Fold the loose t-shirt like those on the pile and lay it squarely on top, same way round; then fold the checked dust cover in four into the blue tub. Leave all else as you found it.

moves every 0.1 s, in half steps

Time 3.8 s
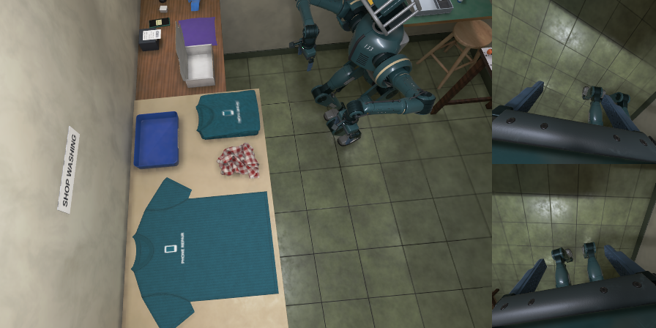C569 R569844535500600500466500594110e568800608 L607840422501600500467500594110e681790429

hold
B502501502
B508504508
B516508516
B524513524
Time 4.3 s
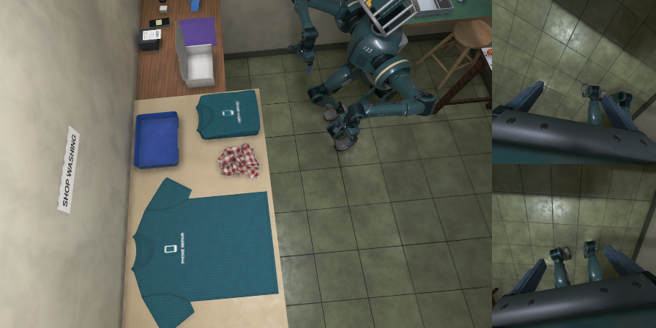C569 R567844528500600500463500593110e565800603 L608840417501600500464501593110e682790427

B531517531
B538521538
B544525544
B550528550
B554530554
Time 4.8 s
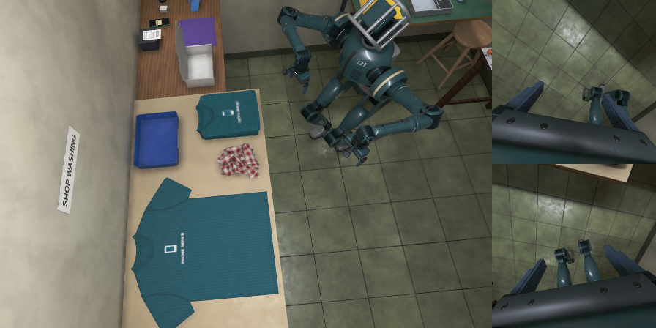C569 R556844492500600500449500586110e544800569 L614840388501600500450500586110e685790412

B557533558
B560535561
B561536562
B562536563
B561536563
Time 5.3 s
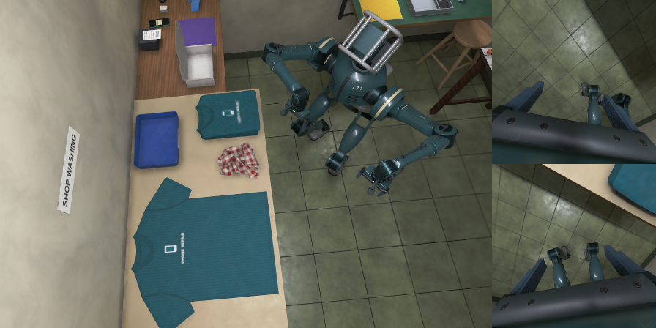C569 R551844438500600500431500572110e522800511 L631840350501600500431500573110e695790389

B560535562
B558533559
B555531556
B551529551
B545526546
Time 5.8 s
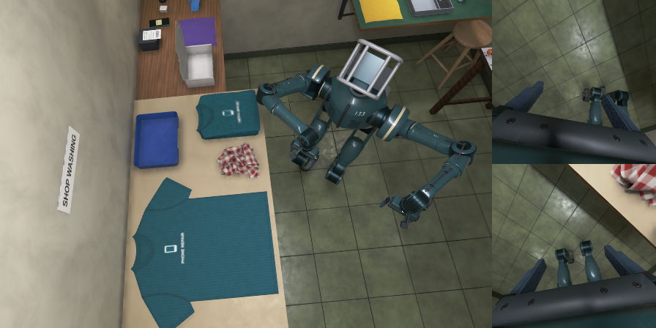C569 R557844388500600500417500556110e514800452 L653840319500600500418500557110e708790370

B539522540
B533518534
B526514526
B519510519
B511506511
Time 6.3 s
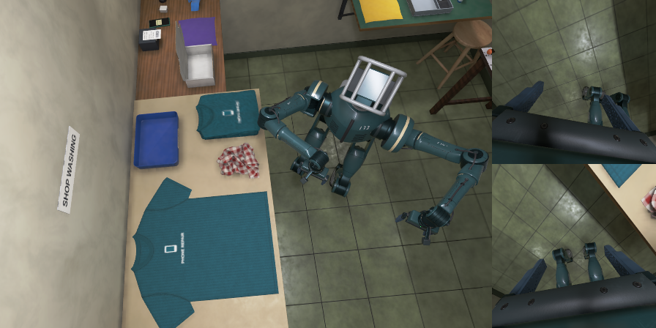C569 R564844365500600500412500547110e515800421 L667840306500600500412500548110e717790361

hold
hold
hold
hold
hold
hold
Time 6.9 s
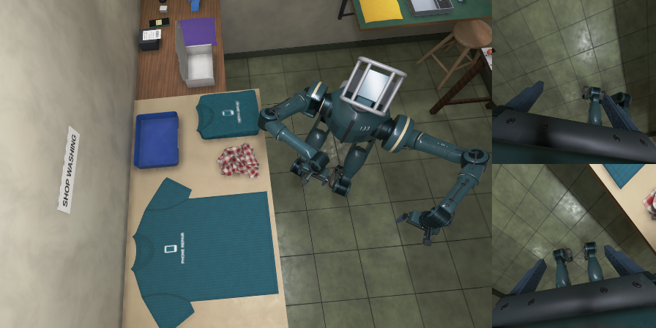C569 R564844365500600500412500547110e515800419 L667840306501600500412500548110e718790361

R481498505499504502500
R458496510496508505500
R432494514495514506500
R415494519495518509500
R406492522494522511500
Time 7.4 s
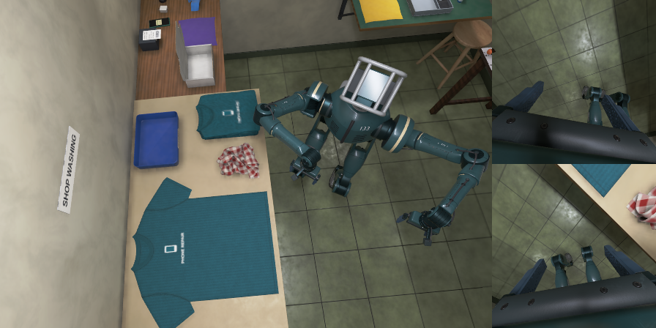C569 R552843368495600497417498555110e509800427 L667840306501600500412500548110e718790361

R406492522493520512500
R406492522493520512500e472500560
R406492522494520511500e476500558
R407490523494520511500
R404490523494520511500
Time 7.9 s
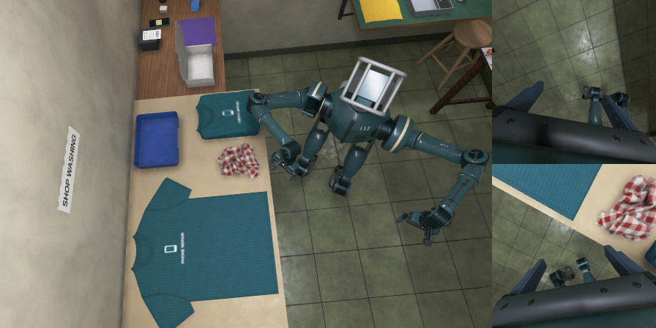C569 R527841374485599493429494570110e502801442 L667840306501600500412500548110e718790361

R404492523494520511500
R404492523494522511500
R406492522493522512500
R407490523493520512500
R407490523494520511500e491508539
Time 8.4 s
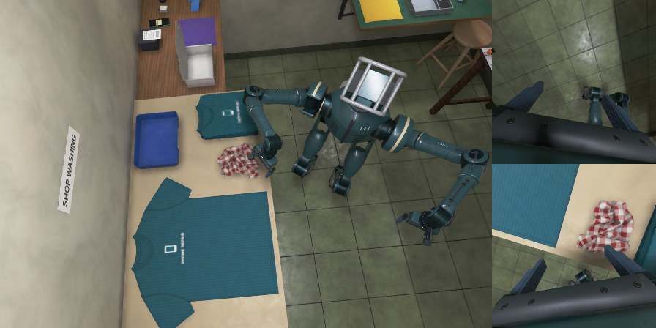C569 R502839380474596491444493583110e498805454 L667840306501600500412500548110e718790361

R407490523494520511500e494504536
R404492523494520511500
R406492524493520512500
R406492524493520512500
R407490523494520511500
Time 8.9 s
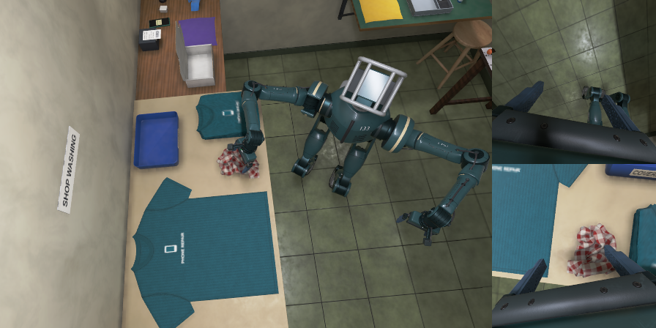C569 R477837387463593491461494592110e496807463 L667840306501600500412500548110e718790361

R407490523492520509500
R406490524491520511500
R406492524493520512500
R406492524494520511500
R407490523494520511500e501496498
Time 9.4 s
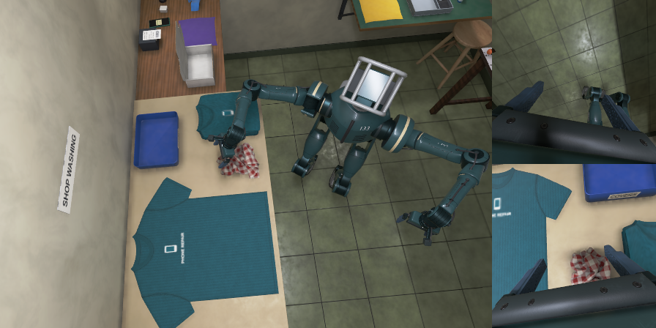C569 R452834393454589493479497598110e496809465 L667840306501600500412500548110e718790361

R410490522494520511500
R427492518494516511500
R447494514497512507500
R472496506
R492498501499502502500
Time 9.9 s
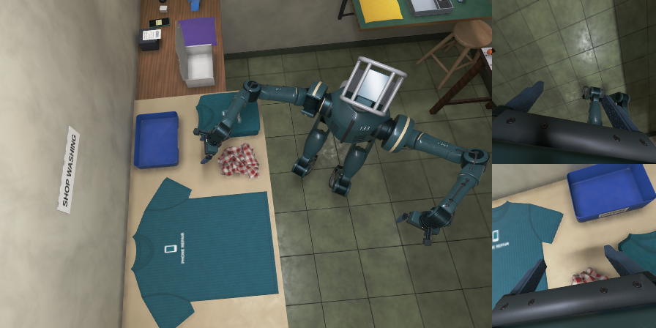C569 R435833398448585496492499600110e496809463 L667840306501600500412500548110e718790361

hold
hold
hold
hold
L504498501499498502500
L510496500499494504500
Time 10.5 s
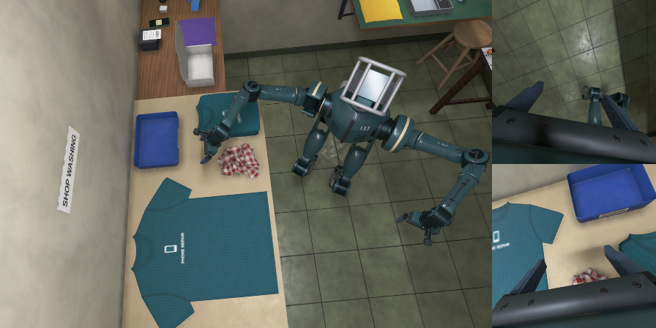C569 R435833398447585496492500600110e496809463 L668839306500600500412500547110e718790361

L514496501501490506500
L519496502501488508500
L523494503500486510500
L526494503498484512500e528516520
L526496506502482514500
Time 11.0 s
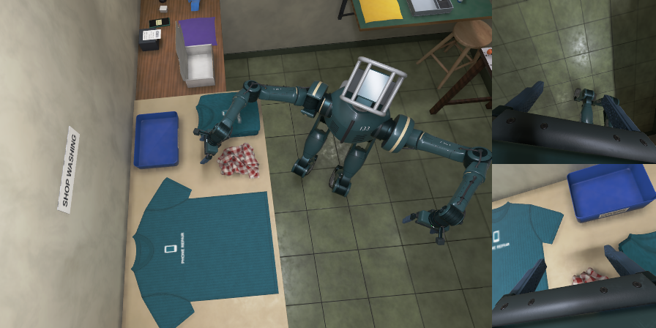C569 R436833398447585496492500600110e496809463 L674838306491600499407492536110e724794364

L525498507502480517500
L526500506503478518500
L524504509505480519500e533540519
L518506509505480522500e532546518
L510512510507480526500e530558514
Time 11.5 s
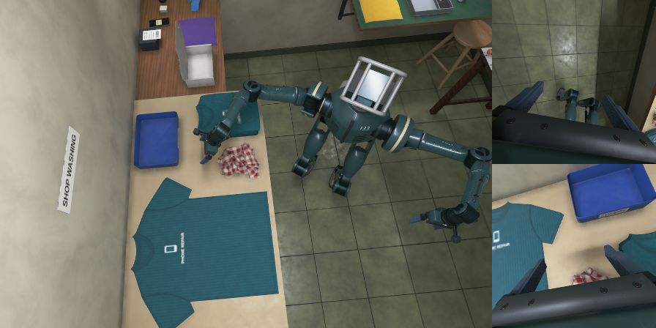C569 R436833398447585496492500600110e496809463 L679839309473596499405473517110e733805369

L502520510510482529500e527570509
L490526510513486531500e520578504
L476530511516490531500e509580492
L458530510518496532500
L442528512518500532500e490586477
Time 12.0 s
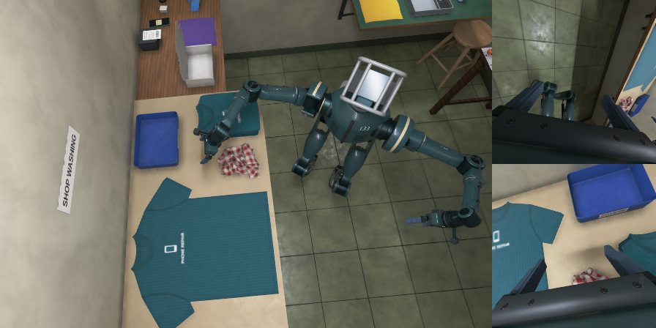C569 R436833398447585496492500600110e496809463 L674845311446584508416446503110e737824369

L425524514518504532500e473596463
L403516515516512531500e458590453
L387514516515520530500e445578448
L368510520511526527500e428570439
L354504528508532525500e413558435
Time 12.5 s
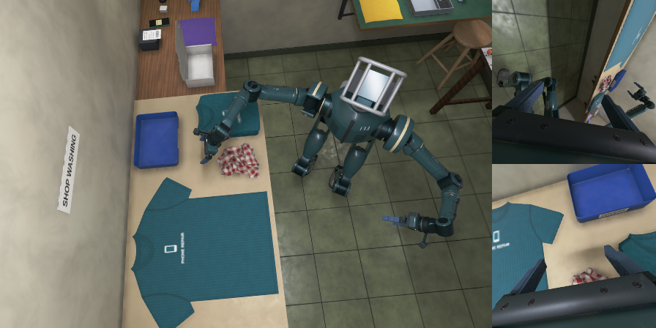C569 R436833398447585496492500600110e496809463 L645850316429565528434425506110e725847356

L346492541504536521500e402542434
L344480554499540517500e391526435
L342470568494542513500e384508437
L345464583491544508500e377490442
L355460597486544504500e374472450
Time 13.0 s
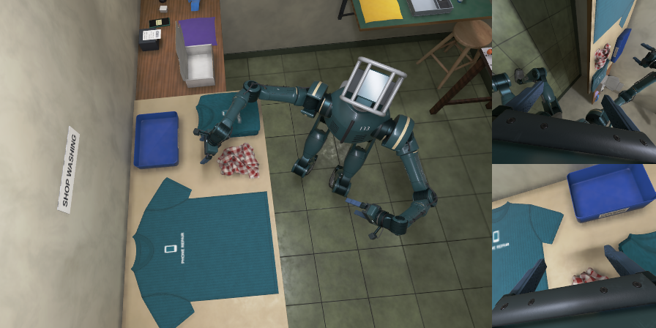C569 R436833398447585496492500600110e496809463 L604843333438559553450419531110e695852339

L367458608482544501500e373456460
L382462618477542497500e377444470
L396470622474542494500e383434483
L412480625471540495500e389430495
L428488622468536492500e395422506
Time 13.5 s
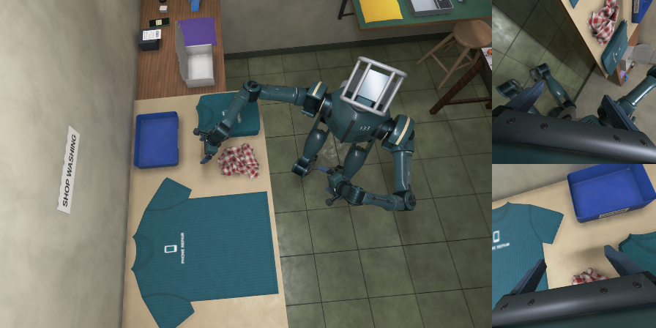C569 R436833398447585496492500600110e496809463 L576835365464574557465433565110e663836333

L441498617465532490500e402420516
L453508606466530488500e410420525
L466514593466528488500e420424533
L475522582465524490500e429430538
L481528572465520490500e438432542
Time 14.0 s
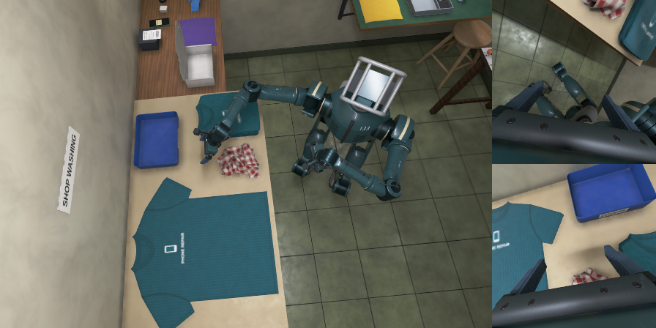C569 R436833398447585496492500600110e496809463 L566839391485592536479462590110e639815340

L488530560468518489500e444440544
L492530548469516491500e451446545
L494530539471512492500e459452544
L496528530473510491500e466458542
L499524520478508492500e473466537
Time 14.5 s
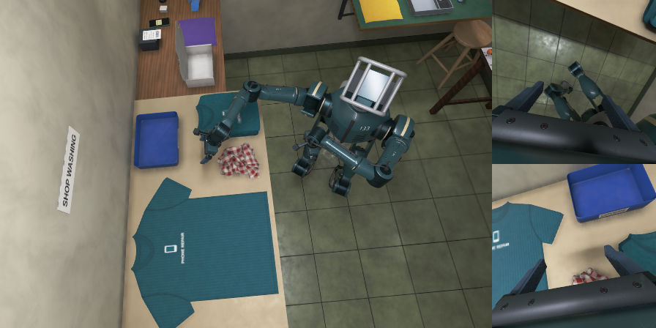C569 R436833398447585496492500600110e496809463 L564847402497599511488489599110e627802352

L500520513481508495500e479474529
L500516510484506497500e484482523
L499512507490504497500e488488518
L500506503494502498500
hold
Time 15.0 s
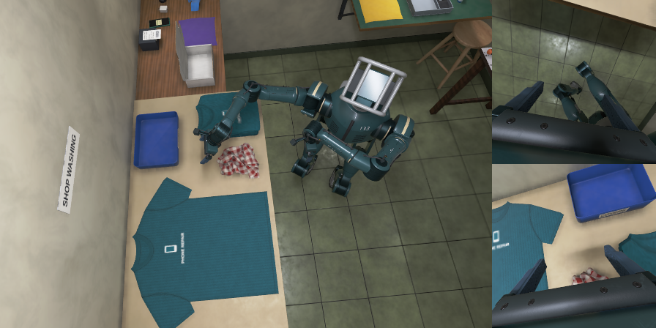C569 R435833398447585496492500600110e496809463 L564850404500600500492500600110e623797358

L500500500
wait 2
B501500500
B508499500
B520497500
B534496500
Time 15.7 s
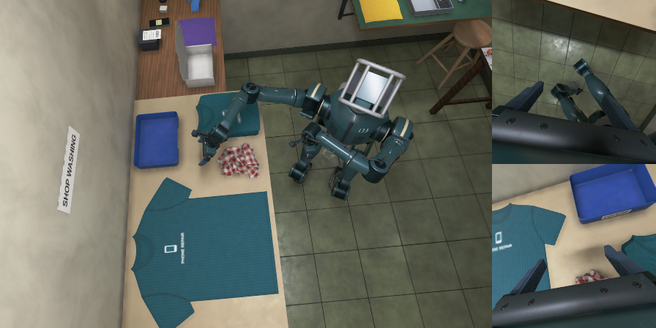C569 R433832394447585496492500600110e494809461 L561850400500600500492500600110e621797355

B544495501
B553494501
B560492501
B564492501
B566492501
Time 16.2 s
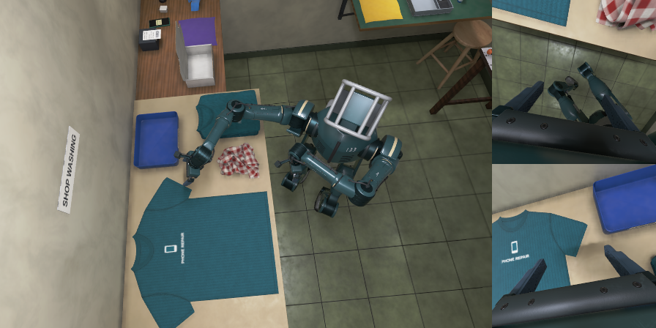C569 R415833368448585496492500600110e477809437 L543850375500600500492500600110e605797332

B565492501
B563492501
B558493501
R500500500 B551494501
B542495501
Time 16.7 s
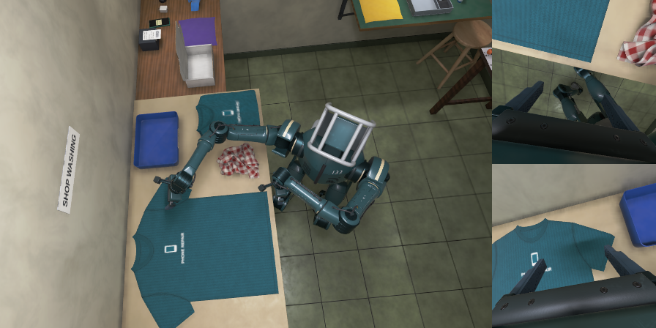C569 R397833342448585496491500600110e458809410 L526850349500600500491500600110e586797305

B531496501
B519498500
hold
B501500500
B500500500
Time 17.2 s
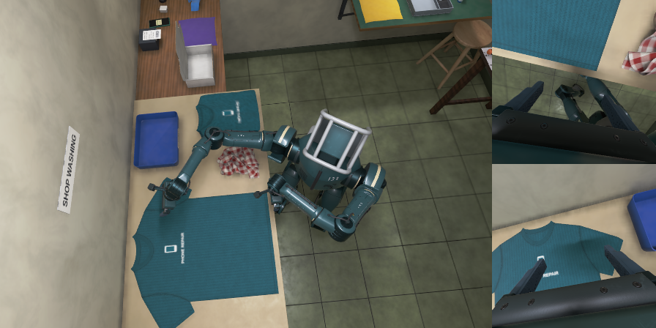C569 R393833336447585495491500600110e453809402 L522850344500600500491500600110e581797298

B503500500
B504500500
B505499500
B506499500
B507499500
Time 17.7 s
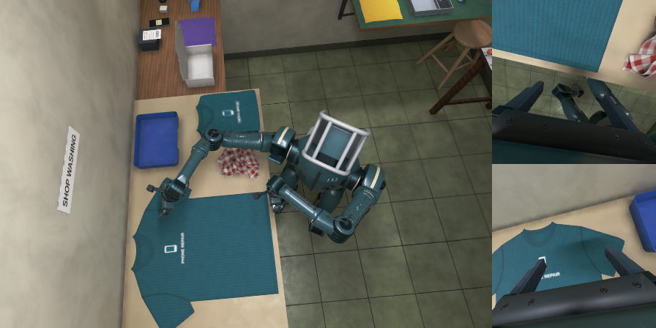C569 R392833334447585495491500600110e452809401 L521850342500600500491500600110e580797296

B507499500
B507499500
B508499500
B509499500
B509499501
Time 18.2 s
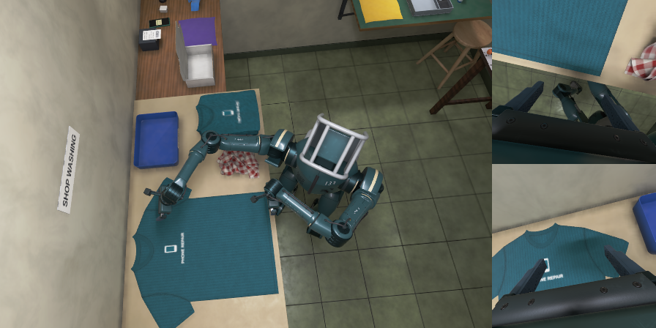C569 R389833331447585495491500600110e450809397 L518850338500600500491500600110e578797293

B510499501
B510499500
B511499500
B511499500
B511498500
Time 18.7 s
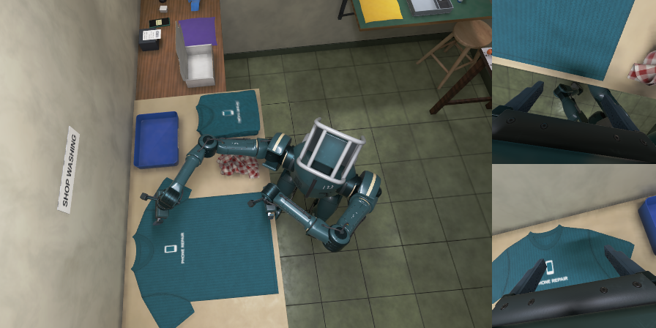C569 R386833326447585495491500600110e446809392 L515850333500600500491500600110e575797288

B511498500
B511499500
B511499500
B511499500
B510499500
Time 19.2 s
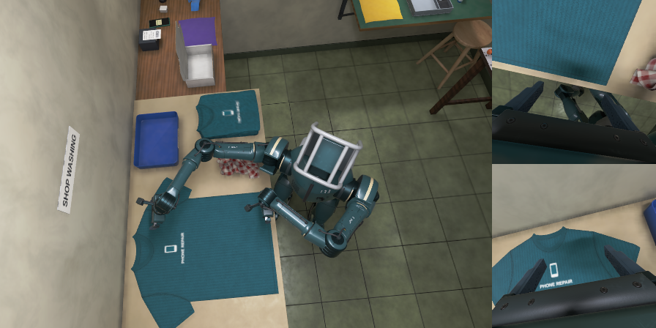C569 R383833321448585495491500600110e443809388 L512850329500600500491500600110e571797283

B510499500
B509498501
B509498501
B509499500
B508500500
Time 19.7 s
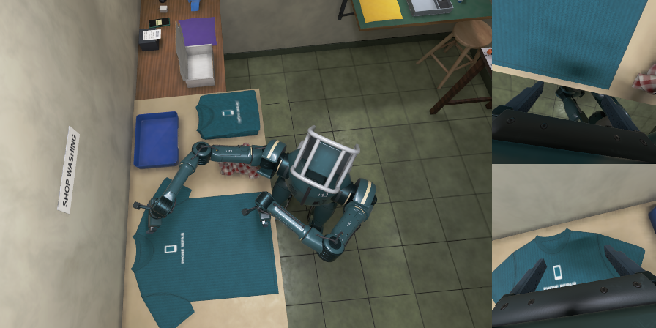C569 R380833317448585495491500600110e440809383 L509850325500600500491500600110e568797279

B507499500
B506499500
B506499500
B505500500
B504500500
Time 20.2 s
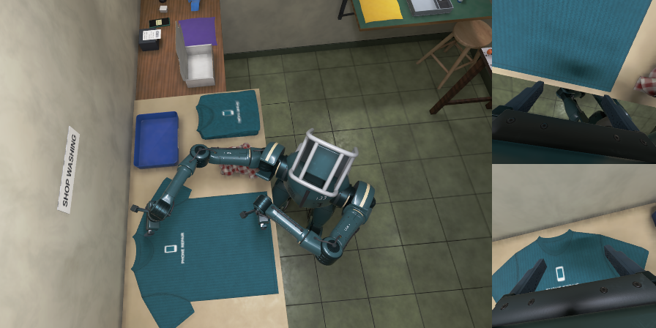C569 R379833314448585495491500600110e438809381 L507850322500600500491500600110e567797277

B503500500
hold
B501499500
hold
hold
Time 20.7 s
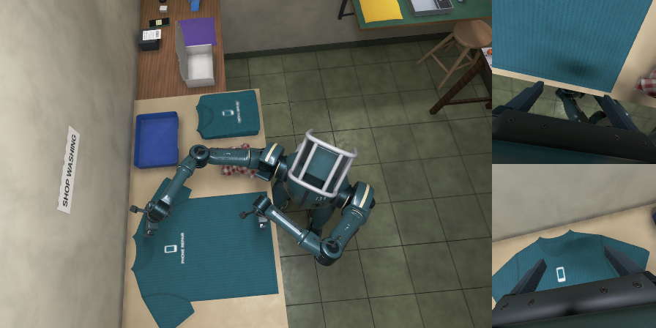C569 R378833314448585495491500600110e438809380 L507850322500600500491500600110e566797276

hold
hold
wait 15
R490512502500500500495 L502506507500500500495
R479528506501500498486 L504512514500500500486
R467546512500500497500 L505522522
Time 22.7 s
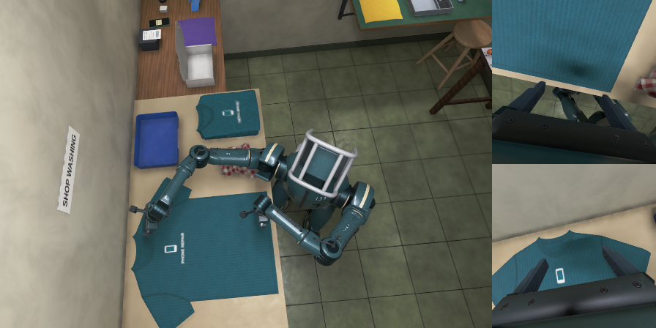C569 R376835314448585496491499600098e437810380 L507851323500600500491500600100e566797276

R460558514498500496488 L506530528500500500486
R457566515501500496500 L506536528
R462566513501500496489 L506538525500500500489
R466566511500500497500 L505542522
R467568512500500497489 L506544521500500500490
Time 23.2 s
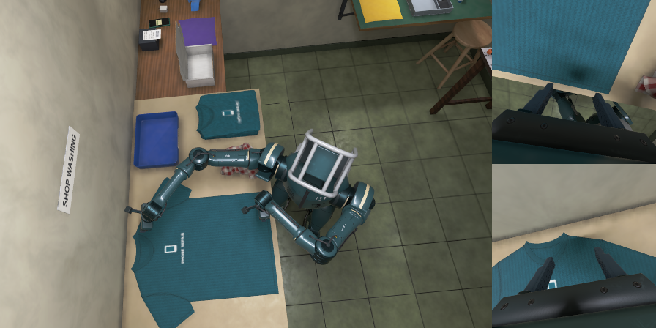C569 R366852318451587496491500600076e436816380 L509860329500600500491500600076e562800278

R468570510501500496500 L505546519
R474570507501500496489 L503548515500500500489
R477570507500500497500 L504550511e489514504
R479572506498500496500 L504552511
R482572506 L502554507
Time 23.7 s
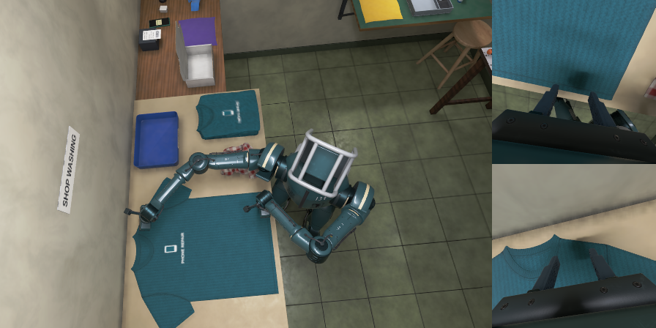C569 R359871320454589496491500600057e436822376 L510874333500600500491500600057e559805279

R486570504 L502556504
R490558502 L502550501
R493542502 L502538501
R497528500 L502526501
R500520500 L500518500
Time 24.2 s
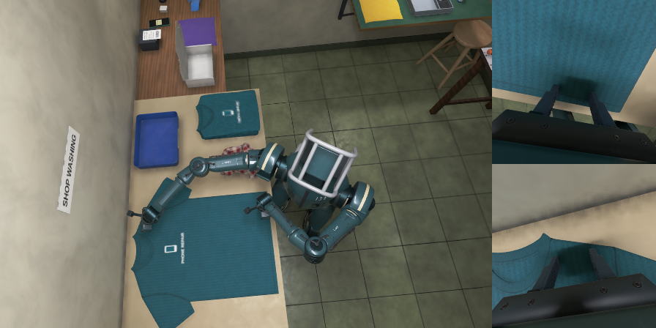C569 R356884321455589496491500600057e435827374 L510885334500600500491500600057e557811279

R500514500 L500514500
R500514500 L500512500
R500512500501500498497 L500508500500500500497
R500514500 L500510500500500500496
hold
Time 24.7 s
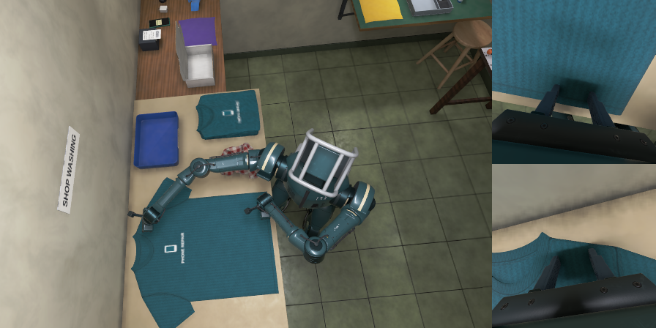C569 R356886321454589496491500600054e436828373 L510887334499600500491500600053e556812279

hold
hold
hold
R498510499501500498495 L500508497500500497496
R500508497501500498490 L499506494500500497490
R499508494 L501506493
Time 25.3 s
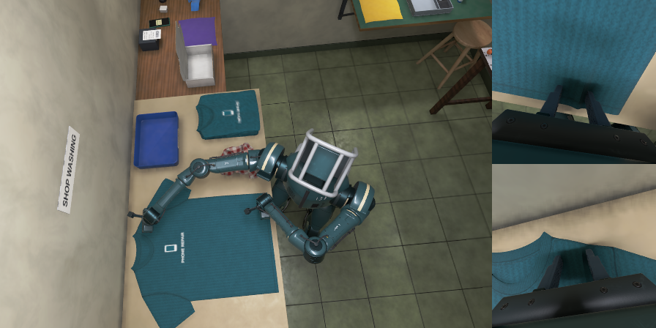C569 R356886320454589496491500600045e436828373 L510887334500600500491500600043e556812279

R501508496498500499494 L501506493500500500496
R501508493 L500506490
R499508494501500498495 L500506490500500500494
R501508493 L500506490
R499508494500500500495 L501506493498500499495
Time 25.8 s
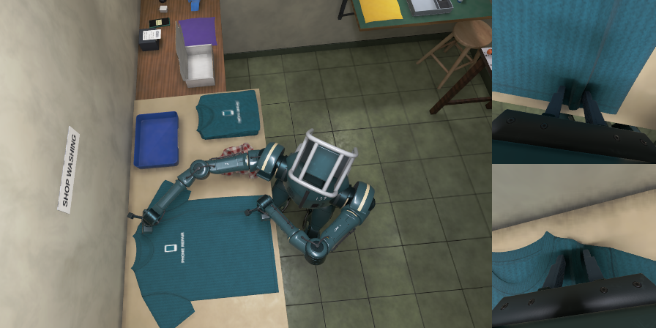C569 R356886319454589496491500600031e436828371 L510887332499600500491500600031e557812278

R501508493 L502506491
R501508493501500498494 L501506493500500500495
R501508493 L500506490
R501508493500498500495 L502506491498500499494
R501508493 L502506491498500499500
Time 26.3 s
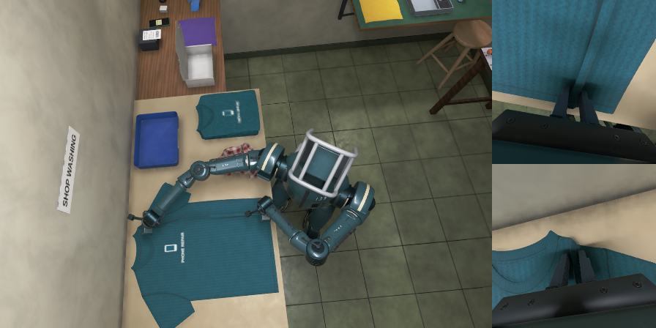C569 R357886317454589496491500600019e436829370 L510887331499600500491500600019e558812277

R501508496501500498495 L501506493500500497495
R501508493 L500508490
R501508493501500498495 L500508490500500500495
R501508493498500499500 L500506490
R501508493498500499495 L502506491500500500495
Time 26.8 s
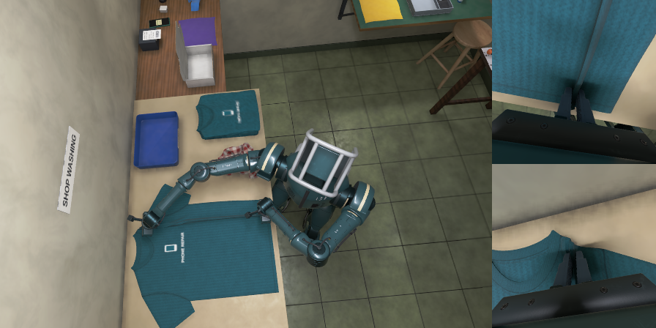C569 R357886316454589496491500600008e436829368 L510887329499600500491500600007e559812276

R500508490500500500495 L502506488498500499495
R503508487 L502508488e504494498
R502508491
L501506493
R500508497 L499506494500500497490
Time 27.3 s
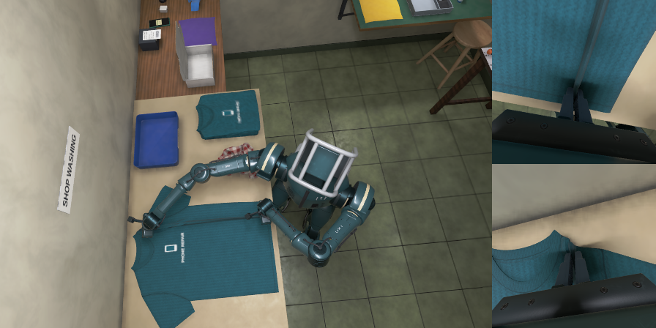C569 R357886315454589496492500600007e437829367 L511887328499600500491500600004e560811275

hold
hold
hold
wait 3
R499500492497498497500 L502498491
R500490484493498499500 L503490484497500500500
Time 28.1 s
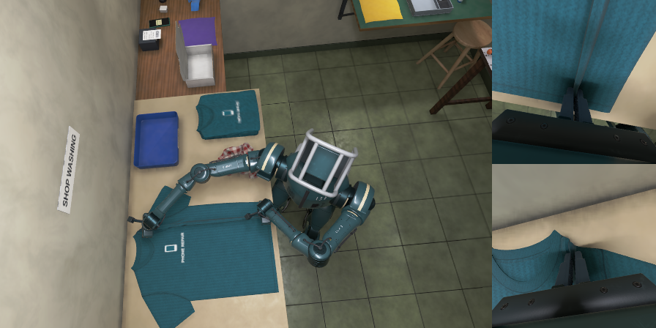C569 R357885314455589495491501600007e437829367 L511886327500600500491500600004e560811275

R500476474487500500500 L503476477494500501500
R503462471484502500500 L505466471493500499500
R502460468482500501500 L504462467494500498500
R504464467482500501500 L503464464494500498500
R502464466480500502500 L502464466493500499500
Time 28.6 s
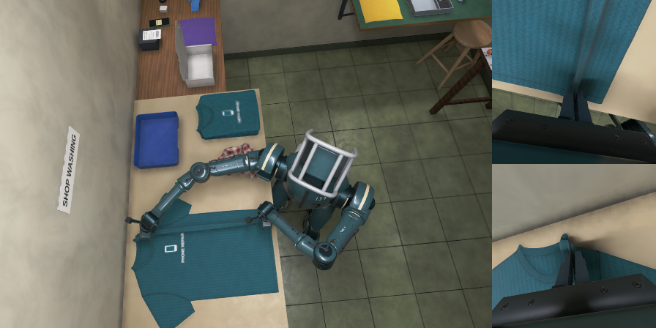C569 R357877307454587483491514599007e437827367 L512878320501600495491505599004e565806273

R503464464480500502500 L503464464493500499500
R504466467482500501500 L504464467493500499500
R502464466482502501500 L502464466493500499500
R502464466480502502500 L504466467493500499500
R505464465480500502500 L505464465494500498500
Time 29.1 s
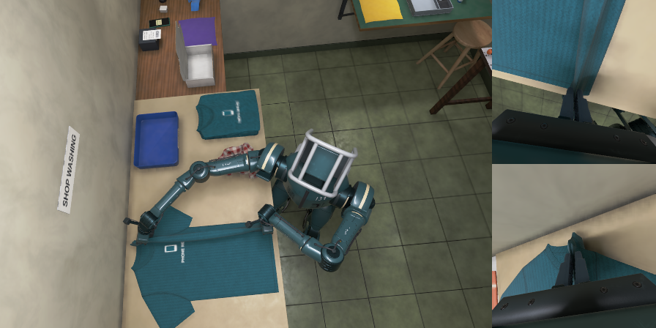C569 R358868297453582469492531595006e437825367 L512869311501599489491511599004e570801271

R504466467482500501500 L505464465494500498500e520476498
R502466466482502501500e502488494 L502464466493500499500
R503464464482502501500 L502464466493500499500
R505462465480500502500 L504464467493500499500
R505464465480500502500 L505464465493500499500
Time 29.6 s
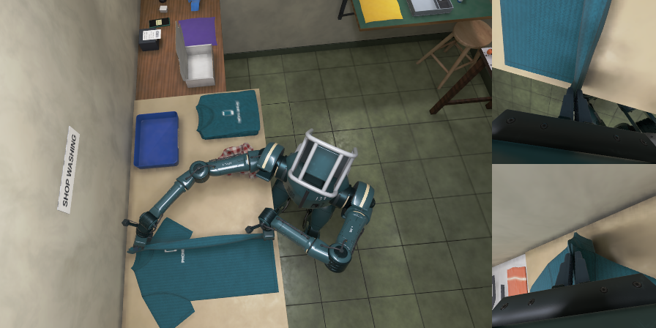C569 R359858288452575455492547588006e437822367 L513859301502599483491517598004e574795270

R504466467482502501500 L502466466493500499500
R503464464480502499500 L502464466493500499500
R502464466482502501500 L503464464493500499500
R501464467482502501500 L505464465493500499500
R502464466480502502500 L505464465493500499500
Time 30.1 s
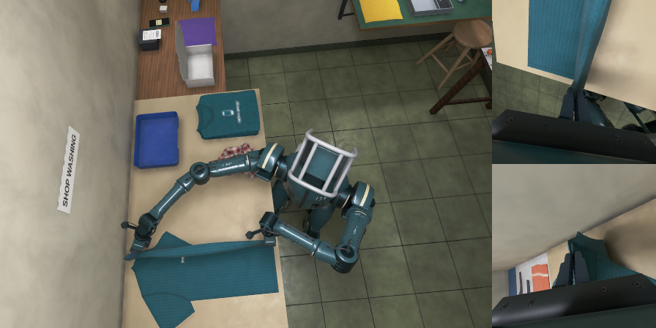C569 R360849279451567444493561579006e438821364 L514850292502597478492523597004e579791270

R505464465480502502500 L504464467493500499500
R505464465482502501500 L504464467493500499500
R502462466482502501500 L502464466493500499500
R502464466482502501500 L503464464493500499500
R504464467480502499500 L503464464493500499500e513482506
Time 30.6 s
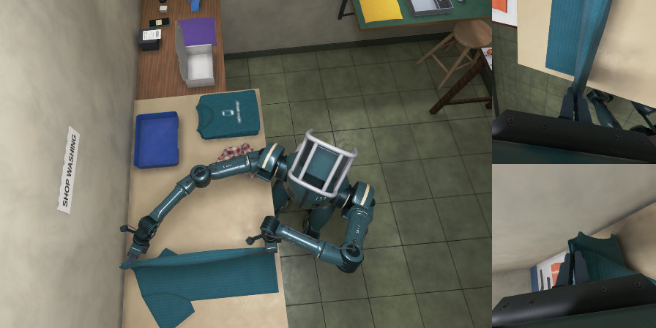C569 R361839270449556435494573568006e439820360 L515840283502596472492528596004e582788270

R504464467480502499500 L505464465493500499500e512482507
R504464467482502501490 L504464467493498499500e511486506
R504466467482502501500 L504464467493498499500e509488505
R503470471484502500500 L503470471e507490503
R501480480489502501500 L502478481496500499500
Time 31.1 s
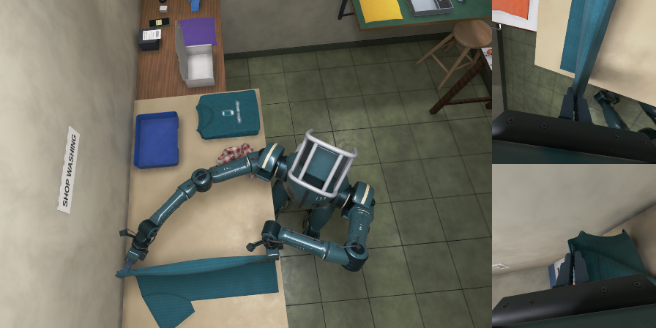C569 R361830262448545427495583555005e441819355 L516831275503594467491533594004e585784271

R502490488 L500490490
R500496497497500500500
hold
hold
hold
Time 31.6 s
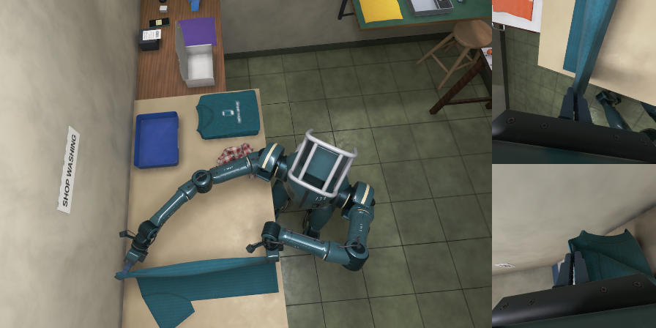C569 R362829260448543426495585553005e441819354 L516830273503594466491534594004e585784271

hold
hold
hold
hold
hold
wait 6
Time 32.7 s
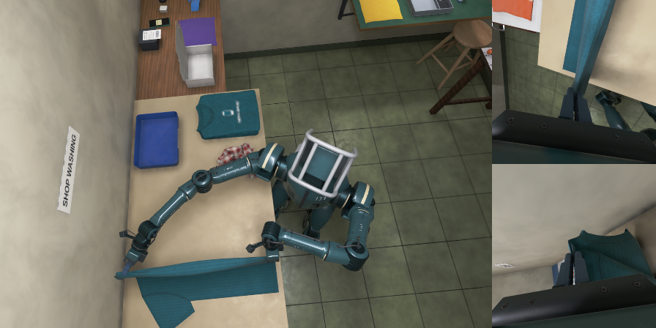C569 R362829260448543426495585553005e441819354 L516830274503594466491534594004e585784271

R499506507503500500500 L501504506
R499510514506500499500 L500510516503500500500
R496516525507500501500 L497518526
R496522530510498500500 L498522532504500501500
R495528535513498500500 L496526533504500501500
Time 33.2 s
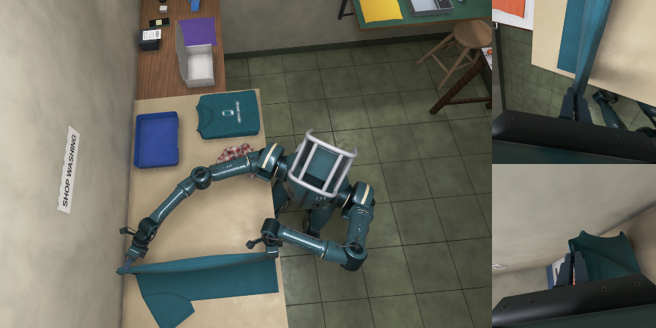C569 R361833266448548429495581558005e439820358 L515834279503595468491532594004e584785271

R498526532516498500500 L496528533504500501500
R498528532516498500500 L496528533506500499500
R498528532516498500500 L498528532506502499500
R495530532516498500500 L498528532504500501500
R497530529516498500500 L498530532504500501500
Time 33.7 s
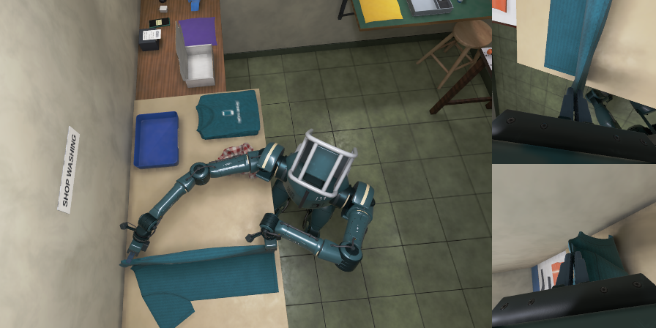C569 R360840274450558436494572569005e438821364 L514841287503596472491528596004e581788271

R496530530516498500500 L498530532507500501500e490506502
R496530530516500500500 L497532529
R497530529516500500500 L497530529504500501500
R497530529516498500500 L497530529506500499500
R497532529516498500500 L499530530507500501500
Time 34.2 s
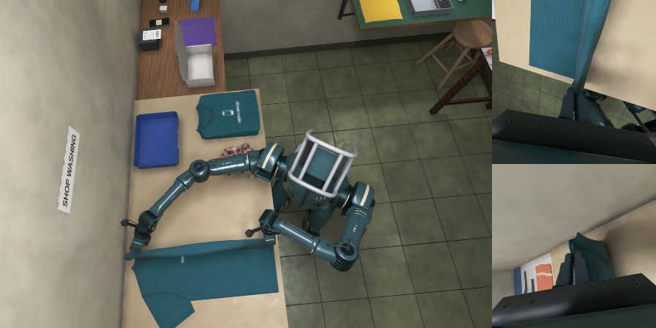C569 R359849282450566444493561579005e437822367 L514850295503597477491523597004e578790271

R496532530516498500500 L499532530
R496530530516498500500 L497532529504500501500
R496530530517500498500 L496532530506500499500
R497532529517500498500 L497530529507500501500
R497530529517498501500 L497530529507500501500
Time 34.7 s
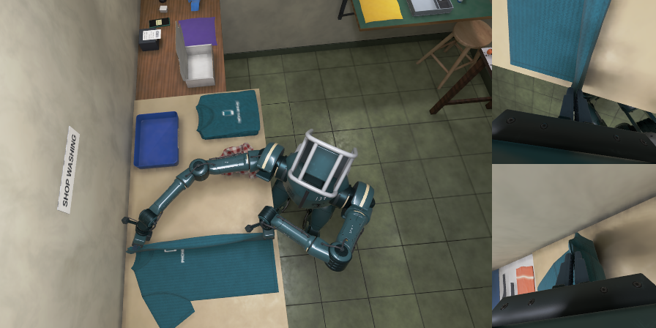C569 R359857290452574454493549587005e436823369 L513858303502598482491518598004e574794271

R497530529517498501500 L497530529
R497532529516500500500 L499530530504500501500
R496532530516500500500 L499530530507500501500
R496530530516500500500 L497530529507500501500e486510504
R497530529517498498500 L496532530506500499500
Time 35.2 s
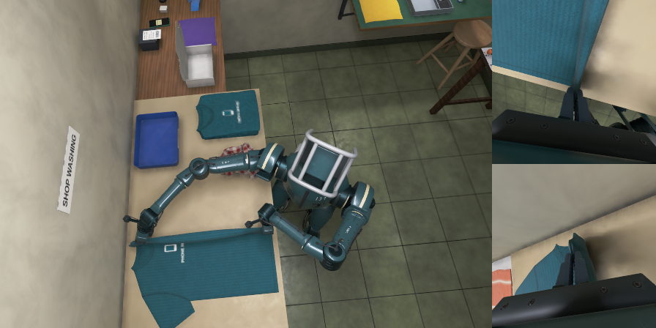C569 R358865298452580464492536593005e436824371 L512866311501599487491513599004e570798272

R497530529517498498500 L496532530504500501500
R497532529517500498500 L497530529506500502500
R497532529516500500500 L499530530507500501500
R497530529516500500500 L499530530
R496530530517500498500 L497532529504500501500
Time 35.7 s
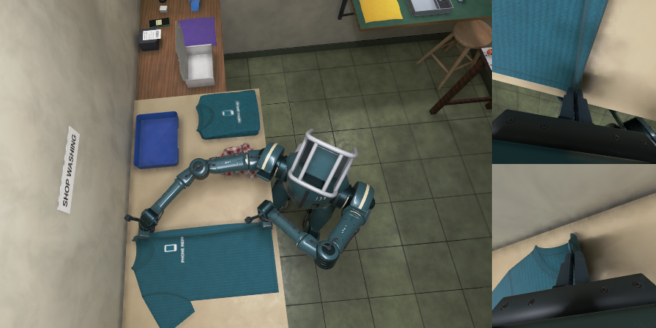C569 R357873305453585476492522597005e436825371 L512874319501600492491508599004e565802274

R497530529518500499500 L497532529506500502500
R499532527518500499500 L497532529507500501500
R497532529517500498500 L497530529507502501500
R497532529516500500500 L497530526506500499500
R497526523513500500500 L498526522504500501500
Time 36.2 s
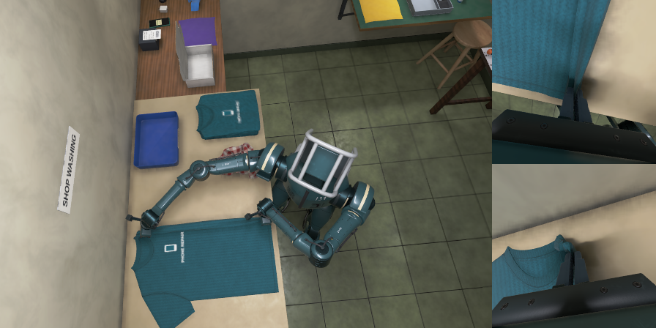C569 R357881313454588489491508599005e436827370 L511883326501600497491503600004e561808275

R497518516510500500500 L499518517504500501500
R499510507 L500508510
R500504503
hold
hold
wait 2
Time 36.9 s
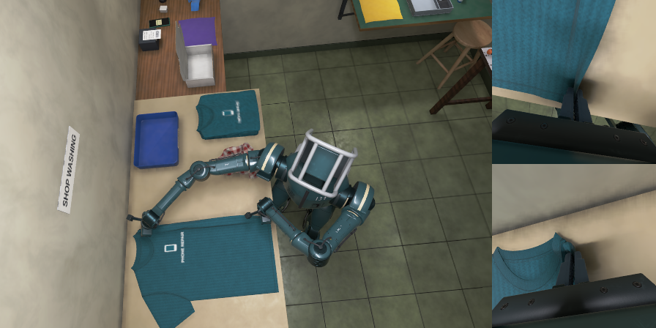C569 R357883314454588492491505600005e436828370 L511884328500600498491502600004e560809276

R501502506506500499500 L499502504503500500500
R498504512510500498500 L498504512
R499504514508500499500 L499506514503500500500
R499504514503500500510 L500504516502500501510
R499502514500500500509e497492513 L499502514e497500503
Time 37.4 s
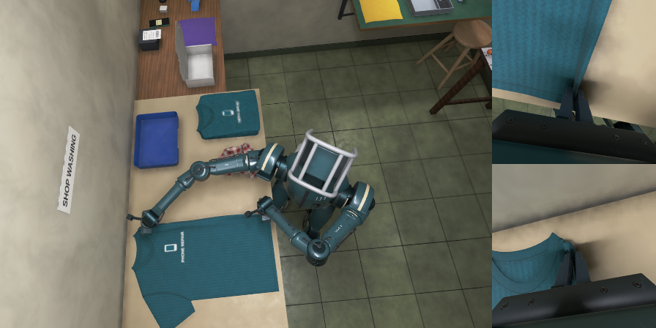C569 R356884317455589496491500600012e436828369 L511885331500600500491500600011e559810277

R498500512500500500518 L498500512500500500519e492496509
R498498512 L498500512e492494509
R498498512500500500520 L498498512500500500513
R500496513 L498496512
R502492510500500500510 L500492510500500500509
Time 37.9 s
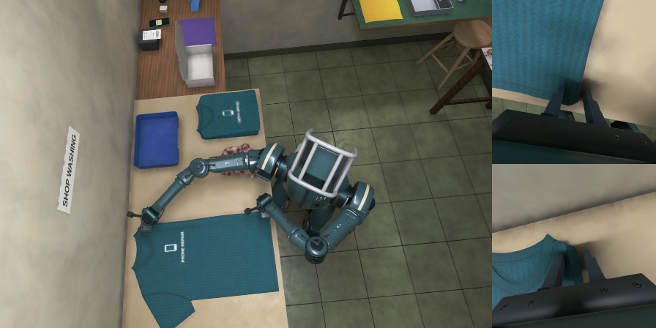C569 R356883321455589496491500600040e436826373 L510884334500600500491500600040e557809279

R504486508 L501486508
R506478505500500500506 L501478506500500500506
R507466503 L500468503
R512456502 L499458502
R514454501 L497454497
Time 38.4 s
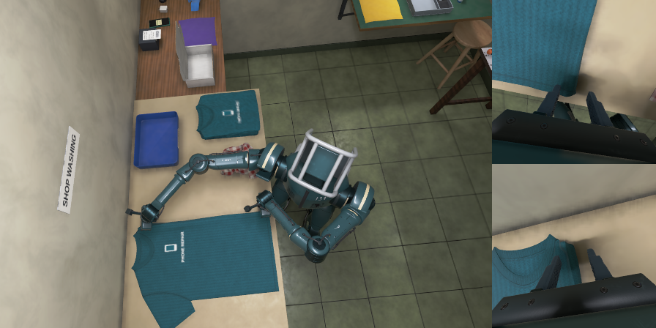C569 R359875322455589496491500600050e435824377 L510876335500600500491500600050e558806279

R514454501500500500506 L494452498500500500506
R523442500 L492444494
R532428498501500496500 L492434491
R541422494500500490500 L490436487e513472503
R546426491503500484500 L488442483e513472503
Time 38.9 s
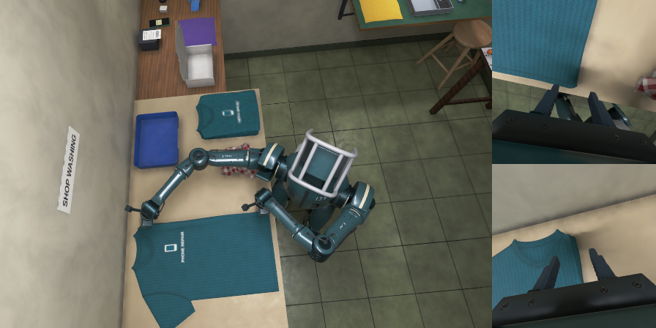C569 R367858321459591496491501600056e436818380 L508861332500600500491500600056e560800280

R550430486502500481500 L489448478
R553432481504500480500 L491452472
R559434478504500480500 L491460467
R560438474502500481500 L490468464
R553452476501500486500 L492476468
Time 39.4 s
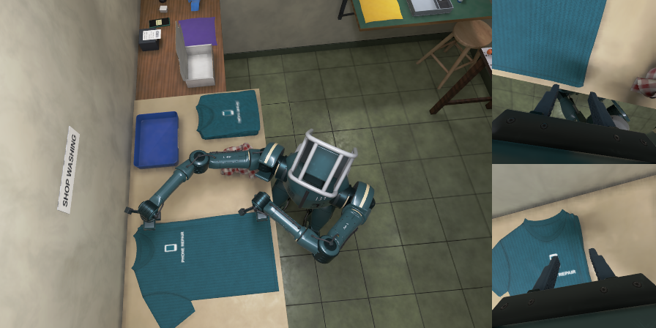C569 R381841315475597498491500600056e438810374 L505850324500600500491500600056e564797278

R538468482502500488500 L493486477
R520484491501500493500 L496494486
R507494495
R500500500
hold
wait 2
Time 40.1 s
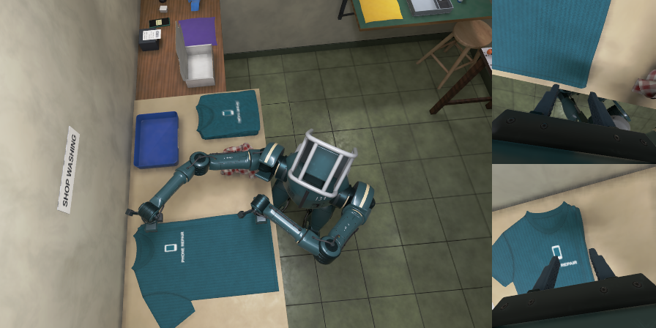C569 R385838313479598498491500600056e439808371 L505849322500600500491500600056e565796277

R520502498500494500500 L514500486500494500500
R545504495501486498500 L530498465500486500500
R573502489503478500500 L551496443499478502500
R592504484504472498500 L564494431496472502500e576486453
R602504485504468498500 L569492424496468502500e585486455
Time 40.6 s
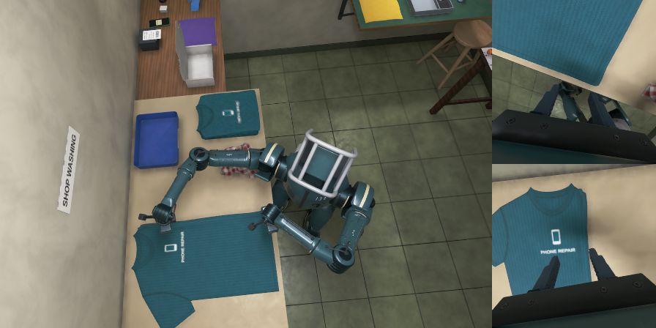C569 R401839311480598497474498596056e438810377 L516848309499600498474502596056e576795269

R604506486503468497500 L569492424497468500500e587490459
R604506486504468495500 L570494423497468500500e589496463
R604506486504468495500 L570494423497468500500e591500470
R604506486505468497500 L570494423496468502500e591502476
R604506486504468498500 L570494423496468502500e592504482
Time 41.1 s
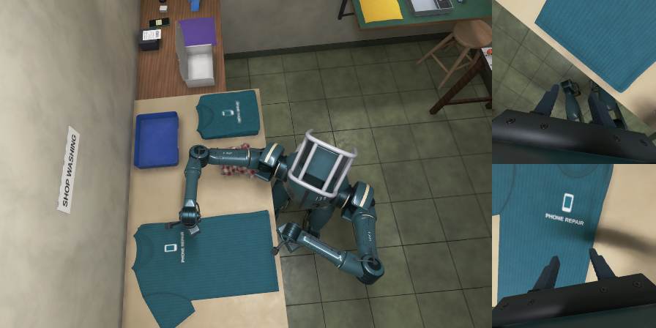C569 R429840307483598495447495585056e437810381 L534846289498600494447503584056e600794260

R605506484503468497500 L569492424497470500500
R605508484504468495500e504488483 L570494423496468499500
R604508486504468495500e506484474 L570494423496468499500
R604506486505468497500e507484469 L570494423496468502500
R604506486504468498500 L570494423496470502500
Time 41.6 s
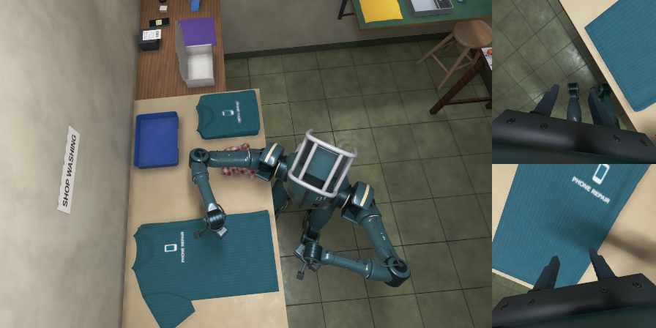C569 R456842303487599494425494566056e438807375 L553845269498600491425505565056e624797258

R605506484503468497500 L570494423496470502500
R604508486504468495500 L570492423497468500500
R602506488504470495500 L569494424496468499500
R602506488504468498500e522478444 L569494424494468501500e559514516
R604506486504468498500e526476439 L570494423496468502500e556514520
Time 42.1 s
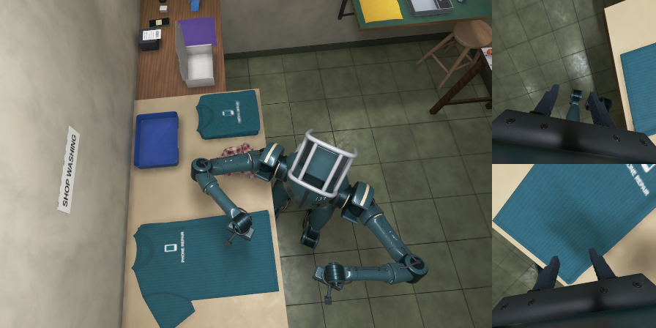C569 R483844300490599494409493541056e442803362 L571843249500599488409505541056e642803261

R604506486503468497500e531480435 L573494423496468502500e550516517
R604508486504468495500e534484435 L572494424496468502500e541516515
R602508488504468495500 L570494426494468501500
R602506488504470498500 L569494424494470501500
R602506488503468497500 L570494423497468500500
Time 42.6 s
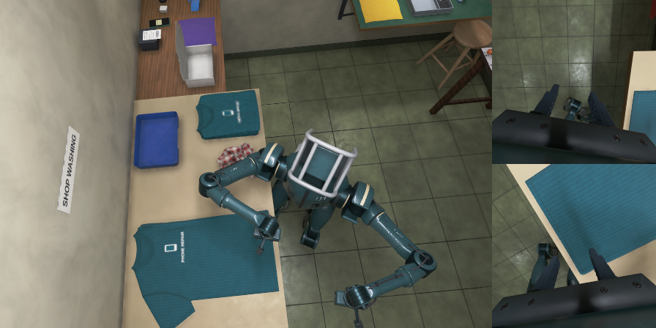C569 R510845296494600495401494513056e452799344 L589841228503599485401505513056e653807265

R602506488503468497500 L572494424497468500500
R601506486503468497500e563490435 L572494424494468501500
R602506488504468498500e569490437 L572494424494470501500
R602506488504470498500e572496440 L570494426496470502500
R602506488503470497500e576500443 L569494424496468502500
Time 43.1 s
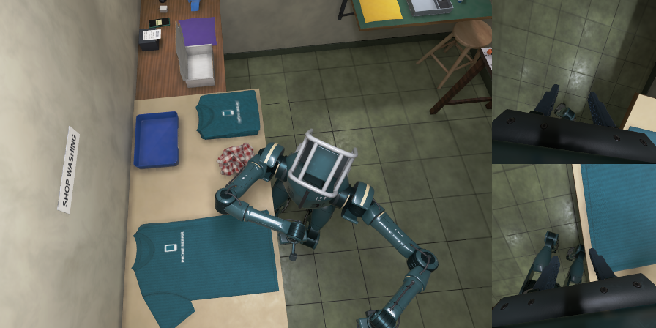C569 R537847292497600497401496484056e470797326 L608840208506599484401503484056e657809266

R602506488503468497500e577502449 L569492424494468501500
R601506489504468495500e582506453 L569492424494470501500
R602508488504468495500e585508458 L572492424494468501500
R597508488503470497500 L566494427494470501500
R582504491501476498500 L553494440494476501500
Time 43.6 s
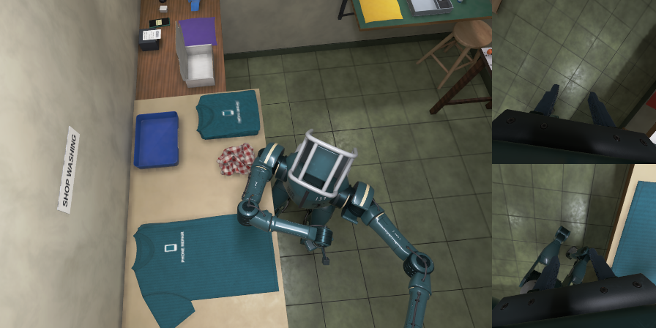C569 R564849288499600500410499457056e492798314 L626838189509598483410501457056e652808264

R559502494501482498500 L538496456496482499500
R529502495501490498500 L519496477497490500500
R508502499 L505498491
hold
hold
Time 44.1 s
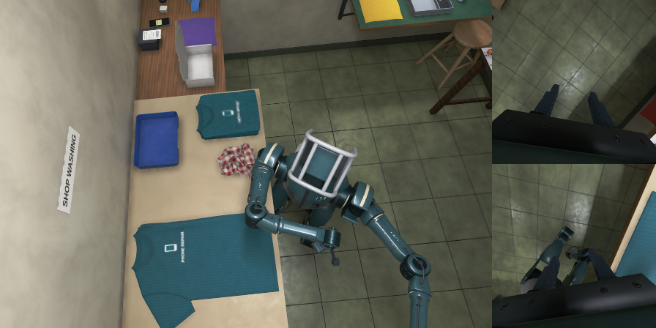C569 R569849288500600500413500451056e499799312 L630838184510598482413500451056e648808262

hold
hold
B500501499
B500502496
B500504491
B500507485
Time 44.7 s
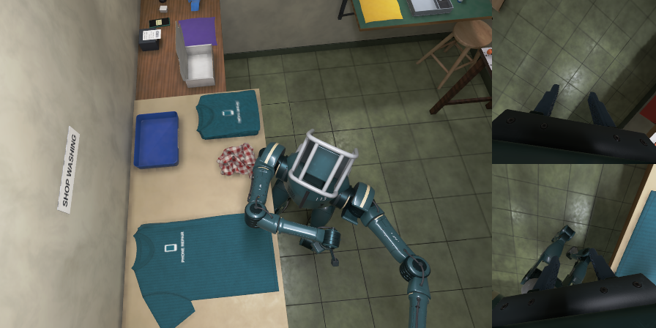C569 R569849287500600500412500453056e499799312 L628838183510598482412500453056e647808260

B500510480
B500513476
B500515471
B500517466
B501519461
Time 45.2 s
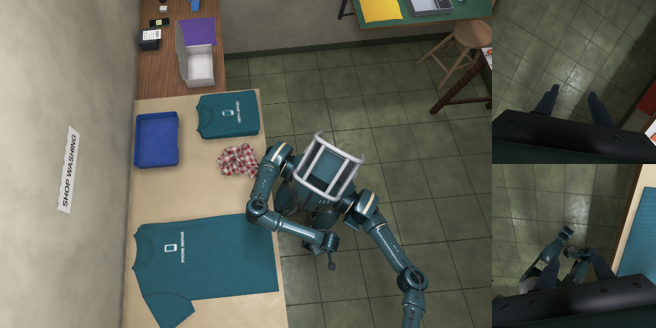C569 R567849284500600500407500462056e500799316 L615838174508598481407500462056e643808250

B501522457
B501524453
B501526449
B501527445
B501529441
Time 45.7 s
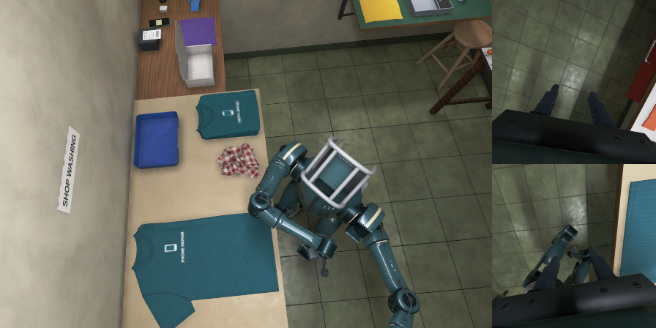C569 R563849278500600500402500480056e503799322 L590838161504598480402500480056e632808232

B502531438
B502533435
B502535431
B502536429
B502537427
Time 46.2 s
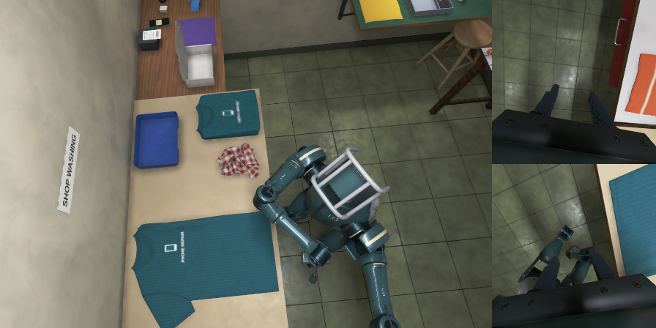C569 R557849272500600500400500505056e509799329 L553838152499598479400500505056e612808211

B502538425
B502539422
B503539421
B503540419
B503541418
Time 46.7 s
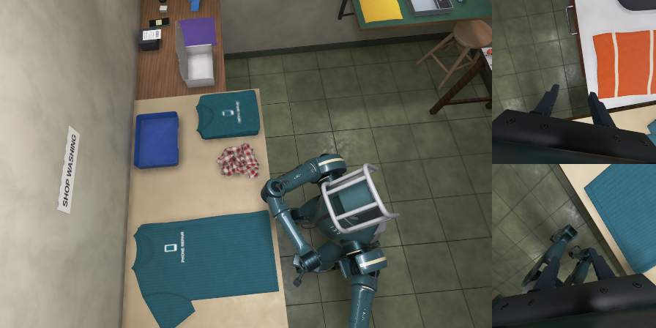C569 R547849268500600500406500534056e517799336 L509838154493598481406500533056e582808193

B502542418
B502541418
B503541418
B503541418
B503541418
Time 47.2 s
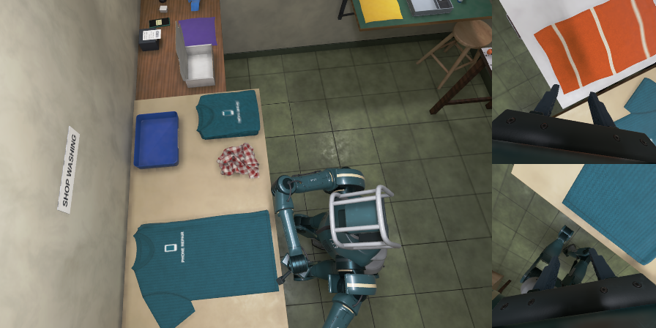C569 R536849266500600500420500560056e528799339 L466838168488598484420500560056e548808184

B503541419
B503540420
B502539422
B502538424
B502537427
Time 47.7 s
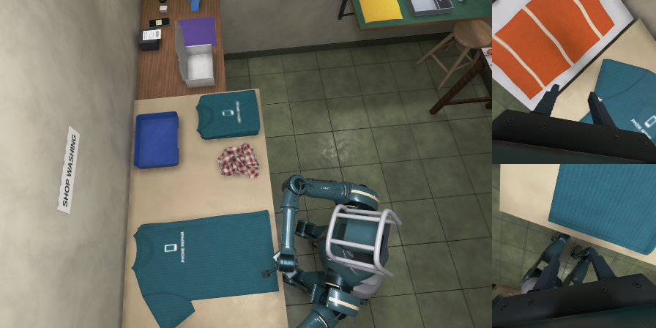C569 R526849267500600500440500580056e539799340 L431838194483598488440500580056e513808186

B502536428
B502535430
B502533434
B502531438
B501530440
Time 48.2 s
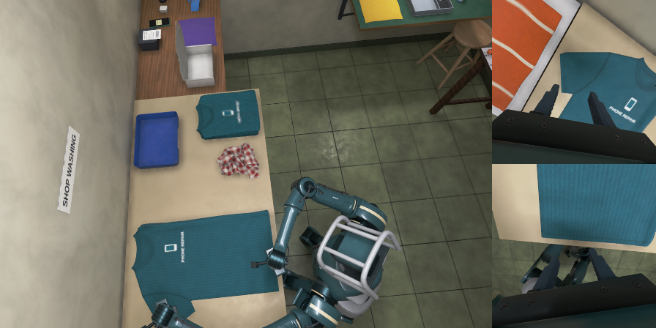C569 R517849271500600500462500592056e548799338 L408838223481598492462500592056e485808195

B501528444
B501526449
B501524452
B500522456
B500520460
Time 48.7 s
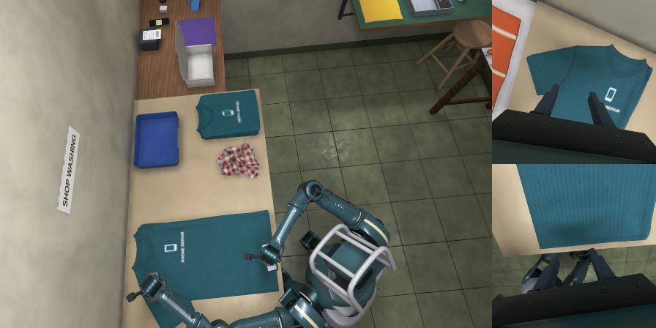C569 R512849275500600500479500598056e555799335 L395838247480598496479500598056e466808206

B500518466
B501515471
B501512475
B500510479
B500508484
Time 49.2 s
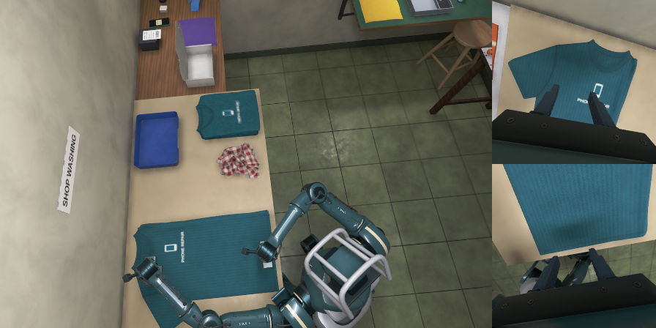C569 R510849277500600500489500599056e558799333 L391838261479598498489500599056e456808214

B500505490
B500503495
hold
hold
hold
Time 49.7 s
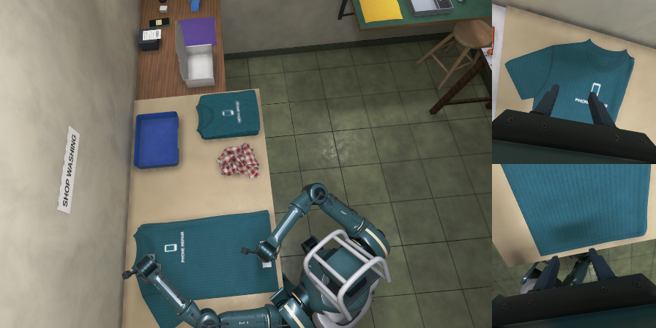C569 R509849277500600500490500600056e559799332 L390838263479598498490500599056e454808216

hold
R504508495 L488510496500500503500
R508518491 L475524490499500507500
R511530483 L459540485498500509500
R514538480 L450548483498502512500
R514542480 L448556481499502514500
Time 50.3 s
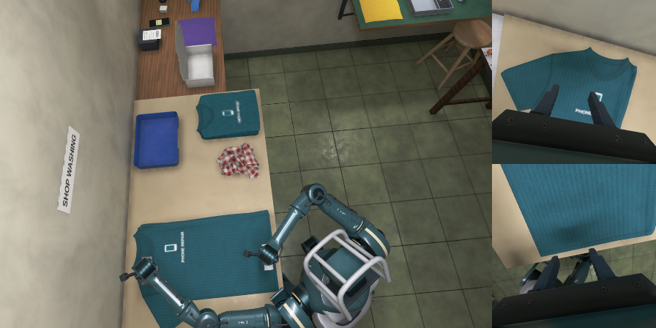C569 R511855274500600500490500600056e558801332 L382845260474596497490500600056e453811216

R514544483 L453556482497500516500
R514546483 L455558482497500516500
R511546483 L459560485499500514500
R508548486500502500500 L462560487499502514500
R507548488 L466560488499502514500
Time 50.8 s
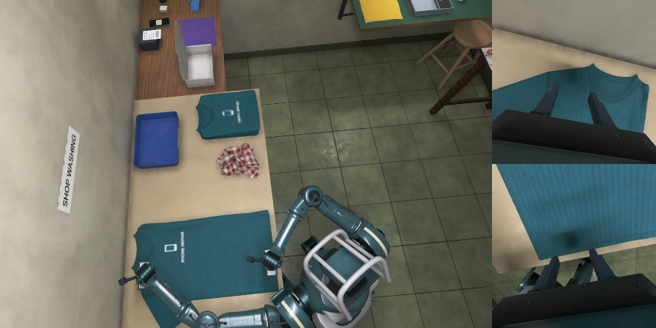C569 R514867270500600500491500600056e555806331 L371861256461592496491500600056e452818213

R508550491 L470562489499500514500e498522490
R506550492 L473564491500500513500e499518494
R505552494 L478566492
R505552497 L482566493500500503500
R503542497 L487556494
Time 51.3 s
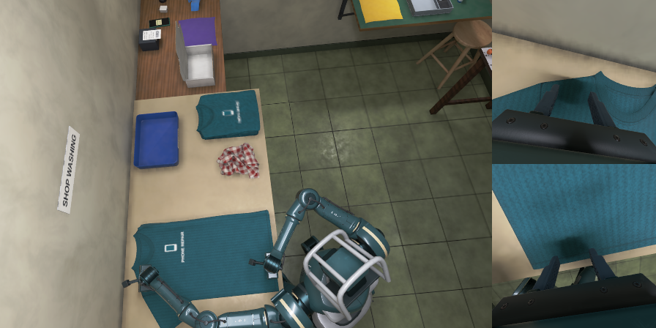C569 R516880268500600500491500600056e553812331 L364878254454588496491500600056e451824214

R503532497 L493542497
R501522498e497502497 L497526500
R500516500 L499518502
R499512502 L500512500
R500510500 L500512500
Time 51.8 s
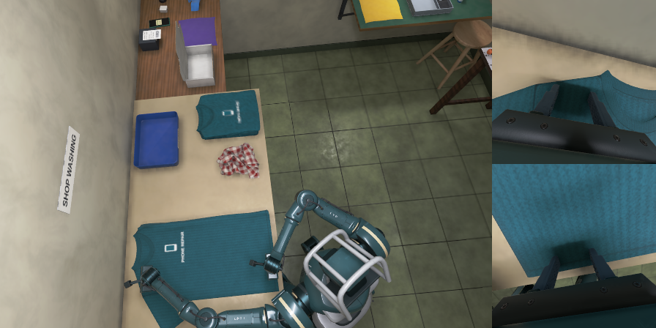C569 R516887268500600500491500600056e552814330 L363886253453588496491500600056e451827215

R500506500 L500506500
L500504500
hold
R500504500
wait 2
R500506503500500500493 L499506502500500500494
R499506504500500500490 L499506504500500500490
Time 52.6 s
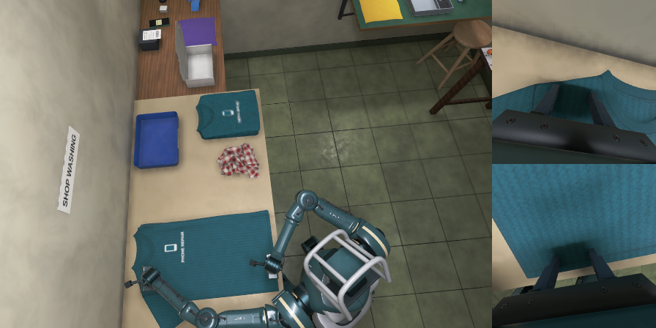C569 R516887268500600500491500600051e552814330 L363886253453588496491499600052e451828215

R499506507 L499506507
R499506507498500499492 L499506504498500499492
R498506509 L499506504
R499506507500500500495 L499506504498500499495
R499506507 L499506507
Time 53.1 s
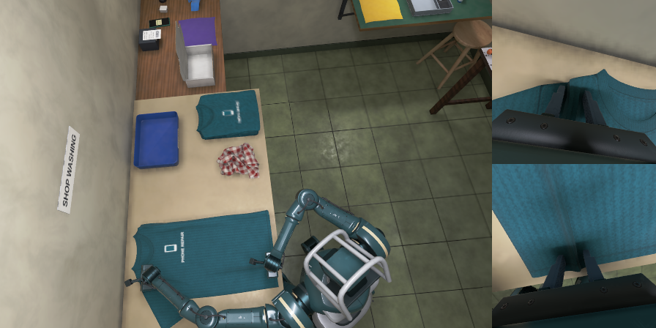C569 R516887270499600500491500600034e553814331 L363886255453588496490500600035e451828217

R499506507500500500495 L499506507500502500495
R498506509 L498506509
R499506507498500499495 L498506506500500500495
R499506507 L499506507
R499506507501500498495 L499506504498500499495
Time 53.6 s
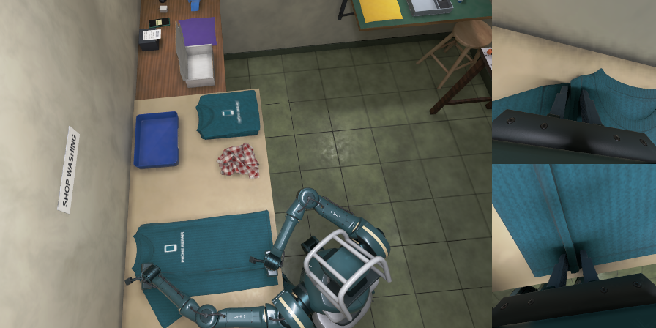C569 R516887271500600500491500600021e554814332 L363886257453588496491499600021e451828218

R500506510 L499506507
R501506508500500500494 L499506507498500499494
R500506510 L499506507
R499506507500498500495 L498506506500500500496
R499506507 L499506507
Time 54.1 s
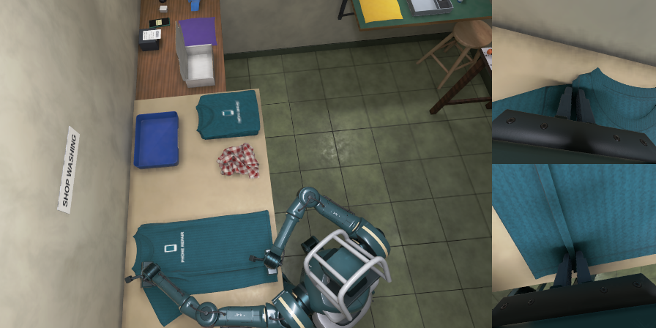C569 R515887273499600500491500600010e554814334 L363886258453588496491500600011e451828220

R499506507501500498495 L499506507500500500495
R498506512501500498495 L500506510500500500495
R500506513 L498506509
R500506510 L498506509
hold
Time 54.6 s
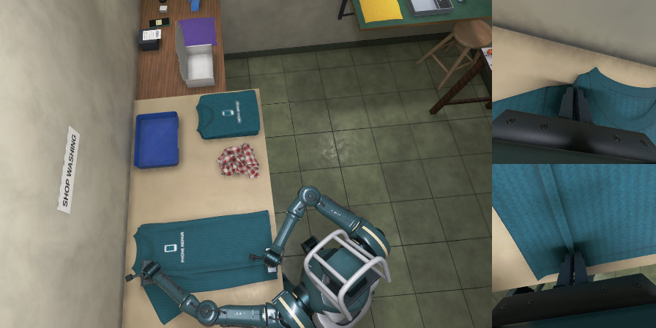C569 R515887274500600500491500600004e555814335 L363886260453588496491500600006e451828222

hold
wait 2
R500498510 L499498507503500500500
R500488516503500500500 L497488513507500501500
R500476523504500501500 L497474523512502502500
R499466527506500499500 L496464527515502504500
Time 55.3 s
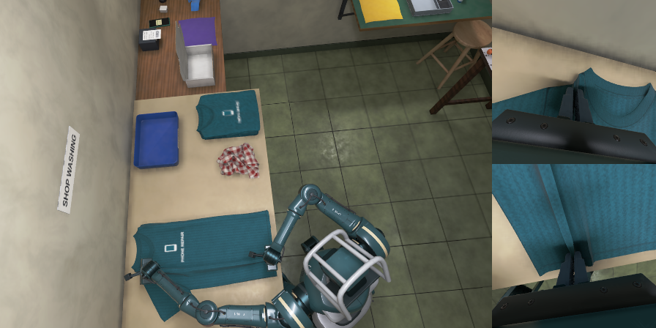C569 R515884278499600502491498600004e556813336 L362882263452588501491494599006e451828222

R498462534506500499500 L495462532517500504500
R497464536507500501500 L495462535519498505500
R498466534507500501500 L497464536519500505500
R495466535507500501500 L497466536519500505500
R495464535507500501500 L497466536519500505500
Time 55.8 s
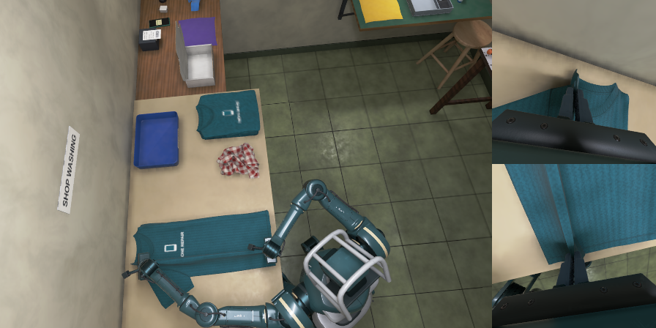C569 R514874287499600508491492599004e561807339 L361873272448584515491477597006e451825221

R497464536507500501500 L497464536517500504490
R497466536506500499500 L496464533517498504500
R497466536506500499500 L495464535519498505500
R497464536507500501500 L497464536519500505500
R496464533507500501500 L498464534519500505500
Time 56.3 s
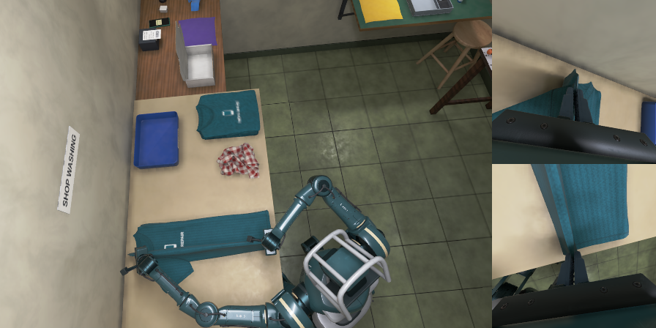C569 R514864296499599513491486599004e565802342 L360863281445579528492461592005e451824222

R495466535507502501500 L497464536519500505500e501486506
R495466535507500501500 L495466535519498505500e499490507
R497464536507500501500 L495464535519498505500e499494507
R497462536507500501500 L496466533519498505500
R498466534507500501500 L496466533517498504500
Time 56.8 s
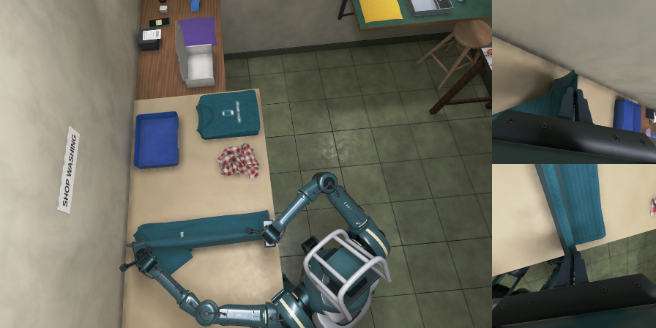C569 R513855306498598519491481598004e569797343 L359854290441570540492446584005e451821223

R497466536507500501500 L498464534517498504500
R497464536507500501500 L497462536519500505500
R495464535506500499500 L495464535519498505500
R495464535507500501500 L495464535519498505500
R497464536507500501500 L497464536519498505500
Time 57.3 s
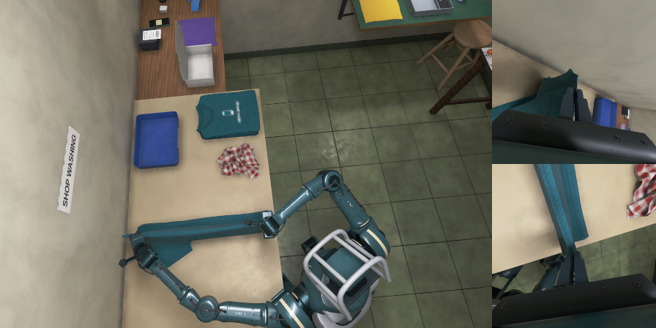C569 R512845315498597525491475596004e573793344 L359844300438561550493433573005e452821227

R498464534507500501500 L498464534519498505500
R496464533507500501500 L496464533519498505500
R495466535507500501500 L495464535519498505500
R497466536507500501500 L497464536519498502500
R497464536507502501500 L497464536517498504500
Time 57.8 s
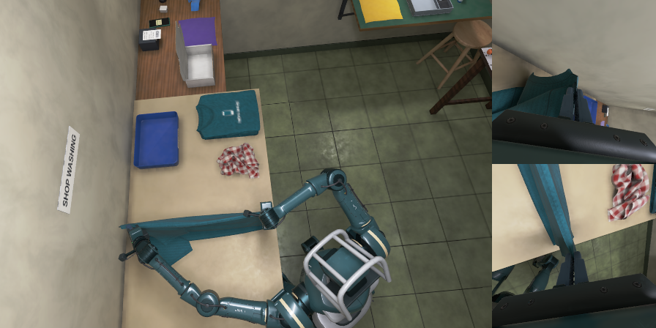C569 R511836324497595531491469595004e576789344 L358835309436550558494421561005e452820232

R496464533507500501500e513482493 L496464533519498505500
R499472527 L497472526515498504500
R499480520503500500500 L498480519510498503500
R498488512 L498486512
L499496504503500500500
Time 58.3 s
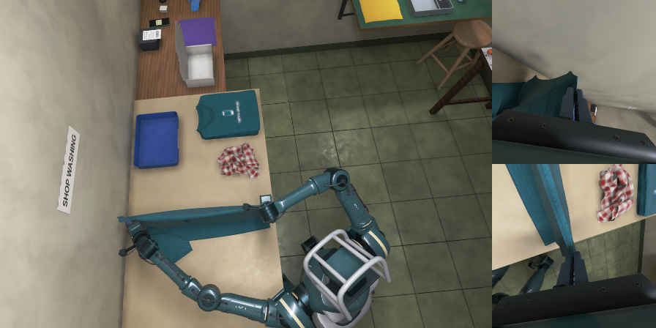C569 R511830329497594533491466594004e578787344 L357829315434542562496415553005e453820237

hold
hold
hold
hold
hold
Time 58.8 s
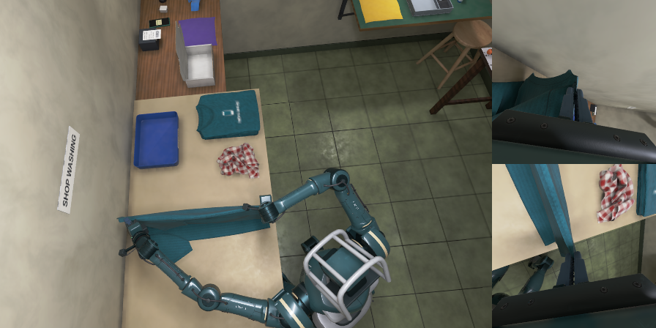C569 R510830329497594534491466594004e578787343 L357829314434542562495415553005e453820237

hold
hold
hold
hold
hold
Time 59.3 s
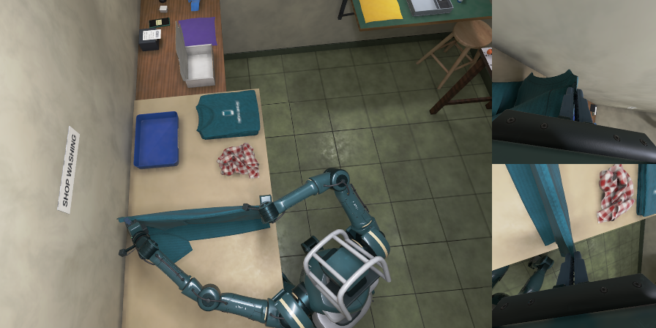C569 R510830329497594534491466594004e578787343 L357829314434542562495415553005e453820237

hold
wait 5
R501506493 L501504493497500500500
R503512484 L500510484496500499500e498494483
R503518474497500500500 L500518474491500498500
R505522468496500499500 L504522470488502498500
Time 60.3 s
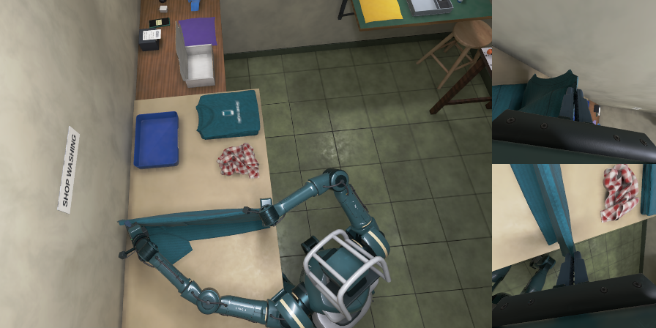C569 R511833326497595532492467594004e578787343 L358832311435546560495418557005e453819234

R505526465496500499500 L504528467487502497500
R502528466496500499500 L502528466485502496500
R504528467494500501500 L504530467485502496500
R505528468493500499500 L504528467484502497500
R505530468493500499500 L502530468484502497500
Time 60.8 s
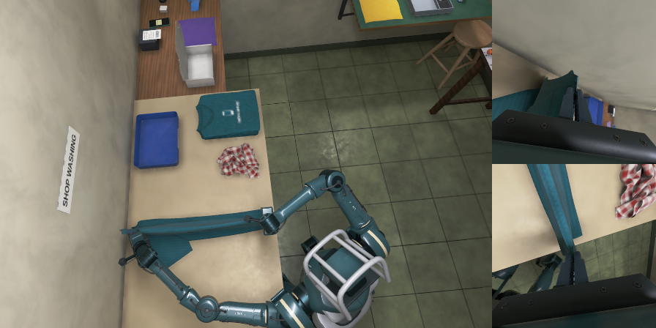C569 R512841317498596528491472596004e575790343 L359839302437555555494427568005e452820227

R502530468 L502530468485502496500
R502530468496500499500 L504530470485500496500
R502530468494500498500 L502530468484500497500
R504530470493500499500 L502530468484502497500
R504530470494500501500 L504532470485502496500
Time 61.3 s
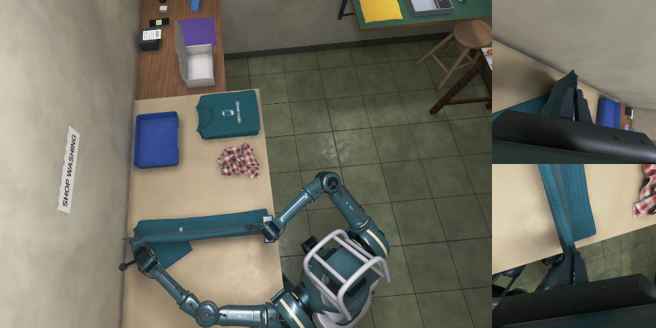C569 R512849309498597523491477597004e571793343 L359848294439564547493437577005e451821222

R504530470494500501500 L504532470485502496500
R505530468494500498500e487508494 L502532468483502496500
R504530470494500498500e488508496 L501530470483500496500
R504530470494500501500e487510494 L503530471484500497500
R504532470494500501500 L504532470484502497500
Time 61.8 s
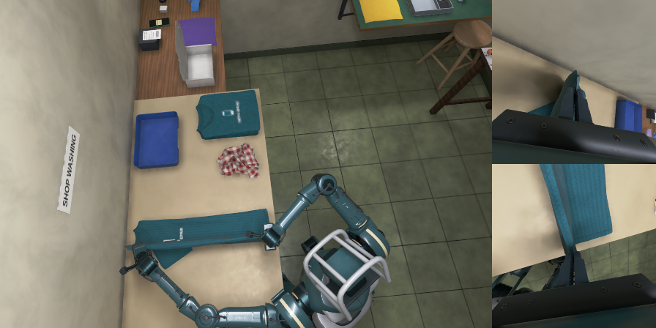C569 R513857301498598518491481598004e568796341 L360856286442572538492449585005e451822220

R504532470493500499500 L502532468484502495500
R504530470 L501530470484500495500
R504530470496500499500 L503530471483500496500
R502530468493500499500 L504530470483500496500
R501530470493500499500 L504530470485502496500
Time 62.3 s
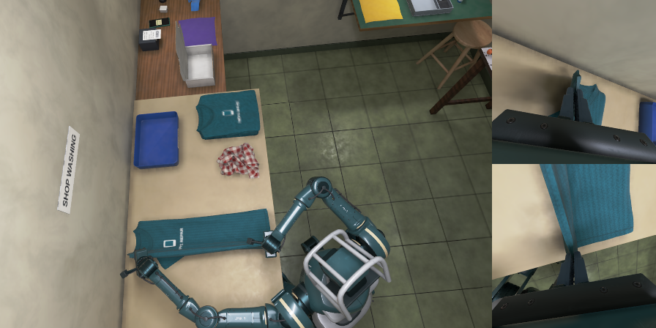C569 R514865293499599513491487599004e564800340 L361864278445579527491462592005e451823218

R504532470494500501500 L504532470485502496500
R504530470496500499500 L502532468483500496500
R504530470493500499500 L502530468483500496500
R504530470 L503530471483500496500
R504530470494500501500 L502530468485500496500
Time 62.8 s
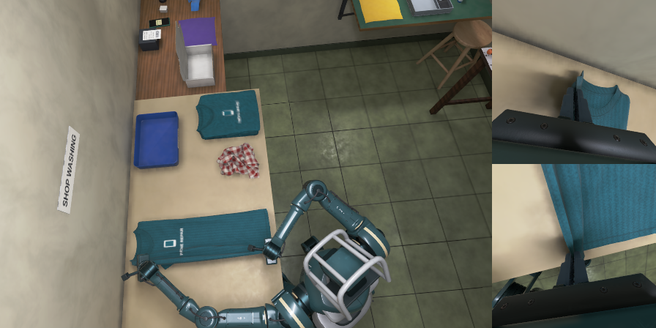C569 R515873285499600509491491599004e560805338 L361872270448584516491476597005e451825218

R504530467494500501500 L502530468485500496500
R504530467494500498500 L504530467485500496500e498502499
R504530470494500498500 L502530468483500496500e502498504
R504530470494500501500e487514487 L501530470483500496500
R504528470494500501500 L503528471485500496500
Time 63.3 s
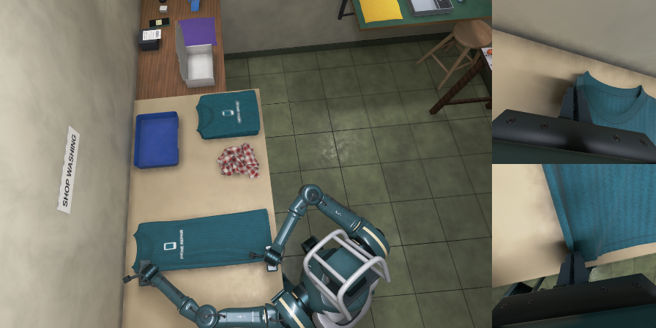C569 R515881276500600504491496600004e556810335 L362880262451587504491491599005e451826218

R502522476496500499500 L503524474487500497500
R501518483496500499500 L502518481491500498500
R502508491 L501508493496500499500
R501502496 L501502496
hold
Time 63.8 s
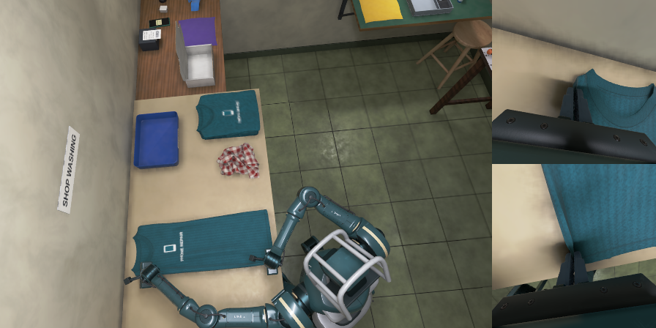C569 R516884273500600501491499600004e555812333 L362883258452588499491496599005e451827218

hold
hold
hold
R501502496 L500502497494500498500
R501504493497500500510 L501504493491500498510
R502504491 L499504492
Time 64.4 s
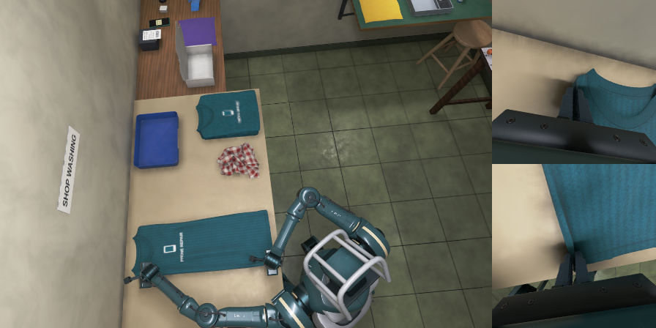C569 R516885272500600500491500600012e554812333 L362884257453588496491499600011e451827219

R502502491498500499519 L500502490497500500519
R502500488 L502500488
R500498487500500500513 L503498487500500500513
R502494488 L503496487
R500492490500500500509 L502492491500500500510
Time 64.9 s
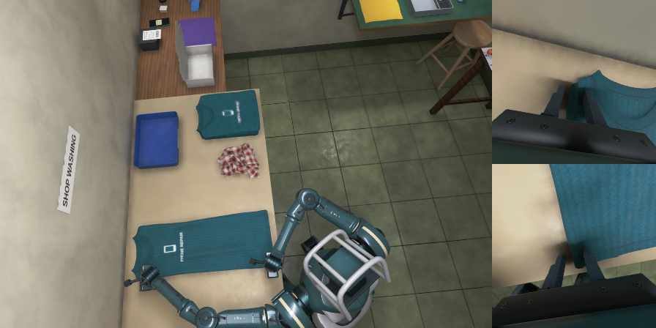C569 R516884269500600500491500600040e553813331 L363883254453588496491500600040e451826216

R501486493 L505486494
R501478496500500500506 L507478495500500500506
R500466497 L510466498
R500458500 L513458503
R499456502500500500503 L516454503
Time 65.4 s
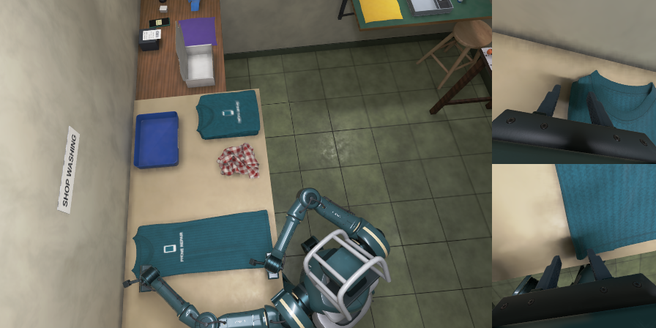C569 R516876268500600500491500600053e554809331 L365875254453588496491500600050e452824212

R493452505500500500506 L517452504500500497506
R488442508 L525440507
R482432513 L537430512499500494500
R478432518 L546426516502500488500
R475436521 L553430520501500483500
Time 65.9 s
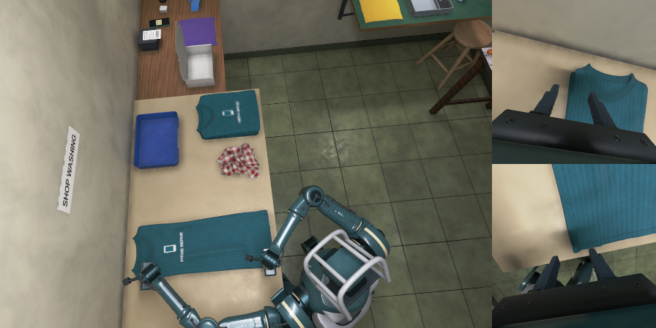C569 R512860272500600500491500600056e556803331 L374858256458591496491500600056e453818208

R471440526 L560436525501500480500
R468442530 L564438529502500478500e506466512
R463446537 L570440531502500478500
R461452538 L575444532502498478500
R458458543 L581450537502498478500
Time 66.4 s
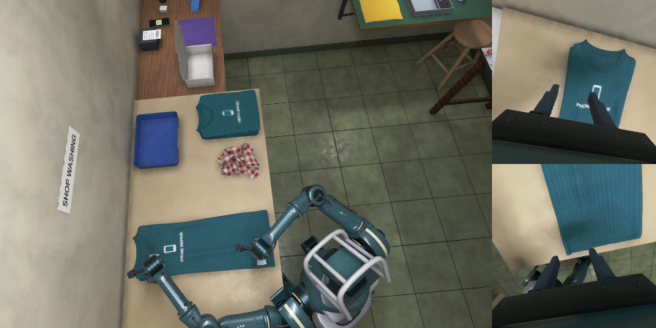C569 R503845281500600500491500600056e558799330 L393842264475597498491500600056e454811211

R455464546 L581454540502500481500
R460474540 L572464535503500484500
R470484527 L552478524500500487500
R483492515 L530490514499500492500
L511496506
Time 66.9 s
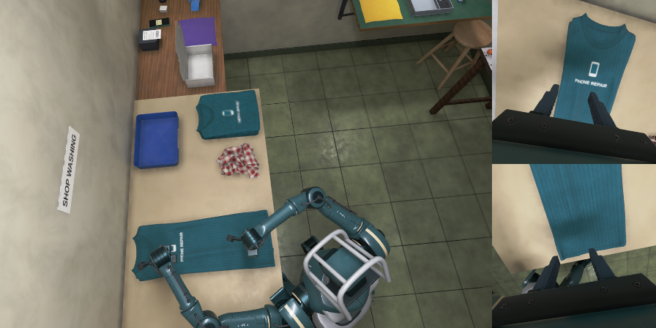C569 R495840288500600500491500600056e557799328 L407835270486599498491500600056e454808214

L502500501501500498500
hold
R500502503
R501502508500508500500 L505502509500508500500
R503502518500516500500 L513502518498516499500
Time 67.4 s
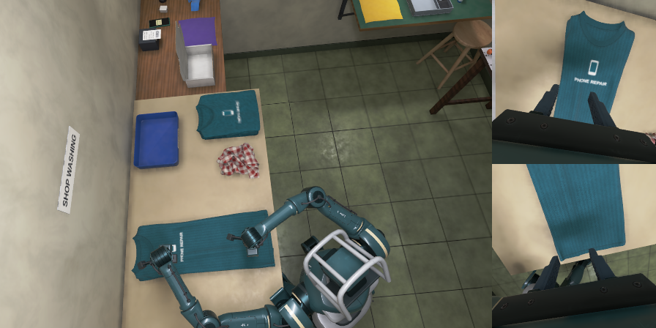C569 R495840289500600500495500600056e557799329 L407835271486599499495500600056e454808214

R506502531500526500500e513494518 L523504529498526499500
R506504541500532500500e518490522 L529506534497532500500
R505502545500536500500 L533506539497536500500
R506502543500536500503 L534506540498538499503
R508504545500536500500 L533506539497538497500e501494518
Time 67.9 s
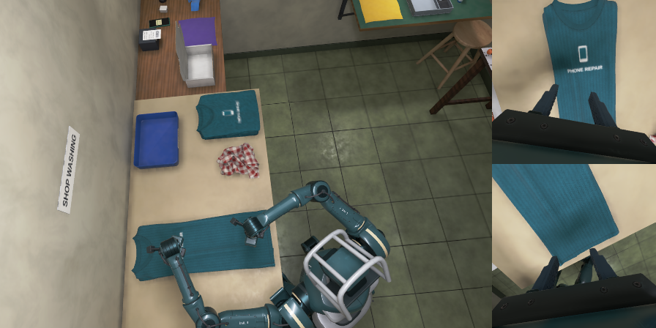C569 R497841300500600500525500597059e561797334 L415837281487599501525502597059e454808217

R508504545500536500500 L531506538497536497500e502492517
R506504543500538500500 L533506539498536499500
R506502543501536498500 L533506539498536499500
R506502543501536498500 L533506539498536499500
R506502543500536500500 L533506539497536500500
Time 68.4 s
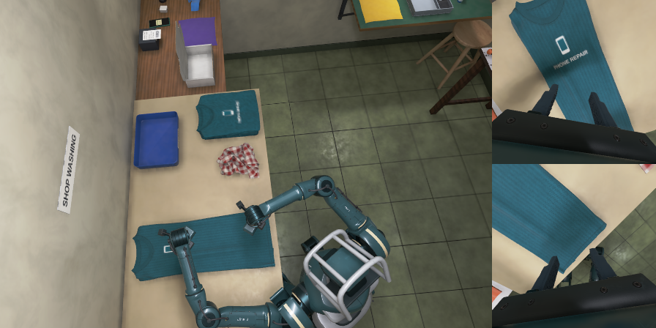C569 R499842312500600500556500583059e566797340 L424838291488599503556504583059e454807222

R506504543500536500500 L534506538497536500500
R506504543500536500503 L533504539497536497500
R508504545500536500500 L533506539497536497500
R508504545500536500500 L533506539498536499503
R508504545500536500500 L534506538498536499500e504494527
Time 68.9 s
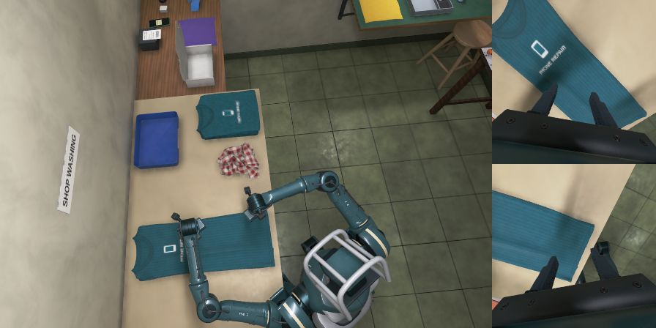C569 R501843323500600500580500560062e571797345 L433840301491599504580505560062e454807228

R506502543500536500500 L534506538498536499500e506492528
R508502545500538500500 L531506538498536499500
R506502543500536500500 L531506538497536500500
R506504543501536498500 L533506539497536500500
R506504543501536498500 L534506538497536497500
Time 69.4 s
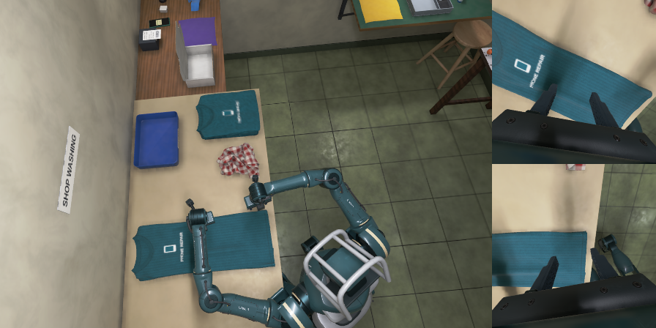C569 R503844335500600500595500530062e575798348 L441841311493600505595506530062e456806236

R508504545500536500500 L534506538497536497500
R508504545500536500503e517494508 L533506539498536499500
R508504545500538500500 L533506539498536499500
R506502543502536501500 L532506536498536499503
R506502543502536501500 L534506538497536500500
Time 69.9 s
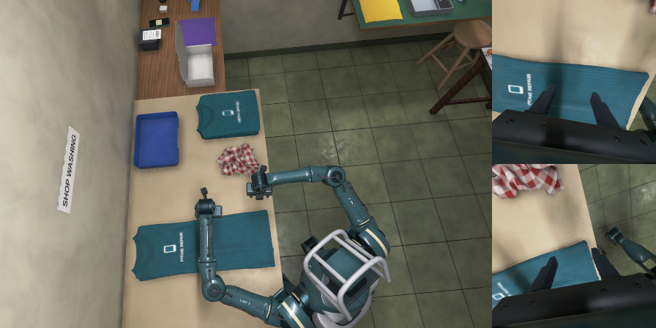C569 R505845346500600500600500497065e578797351 L450843321496600504600504497065e459807246

R506502543500536500500 L533504539497536500500
R506504543500536500500 L532506536498536499500e515496538
R506504543500536500500 L532506536498536499500e516498534
R506504543500536500500 L532506536497536500500e520496539
R508504545500536500500 L533506539497536500500
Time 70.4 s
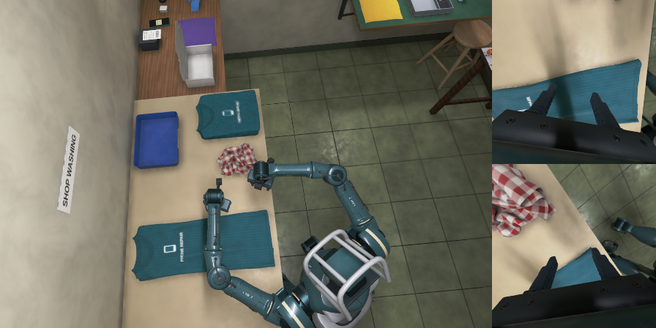C569 R507846358500600500593500464065e580798352 L459844331497600503593504464065e463806256

R508504545500536500500 L533506539498536499500
R508502545501536498503 L534506538498536499503
R506504543501536498500 L532506536498536499500
R505504542500536500500 L532506536497536500500
R506504543502536501500 L532506536497536500500
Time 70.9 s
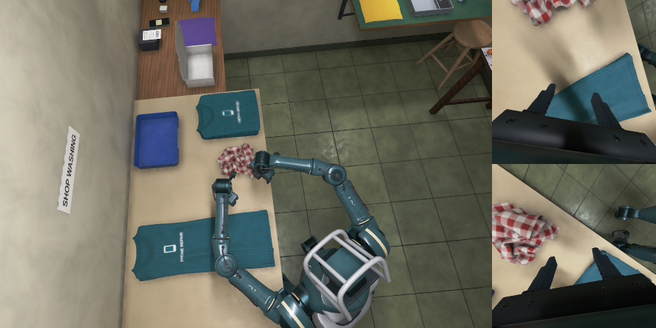C569 R508846369500600499576499436068e580800353 L468846341499600501576501436068e470807266

R507502542502536501500 L532504536498536499500
R507502536500530500500 L525504530498530499500
R504502524500520500500 L516504521498520499500
R501502511500510500500 L510502510500510500500
hold
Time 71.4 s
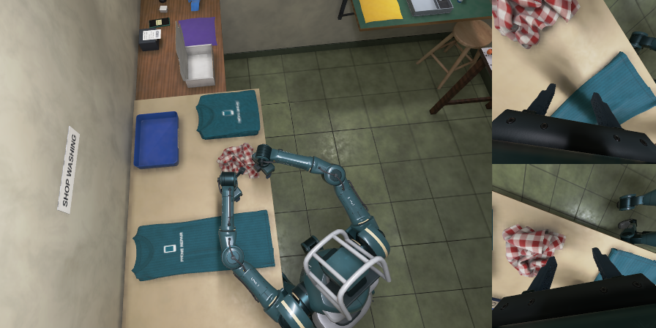C569 R510847376500600500562500422068e580801354 L473847347500600500562500422068e476808274

hold
R500500500
hold
B501498505
B502494514
B504489525
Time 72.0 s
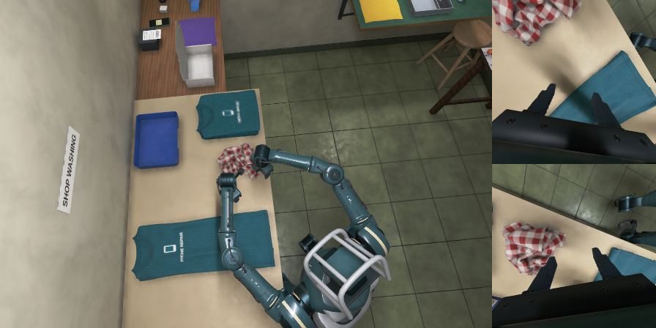C569 R507847376500600500564500423068e579801355 L471847345500600500564500423068e476808273

B506485535
B507481544
B509478552
B510475560
B512472567
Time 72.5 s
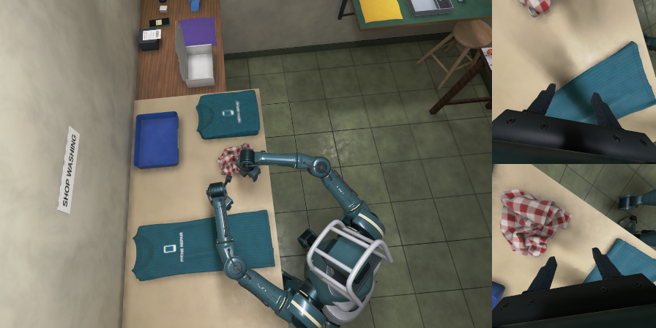C569 R490847371500600500577500437068e566801362 L460847334500600501577500437068e478808264

B513469573
B514467577
B514466580
B515466582
B515466584
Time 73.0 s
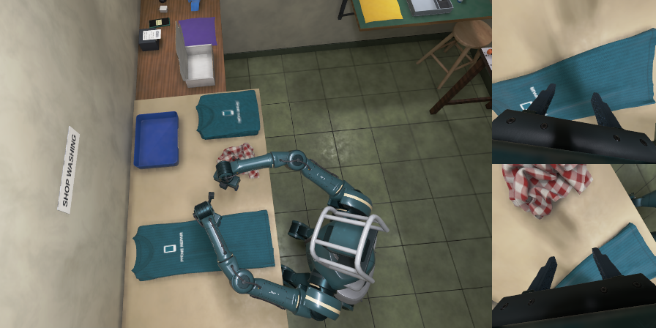C569 R466847357500600500592500462068e541801370 L448847313500600501592500461068e485808252

B515466582
B514467580
B514468577
B513470572
B512472566
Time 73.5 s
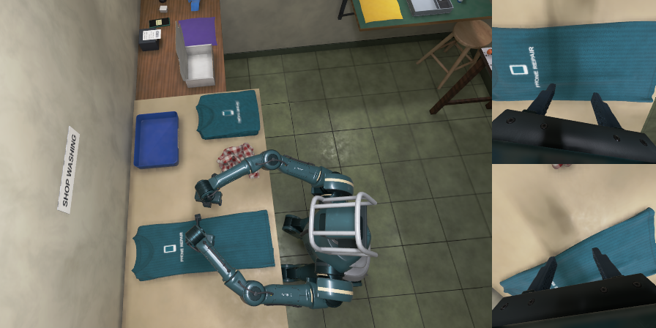C569 R447847337500600500599500489068e515801371 L442847290500600500599500489068e495808241

B510475560
B508478552
B507482543
B506485534
B504490524
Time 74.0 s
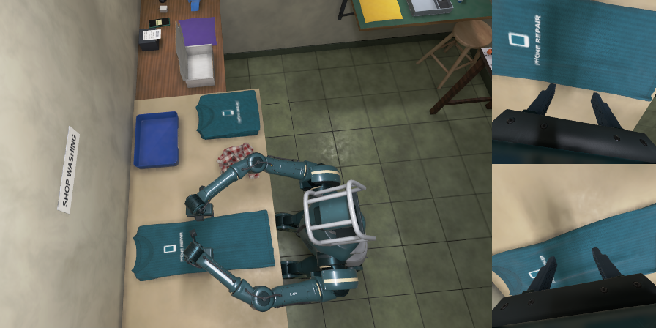C569 R439847323500600500600500506068e499801367 L441847276500600500600500505068e503808236

B502494514
hold
hold
hold
hold
R495514496 L497514497
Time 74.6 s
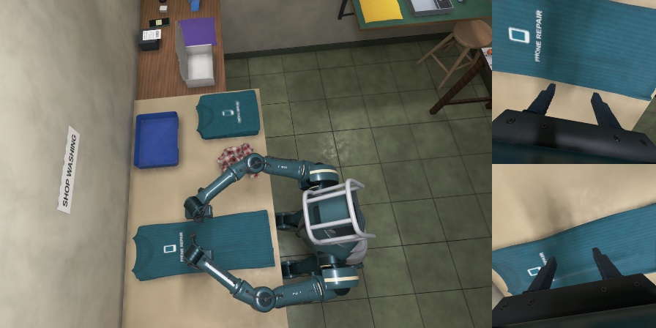C569 R438847322500600500600500507068e497801367 L442847274500600500600500507068e504808235

R491530495 L493530497
R483548492 L489550494
R482558491 L487560494
R483568489 L489566494
R485568490 L489568494
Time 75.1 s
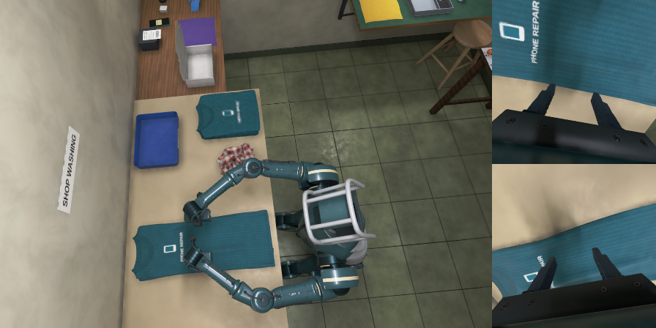C569 R435860320500600500600500507068e495808364 L439859273500600500600500507068e503815234

R488566493 L491568495
R491566495 L494568498
R493568497 L497568497500502500500e498524496
R495566496 L497566497e500522497
R497554497 L498554499e500522497
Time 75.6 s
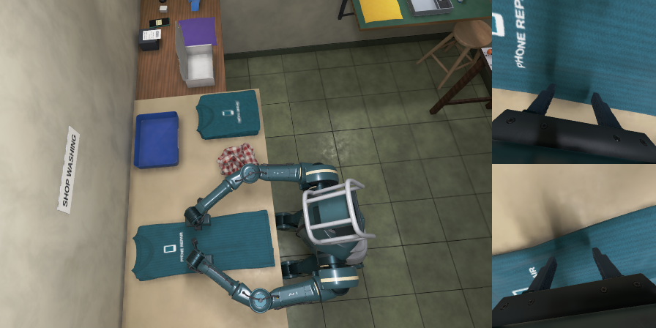C569 R432877318500600500600500507068e493818361 L438878272500600500600500506068e502823233

R498540499 L500540500e500520497
R500530500 L501528498e500516497
R500524500e500506500 L500524500
R500520500e500504500 L500518500
R500514500 L500514500
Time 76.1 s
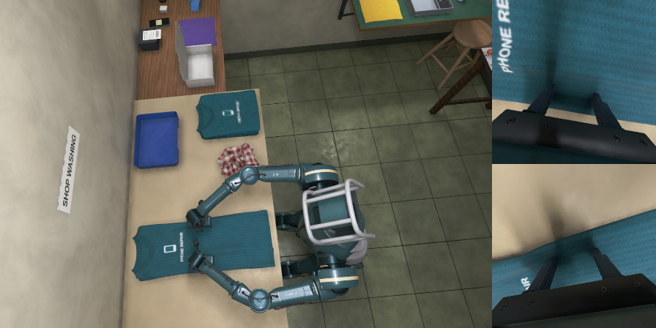C569 R432885318500600500600500507068e492821361 L438885272500600500600500506068e502826233

R500516500 L500514500
R500514500 L500510500
L500510500498500499500
hold
hold
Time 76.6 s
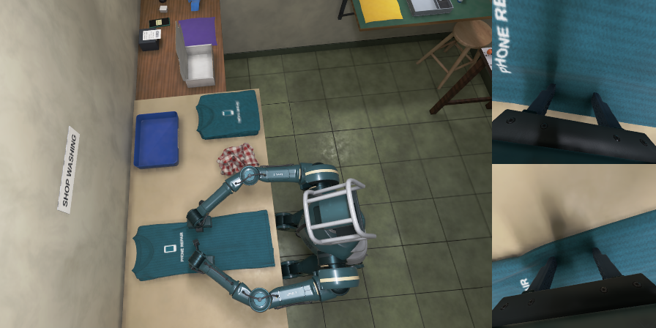C569 R432886318500600500600500507068e492822361 L438886272500600500600500507068e501827233

R498512499500500500496 L497510500500500500496
R497512500500500500490 L496510499500500500490
R496512499 L494510498
R494512501501500498496 L494510498500500500496
R493512499 L491510498
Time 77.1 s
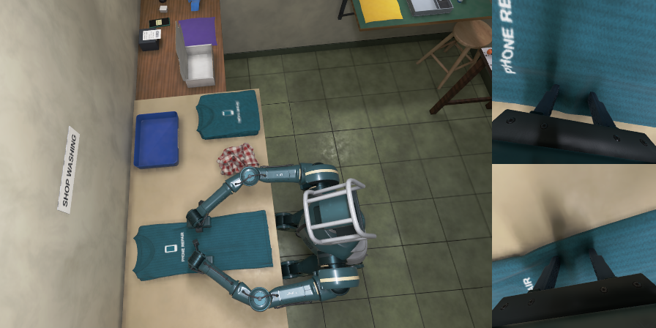C569 R431886318499600500600501507055e492822360 L437886272500600500600500506055e501827234

R493512499501500498495 L491510498498500499494
R493512499 L491510498
R493512499498500499494 L493510499500500500495
R493512499 L491510498
R493512499500500500495 L491510498500500500495
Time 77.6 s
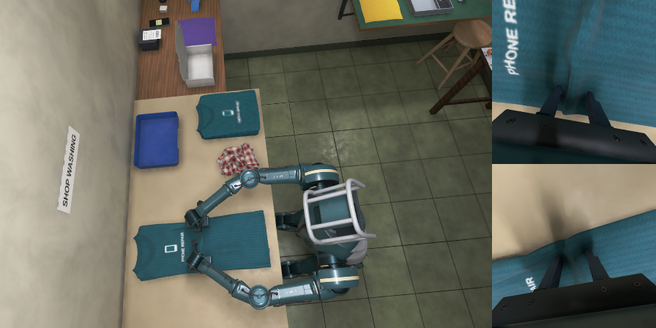C569 R430886318500600500600500507044e492823358 L436886272500600500600500506045e501828236

R493512499 L491510498
R493512499501500498494 L491510498500500500494
R493512499 L491510498
R493512499500500500495 L491510498500500500495
R493512499 L491510498
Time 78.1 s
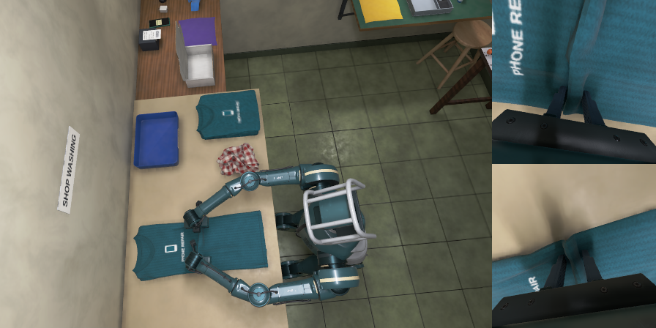C569 R428886318499600500600501507030e492824355 L434886272500600501600500506030e501828238

R493512499498500499494 L493510499498500499494
R493512499 L491510498
R493512499501500498495 L493510497500500500494
R493512499 L493510497
R494512498500500500494 L493510497500500500493
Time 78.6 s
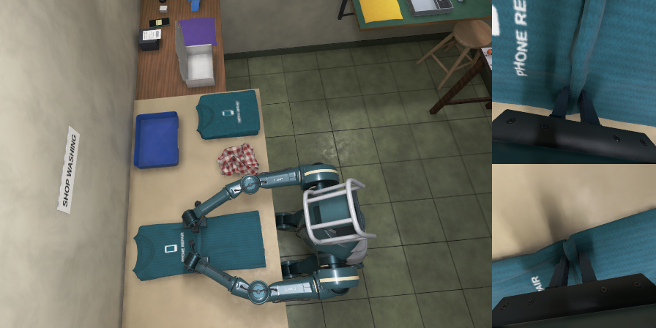C569 R427886318500600500600500506020e493825352 L432886272500600501600500506021e500828240

R493512499 L491510498
R493512499501500498494 L491510498497498500495
R493512499501500498500 L491510498
R493512499500500500494 L491510498500500500494
R488512498498500499494 L488510498500500500494
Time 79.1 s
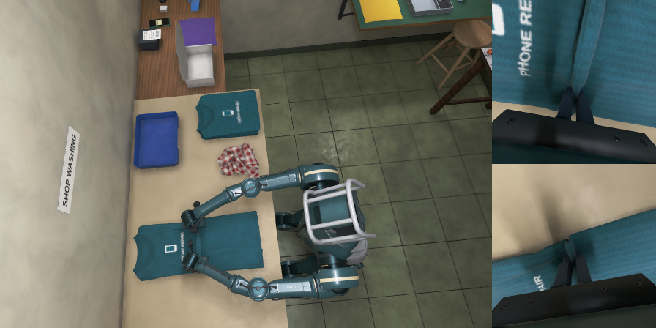C569 R425886317500600500600500506009e493827348 L431887271500600500600500507007e500829243

R488512498498500499495 L488510498
R494512498500500500495e511520460 L491510498
hold
hold
hold
hold
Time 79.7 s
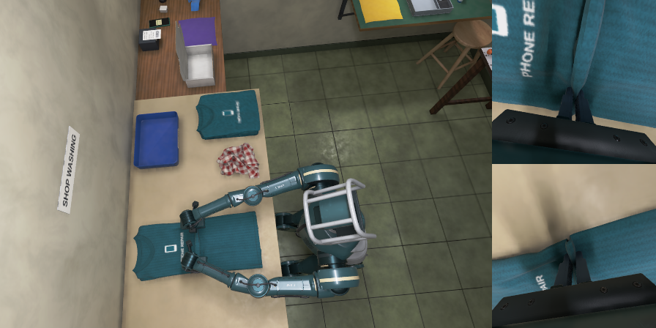C569 R424886317500600500600500506009e495830340 L430887271500600500600500507007e500829246

R491502498499500504500e489486540 L494500498499500504500
R490492500498500512500e481460577 L491488498498500512500
R489474501498500519500e484448590 L488470498498500519500
R490458500497500523500 L487454497498500524500
R483446496496498525500 L480446496499500527500
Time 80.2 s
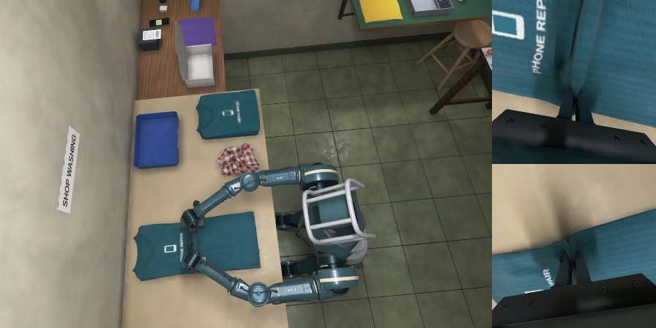C569 R422881317488599499599513506009e493821356 L427881271487599498599513507007e501825237

R474448497497498526500 L474448497498500524500
R468448498497500526500 L468448498498500524500
R466446498497500526500 L467448496498500524500
R468446495497500523500 L468448498498500524500
R470448496497500523500 L468448498498500522500
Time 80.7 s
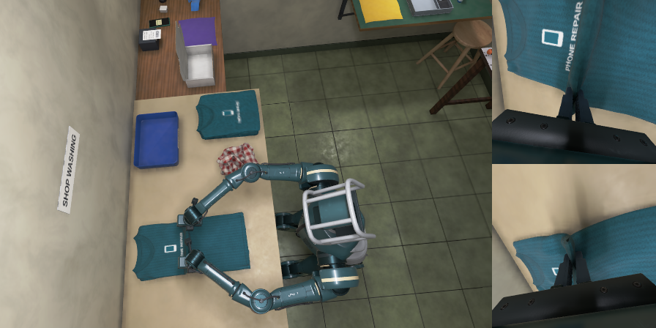C569 R414867316466594497594534507009e494812362 L420867270465594497594535507007e502819232

R470450499498500522500 L470448496498500522500
R470448499499498520500 L470448496498498522500
R471448495499498520500 L471448497499498520500
R474446494498500522500 L473448499499500520500
R478446498498500522500 L476446498498500519500
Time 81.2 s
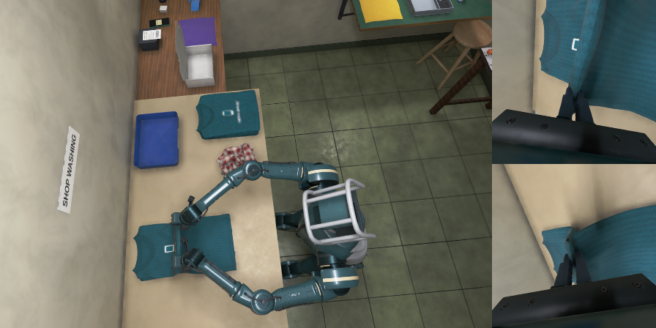C569 R407853316449586495586551506008e495807362 L412853269449586495586551507007e503814232

R483446499498500519500 L481446498498500519500e508472496
R487446500499500514500 L487444500499500517500
R490444500500500513500 L490444497500500513500
R493442499500498513500 L491444498498500512500
R493442499498498512500 L492442501498500512500
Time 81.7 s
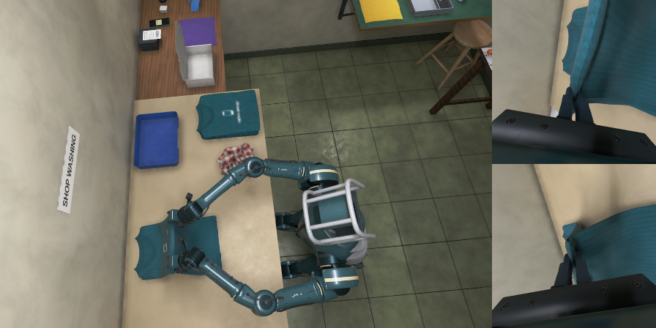C569 R404839315438578494578563506008e497801364 L408839269438578494578563506007e505808232

R494444501498500512500 L494442501498498512500
R496442499498500512500 L496442499500498510500
R498444499500500510500 L498442499501500508500
R500444500 L500444500501500506500
R503446500500500503500 L503446500499500504500
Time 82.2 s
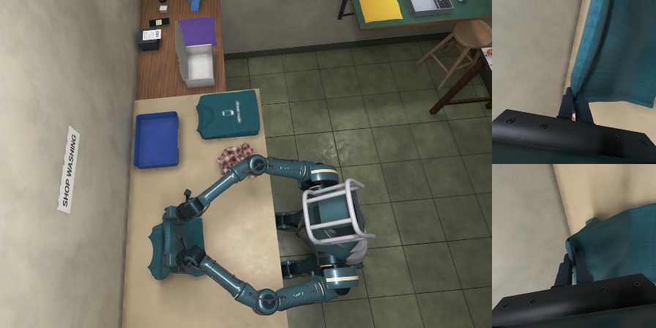C569 R403824315432573494572569506008e499796363 L407823269432573494572569506007e506802233

R504444501500500503500 L504446501499500504500
R507444501499500504500 L507444501
R510446500 L509446502500498503500
R509456502500500503500 L509456502e510474510
R507468501 L507468501500500503500
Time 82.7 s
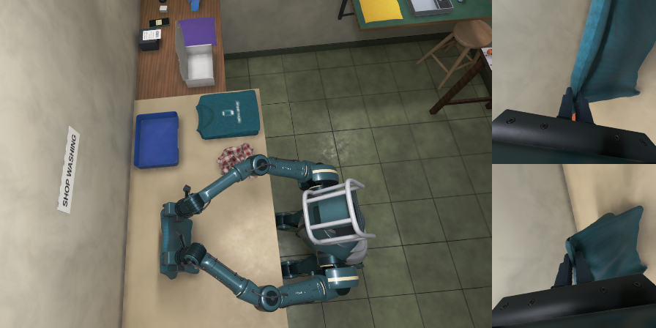C569 R405810316430571493571570506008e502791361 L409810269430571493571570507007e508796237

R503484500 L503484500
L500496500
hold
R500500500
hold
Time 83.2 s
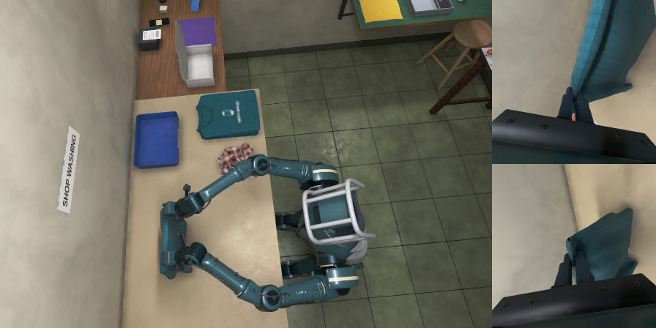C569 R405808316430571493571571506008e502790361 L409808269429571494570571507007e509795237

hold
hold
hold
R500498500 L500498500
R500492500e503486500 L500492500e500492503
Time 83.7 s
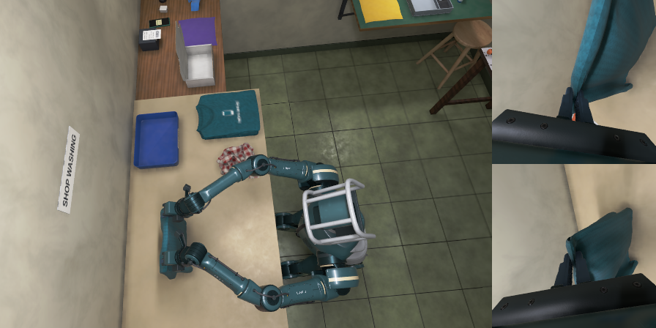C569 R405808316430571493571571506008e502790361 L409808269429571494570571507007e509795237

R500478500e503472500 L500478500e500478503
R500462500e501462498 L500462500e500464503
R500450500e501458496 L502450501e501456506
R500446500e501458496 L500446500e501456506
R500452500e500456500 L501452498e500456503
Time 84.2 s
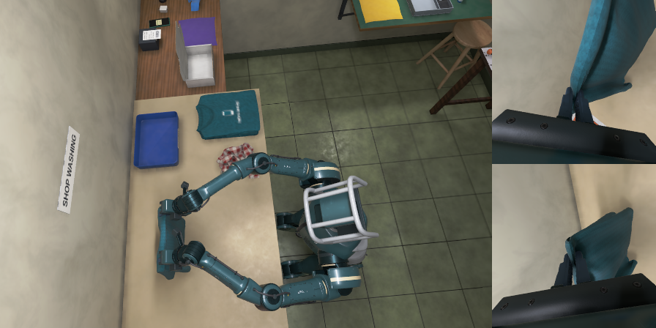C569 R405798316430571493571570506008e503781359 L409798269429571494570571506007e509786238

R500460500e500458503 L501460498e500458500
R500462500e500460503 L500462500e500460500
R499460502e500460503 L500460500e500462500
R500460500e499458502 L500460500e500460500
R500458500e500458500 L500458500e500458500
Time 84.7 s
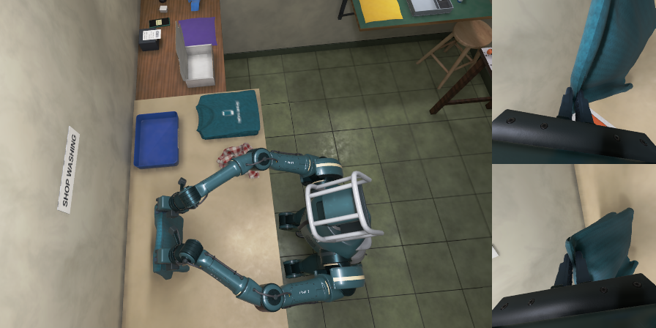C569 R405787316430571493571571506008e503770360 L409787269430571494570571506007e509775238

R500458500e500458500 L500458500e500458500
R500466500e498460506 L500466500e498462496
R500480500e498470509 L500482500e499474492
hold
hold
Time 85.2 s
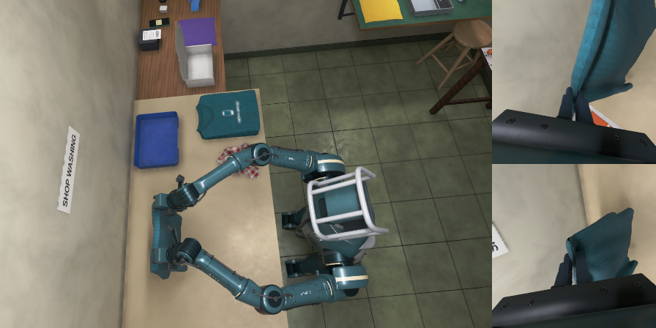C569 R405780316430571493571571506008e502762360 L409780269429571494570571507007e509767237

hold
hold
hold
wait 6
B500499500
B500497500
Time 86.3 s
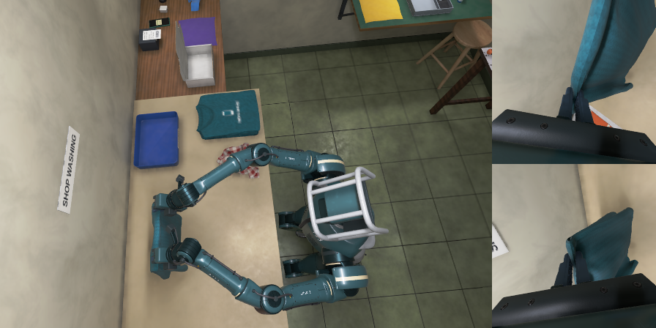C569 R405780316430571493571571506008e503762360 L409780269429571494570571507007e509768237

B499494500
B499492500
L502498501 B499491500
B499489500
B499487500
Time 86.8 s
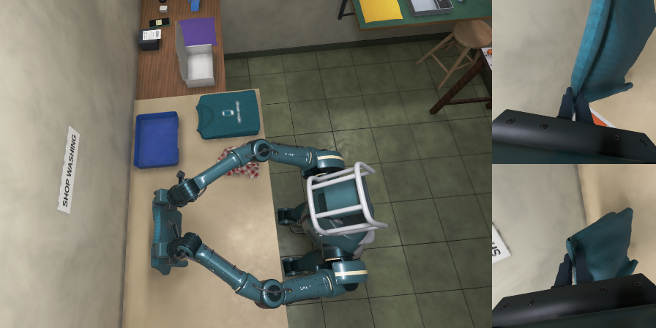C569 R405780320430571493571570506008e503762365 L410780274429571494570571507007e509768241

B499485500
B499483500
B499481500
B498479500
B498477500
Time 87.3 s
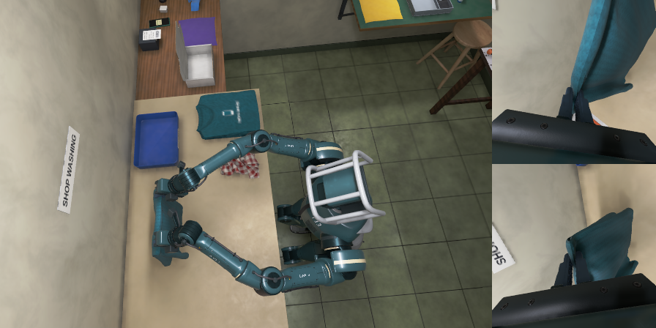C569 R405780331430571493571570506008e503762374 L410780284429571494570571507007e509767250

B498476501
B498475501
B498473500
B498471500
B497469500
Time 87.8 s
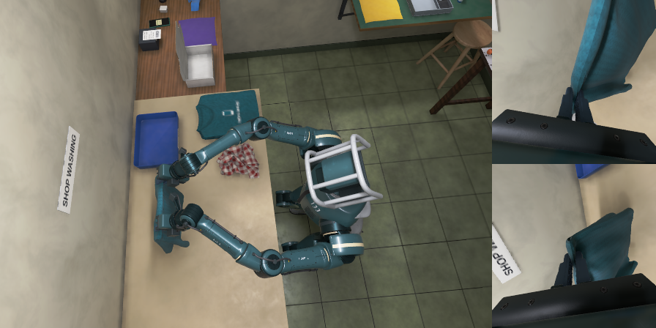C569 R405780345430571493571570506008e503762388 L410780298429571493570571507007e509767264

B497468500
B497467500
B497466501
B497465501
B497464500
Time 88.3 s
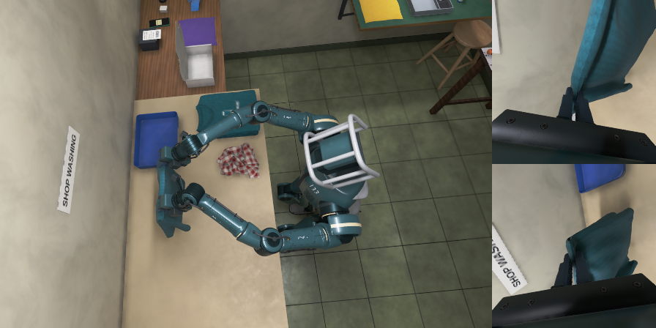C569 R406780362430571493571570507008e503762405 L410780316429571493570571507007e509768282

B497463500
R500500500 B497462500
B497461501
B497460501
B497459500
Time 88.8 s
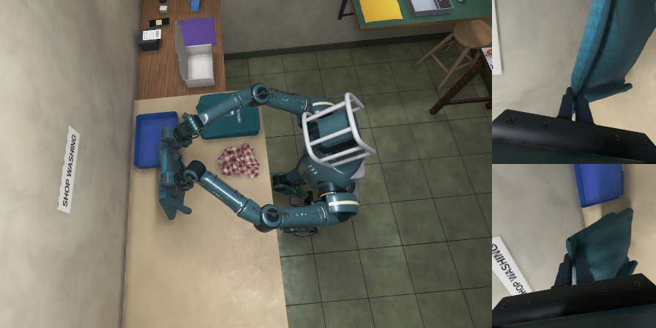C569 R406780383430571493571571507008e503762426 L410780336429571493570571507007e510767302

B497459500
B496459500
B496459501
B496458501
B497458500
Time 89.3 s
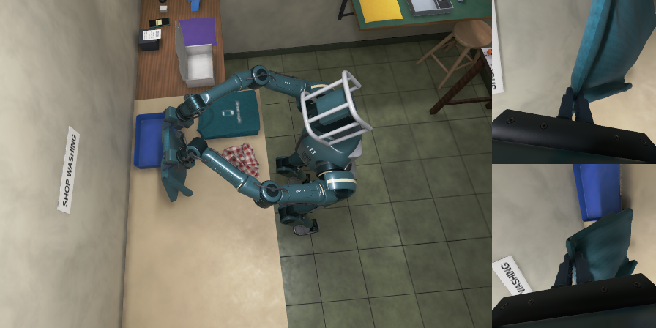C569 R406780404430571493571571507008e503762448 L411780358429571493570571507007e510767324

B497458500
B497458500
B496458501
B496458501
B497458500
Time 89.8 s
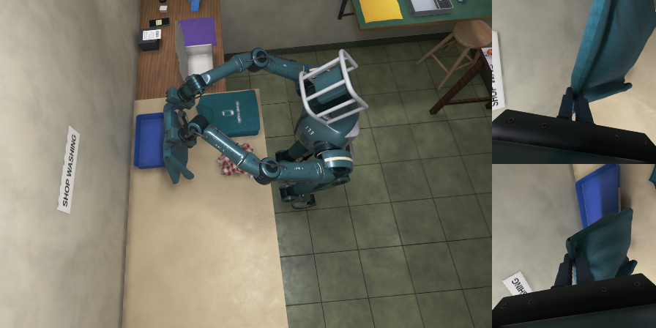C569 R406780426430571493571571507008e503762470 L411780380429571493570571507007e510768346

B497459500
B497460500
B497461501
B497462501
B496462500
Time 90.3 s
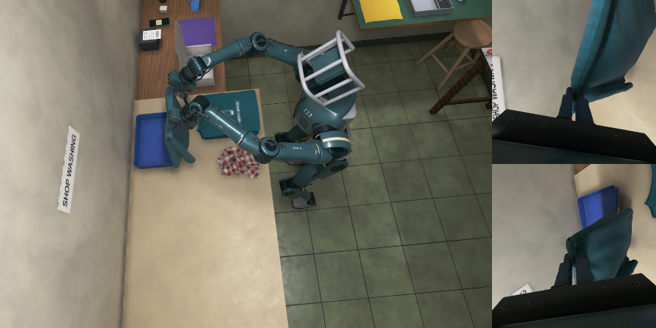C569 R406780447430571493571570507008e503762491 L411780401430571493570571507007e510767367

B496463500
B497464500
B498465501
B498466500
B497467500
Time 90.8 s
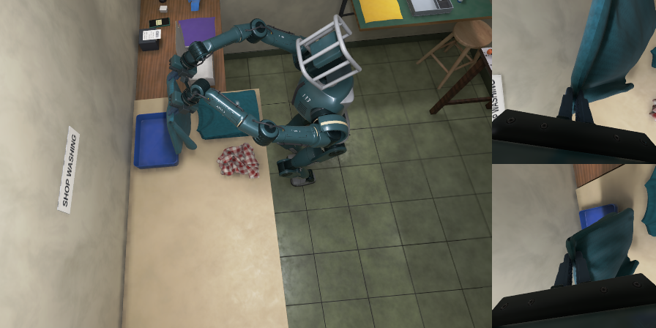C569 R406780466430571493571570507008e503762510 L411780420430571493570571507007e510767386

B497469500
B497470501
B498471501
B498473500
B498475500
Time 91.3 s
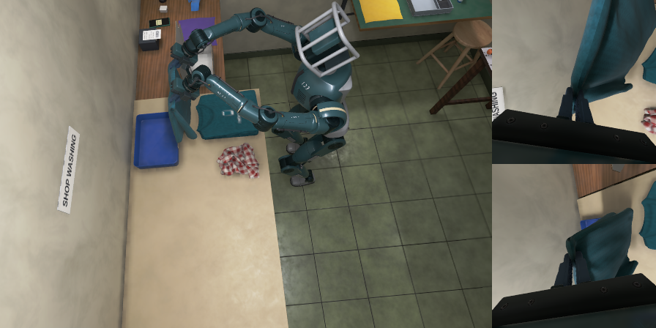C569 R406780481430571493571570507008e503762526 L411780435430571493570571507007e511767402

B498477500
B498478500
B498479500
B498481500
B499484500
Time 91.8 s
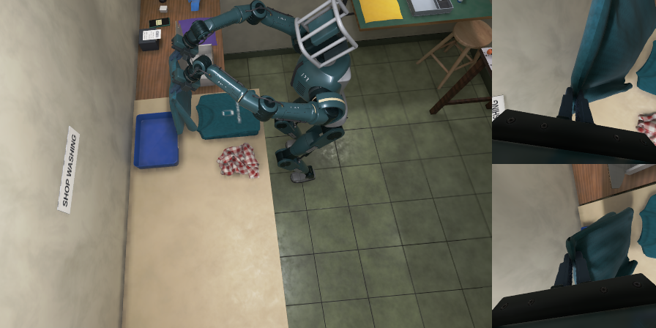C569 R406780492430571493571571507008e503762537 L411780446430571493570571507007e511767413

B499486500
B499487500
B499489500
B499491500
B500493501
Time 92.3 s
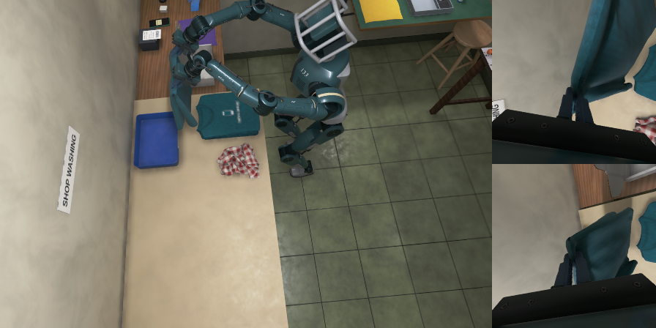C569 R406780498430571493571571507008e503762543 L411780452430571493570571507007e511767420

B500495501
B500497500
hold
hold
hold
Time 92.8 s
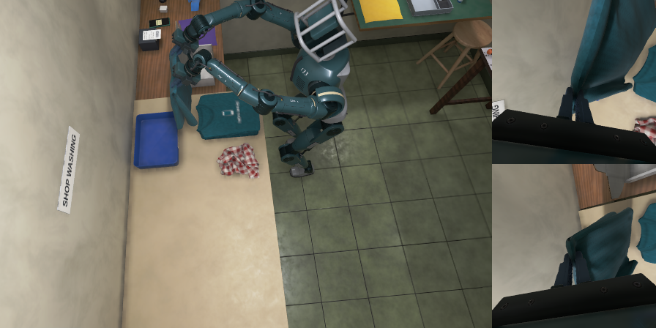C569 R406780499430571493571571507008e503762545 L411780452430571493570571507007e511767421

hold
hold
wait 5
R501510498 L500510500
R501520498 L501520498
R501532498 L503534497
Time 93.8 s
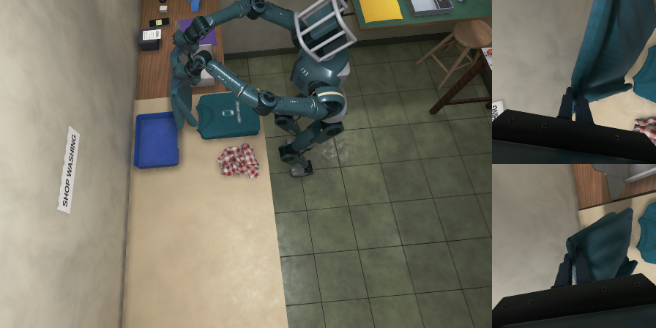C569 R406782499430571493571571507008e503762546 L411782452430571493570571507007e510768420

R504538498 L504540495
R507542498 L505542497
R507542498 L507542498500502500500
R508540499 L508542499
R511540499 L510540498
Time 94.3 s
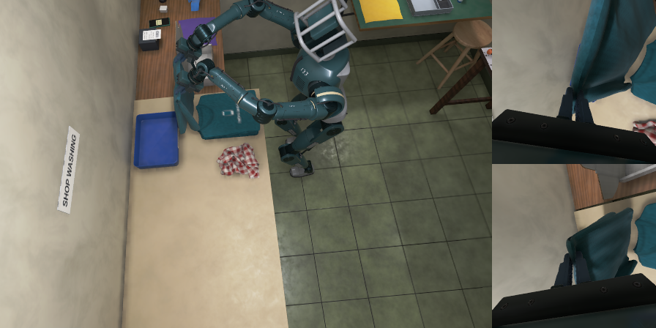C569 R408793498430571493571571507008e502764551 L413793452429571493570571507007e510773413

R516538500 L513536500
R520534501 L517536501
R524532502 L524534502e509502473
R527532504 L529532503
R530532504 L530530504501500498500
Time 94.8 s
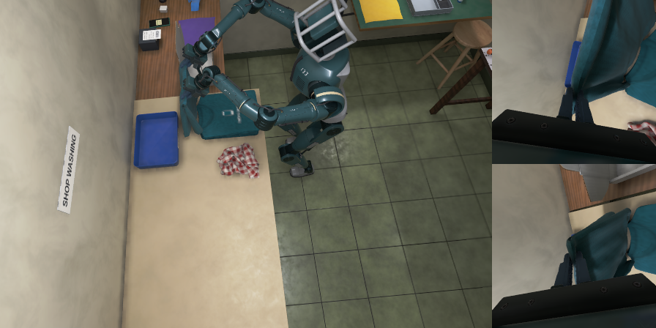C569 R413803498430571493570571507008e502764557 L418803452429570493570571507007e512775406

R530530504500502500500 L530532504
R530530504 L532532502500500497500
R532528502501500498500 L532530502
R532528502 L532528502
R532528505500500497500 L533528504501500498500
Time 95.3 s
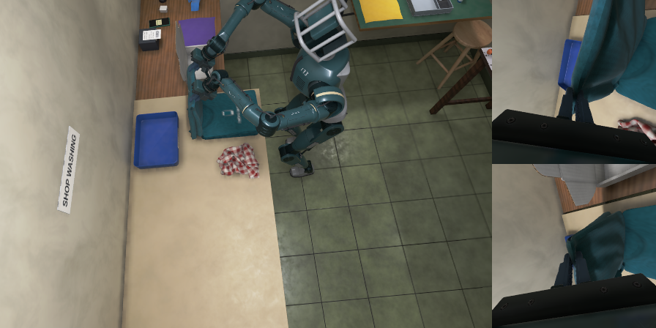C569 R422811499430571493571570507008e504763562 L426811453430571493571570507007e514777400

R533528504 L533530504
R533526504e507492511 L532528505500500497500
R533526504501500498500e508492509 L533528504500500497500
R533526504e505496509 L533528504
R533528504500500497500e504498511 L533528504500500497500
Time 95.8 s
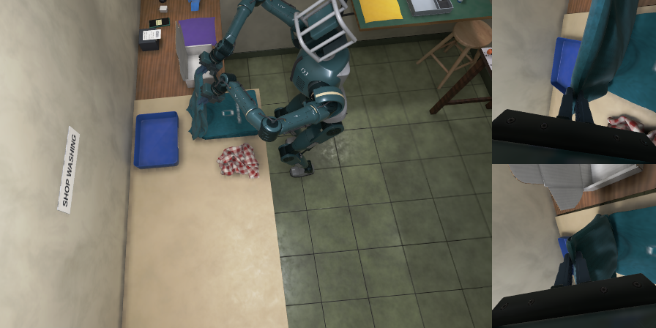C569 R430818500431572493572569507008e505762565 L435818454431572493572569507007e516779396

R533530504 L533528504
R532530505 L533530504500500497500
R532528502500500497500 L532530502501500496500e506502489
R532528502 L532530502
R533530504503500497500 L533528504
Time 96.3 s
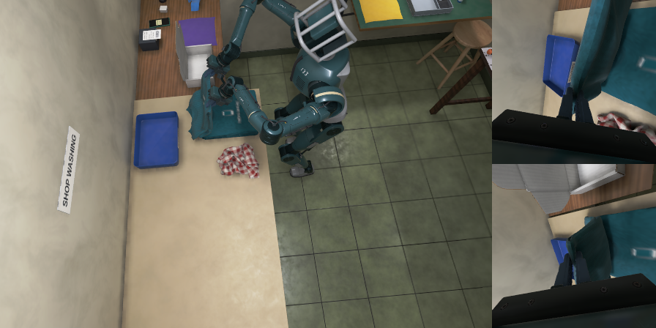C569 R439826501433574493574567507008e506762568 L443826454433574494574567507007e517780393

R532530505 L533530504500500497500
R530530504500500497500 L530528504
R530530504500500497500 L530530504500500497500
R533528504500500497500 L533530504501500496500
R533528504500500497500 L533530504
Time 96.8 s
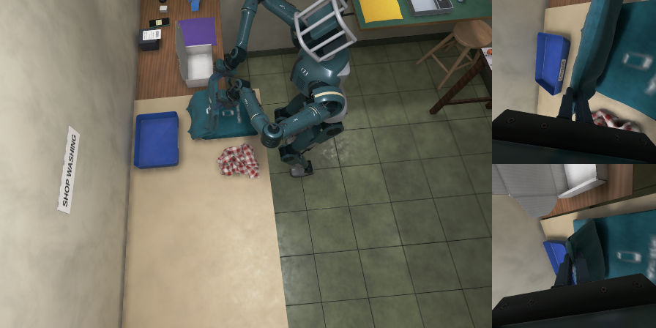C569 R447834502435575494575566507008e506763570 L452834455435576494575565507007e518783391

R532528502 L532528502
R526524503501500498500 L524524502500500497500
R519516502501500498500 L517516501
R510510500 L510510500
L504504501
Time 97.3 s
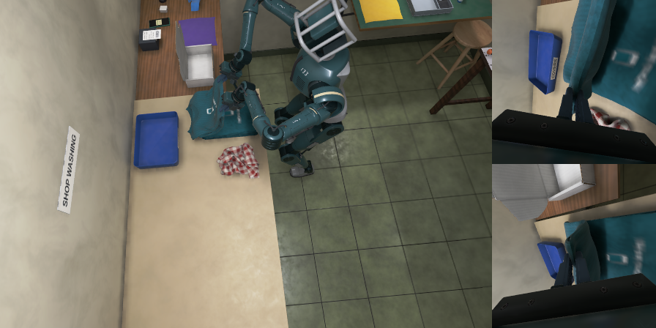C569 R453839502436576494576564507008e505764570 L458839456436577494576564507007e518785389

R500500500
hold
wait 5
R507504501 L506504502
R514510501e503496497 L513510503
R522518502500500497500 L522518502501500498500e503500497
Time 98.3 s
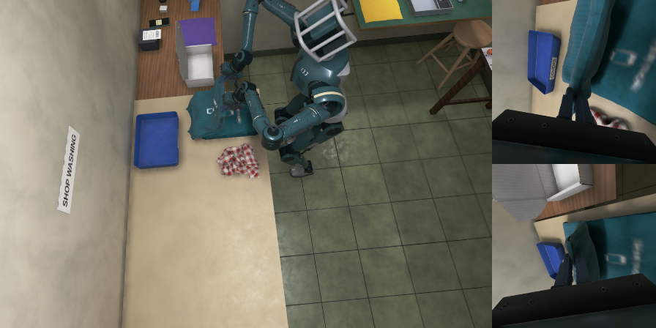C569 R455840502436577494576564507008e505764570 L459840456436577494576564507007e518786390

R526522503 L527522501
R529524503 L529522503500500497500
R530524504501500498500 L530524504
R529524503 L529524503500500497500
R529524503500500497500 L530524501
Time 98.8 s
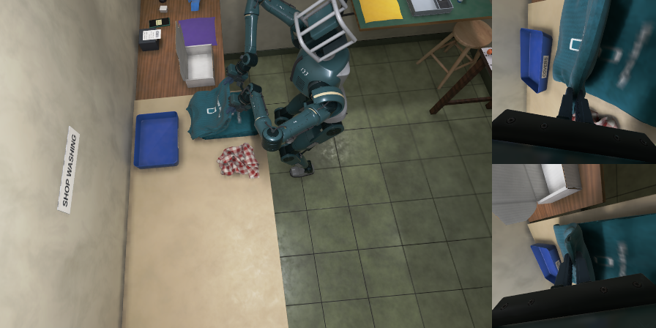C569 R462846503437578494577563508008e504766570 L466846457438578494578563507007e518787389

R529524503500500497500 L529524503501500498500
R530524504500500497500 L530526504500500497500
R529524503 L529526503500500497500
R530524504500500497500 L529524503
R530524504e495506491 L529524503501500498500
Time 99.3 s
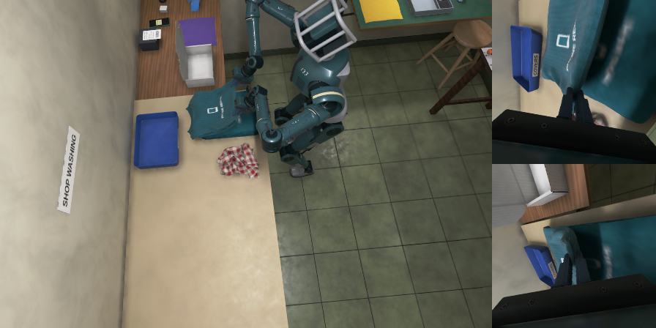C569 R469852504439579494579561507008e503769569 L474853457439579494579561507007e517791389

R530526504500500497500 L530524504500500497500
R529524503 L530524504
R529524503501500498500 L530526504500500497500
R529524503501500498500 L529524503
R529524503500500497500 L529524503501500498500
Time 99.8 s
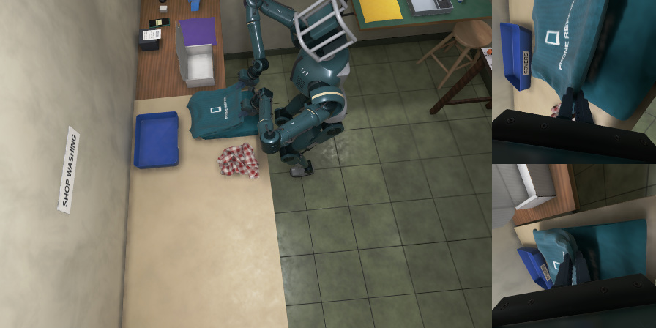C569 R477859504440580494580560508008e501772567 L482859458440580494580560508007e516795389

R529524503500500497500 L529526503e496510502
R530526504 L529526503500500497500
R529524503501500498500 L529524503
R529524503 L530524504500500497500
R529524503500500497500 L529524503
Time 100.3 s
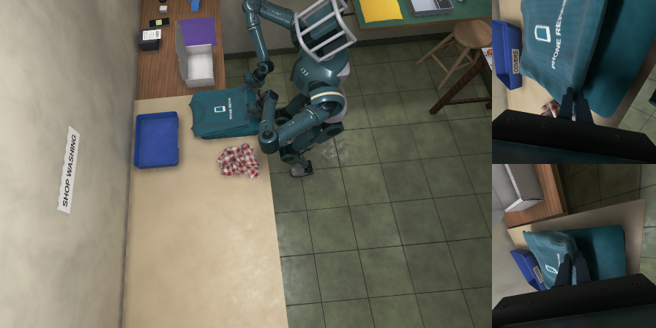C569 R485865505441581495580559508008e498776565 L489866459442581494581559508007e515798391

R530526504e491516485 L529526503501500498500
R529526503 L529526503
R527524501501500498500 L529524503500500497500
R524520502 L523520503
R517514501 L517514501
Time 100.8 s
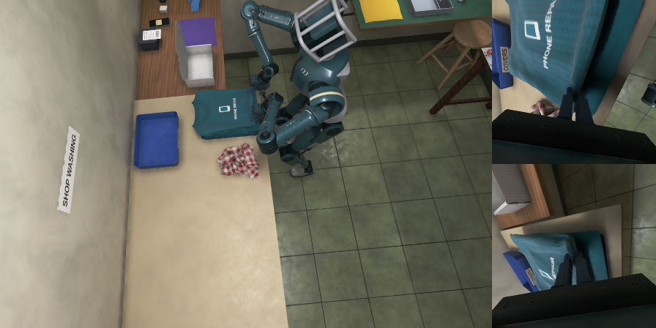C569 R492872506442582495581558508008e496782561 L496872460443582494581557508007e514804393

R509508502 L510508500
hold
hold
hold
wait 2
R507502498500500497500 L506502499501500498500
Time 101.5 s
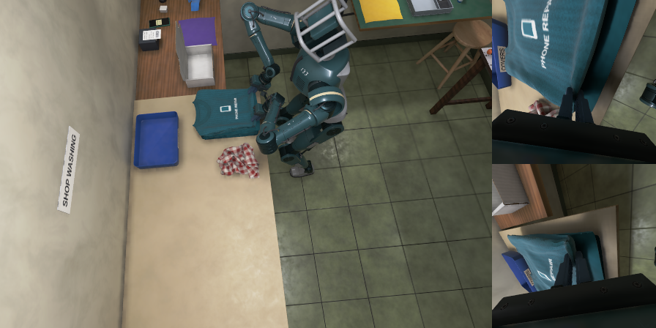C569 R493873506443582495581558508008e495783560 L498873460443582494582557508007e514805393

R513506497499500494500 L513506497501500496500
R515508497499500494500 L515508497499500494500
R515506497501500496510 L514508496499500494509
R510504498501500496508 L510504498
hold
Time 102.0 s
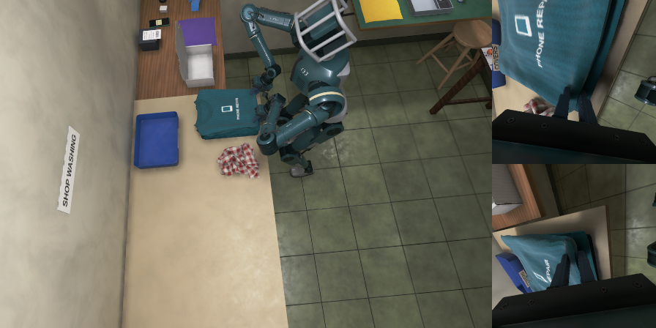C569 R496874505446584495584554508016e495784559 L501874459446584494583554508016e514806392

R500500500500500500500
hold
L500500500
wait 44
R500500500500500500510 L500500500500500500510
R502500501500500497500 L503500500501500498500
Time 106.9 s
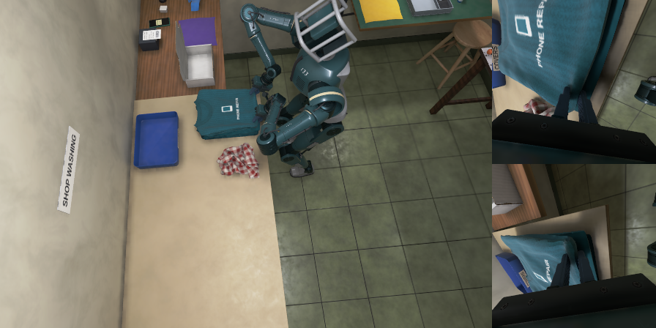C569 R496874505446584495583555508018e495784559 L501874459446584494583555508020e514806392

R504498501501500496514 L504498501501500496512
R507492501501500496500 L507494501501500496500
R510488500501500496500 L507488501501500496500
R512482502499500492500 L512482502502500491500
R513474503500500487504 L514474501501500486504
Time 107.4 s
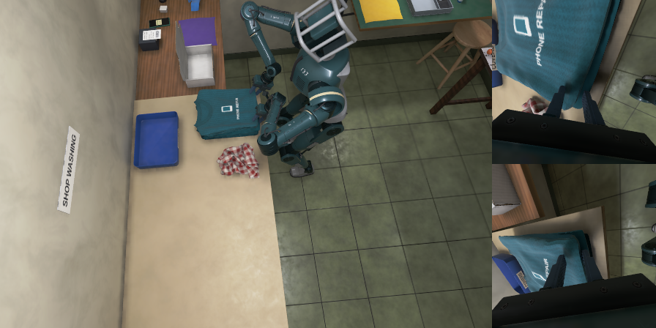C569 R498872505450586495586550508032e496781561 L503872459450586496586550508032e515804391

R513464503502500481500e519456521 L514464501501500483500
R512456502505500478506 L512456502502500478505
R502450501504500473500 L504448498501500473500e515452481
R494444501504500470505 L495442496502498468505e519450479
R490438497503500471500 L489438494504498470500
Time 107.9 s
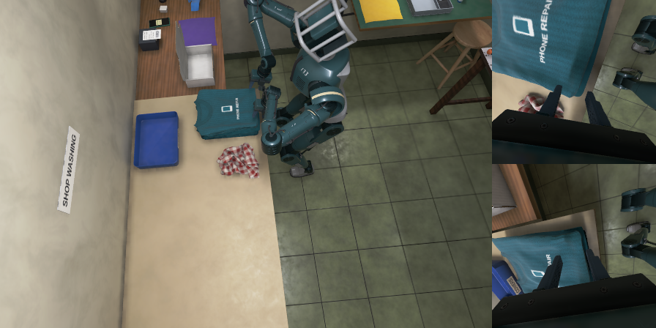C569 R500860506470595497595531509047e502770570 L505860459470595497595531509046e518793387

R488438493503500471504 L487438487504500473504
R486436486504500473500 L485436477503500474500
R481436479503500474504 L483436471503500474505
R479436472503500474500 L479434462503500474500
R478440470503500477500 L479438460503500477500
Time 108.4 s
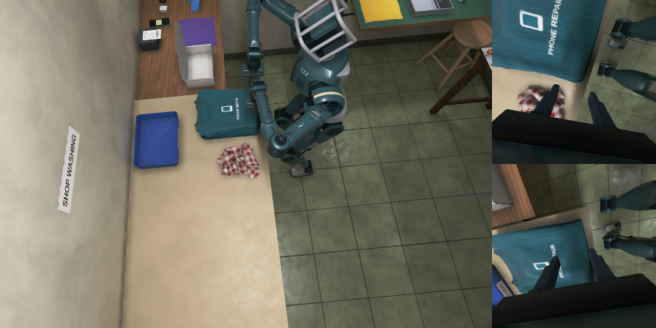C569 R495843501494600499599506509055e505766573 L500843453494600500599506509055e525787381

R488462477501500486500 L486460473501500486500
L496486489
hold
hold
hold
hold
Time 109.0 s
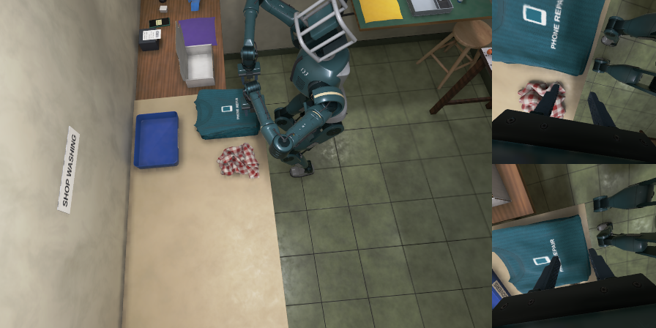C569 R494838499500600500600500510055e504766570 L499838449500600500600500509055e526786379

L498502499
hold
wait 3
B500502500
B500505500
B500508500
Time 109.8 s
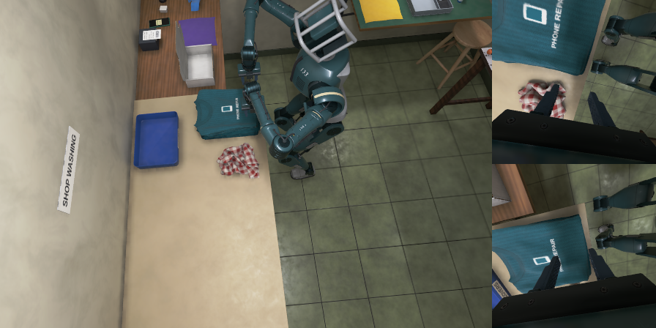C569 R494838498500600500600500510055e504766570 L499838448500600500600500509055e527786379

B500511500
B501513500
B501515501
B501518501
B500520500
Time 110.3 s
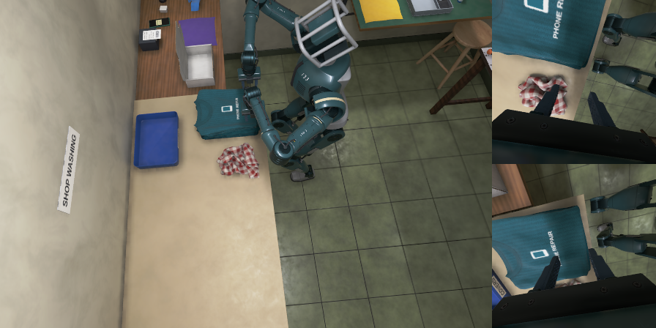C569 R494838491500600500600500510055e504766562 L499838441500600500600500510055e527786371

B500522500
B500524501
B501527501
B501529501
B501531500
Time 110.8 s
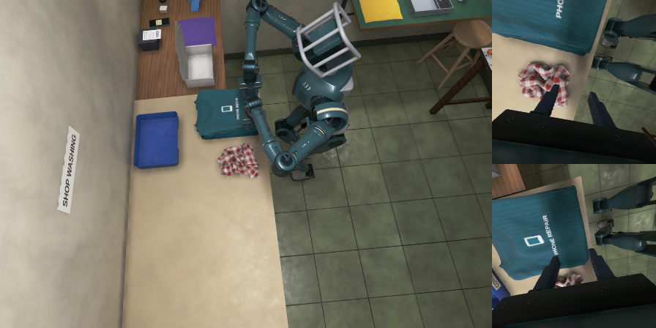C569 R495838477500600500600500510055e505766549 L500838427500600500600500510055e528786358

B501532500
R500498500 B501533501
B501535501
B501537501
B501538501
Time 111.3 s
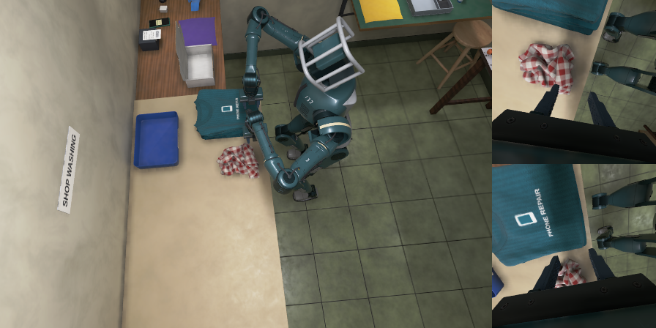C569 R496838459500600500599500510055e506766530 L501838409500600500599500510055e529786340

B501539501
B501540501
B501540501
B501540501
B501541501
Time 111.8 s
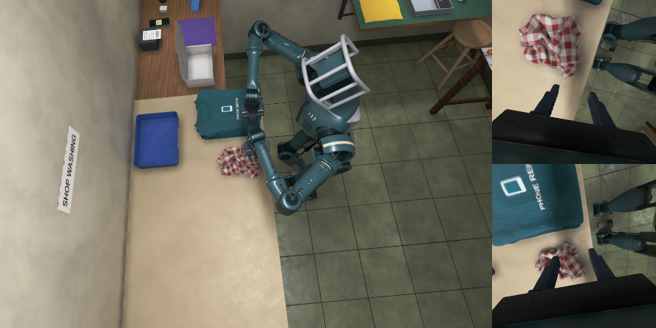C569 R497838437500600500599500511055e507766509 L503838388500600500599500510055e531786318

B501541501
B501541501
B502541500
B502541500
B501541501
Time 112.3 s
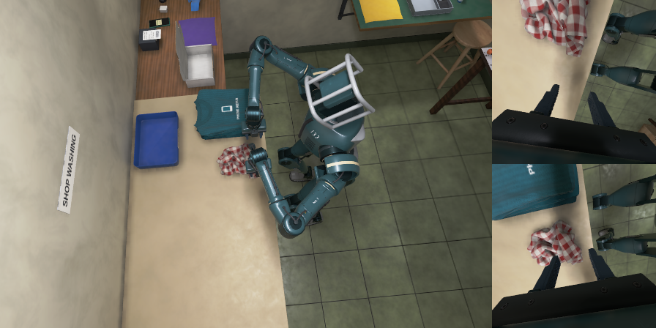C569 R498838416500600500599500511055e508766487 L504838366500600500599500511055e533786297

B501540501
B501539501
B501538501
B501537501
B501535501
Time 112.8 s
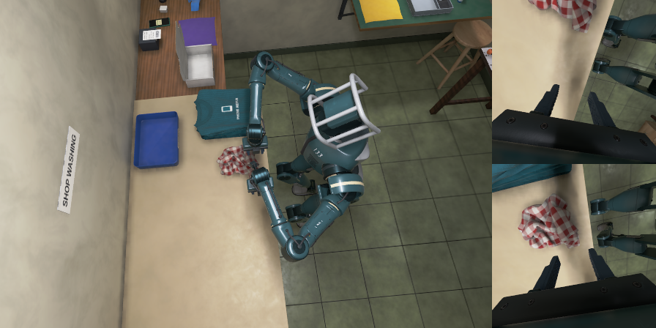C569 R500838395500600500599500511055e509766466 L506838345500600500599500511055e535786276

B501533501
B501532501
B501531500
B501529500
B500526501
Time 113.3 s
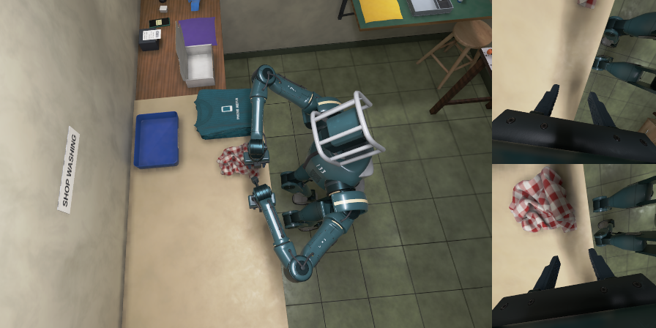C569 R501838378500600500599500511055e510766450 L507838328500600500599500511055e536786259

B500524501
B501522501
B501520500
B501518500
B500516500
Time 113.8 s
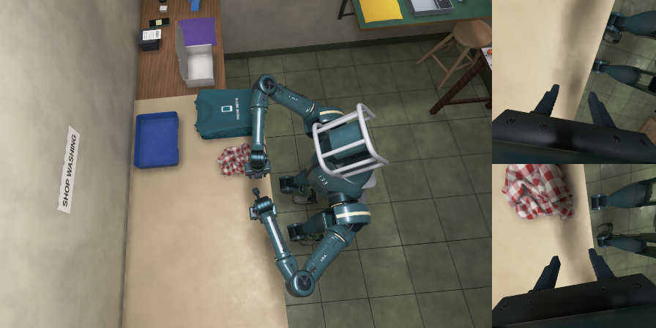C569 R502838366500600500599500512055e511766438 L508838316500600500599500511055e537786248

B500513500
B500510500
B500507500
B500505501
hold
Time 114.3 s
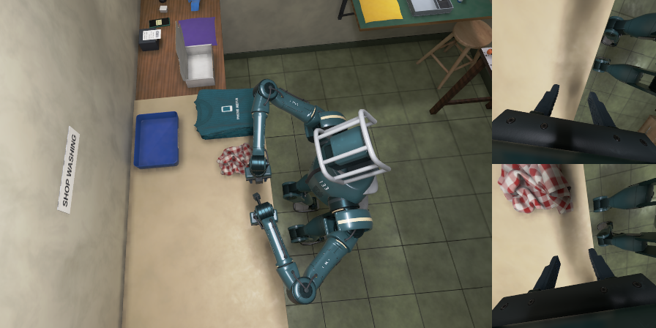C569 R502838361500600500599500512055e512766433 L508838311500600500599500511055e538786243

hold
hold
hold
hold
R501502511500492500500 L498500499
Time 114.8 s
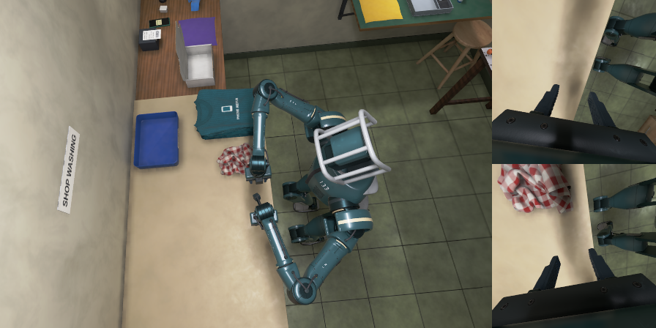C569 R502838361500600500599500512055e511766433 L508838311500600500599500512055e538786242

R503506525500484500494 L495498496
R503512541500476500500 L493496489
R502518548500470500496 L491494482500502500500
R502526548500466500500 L490492477
R504532547500464500496 L489490473
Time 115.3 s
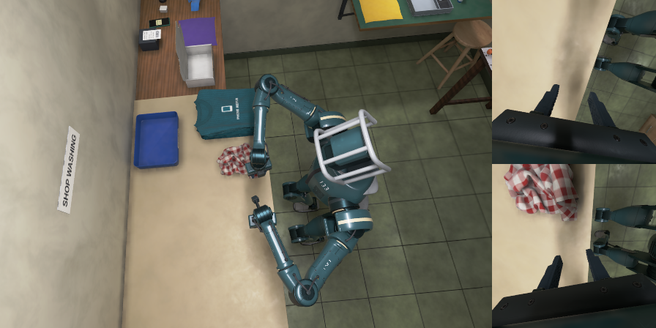C569 R503842371500600499594500534046e513771443 L506837308500600500599500511055e540786241

R503538544500466500500 L488488467
R500542541502466501496 L487486462
R500546536503466500500 L488486457500502500500
R498548532501466498496e504524521 L488486454
R496552527500466500500 L486486453
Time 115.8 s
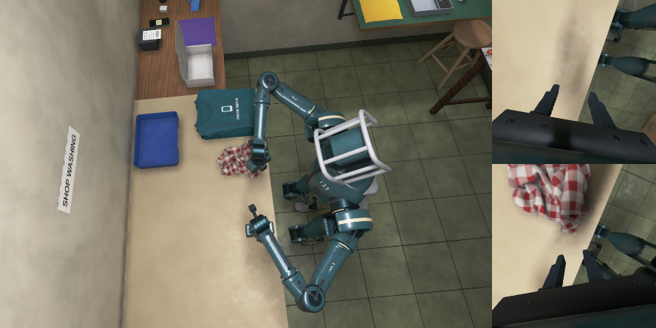C569 R504853381500600500579500562034e515778452 L503833297500600501600500510055e545787236

R496554525500466500500 L486484453
R495560522500472500500 L486482447
R495562519500482500500 L486482445
R496556512500492500500 L486484450
R497544507 L491488460
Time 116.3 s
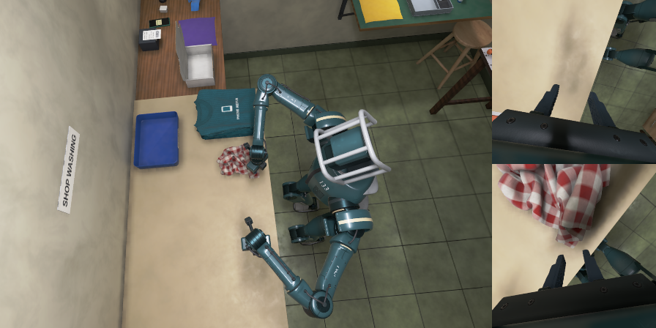C569 R502868386500600500564500577034e514787455 L500829284500600501600500510055e551788232

R497526503 L496494476
Le507492498
hold
L499498502
hold
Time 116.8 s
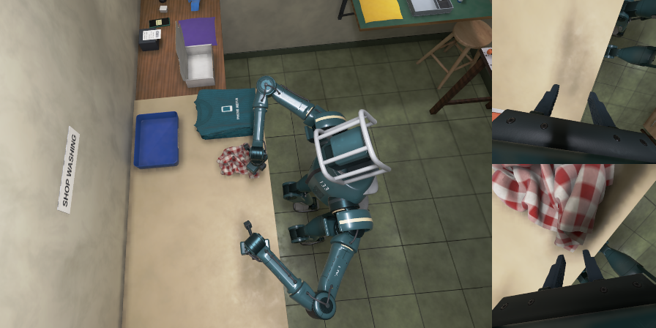C569 R502872387500600500564500577034e514788454 L499828281500600500600500510055e553787231

R501502498500500500497 L500500500
R504512488
R508526481e483506476
R509534482
R506538489
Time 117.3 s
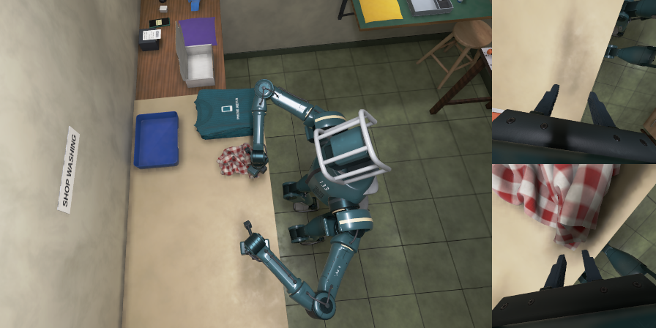C569 R503876384500600500564500577031e511790451 L499828281500600500600500510055e553787231

R504540495
R500538500
R499532502
R496526502
R492516507
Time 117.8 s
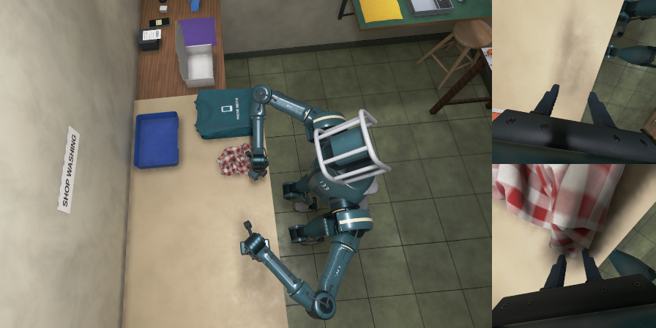C569 R503885384500600500564500577031e509795449 L499828281500600500600500510055e553787231

R490510510
R491508508
R493508505
R496508502
R499508502
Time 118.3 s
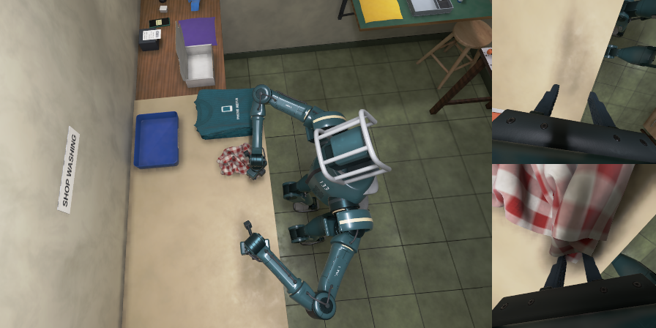C569 R501887385500600500564500577031e510796449 L499828281500600500600500510055e553787231

hold
hold
R499508502500500500497
hold
hold
hold
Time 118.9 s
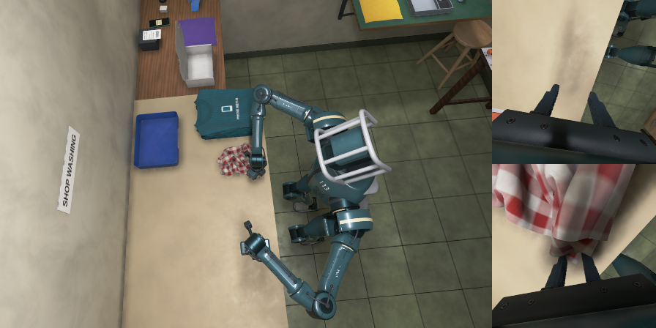C569 R501887385500600500564500577028e510796450 L499828281500600500600500510055e553787231

R500508500500500500495
hold
R503508500500500500496
R504508498
R504508498500500500495
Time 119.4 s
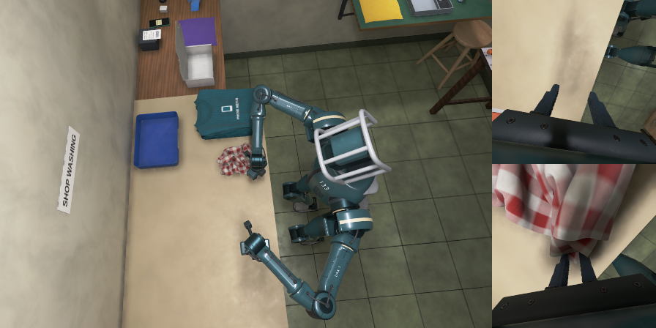C569 R502887385499600500564500577017e510796449 L499828281500600500600500510055e553787231

R504508498
R504508498498498499495
hold
R504508498500500497497
R505508497
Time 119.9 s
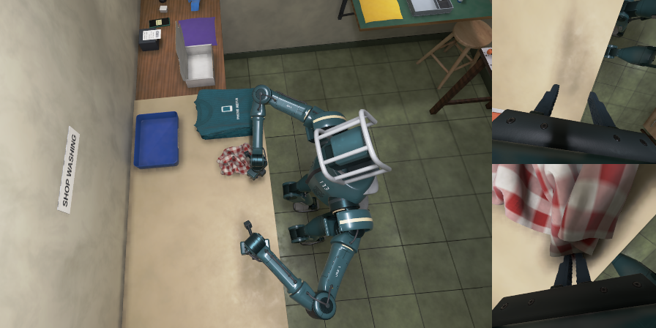C569 R502887385500600500564500577009e509796449 L499828281500600500600500510055e553787231

R505508497500500500495
hold
hold
hold
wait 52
R504498498
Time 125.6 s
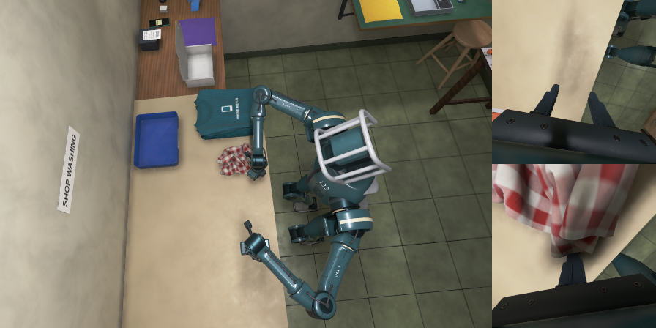C569 R502887384499600500564501577000e509796449 L499828281500600500600500510055e553787231

R505488494
R501472486
R498460483e497474487 L500500500500502500500
R498456483
R497456482
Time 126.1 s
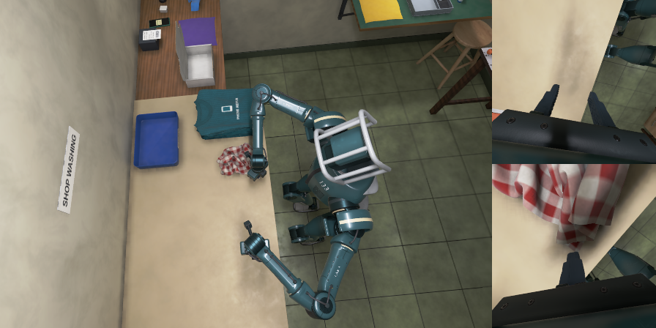C569 R502878380499600500564500577000e509792447 L499828281500600500600500509055e553787231

R497456482
R494458482
R491456482
R488458483
R487458482
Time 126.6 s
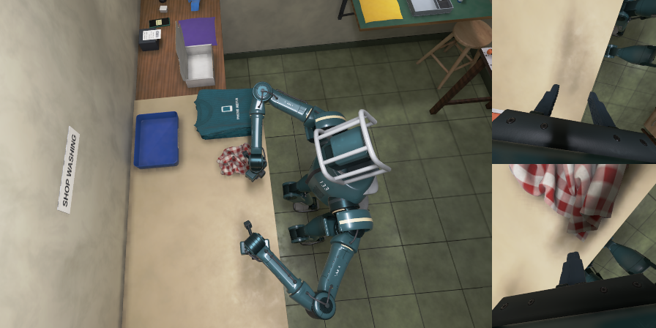C569 R500867376500600500564500577000e509786445 L499828281500600500600500509055e553787231

R487458482
R488466486
R492476491
R497488495
hold
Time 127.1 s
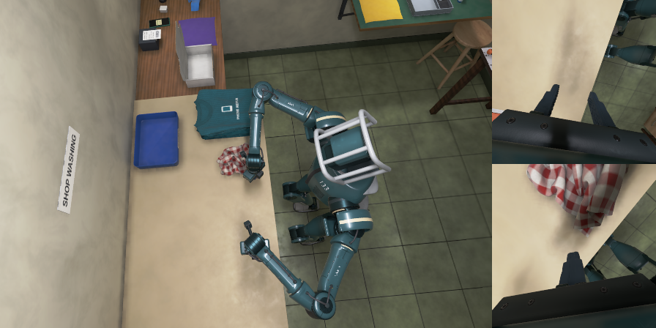C569 R498860373500600500564500577000e509783443 L499828281500600500600500509055e553787231

hold
hold
R497502503500508500507e501494498
R498504506500516500512
R498508509500524500500
R498512512500530500510
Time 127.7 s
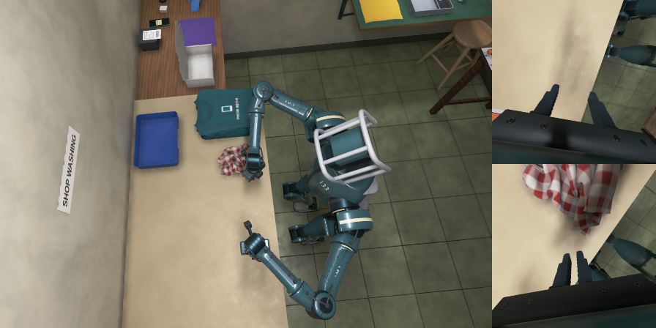C569 R498861374499600500571500570012e509782443 L499828281500600500600500509055e553787231

R497516513500532500500
R497518513500534500509
R497520513500534500500
R497522513500534500508
R498526512500532500500
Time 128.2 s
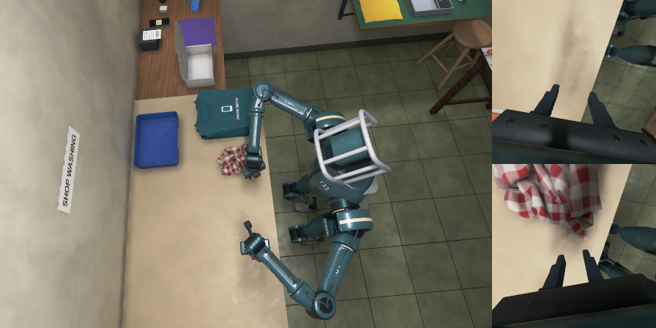C569 R497866377500600500589500545037e509785446 L499828281500600500600500509055e553787231

R498528512500534500509e500506503
R498528512500534500500
R496528512500532500507
R497532513500530500500
R498534512500528500500
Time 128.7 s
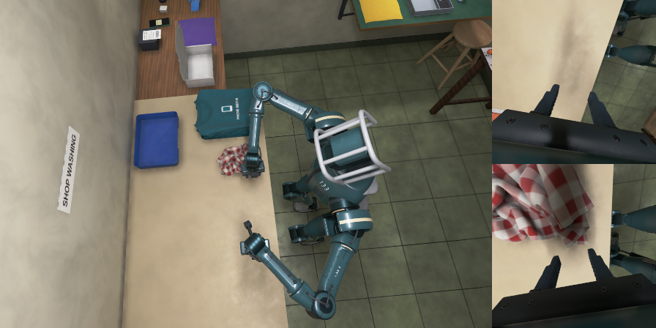C569 R496874381500600500599500517052e509788447 L499828281500600500600500509055e553787231

R500536510
R500540510500506500500
R500536510
R499528507
R499524504
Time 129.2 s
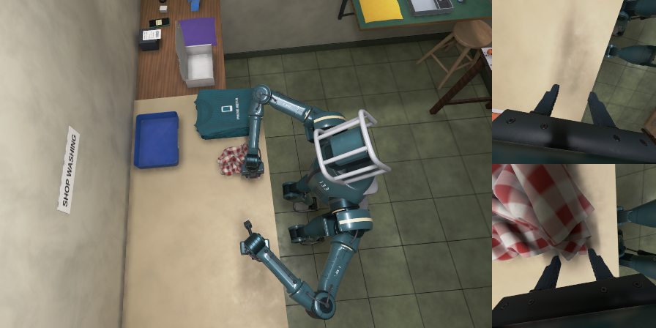C569 R496883383500600500600500509052e509793447 L499828281500600500600500509055e553787231

R499522504
R500520503
R502516501
R500512500
R500508500
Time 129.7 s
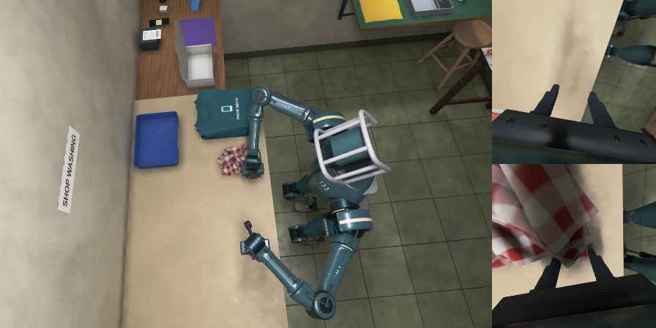C569 R496887384500600500600500509052e508795447 L499828281500600500600500509055e553787231

hold
R500508500
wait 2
R500508500499500502495
R503508500499500502490
hold
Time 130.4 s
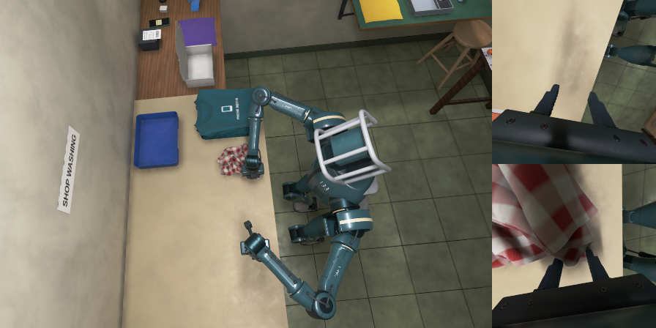C569 R497887384500600500600499509043e508796447 L499828281500600500600500509055e553787231

R502508501500500500494
hold
R502508501500500503494
R503508503
R503508503499500502495
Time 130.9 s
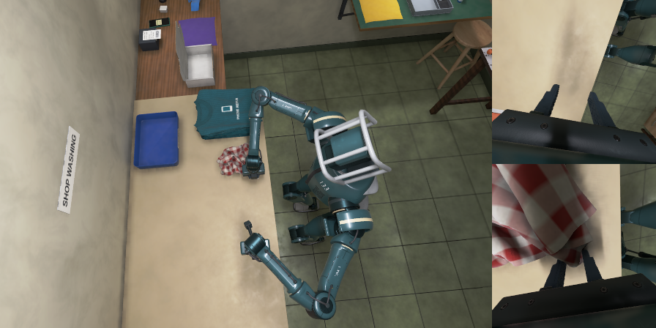C569 R497887383500600500600500509031e508796447 L499828281500600500600500509055e553787231

R503508503500500500500
R502508501500500500495
hold
R502508501502500501494
R503508503
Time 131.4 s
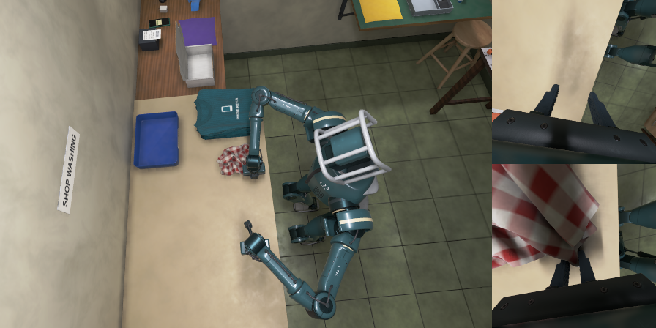C569 R498887384501600500600499509017e508796447 L499828281500600500600500509055e553787231

R502508501499500502495
R503508503
R503508503500500500493
R506508502500500500493
R506508502
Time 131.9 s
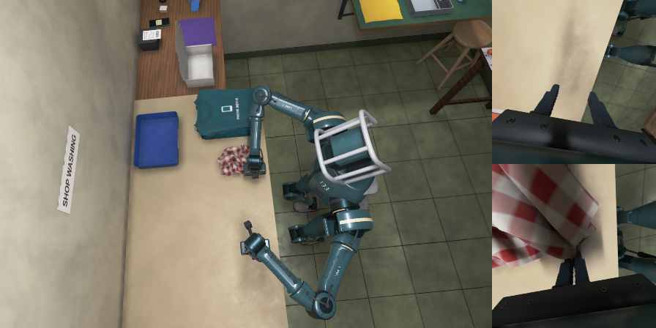C569 R499887384500600500600500509006e509796448 L499828281500600500600500509055e553787231

Re498496493
hold
R503508503501500498490
hold
hold
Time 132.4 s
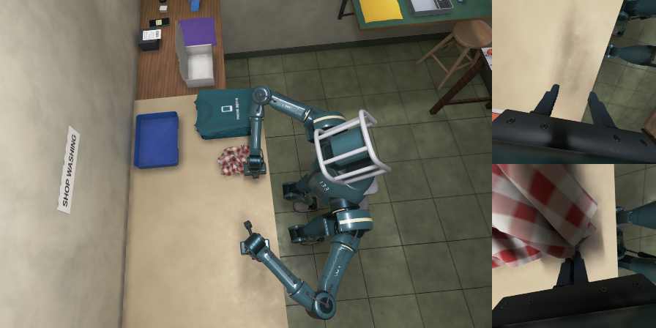C569 R499887384500600500600500509004e509794447 L499828281500600500600500509055e553787231

hold
R503494500 L498500499503500500500
R500478497 L497500497504500501500
R493454492497500500500 L497500495510500500500
R492438488493500499500 L496500492514500501503
R488432486486500499500 L495502491517498501500
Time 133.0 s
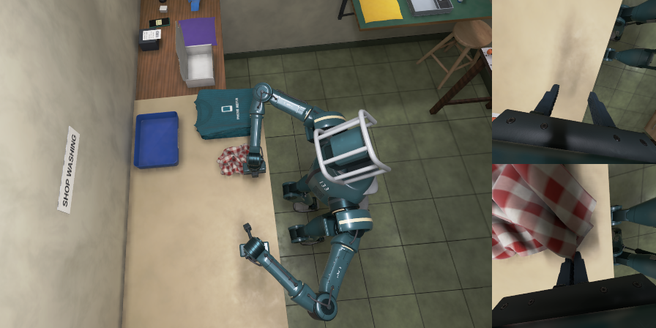C569 R498879382500600497600500509004e510791449 L498828280500600507600500509057e555789230

R485434483481500498500 L493502489519498502504
R483436483481500498500 L492504488519500502500
R482434481481500498500 L491506485519500502500
R482434481480500496500 L491508485520500504500
R479434481478500498500e516488518 L493508487520500504505
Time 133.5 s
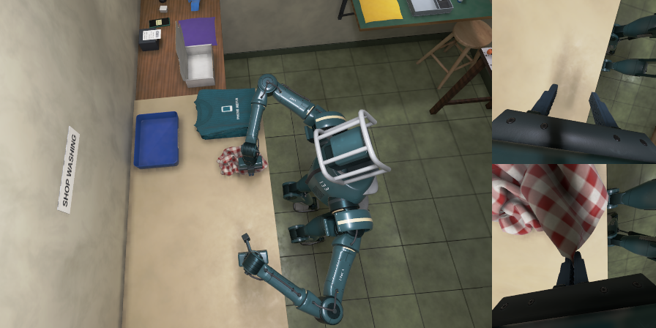C569 R494861378502598480600500509004e515787456 L496829277498597524600500509061e560792227

R482434481478500498500e516488518 L492506488519500502500
R481434479480500499500e513490513 L490506487519500502500
R484434479481500498500e510492510 L492506488517500501500
R484434479481500498500e508494509 L492506488517500501503
R485434477481500498500e506492505 L490508490516500503500
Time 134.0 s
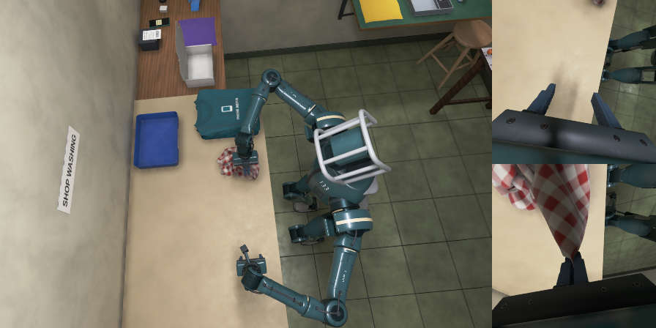C569 R489843372503593462600500509004e519784460 L494830274497591540600500509069e564795225

R485434477481500498500 L490508490516498503500
R486432476481500498500 L492506491516500503500
R484434475481500498500 L492506488516500503503
R484436475481500498500 L492508491517500501500
R486434476481500498500 L490508490516500500500
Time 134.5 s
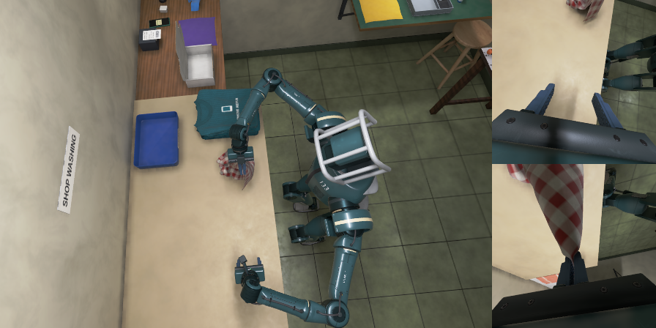C569 R485826366505585447600500509004e519783459 L492832271495584554600500509072e566798224

R486434476481500498500 L492508491514500501500
R487434474481500498500e498488493 L491506492516500503503
R487432474480500499500 L492506491516500503500
R487432474480500499500 L492506491516500503500
R488432477481500498500 L492508494517500501500
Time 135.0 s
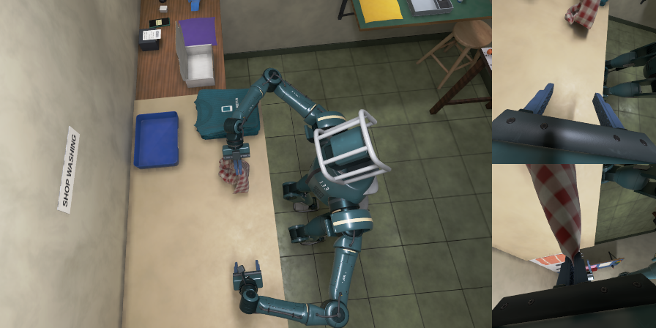C569 R482808359506574433600500509004e518781457 L489834269494575565600500509075e567800224

R489432478481500498500 L492508494516500500500
R489432478481500498500 L492506494514500501500
R491432480483500499500 L492504494516498503503
R492430481483500499500 L492504494516498503500
R494430482486500499500e497482485 L492506494514500501500
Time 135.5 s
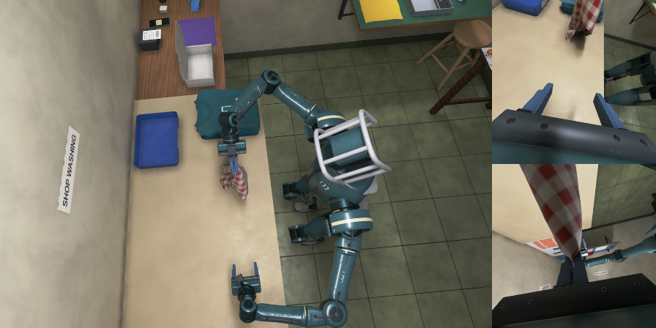C569 R479789354507563422600500509004e516779454 L487835267492565576600500510078e566803224

R493430484486500499500e497478482 L493506497514500501500
R493430484486500499500 L493504497516500503500
R493430484486500499500 L494504495516500503500
R494430482486500499500 L494504495514500501500
R493430484486500499500 L494504495516500500500
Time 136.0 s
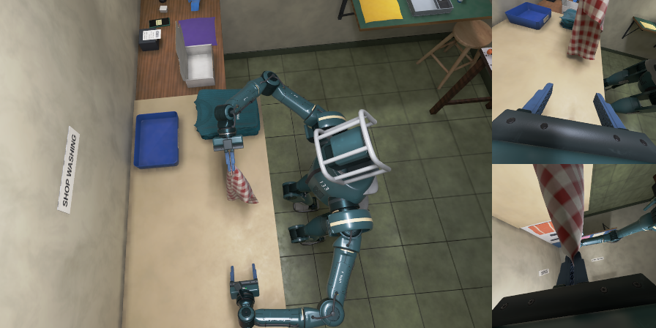C569 R477771350508552415600500509004e515774449 L485837266492554584600500510078e565805225

R494430485484500497500 L493504497517500501500
R496430486484500497500 L493504497516500503500
R496430486486500499500 L495504496514500501500
R496430486486500499500 L495504496514500501500
R496430486486502499500 L494504498514500501500
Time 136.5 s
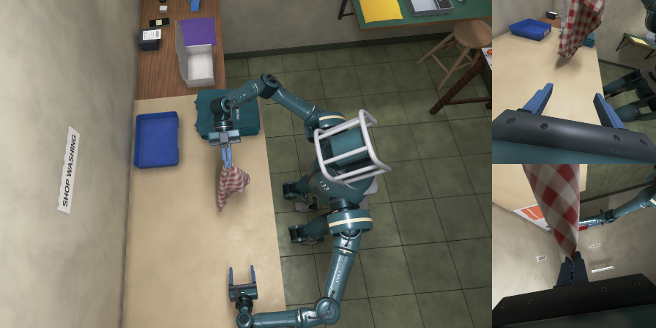C569 R476752346509540409600500510004e513770442 L484837265491541591600500509078e562808226

R498444490488502498500e502478481 L494502498513500500500
R499456494492500501500 L497500500510500500500
R500478497494500501500
hold
hold
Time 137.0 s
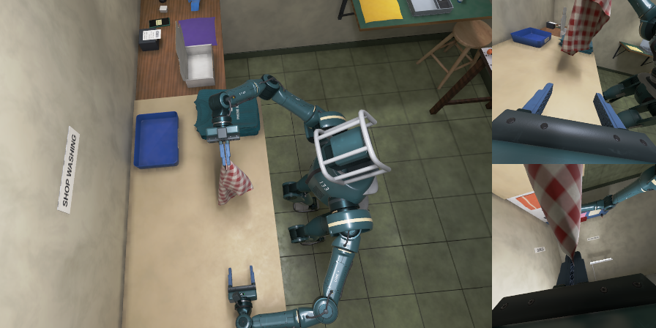C569 R476743344509534406600500509004e513767439 L483838265491534594600500509078e561810227

hold
R500500500
hold
hold
hold
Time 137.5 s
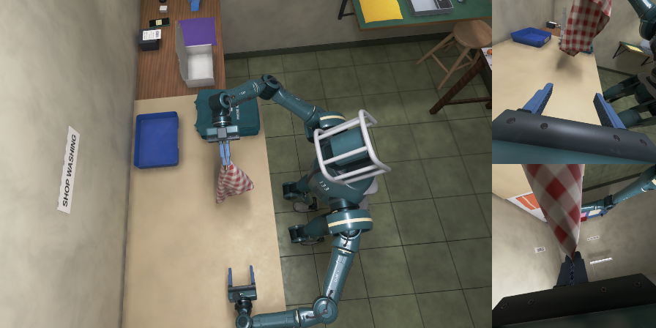C569 R475743345509534406600500509004e513767439 L483838265491534594600500509078e561810227

hold
hold
hold
hold
hold
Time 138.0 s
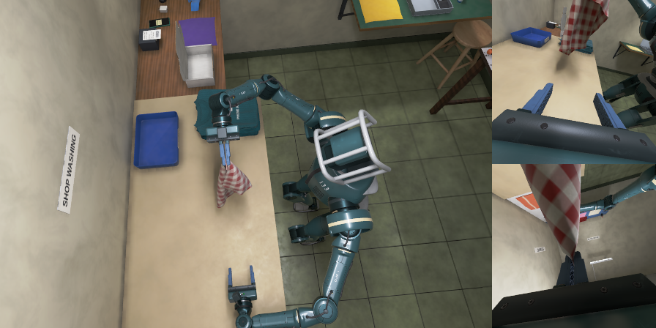C569 R475743345509534406600500509004e513767439 L483838265491534594600500509078e561810227

hold
hold
hold
hold
hold
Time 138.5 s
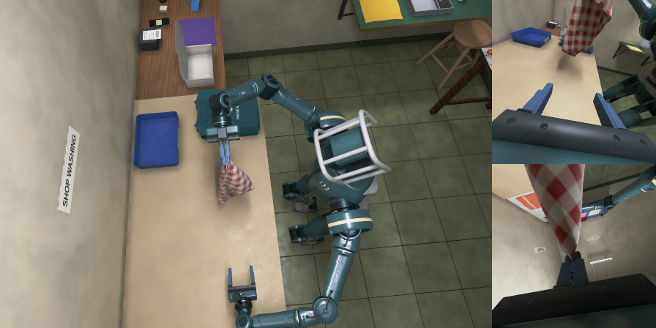C569 R475743345509534406600500509004e513767439 L483838265491534594600500509078e561810227

hold
hold
hold
hold
hold
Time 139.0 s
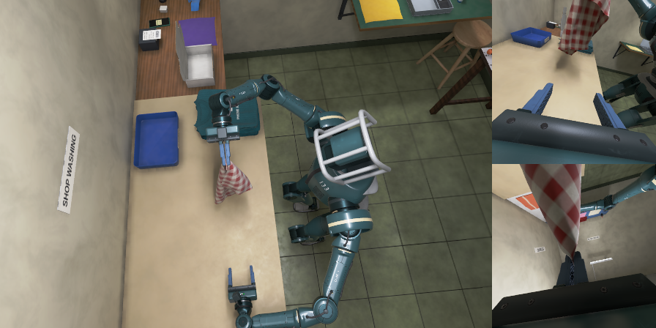C569 R475743345509534406600500509004e513767439 L483838265491534594600500509078e561810227

hold
hold
hold
hold
hold
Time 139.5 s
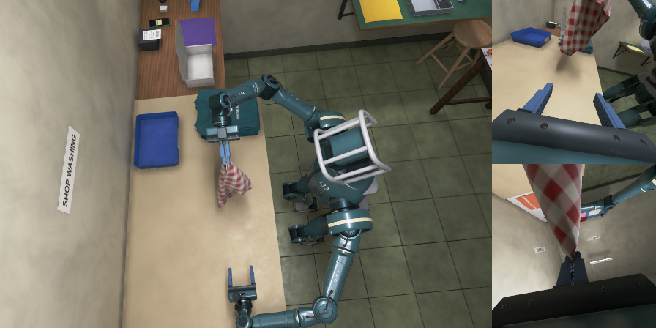C569 R475743345509534406600500509004e513767439 L483838265491534594600500509078e561810227

hold
hold
hold
hold
hold
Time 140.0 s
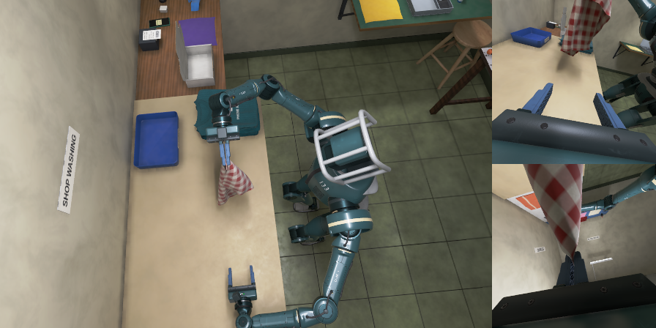C569 R475743345509534406600500509004e513767439 L483838265491534594600500509078e561810227

hold
hold
hold
hold
hold
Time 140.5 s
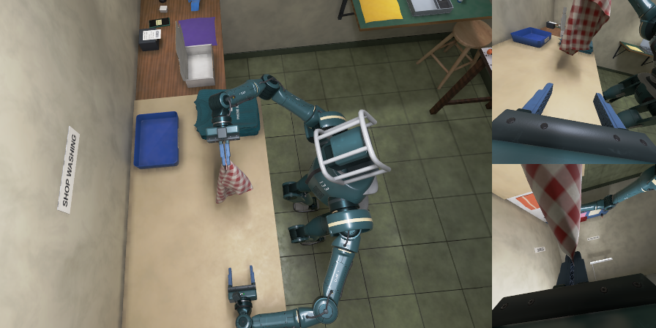C569 R475743345509534406600500509004e513767439 L483838265491534594600500509078e561810227

hold
hold
hold
hold
hold
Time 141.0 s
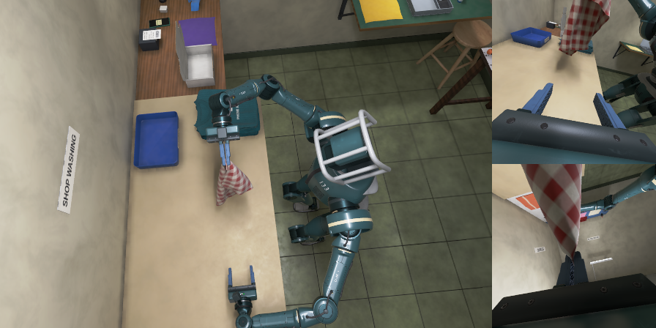C569 R475743345509534406600500509004e513767439 L483838265491534594600500509078e561810227

hold
hold
hold
hold
hold
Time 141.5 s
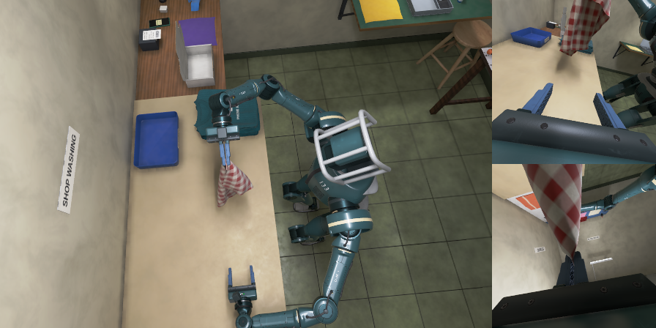C569 R475743345509534406600500509004e513767439 L483838265491534594600500509078e561810227

hold
hold
hold
hold
hold
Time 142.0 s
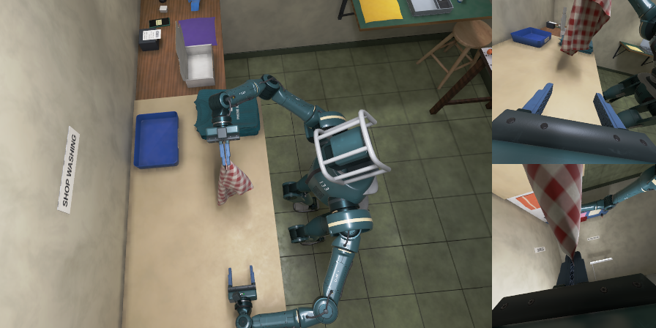C569 R475743345509534406600500509004e513767439 L483838265491534594600500509078e561810227

hold
hold
hold
hold
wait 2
R498498499500504500500 L499498502
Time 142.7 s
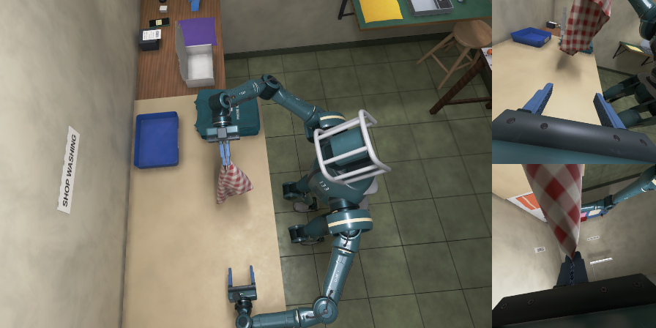C569 R475743345509534406600500509004e513767439 L483838265491534594600500509078e561810227

R496498499500510500500 L498498506
R494496498500516500500 L496498512502500501500e496510502
R493496499500522500500 L494498513502500501497e497516503
R493496497500524500500 L493498512503500500500
R494494498500524500500 L493496512
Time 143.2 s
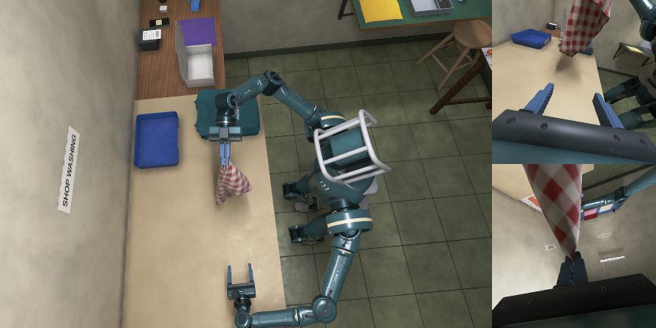C569 R474742344494534406600500494004e516765443 L482837267491533594600500509075e560812227

R493496499500524500500 L493496512
R493496499500524500500 L494496513e495514503
R493494499500524500500 L493498515502500501500
R491496498502524501500 L493500515503500500500
R491496498502524501500 L493496512
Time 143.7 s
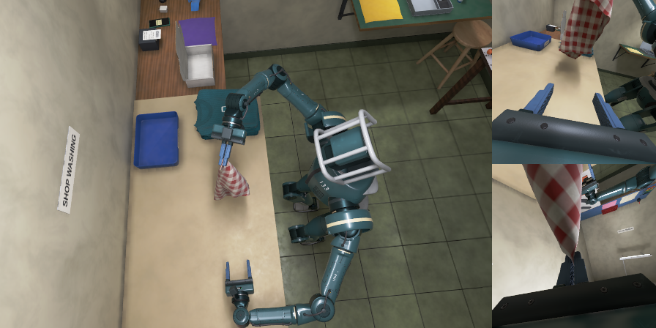C569 R472741344474534410596500472004e522760446 L480837271491532594600500509075e559815228

R493496499500524500500 L493496512
R494496501500524500500 L493496515502500501500e496512505
R492496501500524500500 L493498515502500501497e493514505
R492494501500524500500 L494498513e492508504
R493496499500524500500 L493496512503500500500e496508505
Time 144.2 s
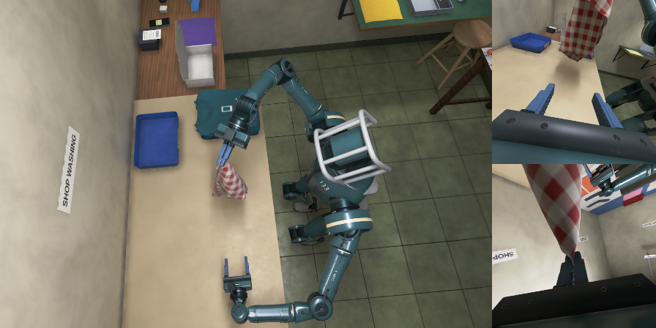C569 R470740344455534417588500452004e528753447 L478836275491531595600500509072e557817229

R494496501502524501500 L493496512e496506505
R494496501502524501500 L493498512e495502503
R494494501500524500500 L494498513e495504503
R493496502500524500500 L493498515502500501500
R493496502500526500500 L493498515
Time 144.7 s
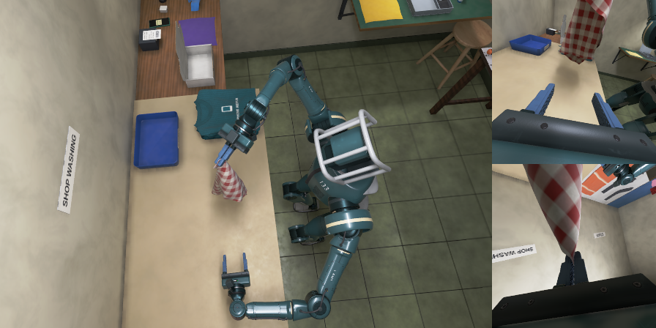C569 R468739344439534429576500435004e536744444 L476835278491530595600500509072e556818230

R493496502500526500500 L493498512503500500497
R494496501500524500500 L493496512501500498497
R494496501500524500500e516480477 L493496512
R493496502500524500500e508488478 L493496515502500501500
R495496503500524500500e502490478 L494498513
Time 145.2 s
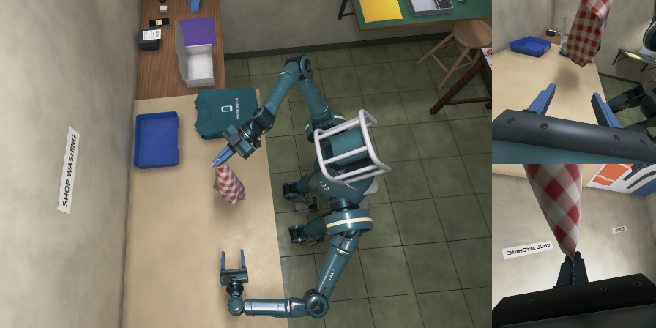C569 R466738344424534444559500420004e542737438 L474834282491529595600500509069e554819231

R496494502502524501500e500490477 L494498513
R497496500500524500500e497492475 L493498512
R496496502500524500500e496494473 L492498514503500500500
R495496503500524500500e496494473 L493496512
R495496503500524500500 L494496513
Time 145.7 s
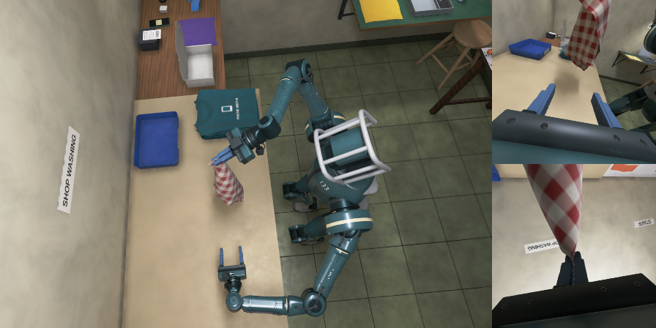C569 R465736345414534462540500409004e541735432 L473833285491527596600500509069e552819232

R496496502500524500500 L494498513500500500497
R496496502500524500500e502492466 L493498515502500501500
R496496502500524500500e491498470 L493496512
R496498502500520500500 L494498511
R499496502500514500500 L497498507
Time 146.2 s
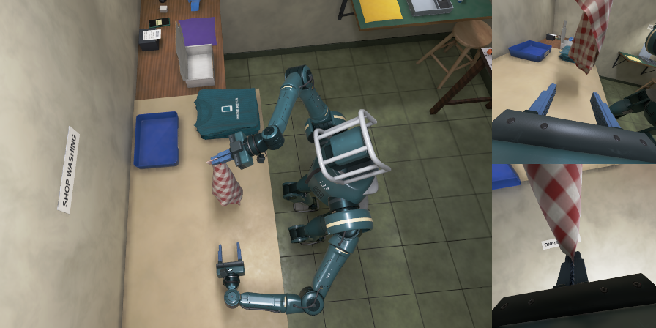C569 R464735346408534480521500402004e541733423 L471833288491526596600500509066e551820234

R500498503 L499500504
hold
hold
hold
hold
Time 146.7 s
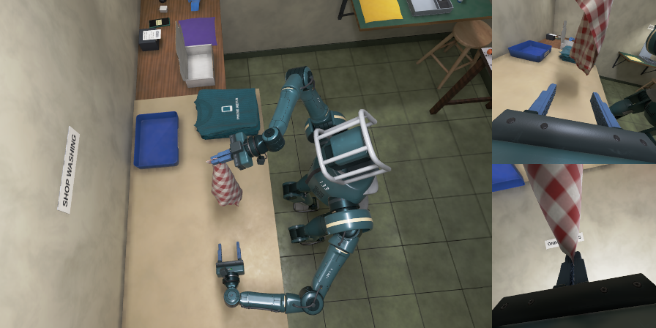C569 R464735346408534483518500402004e542733422 L471833289491526596600500509066e550820234

hold
hold
hold
hold
hold
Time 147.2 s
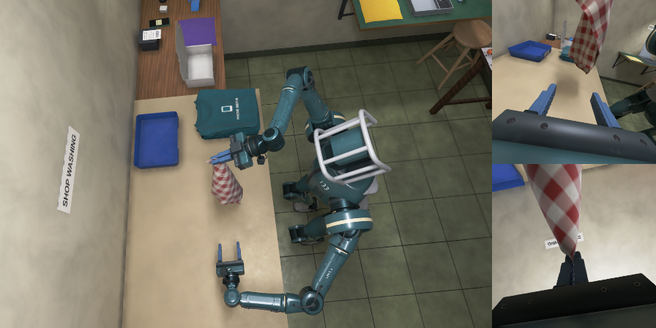C569 R464735346408534483518500402004e542733422 L471833289491526596600500509066e550820234

hold
hold
hold
hold
hold
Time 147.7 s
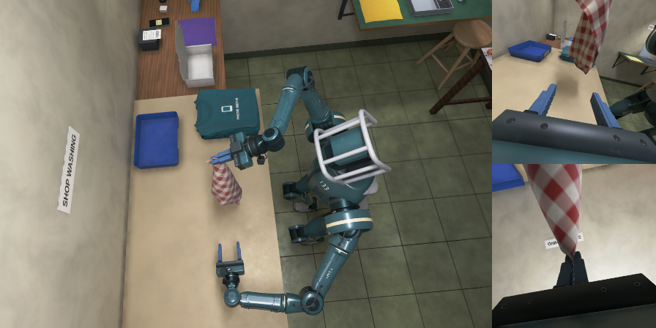C569 R464735346408534483518500402004e542733422 L471833289491526596600500509066e550820234

hold
hold
hold
hold
hold
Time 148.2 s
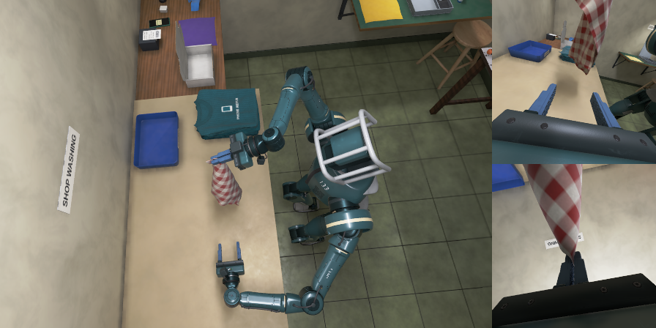C569 R464735346408534483518500402004e542733422 L471833289491526596600500509066e550820234

hold
hold
hold
hold
hold
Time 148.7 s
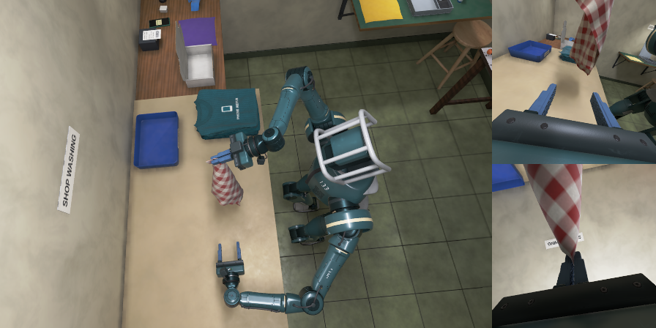C569 R464735346408534483518500402004e542733422 L471833289491526596600500509066e550820234

hold
L519500508503494500500e527516489
L542500518504488501500e557520474
L564500529504482501500e588508461
L574498536506478502497e601488458
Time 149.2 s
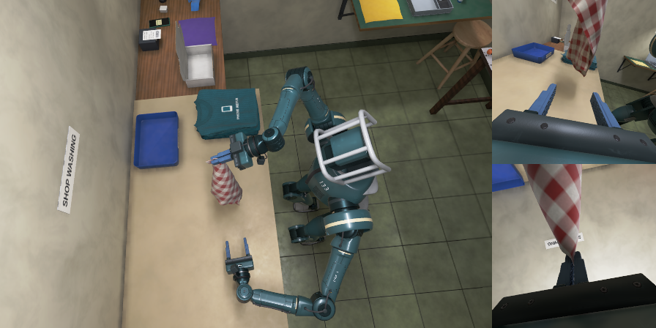C569 R464735346408535483518500402004e542733422 L480833294481524595598500519066e561822229

L574498542506476502500
L569500542506476502500
L556500542507476503500
L546502542507476503500
L534502540507476503500
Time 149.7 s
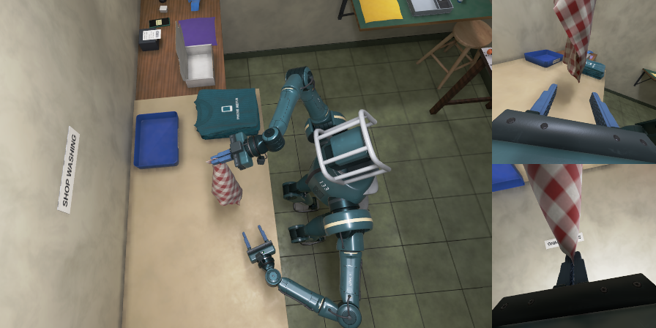C569 R464735346408534483518500402004e542733422 L496833305460517590591501541063e583815222

L524502540506476502497
L513504538506476502500
L501504537506476502500e506522502
L491506537506476502500e494540508
L481504539505476504496
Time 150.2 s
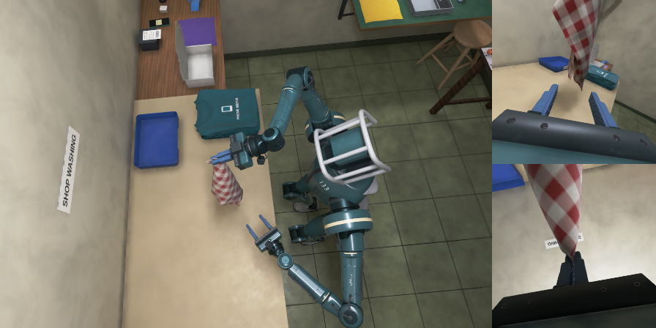C569 R464735346408535483518500402004e542733422 L497834315441512580580500560056e586817222

L473504543505476504500
L468504546505478504500
L469506542503482503500
L472508534500484503500e439510515
L481508521e459506513
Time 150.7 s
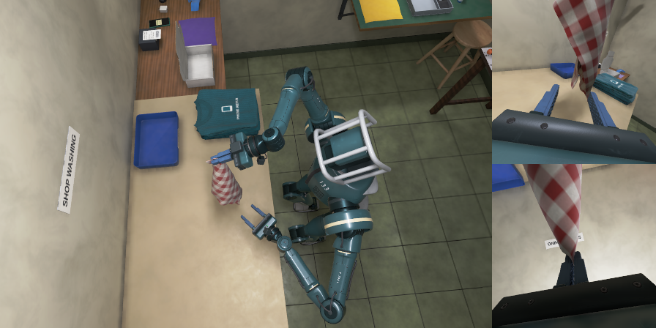C569 R464735346408535483518500402004e542733422 L489835326427507568568500573056e571822226

L491502511500496500500e481500505
Le494498501
hold
hold
hold
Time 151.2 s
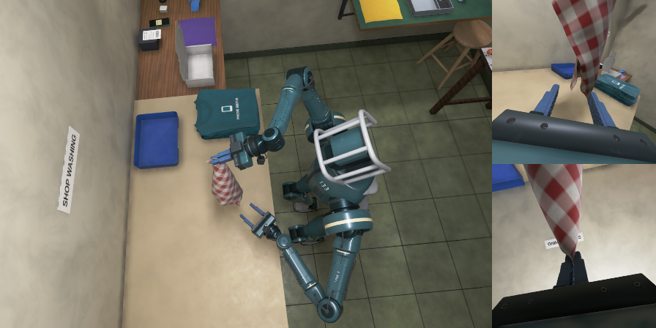C569 R464735346408535483518500402004e542733422 L488835326427508568568500573056e568822226

L498502499500500500492
L494502498
L487502500502500501492
L482504503
L479506506
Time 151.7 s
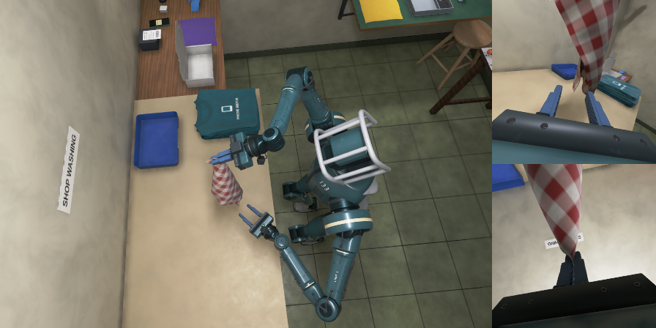C569 R464735346408535483518500402004e542733422 L486836327427507568568500573044e567823227

L476504511
L473504517e463492511
L474504523e457492515
L471502526e458498517
L470504527e458502520
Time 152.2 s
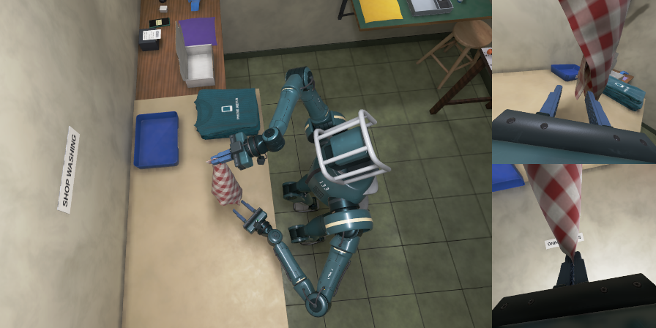C569 R464735346408534483518500402004e542733422 L478837332427507568568500574044e558823231

L471502526e459494519
L476502524e463492517
L479502519e472498516
L484502513e483504512
L491502508e489502507
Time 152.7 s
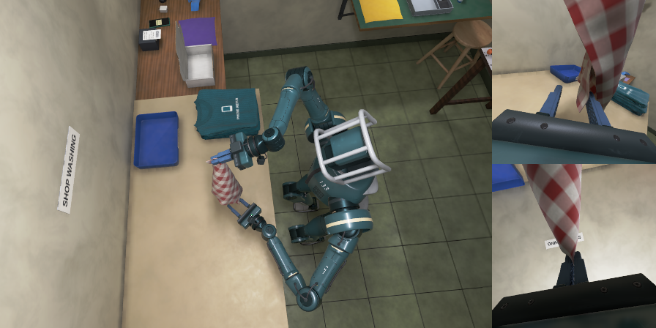C569 R464735346408535483518500402004e542733422 L473838337427507568568500574044e550823235

Le495500503
hold
hold
hold
L500500500
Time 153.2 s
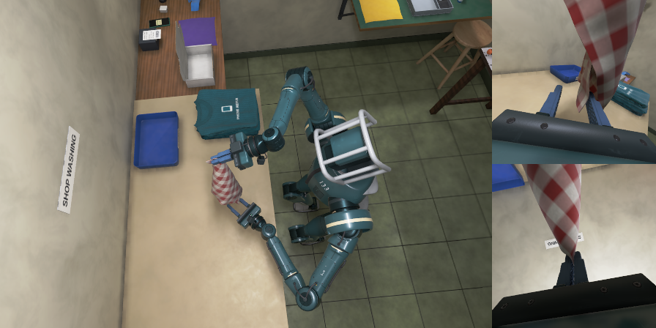C569 R464735346408534483518500402004e542733422 L473838337427507568568500574044e549823236

hold
hold
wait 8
L500500503500500500488
L502500504500500500476
L501500506
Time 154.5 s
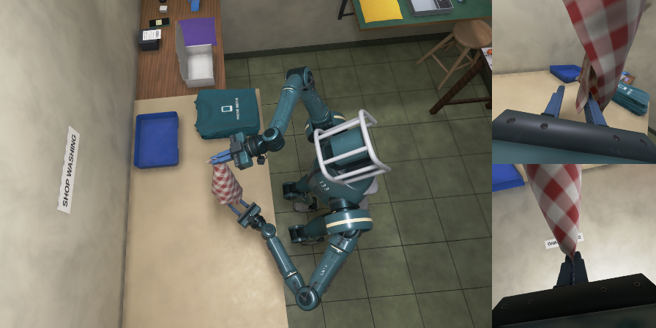C569 R464735346408534483518500402004e542733422 L473838338427507568568500574031e549823236

L501500506500500500478
L502500504
L503500503
L502498501500500500497
hold
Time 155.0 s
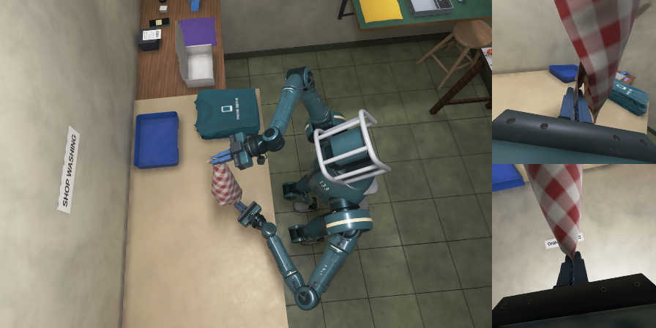C569 R464735346408534483518500402004e542733422 L473838339427507568568500574002e548823236

L500500500500500500507
L500500500500500500495
L500500500
hold
hold
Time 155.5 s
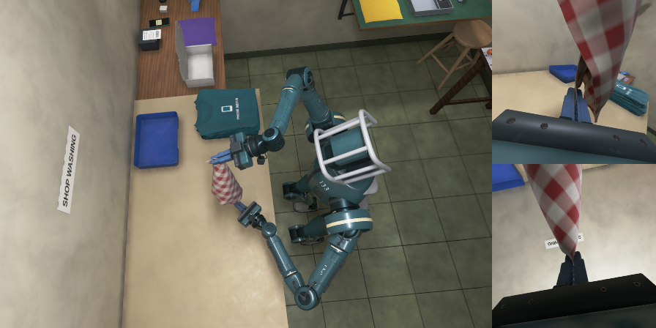C569 R464735346408534483518500402004e542733422 L473838339427507568568500574002e548823236

hold
hold
hold
hold
hold
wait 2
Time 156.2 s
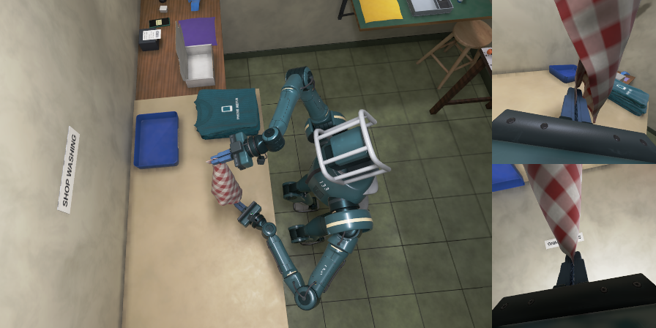C569 R464735346408534483518500402004e542733422 L473838339427507568568500574002e548823236

R500500500500494500500
R500500500500486500500 L501500498498502499500
R500502503501476498500 L501500498498504499500
R502504501503468497500 L501500498498504499500
R500506500504466495500 L501500498498504499500
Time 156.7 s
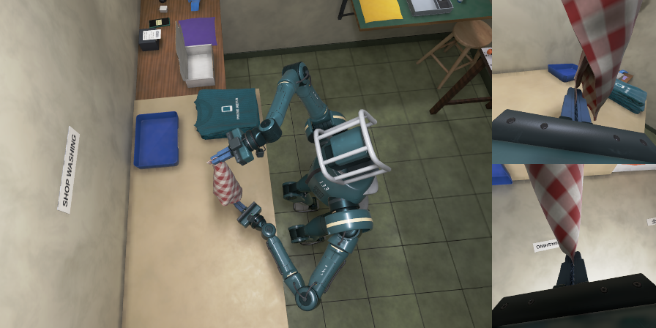C569 R464736346413536466536501407004e539736429 L473838339428508569569500572002e548822236

R500504500503466497500 L500500497498504499500e500488497
R503506500501466496500 L500500497498506499500e500488497
R503506500501464496500 L501500498e498484496
R502506501503464497500 L503500497500504500500e500488497
R502506501503466497500 L501500496500506500500
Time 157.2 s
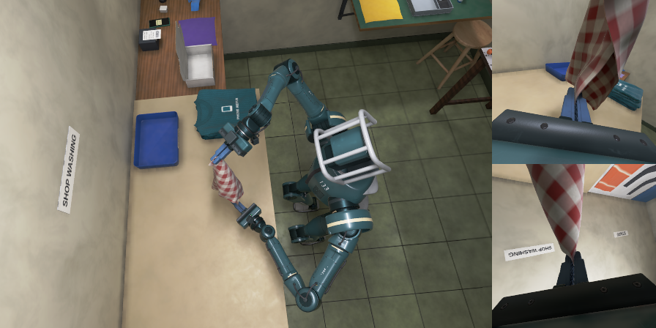C569 R465738346429540442564501423004e532745439 L474838338431509572572500569002e548819235

R504506501501466496500 L499500494498506499500
R506506499501466496500 L501500496498504499500
R504508501503464497500 L500498497498504499500
R504508501504466498500 L501500496498506499500
R503510503507466498500 L501500496498508499500
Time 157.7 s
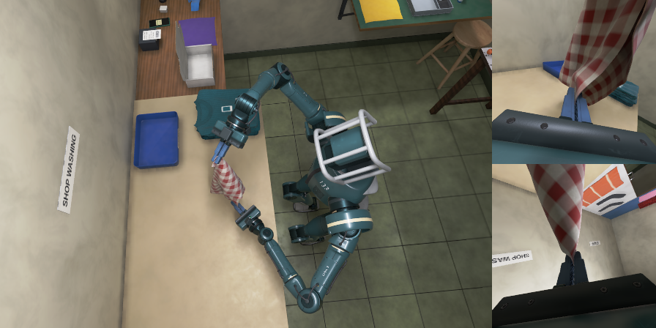C569 R466739346451543424584501446004e524754443 L474838337435511575576500565002e549818234

R504510501511466499500 L504500495497510497500
R503512500513466497500 L502500494497510497500
R504514501513468497500 L501500493497508497500
R504514501511468499500 L501500493497508497500
R505514504511466499500 L502500494497510497500
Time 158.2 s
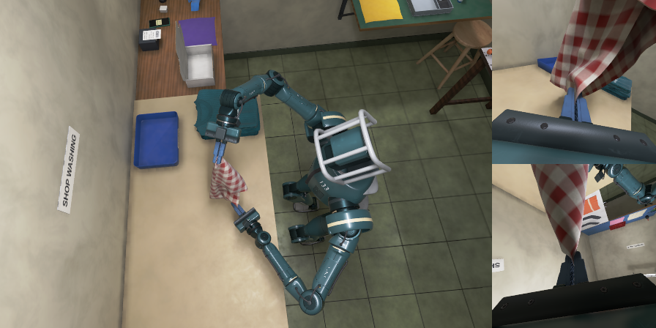C569 R467743347476552418596504474004e518759438 L474838335442514580581500559002e551817233

R503514503511466499500 L501500493498510499500
R503514503511468499500 L501500493498508499500
R504516501511468499500 L502500494497508497500
R506516502513468500500 L502498494497508497500
R503516503512472507500 L501500493497510497500e506510499
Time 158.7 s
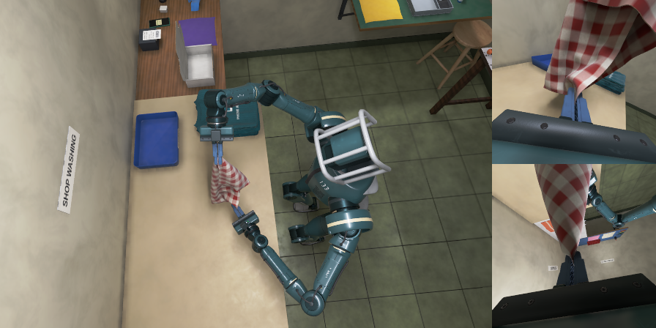C569 R468746348500561421600504504004e513761428 L475838333448517584585500552002e552817232

R502514501512478517500 L501500493497510497500
R503514503511480524500 L502500494497508497500
R505512504511480527500 L502498494496508499500
R506512502510480529500 L501500493496508499500
R506514502510482529500 L501500493497508497500
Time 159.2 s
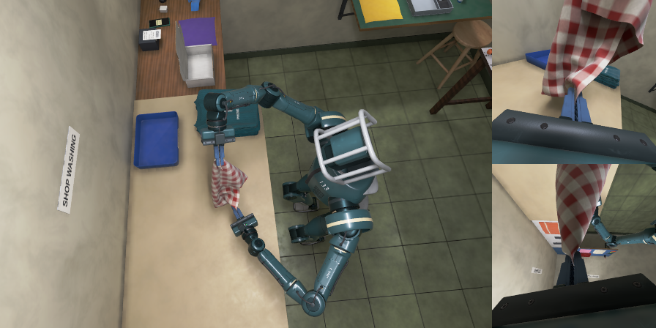C569 R469750348499569428594526523004e513760425 L475838331455521587589500546002e553818232

R505514504510482526500 L502500494497508497500
R505514504510480526500 L502500494496510499500
R506514502510480526500 L501500493496510499500
R505514504511482527500 L501500493497508497500
R505514504511482527500e507494511 L502498494497508497500
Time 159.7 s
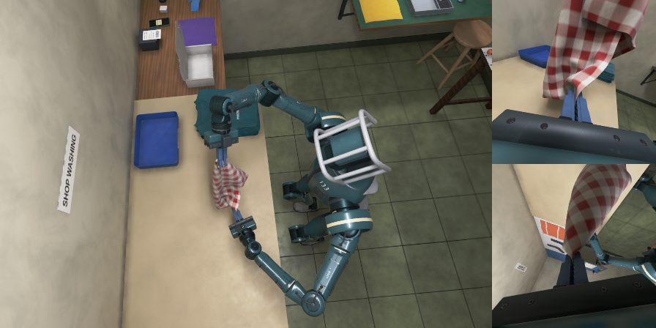C569 R470754349493575434580544542004e513760427 L475838330463525589592500538002e553818232

R506514505510480526500 L502500494497508497500
R505514504510480526500 L502500494496508499500
R503512503510480526500 L502500494496508499500
R505512504511476524500 L501500493496508499500
R505514504512474520500 L501500493496508499500
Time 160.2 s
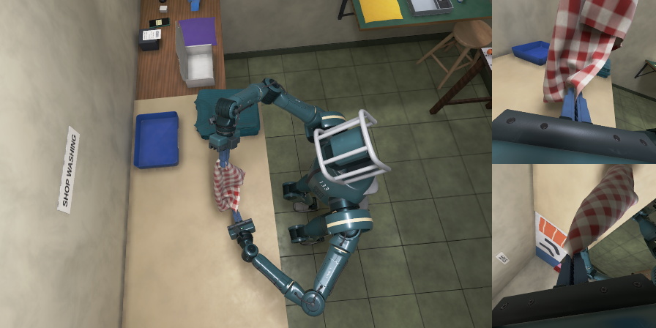C569 R472757350488579440558555561004e514760429 L476838328470529591595500532002e552817232

R505516504513474518500 L502500494496508499500
R505514504513474518500 L501500493496508499500
R503514505512474520500 L502500494496508499500
R503514505511474519500 L502500494497508497500
R503514505512474517500 L502500494497508497500
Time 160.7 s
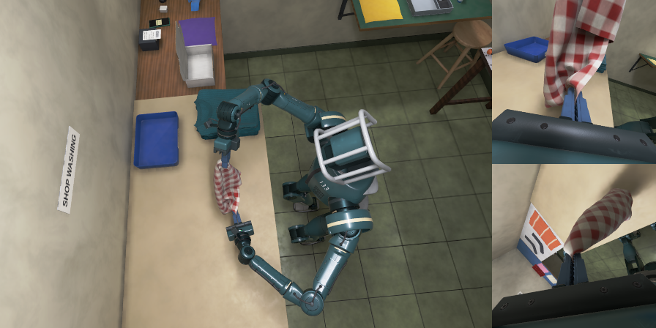C569 R473761351488583446532555577004e513761429 L476838326477532592597500525002e551816233

R503512505513474518500 L501500493496506499500
R503514505512474520500 L502500491496506499500
R503514505512474520500 L503500493496508499500
R502514507512474520500 L502500494496508499500
R502512504513474518500 L501500493496506499500
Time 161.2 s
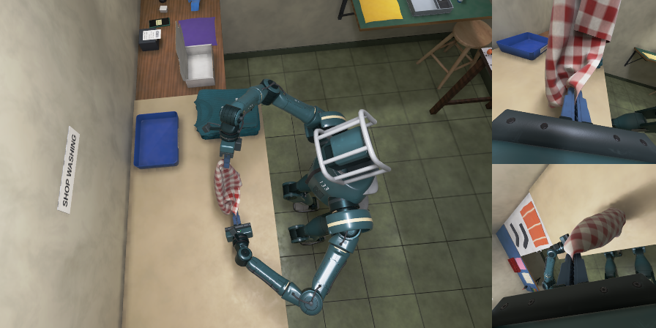C569 R473765353485587453503548588004e513762429 L477838324483536592598500519002e549815233

R502510504510480516500 L501500493496506499500
R500508503507486511500
R500504503503492505500
hold
hold
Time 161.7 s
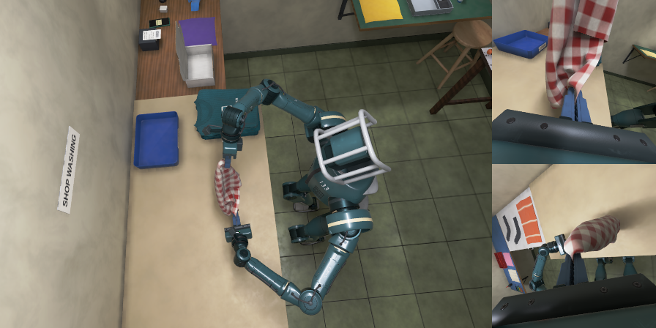C569 R473766353483588456492544590004e513762429 L477838323485537591599500517002e549815233

R500500500
hold
hold
hold
hold
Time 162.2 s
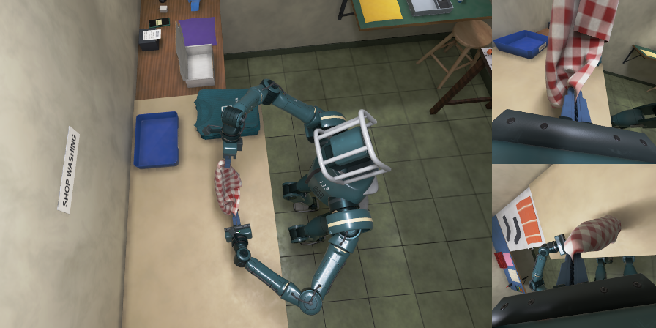C569 R473766353483588456492544590004e513762429 L477837323485537591599500517002e549815233

hold
hold
R497504503 L500496487496500499500
R495508506502500501500 L496492473490500500500
R491516508503500503500 L493486458483498502500
R488520511505500504500 L490482448480498502500
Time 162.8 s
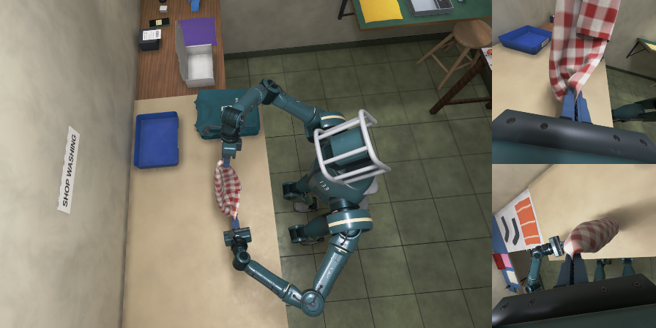C569 R472769354482588457492542590004e513763430 L476835317483545588598502518002e550812232

R487524513 L488478444478498502500
R487524513503500503500 L487476446478498502500
R484524513506502502500 L487476446478496502500
R483526512506502502500 L486476447476496501500
R483528512505500504500 L485476449476496501500
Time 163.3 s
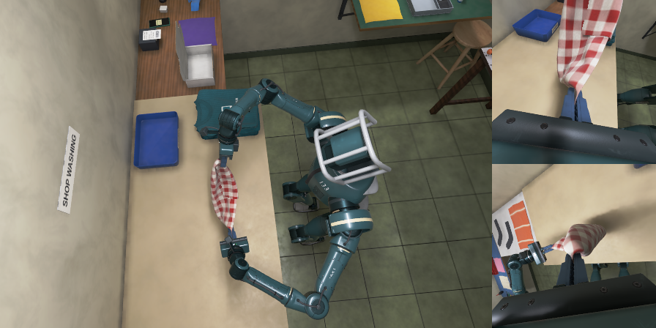C569 R468776358480590461492538592004e512766433 L472829303480562576598508519002e551804231

R480530515505500504500 L481476451478496502500
R479530514505502504500e500506510 L481474451476496504500e496468502
R477534512507502503500 L482472449473496504500
R476536514507500503500 L480470448472494506500
R475538516507500503500 L479472450472494506500
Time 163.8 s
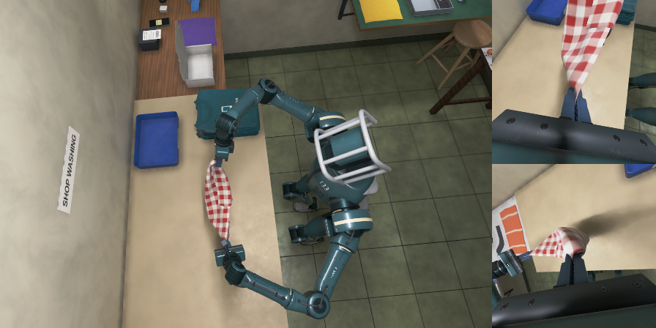C569 R462784361477591466491533594004e511768435 L467822289474577559596516521002e550797231

R473540514507502503500 L476470450472494506500
R472540513506502505500 L476470453472494506500
R470540512506500505500 L475470457472494506500
R470538512507500503500 L475474461472494506500
R471538510507500503500 L471474466472496509500
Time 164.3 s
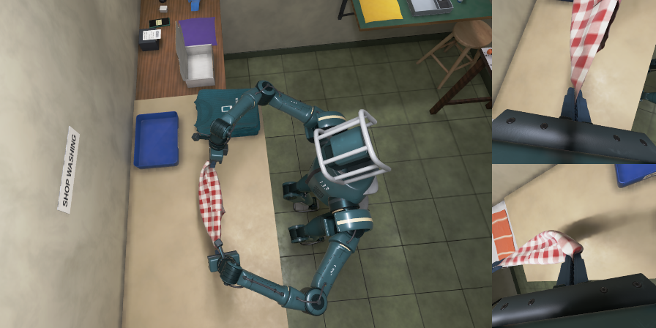C569 R454795365474592472491527596004e509773436 L461815278467587536594527521002e547790234

R472538509506502505500 L469476472472496509500
R471536507508502506500 L469478475472496509500e481468521
R469534506508500506500 L468480476472496509500
R469534503508500506500 L468480476472498509500
R469532503506502505500 L468482479474498507500
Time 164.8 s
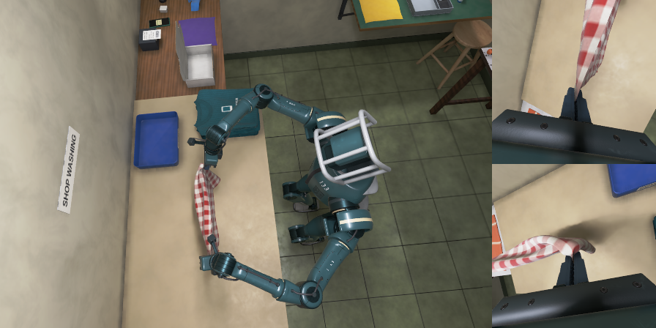C569 R447804366469593478491520598004e508776434 L452809271460591513591538515002e542783240

R475526503506502505500 L473484483478498505500
R482520501 L482490488483498505500
R492510501 L489494494
R497502500502500501500 L497498497497500503500
L500500500499500502500
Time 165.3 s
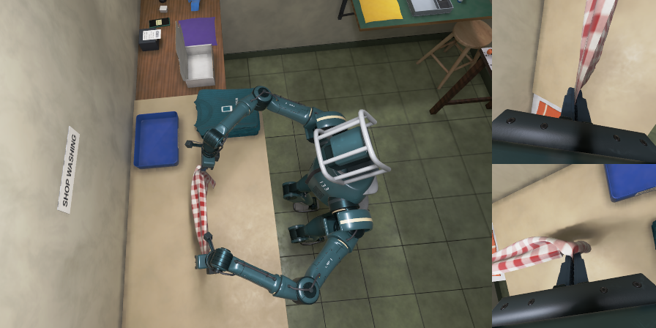C569 R443808366467592480491517598004e506778433 L449808269457590504590542512002e539781243

hold
hold
hold
hold
hold
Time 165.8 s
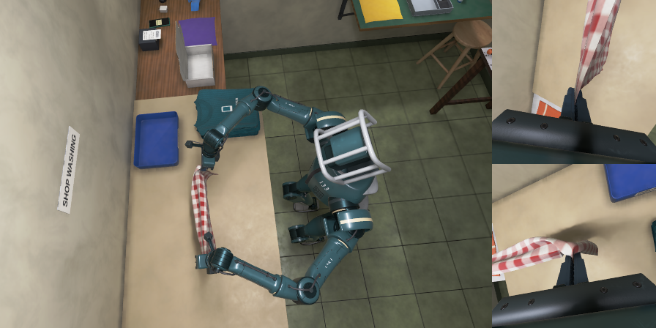C569 R443808366467592481491517598004e506778432 L449808269457590504590542512002e539781243

hold
hold
hold
hold
hold
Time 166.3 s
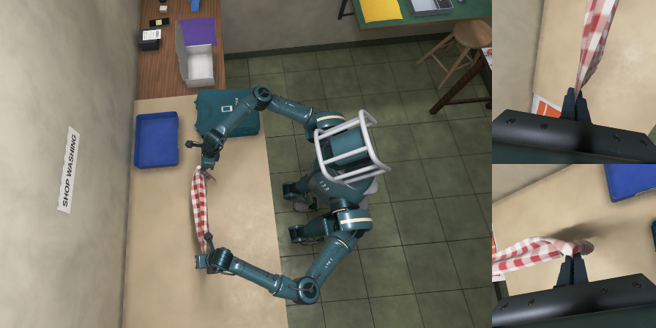C569 R443808366467592481491517598004e506778432 L449808269457590504590542512002e539781243

hold
hold
hold
hold
hold
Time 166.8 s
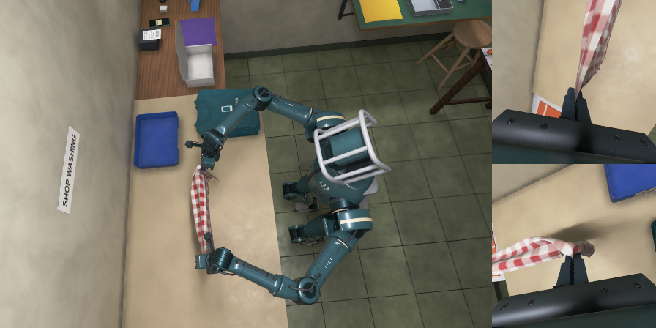C569 R443808366467592481491517598004e506778432 L449808269457590504590542512002e539781243

hold
hold
hold
hold
hold
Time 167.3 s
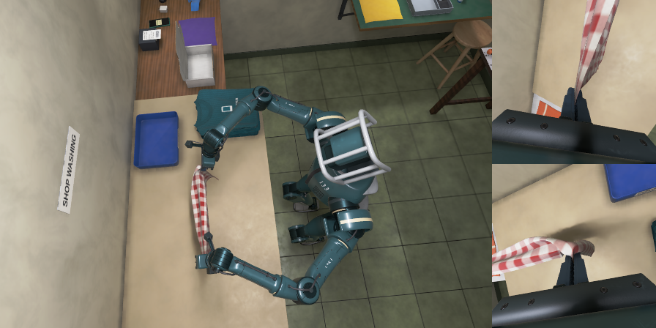C569 R443808366467592481491517598004e506778432 L449808269457590504590542512002e539781243

hold
hold
hold
hold
hold
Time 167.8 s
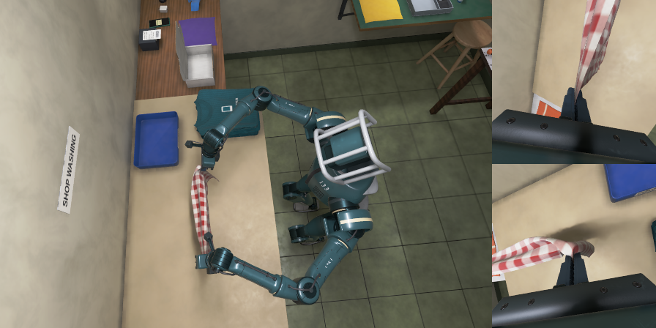C569 R443808366467592481491517598004e506778432 L449808269457590504590542512002e539781243

hold
hold
hold
hold
hold
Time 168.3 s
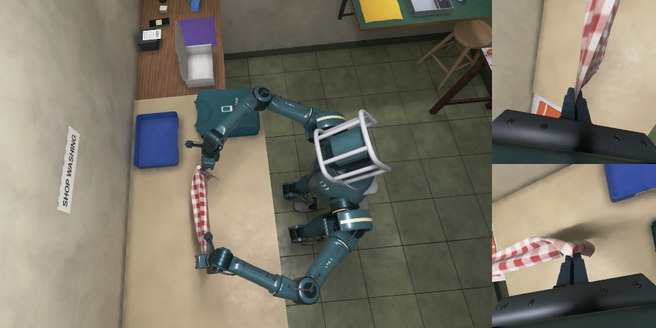C569 R443808366467592481491517598004e506778432 L449808269457590504590542512002e539781243

hold
hold
hold
hold
hold
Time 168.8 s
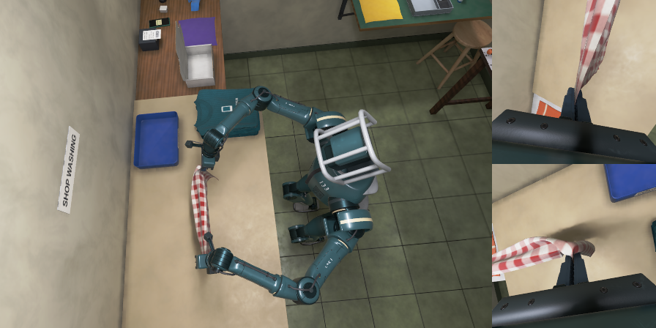C569 R443808366467592481491517598004e506778432 L449808269457590504590542512002e539781243

hold
hold
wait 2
R499502502 L498500499
R493510502 L494508498499500502500
R486518502 L487520497499500504500
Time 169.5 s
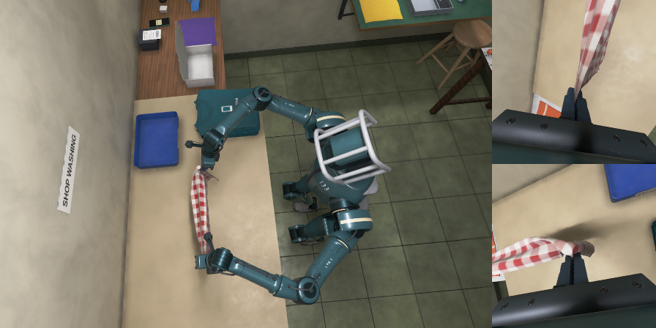C569 R443808367467592481491517598004e506778432 L448808269457590504590542512002e539781243

R480530499 L481532495499500504500
R478540498500500503500 L479538494498500506500
R481542498 L482540493497500507500
R484542500500502503500 L487542494497498507500
R490540500500502503500 L489540494499498507500
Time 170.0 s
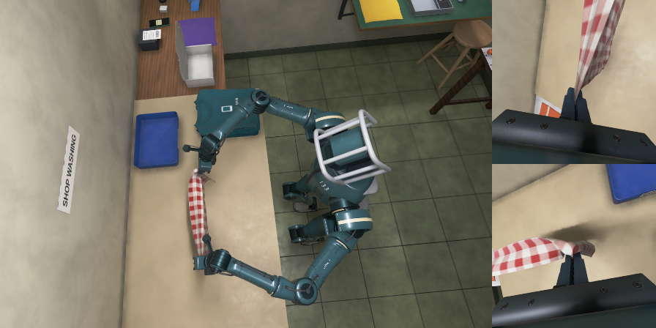C569 R438818366466592481491517598004e505783431 L444818268452588502587547511002e538786242

R494540498 L494540495499500507500
R501538498502500501500 L501538496498500506500e514512486
R510538498 L509538495498500506500e519508482
R517538495503500500500 L516536493498500506500
R522536492504500498500 L522538489498500506500
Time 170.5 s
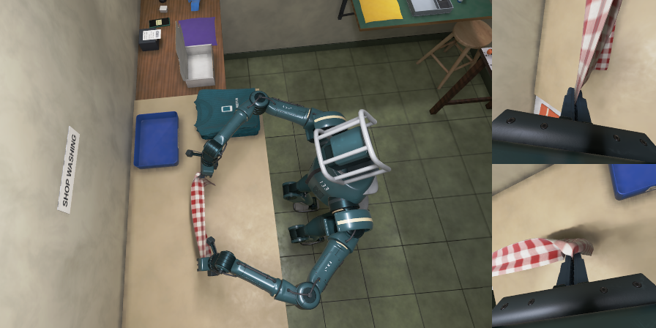C569 R439829365465592481491516598004e504787433 L444828267447585501584552511002e542790238

R526534490 L527538486498500506500
R529536490503500497500e499504502 L531536487499500507500
R529536490503500497500 L530534488498500506500
R528532491503500497500 L529534490499498504500
R528534494504500495500 L529534490499498504500
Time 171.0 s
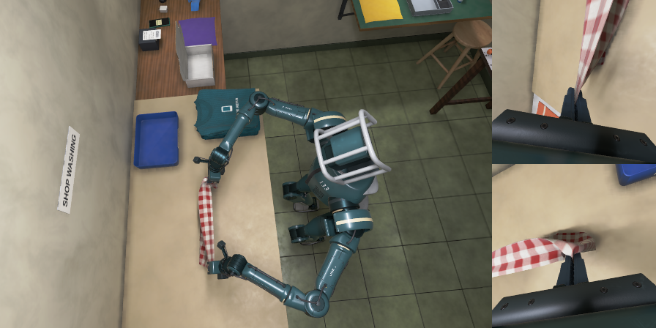C569 R446838362467593483491514599004e504789434 L452838264443582499581557511002e550794232

R531532494504500495500 L529534490497500503500
R531532494504500495500 L530534491497500503500
R531532494504500495500 L529530493497500503500
R532532495504500495500 L530530491497500503500
R532530495504500495500 L530530491497500503500
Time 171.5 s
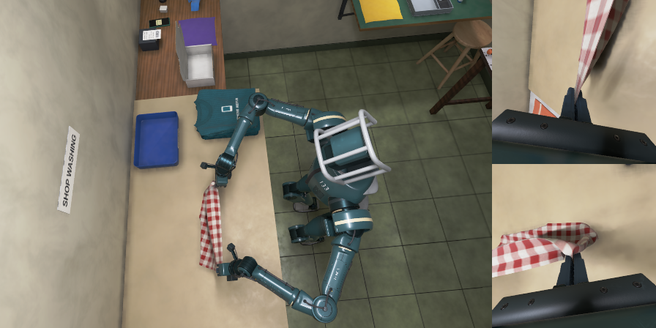C569 R454846360471595486491512599004e504792434 L459846262440580497579560510002e558798227

R534528496504500495500 L533532494497500503500
R535530495505500494500 L533532494
R535530495505500494500 L533530494497500503500
R535530495504498495500 L533530494
R537530496504498495500 L533530494497500503500
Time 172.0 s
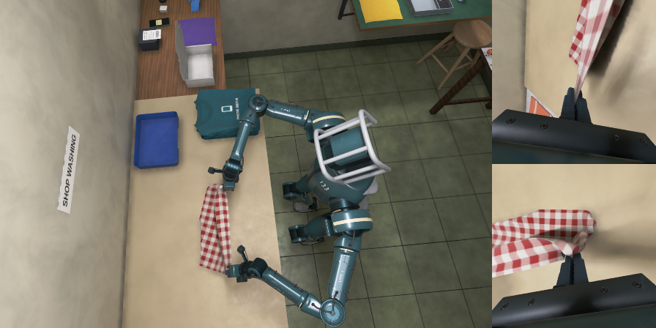C569 R463854359476596489491509599004e503795434 L468854260438578496578562508002e566801224

R535528498504500495500 L533530494497500503500
R535530498504500495500 L535530495497500503500
R535530498504500495500 L534530496497500503500
R532530498503500493500 L532530495
R532530498505500491500 L532532495
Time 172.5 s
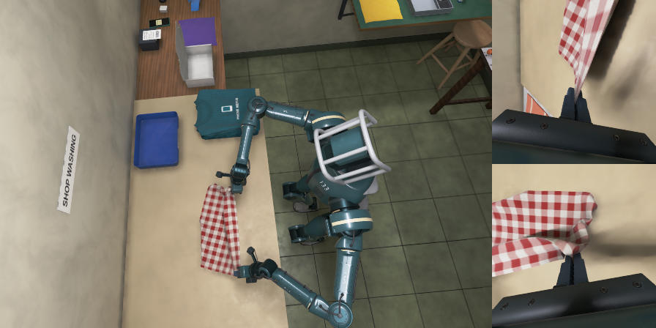C569 R472862358480598492491507599004e503798433 L477862259436576494576564507002e573803222

R534532499505500491500 L534532496
R534530499503500493500 L534530496
R534530499503500493500 L532530498
R534530499505500491500 L532530498
R534530499505500491500 L532530498
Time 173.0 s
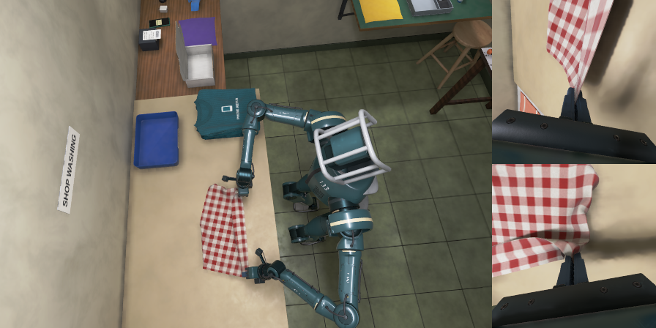C569 R481870357488599495491504599004e502801431 L485870258436576494576564507002e579805221

R536530500505500491500 L534532499
R534530502505500491500 L534532499
R534530502505500491500e498506490 L534530499
R534530502505500491500e499510492 L534530499e515498497
R533528501503500493500e499514494 L533528501
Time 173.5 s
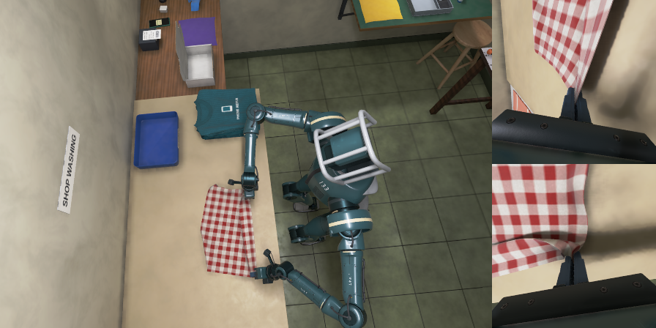C569 R490878357496600498491501600004e502805429 L494878258436577494576564507002e585806221

R527524501503500493500 L527522499
R519518502 L521520499
R509508502 L511510499
R504504501501500498500
L500500500
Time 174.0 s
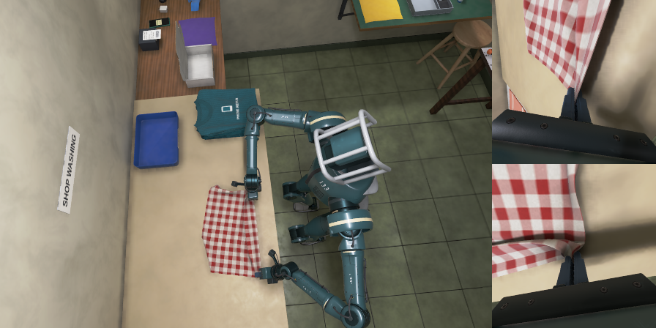C569 R495882358500600500491500600004e502807429 L499882258436576494576565507002e587806221

hold
hold
hold
R501506498 L503502497
R504514495 L505504494
R506518492 L505502491
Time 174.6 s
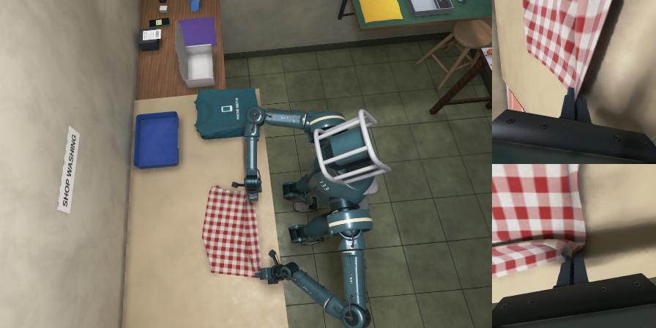C569 R495884357500600500491500600004e502808428 L499883258436576494576565507002e587806221

R507516488 L502500491
R506514487 L501500493
R503512487 L501500493
R502508491 L501500493
R503506497500500500510 L501500493
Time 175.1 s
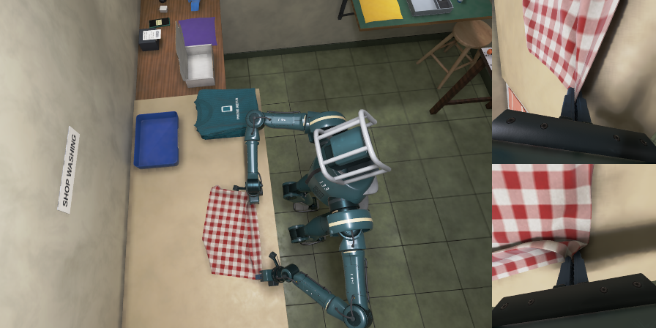C569 R496887354500600500491500600004e501810424 L500883256436576494576565507002e589805221

R502504504500500500509
R504504511500500500519
R502504517
R502504517500500500520
R502504517
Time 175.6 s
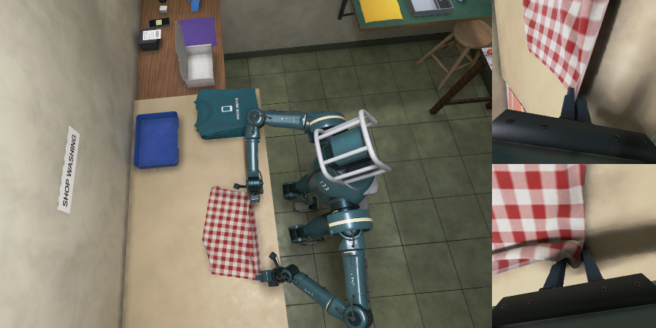C569 R497887356500600500491500600036e502810427 L500883255436576494576565507002e589805221

R503504518500500500516
R503504518
R502504517501500498516
R502504517
R503502518500500500516
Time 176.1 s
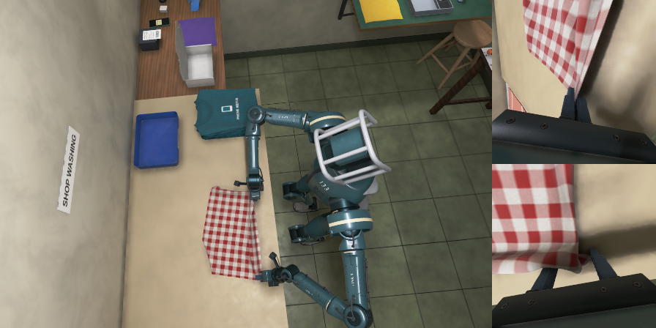C569 R498887360500600500490500600064e502810430 L500883256436576494576565507002e589805221

R503502518
R503502515500500500515
R502500514
R502500514
R501494508
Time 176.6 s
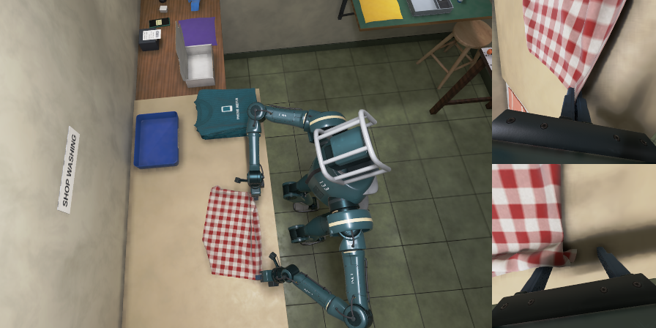C569 R498887364500600500490500600084e503809434 L500883255436576494576565507002e589805221

R502484504
R503468500
R504454501500500500486
R505436504
R507426508500500500477
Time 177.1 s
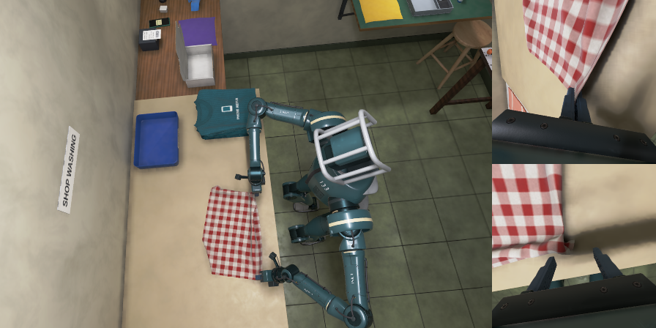C569 R500876365500600500490500600066e504804436 L500883255436576494576565507002e589805221

R502426507
R500440503
R500466500
hold
hold
hold
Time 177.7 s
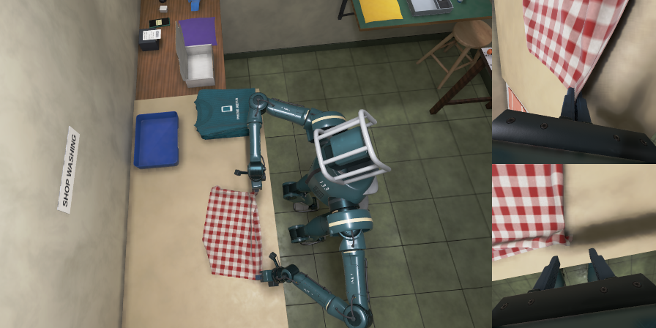C569 R500865366500600500490500600056e505798439 L500883255436576494576564507002e589805221

hold
R499492504497504500500 L495486506496504499500
R495484509494510498500 L488468511493510499500
R492472517490516497500 L482448519488514498500
R491466518487520497500e520484545 L480436522486518499500
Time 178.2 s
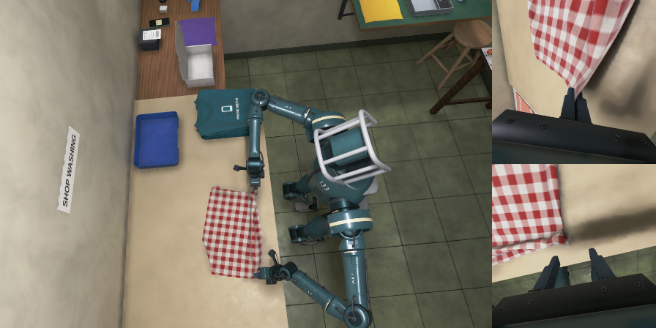C569 R499861368501600495499505600056e506797443 L497875258436577494577564498002e589805221

R489466520487520497500 L477430528483520499500
R488468521487520497500 L476430530483520499500
R486470520487522494500 L476432532484518500500
R485470521485522493500 L478432531483518502500
R487472523485522490500 L476432532485516503500
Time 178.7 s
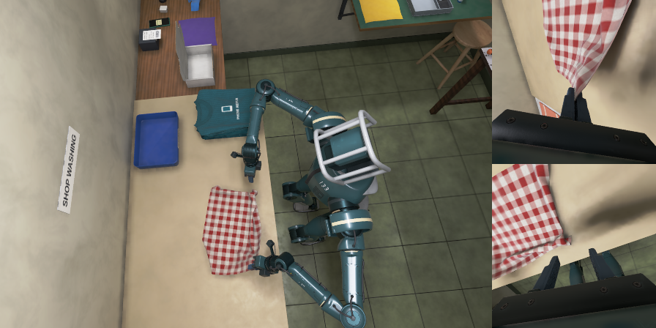C569 R496853373503598481519518597056e513795454 L491857266435576493574562474002e583803221

R487474523485520490500 L475432534485514503500
R484474520486520489500 L475434534485514503500e459482506
R482474519486522489500 L475434537485516503500e458476507
R482476519486522492500 L475434537486516504500
R482476522486522492503 L475434537486516504500
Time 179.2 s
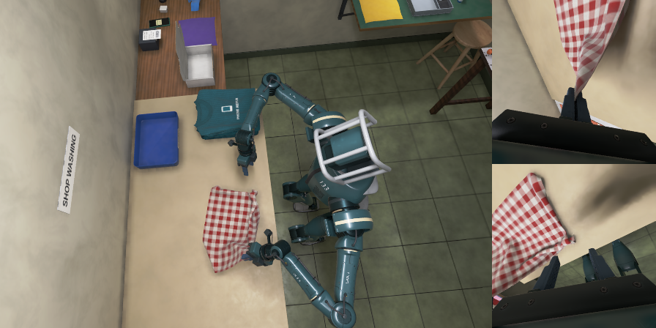C569 R491846379506594467539528588056e519796463 L485839276432573493568559456002e573799223

R481476521485522490500 L474434538485516503500
R479478519486522489500 L476434540485514503500
R478480521486520489500 L477436541485514503500
R479482519485520490500 L479434539485516503500
R478484518485522490500 L479432539485516503500e460462521
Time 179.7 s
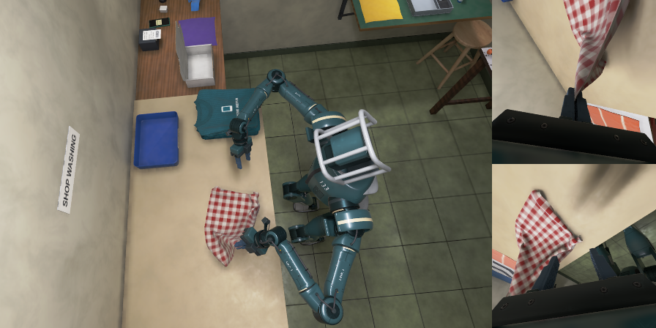C569 R486840384507588453558534574059e525797469 L479822286429570493559553439002e560792227

R478484518485522490500 L479434539486516504500e463462524
R478488518485522490500 L481434539485516506500e466460526
R479490516486520489500 L483434540486514504500
R479492516484518487500 L483432540486514504500
R480494515486516486500 L484434539486514504500
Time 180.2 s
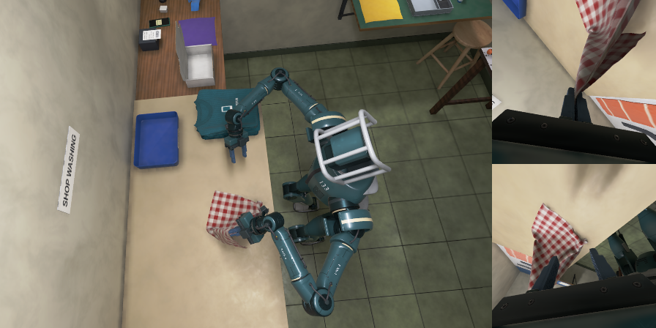C569 R480837389506580440574537556059e529799473 L474804296425566493548547426002e550782234

R479496514484514485500 L484432539486512504500
R479494514485514483500 L486432540488512506500
R477494515484514482500 L486432543488512506500
R477494512483514483500 L486432543488512506500
R476496511484514485500 L486432540486512504500
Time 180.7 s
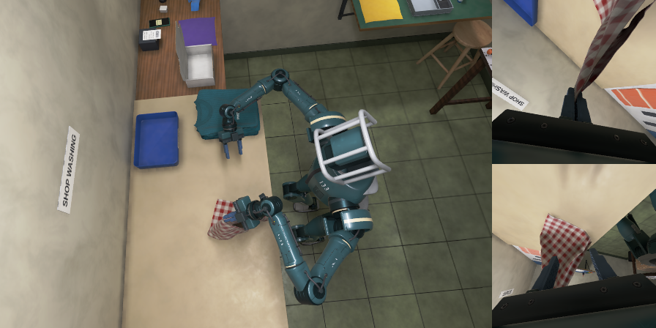C569 R474836392509569428586532541059e530802474 L471786307422562494537539416002e543772243

R476496511484514485500 L486432540486512504500
R476496511485514483500 L487432538488512506500e489458540
R476494511484514482500 L489430540488514506500
R477494510483514483500 L488430537488514506500
R477496510484514485500 L490430535488512506500
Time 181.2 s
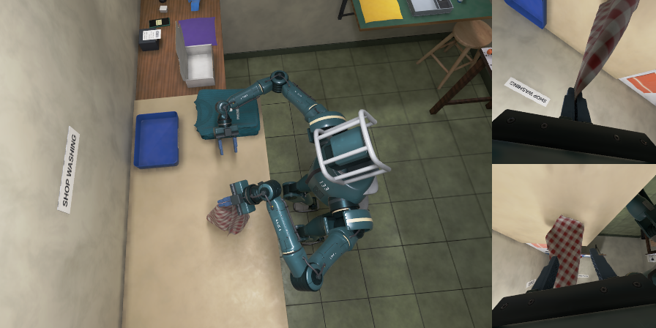C569 R468834395509556418594523526059e530805473 L467768317419559496526530408002e540762254

R477498510484512485500 L491430534486514504500
R480496509484510485500 L492428532485518506500
R481498508484508485500 L492428529484522507500
R481498508483508483500e489508491 L492428529482524509500
R481500508483506483500e492506491 L493428528482524509500
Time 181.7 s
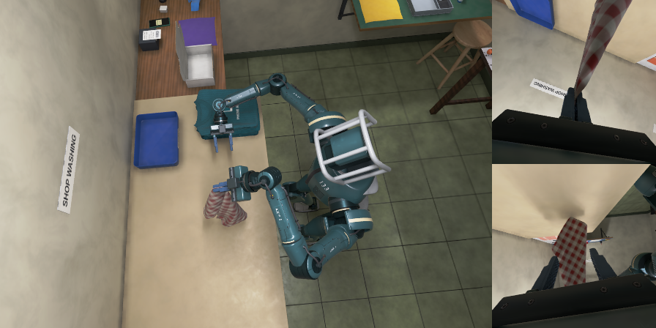C569 R463834398509541409598511515059e528808472 L465749326416554503507517402002e539755263

R481500508484506485500 L493428528481526508500
R481502505484506485500 L496426525481526508500
R482502506483506486500 L497430523484524507500
R485502506486504489500 L496440520487520507500
R489502504491502492500 L497458513489516504500e508484522
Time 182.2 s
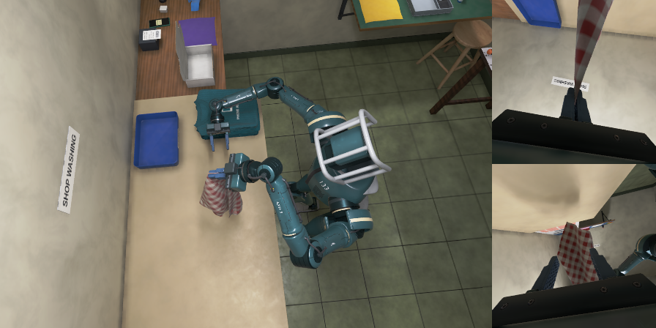C569 R458834399509527404600501510059e526811469 L464732332415550513486502401002e539749270

R494500501495502496500 L499476507
L502492501499502502500
hold
hold
hold
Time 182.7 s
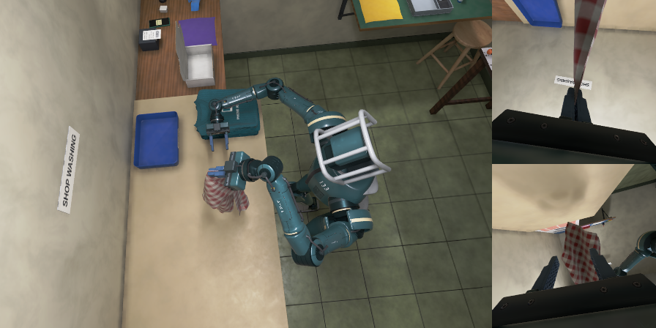C569 R458834399509526404600501509059e525812468 L464730332415550515483500401002e540748272

hold
hold
hold
hold
hold
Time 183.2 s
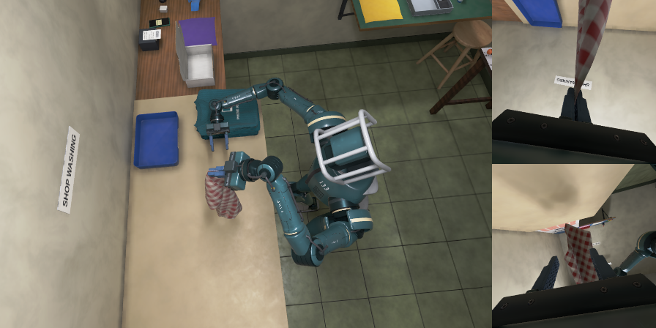C569 R458834399509526404600501509059e525812468 L464730332415550515483500401002e540748272

hold
hold
hold
hold
hold
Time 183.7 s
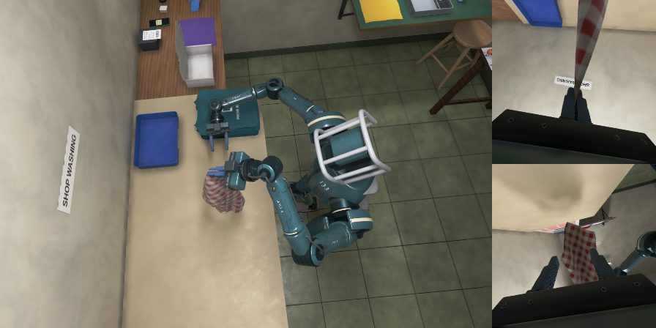C569 R458834399509526404600501509059e525812468 L464730332415550515483500401002e540748272

hold
hold
hold
hold
hold
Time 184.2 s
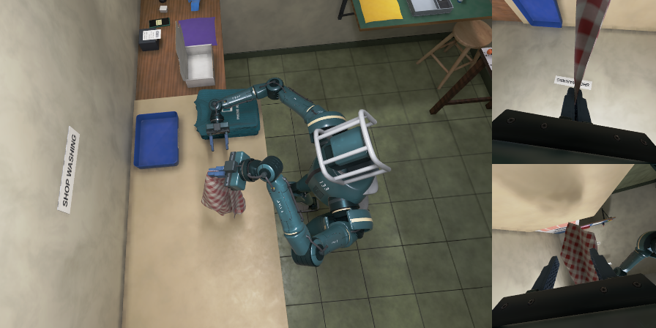C569 R458834399509526404600501509059e525812468 L464730332415550515483500401002e540748272

hold
hold
hold
hold
hold
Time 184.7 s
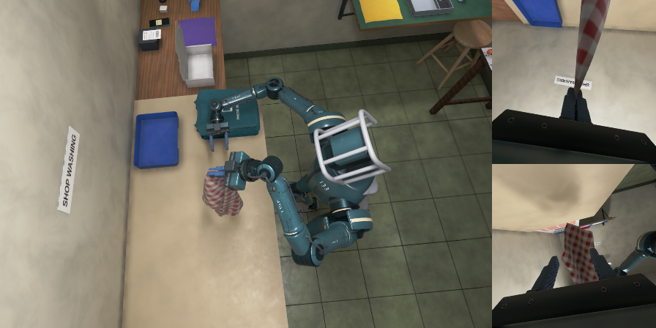C569 R458834399509526404600501509059e525812468 L464730332415550515483500401002e540748272

hold
hold
hold
hold
hold
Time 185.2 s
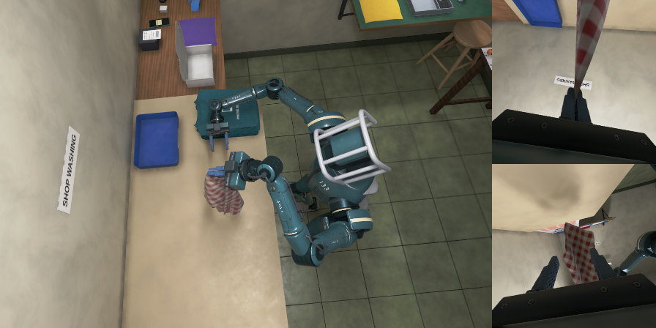C569 R458834399509526404600501509059e525812468 L464730332415550515483500401002e540748272

hold
hold
hold
hold
hold
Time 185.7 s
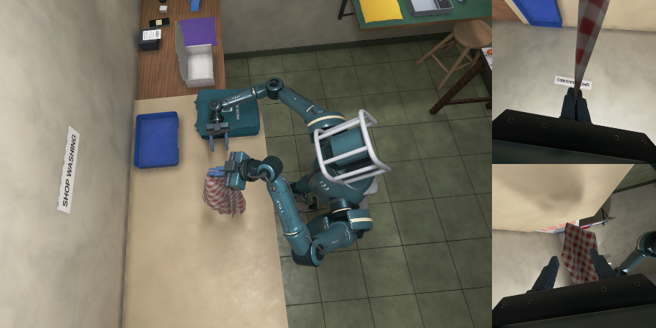C569 R458834399509526404600501509059e525812468 L464730332415550515483500401002e540748272

hold
hold
hold
hold
hold
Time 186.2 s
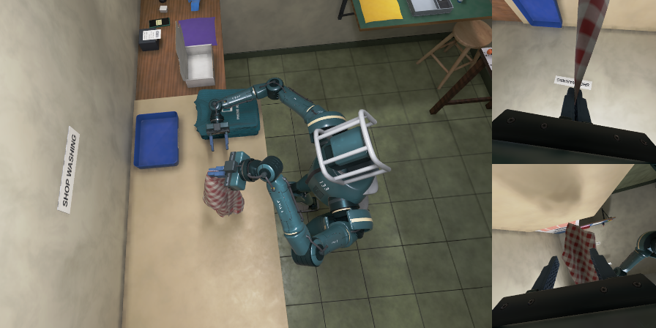C569 R458834399509526404600501509059e525812468 L464730332415550515483500401002e540748272

hold
hold
hold
hold
hold
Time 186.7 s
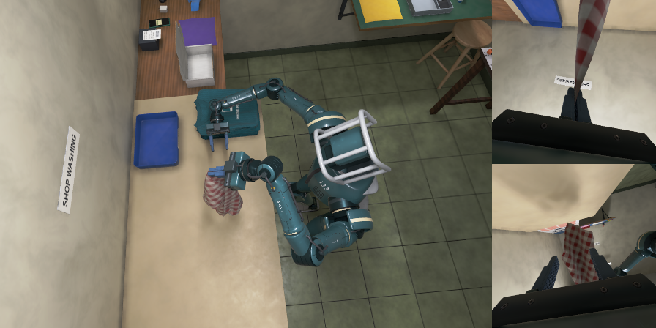C569 R458834399509526404600501509059e525812468 L464730332415550515483500401002e540748272

hold
hold
hold
hold
hold
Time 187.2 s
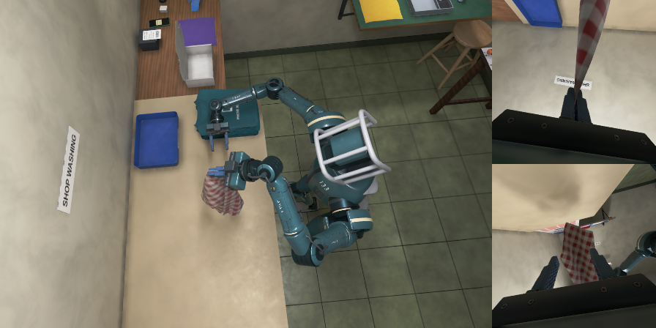C569 R458834399509526404600501509059e525812468 L464730332415550515483500401002e540748272

hold
hold
hold
hold
hold
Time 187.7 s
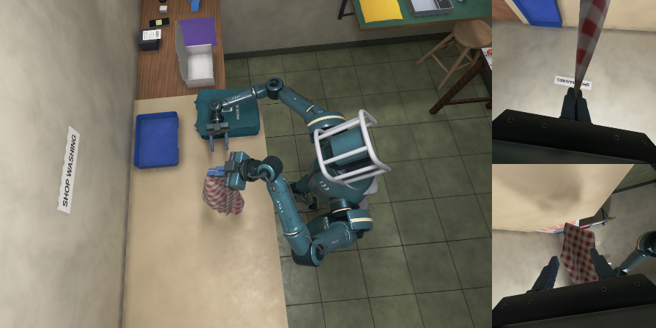C569 R458834399509526404600501509059e525812468 L464730332415550515483500401002e540748272

hold
hold
hold
hold
hold
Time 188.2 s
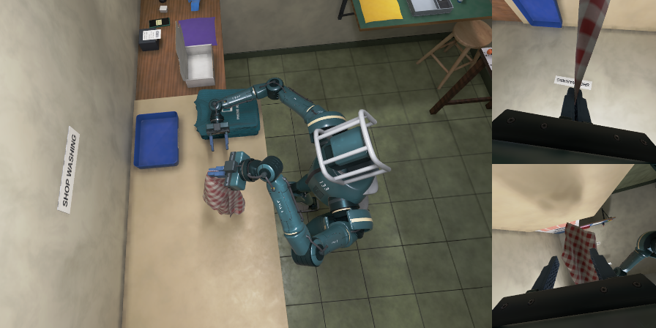C569 R458834399509526404600501509059e525812468 L464730332415550515483500401002e540748272

hold
hold
hold
hold
hold
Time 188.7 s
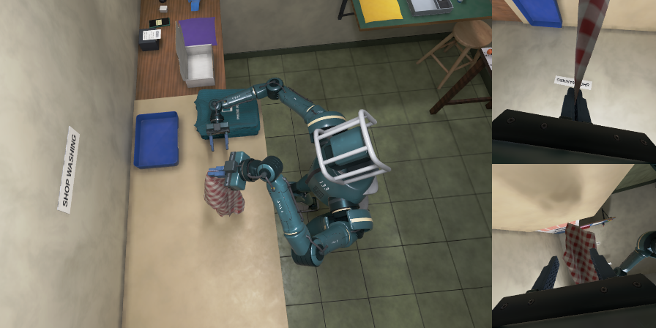C569 R458834399509526404600501509059e525812468 L464730332415550515483500401002e540748272

hold
hold
hold
hold
hold
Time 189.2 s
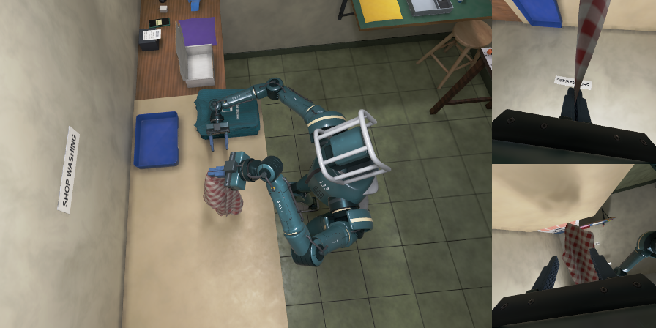C569 R458834399509526404600501509059e525812468 L464730332415550515483500401002e540748272

hold
hold
hold
hold
hold
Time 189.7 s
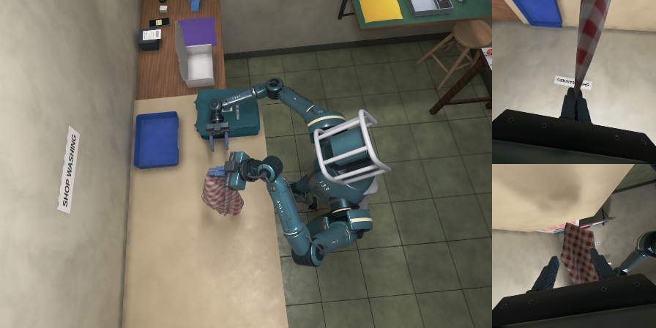C569 R458834399509526404600501509059e525812468 L464730332415550515483500401002e540748272

hold
hold
hold
hold
R498488496497500497500
R495474491494500498500
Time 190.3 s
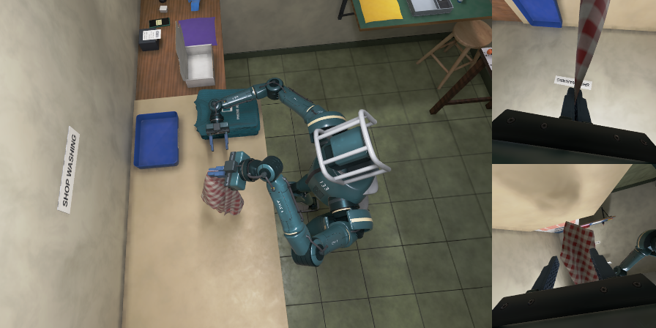C569 R458832399509525404600500509059e525812468 L464730332415550515483500401002e540748272

R491458485490500500500
R489448481490500500500
R488444480488500498500
R486442479488500498497
R486444479487500500500
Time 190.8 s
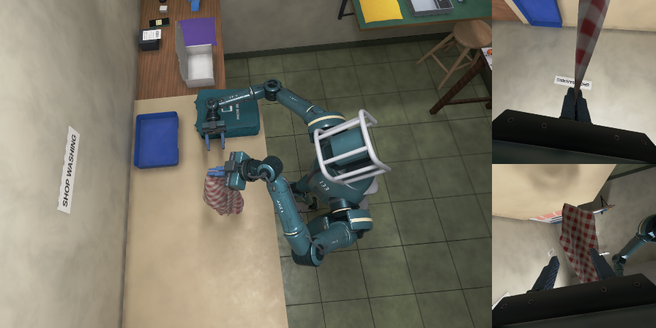C569 R454819394509515402600500510056e522811466 L464730332415550514483500401002e540748272

R488444480487500500500e489488488
R488444480487500497500e487486487
R488444480488500498500
R490456484490500500500
R493468489493500499500
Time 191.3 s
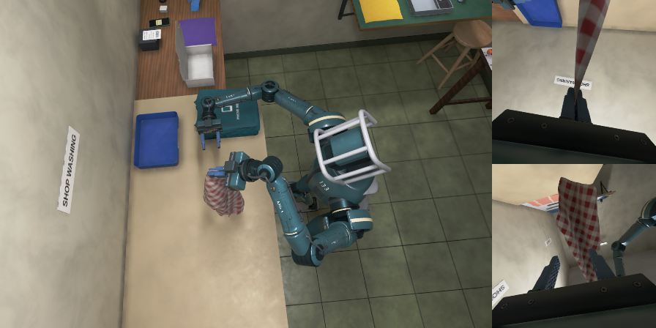C569 R452806389510505401600500510056e519808462 L464730332415550515483500401002e540748272

R497482495496500499500
hold
hold
hold
hold
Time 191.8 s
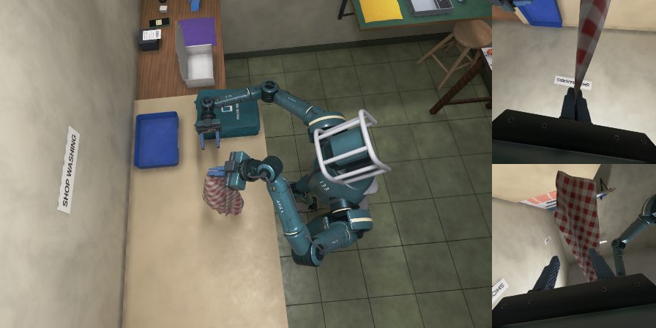C569 R451804389510504401600500510056e518808462 L464730332415550515483500401002e540748272

hold
hold
hold
hold
hold
R502502501 L499502502501504506500
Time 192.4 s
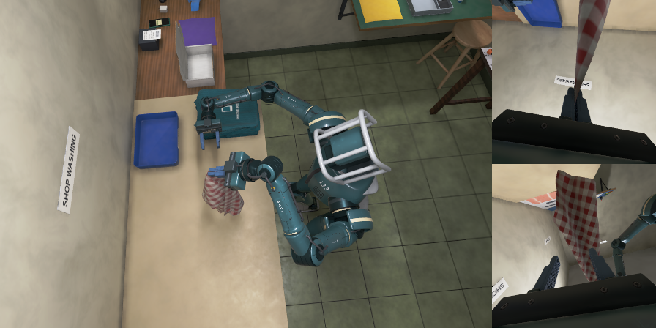C569 R451804389510504401600500510056e518808462 L464730332414550515483500401002e540748272

R502506501 L499502502503506513500
R503508503 L499506502506510518500
R503510503502498501500 L500506503508512522500
R506514502 L502508504508514525500
R506518502503498500500 L503506505507516526500
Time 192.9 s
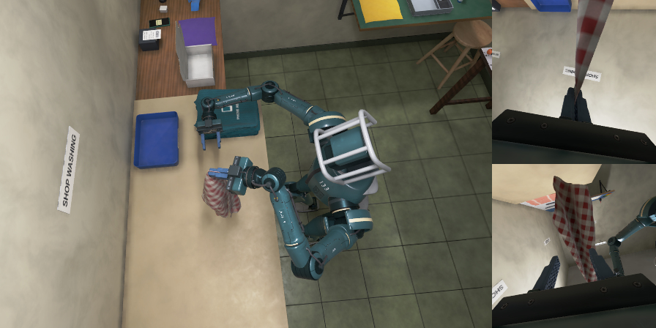C569 R452807389511504401599500511056e518809462 L464732333409532526473502404002e540754262

R507518503503498500500 L503508505507516526500
R507516503 L505508507507514526500
R507518503503498500500 L505506507508514525500
R507518503 L508506506508514525500
R509520502502498501500 L508508506508516525500
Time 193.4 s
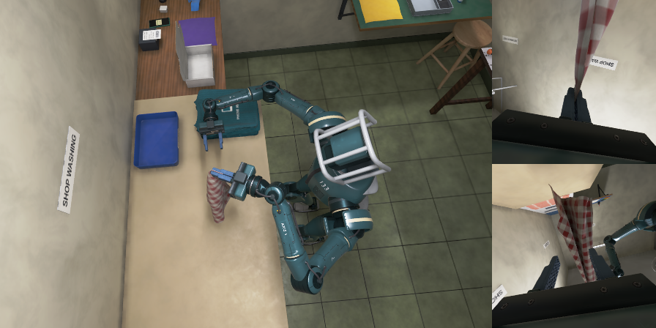C569 R454812390512507401599500512056e520810463 L466734335408508539461501408002e540763252

R509520502502498501500 L509508508510518523500
R510522503503496500500 L512510510511520519500
R512526502503496500500 L516512513510524516500
R513528500 L517512514510524516500
R514528498502496501500 L517510514512524514500
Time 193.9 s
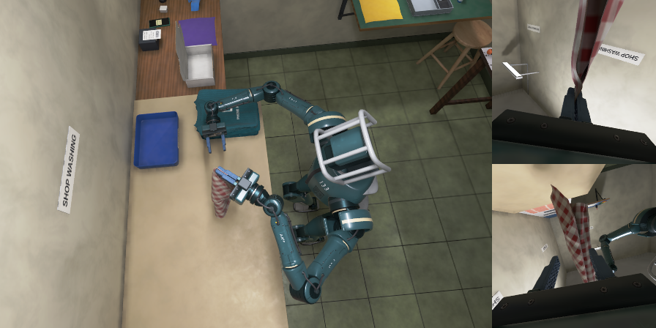C569 R457818390515508401599500515056e521812464 L470736337418488556444501417002e540775245

R516530500 L519510515512524514500
R515530497503496500500 L520508514510524516500
R515528497503496500500 L521506512510526516500
R515524497e502500504 L520502511510526513500
R517526495502498501500 L518502509505528507500
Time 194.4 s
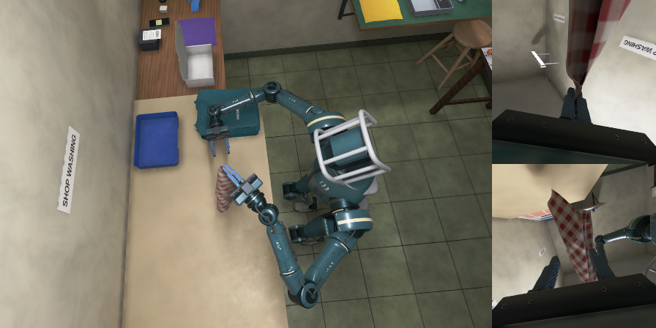C569 R461826390518510402598500518056e522814465 L475738341435473571426500432002e539785241

R515524494502496501500 L518502509500528503500
R512522494503496500500 L521498506499528502500
R511520493 L519498502498526499500
R513518493503498500500 L518496497498524499500e564404500
R515520491502498501500 L519496492500526500500e552422509
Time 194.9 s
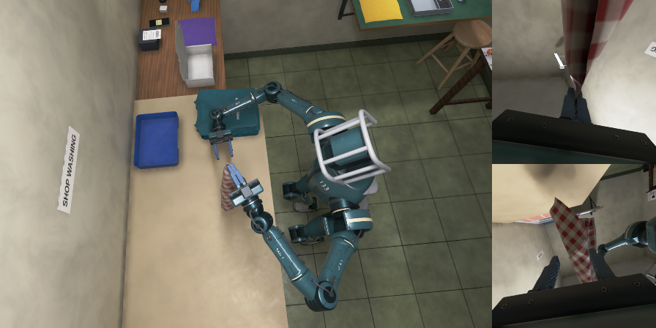C569 R465831388520512403598500520056e523815466 L480737342454474585412500452002e551770239

R513520490502496501500 L519502495498530499500
R513520490503496500500 L519502495497530497500
R513516490 L520502498496530499500
R510514490502498501500 L520502498493530499500
R508512491502498501500 L518502497489528501500
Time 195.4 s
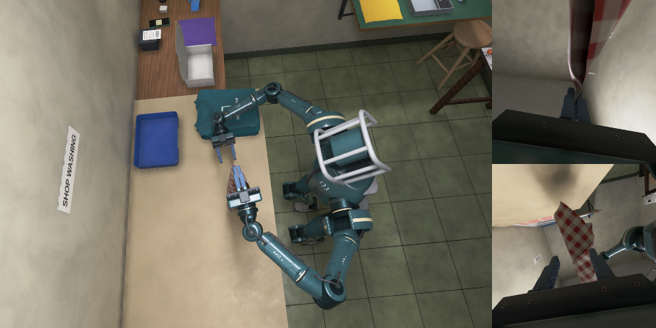C569 R468836385523514404597500523056e524817466 L485737340478478595403499478002e556760242

R508510491 L517502495485526503500
R509510492 L517500495483524502500
R509510492502498501500 L518498494482524503500e496474525
R508508491 L516498493482524503500e491474527
R508508491 L516498493480524502500
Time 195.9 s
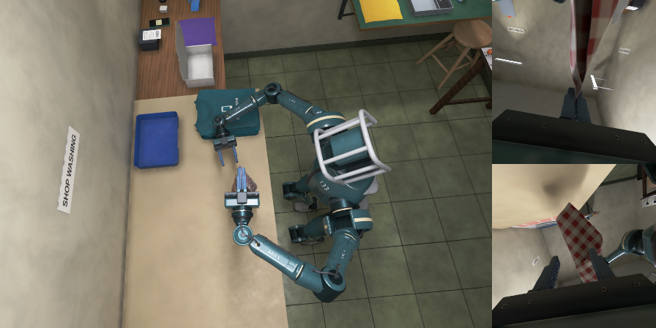C569 R470838383524515404597500524056e524817466 L489737338500493600400495500002e554754248

R508510491 L516496493480524502500
R506510492501498498500 L516494493482524503500
R506508492503498500500 L515492491482524503500
R506506492 L514490488482524503500
R508506491 L516488490482524503500
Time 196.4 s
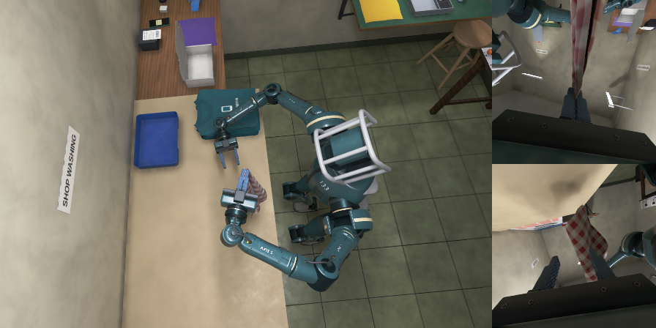C569 R472840380525516404597500525056e524818466 L493735336522511597403494523002e549750256

R506506492 L516488490482524503500
R505506491502498501500 L513488490483526502500
R505504491 L513488487483526502500
R505502491 L513486487482524503500
R503502493 L514484486482524503500
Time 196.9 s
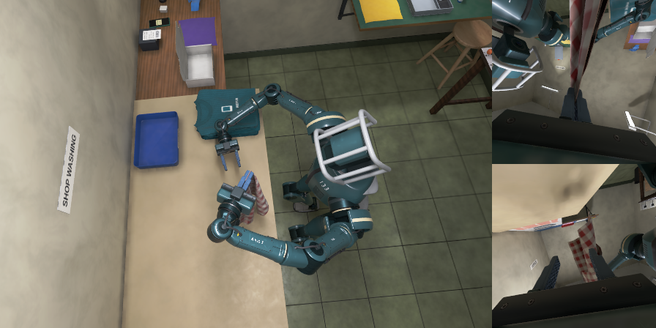C569 R473841378525517405597500526056e524819465 L497732332542527587410497544002e541749268

R503502493 L512486489483522502500e462512557
R502502494500498500500 L506492492489514501500e466518539
L502498494494508501500e478516521
R501500498
hold
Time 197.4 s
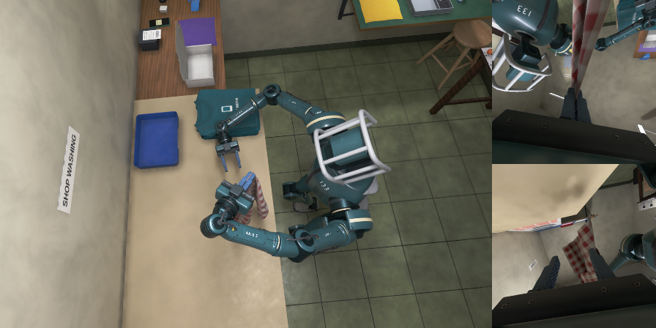C569 R474842377526517405596500527056e523819465 L498730331550533580415499553002e534752277

hold
hold
hold
hold
hold
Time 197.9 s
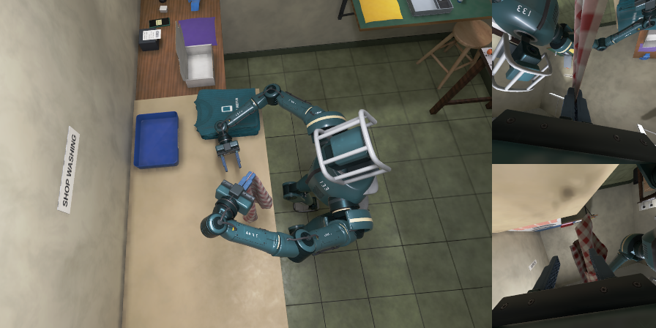C569 R474842377526517405596500527056e523819465 L498730331549533580415499553002e534751277

hold
hold
hold
hold
hold
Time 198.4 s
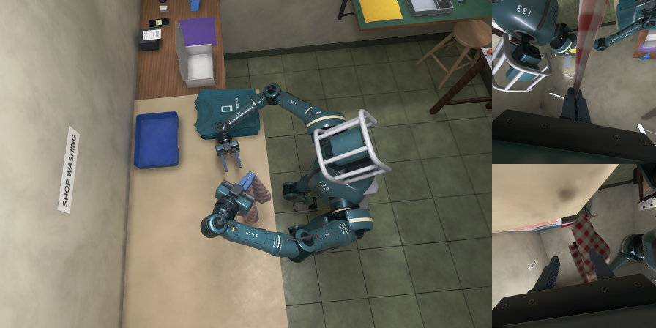C569 R474842377526517405596500527056e523819465 L498730331549533580415499553002e534751277

hold
hold
hold
hold
hold
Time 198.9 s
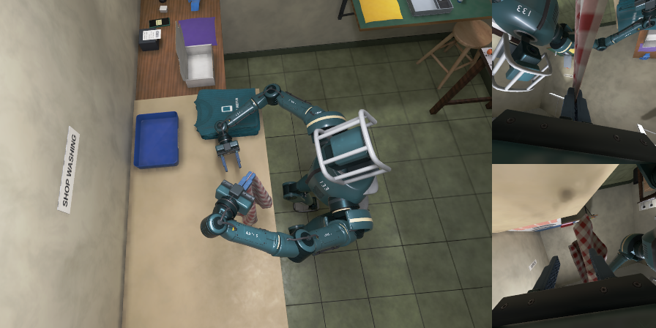C569 R474842377526517405596500527056e523819465 L498730331549533580415499553002e534751277

hold
hold
hold
hold
hold
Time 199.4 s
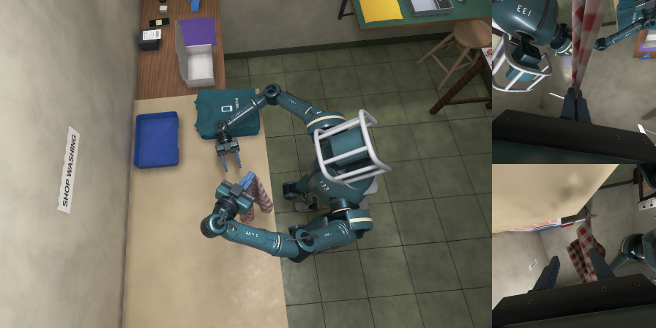C569 R474842377526517405596500527056e523819465 L498730331549533580415499553002e534751277

hold
hold
hold
hold
hold
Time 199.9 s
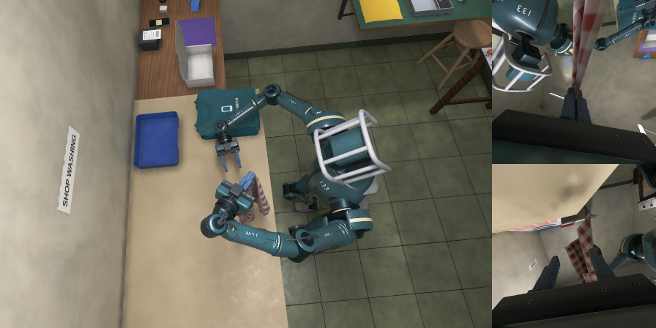C569 R474842377526517405596500527056e523819465 L498730331549533580415499553002e534751277

hold
hold
hold
hold
hold
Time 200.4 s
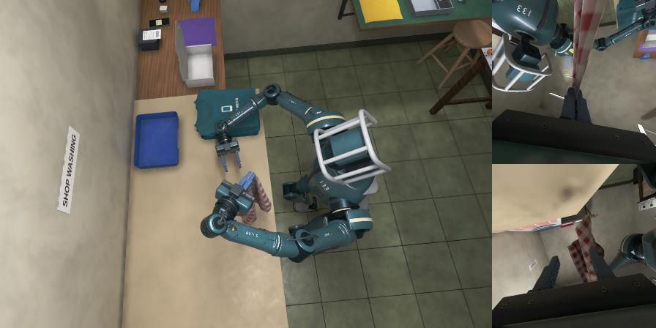C569 R474842377526517405596500527056e523819465 L498730331549533580415499553002e534751277

hold
hold
hold
hold
hold
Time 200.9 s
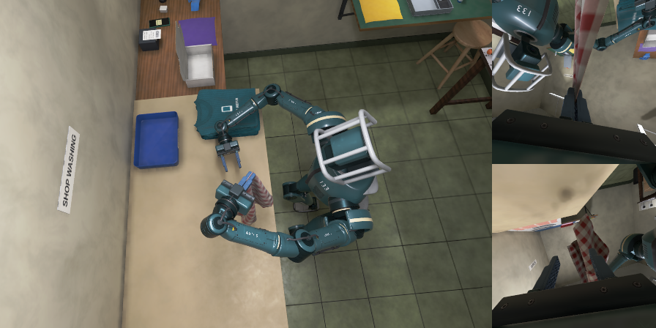C569 R474842377526517405596500527056e523819465 L498730331549533580415499553002e534751277

hold
hold
hold
hold
hold
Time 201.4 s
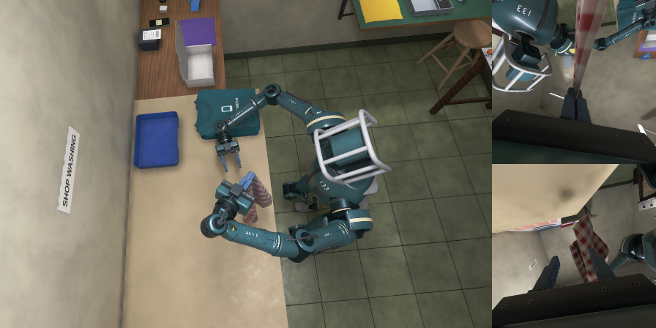C569 R474842377526517405596500527056e523819465 L498730331549533580415499553002e534751277

hold
hold
hold
hold
hold
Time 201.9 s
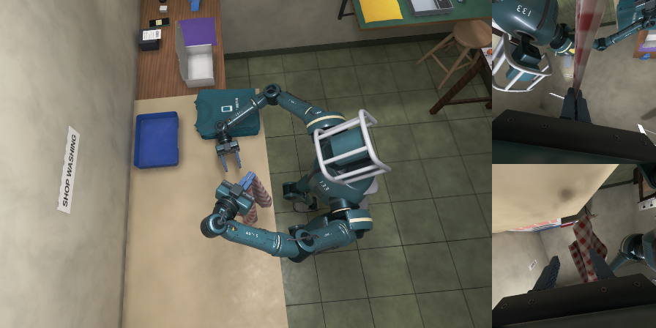C569 R474842377526517405596500527056e523819465 L498730331549533580415499553002e534751277

hold
hold
hold
hold
hold
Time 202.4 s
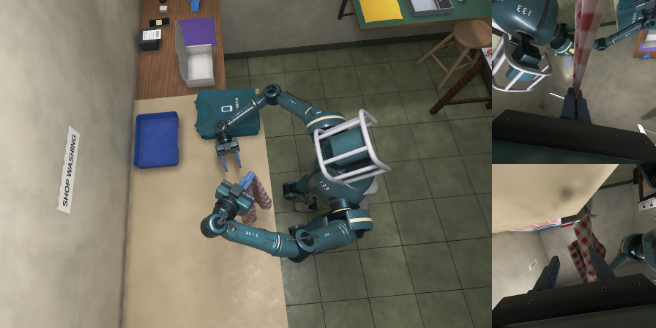C569 R474842377526517405596500527056e523819465 L498730331549533580415499553002e534751277

hold
hold
hold
hold
hold
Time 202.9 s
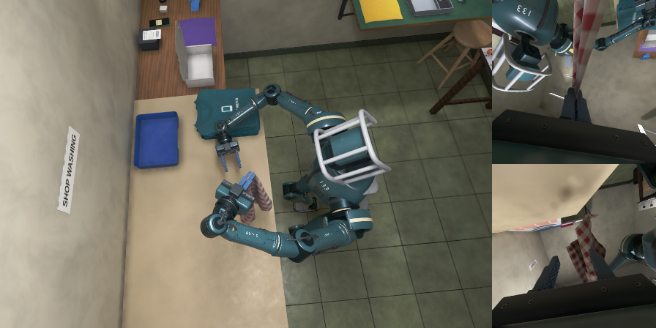C569 R474842377526517405596500527056e523819465 L498730331549533580415499553002e534751277

hold
hold
hold
hold
hold
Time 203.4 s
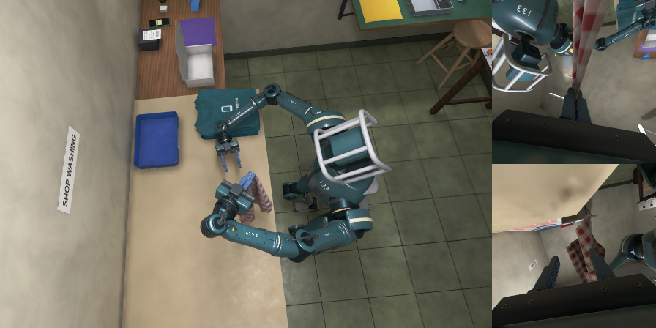C569 R474842377526517405596500527056e523819465 L498730331549533580415499553002e534751277

hold
hold
hold
hold
hold
hold
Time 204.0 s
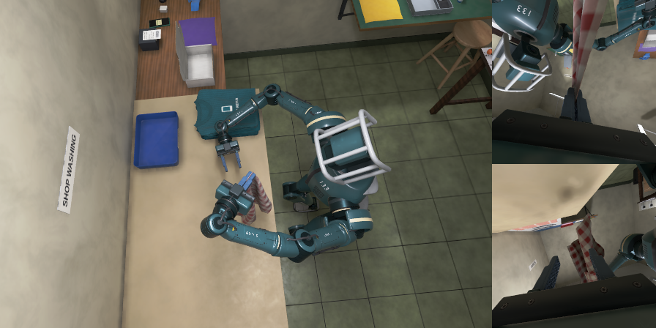C569 R474842377526517405596500527056e523819465 L498730331549533580415499553002e534751277

hold
hold
hold
hold
hold
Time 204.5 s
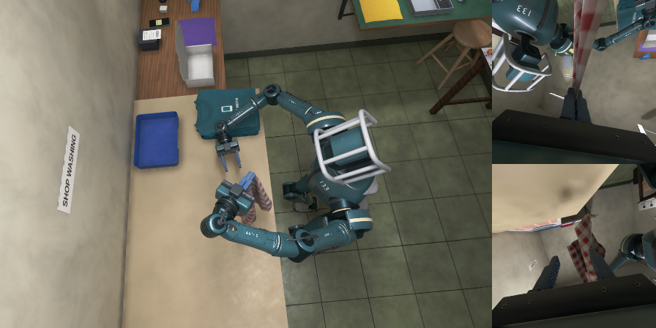C569 R474842377526517405596500527056e523819465 L498730331549533580415499553002e534751277

hold
hold
hold
hold
hold
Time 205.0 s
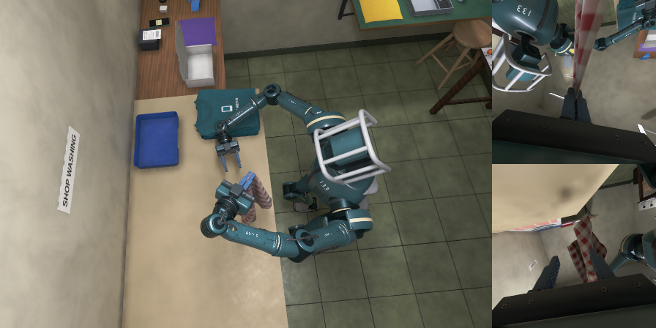C569 R474842377526517405596500527056e523819465 L498730331549533580415499553002e534751277

hold
hold
hold
hold
R495496483500496500497
R490492464500492500500
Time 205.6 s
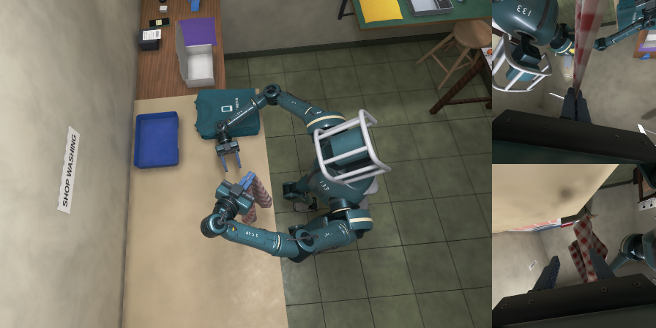C569 R473841376527517405596500528056e522819464 L498730331549533580415499553002e534751277

R488486442498488499496
R487484427497486497497
R488486419497484497500
R490486417497482500500e451498417
R494486418497478500500e452490407
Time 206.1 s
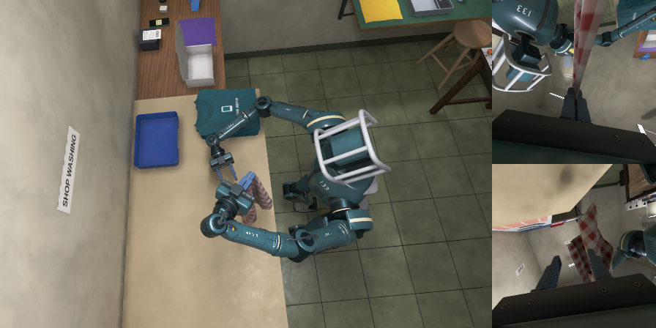C569 R470838358540514410591500541050e510820446 L498731331549533580415499553002e534751277

R496486419497474497497
R500488418497472497500
R505488417497472497500
R516490420497472497500
R523490424498474499500
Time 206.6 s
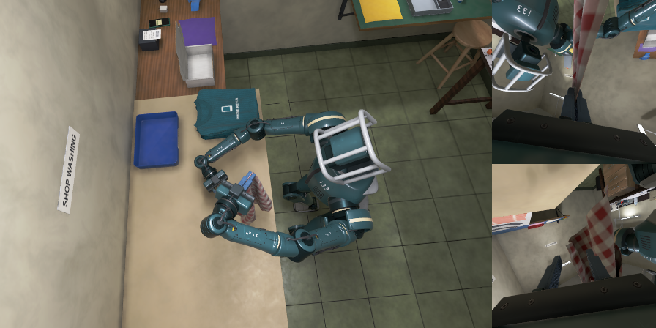C569 R470834336562511422578500562047e502818414 L498730331549533580415499553002e534752277

R523492439500478500500
R518496455500486500500
R510500478500492500500
R503500493
hold
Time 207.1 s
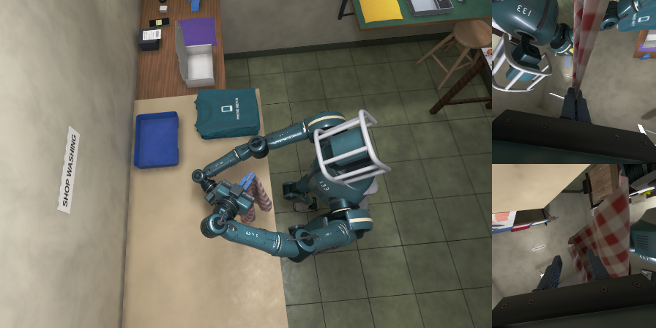C569 R474833326571511430570500571047e504816393 L498730331549533580415499553002e534752277

hold
hold
hold
hold
hold
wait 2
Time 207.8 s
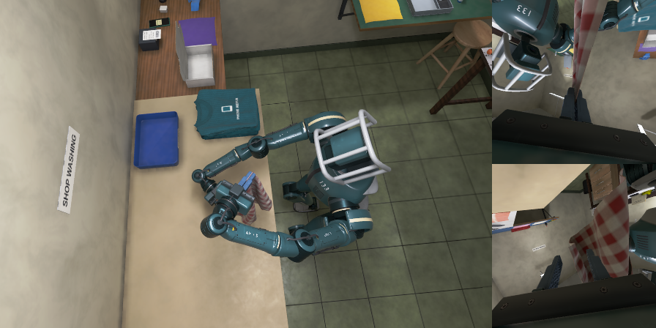C569 R474833326571511430570500571047e504816393 L498730331549533580415499553002e534752277

hold
hold
hold
hold
hold
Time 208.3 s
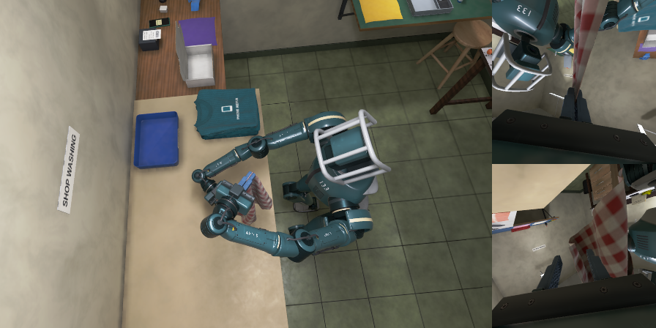C569 R474833326571511430570500571047e504816393 L498730331549533580415499553002e534752277

hold
hold
R505500494
R513500484
R520502478
R525502472
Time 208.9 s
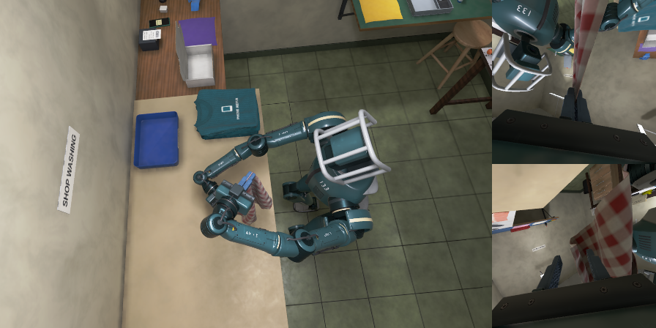C569 R477833323571511430570500571047e503817396 L498730331549533580415499553002e534752277

R528502469
R528502469
R523502475
R515502481
R508500491
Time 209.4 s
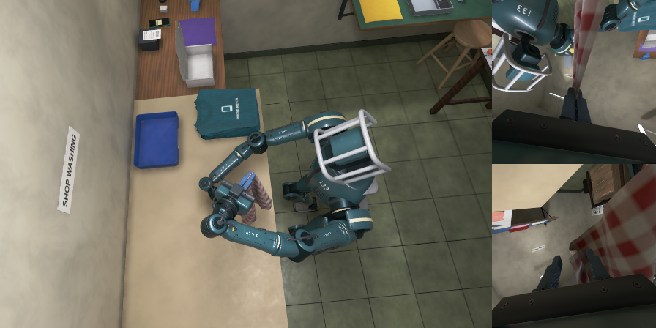C569 R483834316571511430570500571047e503819399 L498730331549533580415499553002e534752277

R504500495
hold
R500500500500500500460
R500500500500500500460
R500500500500500500460
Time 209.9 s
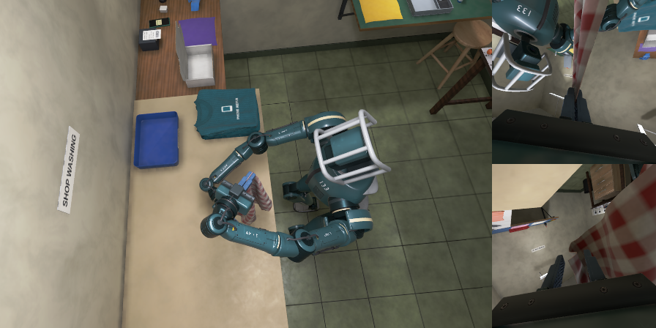C569 R483834316571511430570500571033e503819399 L498730331549533580415499553002e534752277

R500500500500500500463
hold
hold
hold
hold
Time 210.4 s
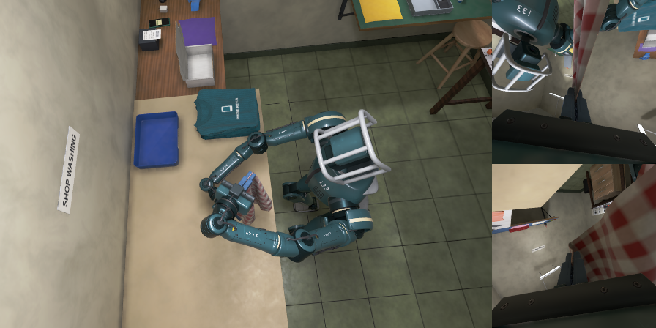C569 R483834316571511430570500571002e503819399 L498730331549533580415499553002e534752277

hold
hold
hold
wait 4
R490494512502504501500 L490514502497496503500
R479486526506508502500 L479530506492494507500
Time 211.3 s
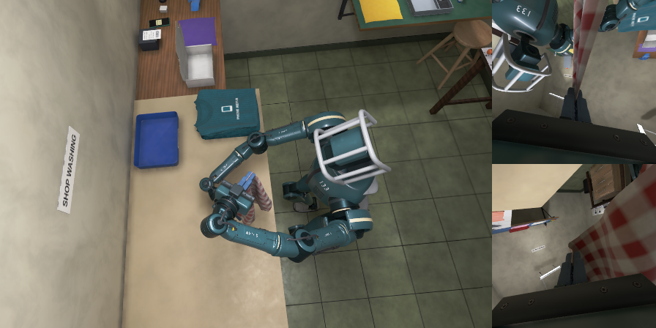C569 R483834317570511430571499571002e503819401 L497732331548534581414499552002e534752276

R466478545512514502500 L468546510486490512500
R460474555514518501500 L459558513483486515500
R457470563517518501500e493460572 L458564507482486516500
R457468563519518502500 L459564500481486518500
R459470564519520505500 L462560493481488521500
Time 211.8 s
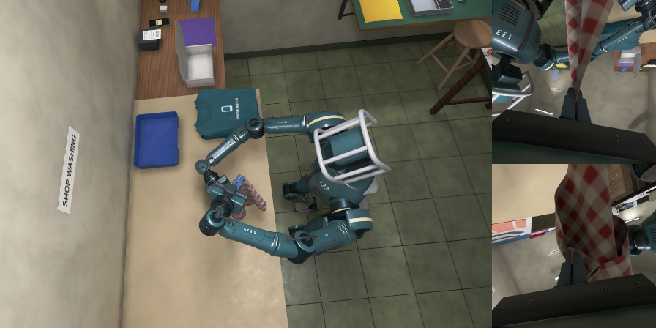C569 R473827331559522422580492559002e501810417 L487746333534551579410495543002e534752275

R459470567519522508500 L465558490481492521500
R459468570521524509500 L468558489481494518500
R459470570521524509500 L466558488479494516500e504494501
R462472567521524509500 L466554485479494516500e505494504
R464474564521524509500 L469552485479496519500e504494501
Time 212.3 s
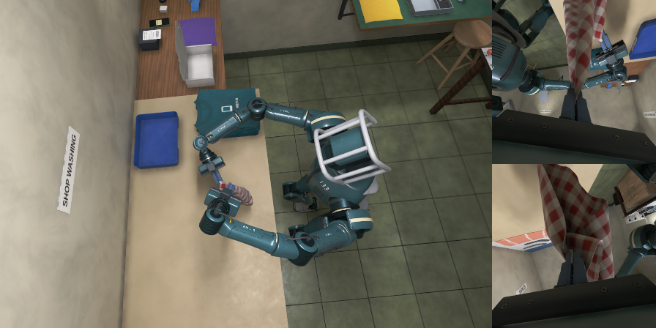C569 R462819349539541418592489538002e503800435 L478762330520569570409487539002e535751274

R466478558520524514500 L467554484476500520500e502498504
R467480550520522516500 L467552481476504520500e498498509
R467482548521522519500 L465554477474506520500e497500510
R468482546521522519500 L466554472474506520500e496506502
R472484544521522519500 L468554469474506520500e495510496
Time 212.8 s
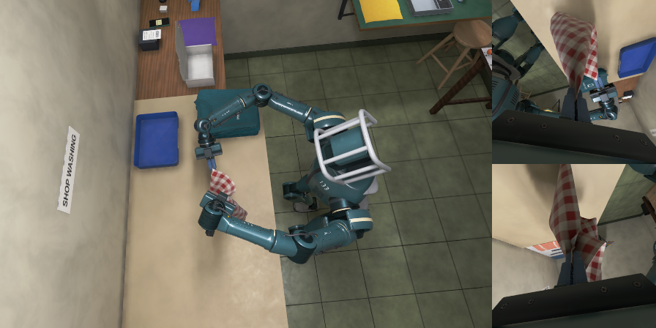C569 R454813363515560421599498517002e508789445 L469776325507585552413480545002e534751276

R473484543521522519500 L468552469475508521500
R473484540521520519500 L468548469475508521500
R471486539519520521500 L468546466474506520500
R474490536519522521500 L468542466474506520500e499504492
R475492534521522519500 L468538469472508521500e499504492
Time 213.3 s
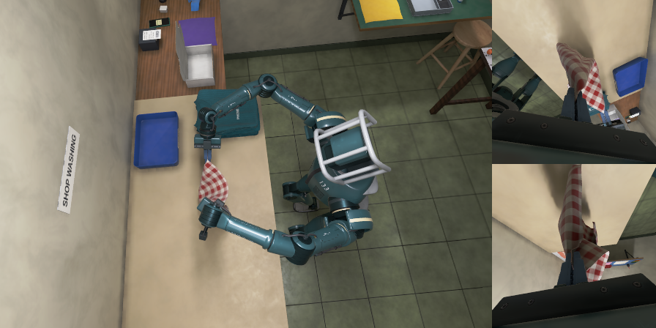C569 R447810373488573433599514499002e514781452 L461789316493595531421476556002e534753275

R475492531521520519500 L470534473474510520500
R476494530518518519500 L472530475475510518500
R477496525513514518500 L472526477475514516500e494508501
R478498521512510517500 L474522479473518514500e492510504
R476498520512508517500 L472522480473518514500
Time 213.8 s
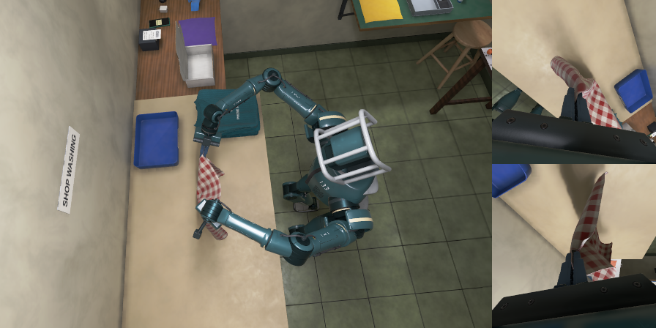C569 R441809381467579448594531488002e518775454 L453797310480597510432479570002e532754275

R478496518511508519500 L474520479473518514500
R481496518511508519500 L475518480473518514500
R479496516512510517500 L475516480473520511500
R477496515512510517500e508480496 L475514483473520511500e492508501
R477498515512508517500 L475514483473518514500e494508498
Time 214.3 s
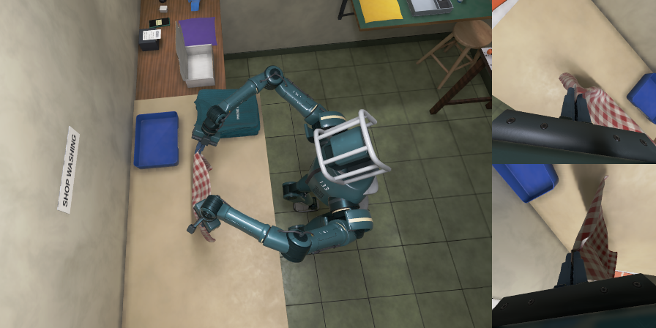C569 R435808385451577459587547485002e519772454 L446802305468594491448491585002e531755277

R480496515511508519500 L475512483473518514500e500502500
R482498513511508519500 L477508484474518513500e497504500
R482496513511508519500 L479506488474518513500e495508496
R482498513512508517500 L479506488473520511500
R484498513509506515500 L480502489472522509500
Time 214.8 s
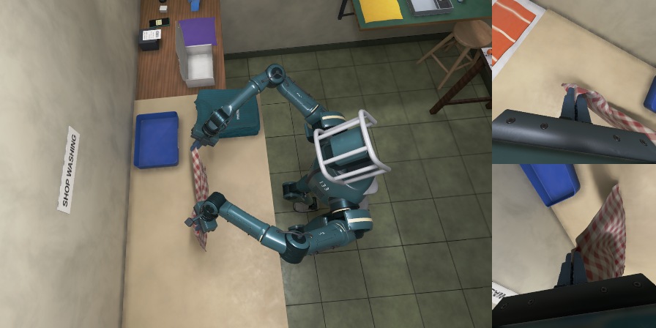C569 R430807389436571471577562484002e521769454 L440804301454586476463506593002e530756277

R487498513507504513500 L480500489474522507500
R487500513507502513500 L481500492475522506500e496506499
R487498510506502512500 L479500491475522506500e492512494
R488500508506502512500 L479500491475522506500e494510495
R488500508507502513500 L481500492474522507500
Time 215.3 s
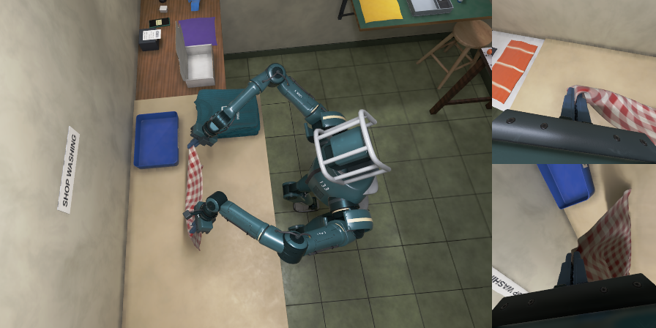C569 R427807392428565477568572487002e522768454 L435804299444576467481527595002e529758276

R490498510506502515500 L482498493472522506500
R490500510504502514500 L483498496473524504500e498506496
R490500510506502512500 L484498495473524504500e496512486
R490500510506502512500 L484500495475522506500
R490500510507502513500 L487500497475522506500
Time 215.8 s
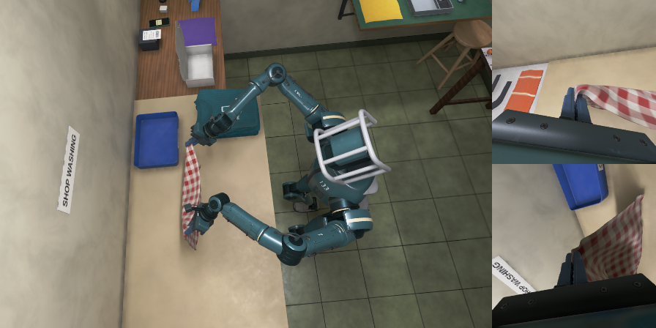C569 R424807394420557481559580490002e522768455 L430804297432564463499549587002e529759275

R490502512507502513500 L488500498475522506500
R489502514507502513500 L491500498475524506500e503504484
R490500515506502512500 L494502501477524507500e502512476
R489500517506502515500e500520513 L493504505480526512500
R489500520507500516500e499528517 L494504508483526515500
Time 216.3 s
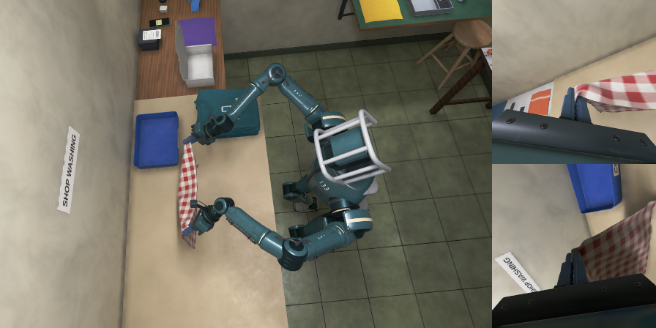C569 R421807398413547486549587494002e522771457 L428804297420551467512567574002e529761271

R488502521509500518500 L494506511486528514500
R488500524509502518500 L494510513487528516500
R488500524509502518500 L496514515487528516500
R488502524507502516500 L497516516487528516500
R491502521507500513500 L499514514490524512500e503524471
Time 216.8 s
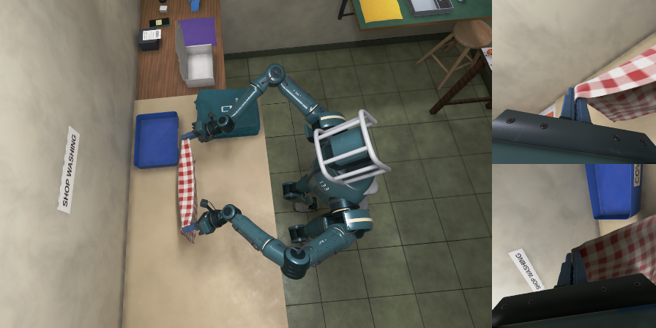C569 R418808404407535490535594501002e522777460 L427807301408535483519577561002e531763264

R493502515505500509500 L501512511494518508500e500524474
L501504506496510505500e500514484
hold
hold
hold
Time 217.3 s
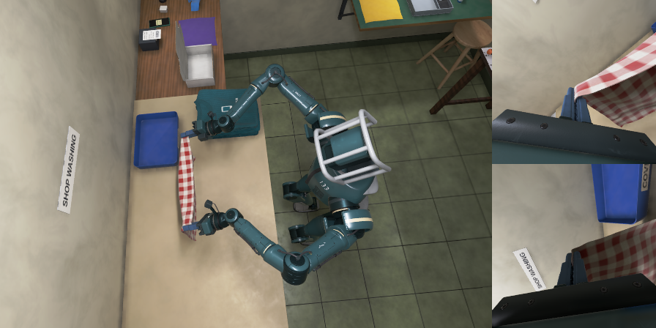C569 R417808406405531491531595503002e522778461 L427808303405531490520580557002e531766261

hold
hold
hold
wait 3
R503512503501500498500 L504514501498500496500
R507528503501500496500 L509528502498500493500
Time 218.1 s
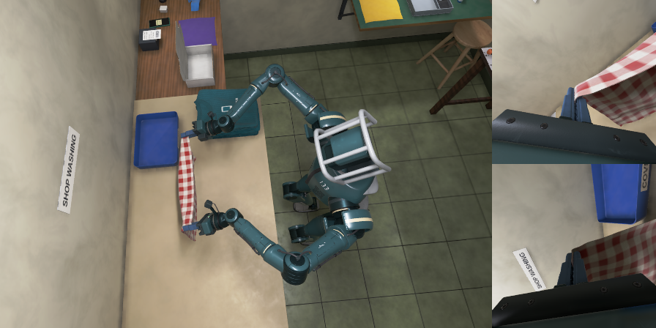C569 R417808406405531491531595503002e522778461 L427809302406532490521580557002e531766261

R513546506500500490500 L516544503498502490500
R518554507502500488500 L520554504497502487500
R524554509502500488500e507506508 L524558502496502486500e496522489
R528554510502500488500 L527556504494504488500e497530482
R534550509502500488500e510518516 L533550504494504488500e499524482
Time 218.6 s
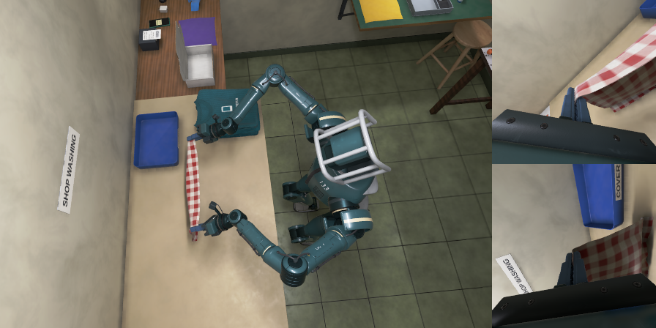C569 R422822408409540492540592504002e523781464 L433822303409541491530579553002e530771258

R538548507502500488500e512528523 L539546506494504488500e502510488
R541546507500500490500 L542544505494504488500
R545544505500500490500 L545546505496502489500
R547542505502500488500 L546544504496502489500
R549542506502500488500 L547542505493504489500
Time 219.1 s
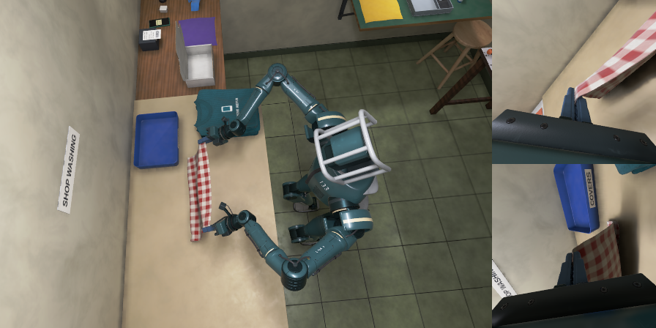C569 R434834410413549492549587505002e527786469 L444834305414550491540578549002e531773256

R549544506500500490500 L549542506493504489500
R546544506500500490500 L548544508494504488500
R545544505502500488500 L546546506494504488500
R545544505502500488500e514524514 L545544505494504488500e500528484
R545546505500500490500 L545544505496506489500
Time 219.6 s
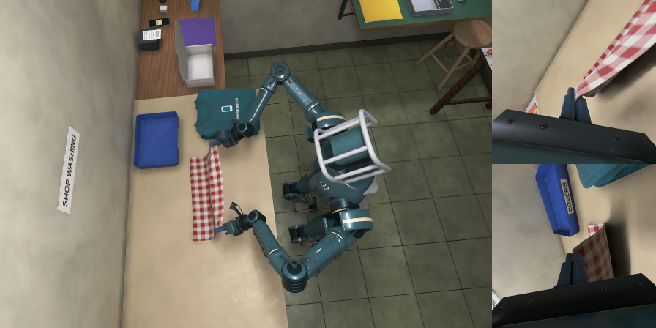C569 R446845411418557492557582505002e531791474 L457846306419558492549576543002e531776254

R543544507500500490500 L543544504495506491500
R545544505500500490500 L543544507493506489500
R545546505502500488500 L543546507493506489500
R545544505503500490500 L545544505494506488500
R543544504500500490500e512520510 L545544505496506489500
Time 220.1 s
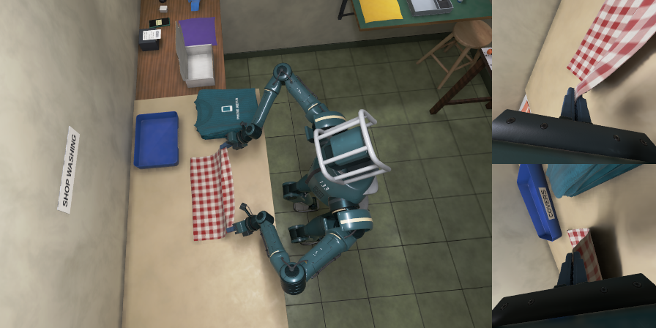C569 R458857412424564493564577506002e535796477 L468857308424565493558573536002e530780253

R545544505500500490500e516524513 L546544506494506488500
R546542506500500490500 L546542506493506489500
R547542505502500491500 L546542506493506489500e495534493
R547542505502500491500 L546542506495506491500e498546486
R546542504500500490500 L547542505495506491500e495536496
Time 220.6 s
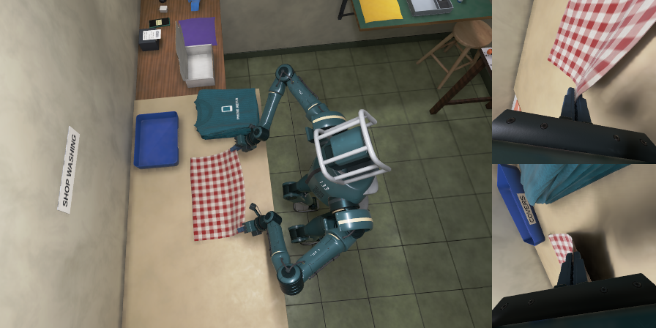C569 R470868414429571494570571507002e538801479 L481869309430571493567568529002e529787252

R545540505500500490500e517520508 L546540506495508491500e492520507
R547542505500500490500 L546540506495508491500
R547540505500500490500 L546540506495508491500
R549540506502500491500 L549540506495508491500
R546538506502500491500 L547538505495508491500
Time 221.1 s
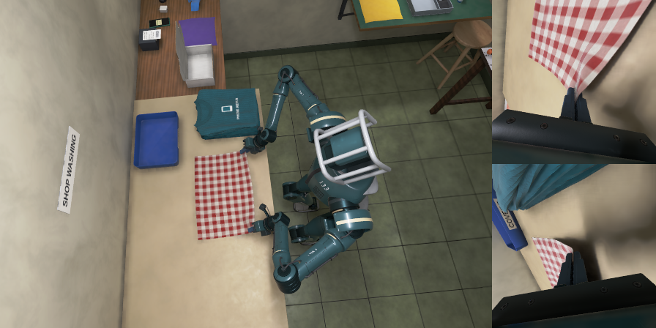C569 R483879415436576494576565507002e542805481 L493879311436576494574564520002e527793254

R537532505501500493500e515518507 L537532505495506491500
R529524503499500494500 L527524504
R516512503 L516512503498502496500
hold
hold
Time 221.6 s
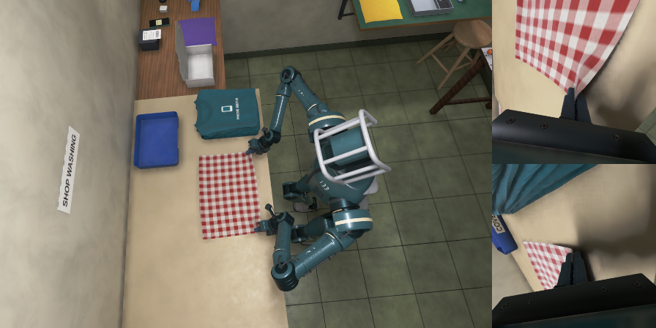C569 R489884416438579494578562507002e545808482 L500884312439579494578561516002e525796255

hold
hold
R507502501501500496500 L507500501503498497500
R516502500502500491500 L514500501503496493500
R524500502501500486500 L524502502504496488500
R530500504501500483500 L530502504504496485500
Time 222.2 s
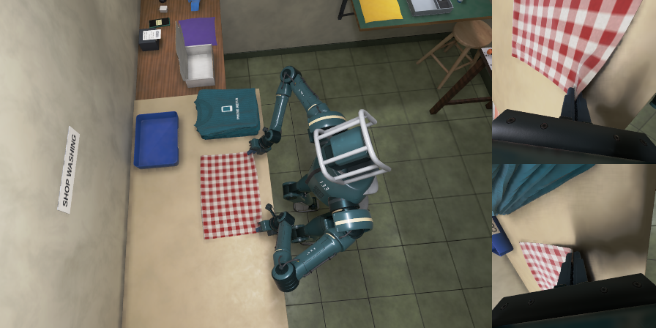C569 R492884416443582495582557508002e545807482 L502885312443582495580557519002e526795254

R535500505501500483500 L535500505507494482500
R535502505504500483500 L535500505507492482500
R536502503502500481500 L533500504505492481500
R534500502502500481500 L533502504505494481500
R535500505502500481500 L535500505505494481500
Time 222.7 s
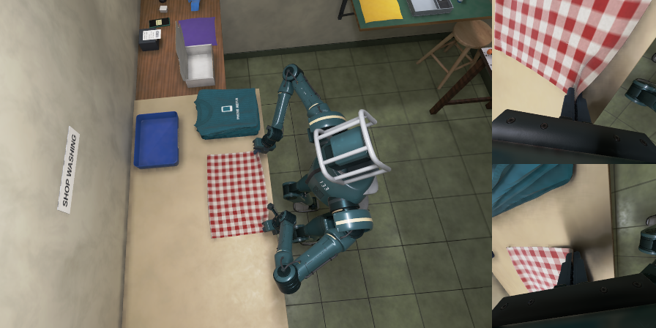C569 R501884417457590496590543508002e548806484 L511885313458590496587542527002e527793253

R533500504501500483500 L536500503505494484500
R527500504501500486500 L529500503504494485500
R520500504502500488500 L520500504503496490500
R510500500 L509500502
R503500500 L503500500
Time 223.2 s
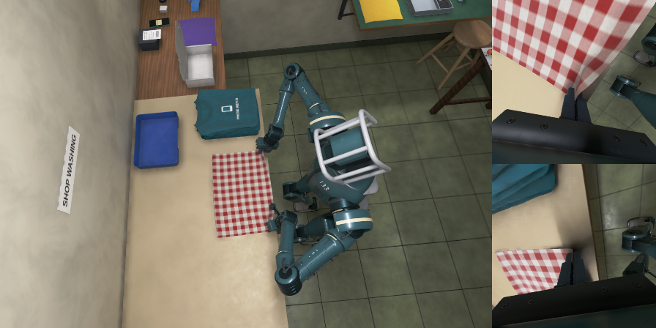C569 R507884417468595497594533509002e549805484 L518884314467595498590532531002e528793252

hold
hold
hold
R488486498499500504500 L488486498499500504500
R474470497500500510500 L474468494498502509500
R460450496499500517500 L458450489496504515500
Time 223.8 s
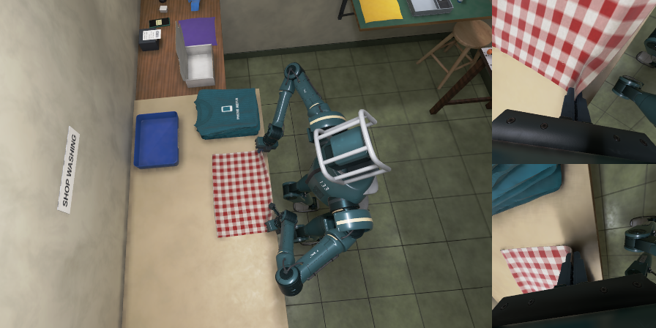C569 R505881417464593497593536509002e549805484 L515881313464593497589535530002e529791251

R448436494498500522500 L446436487495504522500
R441430494498500524500 L438430488496504525500
R438430494498500524500 L438430488494504523500
R438432494497500523500 L438432488495500522500
R438432494497500523500 L435432489500498523500
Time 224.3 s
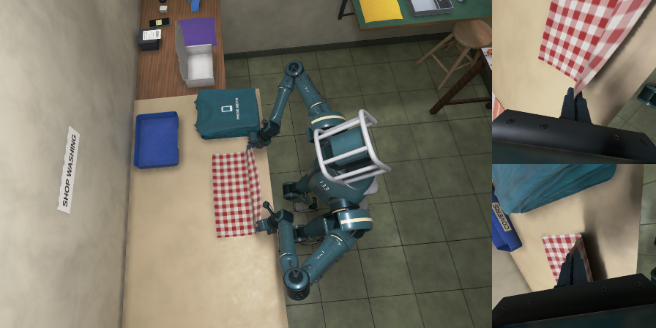C569 R490864416446584495584554508002e550802485 L500864310447584495581553526002e534780248

R437432493498500522500e487480494 L434432490501496521500e516486493
R434432493498500522500 L435432491502496520500e519472495
R434434493496500520500 L434434493504496521500
R434436493498500519500 L434434496504494521500
R432432492499500520500e476476488 L433434494504494521500
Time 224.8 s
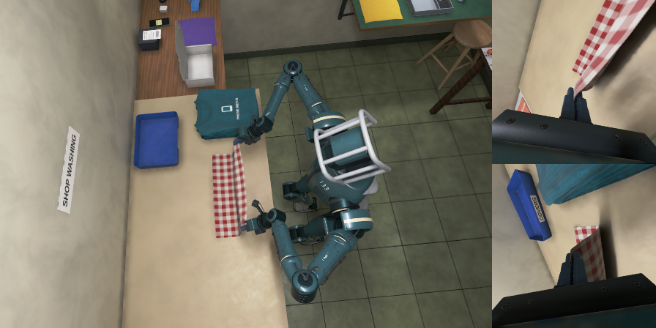C569 R473846414432573493573568507002e545799483 L482846308432573494569566530002e539773246

R432434492499500520500e476480488 L433436494504494521500
R432436492498500522500e476484486 L431436493504494521500
R432440492496500520500 L431438496502494520500
R429440492498500519500 L430440495502496520500
R429440492498500519500 L431440493502498520500
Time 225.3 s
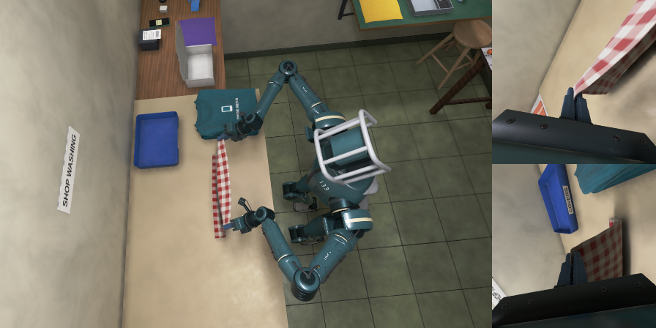C569 R455830412420560493560580506002e538794479 L464830307421560492554576536002e539770248

R429440492498500519500 L429442492503498518500
R431444493499500517500 L429444492503496518500
R429444492499500517500 L428446493503498518500
R427444492499500517500e470484476 L427444492503498518500
R427446492498500519500e470484473 L427446492503498518500
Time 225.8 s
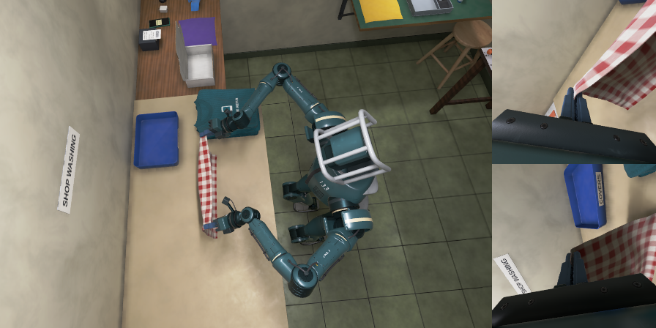C569 R436815410412547492547588505002e530791473 L445815305412547492541583539002e537769251

R427446492498500519500 L425446494503498518500
R427450492497500516500 L425450494503498518500
R427452492497500516500 L427452492503498518500
R439462492499500514500 L441460494503498515500
R455472495500500510500 L457470496502498510500
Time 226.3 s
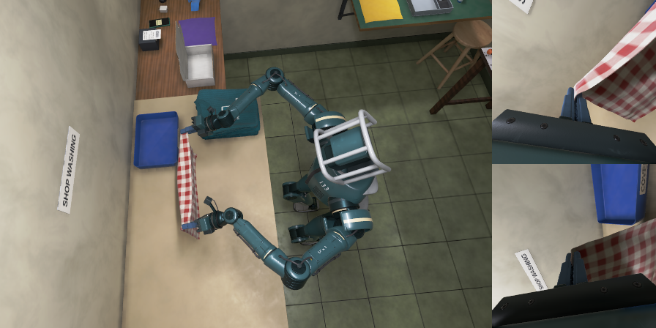C569 R417802408406534492533594503002e522789464 L426802303406534491527586543002e531771257

R478484498499500507500 L477484500501500506500
R494494501
L500500500
hold
hold
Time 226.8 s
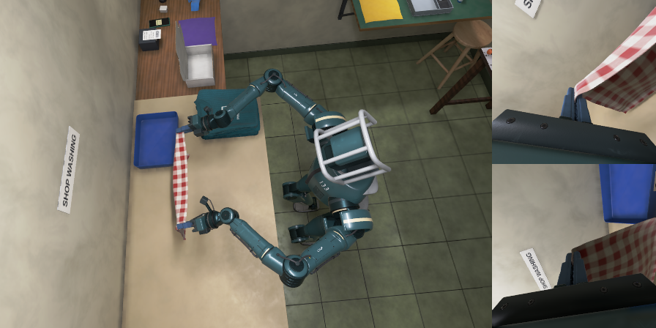C569 R414800408405531491530595503002e520789463 L423800303405532491525587543002e530771258

hold
hold
hold
hold
hold
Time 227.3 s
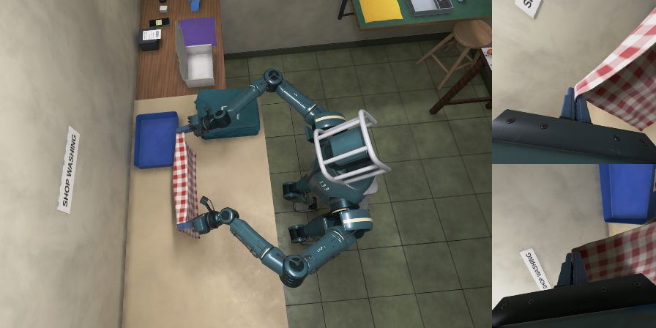C569 R414800408405531491531595503002e520789463 L423800303406532491525587543002e530771258

hold
hold
hold
hold
hold
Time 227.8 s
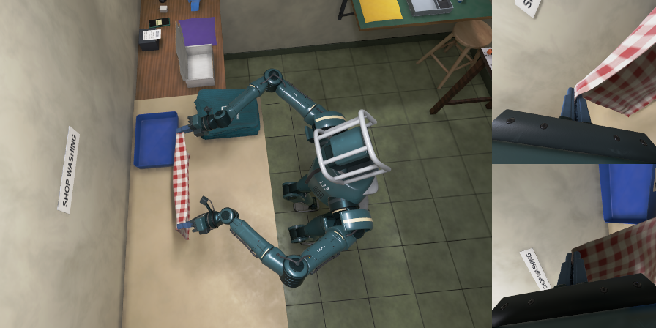C569 R414800408405531491531595503002e520789463 L423800303406532491525587543002e530771258

hold
hold
hold
hold
hold
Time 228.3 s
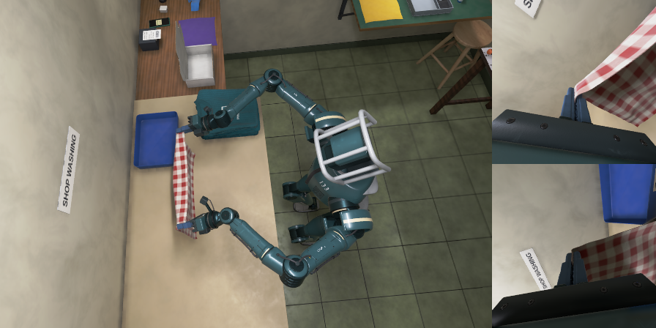C569 R414800408405531491531595503002e520789463 L423800303406532491525587543002e530771258

hold
hold
hold
hold
hold
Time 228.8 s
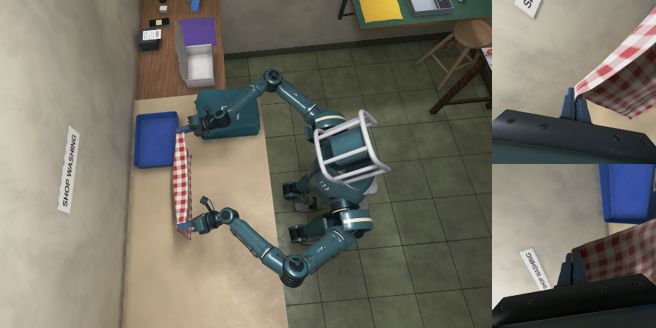C569 R414800408405531491531595503002e520789463 L423800303406532491525587543002e530771258

hold
hold
hold
hold
hold
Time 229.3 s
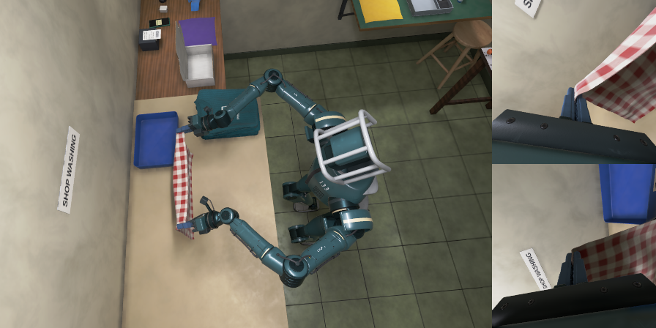C569 R414800408405531491531595503002e520789463 L423800303406532491525587543002e530771258

hold
hold
hold
hold
hold
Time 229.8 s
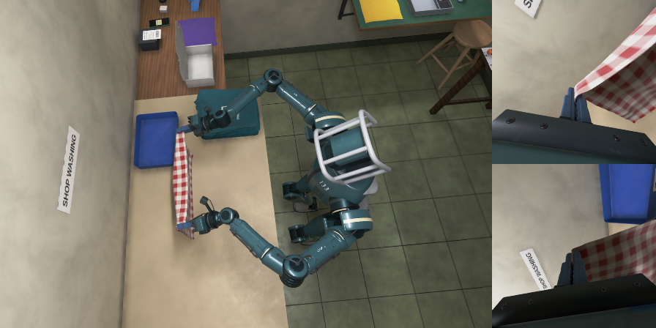C569 R414800408405531491531595503002e520789463 L423800303406532491525587543002e530771258

hold
hold
hold
hold
R513500503501500496500 L514500501500500497500
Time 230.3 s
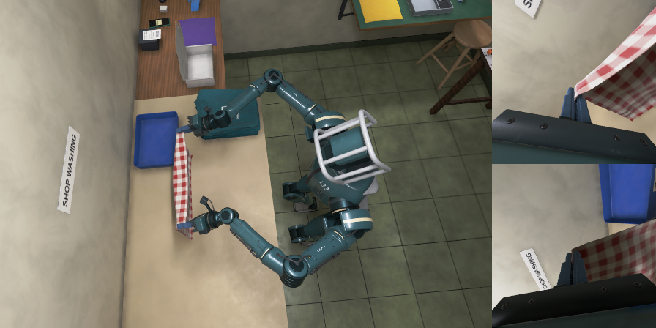C569 R414800408405531491531595503002e520789463 L423800303406532491525587543002e530771258

R530500504501500493500 L532500502501500493500
R551500507502500488500e524486522 L550498505502500488500
R562498509501500486500e531484528 L562500506500500484500
R568500508501500483500e530484524 L569502507499500482500
R568502508502500481500 L570504505501500483500
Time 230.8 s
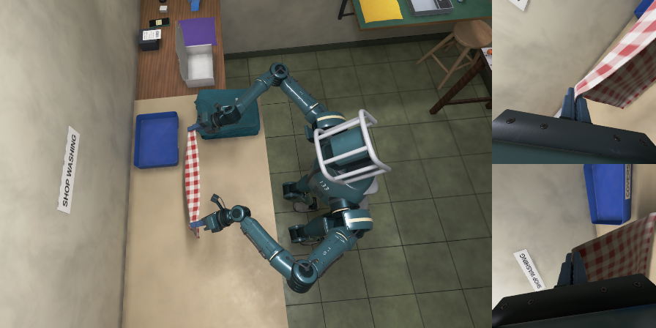C569 R429800410410542492542591504002e527786469 L438801304410543492536583543002e536766254

R568504508502500481500 L567502506501500483500e531474487
R568502508502500481500 L567502506499500482500
R569502510502500481500 L569502507499500482500
R569504507501500483500 L569504507502500481500
R569504507501500483500 L569504507502500481500
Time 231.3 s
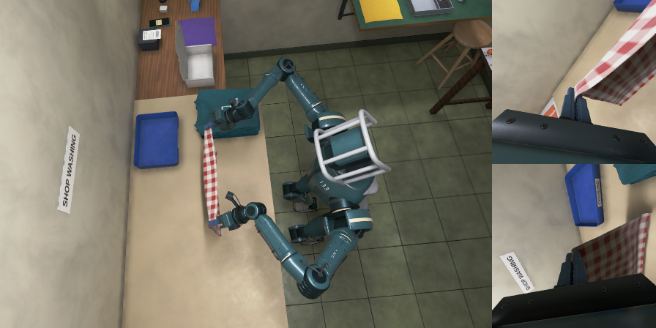C569 R447801412417556492556583505002e534785474 L457801306418557493549576543002e544761250

R569504510502500481500 L569504507499500482500
R575502509502500481500 L573504508499500482500
R578504509502502481500 L578504509502500481500
R581506508502502481500e530496517 L582506510502500481500
R583508508502500481500e533496516 L585506509502500481500e532486490
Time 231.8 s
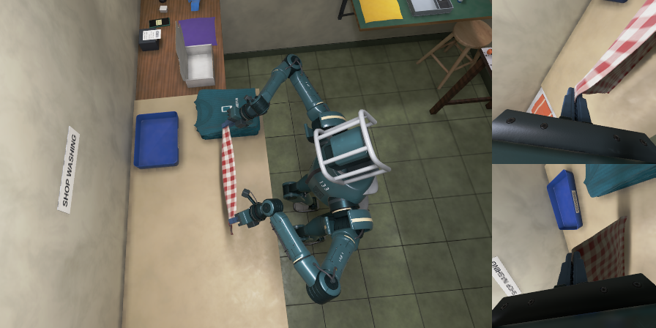C569 R467802414428569493568573506002e542785479 L477803308428569493560567543002e551758246

R583508508502500481500 L583508508502500481500e530486491
R579510510502500481500 L578510509502500481500
R566512507502500481500 L565512506502500481500
R552516506502500481500 L552516506502500481500
R533528504501502483500 L533528504503500484500
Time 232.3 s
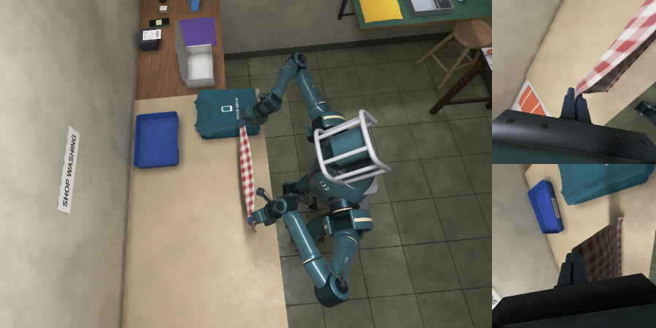C569 R485806415439579494579561508002e548785482 L495806309440580495570556544002e557756244

R519542502500502487500 L519542502502500488500
R506556499500500490500 L507556501500498490500
R496564499501500493500 L497564500501500493500e479512504
R480564499499500494500 L478564498499500494500
R464556497501500496500 L463556495501500496500
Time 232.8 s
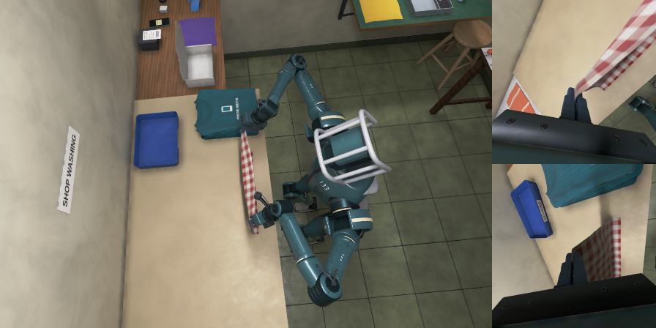C569 R484821415446584495583555507002e548789483 L493821309446584494574551544002e552759244

R453552495501500496500 L453552495501500496500
R448550494 L448550494
R450548495 L450548495501500498500
R451546494 L453546495503498500500
R451546494e471500482 L451546494
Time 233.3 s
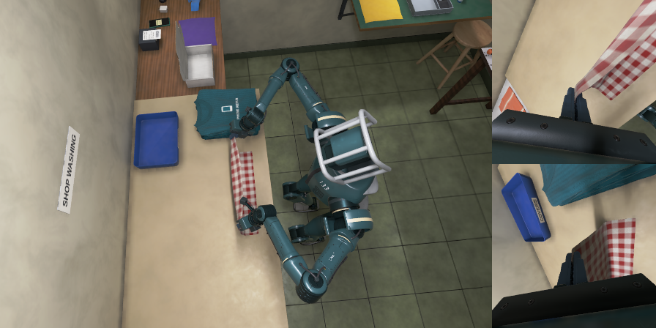C569 R471834414447585495584553508002e540791480 L480834308448585495575548546002e543766247

R453544495 L453544495502496501500e473518514
R460534496500498500500 L460534496e476512514
R471524497 L471522497
R486512499500500500500 L486512499
R496504499 L496504499
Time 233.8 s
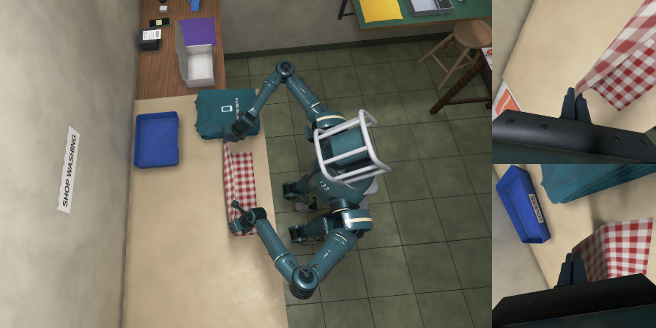C569 R463840413447585495584553508002e535791476 L472841307448585495574548547002e538770249

hold
hold
hold
hold
hold
R493506499 L493506499
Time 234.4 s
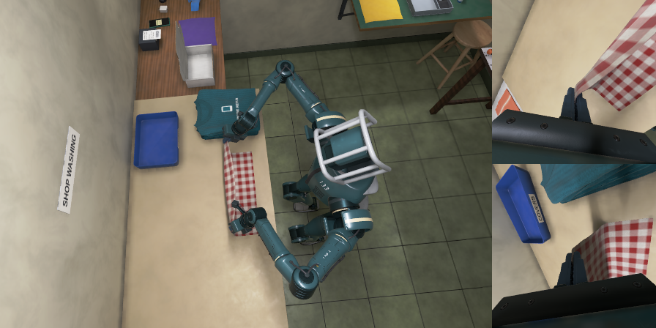C569 R463840413447585495584553508002e535791476 L472841307448585495574548547002e538770249

R486514499 L483514496503498500500
R476524498 L473526496
R470530499 L467530496503496500500
R468534498 L466534498
R471538497 L466536498502498501500
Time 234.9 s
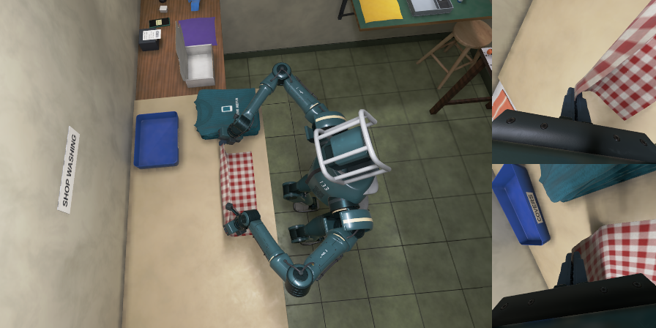C569 R456847413447585495584553508002e531792474 L465847307448585495573547550002e534774251

R471540497 L470540496
R474540497 L474540497
R493538499 L494538498497502500500
R514534501499500502500 L516534503496506502500
R534530502 L535532505495510503500
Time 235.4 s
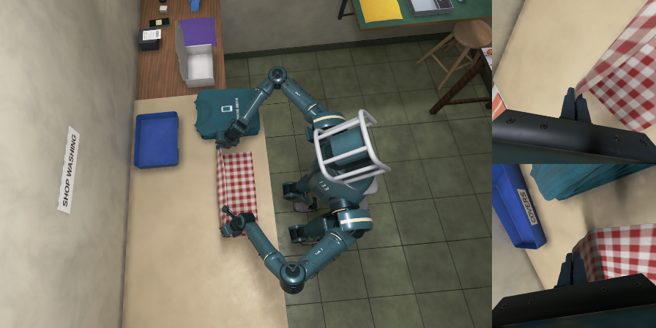C569 R453857413447584495584554508002e528796472 L462857306447585495573548548002e530779253

R543530504500500503500 L542530503493510502500
R542532505500500503500 L542532503494510501500
R539532506 L539532503494510501500
R537532505 L537532505493510499500
R537532505500500500500 L537532505493508499500e496506502
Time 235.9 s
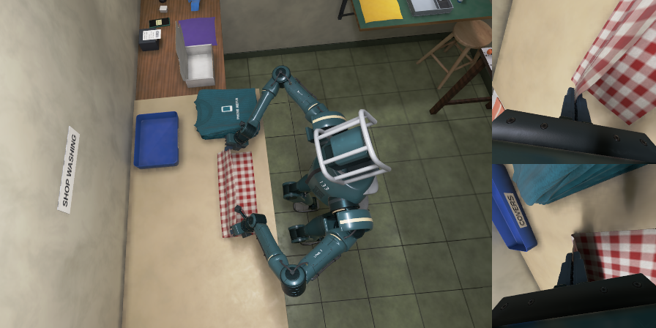C569 R464865414445583495583555508002e534800476 L473865307445584495576552539002e531782251

R537534505 L537532505494508501500
R537534505499500502500 L536532503494510501500
R537532502 L536532503493510499500
R537532502e512508507 L537534505493510499500
R536534503e509506505 L537534505492510501500
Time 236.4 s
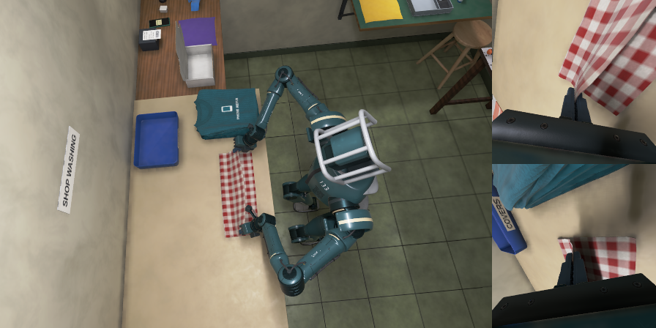C569 R474874414444583495583556508002e538803479 L482874308445583495579554529002e529786252

R536534503500500503500 L537534502492512501500
R537534505 L536532503493512502500
R536532506 L536532503494510501500
R529526503 L529526503494508501500
R522520502 L522518502496506499500
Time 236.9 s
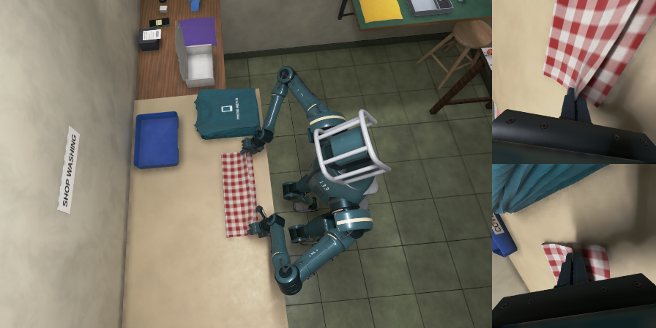C569 R482882415443582495582557508002e541806480 L491882309443582495580557518002e528792252

R512510502 L512510502
hold
hold
hold
L500500500
R503502500 L504502501
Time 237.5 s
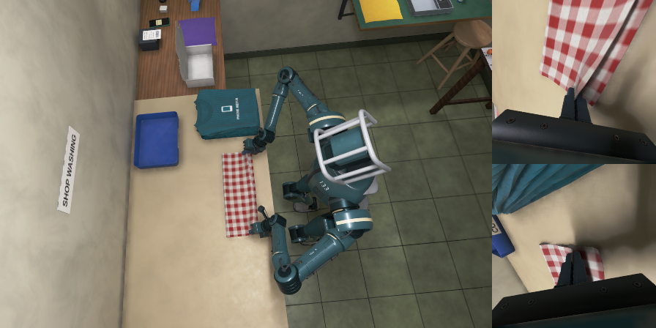C569 R484883416443582495582557508002e541807481 L493883309444582495581556517002e527792253

R512506502 L512506502
R510506500500500500514 L510504500499500502514
R498498499 L498498499
R491494498 L491494498
hold
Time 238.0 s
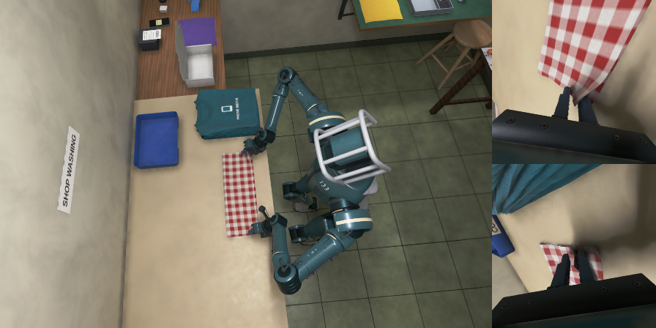C569 R484883415443582495582557508016e542807481 L493883309443582494581557516016e527793253

R500498500500500500508 L500496500501500498508
R504496501500500497500 L504496501503498497500
R513494503501500493504 L513496500503494493504
R526494503502500488500 L526496500507490488500
R536492503502500481500 L536492500509488482500
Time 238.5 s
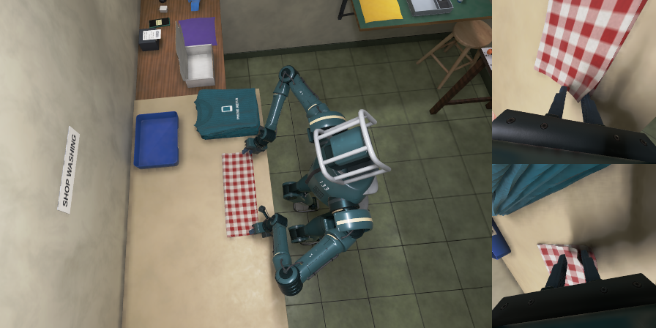C569 R488882416449586495585552508028e543806481 L497882309449586495583551523028e528791252

R542484505502500478500 L544484500510486478500
R537470505502500478506 L540470501512482479506
R526452503502500478500 L528452500512476482500
R514452501503500484500 L516454500510480485500
R506474499502500491500 L506476499
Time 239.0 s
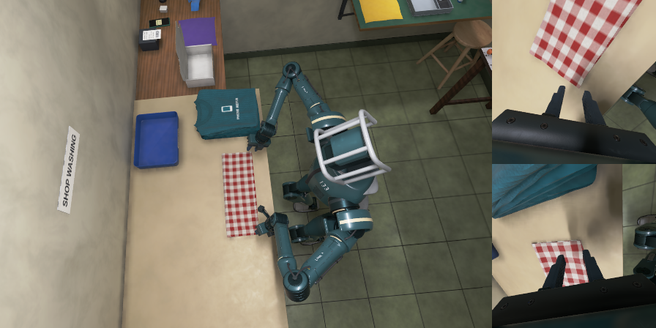C569 R496873417464593497593536509034e546802483 L505873309465593497585534540034e534784247

hold
L498500499
hold
hold
R493494499498506499500 L499494502501494498500
R485488496497514495504 L498488506504488498504
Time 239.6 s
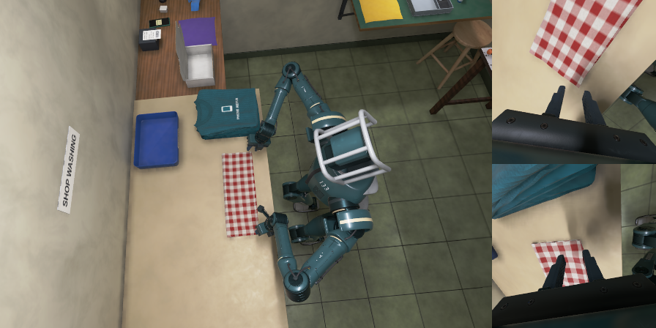C569 R495872416465594497593535507034e546802483 L505873309465594496585533541034e534784247

R476478491493522492500e470484486 L497480510505484497500e500496500
R470474489493528489504 L496474515507480495507e497482510
R467474486493532489500 L496474517508478493500
R467476486492532488503 L496474520508478493500
R467476486492532488500 L495478519508478493500
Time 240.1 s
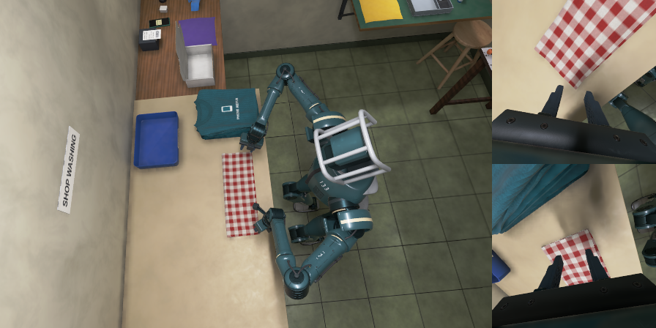C569 R487866414473596499595526481043e537798478 L504866313470595496577526558041e533780249

R467480486492532488503 L494482521508476493505
R467486484493532489500 L494486523508478493500
R467492486493532489500 L496492525508478493500
R467496484493532489500 L496496525507476495500
R467500484495532491503 L494498523505474497503
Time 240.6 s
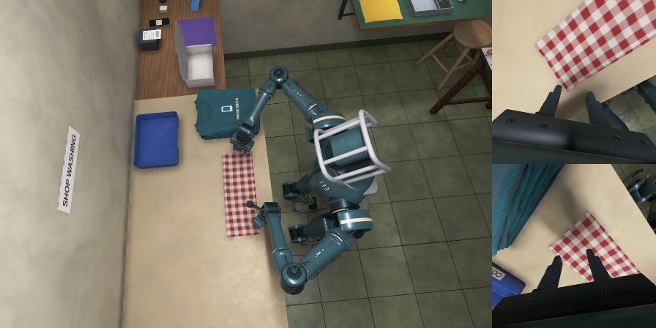C569 R479863410483599499587514453046e528797472 L502863319477597497564517574046e530780253

R467500481498532493500 L493498525505474497500
R468500476498534493500e462488461 L493500528505476497500
R469500472498534493500e461488459 L493502531507476498500
R470500468498534493500e465500461 L493502531507474498503
R474500466498532493500e466506460 L492500532505474497500
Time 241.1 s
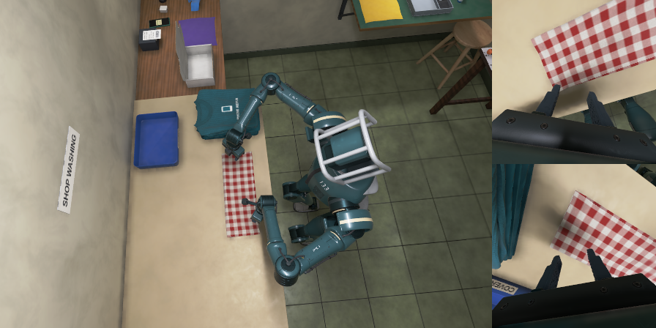C569 R470863403490600501569507428049e518795462 L501863326481598497545511588052e525780260

R473500463498532493504e465498454 L491498534505474497500
R475500461498534493500e466498452 L492500535505476497500
R477500458498534493504 L491500537505476497500
R480502458498534493500 L490500541505474497500
R483500458498532493500 L490502544505474497504
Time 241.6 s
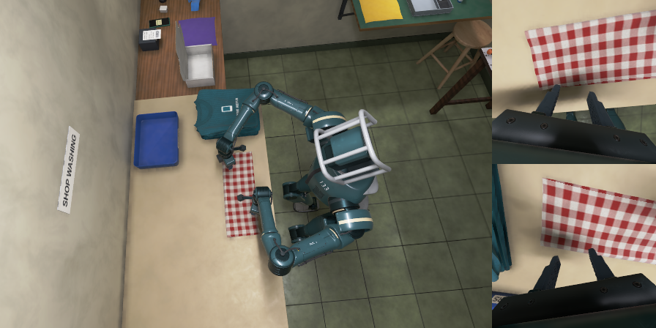C569 R464863393497600501544502410055e510796450 L498863336485599498524506597052e520782269

R486502453498528493500 L491504547505476497500
R491508447499526494504 L490508551504478498504e482508545
R497518436501524496500 L489516555504480498500e482508555
R503526426501522496500 L488526560504480498500
R509534412500520497500 L487534567504480498500
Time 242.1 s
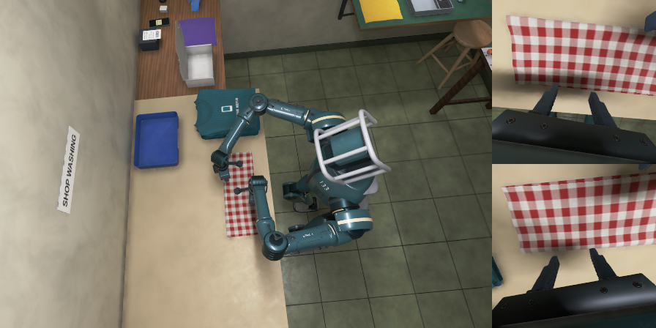C569 R462866378503600501521500402059e504798436 L496866350488599498503502600058e515785282

R512538409500518497500 L488536570504480498500
R513532423500516497500 L491532559503484500500
R511524445500512497503 L493524543503490500503
R505512471 L497512523500494500500
R502504488 L498504509500498500500
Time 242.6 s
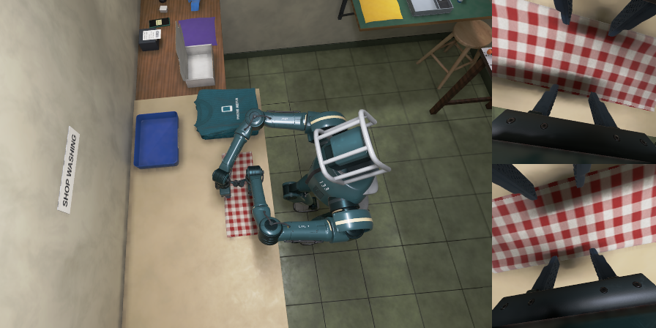C569 R464873361506600500509500400059e500803421 L493874363490600499491500600058e512792295

hold
R500500500500500500503
R500500500500500500503
hold
hold
hold
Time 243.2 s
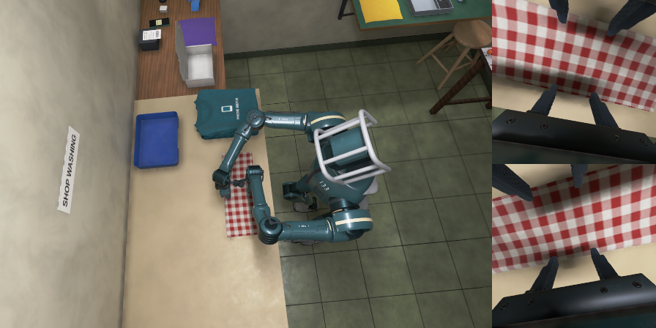C569 R464873360505600500509500400062e500803421 L493874363490600499491500600061e512792295

R499522504 L500522497
R499544504 L498542496
R499552504 L497552497
R500548500 L498548499
R500536500 L500538500
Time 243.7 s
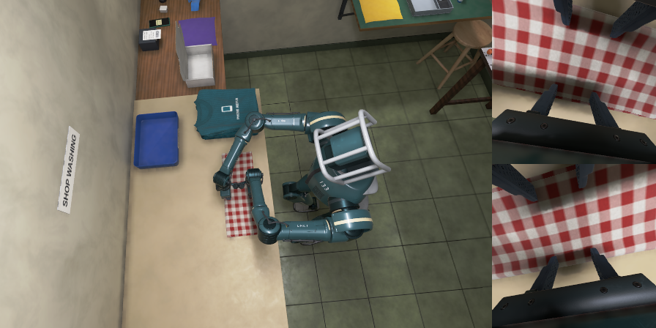C569 R464883361506600500509500400062e501808420 L493883363490600499491500600061e512797296

R500528500 L500528500
R500518500 L502518501
R502514501500500500497 L500512500
R500508500500500500508 L501510498500500500497
L501510498
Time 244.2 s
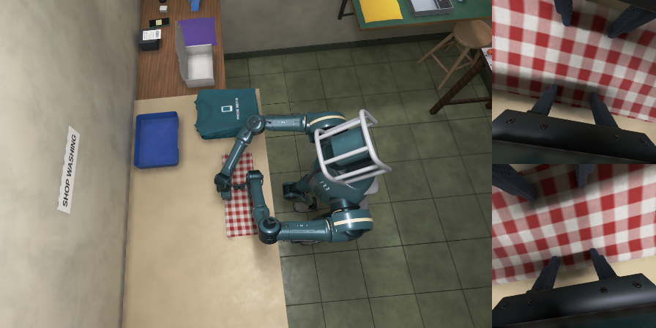C569 R464887361505600501509500400059e501810419 L493886363490599500490499600060e512800297

R500508500500500500495 L501510498498500499494
hold
hold
hold
R502508501500500497495 L500510497497500500495
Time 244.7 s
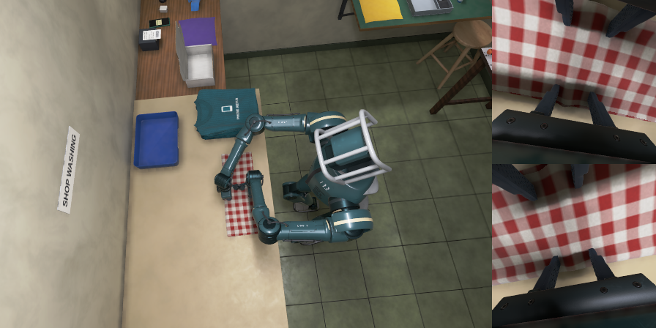C569 R464887361505600501509500400051e501810419 L493887363490599500490499600051e512800297

hold
hold
R500508500500500500500
R500508500500500500494 L501510496498500499494
hold
hold
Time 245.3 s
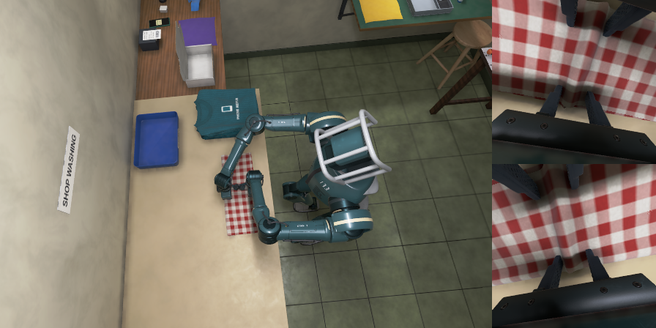C569 R464887361505600501509500400045e501810419 L493887363490599500490499600044e512800297

hold
R500508503498500499495 L500510497498500499495
hold
R502508501501500498500
hold
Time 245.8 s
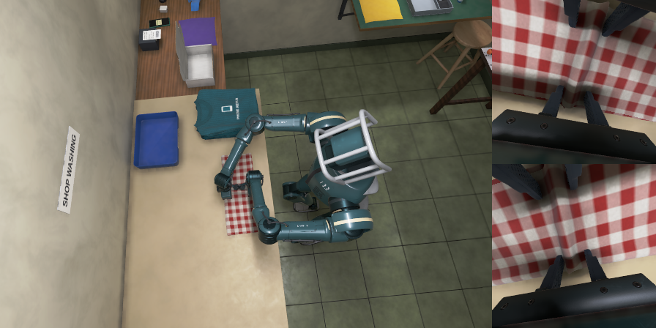C569 R464887361505600501509500400040e501810420 L493887363490599500490499600040e512800297

hold
R502508501498500499494 L501510498497500500494
hold
hold
R500508500501500498495 L501510496498502499495
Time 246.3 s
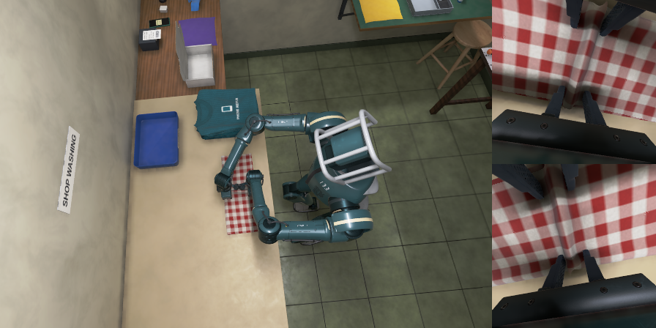C569 R464887361505600500509500400031e501810420 L493887363489599500490499600031e512800297

hold
hold
hold
R502508501498500499495 L500510497498500499495
hold
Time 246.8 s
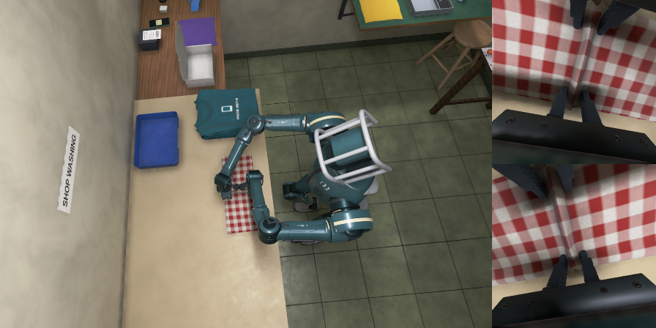C569 R464887361505600500509500400025e501810420 L493887363490599500491499600025e512800297

hold
R500508500501500498500
R500508500501500498494 L500510497497500500494
hold
L503510497498500499500
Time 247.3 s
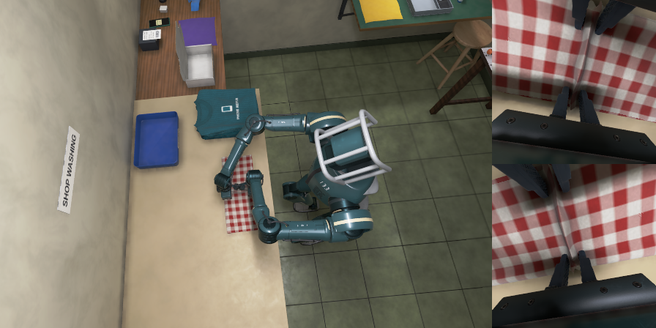C569 R464887361505600501509500400020e501810419 L493887363490599499491500600020e512800297

hold
R502508501500500500494 L501510498498500499494
hold
R499508502
hold
R499508502500500497495 L503510497498500499495
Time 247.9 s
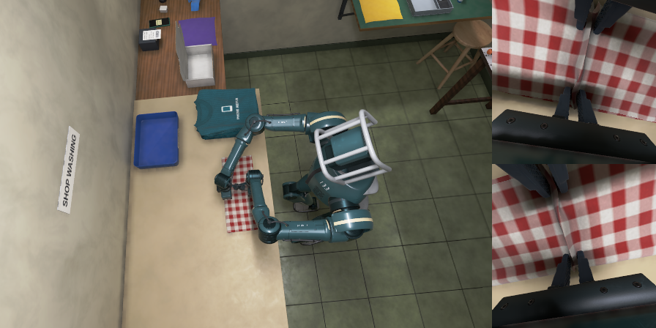C569 R464887361504600501509500400015e501810419 L493887363490599499491500600015e512800297

hold
hold
hold
R500508500500500500495 L501510498498500499494
R500508500500500500495 L501510498498500499494
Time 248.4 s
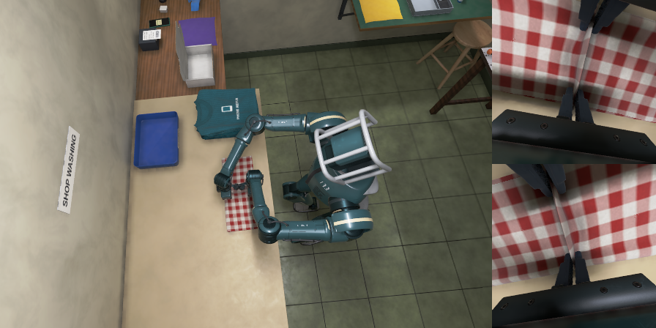C569 R464887361505600500509500400004e501811419 L493887363490599499490500600005e512800297

R500508500
hold
hold
L503510497500500500490
hold
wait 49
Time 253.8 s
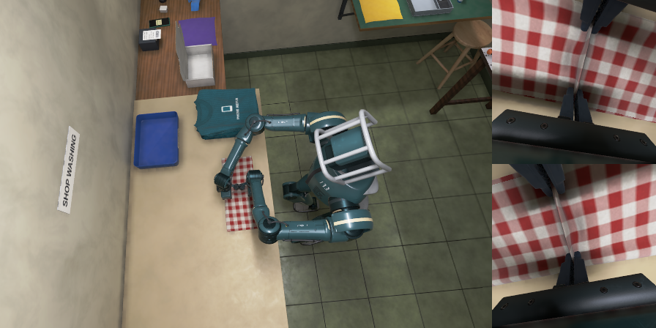C569 R464887361505600500509500400004e501811420 L493887363489599500490499600005e512800297

R500496500 L501498498
R500480500 L501482498
R499458502 L501458498
R499440502 L500440500
R500434500 L499436502
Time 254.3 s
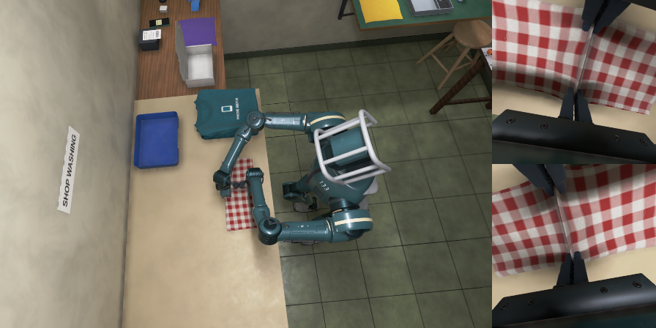C569 R464877361505600500509500400004e501806421 L493877363489599499491500600004e512795296

R499436502e498460506 L500436503500500497500
R499436504 L500436503
R498436506 L501436506
R499436507 L499438507
R499436507 L498436509
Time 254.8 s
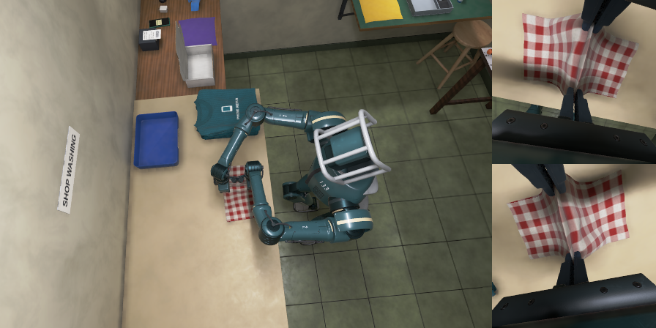C569 R464860362505600500509500400004e501797424 L493860364490600499491500600004e513786294

R499438507 L499438507e509460505
R498438509 L500438510e509462505
R497438510 L498438512
R497438513 L498438512
R499438514 L500438513
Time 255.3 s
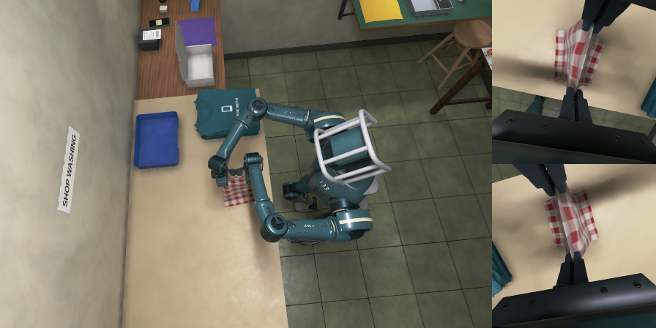C569 R463843365505600500509499400004e502789426 L492843367490600499491500600004e516778295

R499438514 L499438517
R496440517 L498440519
R498440519 L498442519
R497450516502500501500 L499450517
R498466512 L500464513
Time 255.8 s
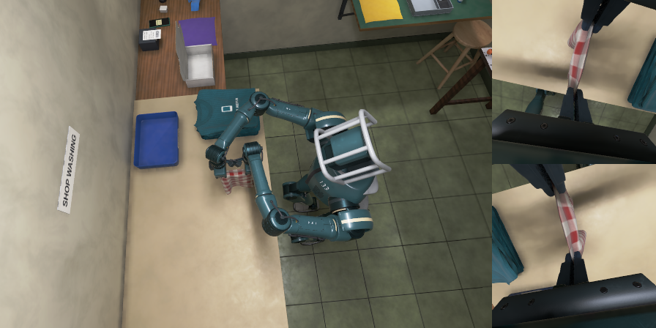C569 R463829369505600500509500400004e504782428 L492829371490599499491500600004e518772299

R498484506 L499482507
R499494502
R500500500
hold
hold
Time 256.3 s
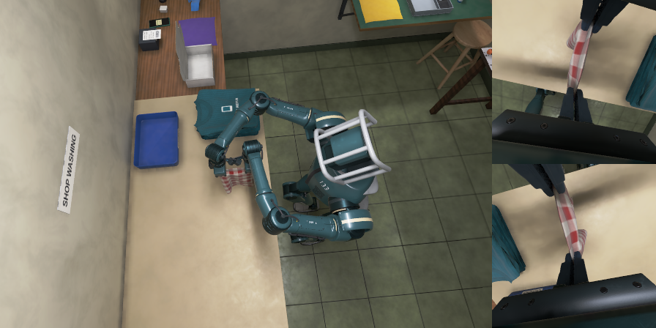C569 R463827370505600501509500400004e504781429 L492827372490599499491500600004e518771300

hold
hold
hold
B499499500
B497495500
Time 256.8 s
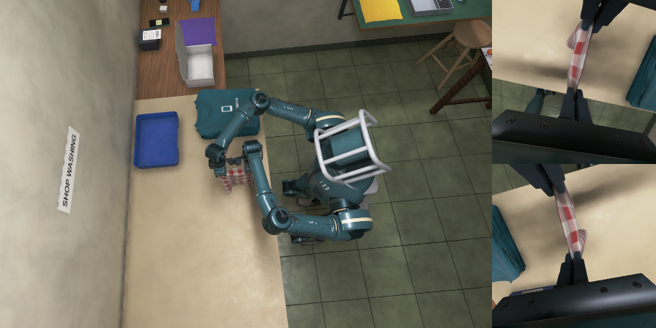C569 R463827370505600501509500400004e505781429 L492827372490600499491500600004e518771301

B492489500
B488483500
B484477499
B481473499
B478469499
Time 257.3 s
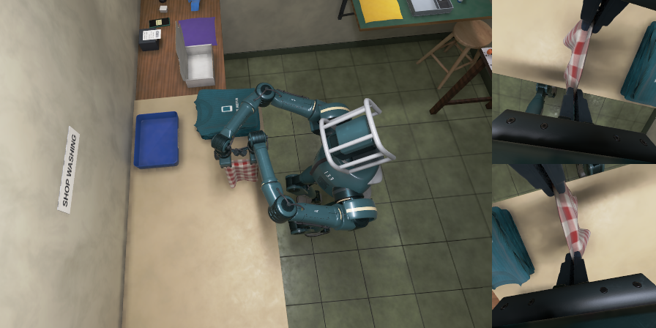C569 R470827382505600501509500400004e510781439 L498827384490600499491500600004e524771311

B476466500
B474464500
B474464499
B474464499
B476465499
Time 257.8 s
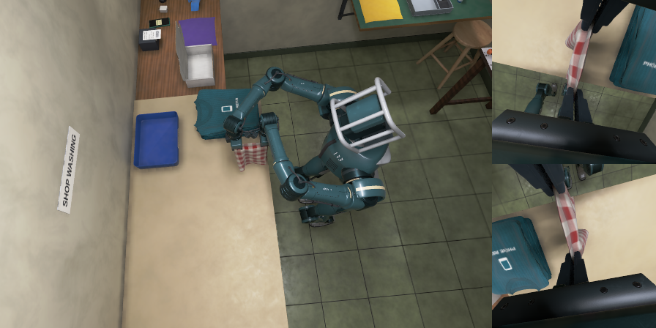C569 R481827403505600500509500400004e522781459 L510827404490599499491500600004e535771331

B477468499
B480472499
B483476500
L500500497 B487481500
B491487500
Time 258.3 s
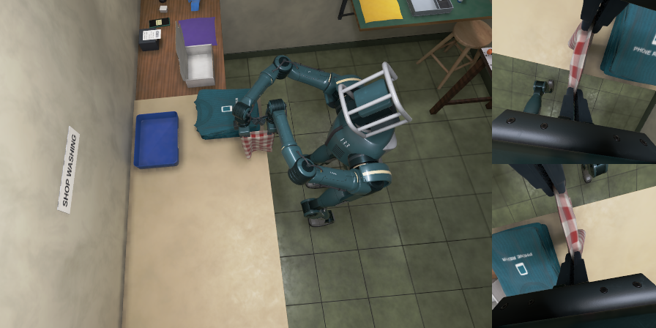C569 R489827417505600500509500400004e531781475 L518827419490599499491500600004e543771346

B495493500
hold
hold
hold
hold
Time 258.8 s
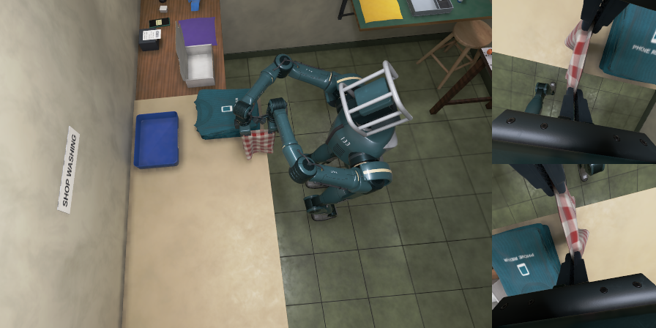C569 R490827418505600501509500400004e532781476 L518827419490599499491500600004e544771348

hold
hold
hold
L500500500
hold
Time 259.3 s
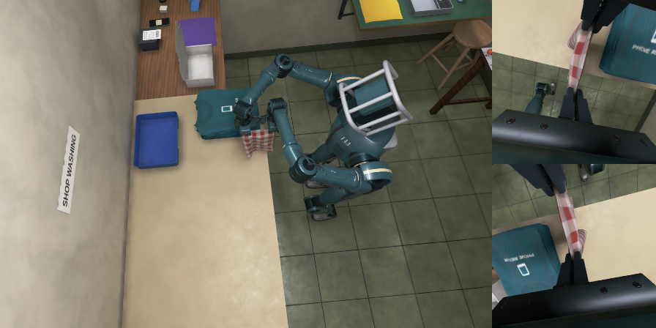C569 R490827418505600501509500400004e532781477 L518827419490599499491500600004e545771348

hold
hold
hold
hold
hold
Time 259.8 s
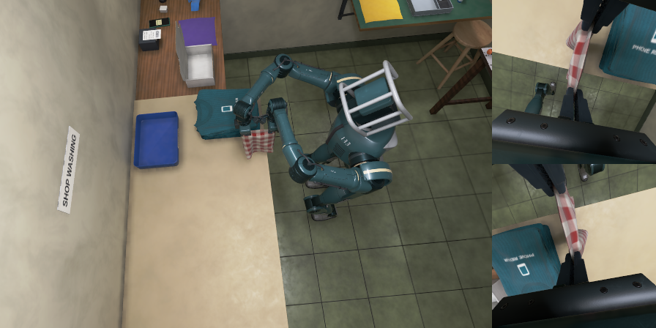C569 R490827418505600501509500400004e532781477 L518827419490599499491500600004e545771348

hold
hold
hold
hold
hold
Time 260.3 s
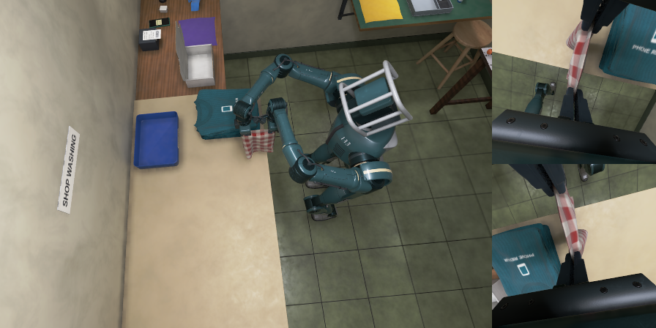C569 R490827418505600501509500400004e532781477 L519827419490599499491500600004e545771348

hold
hold
R503500484498500499500 L503500484498500499500
R505500465497500500500 L505500465496500499500
R506500441494500501500 L506500441494500501500
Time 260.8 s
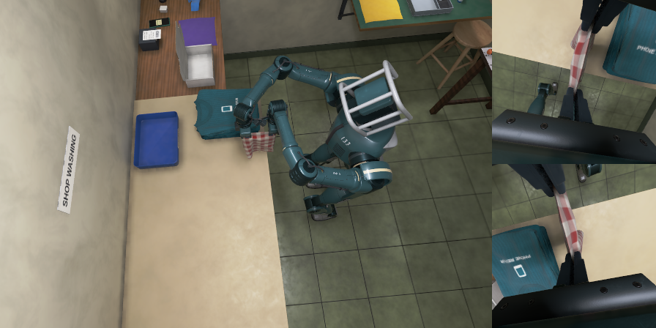C569 R490827413505600499509499400004e531781474 L519828415490599497492502600004e545770345

R508500427493500499500 L508498427493500499500
R508502419493500499500 L510498421493500499500
R508502419493500499500 L510500421491498498500
R510500421490500500500 L510500421491498498500
R510500421490500500500 L510500421491500498500
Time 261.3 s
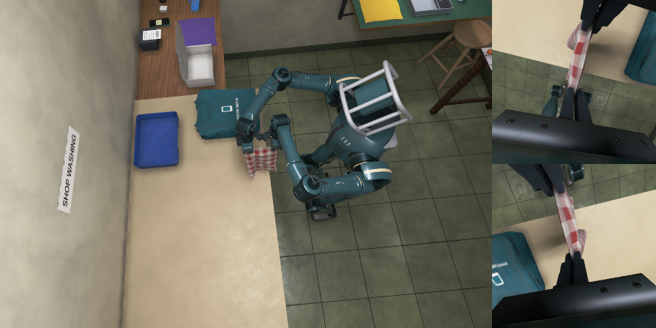C569 R493827392506599492509491401004e529782460 L521827394490599491491508599004e547769329

R508502419491500498500 L508500419491500498500e522492441
R507502421493500499500 L508500419491500498500
R507502421490500500500 L507500421491500498500
R508504419489500501500 L508502419488500498500
R510506421490500500500 L508504419488500498500
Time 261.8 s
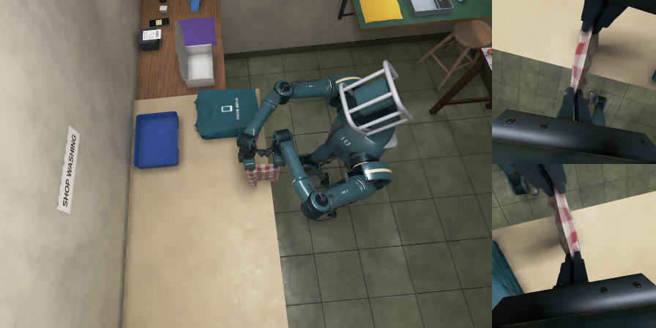C569 R495828371507598484509483402004e531784444 L523828373491598482491517598004e553769314

R510506421490500500500 L508506419488500498500
R507506421490500500500 L508506419488500498500e529500454
R507506424490500500500 L507506424490500500500
R507506437490500500500 L506506438491498498500
R504506454 L504504454493498499500
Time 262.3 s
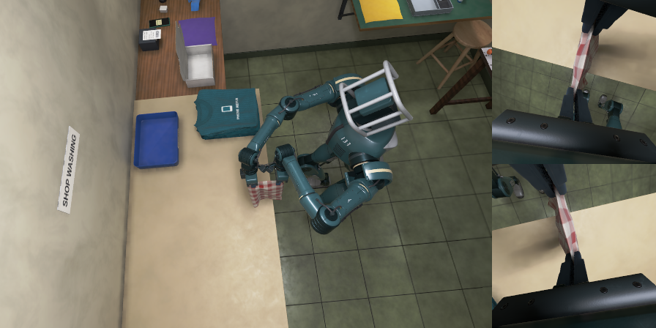C569 R496830352508597476509475404004e536787426 L525830354492596474491525596004e561770301

R500504477497500500500 L503502477496500499500
L501500493
hold
hold
hold
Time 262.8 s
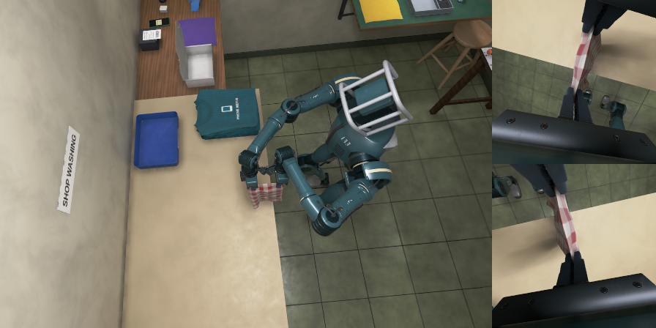C569 R496830350508597475509474404004e538788422 L525830352492596473491526596004e562770299

hold
hold
hold
hold
hold
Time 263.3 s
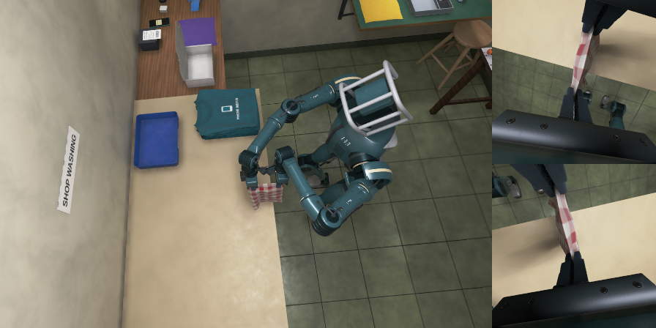C569 R496830350508597475509474404004e538788422 L525830352492596473491526596004e562770299

hold
hold
hold
hold
hold
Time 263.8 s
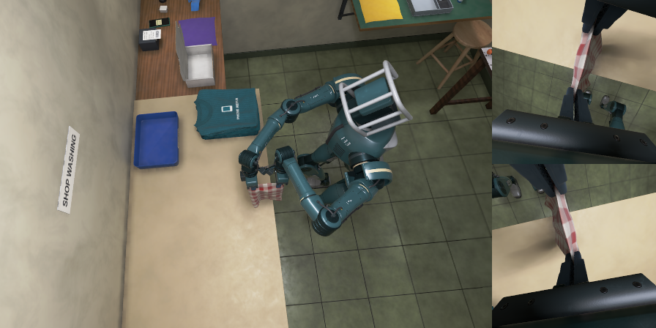C569 R496830350508597475509474404004e538788422 L525830352492596473491526596004e562770299

hold
hold
hold
hold
hold
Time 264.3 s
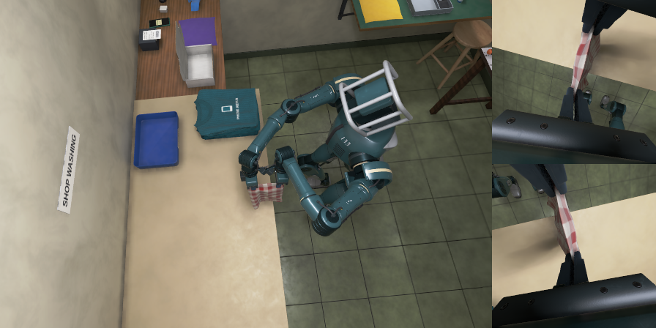C569 R496830350508597475509474404004e538788422 L525830352492596473491526596004e562770299

hold
hold
hold
hold
hold
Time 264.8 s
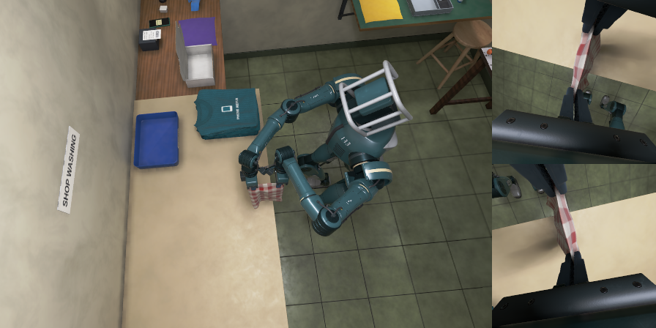C569 R496830350508597475509474404004e538788422 L525830352492596473491526596004e562770299

hold
hold
R498504509 L500504510
R498510522497500500500 L498510522
R494518536 L497518536497500500500
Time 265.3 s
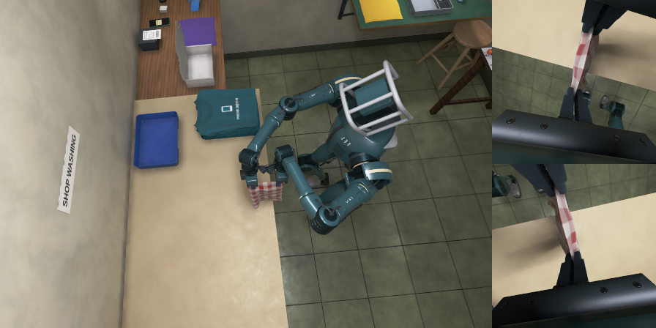C569 R496832353507596474509474404004e536788426 L525831355492596473491526596004e560771301

R494522546 L496524546
R495526547498500499500 L497530549497500500500
R496530546496500499500 L495530547497500500500
R495532545 L495532545497500500500e472504547
R495532545497500500500 L496534543497500500500
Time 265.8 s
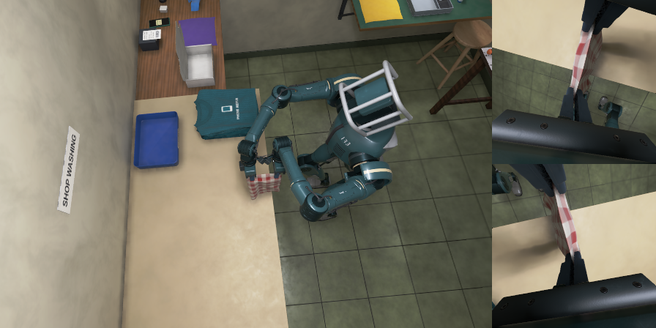C569 R495839365508596472509471405004e529792443 L524839367492595470491529595004e552772313

R496534540497500500500 L497536542497500500500
R496536540496500499500 L497536539497502500500
R496532533 L496530533
R497524523 L497522523498500499500
R500512510 L498512512
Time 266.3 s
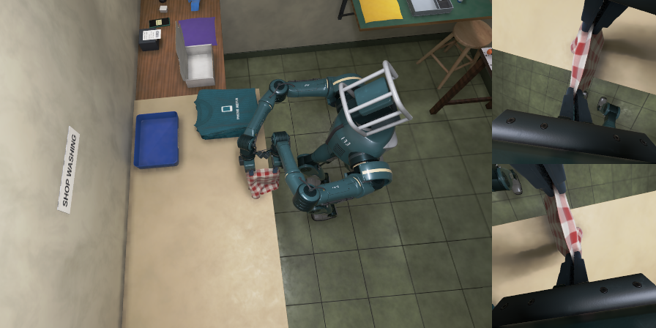C569 R494847374508595470509469405004e527796454 L523847376493595468491531595005e546776323

L500504503
hold
hold
hold
hold
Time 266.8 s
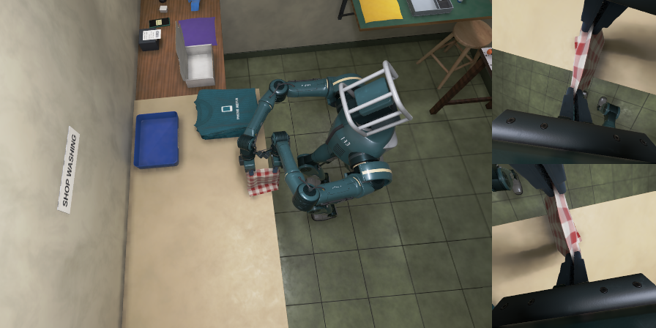C569 R494847374508595470509469405004e527797455 L523847376493595469491531595005e546776323

hold
R498498499
hold
hold
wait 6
R498500512 L498500512
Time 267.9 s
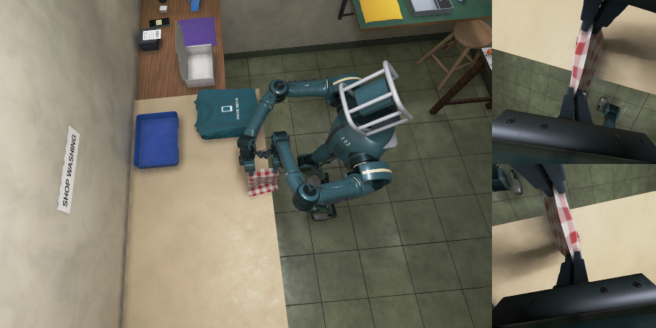C569 R494847374508595470509469405004e527797454 L523847376493595469491531595005e546776323

R497500526 L497502526502500501500
R495502542503500500500 L497502542
R494502549504500501500 L497502549504500501500
R495504550504500501500 L495504550
R494508549504500501500 L495508547504500501500
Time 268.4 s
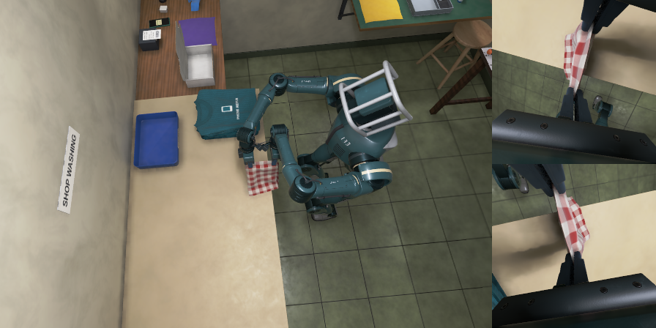C569 R493848385508596473509472404004e527796463 L522848387492595471491529595005e544777331

R495520545 L496520546504500501500
R495532542503500500500 L497532542
R494538539503500500500 L497538539503500500500
R495538537503500500500 L495538537
R497538536 L497540536503500500500
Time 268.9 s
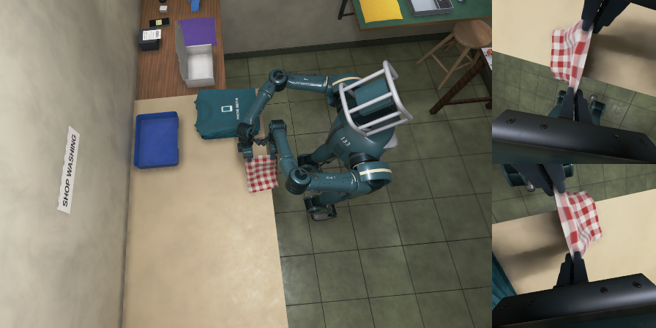C569 R492856396508596475509474404004e528800471 L521856398492596473491526596005e541783341

R495540537503500500500 L498540537
R495540537504500501500 L497538536504502501500e495518535
R497538536 L497538536
R495536535502500501500 L497538536
R495538535502500501500 L497538536502500501500
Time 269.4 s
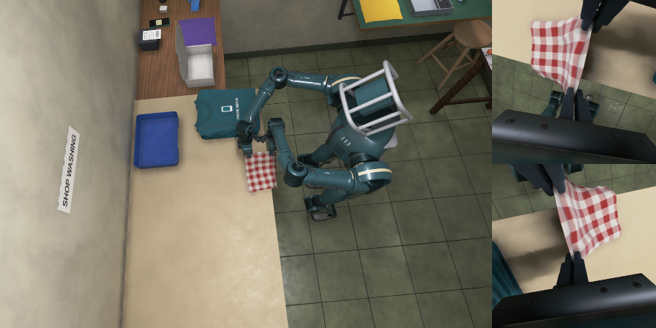C569 R491867405508597477509477403004e529804478 L520867407492597475492524597005e539789350

R497540536 L497538536504500501500
R497538536503500500500 L497540536
R495538535e506508518 L497538536
R495540535502500501500 L498538534
R495538537 L498538534502500501500
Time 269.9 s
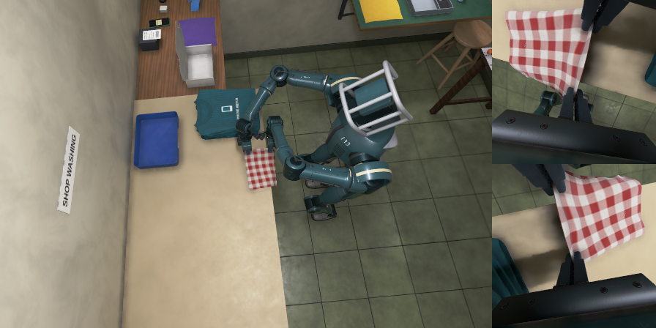C569 R490877415507597479509478403004e531808483 L519877417492597477491522597005e540797360

R496538533502500501500 L498538534
R496530527 L497530529
R496522520 L499522520503500500500
R498510512 L500512510
hold
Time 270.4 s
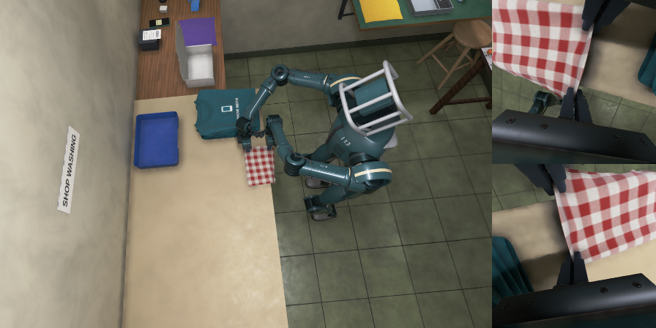C569 R490883421507598479509479403004e532811487 L519883422491597479491521597005e541803366

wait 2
R498504506500500500510 L499502507500500500510
R497506510 L500504513
R500504510
R501500506503500500510 L499502504500500500509
R499500507506500499500 L498500506504500501500
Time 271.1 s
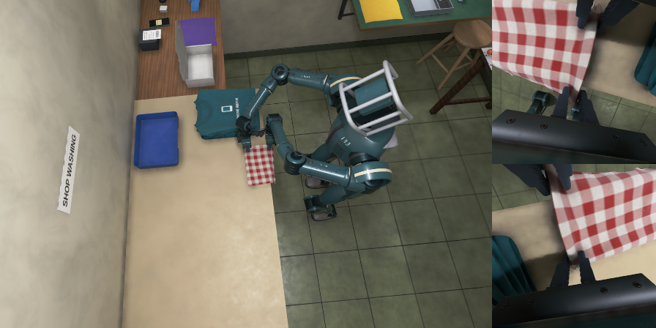C569 R490884422507598480509479403022e533811487 L519884424491597479491521597023e542803368

R499502514507500501508 L499502514507500501507
R497502523512500502500 L497502523512500502500
R497500526513500503500 L496502527513500500500
R497498526514500501500 L496498527514500501500
R497494529514500501500 L499494527514500501500
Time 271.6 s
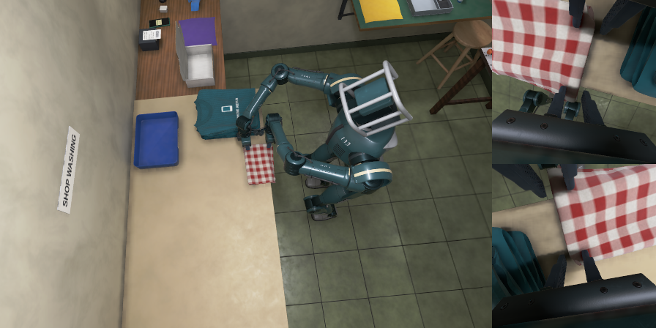C569 R489884428506599490509489401030e533809487 L518884430491599488491511599030e542805368

R498480524513500500500 L500480523513500503500
R499464517510500500504 L499462514510500500504
R498440506509500502500 L498440506510500500500
R498430499509500502500 L500432500509500502500
R501450496507500501500 L500452497
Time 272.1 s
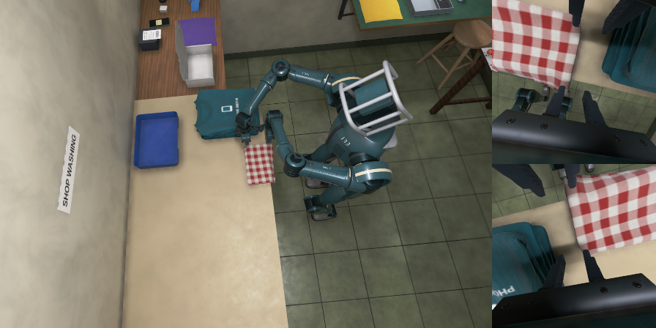C569 R489872431505600499509499400034e532802488 L518872433489599498491501600034e540798363

L501482498
L500500500
L499500502501500498500
R500500500 L500500500
L500500500500500500500
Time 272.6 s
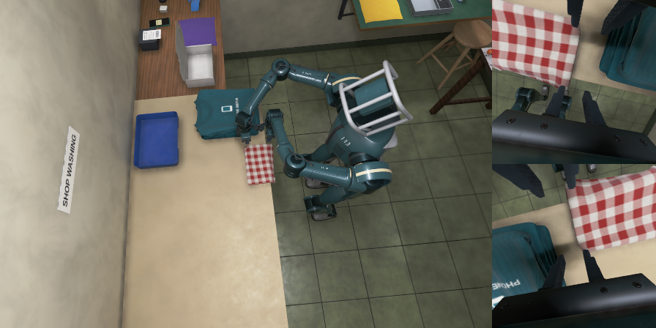C569 R489870431505600501509500400034e532801487 L518870433490599499491500600034e540797362

hold
L500500500
hold
hold
hold
R500490497500500500503 L504492480500500500503
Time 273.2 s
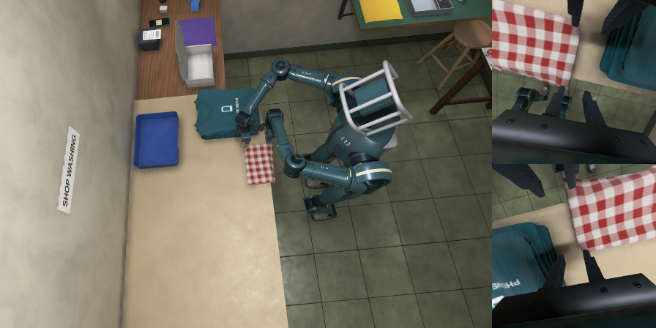C569 R489870431505600501509500400034e532801487 L518870433489599499491500600034e540797363

R498478493499498502507 L508482458500498503508
R494466488499498504500 L511472432501496506500
R496460486499498504505 L515466417501496506504
R497458485499496504500 L513464413499496504500
R498464486501496506505 L511468419499494504505
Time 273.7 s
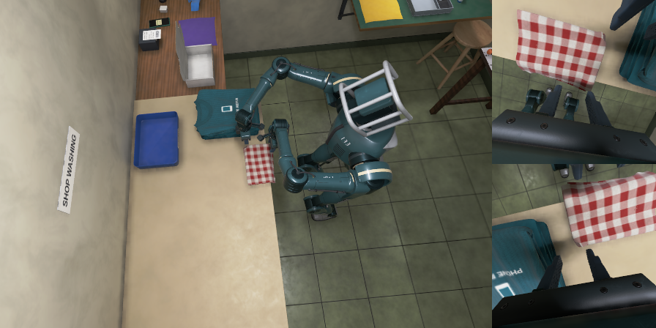C569 R488861428502600500512500401050e532797486 L521862413485599499488499599050e539789344

R500472490501492506500 L508472429501490506500
R500476490501486508503 L505476437504486508504
R501480493502480514500 L500480443507478511500
R503482493502474517504 L497482446510472510503
R504484495502470520500 L496480451510470510500
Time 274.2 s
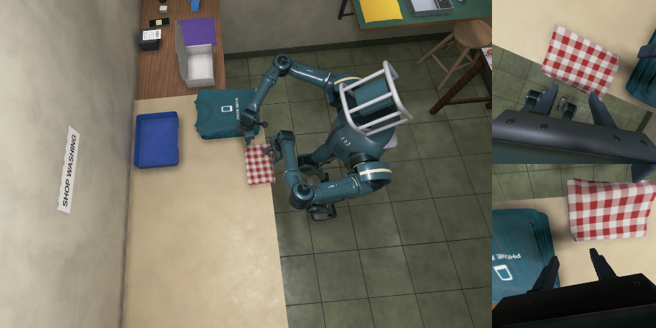C569 R488855426490600501528504404058e533793487 L522856397476597501470491595058e543783327

R505484494502470520504 L495482452510468510504e520480449
R507484495502470520500 L494484454511468512500
R509486495502470517504 L492484455511468512504
R511490496502470517500 L491486460511470512500
R509490495502470520503e511488519 L490488464510470513503
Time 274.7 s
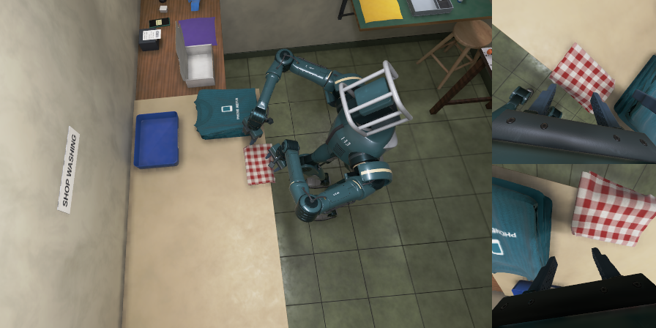C569 R491851424473596498552512416069e535791492 L520852386466594503446478581069e548780314

R509492495502470520500e511490519 L490490468510470513500
R508492493503470518503e511492519 L488492470511468512503
R508496493505470517500 L486494473511470512500
R508498493506472518500 L484498479513474513500
R507498495509474520500 L484498482514478514500
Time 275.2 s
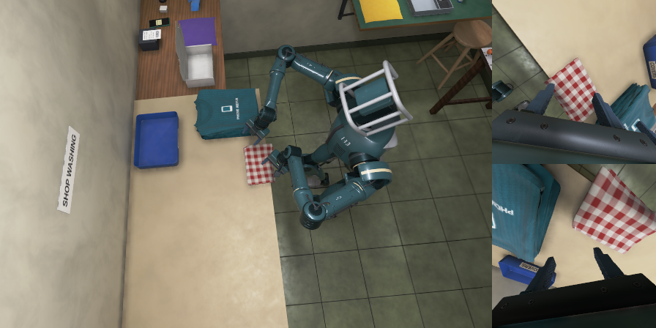C569 R493850423458591493569526433072e537789496 L516850379455589503430463561072e552781307

R507498495512474520504 L485500483517480514505
R508500493515474520500 L484500485519480515500
R508502493515474520500 L484502485519480515500
R506502492514474521500 L484502487517482514500
R505502494512474520504 L483502486517482514504
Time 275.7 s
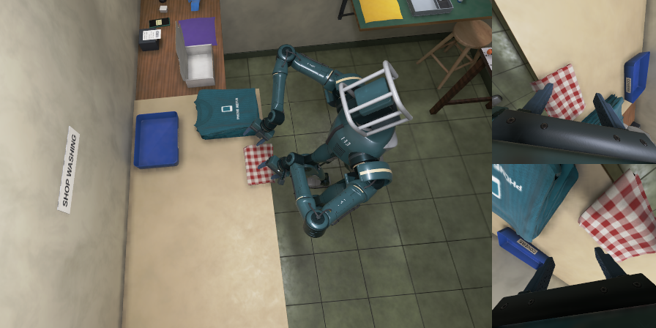C569 R494850421444582492576548456080e538788496 L512850375443582508427445541081e555785300

R506504492512474520500 L483502486516482515500
R508504493515476520500 L484504487516482515500
R508506493515476520500e498496496 L484506487519480515500
R506506492512474520505e500498497 L484508487519480515504
R508508491512474520500 L483508489519482515500
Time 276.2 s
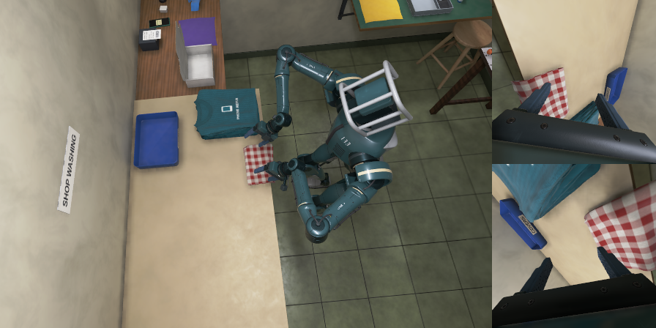C569 R496851419432572487573565480085e537788496 L507852372431572509430431518085e557792296

R509510492514474521500 L482508491517482514500
R508512491515474520500 L482512491517482514500
R508512491513476518503 L482512491516482515503
R506510492510480516500 L486512492513484513500
R504508495508484512500 L491508495511488509500
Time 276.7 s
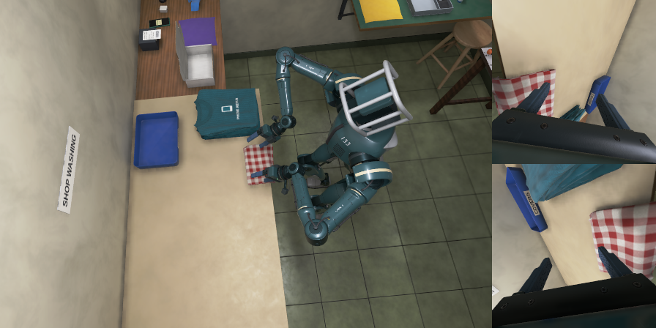C569 R498854417424562480563578503088e537790496 L503854369422562507438422497088e558800294

R503504497 L496504499506494505500
hold
R500500500
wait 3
B496499500
B484496500
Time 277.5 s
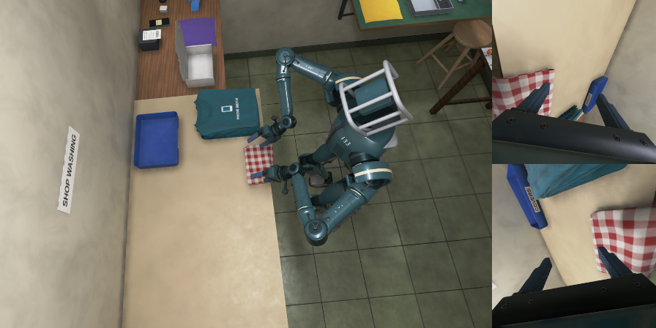C569 R498855417424561479562578506088e537791496 L503855369421561507439421494088e558802295

B468492500
B457489500
B454488499
B461490499
B475493500
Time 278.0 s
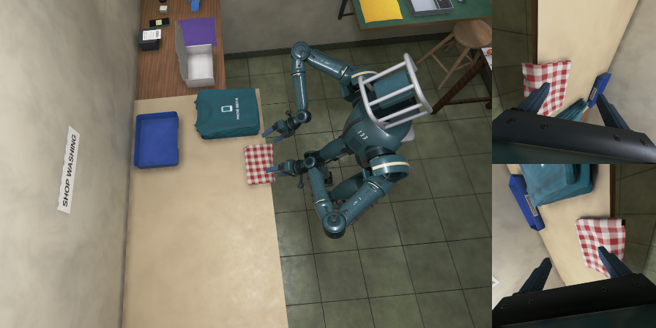C569 R518854424424561479562579506088e557791503 L523854377421561507439421495088e577802302

R497502497500500500500
hold
hold
R500502500
hold
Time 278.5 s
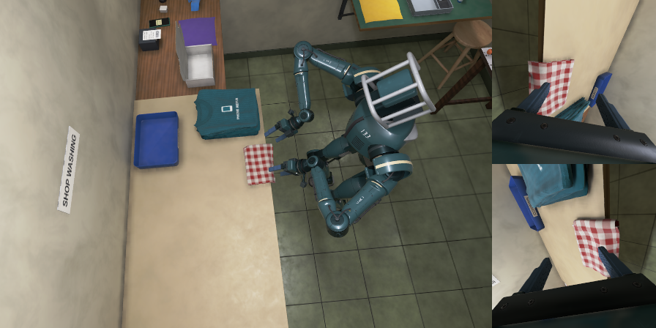C569 R520855424424561479561579506088e558791504 L524855378421561507439421494088e579802302

hold
hold
R500502500 L500502500
R500512500e500512500 L500512500e500512500
R500528500e500528500 L500528500e500528500
R500542500e500542500 L500544500e500542500
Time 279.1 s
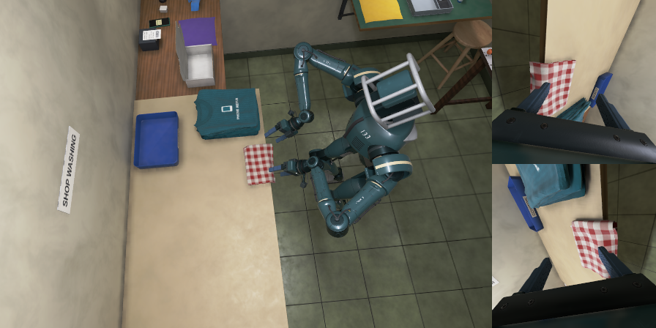C569 R520858425424561479562579506088e559794504 L525858378421561507439421494088e579804303

R500552500e498550499 L500552500e500548500
R500550500e498548499 L500550500e499548502
R500544500e500542497 L500544500e499544502
R500542500e500542500 L500542500e500544500
R500540500e500542500 L500540500e500540500
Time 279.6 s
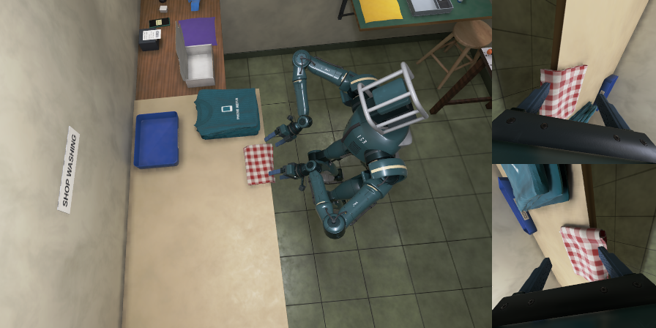C569 R520870425424561479562579506088e558806504 L525870378421561507439421494088e579817303

R500536500e500538500 L500538500e500538500
R500534500e500536500 L500534500e500536500
R500532500e500534500 L500532500e498534499
R500532500e500532500 L500530500e500530500
R500524500e502526501 L500524500e501526498
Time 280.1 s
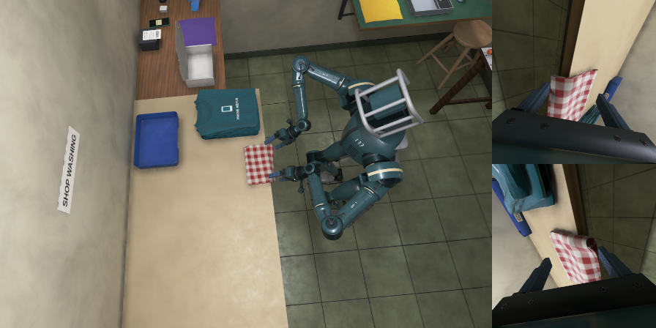C569 R520880425424561479561579506088e558815504 L525880378421561507439421494088e579826303

Re502514501 Le498516499
hold
hold
hold
hold
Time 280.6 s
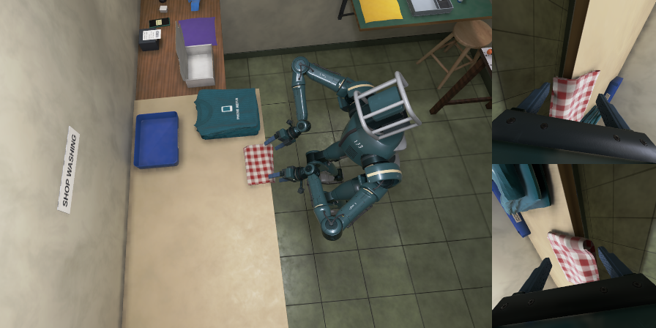C569 R520881425424561479561579506088e559817504 L525881378421561507439421494088e579828303

R500510503 L499518502
R502518504500500500497 L496536505
R501526506 L493548505
R498530506 L493552502
R493528505 L494546501
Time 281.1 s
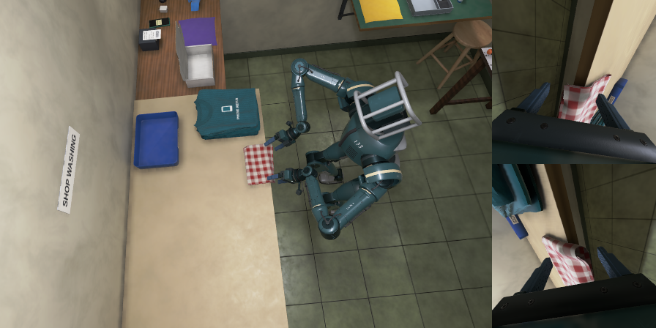C569 R520887426424561479562579506085e558820504 L523891378421561507439421494088e578834304

R490524502500500500497 L496534502e491506511
R487516503 L497520500e486480514
R486510502 L498512499e485466516
R483506499 L496506499e490472510
R481506498500500500496 L494504498e495488506
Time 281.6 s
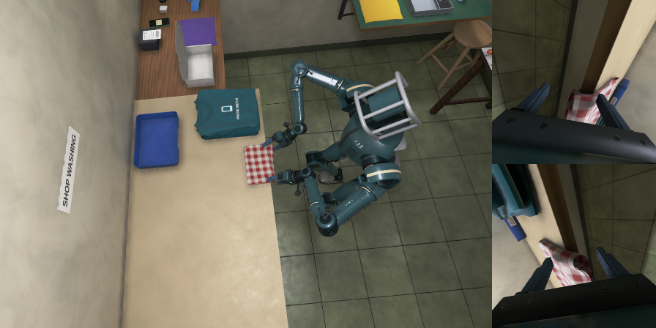C569 R516890426424561479561579506079e558823504 L522895378421561507439421494088e575830307

R484504497 L491504498e497496503
R486502499 L487504497
R487500497 L486504499
R488500498500500500496 L486504499
R491500498 L488502498
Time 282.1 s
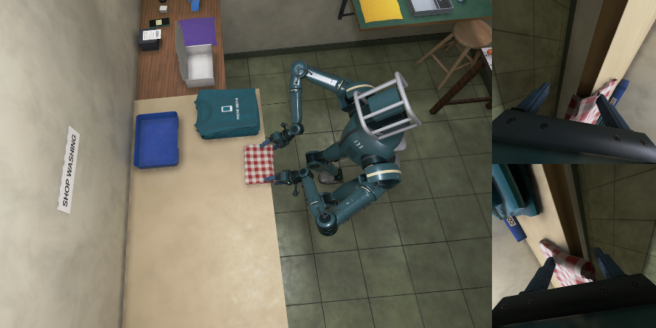C569 R513890426424561479561579506074e558823503 L519895378421560507439421494088e575829308

R493500499 L493500499
L493488499
R497498500 L491476498
R500498500 L493480499
R500498500500500500497
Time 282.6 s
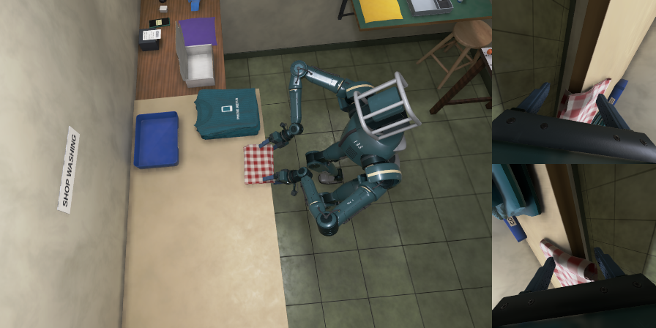C569 R512890426424561479561579506074e558823503 L517892378421561507439421494088e575827308

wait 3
L500500500
hold
hold
R503500500500500500494e498492496 L497496497500500500484
R504498501500500500490 L494492495500500500474
R503496500500500500493 L494488495
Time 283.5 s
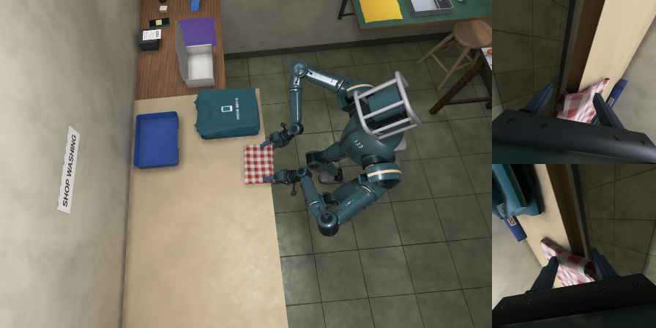C569 R512890426424561479561579506061e557822503 L517891377421561507439421494070e575826307

R499496502500500500490 L498486499500500500475
R502492501 L504486501
R507488501500500500490 L509486502500500500481
R513488500500500500490 L512488502
R510488500500500500490 L510488500500500500486
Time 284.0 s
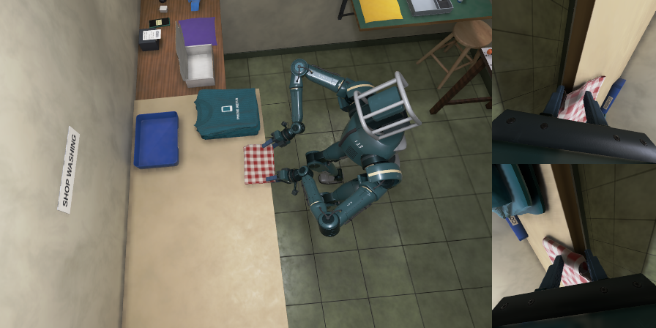C569 R514887426424561479561579506040e558821504 L518887378421561507439421494034e576824307

R507486501500500500490 L507486501
R502484501500500500490 L503484500500500500491
R497486500500500500490 L498486499
R494488501500500500490 L496488499500500500497
R493492499500500500496 L493492499
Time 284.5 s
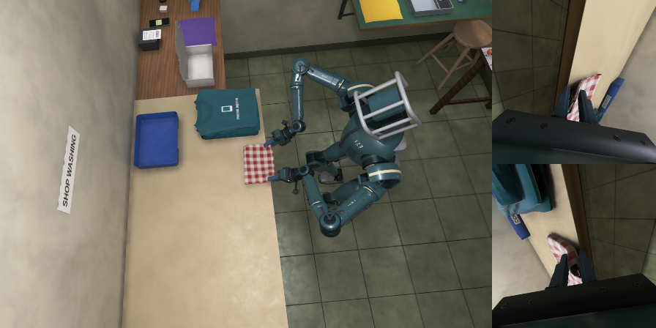C569 R514884426424561479561579506018e559819505 L518884377421561507439421494017e577822306

L493494499
hold
R498500499
hold
hold
R502502501500500500491 L502504501500500500492
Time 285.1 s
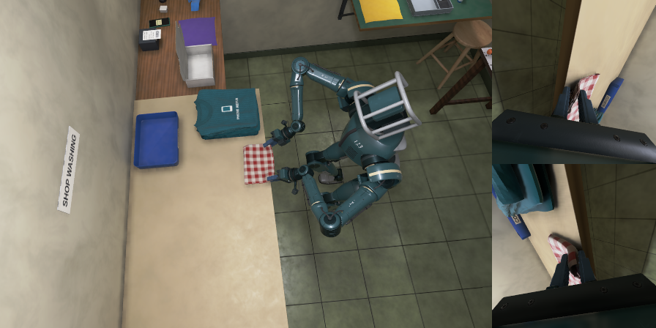C569 R513883426424561479561579506018e559818505 L518883377421561507439421494017e577822306

R504506501500500500491 L504508501500500500491
R506508502500500500492 L504508501500500500494
R504506501500500500495 L504506501
R503504500500502500495
hold
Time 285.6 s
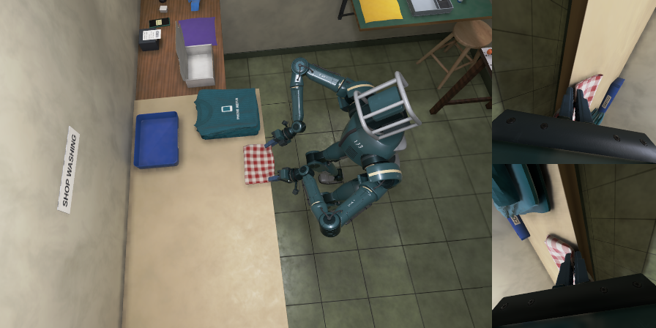C569 R514885426423561479561579505005e559819505 L519885378421561507439421494006e577823306

hold
L500500500500500500490
R500500500500498500490
hold
hold
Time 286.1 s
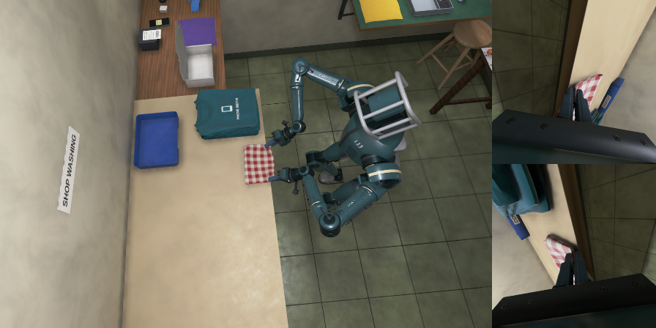C569 R514885426424561479561579506005e559819505 L519884378421561507439421494005e577823306

R499482502 L500484500e500482503
R497464500 L498464499
R496442499e510458503 L494442501
R491428498 L490428500
R487420497502500501500 L486422499
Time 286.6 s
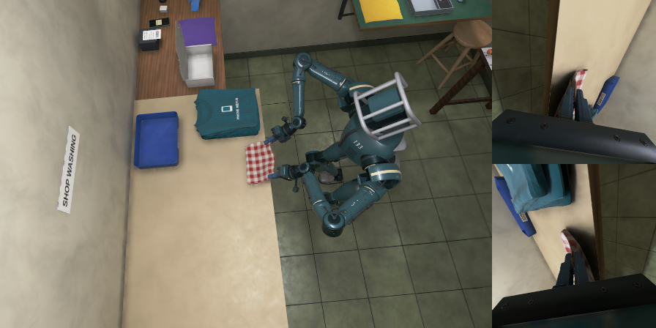C569 R513872426424561479561579506005e561812506 L517872378421561507439421494005e578816305

R481420498 L483420496499500502500
R477422497500502503500 L478420495e514454498
R474422497499502504500 L475420496500500503500e514452501
R471424495 L471424497499500504500
R465428495500500503500 L465430495499500504500
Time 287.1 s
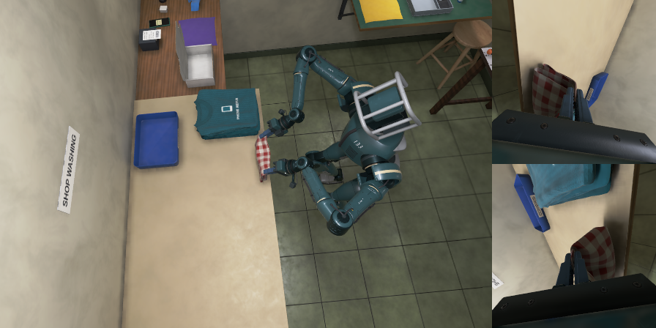C569 R506851425422559479560580505005e564802507 L511851377420559507441420495005e582804305

R461438494501500506500e508470491 L461436494501500506500
R457442493499498507500 L457440493501500506500
R451446494499500507500 L451446494499500507500
R445450492499500507500 L444450493499500507500
R438452491499500507500 L438454491499500507500
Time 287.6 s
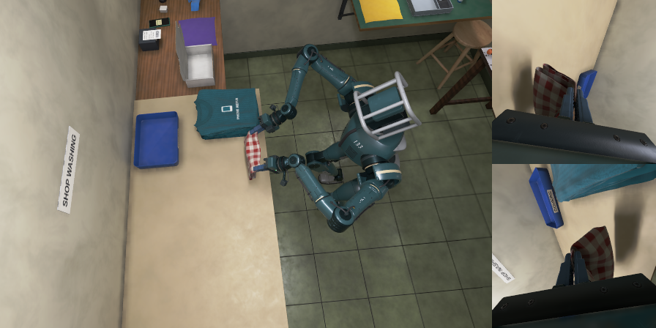C569 R493837423419555479555583505005e565796503 L498836375417555507445417495005e582800307

R432454489499500507500 L431456490499500507500
R425460491499500507500e487494469 L426460489499500507500e484490526
R424466490499500507500e485496465 L425466491499500507500
R435474491499500507500e487500469 L435472491499500507500
R452484492 L452484492499500504500
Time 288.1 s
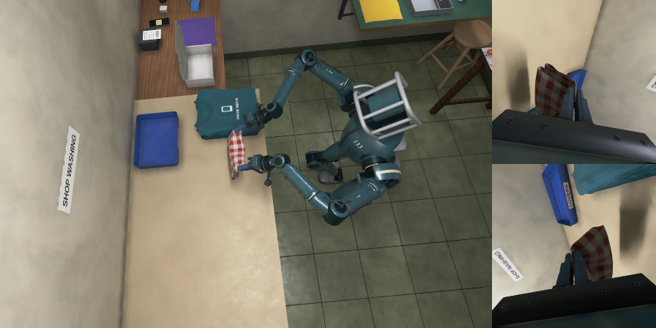C569 R475827421416550479551586505005e561795495 L480827373414550506449414495005e578799313

R473492496 L474492494
R491496498499500502500 L490496500
hold
hold
hold
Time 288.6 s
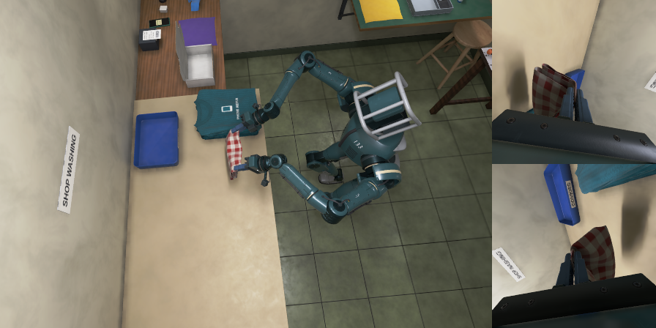C569 R473827420416550479550587504005e561795494 L477827372414550506450414495005e577799315

hold
hold
hold
hold
hold
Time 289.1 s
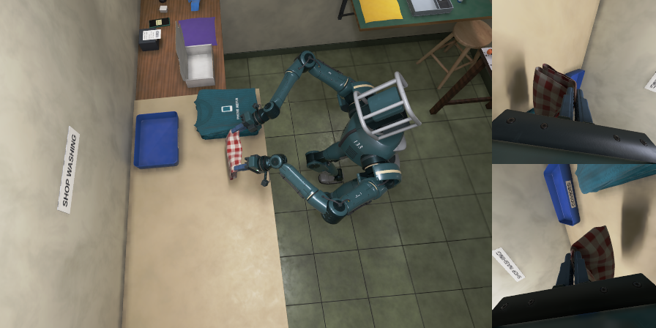C569 R473827420416550479550587504005e561796494 L477827372414550506450414495005e577799315

hold
hold
hold
hold
hold
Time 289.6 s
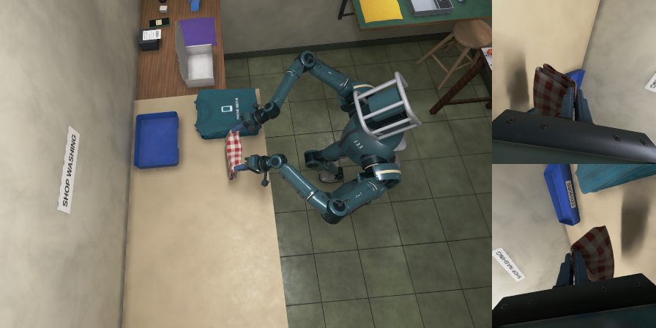C569 R473827420416550479550587504005e561795494 L477827372414550506450414495005e577799315

hold
hold
hold
B503498500
B510494500
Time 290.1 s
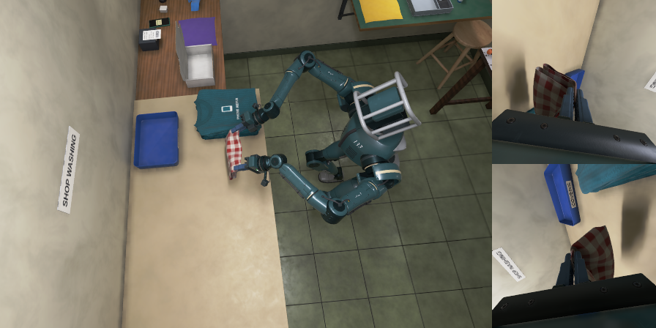C569 R472826421416550479550587504005e560795494 L477827372413550506450414495005e576799315

B519488500
B528482500
B536477500
B543473500
B549470500
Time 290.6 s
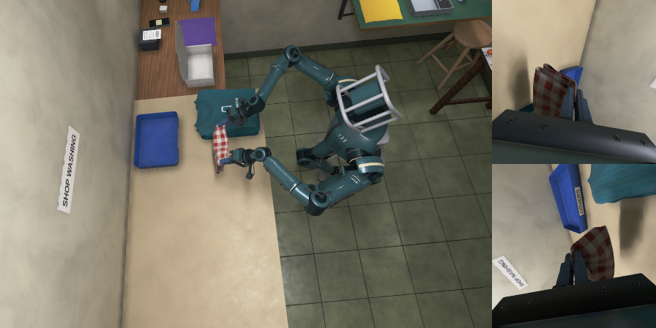C569 R454827430416550479550587504005e544795502 L458827382414550506450414495005e560799323

B554466500
B556464499
B557463499
B558463500
B557464500
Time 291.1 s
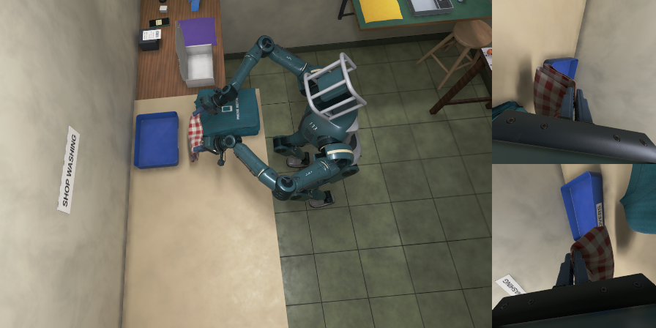C569 R422827446416550479550586504005e513795518 L426827398414550506450414495005e528799339

B554466500
B550468500
B545471500
B538476500
B530481500
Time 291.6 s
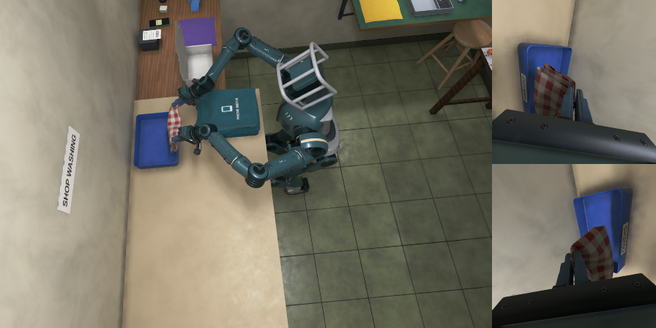C569 R396827460416550479550586504005e486796532 L400827411414550506450414496005e501799353

B522486500
B513492500
hold
hold
hold
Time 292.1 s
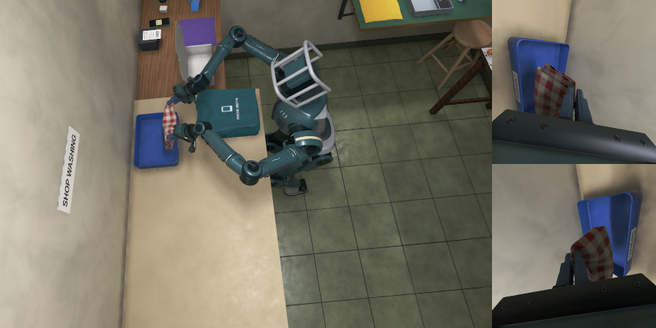C569 R392827462416550479550587504005e479796535 L396827413414550506450414495005e495799356

hold
hold
hold
hold
hold
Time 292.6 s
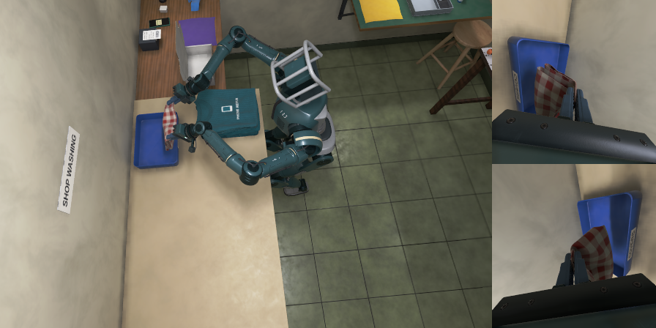C569 R392827462416550479550587504005e479795535 L396827414414550506450414495005e495799356

hold
hold
hold
hold
hold
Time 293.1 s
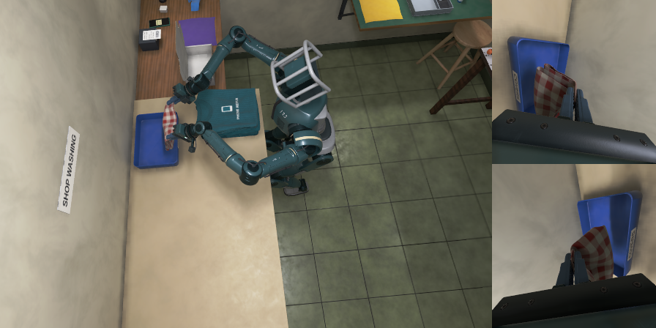C569 R391827462416550479550587504005e479795535 L396827414414550506450414495005e495799356

hold
hold
hold
R488502498500500503500 L488502498500500503500
R474504497501500506500 L474504497499500504500
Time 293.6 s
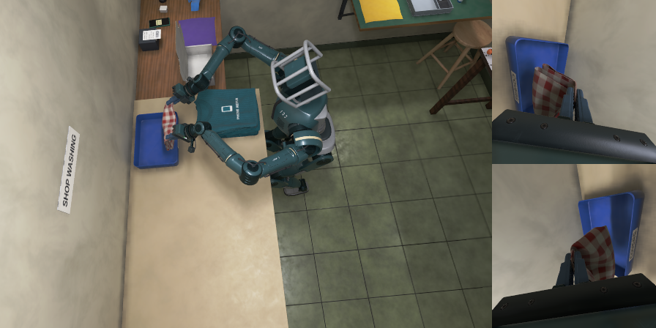C569 R390827462415549479549587504005e479796534 L394827413413549506451413495005e495799356

R460508496499500507500 L460508496498500509500
R451510494500500510500 L451508494498500512500
R447510493498500512500 L448512494498500512500
R445514494497500513500 L447514493498500512500
R448516494497498513500 L447514496500500513500
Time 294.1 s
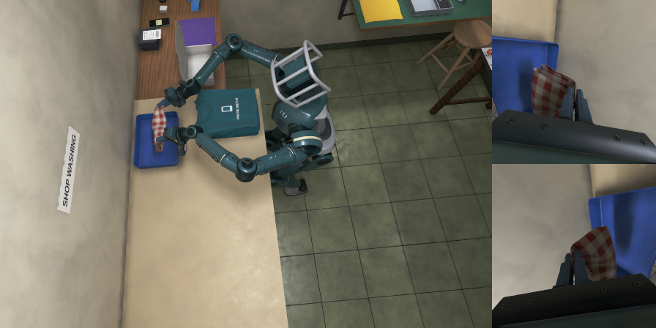C569 R376830460411540478541591503005e474801529 L381830412409541505459409496005e490805361

R450516495498498512500 L450516495500500513500
R451516494500500513500 L453518495498500512500
R451520494500500513500 L451518494497500513500
R453522495498500512500 L453520495498500512500
R454522496498500512500 L454522496498502512500
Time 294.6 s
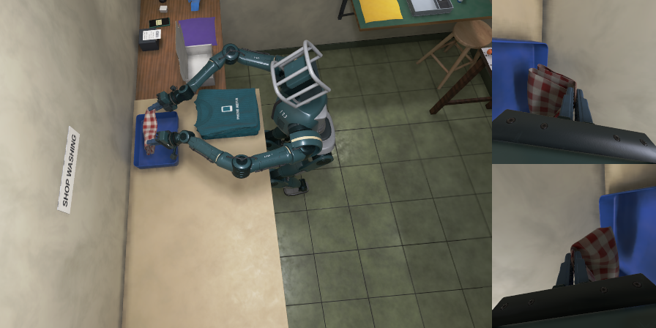C569 R363835459408531478531595503005e470810521 L368835411405532505468405497005e484812369

R455524495498500512500 L455524495498500512500
R457528496500500510500 L457526496500500510500
R457530496498500509500 L458530497500500510500
R457532496497500510500 L458530497498500512500
R460536496498500512500 L458534497498500512500
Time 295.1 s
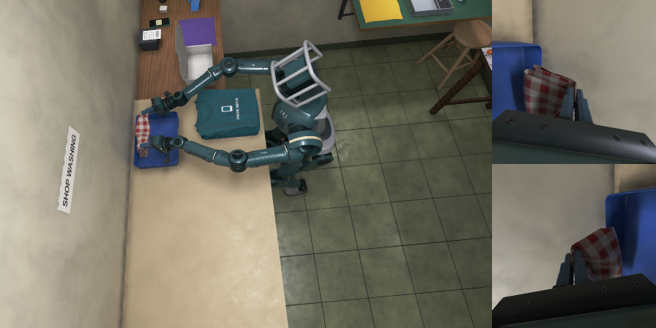C569 R352843458405522477522597502005e468821510 L356843410403523505477403498005e480822379

R463538495500502510500 L461536497500500510500
R468532498499502507500 L468532498499500507500
R480522496499500507500 L478522498499500507500
R490510500
hold
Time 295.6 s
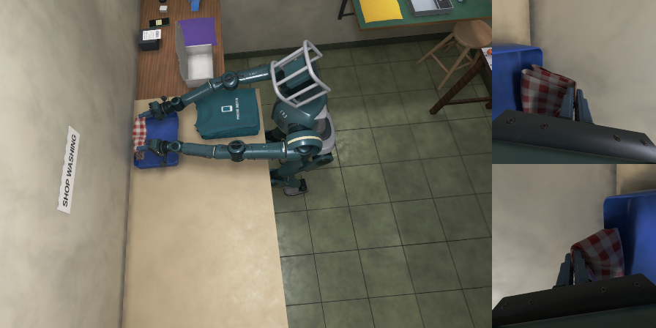C569 R346849458404517477517599502005e469832496 L350849409402517505483402499005e479832396

hold
hold
hold
hold
hold
R502500501
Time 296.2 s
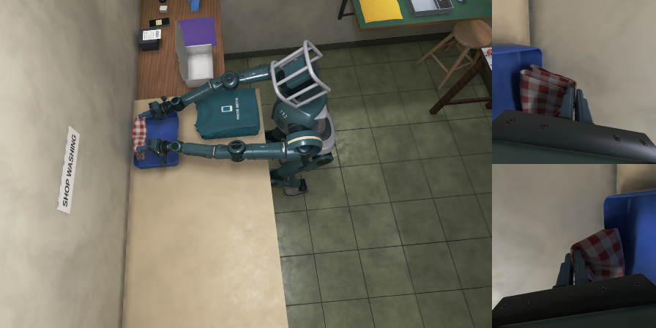C569 R346849457404517477517599502005e469832496 L350849409402517505483402498005e479832396

hold
hold
hold
hold
R503506500499500494500 L503506500501500496500
R507514501500500490500 L507514501500500490500
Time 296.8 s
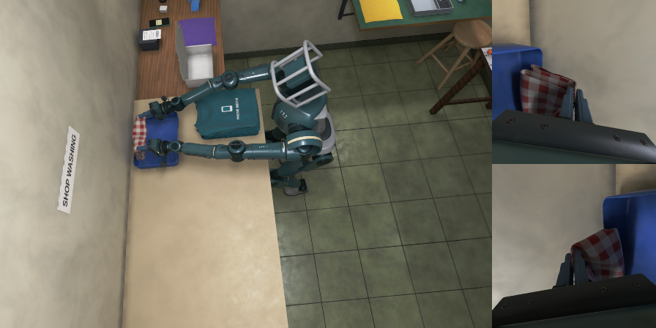C569 R346849457404518477518598502005e468831497 L351849409402518505481402498005e479832395

R514522501503500484500 L514522498501500483500
R520528504502500478500 L520530504502500478500
R525528504503500474500 L524532502503500474500
R527530504503500474500e499474520 L527532501503500474500
R529530503503500474500 L529530503503500474500
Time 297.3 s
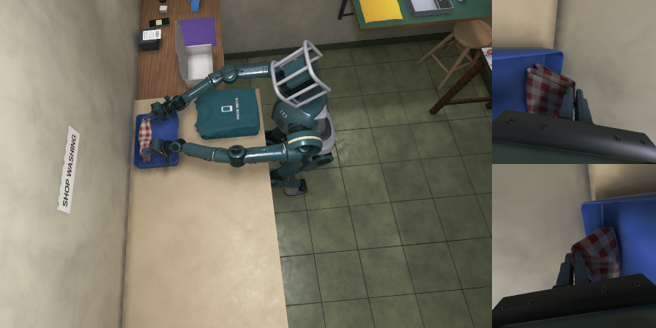C569 R352856458410537478537593503005e468826503 L356856410407537505463407497005e479828387

R529530503502500476500 L529530503502500476500
R526528503502500476500 L527528504502500476500
R525526504503500474500 L526526503503500474500
R526524503503500474500 L524524502503500474500
R524524502503500474500 L524524502503500474500
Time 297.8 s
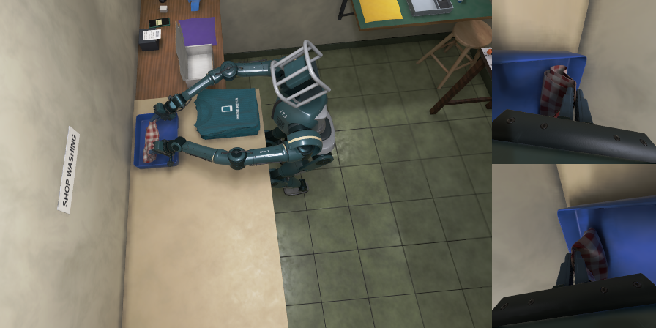C569 R359864459420556479557582505005e467824506 L363864410418556506443418495005e479826384

R524524502502500476500 L526526503502500476500
R527528501502500476500 L529526503502500476500
R530530504503500477500 L530528504503500474500
R532530502504500475500 L532530502503500474500
R533532504503500474500 L533534504502500476500
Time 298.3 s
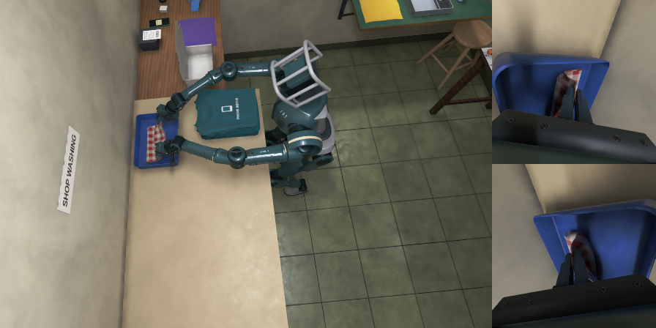C569 R366871459434573480573568507005e467824505 L370871411432573508426433494005e479827385

R533534504502500476500 L533534504503500477500
R532534505502500478500 L533534504503500477500
R530532504504500480500 L530534501502500478500
R524526502501500483500 L524528502500500484500
R517520501502500488500 L519520502500500490500
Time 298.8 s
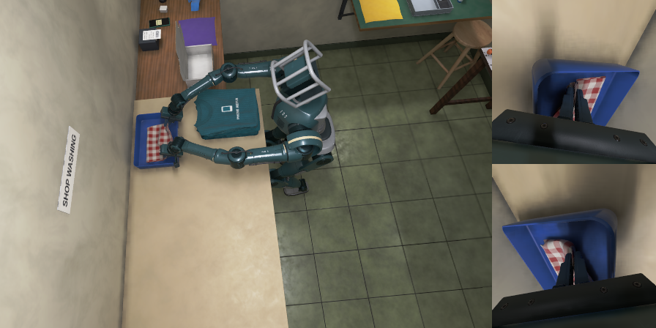C569 R374879460449584481585553508005e467826505 L378879412447584509415448493005e479828385

R509512502501500493500 L510510500501498493500
hold
hold
hold
hold
hold
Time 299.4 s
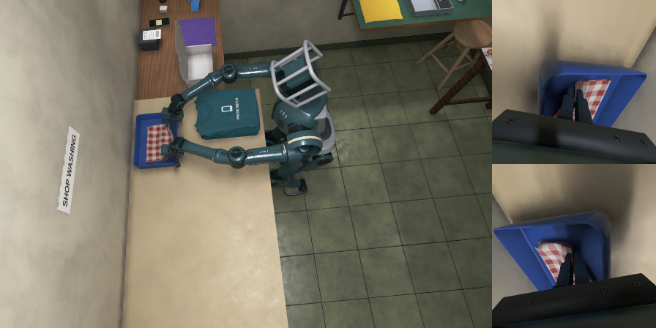C569 R375880460452586482586550508005e467827504 L379881412450586509414450492005e479829386

R496496499500500500513 L493496499500500500513
R490494500500500500521 L488494498500500500521
R490496500 L489494501
R493496499500500500511 L493494499500500500511
R497494500501500498500 L498492499
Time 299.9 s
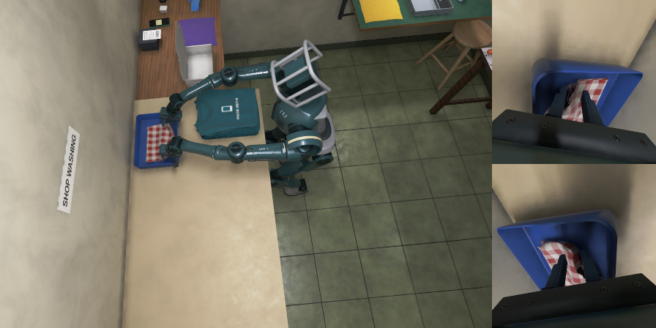C569 R373879460452586481586550508028e468828500 L377879412450586509414450492028e478829392

R503490505501500496500 L505490497500500497500
R509486508 L511486493501500496500
R511480512500500497500 L515482494501500496500
R516476513 L518478491
R518472509501500498504 L519476492500500497504
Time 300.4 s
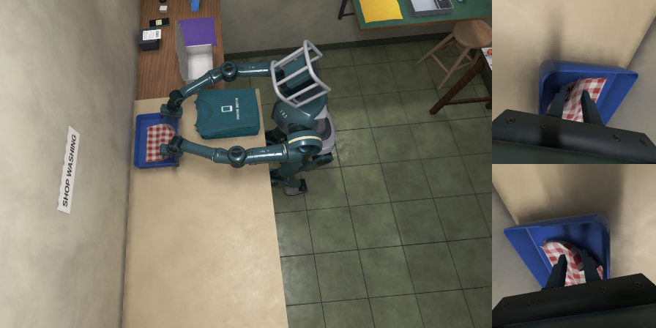C569 R376875462454587482588548508028e467824505 L381875410452587509412453492029e479826386

R518468509 L519468492
R517464508498500499508 L518464497500500500504e506470467
R513454506 L515456497e509466473
R512448504500500500507 L514448498500500500507
R515446504 L514446498
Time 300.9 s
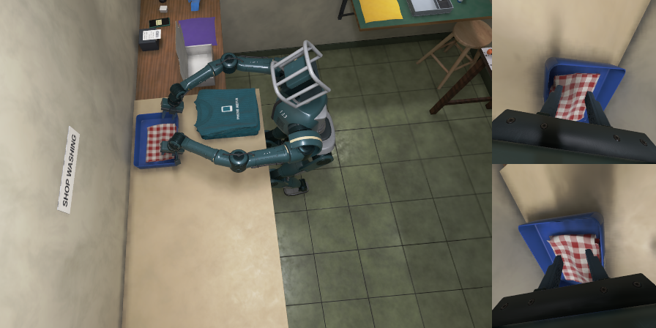C569 R380863464454587482588548508043e468817513 L385863409452587509412453492043e481818377

R518450507502500501514 L517450498502500501514
R525440510500500503500 L527440496500500503500
R533426514499500504518e516446544 L538428492499500504517
R540422517e521446548 L544422490
R546428519499500502512 L547428489500500503512
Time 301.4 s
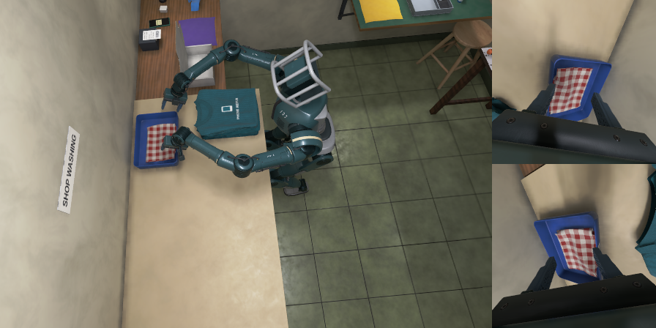C569 R388846467452586482586550508074e472806523 L394846407450586509414450492073e486808368

R551434523 L553436486
R553438527500500500508 L558438482500500500509
R557440531 L562440481
R561444536500500500509 L566444479501500498508
R564446541 L573448474
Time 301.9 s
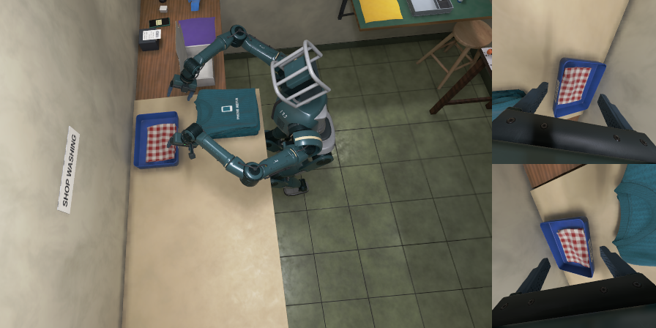C569 R404830475451585481586551508095e480796537 L410830402449585509414450492094e496800355

R566452543501500498505 L574452472501500498505
R556464535 L563464476
R543476527 L545476482
R521488515 L523490490
hold
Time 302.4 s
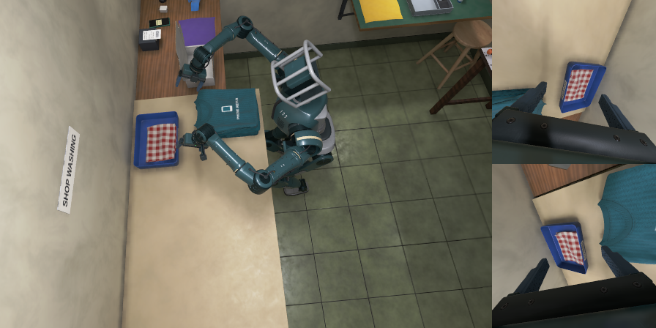C569 R415823482452586482586550508099e487793548 L423823397449586510414450492099e505797345

hold
L500500500
hold
hold
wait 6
R502500501
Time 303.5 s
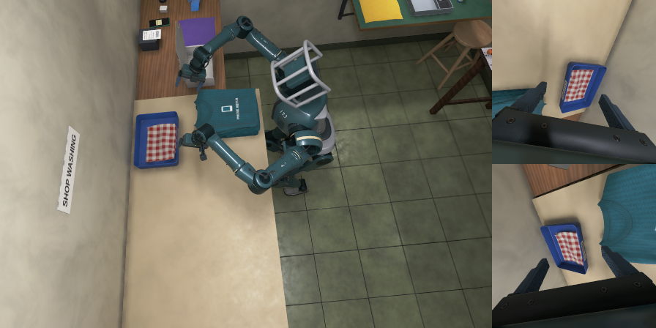C569 R415823482452586482586550508099e487793548 L423823397449586510414450492099e505797345

hold
hold
hold
hold
hold
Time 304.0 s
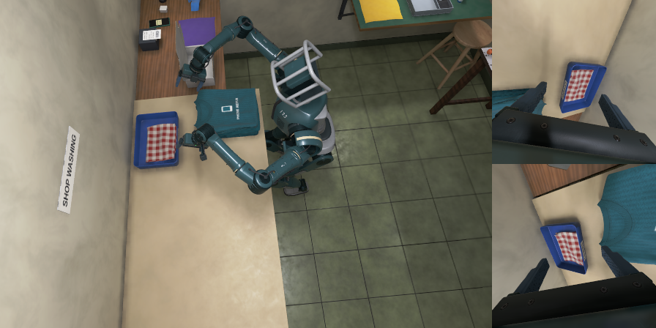C569 R415823482452586482586550508099e487793548 L423823397449586510414450492099e505797345

done
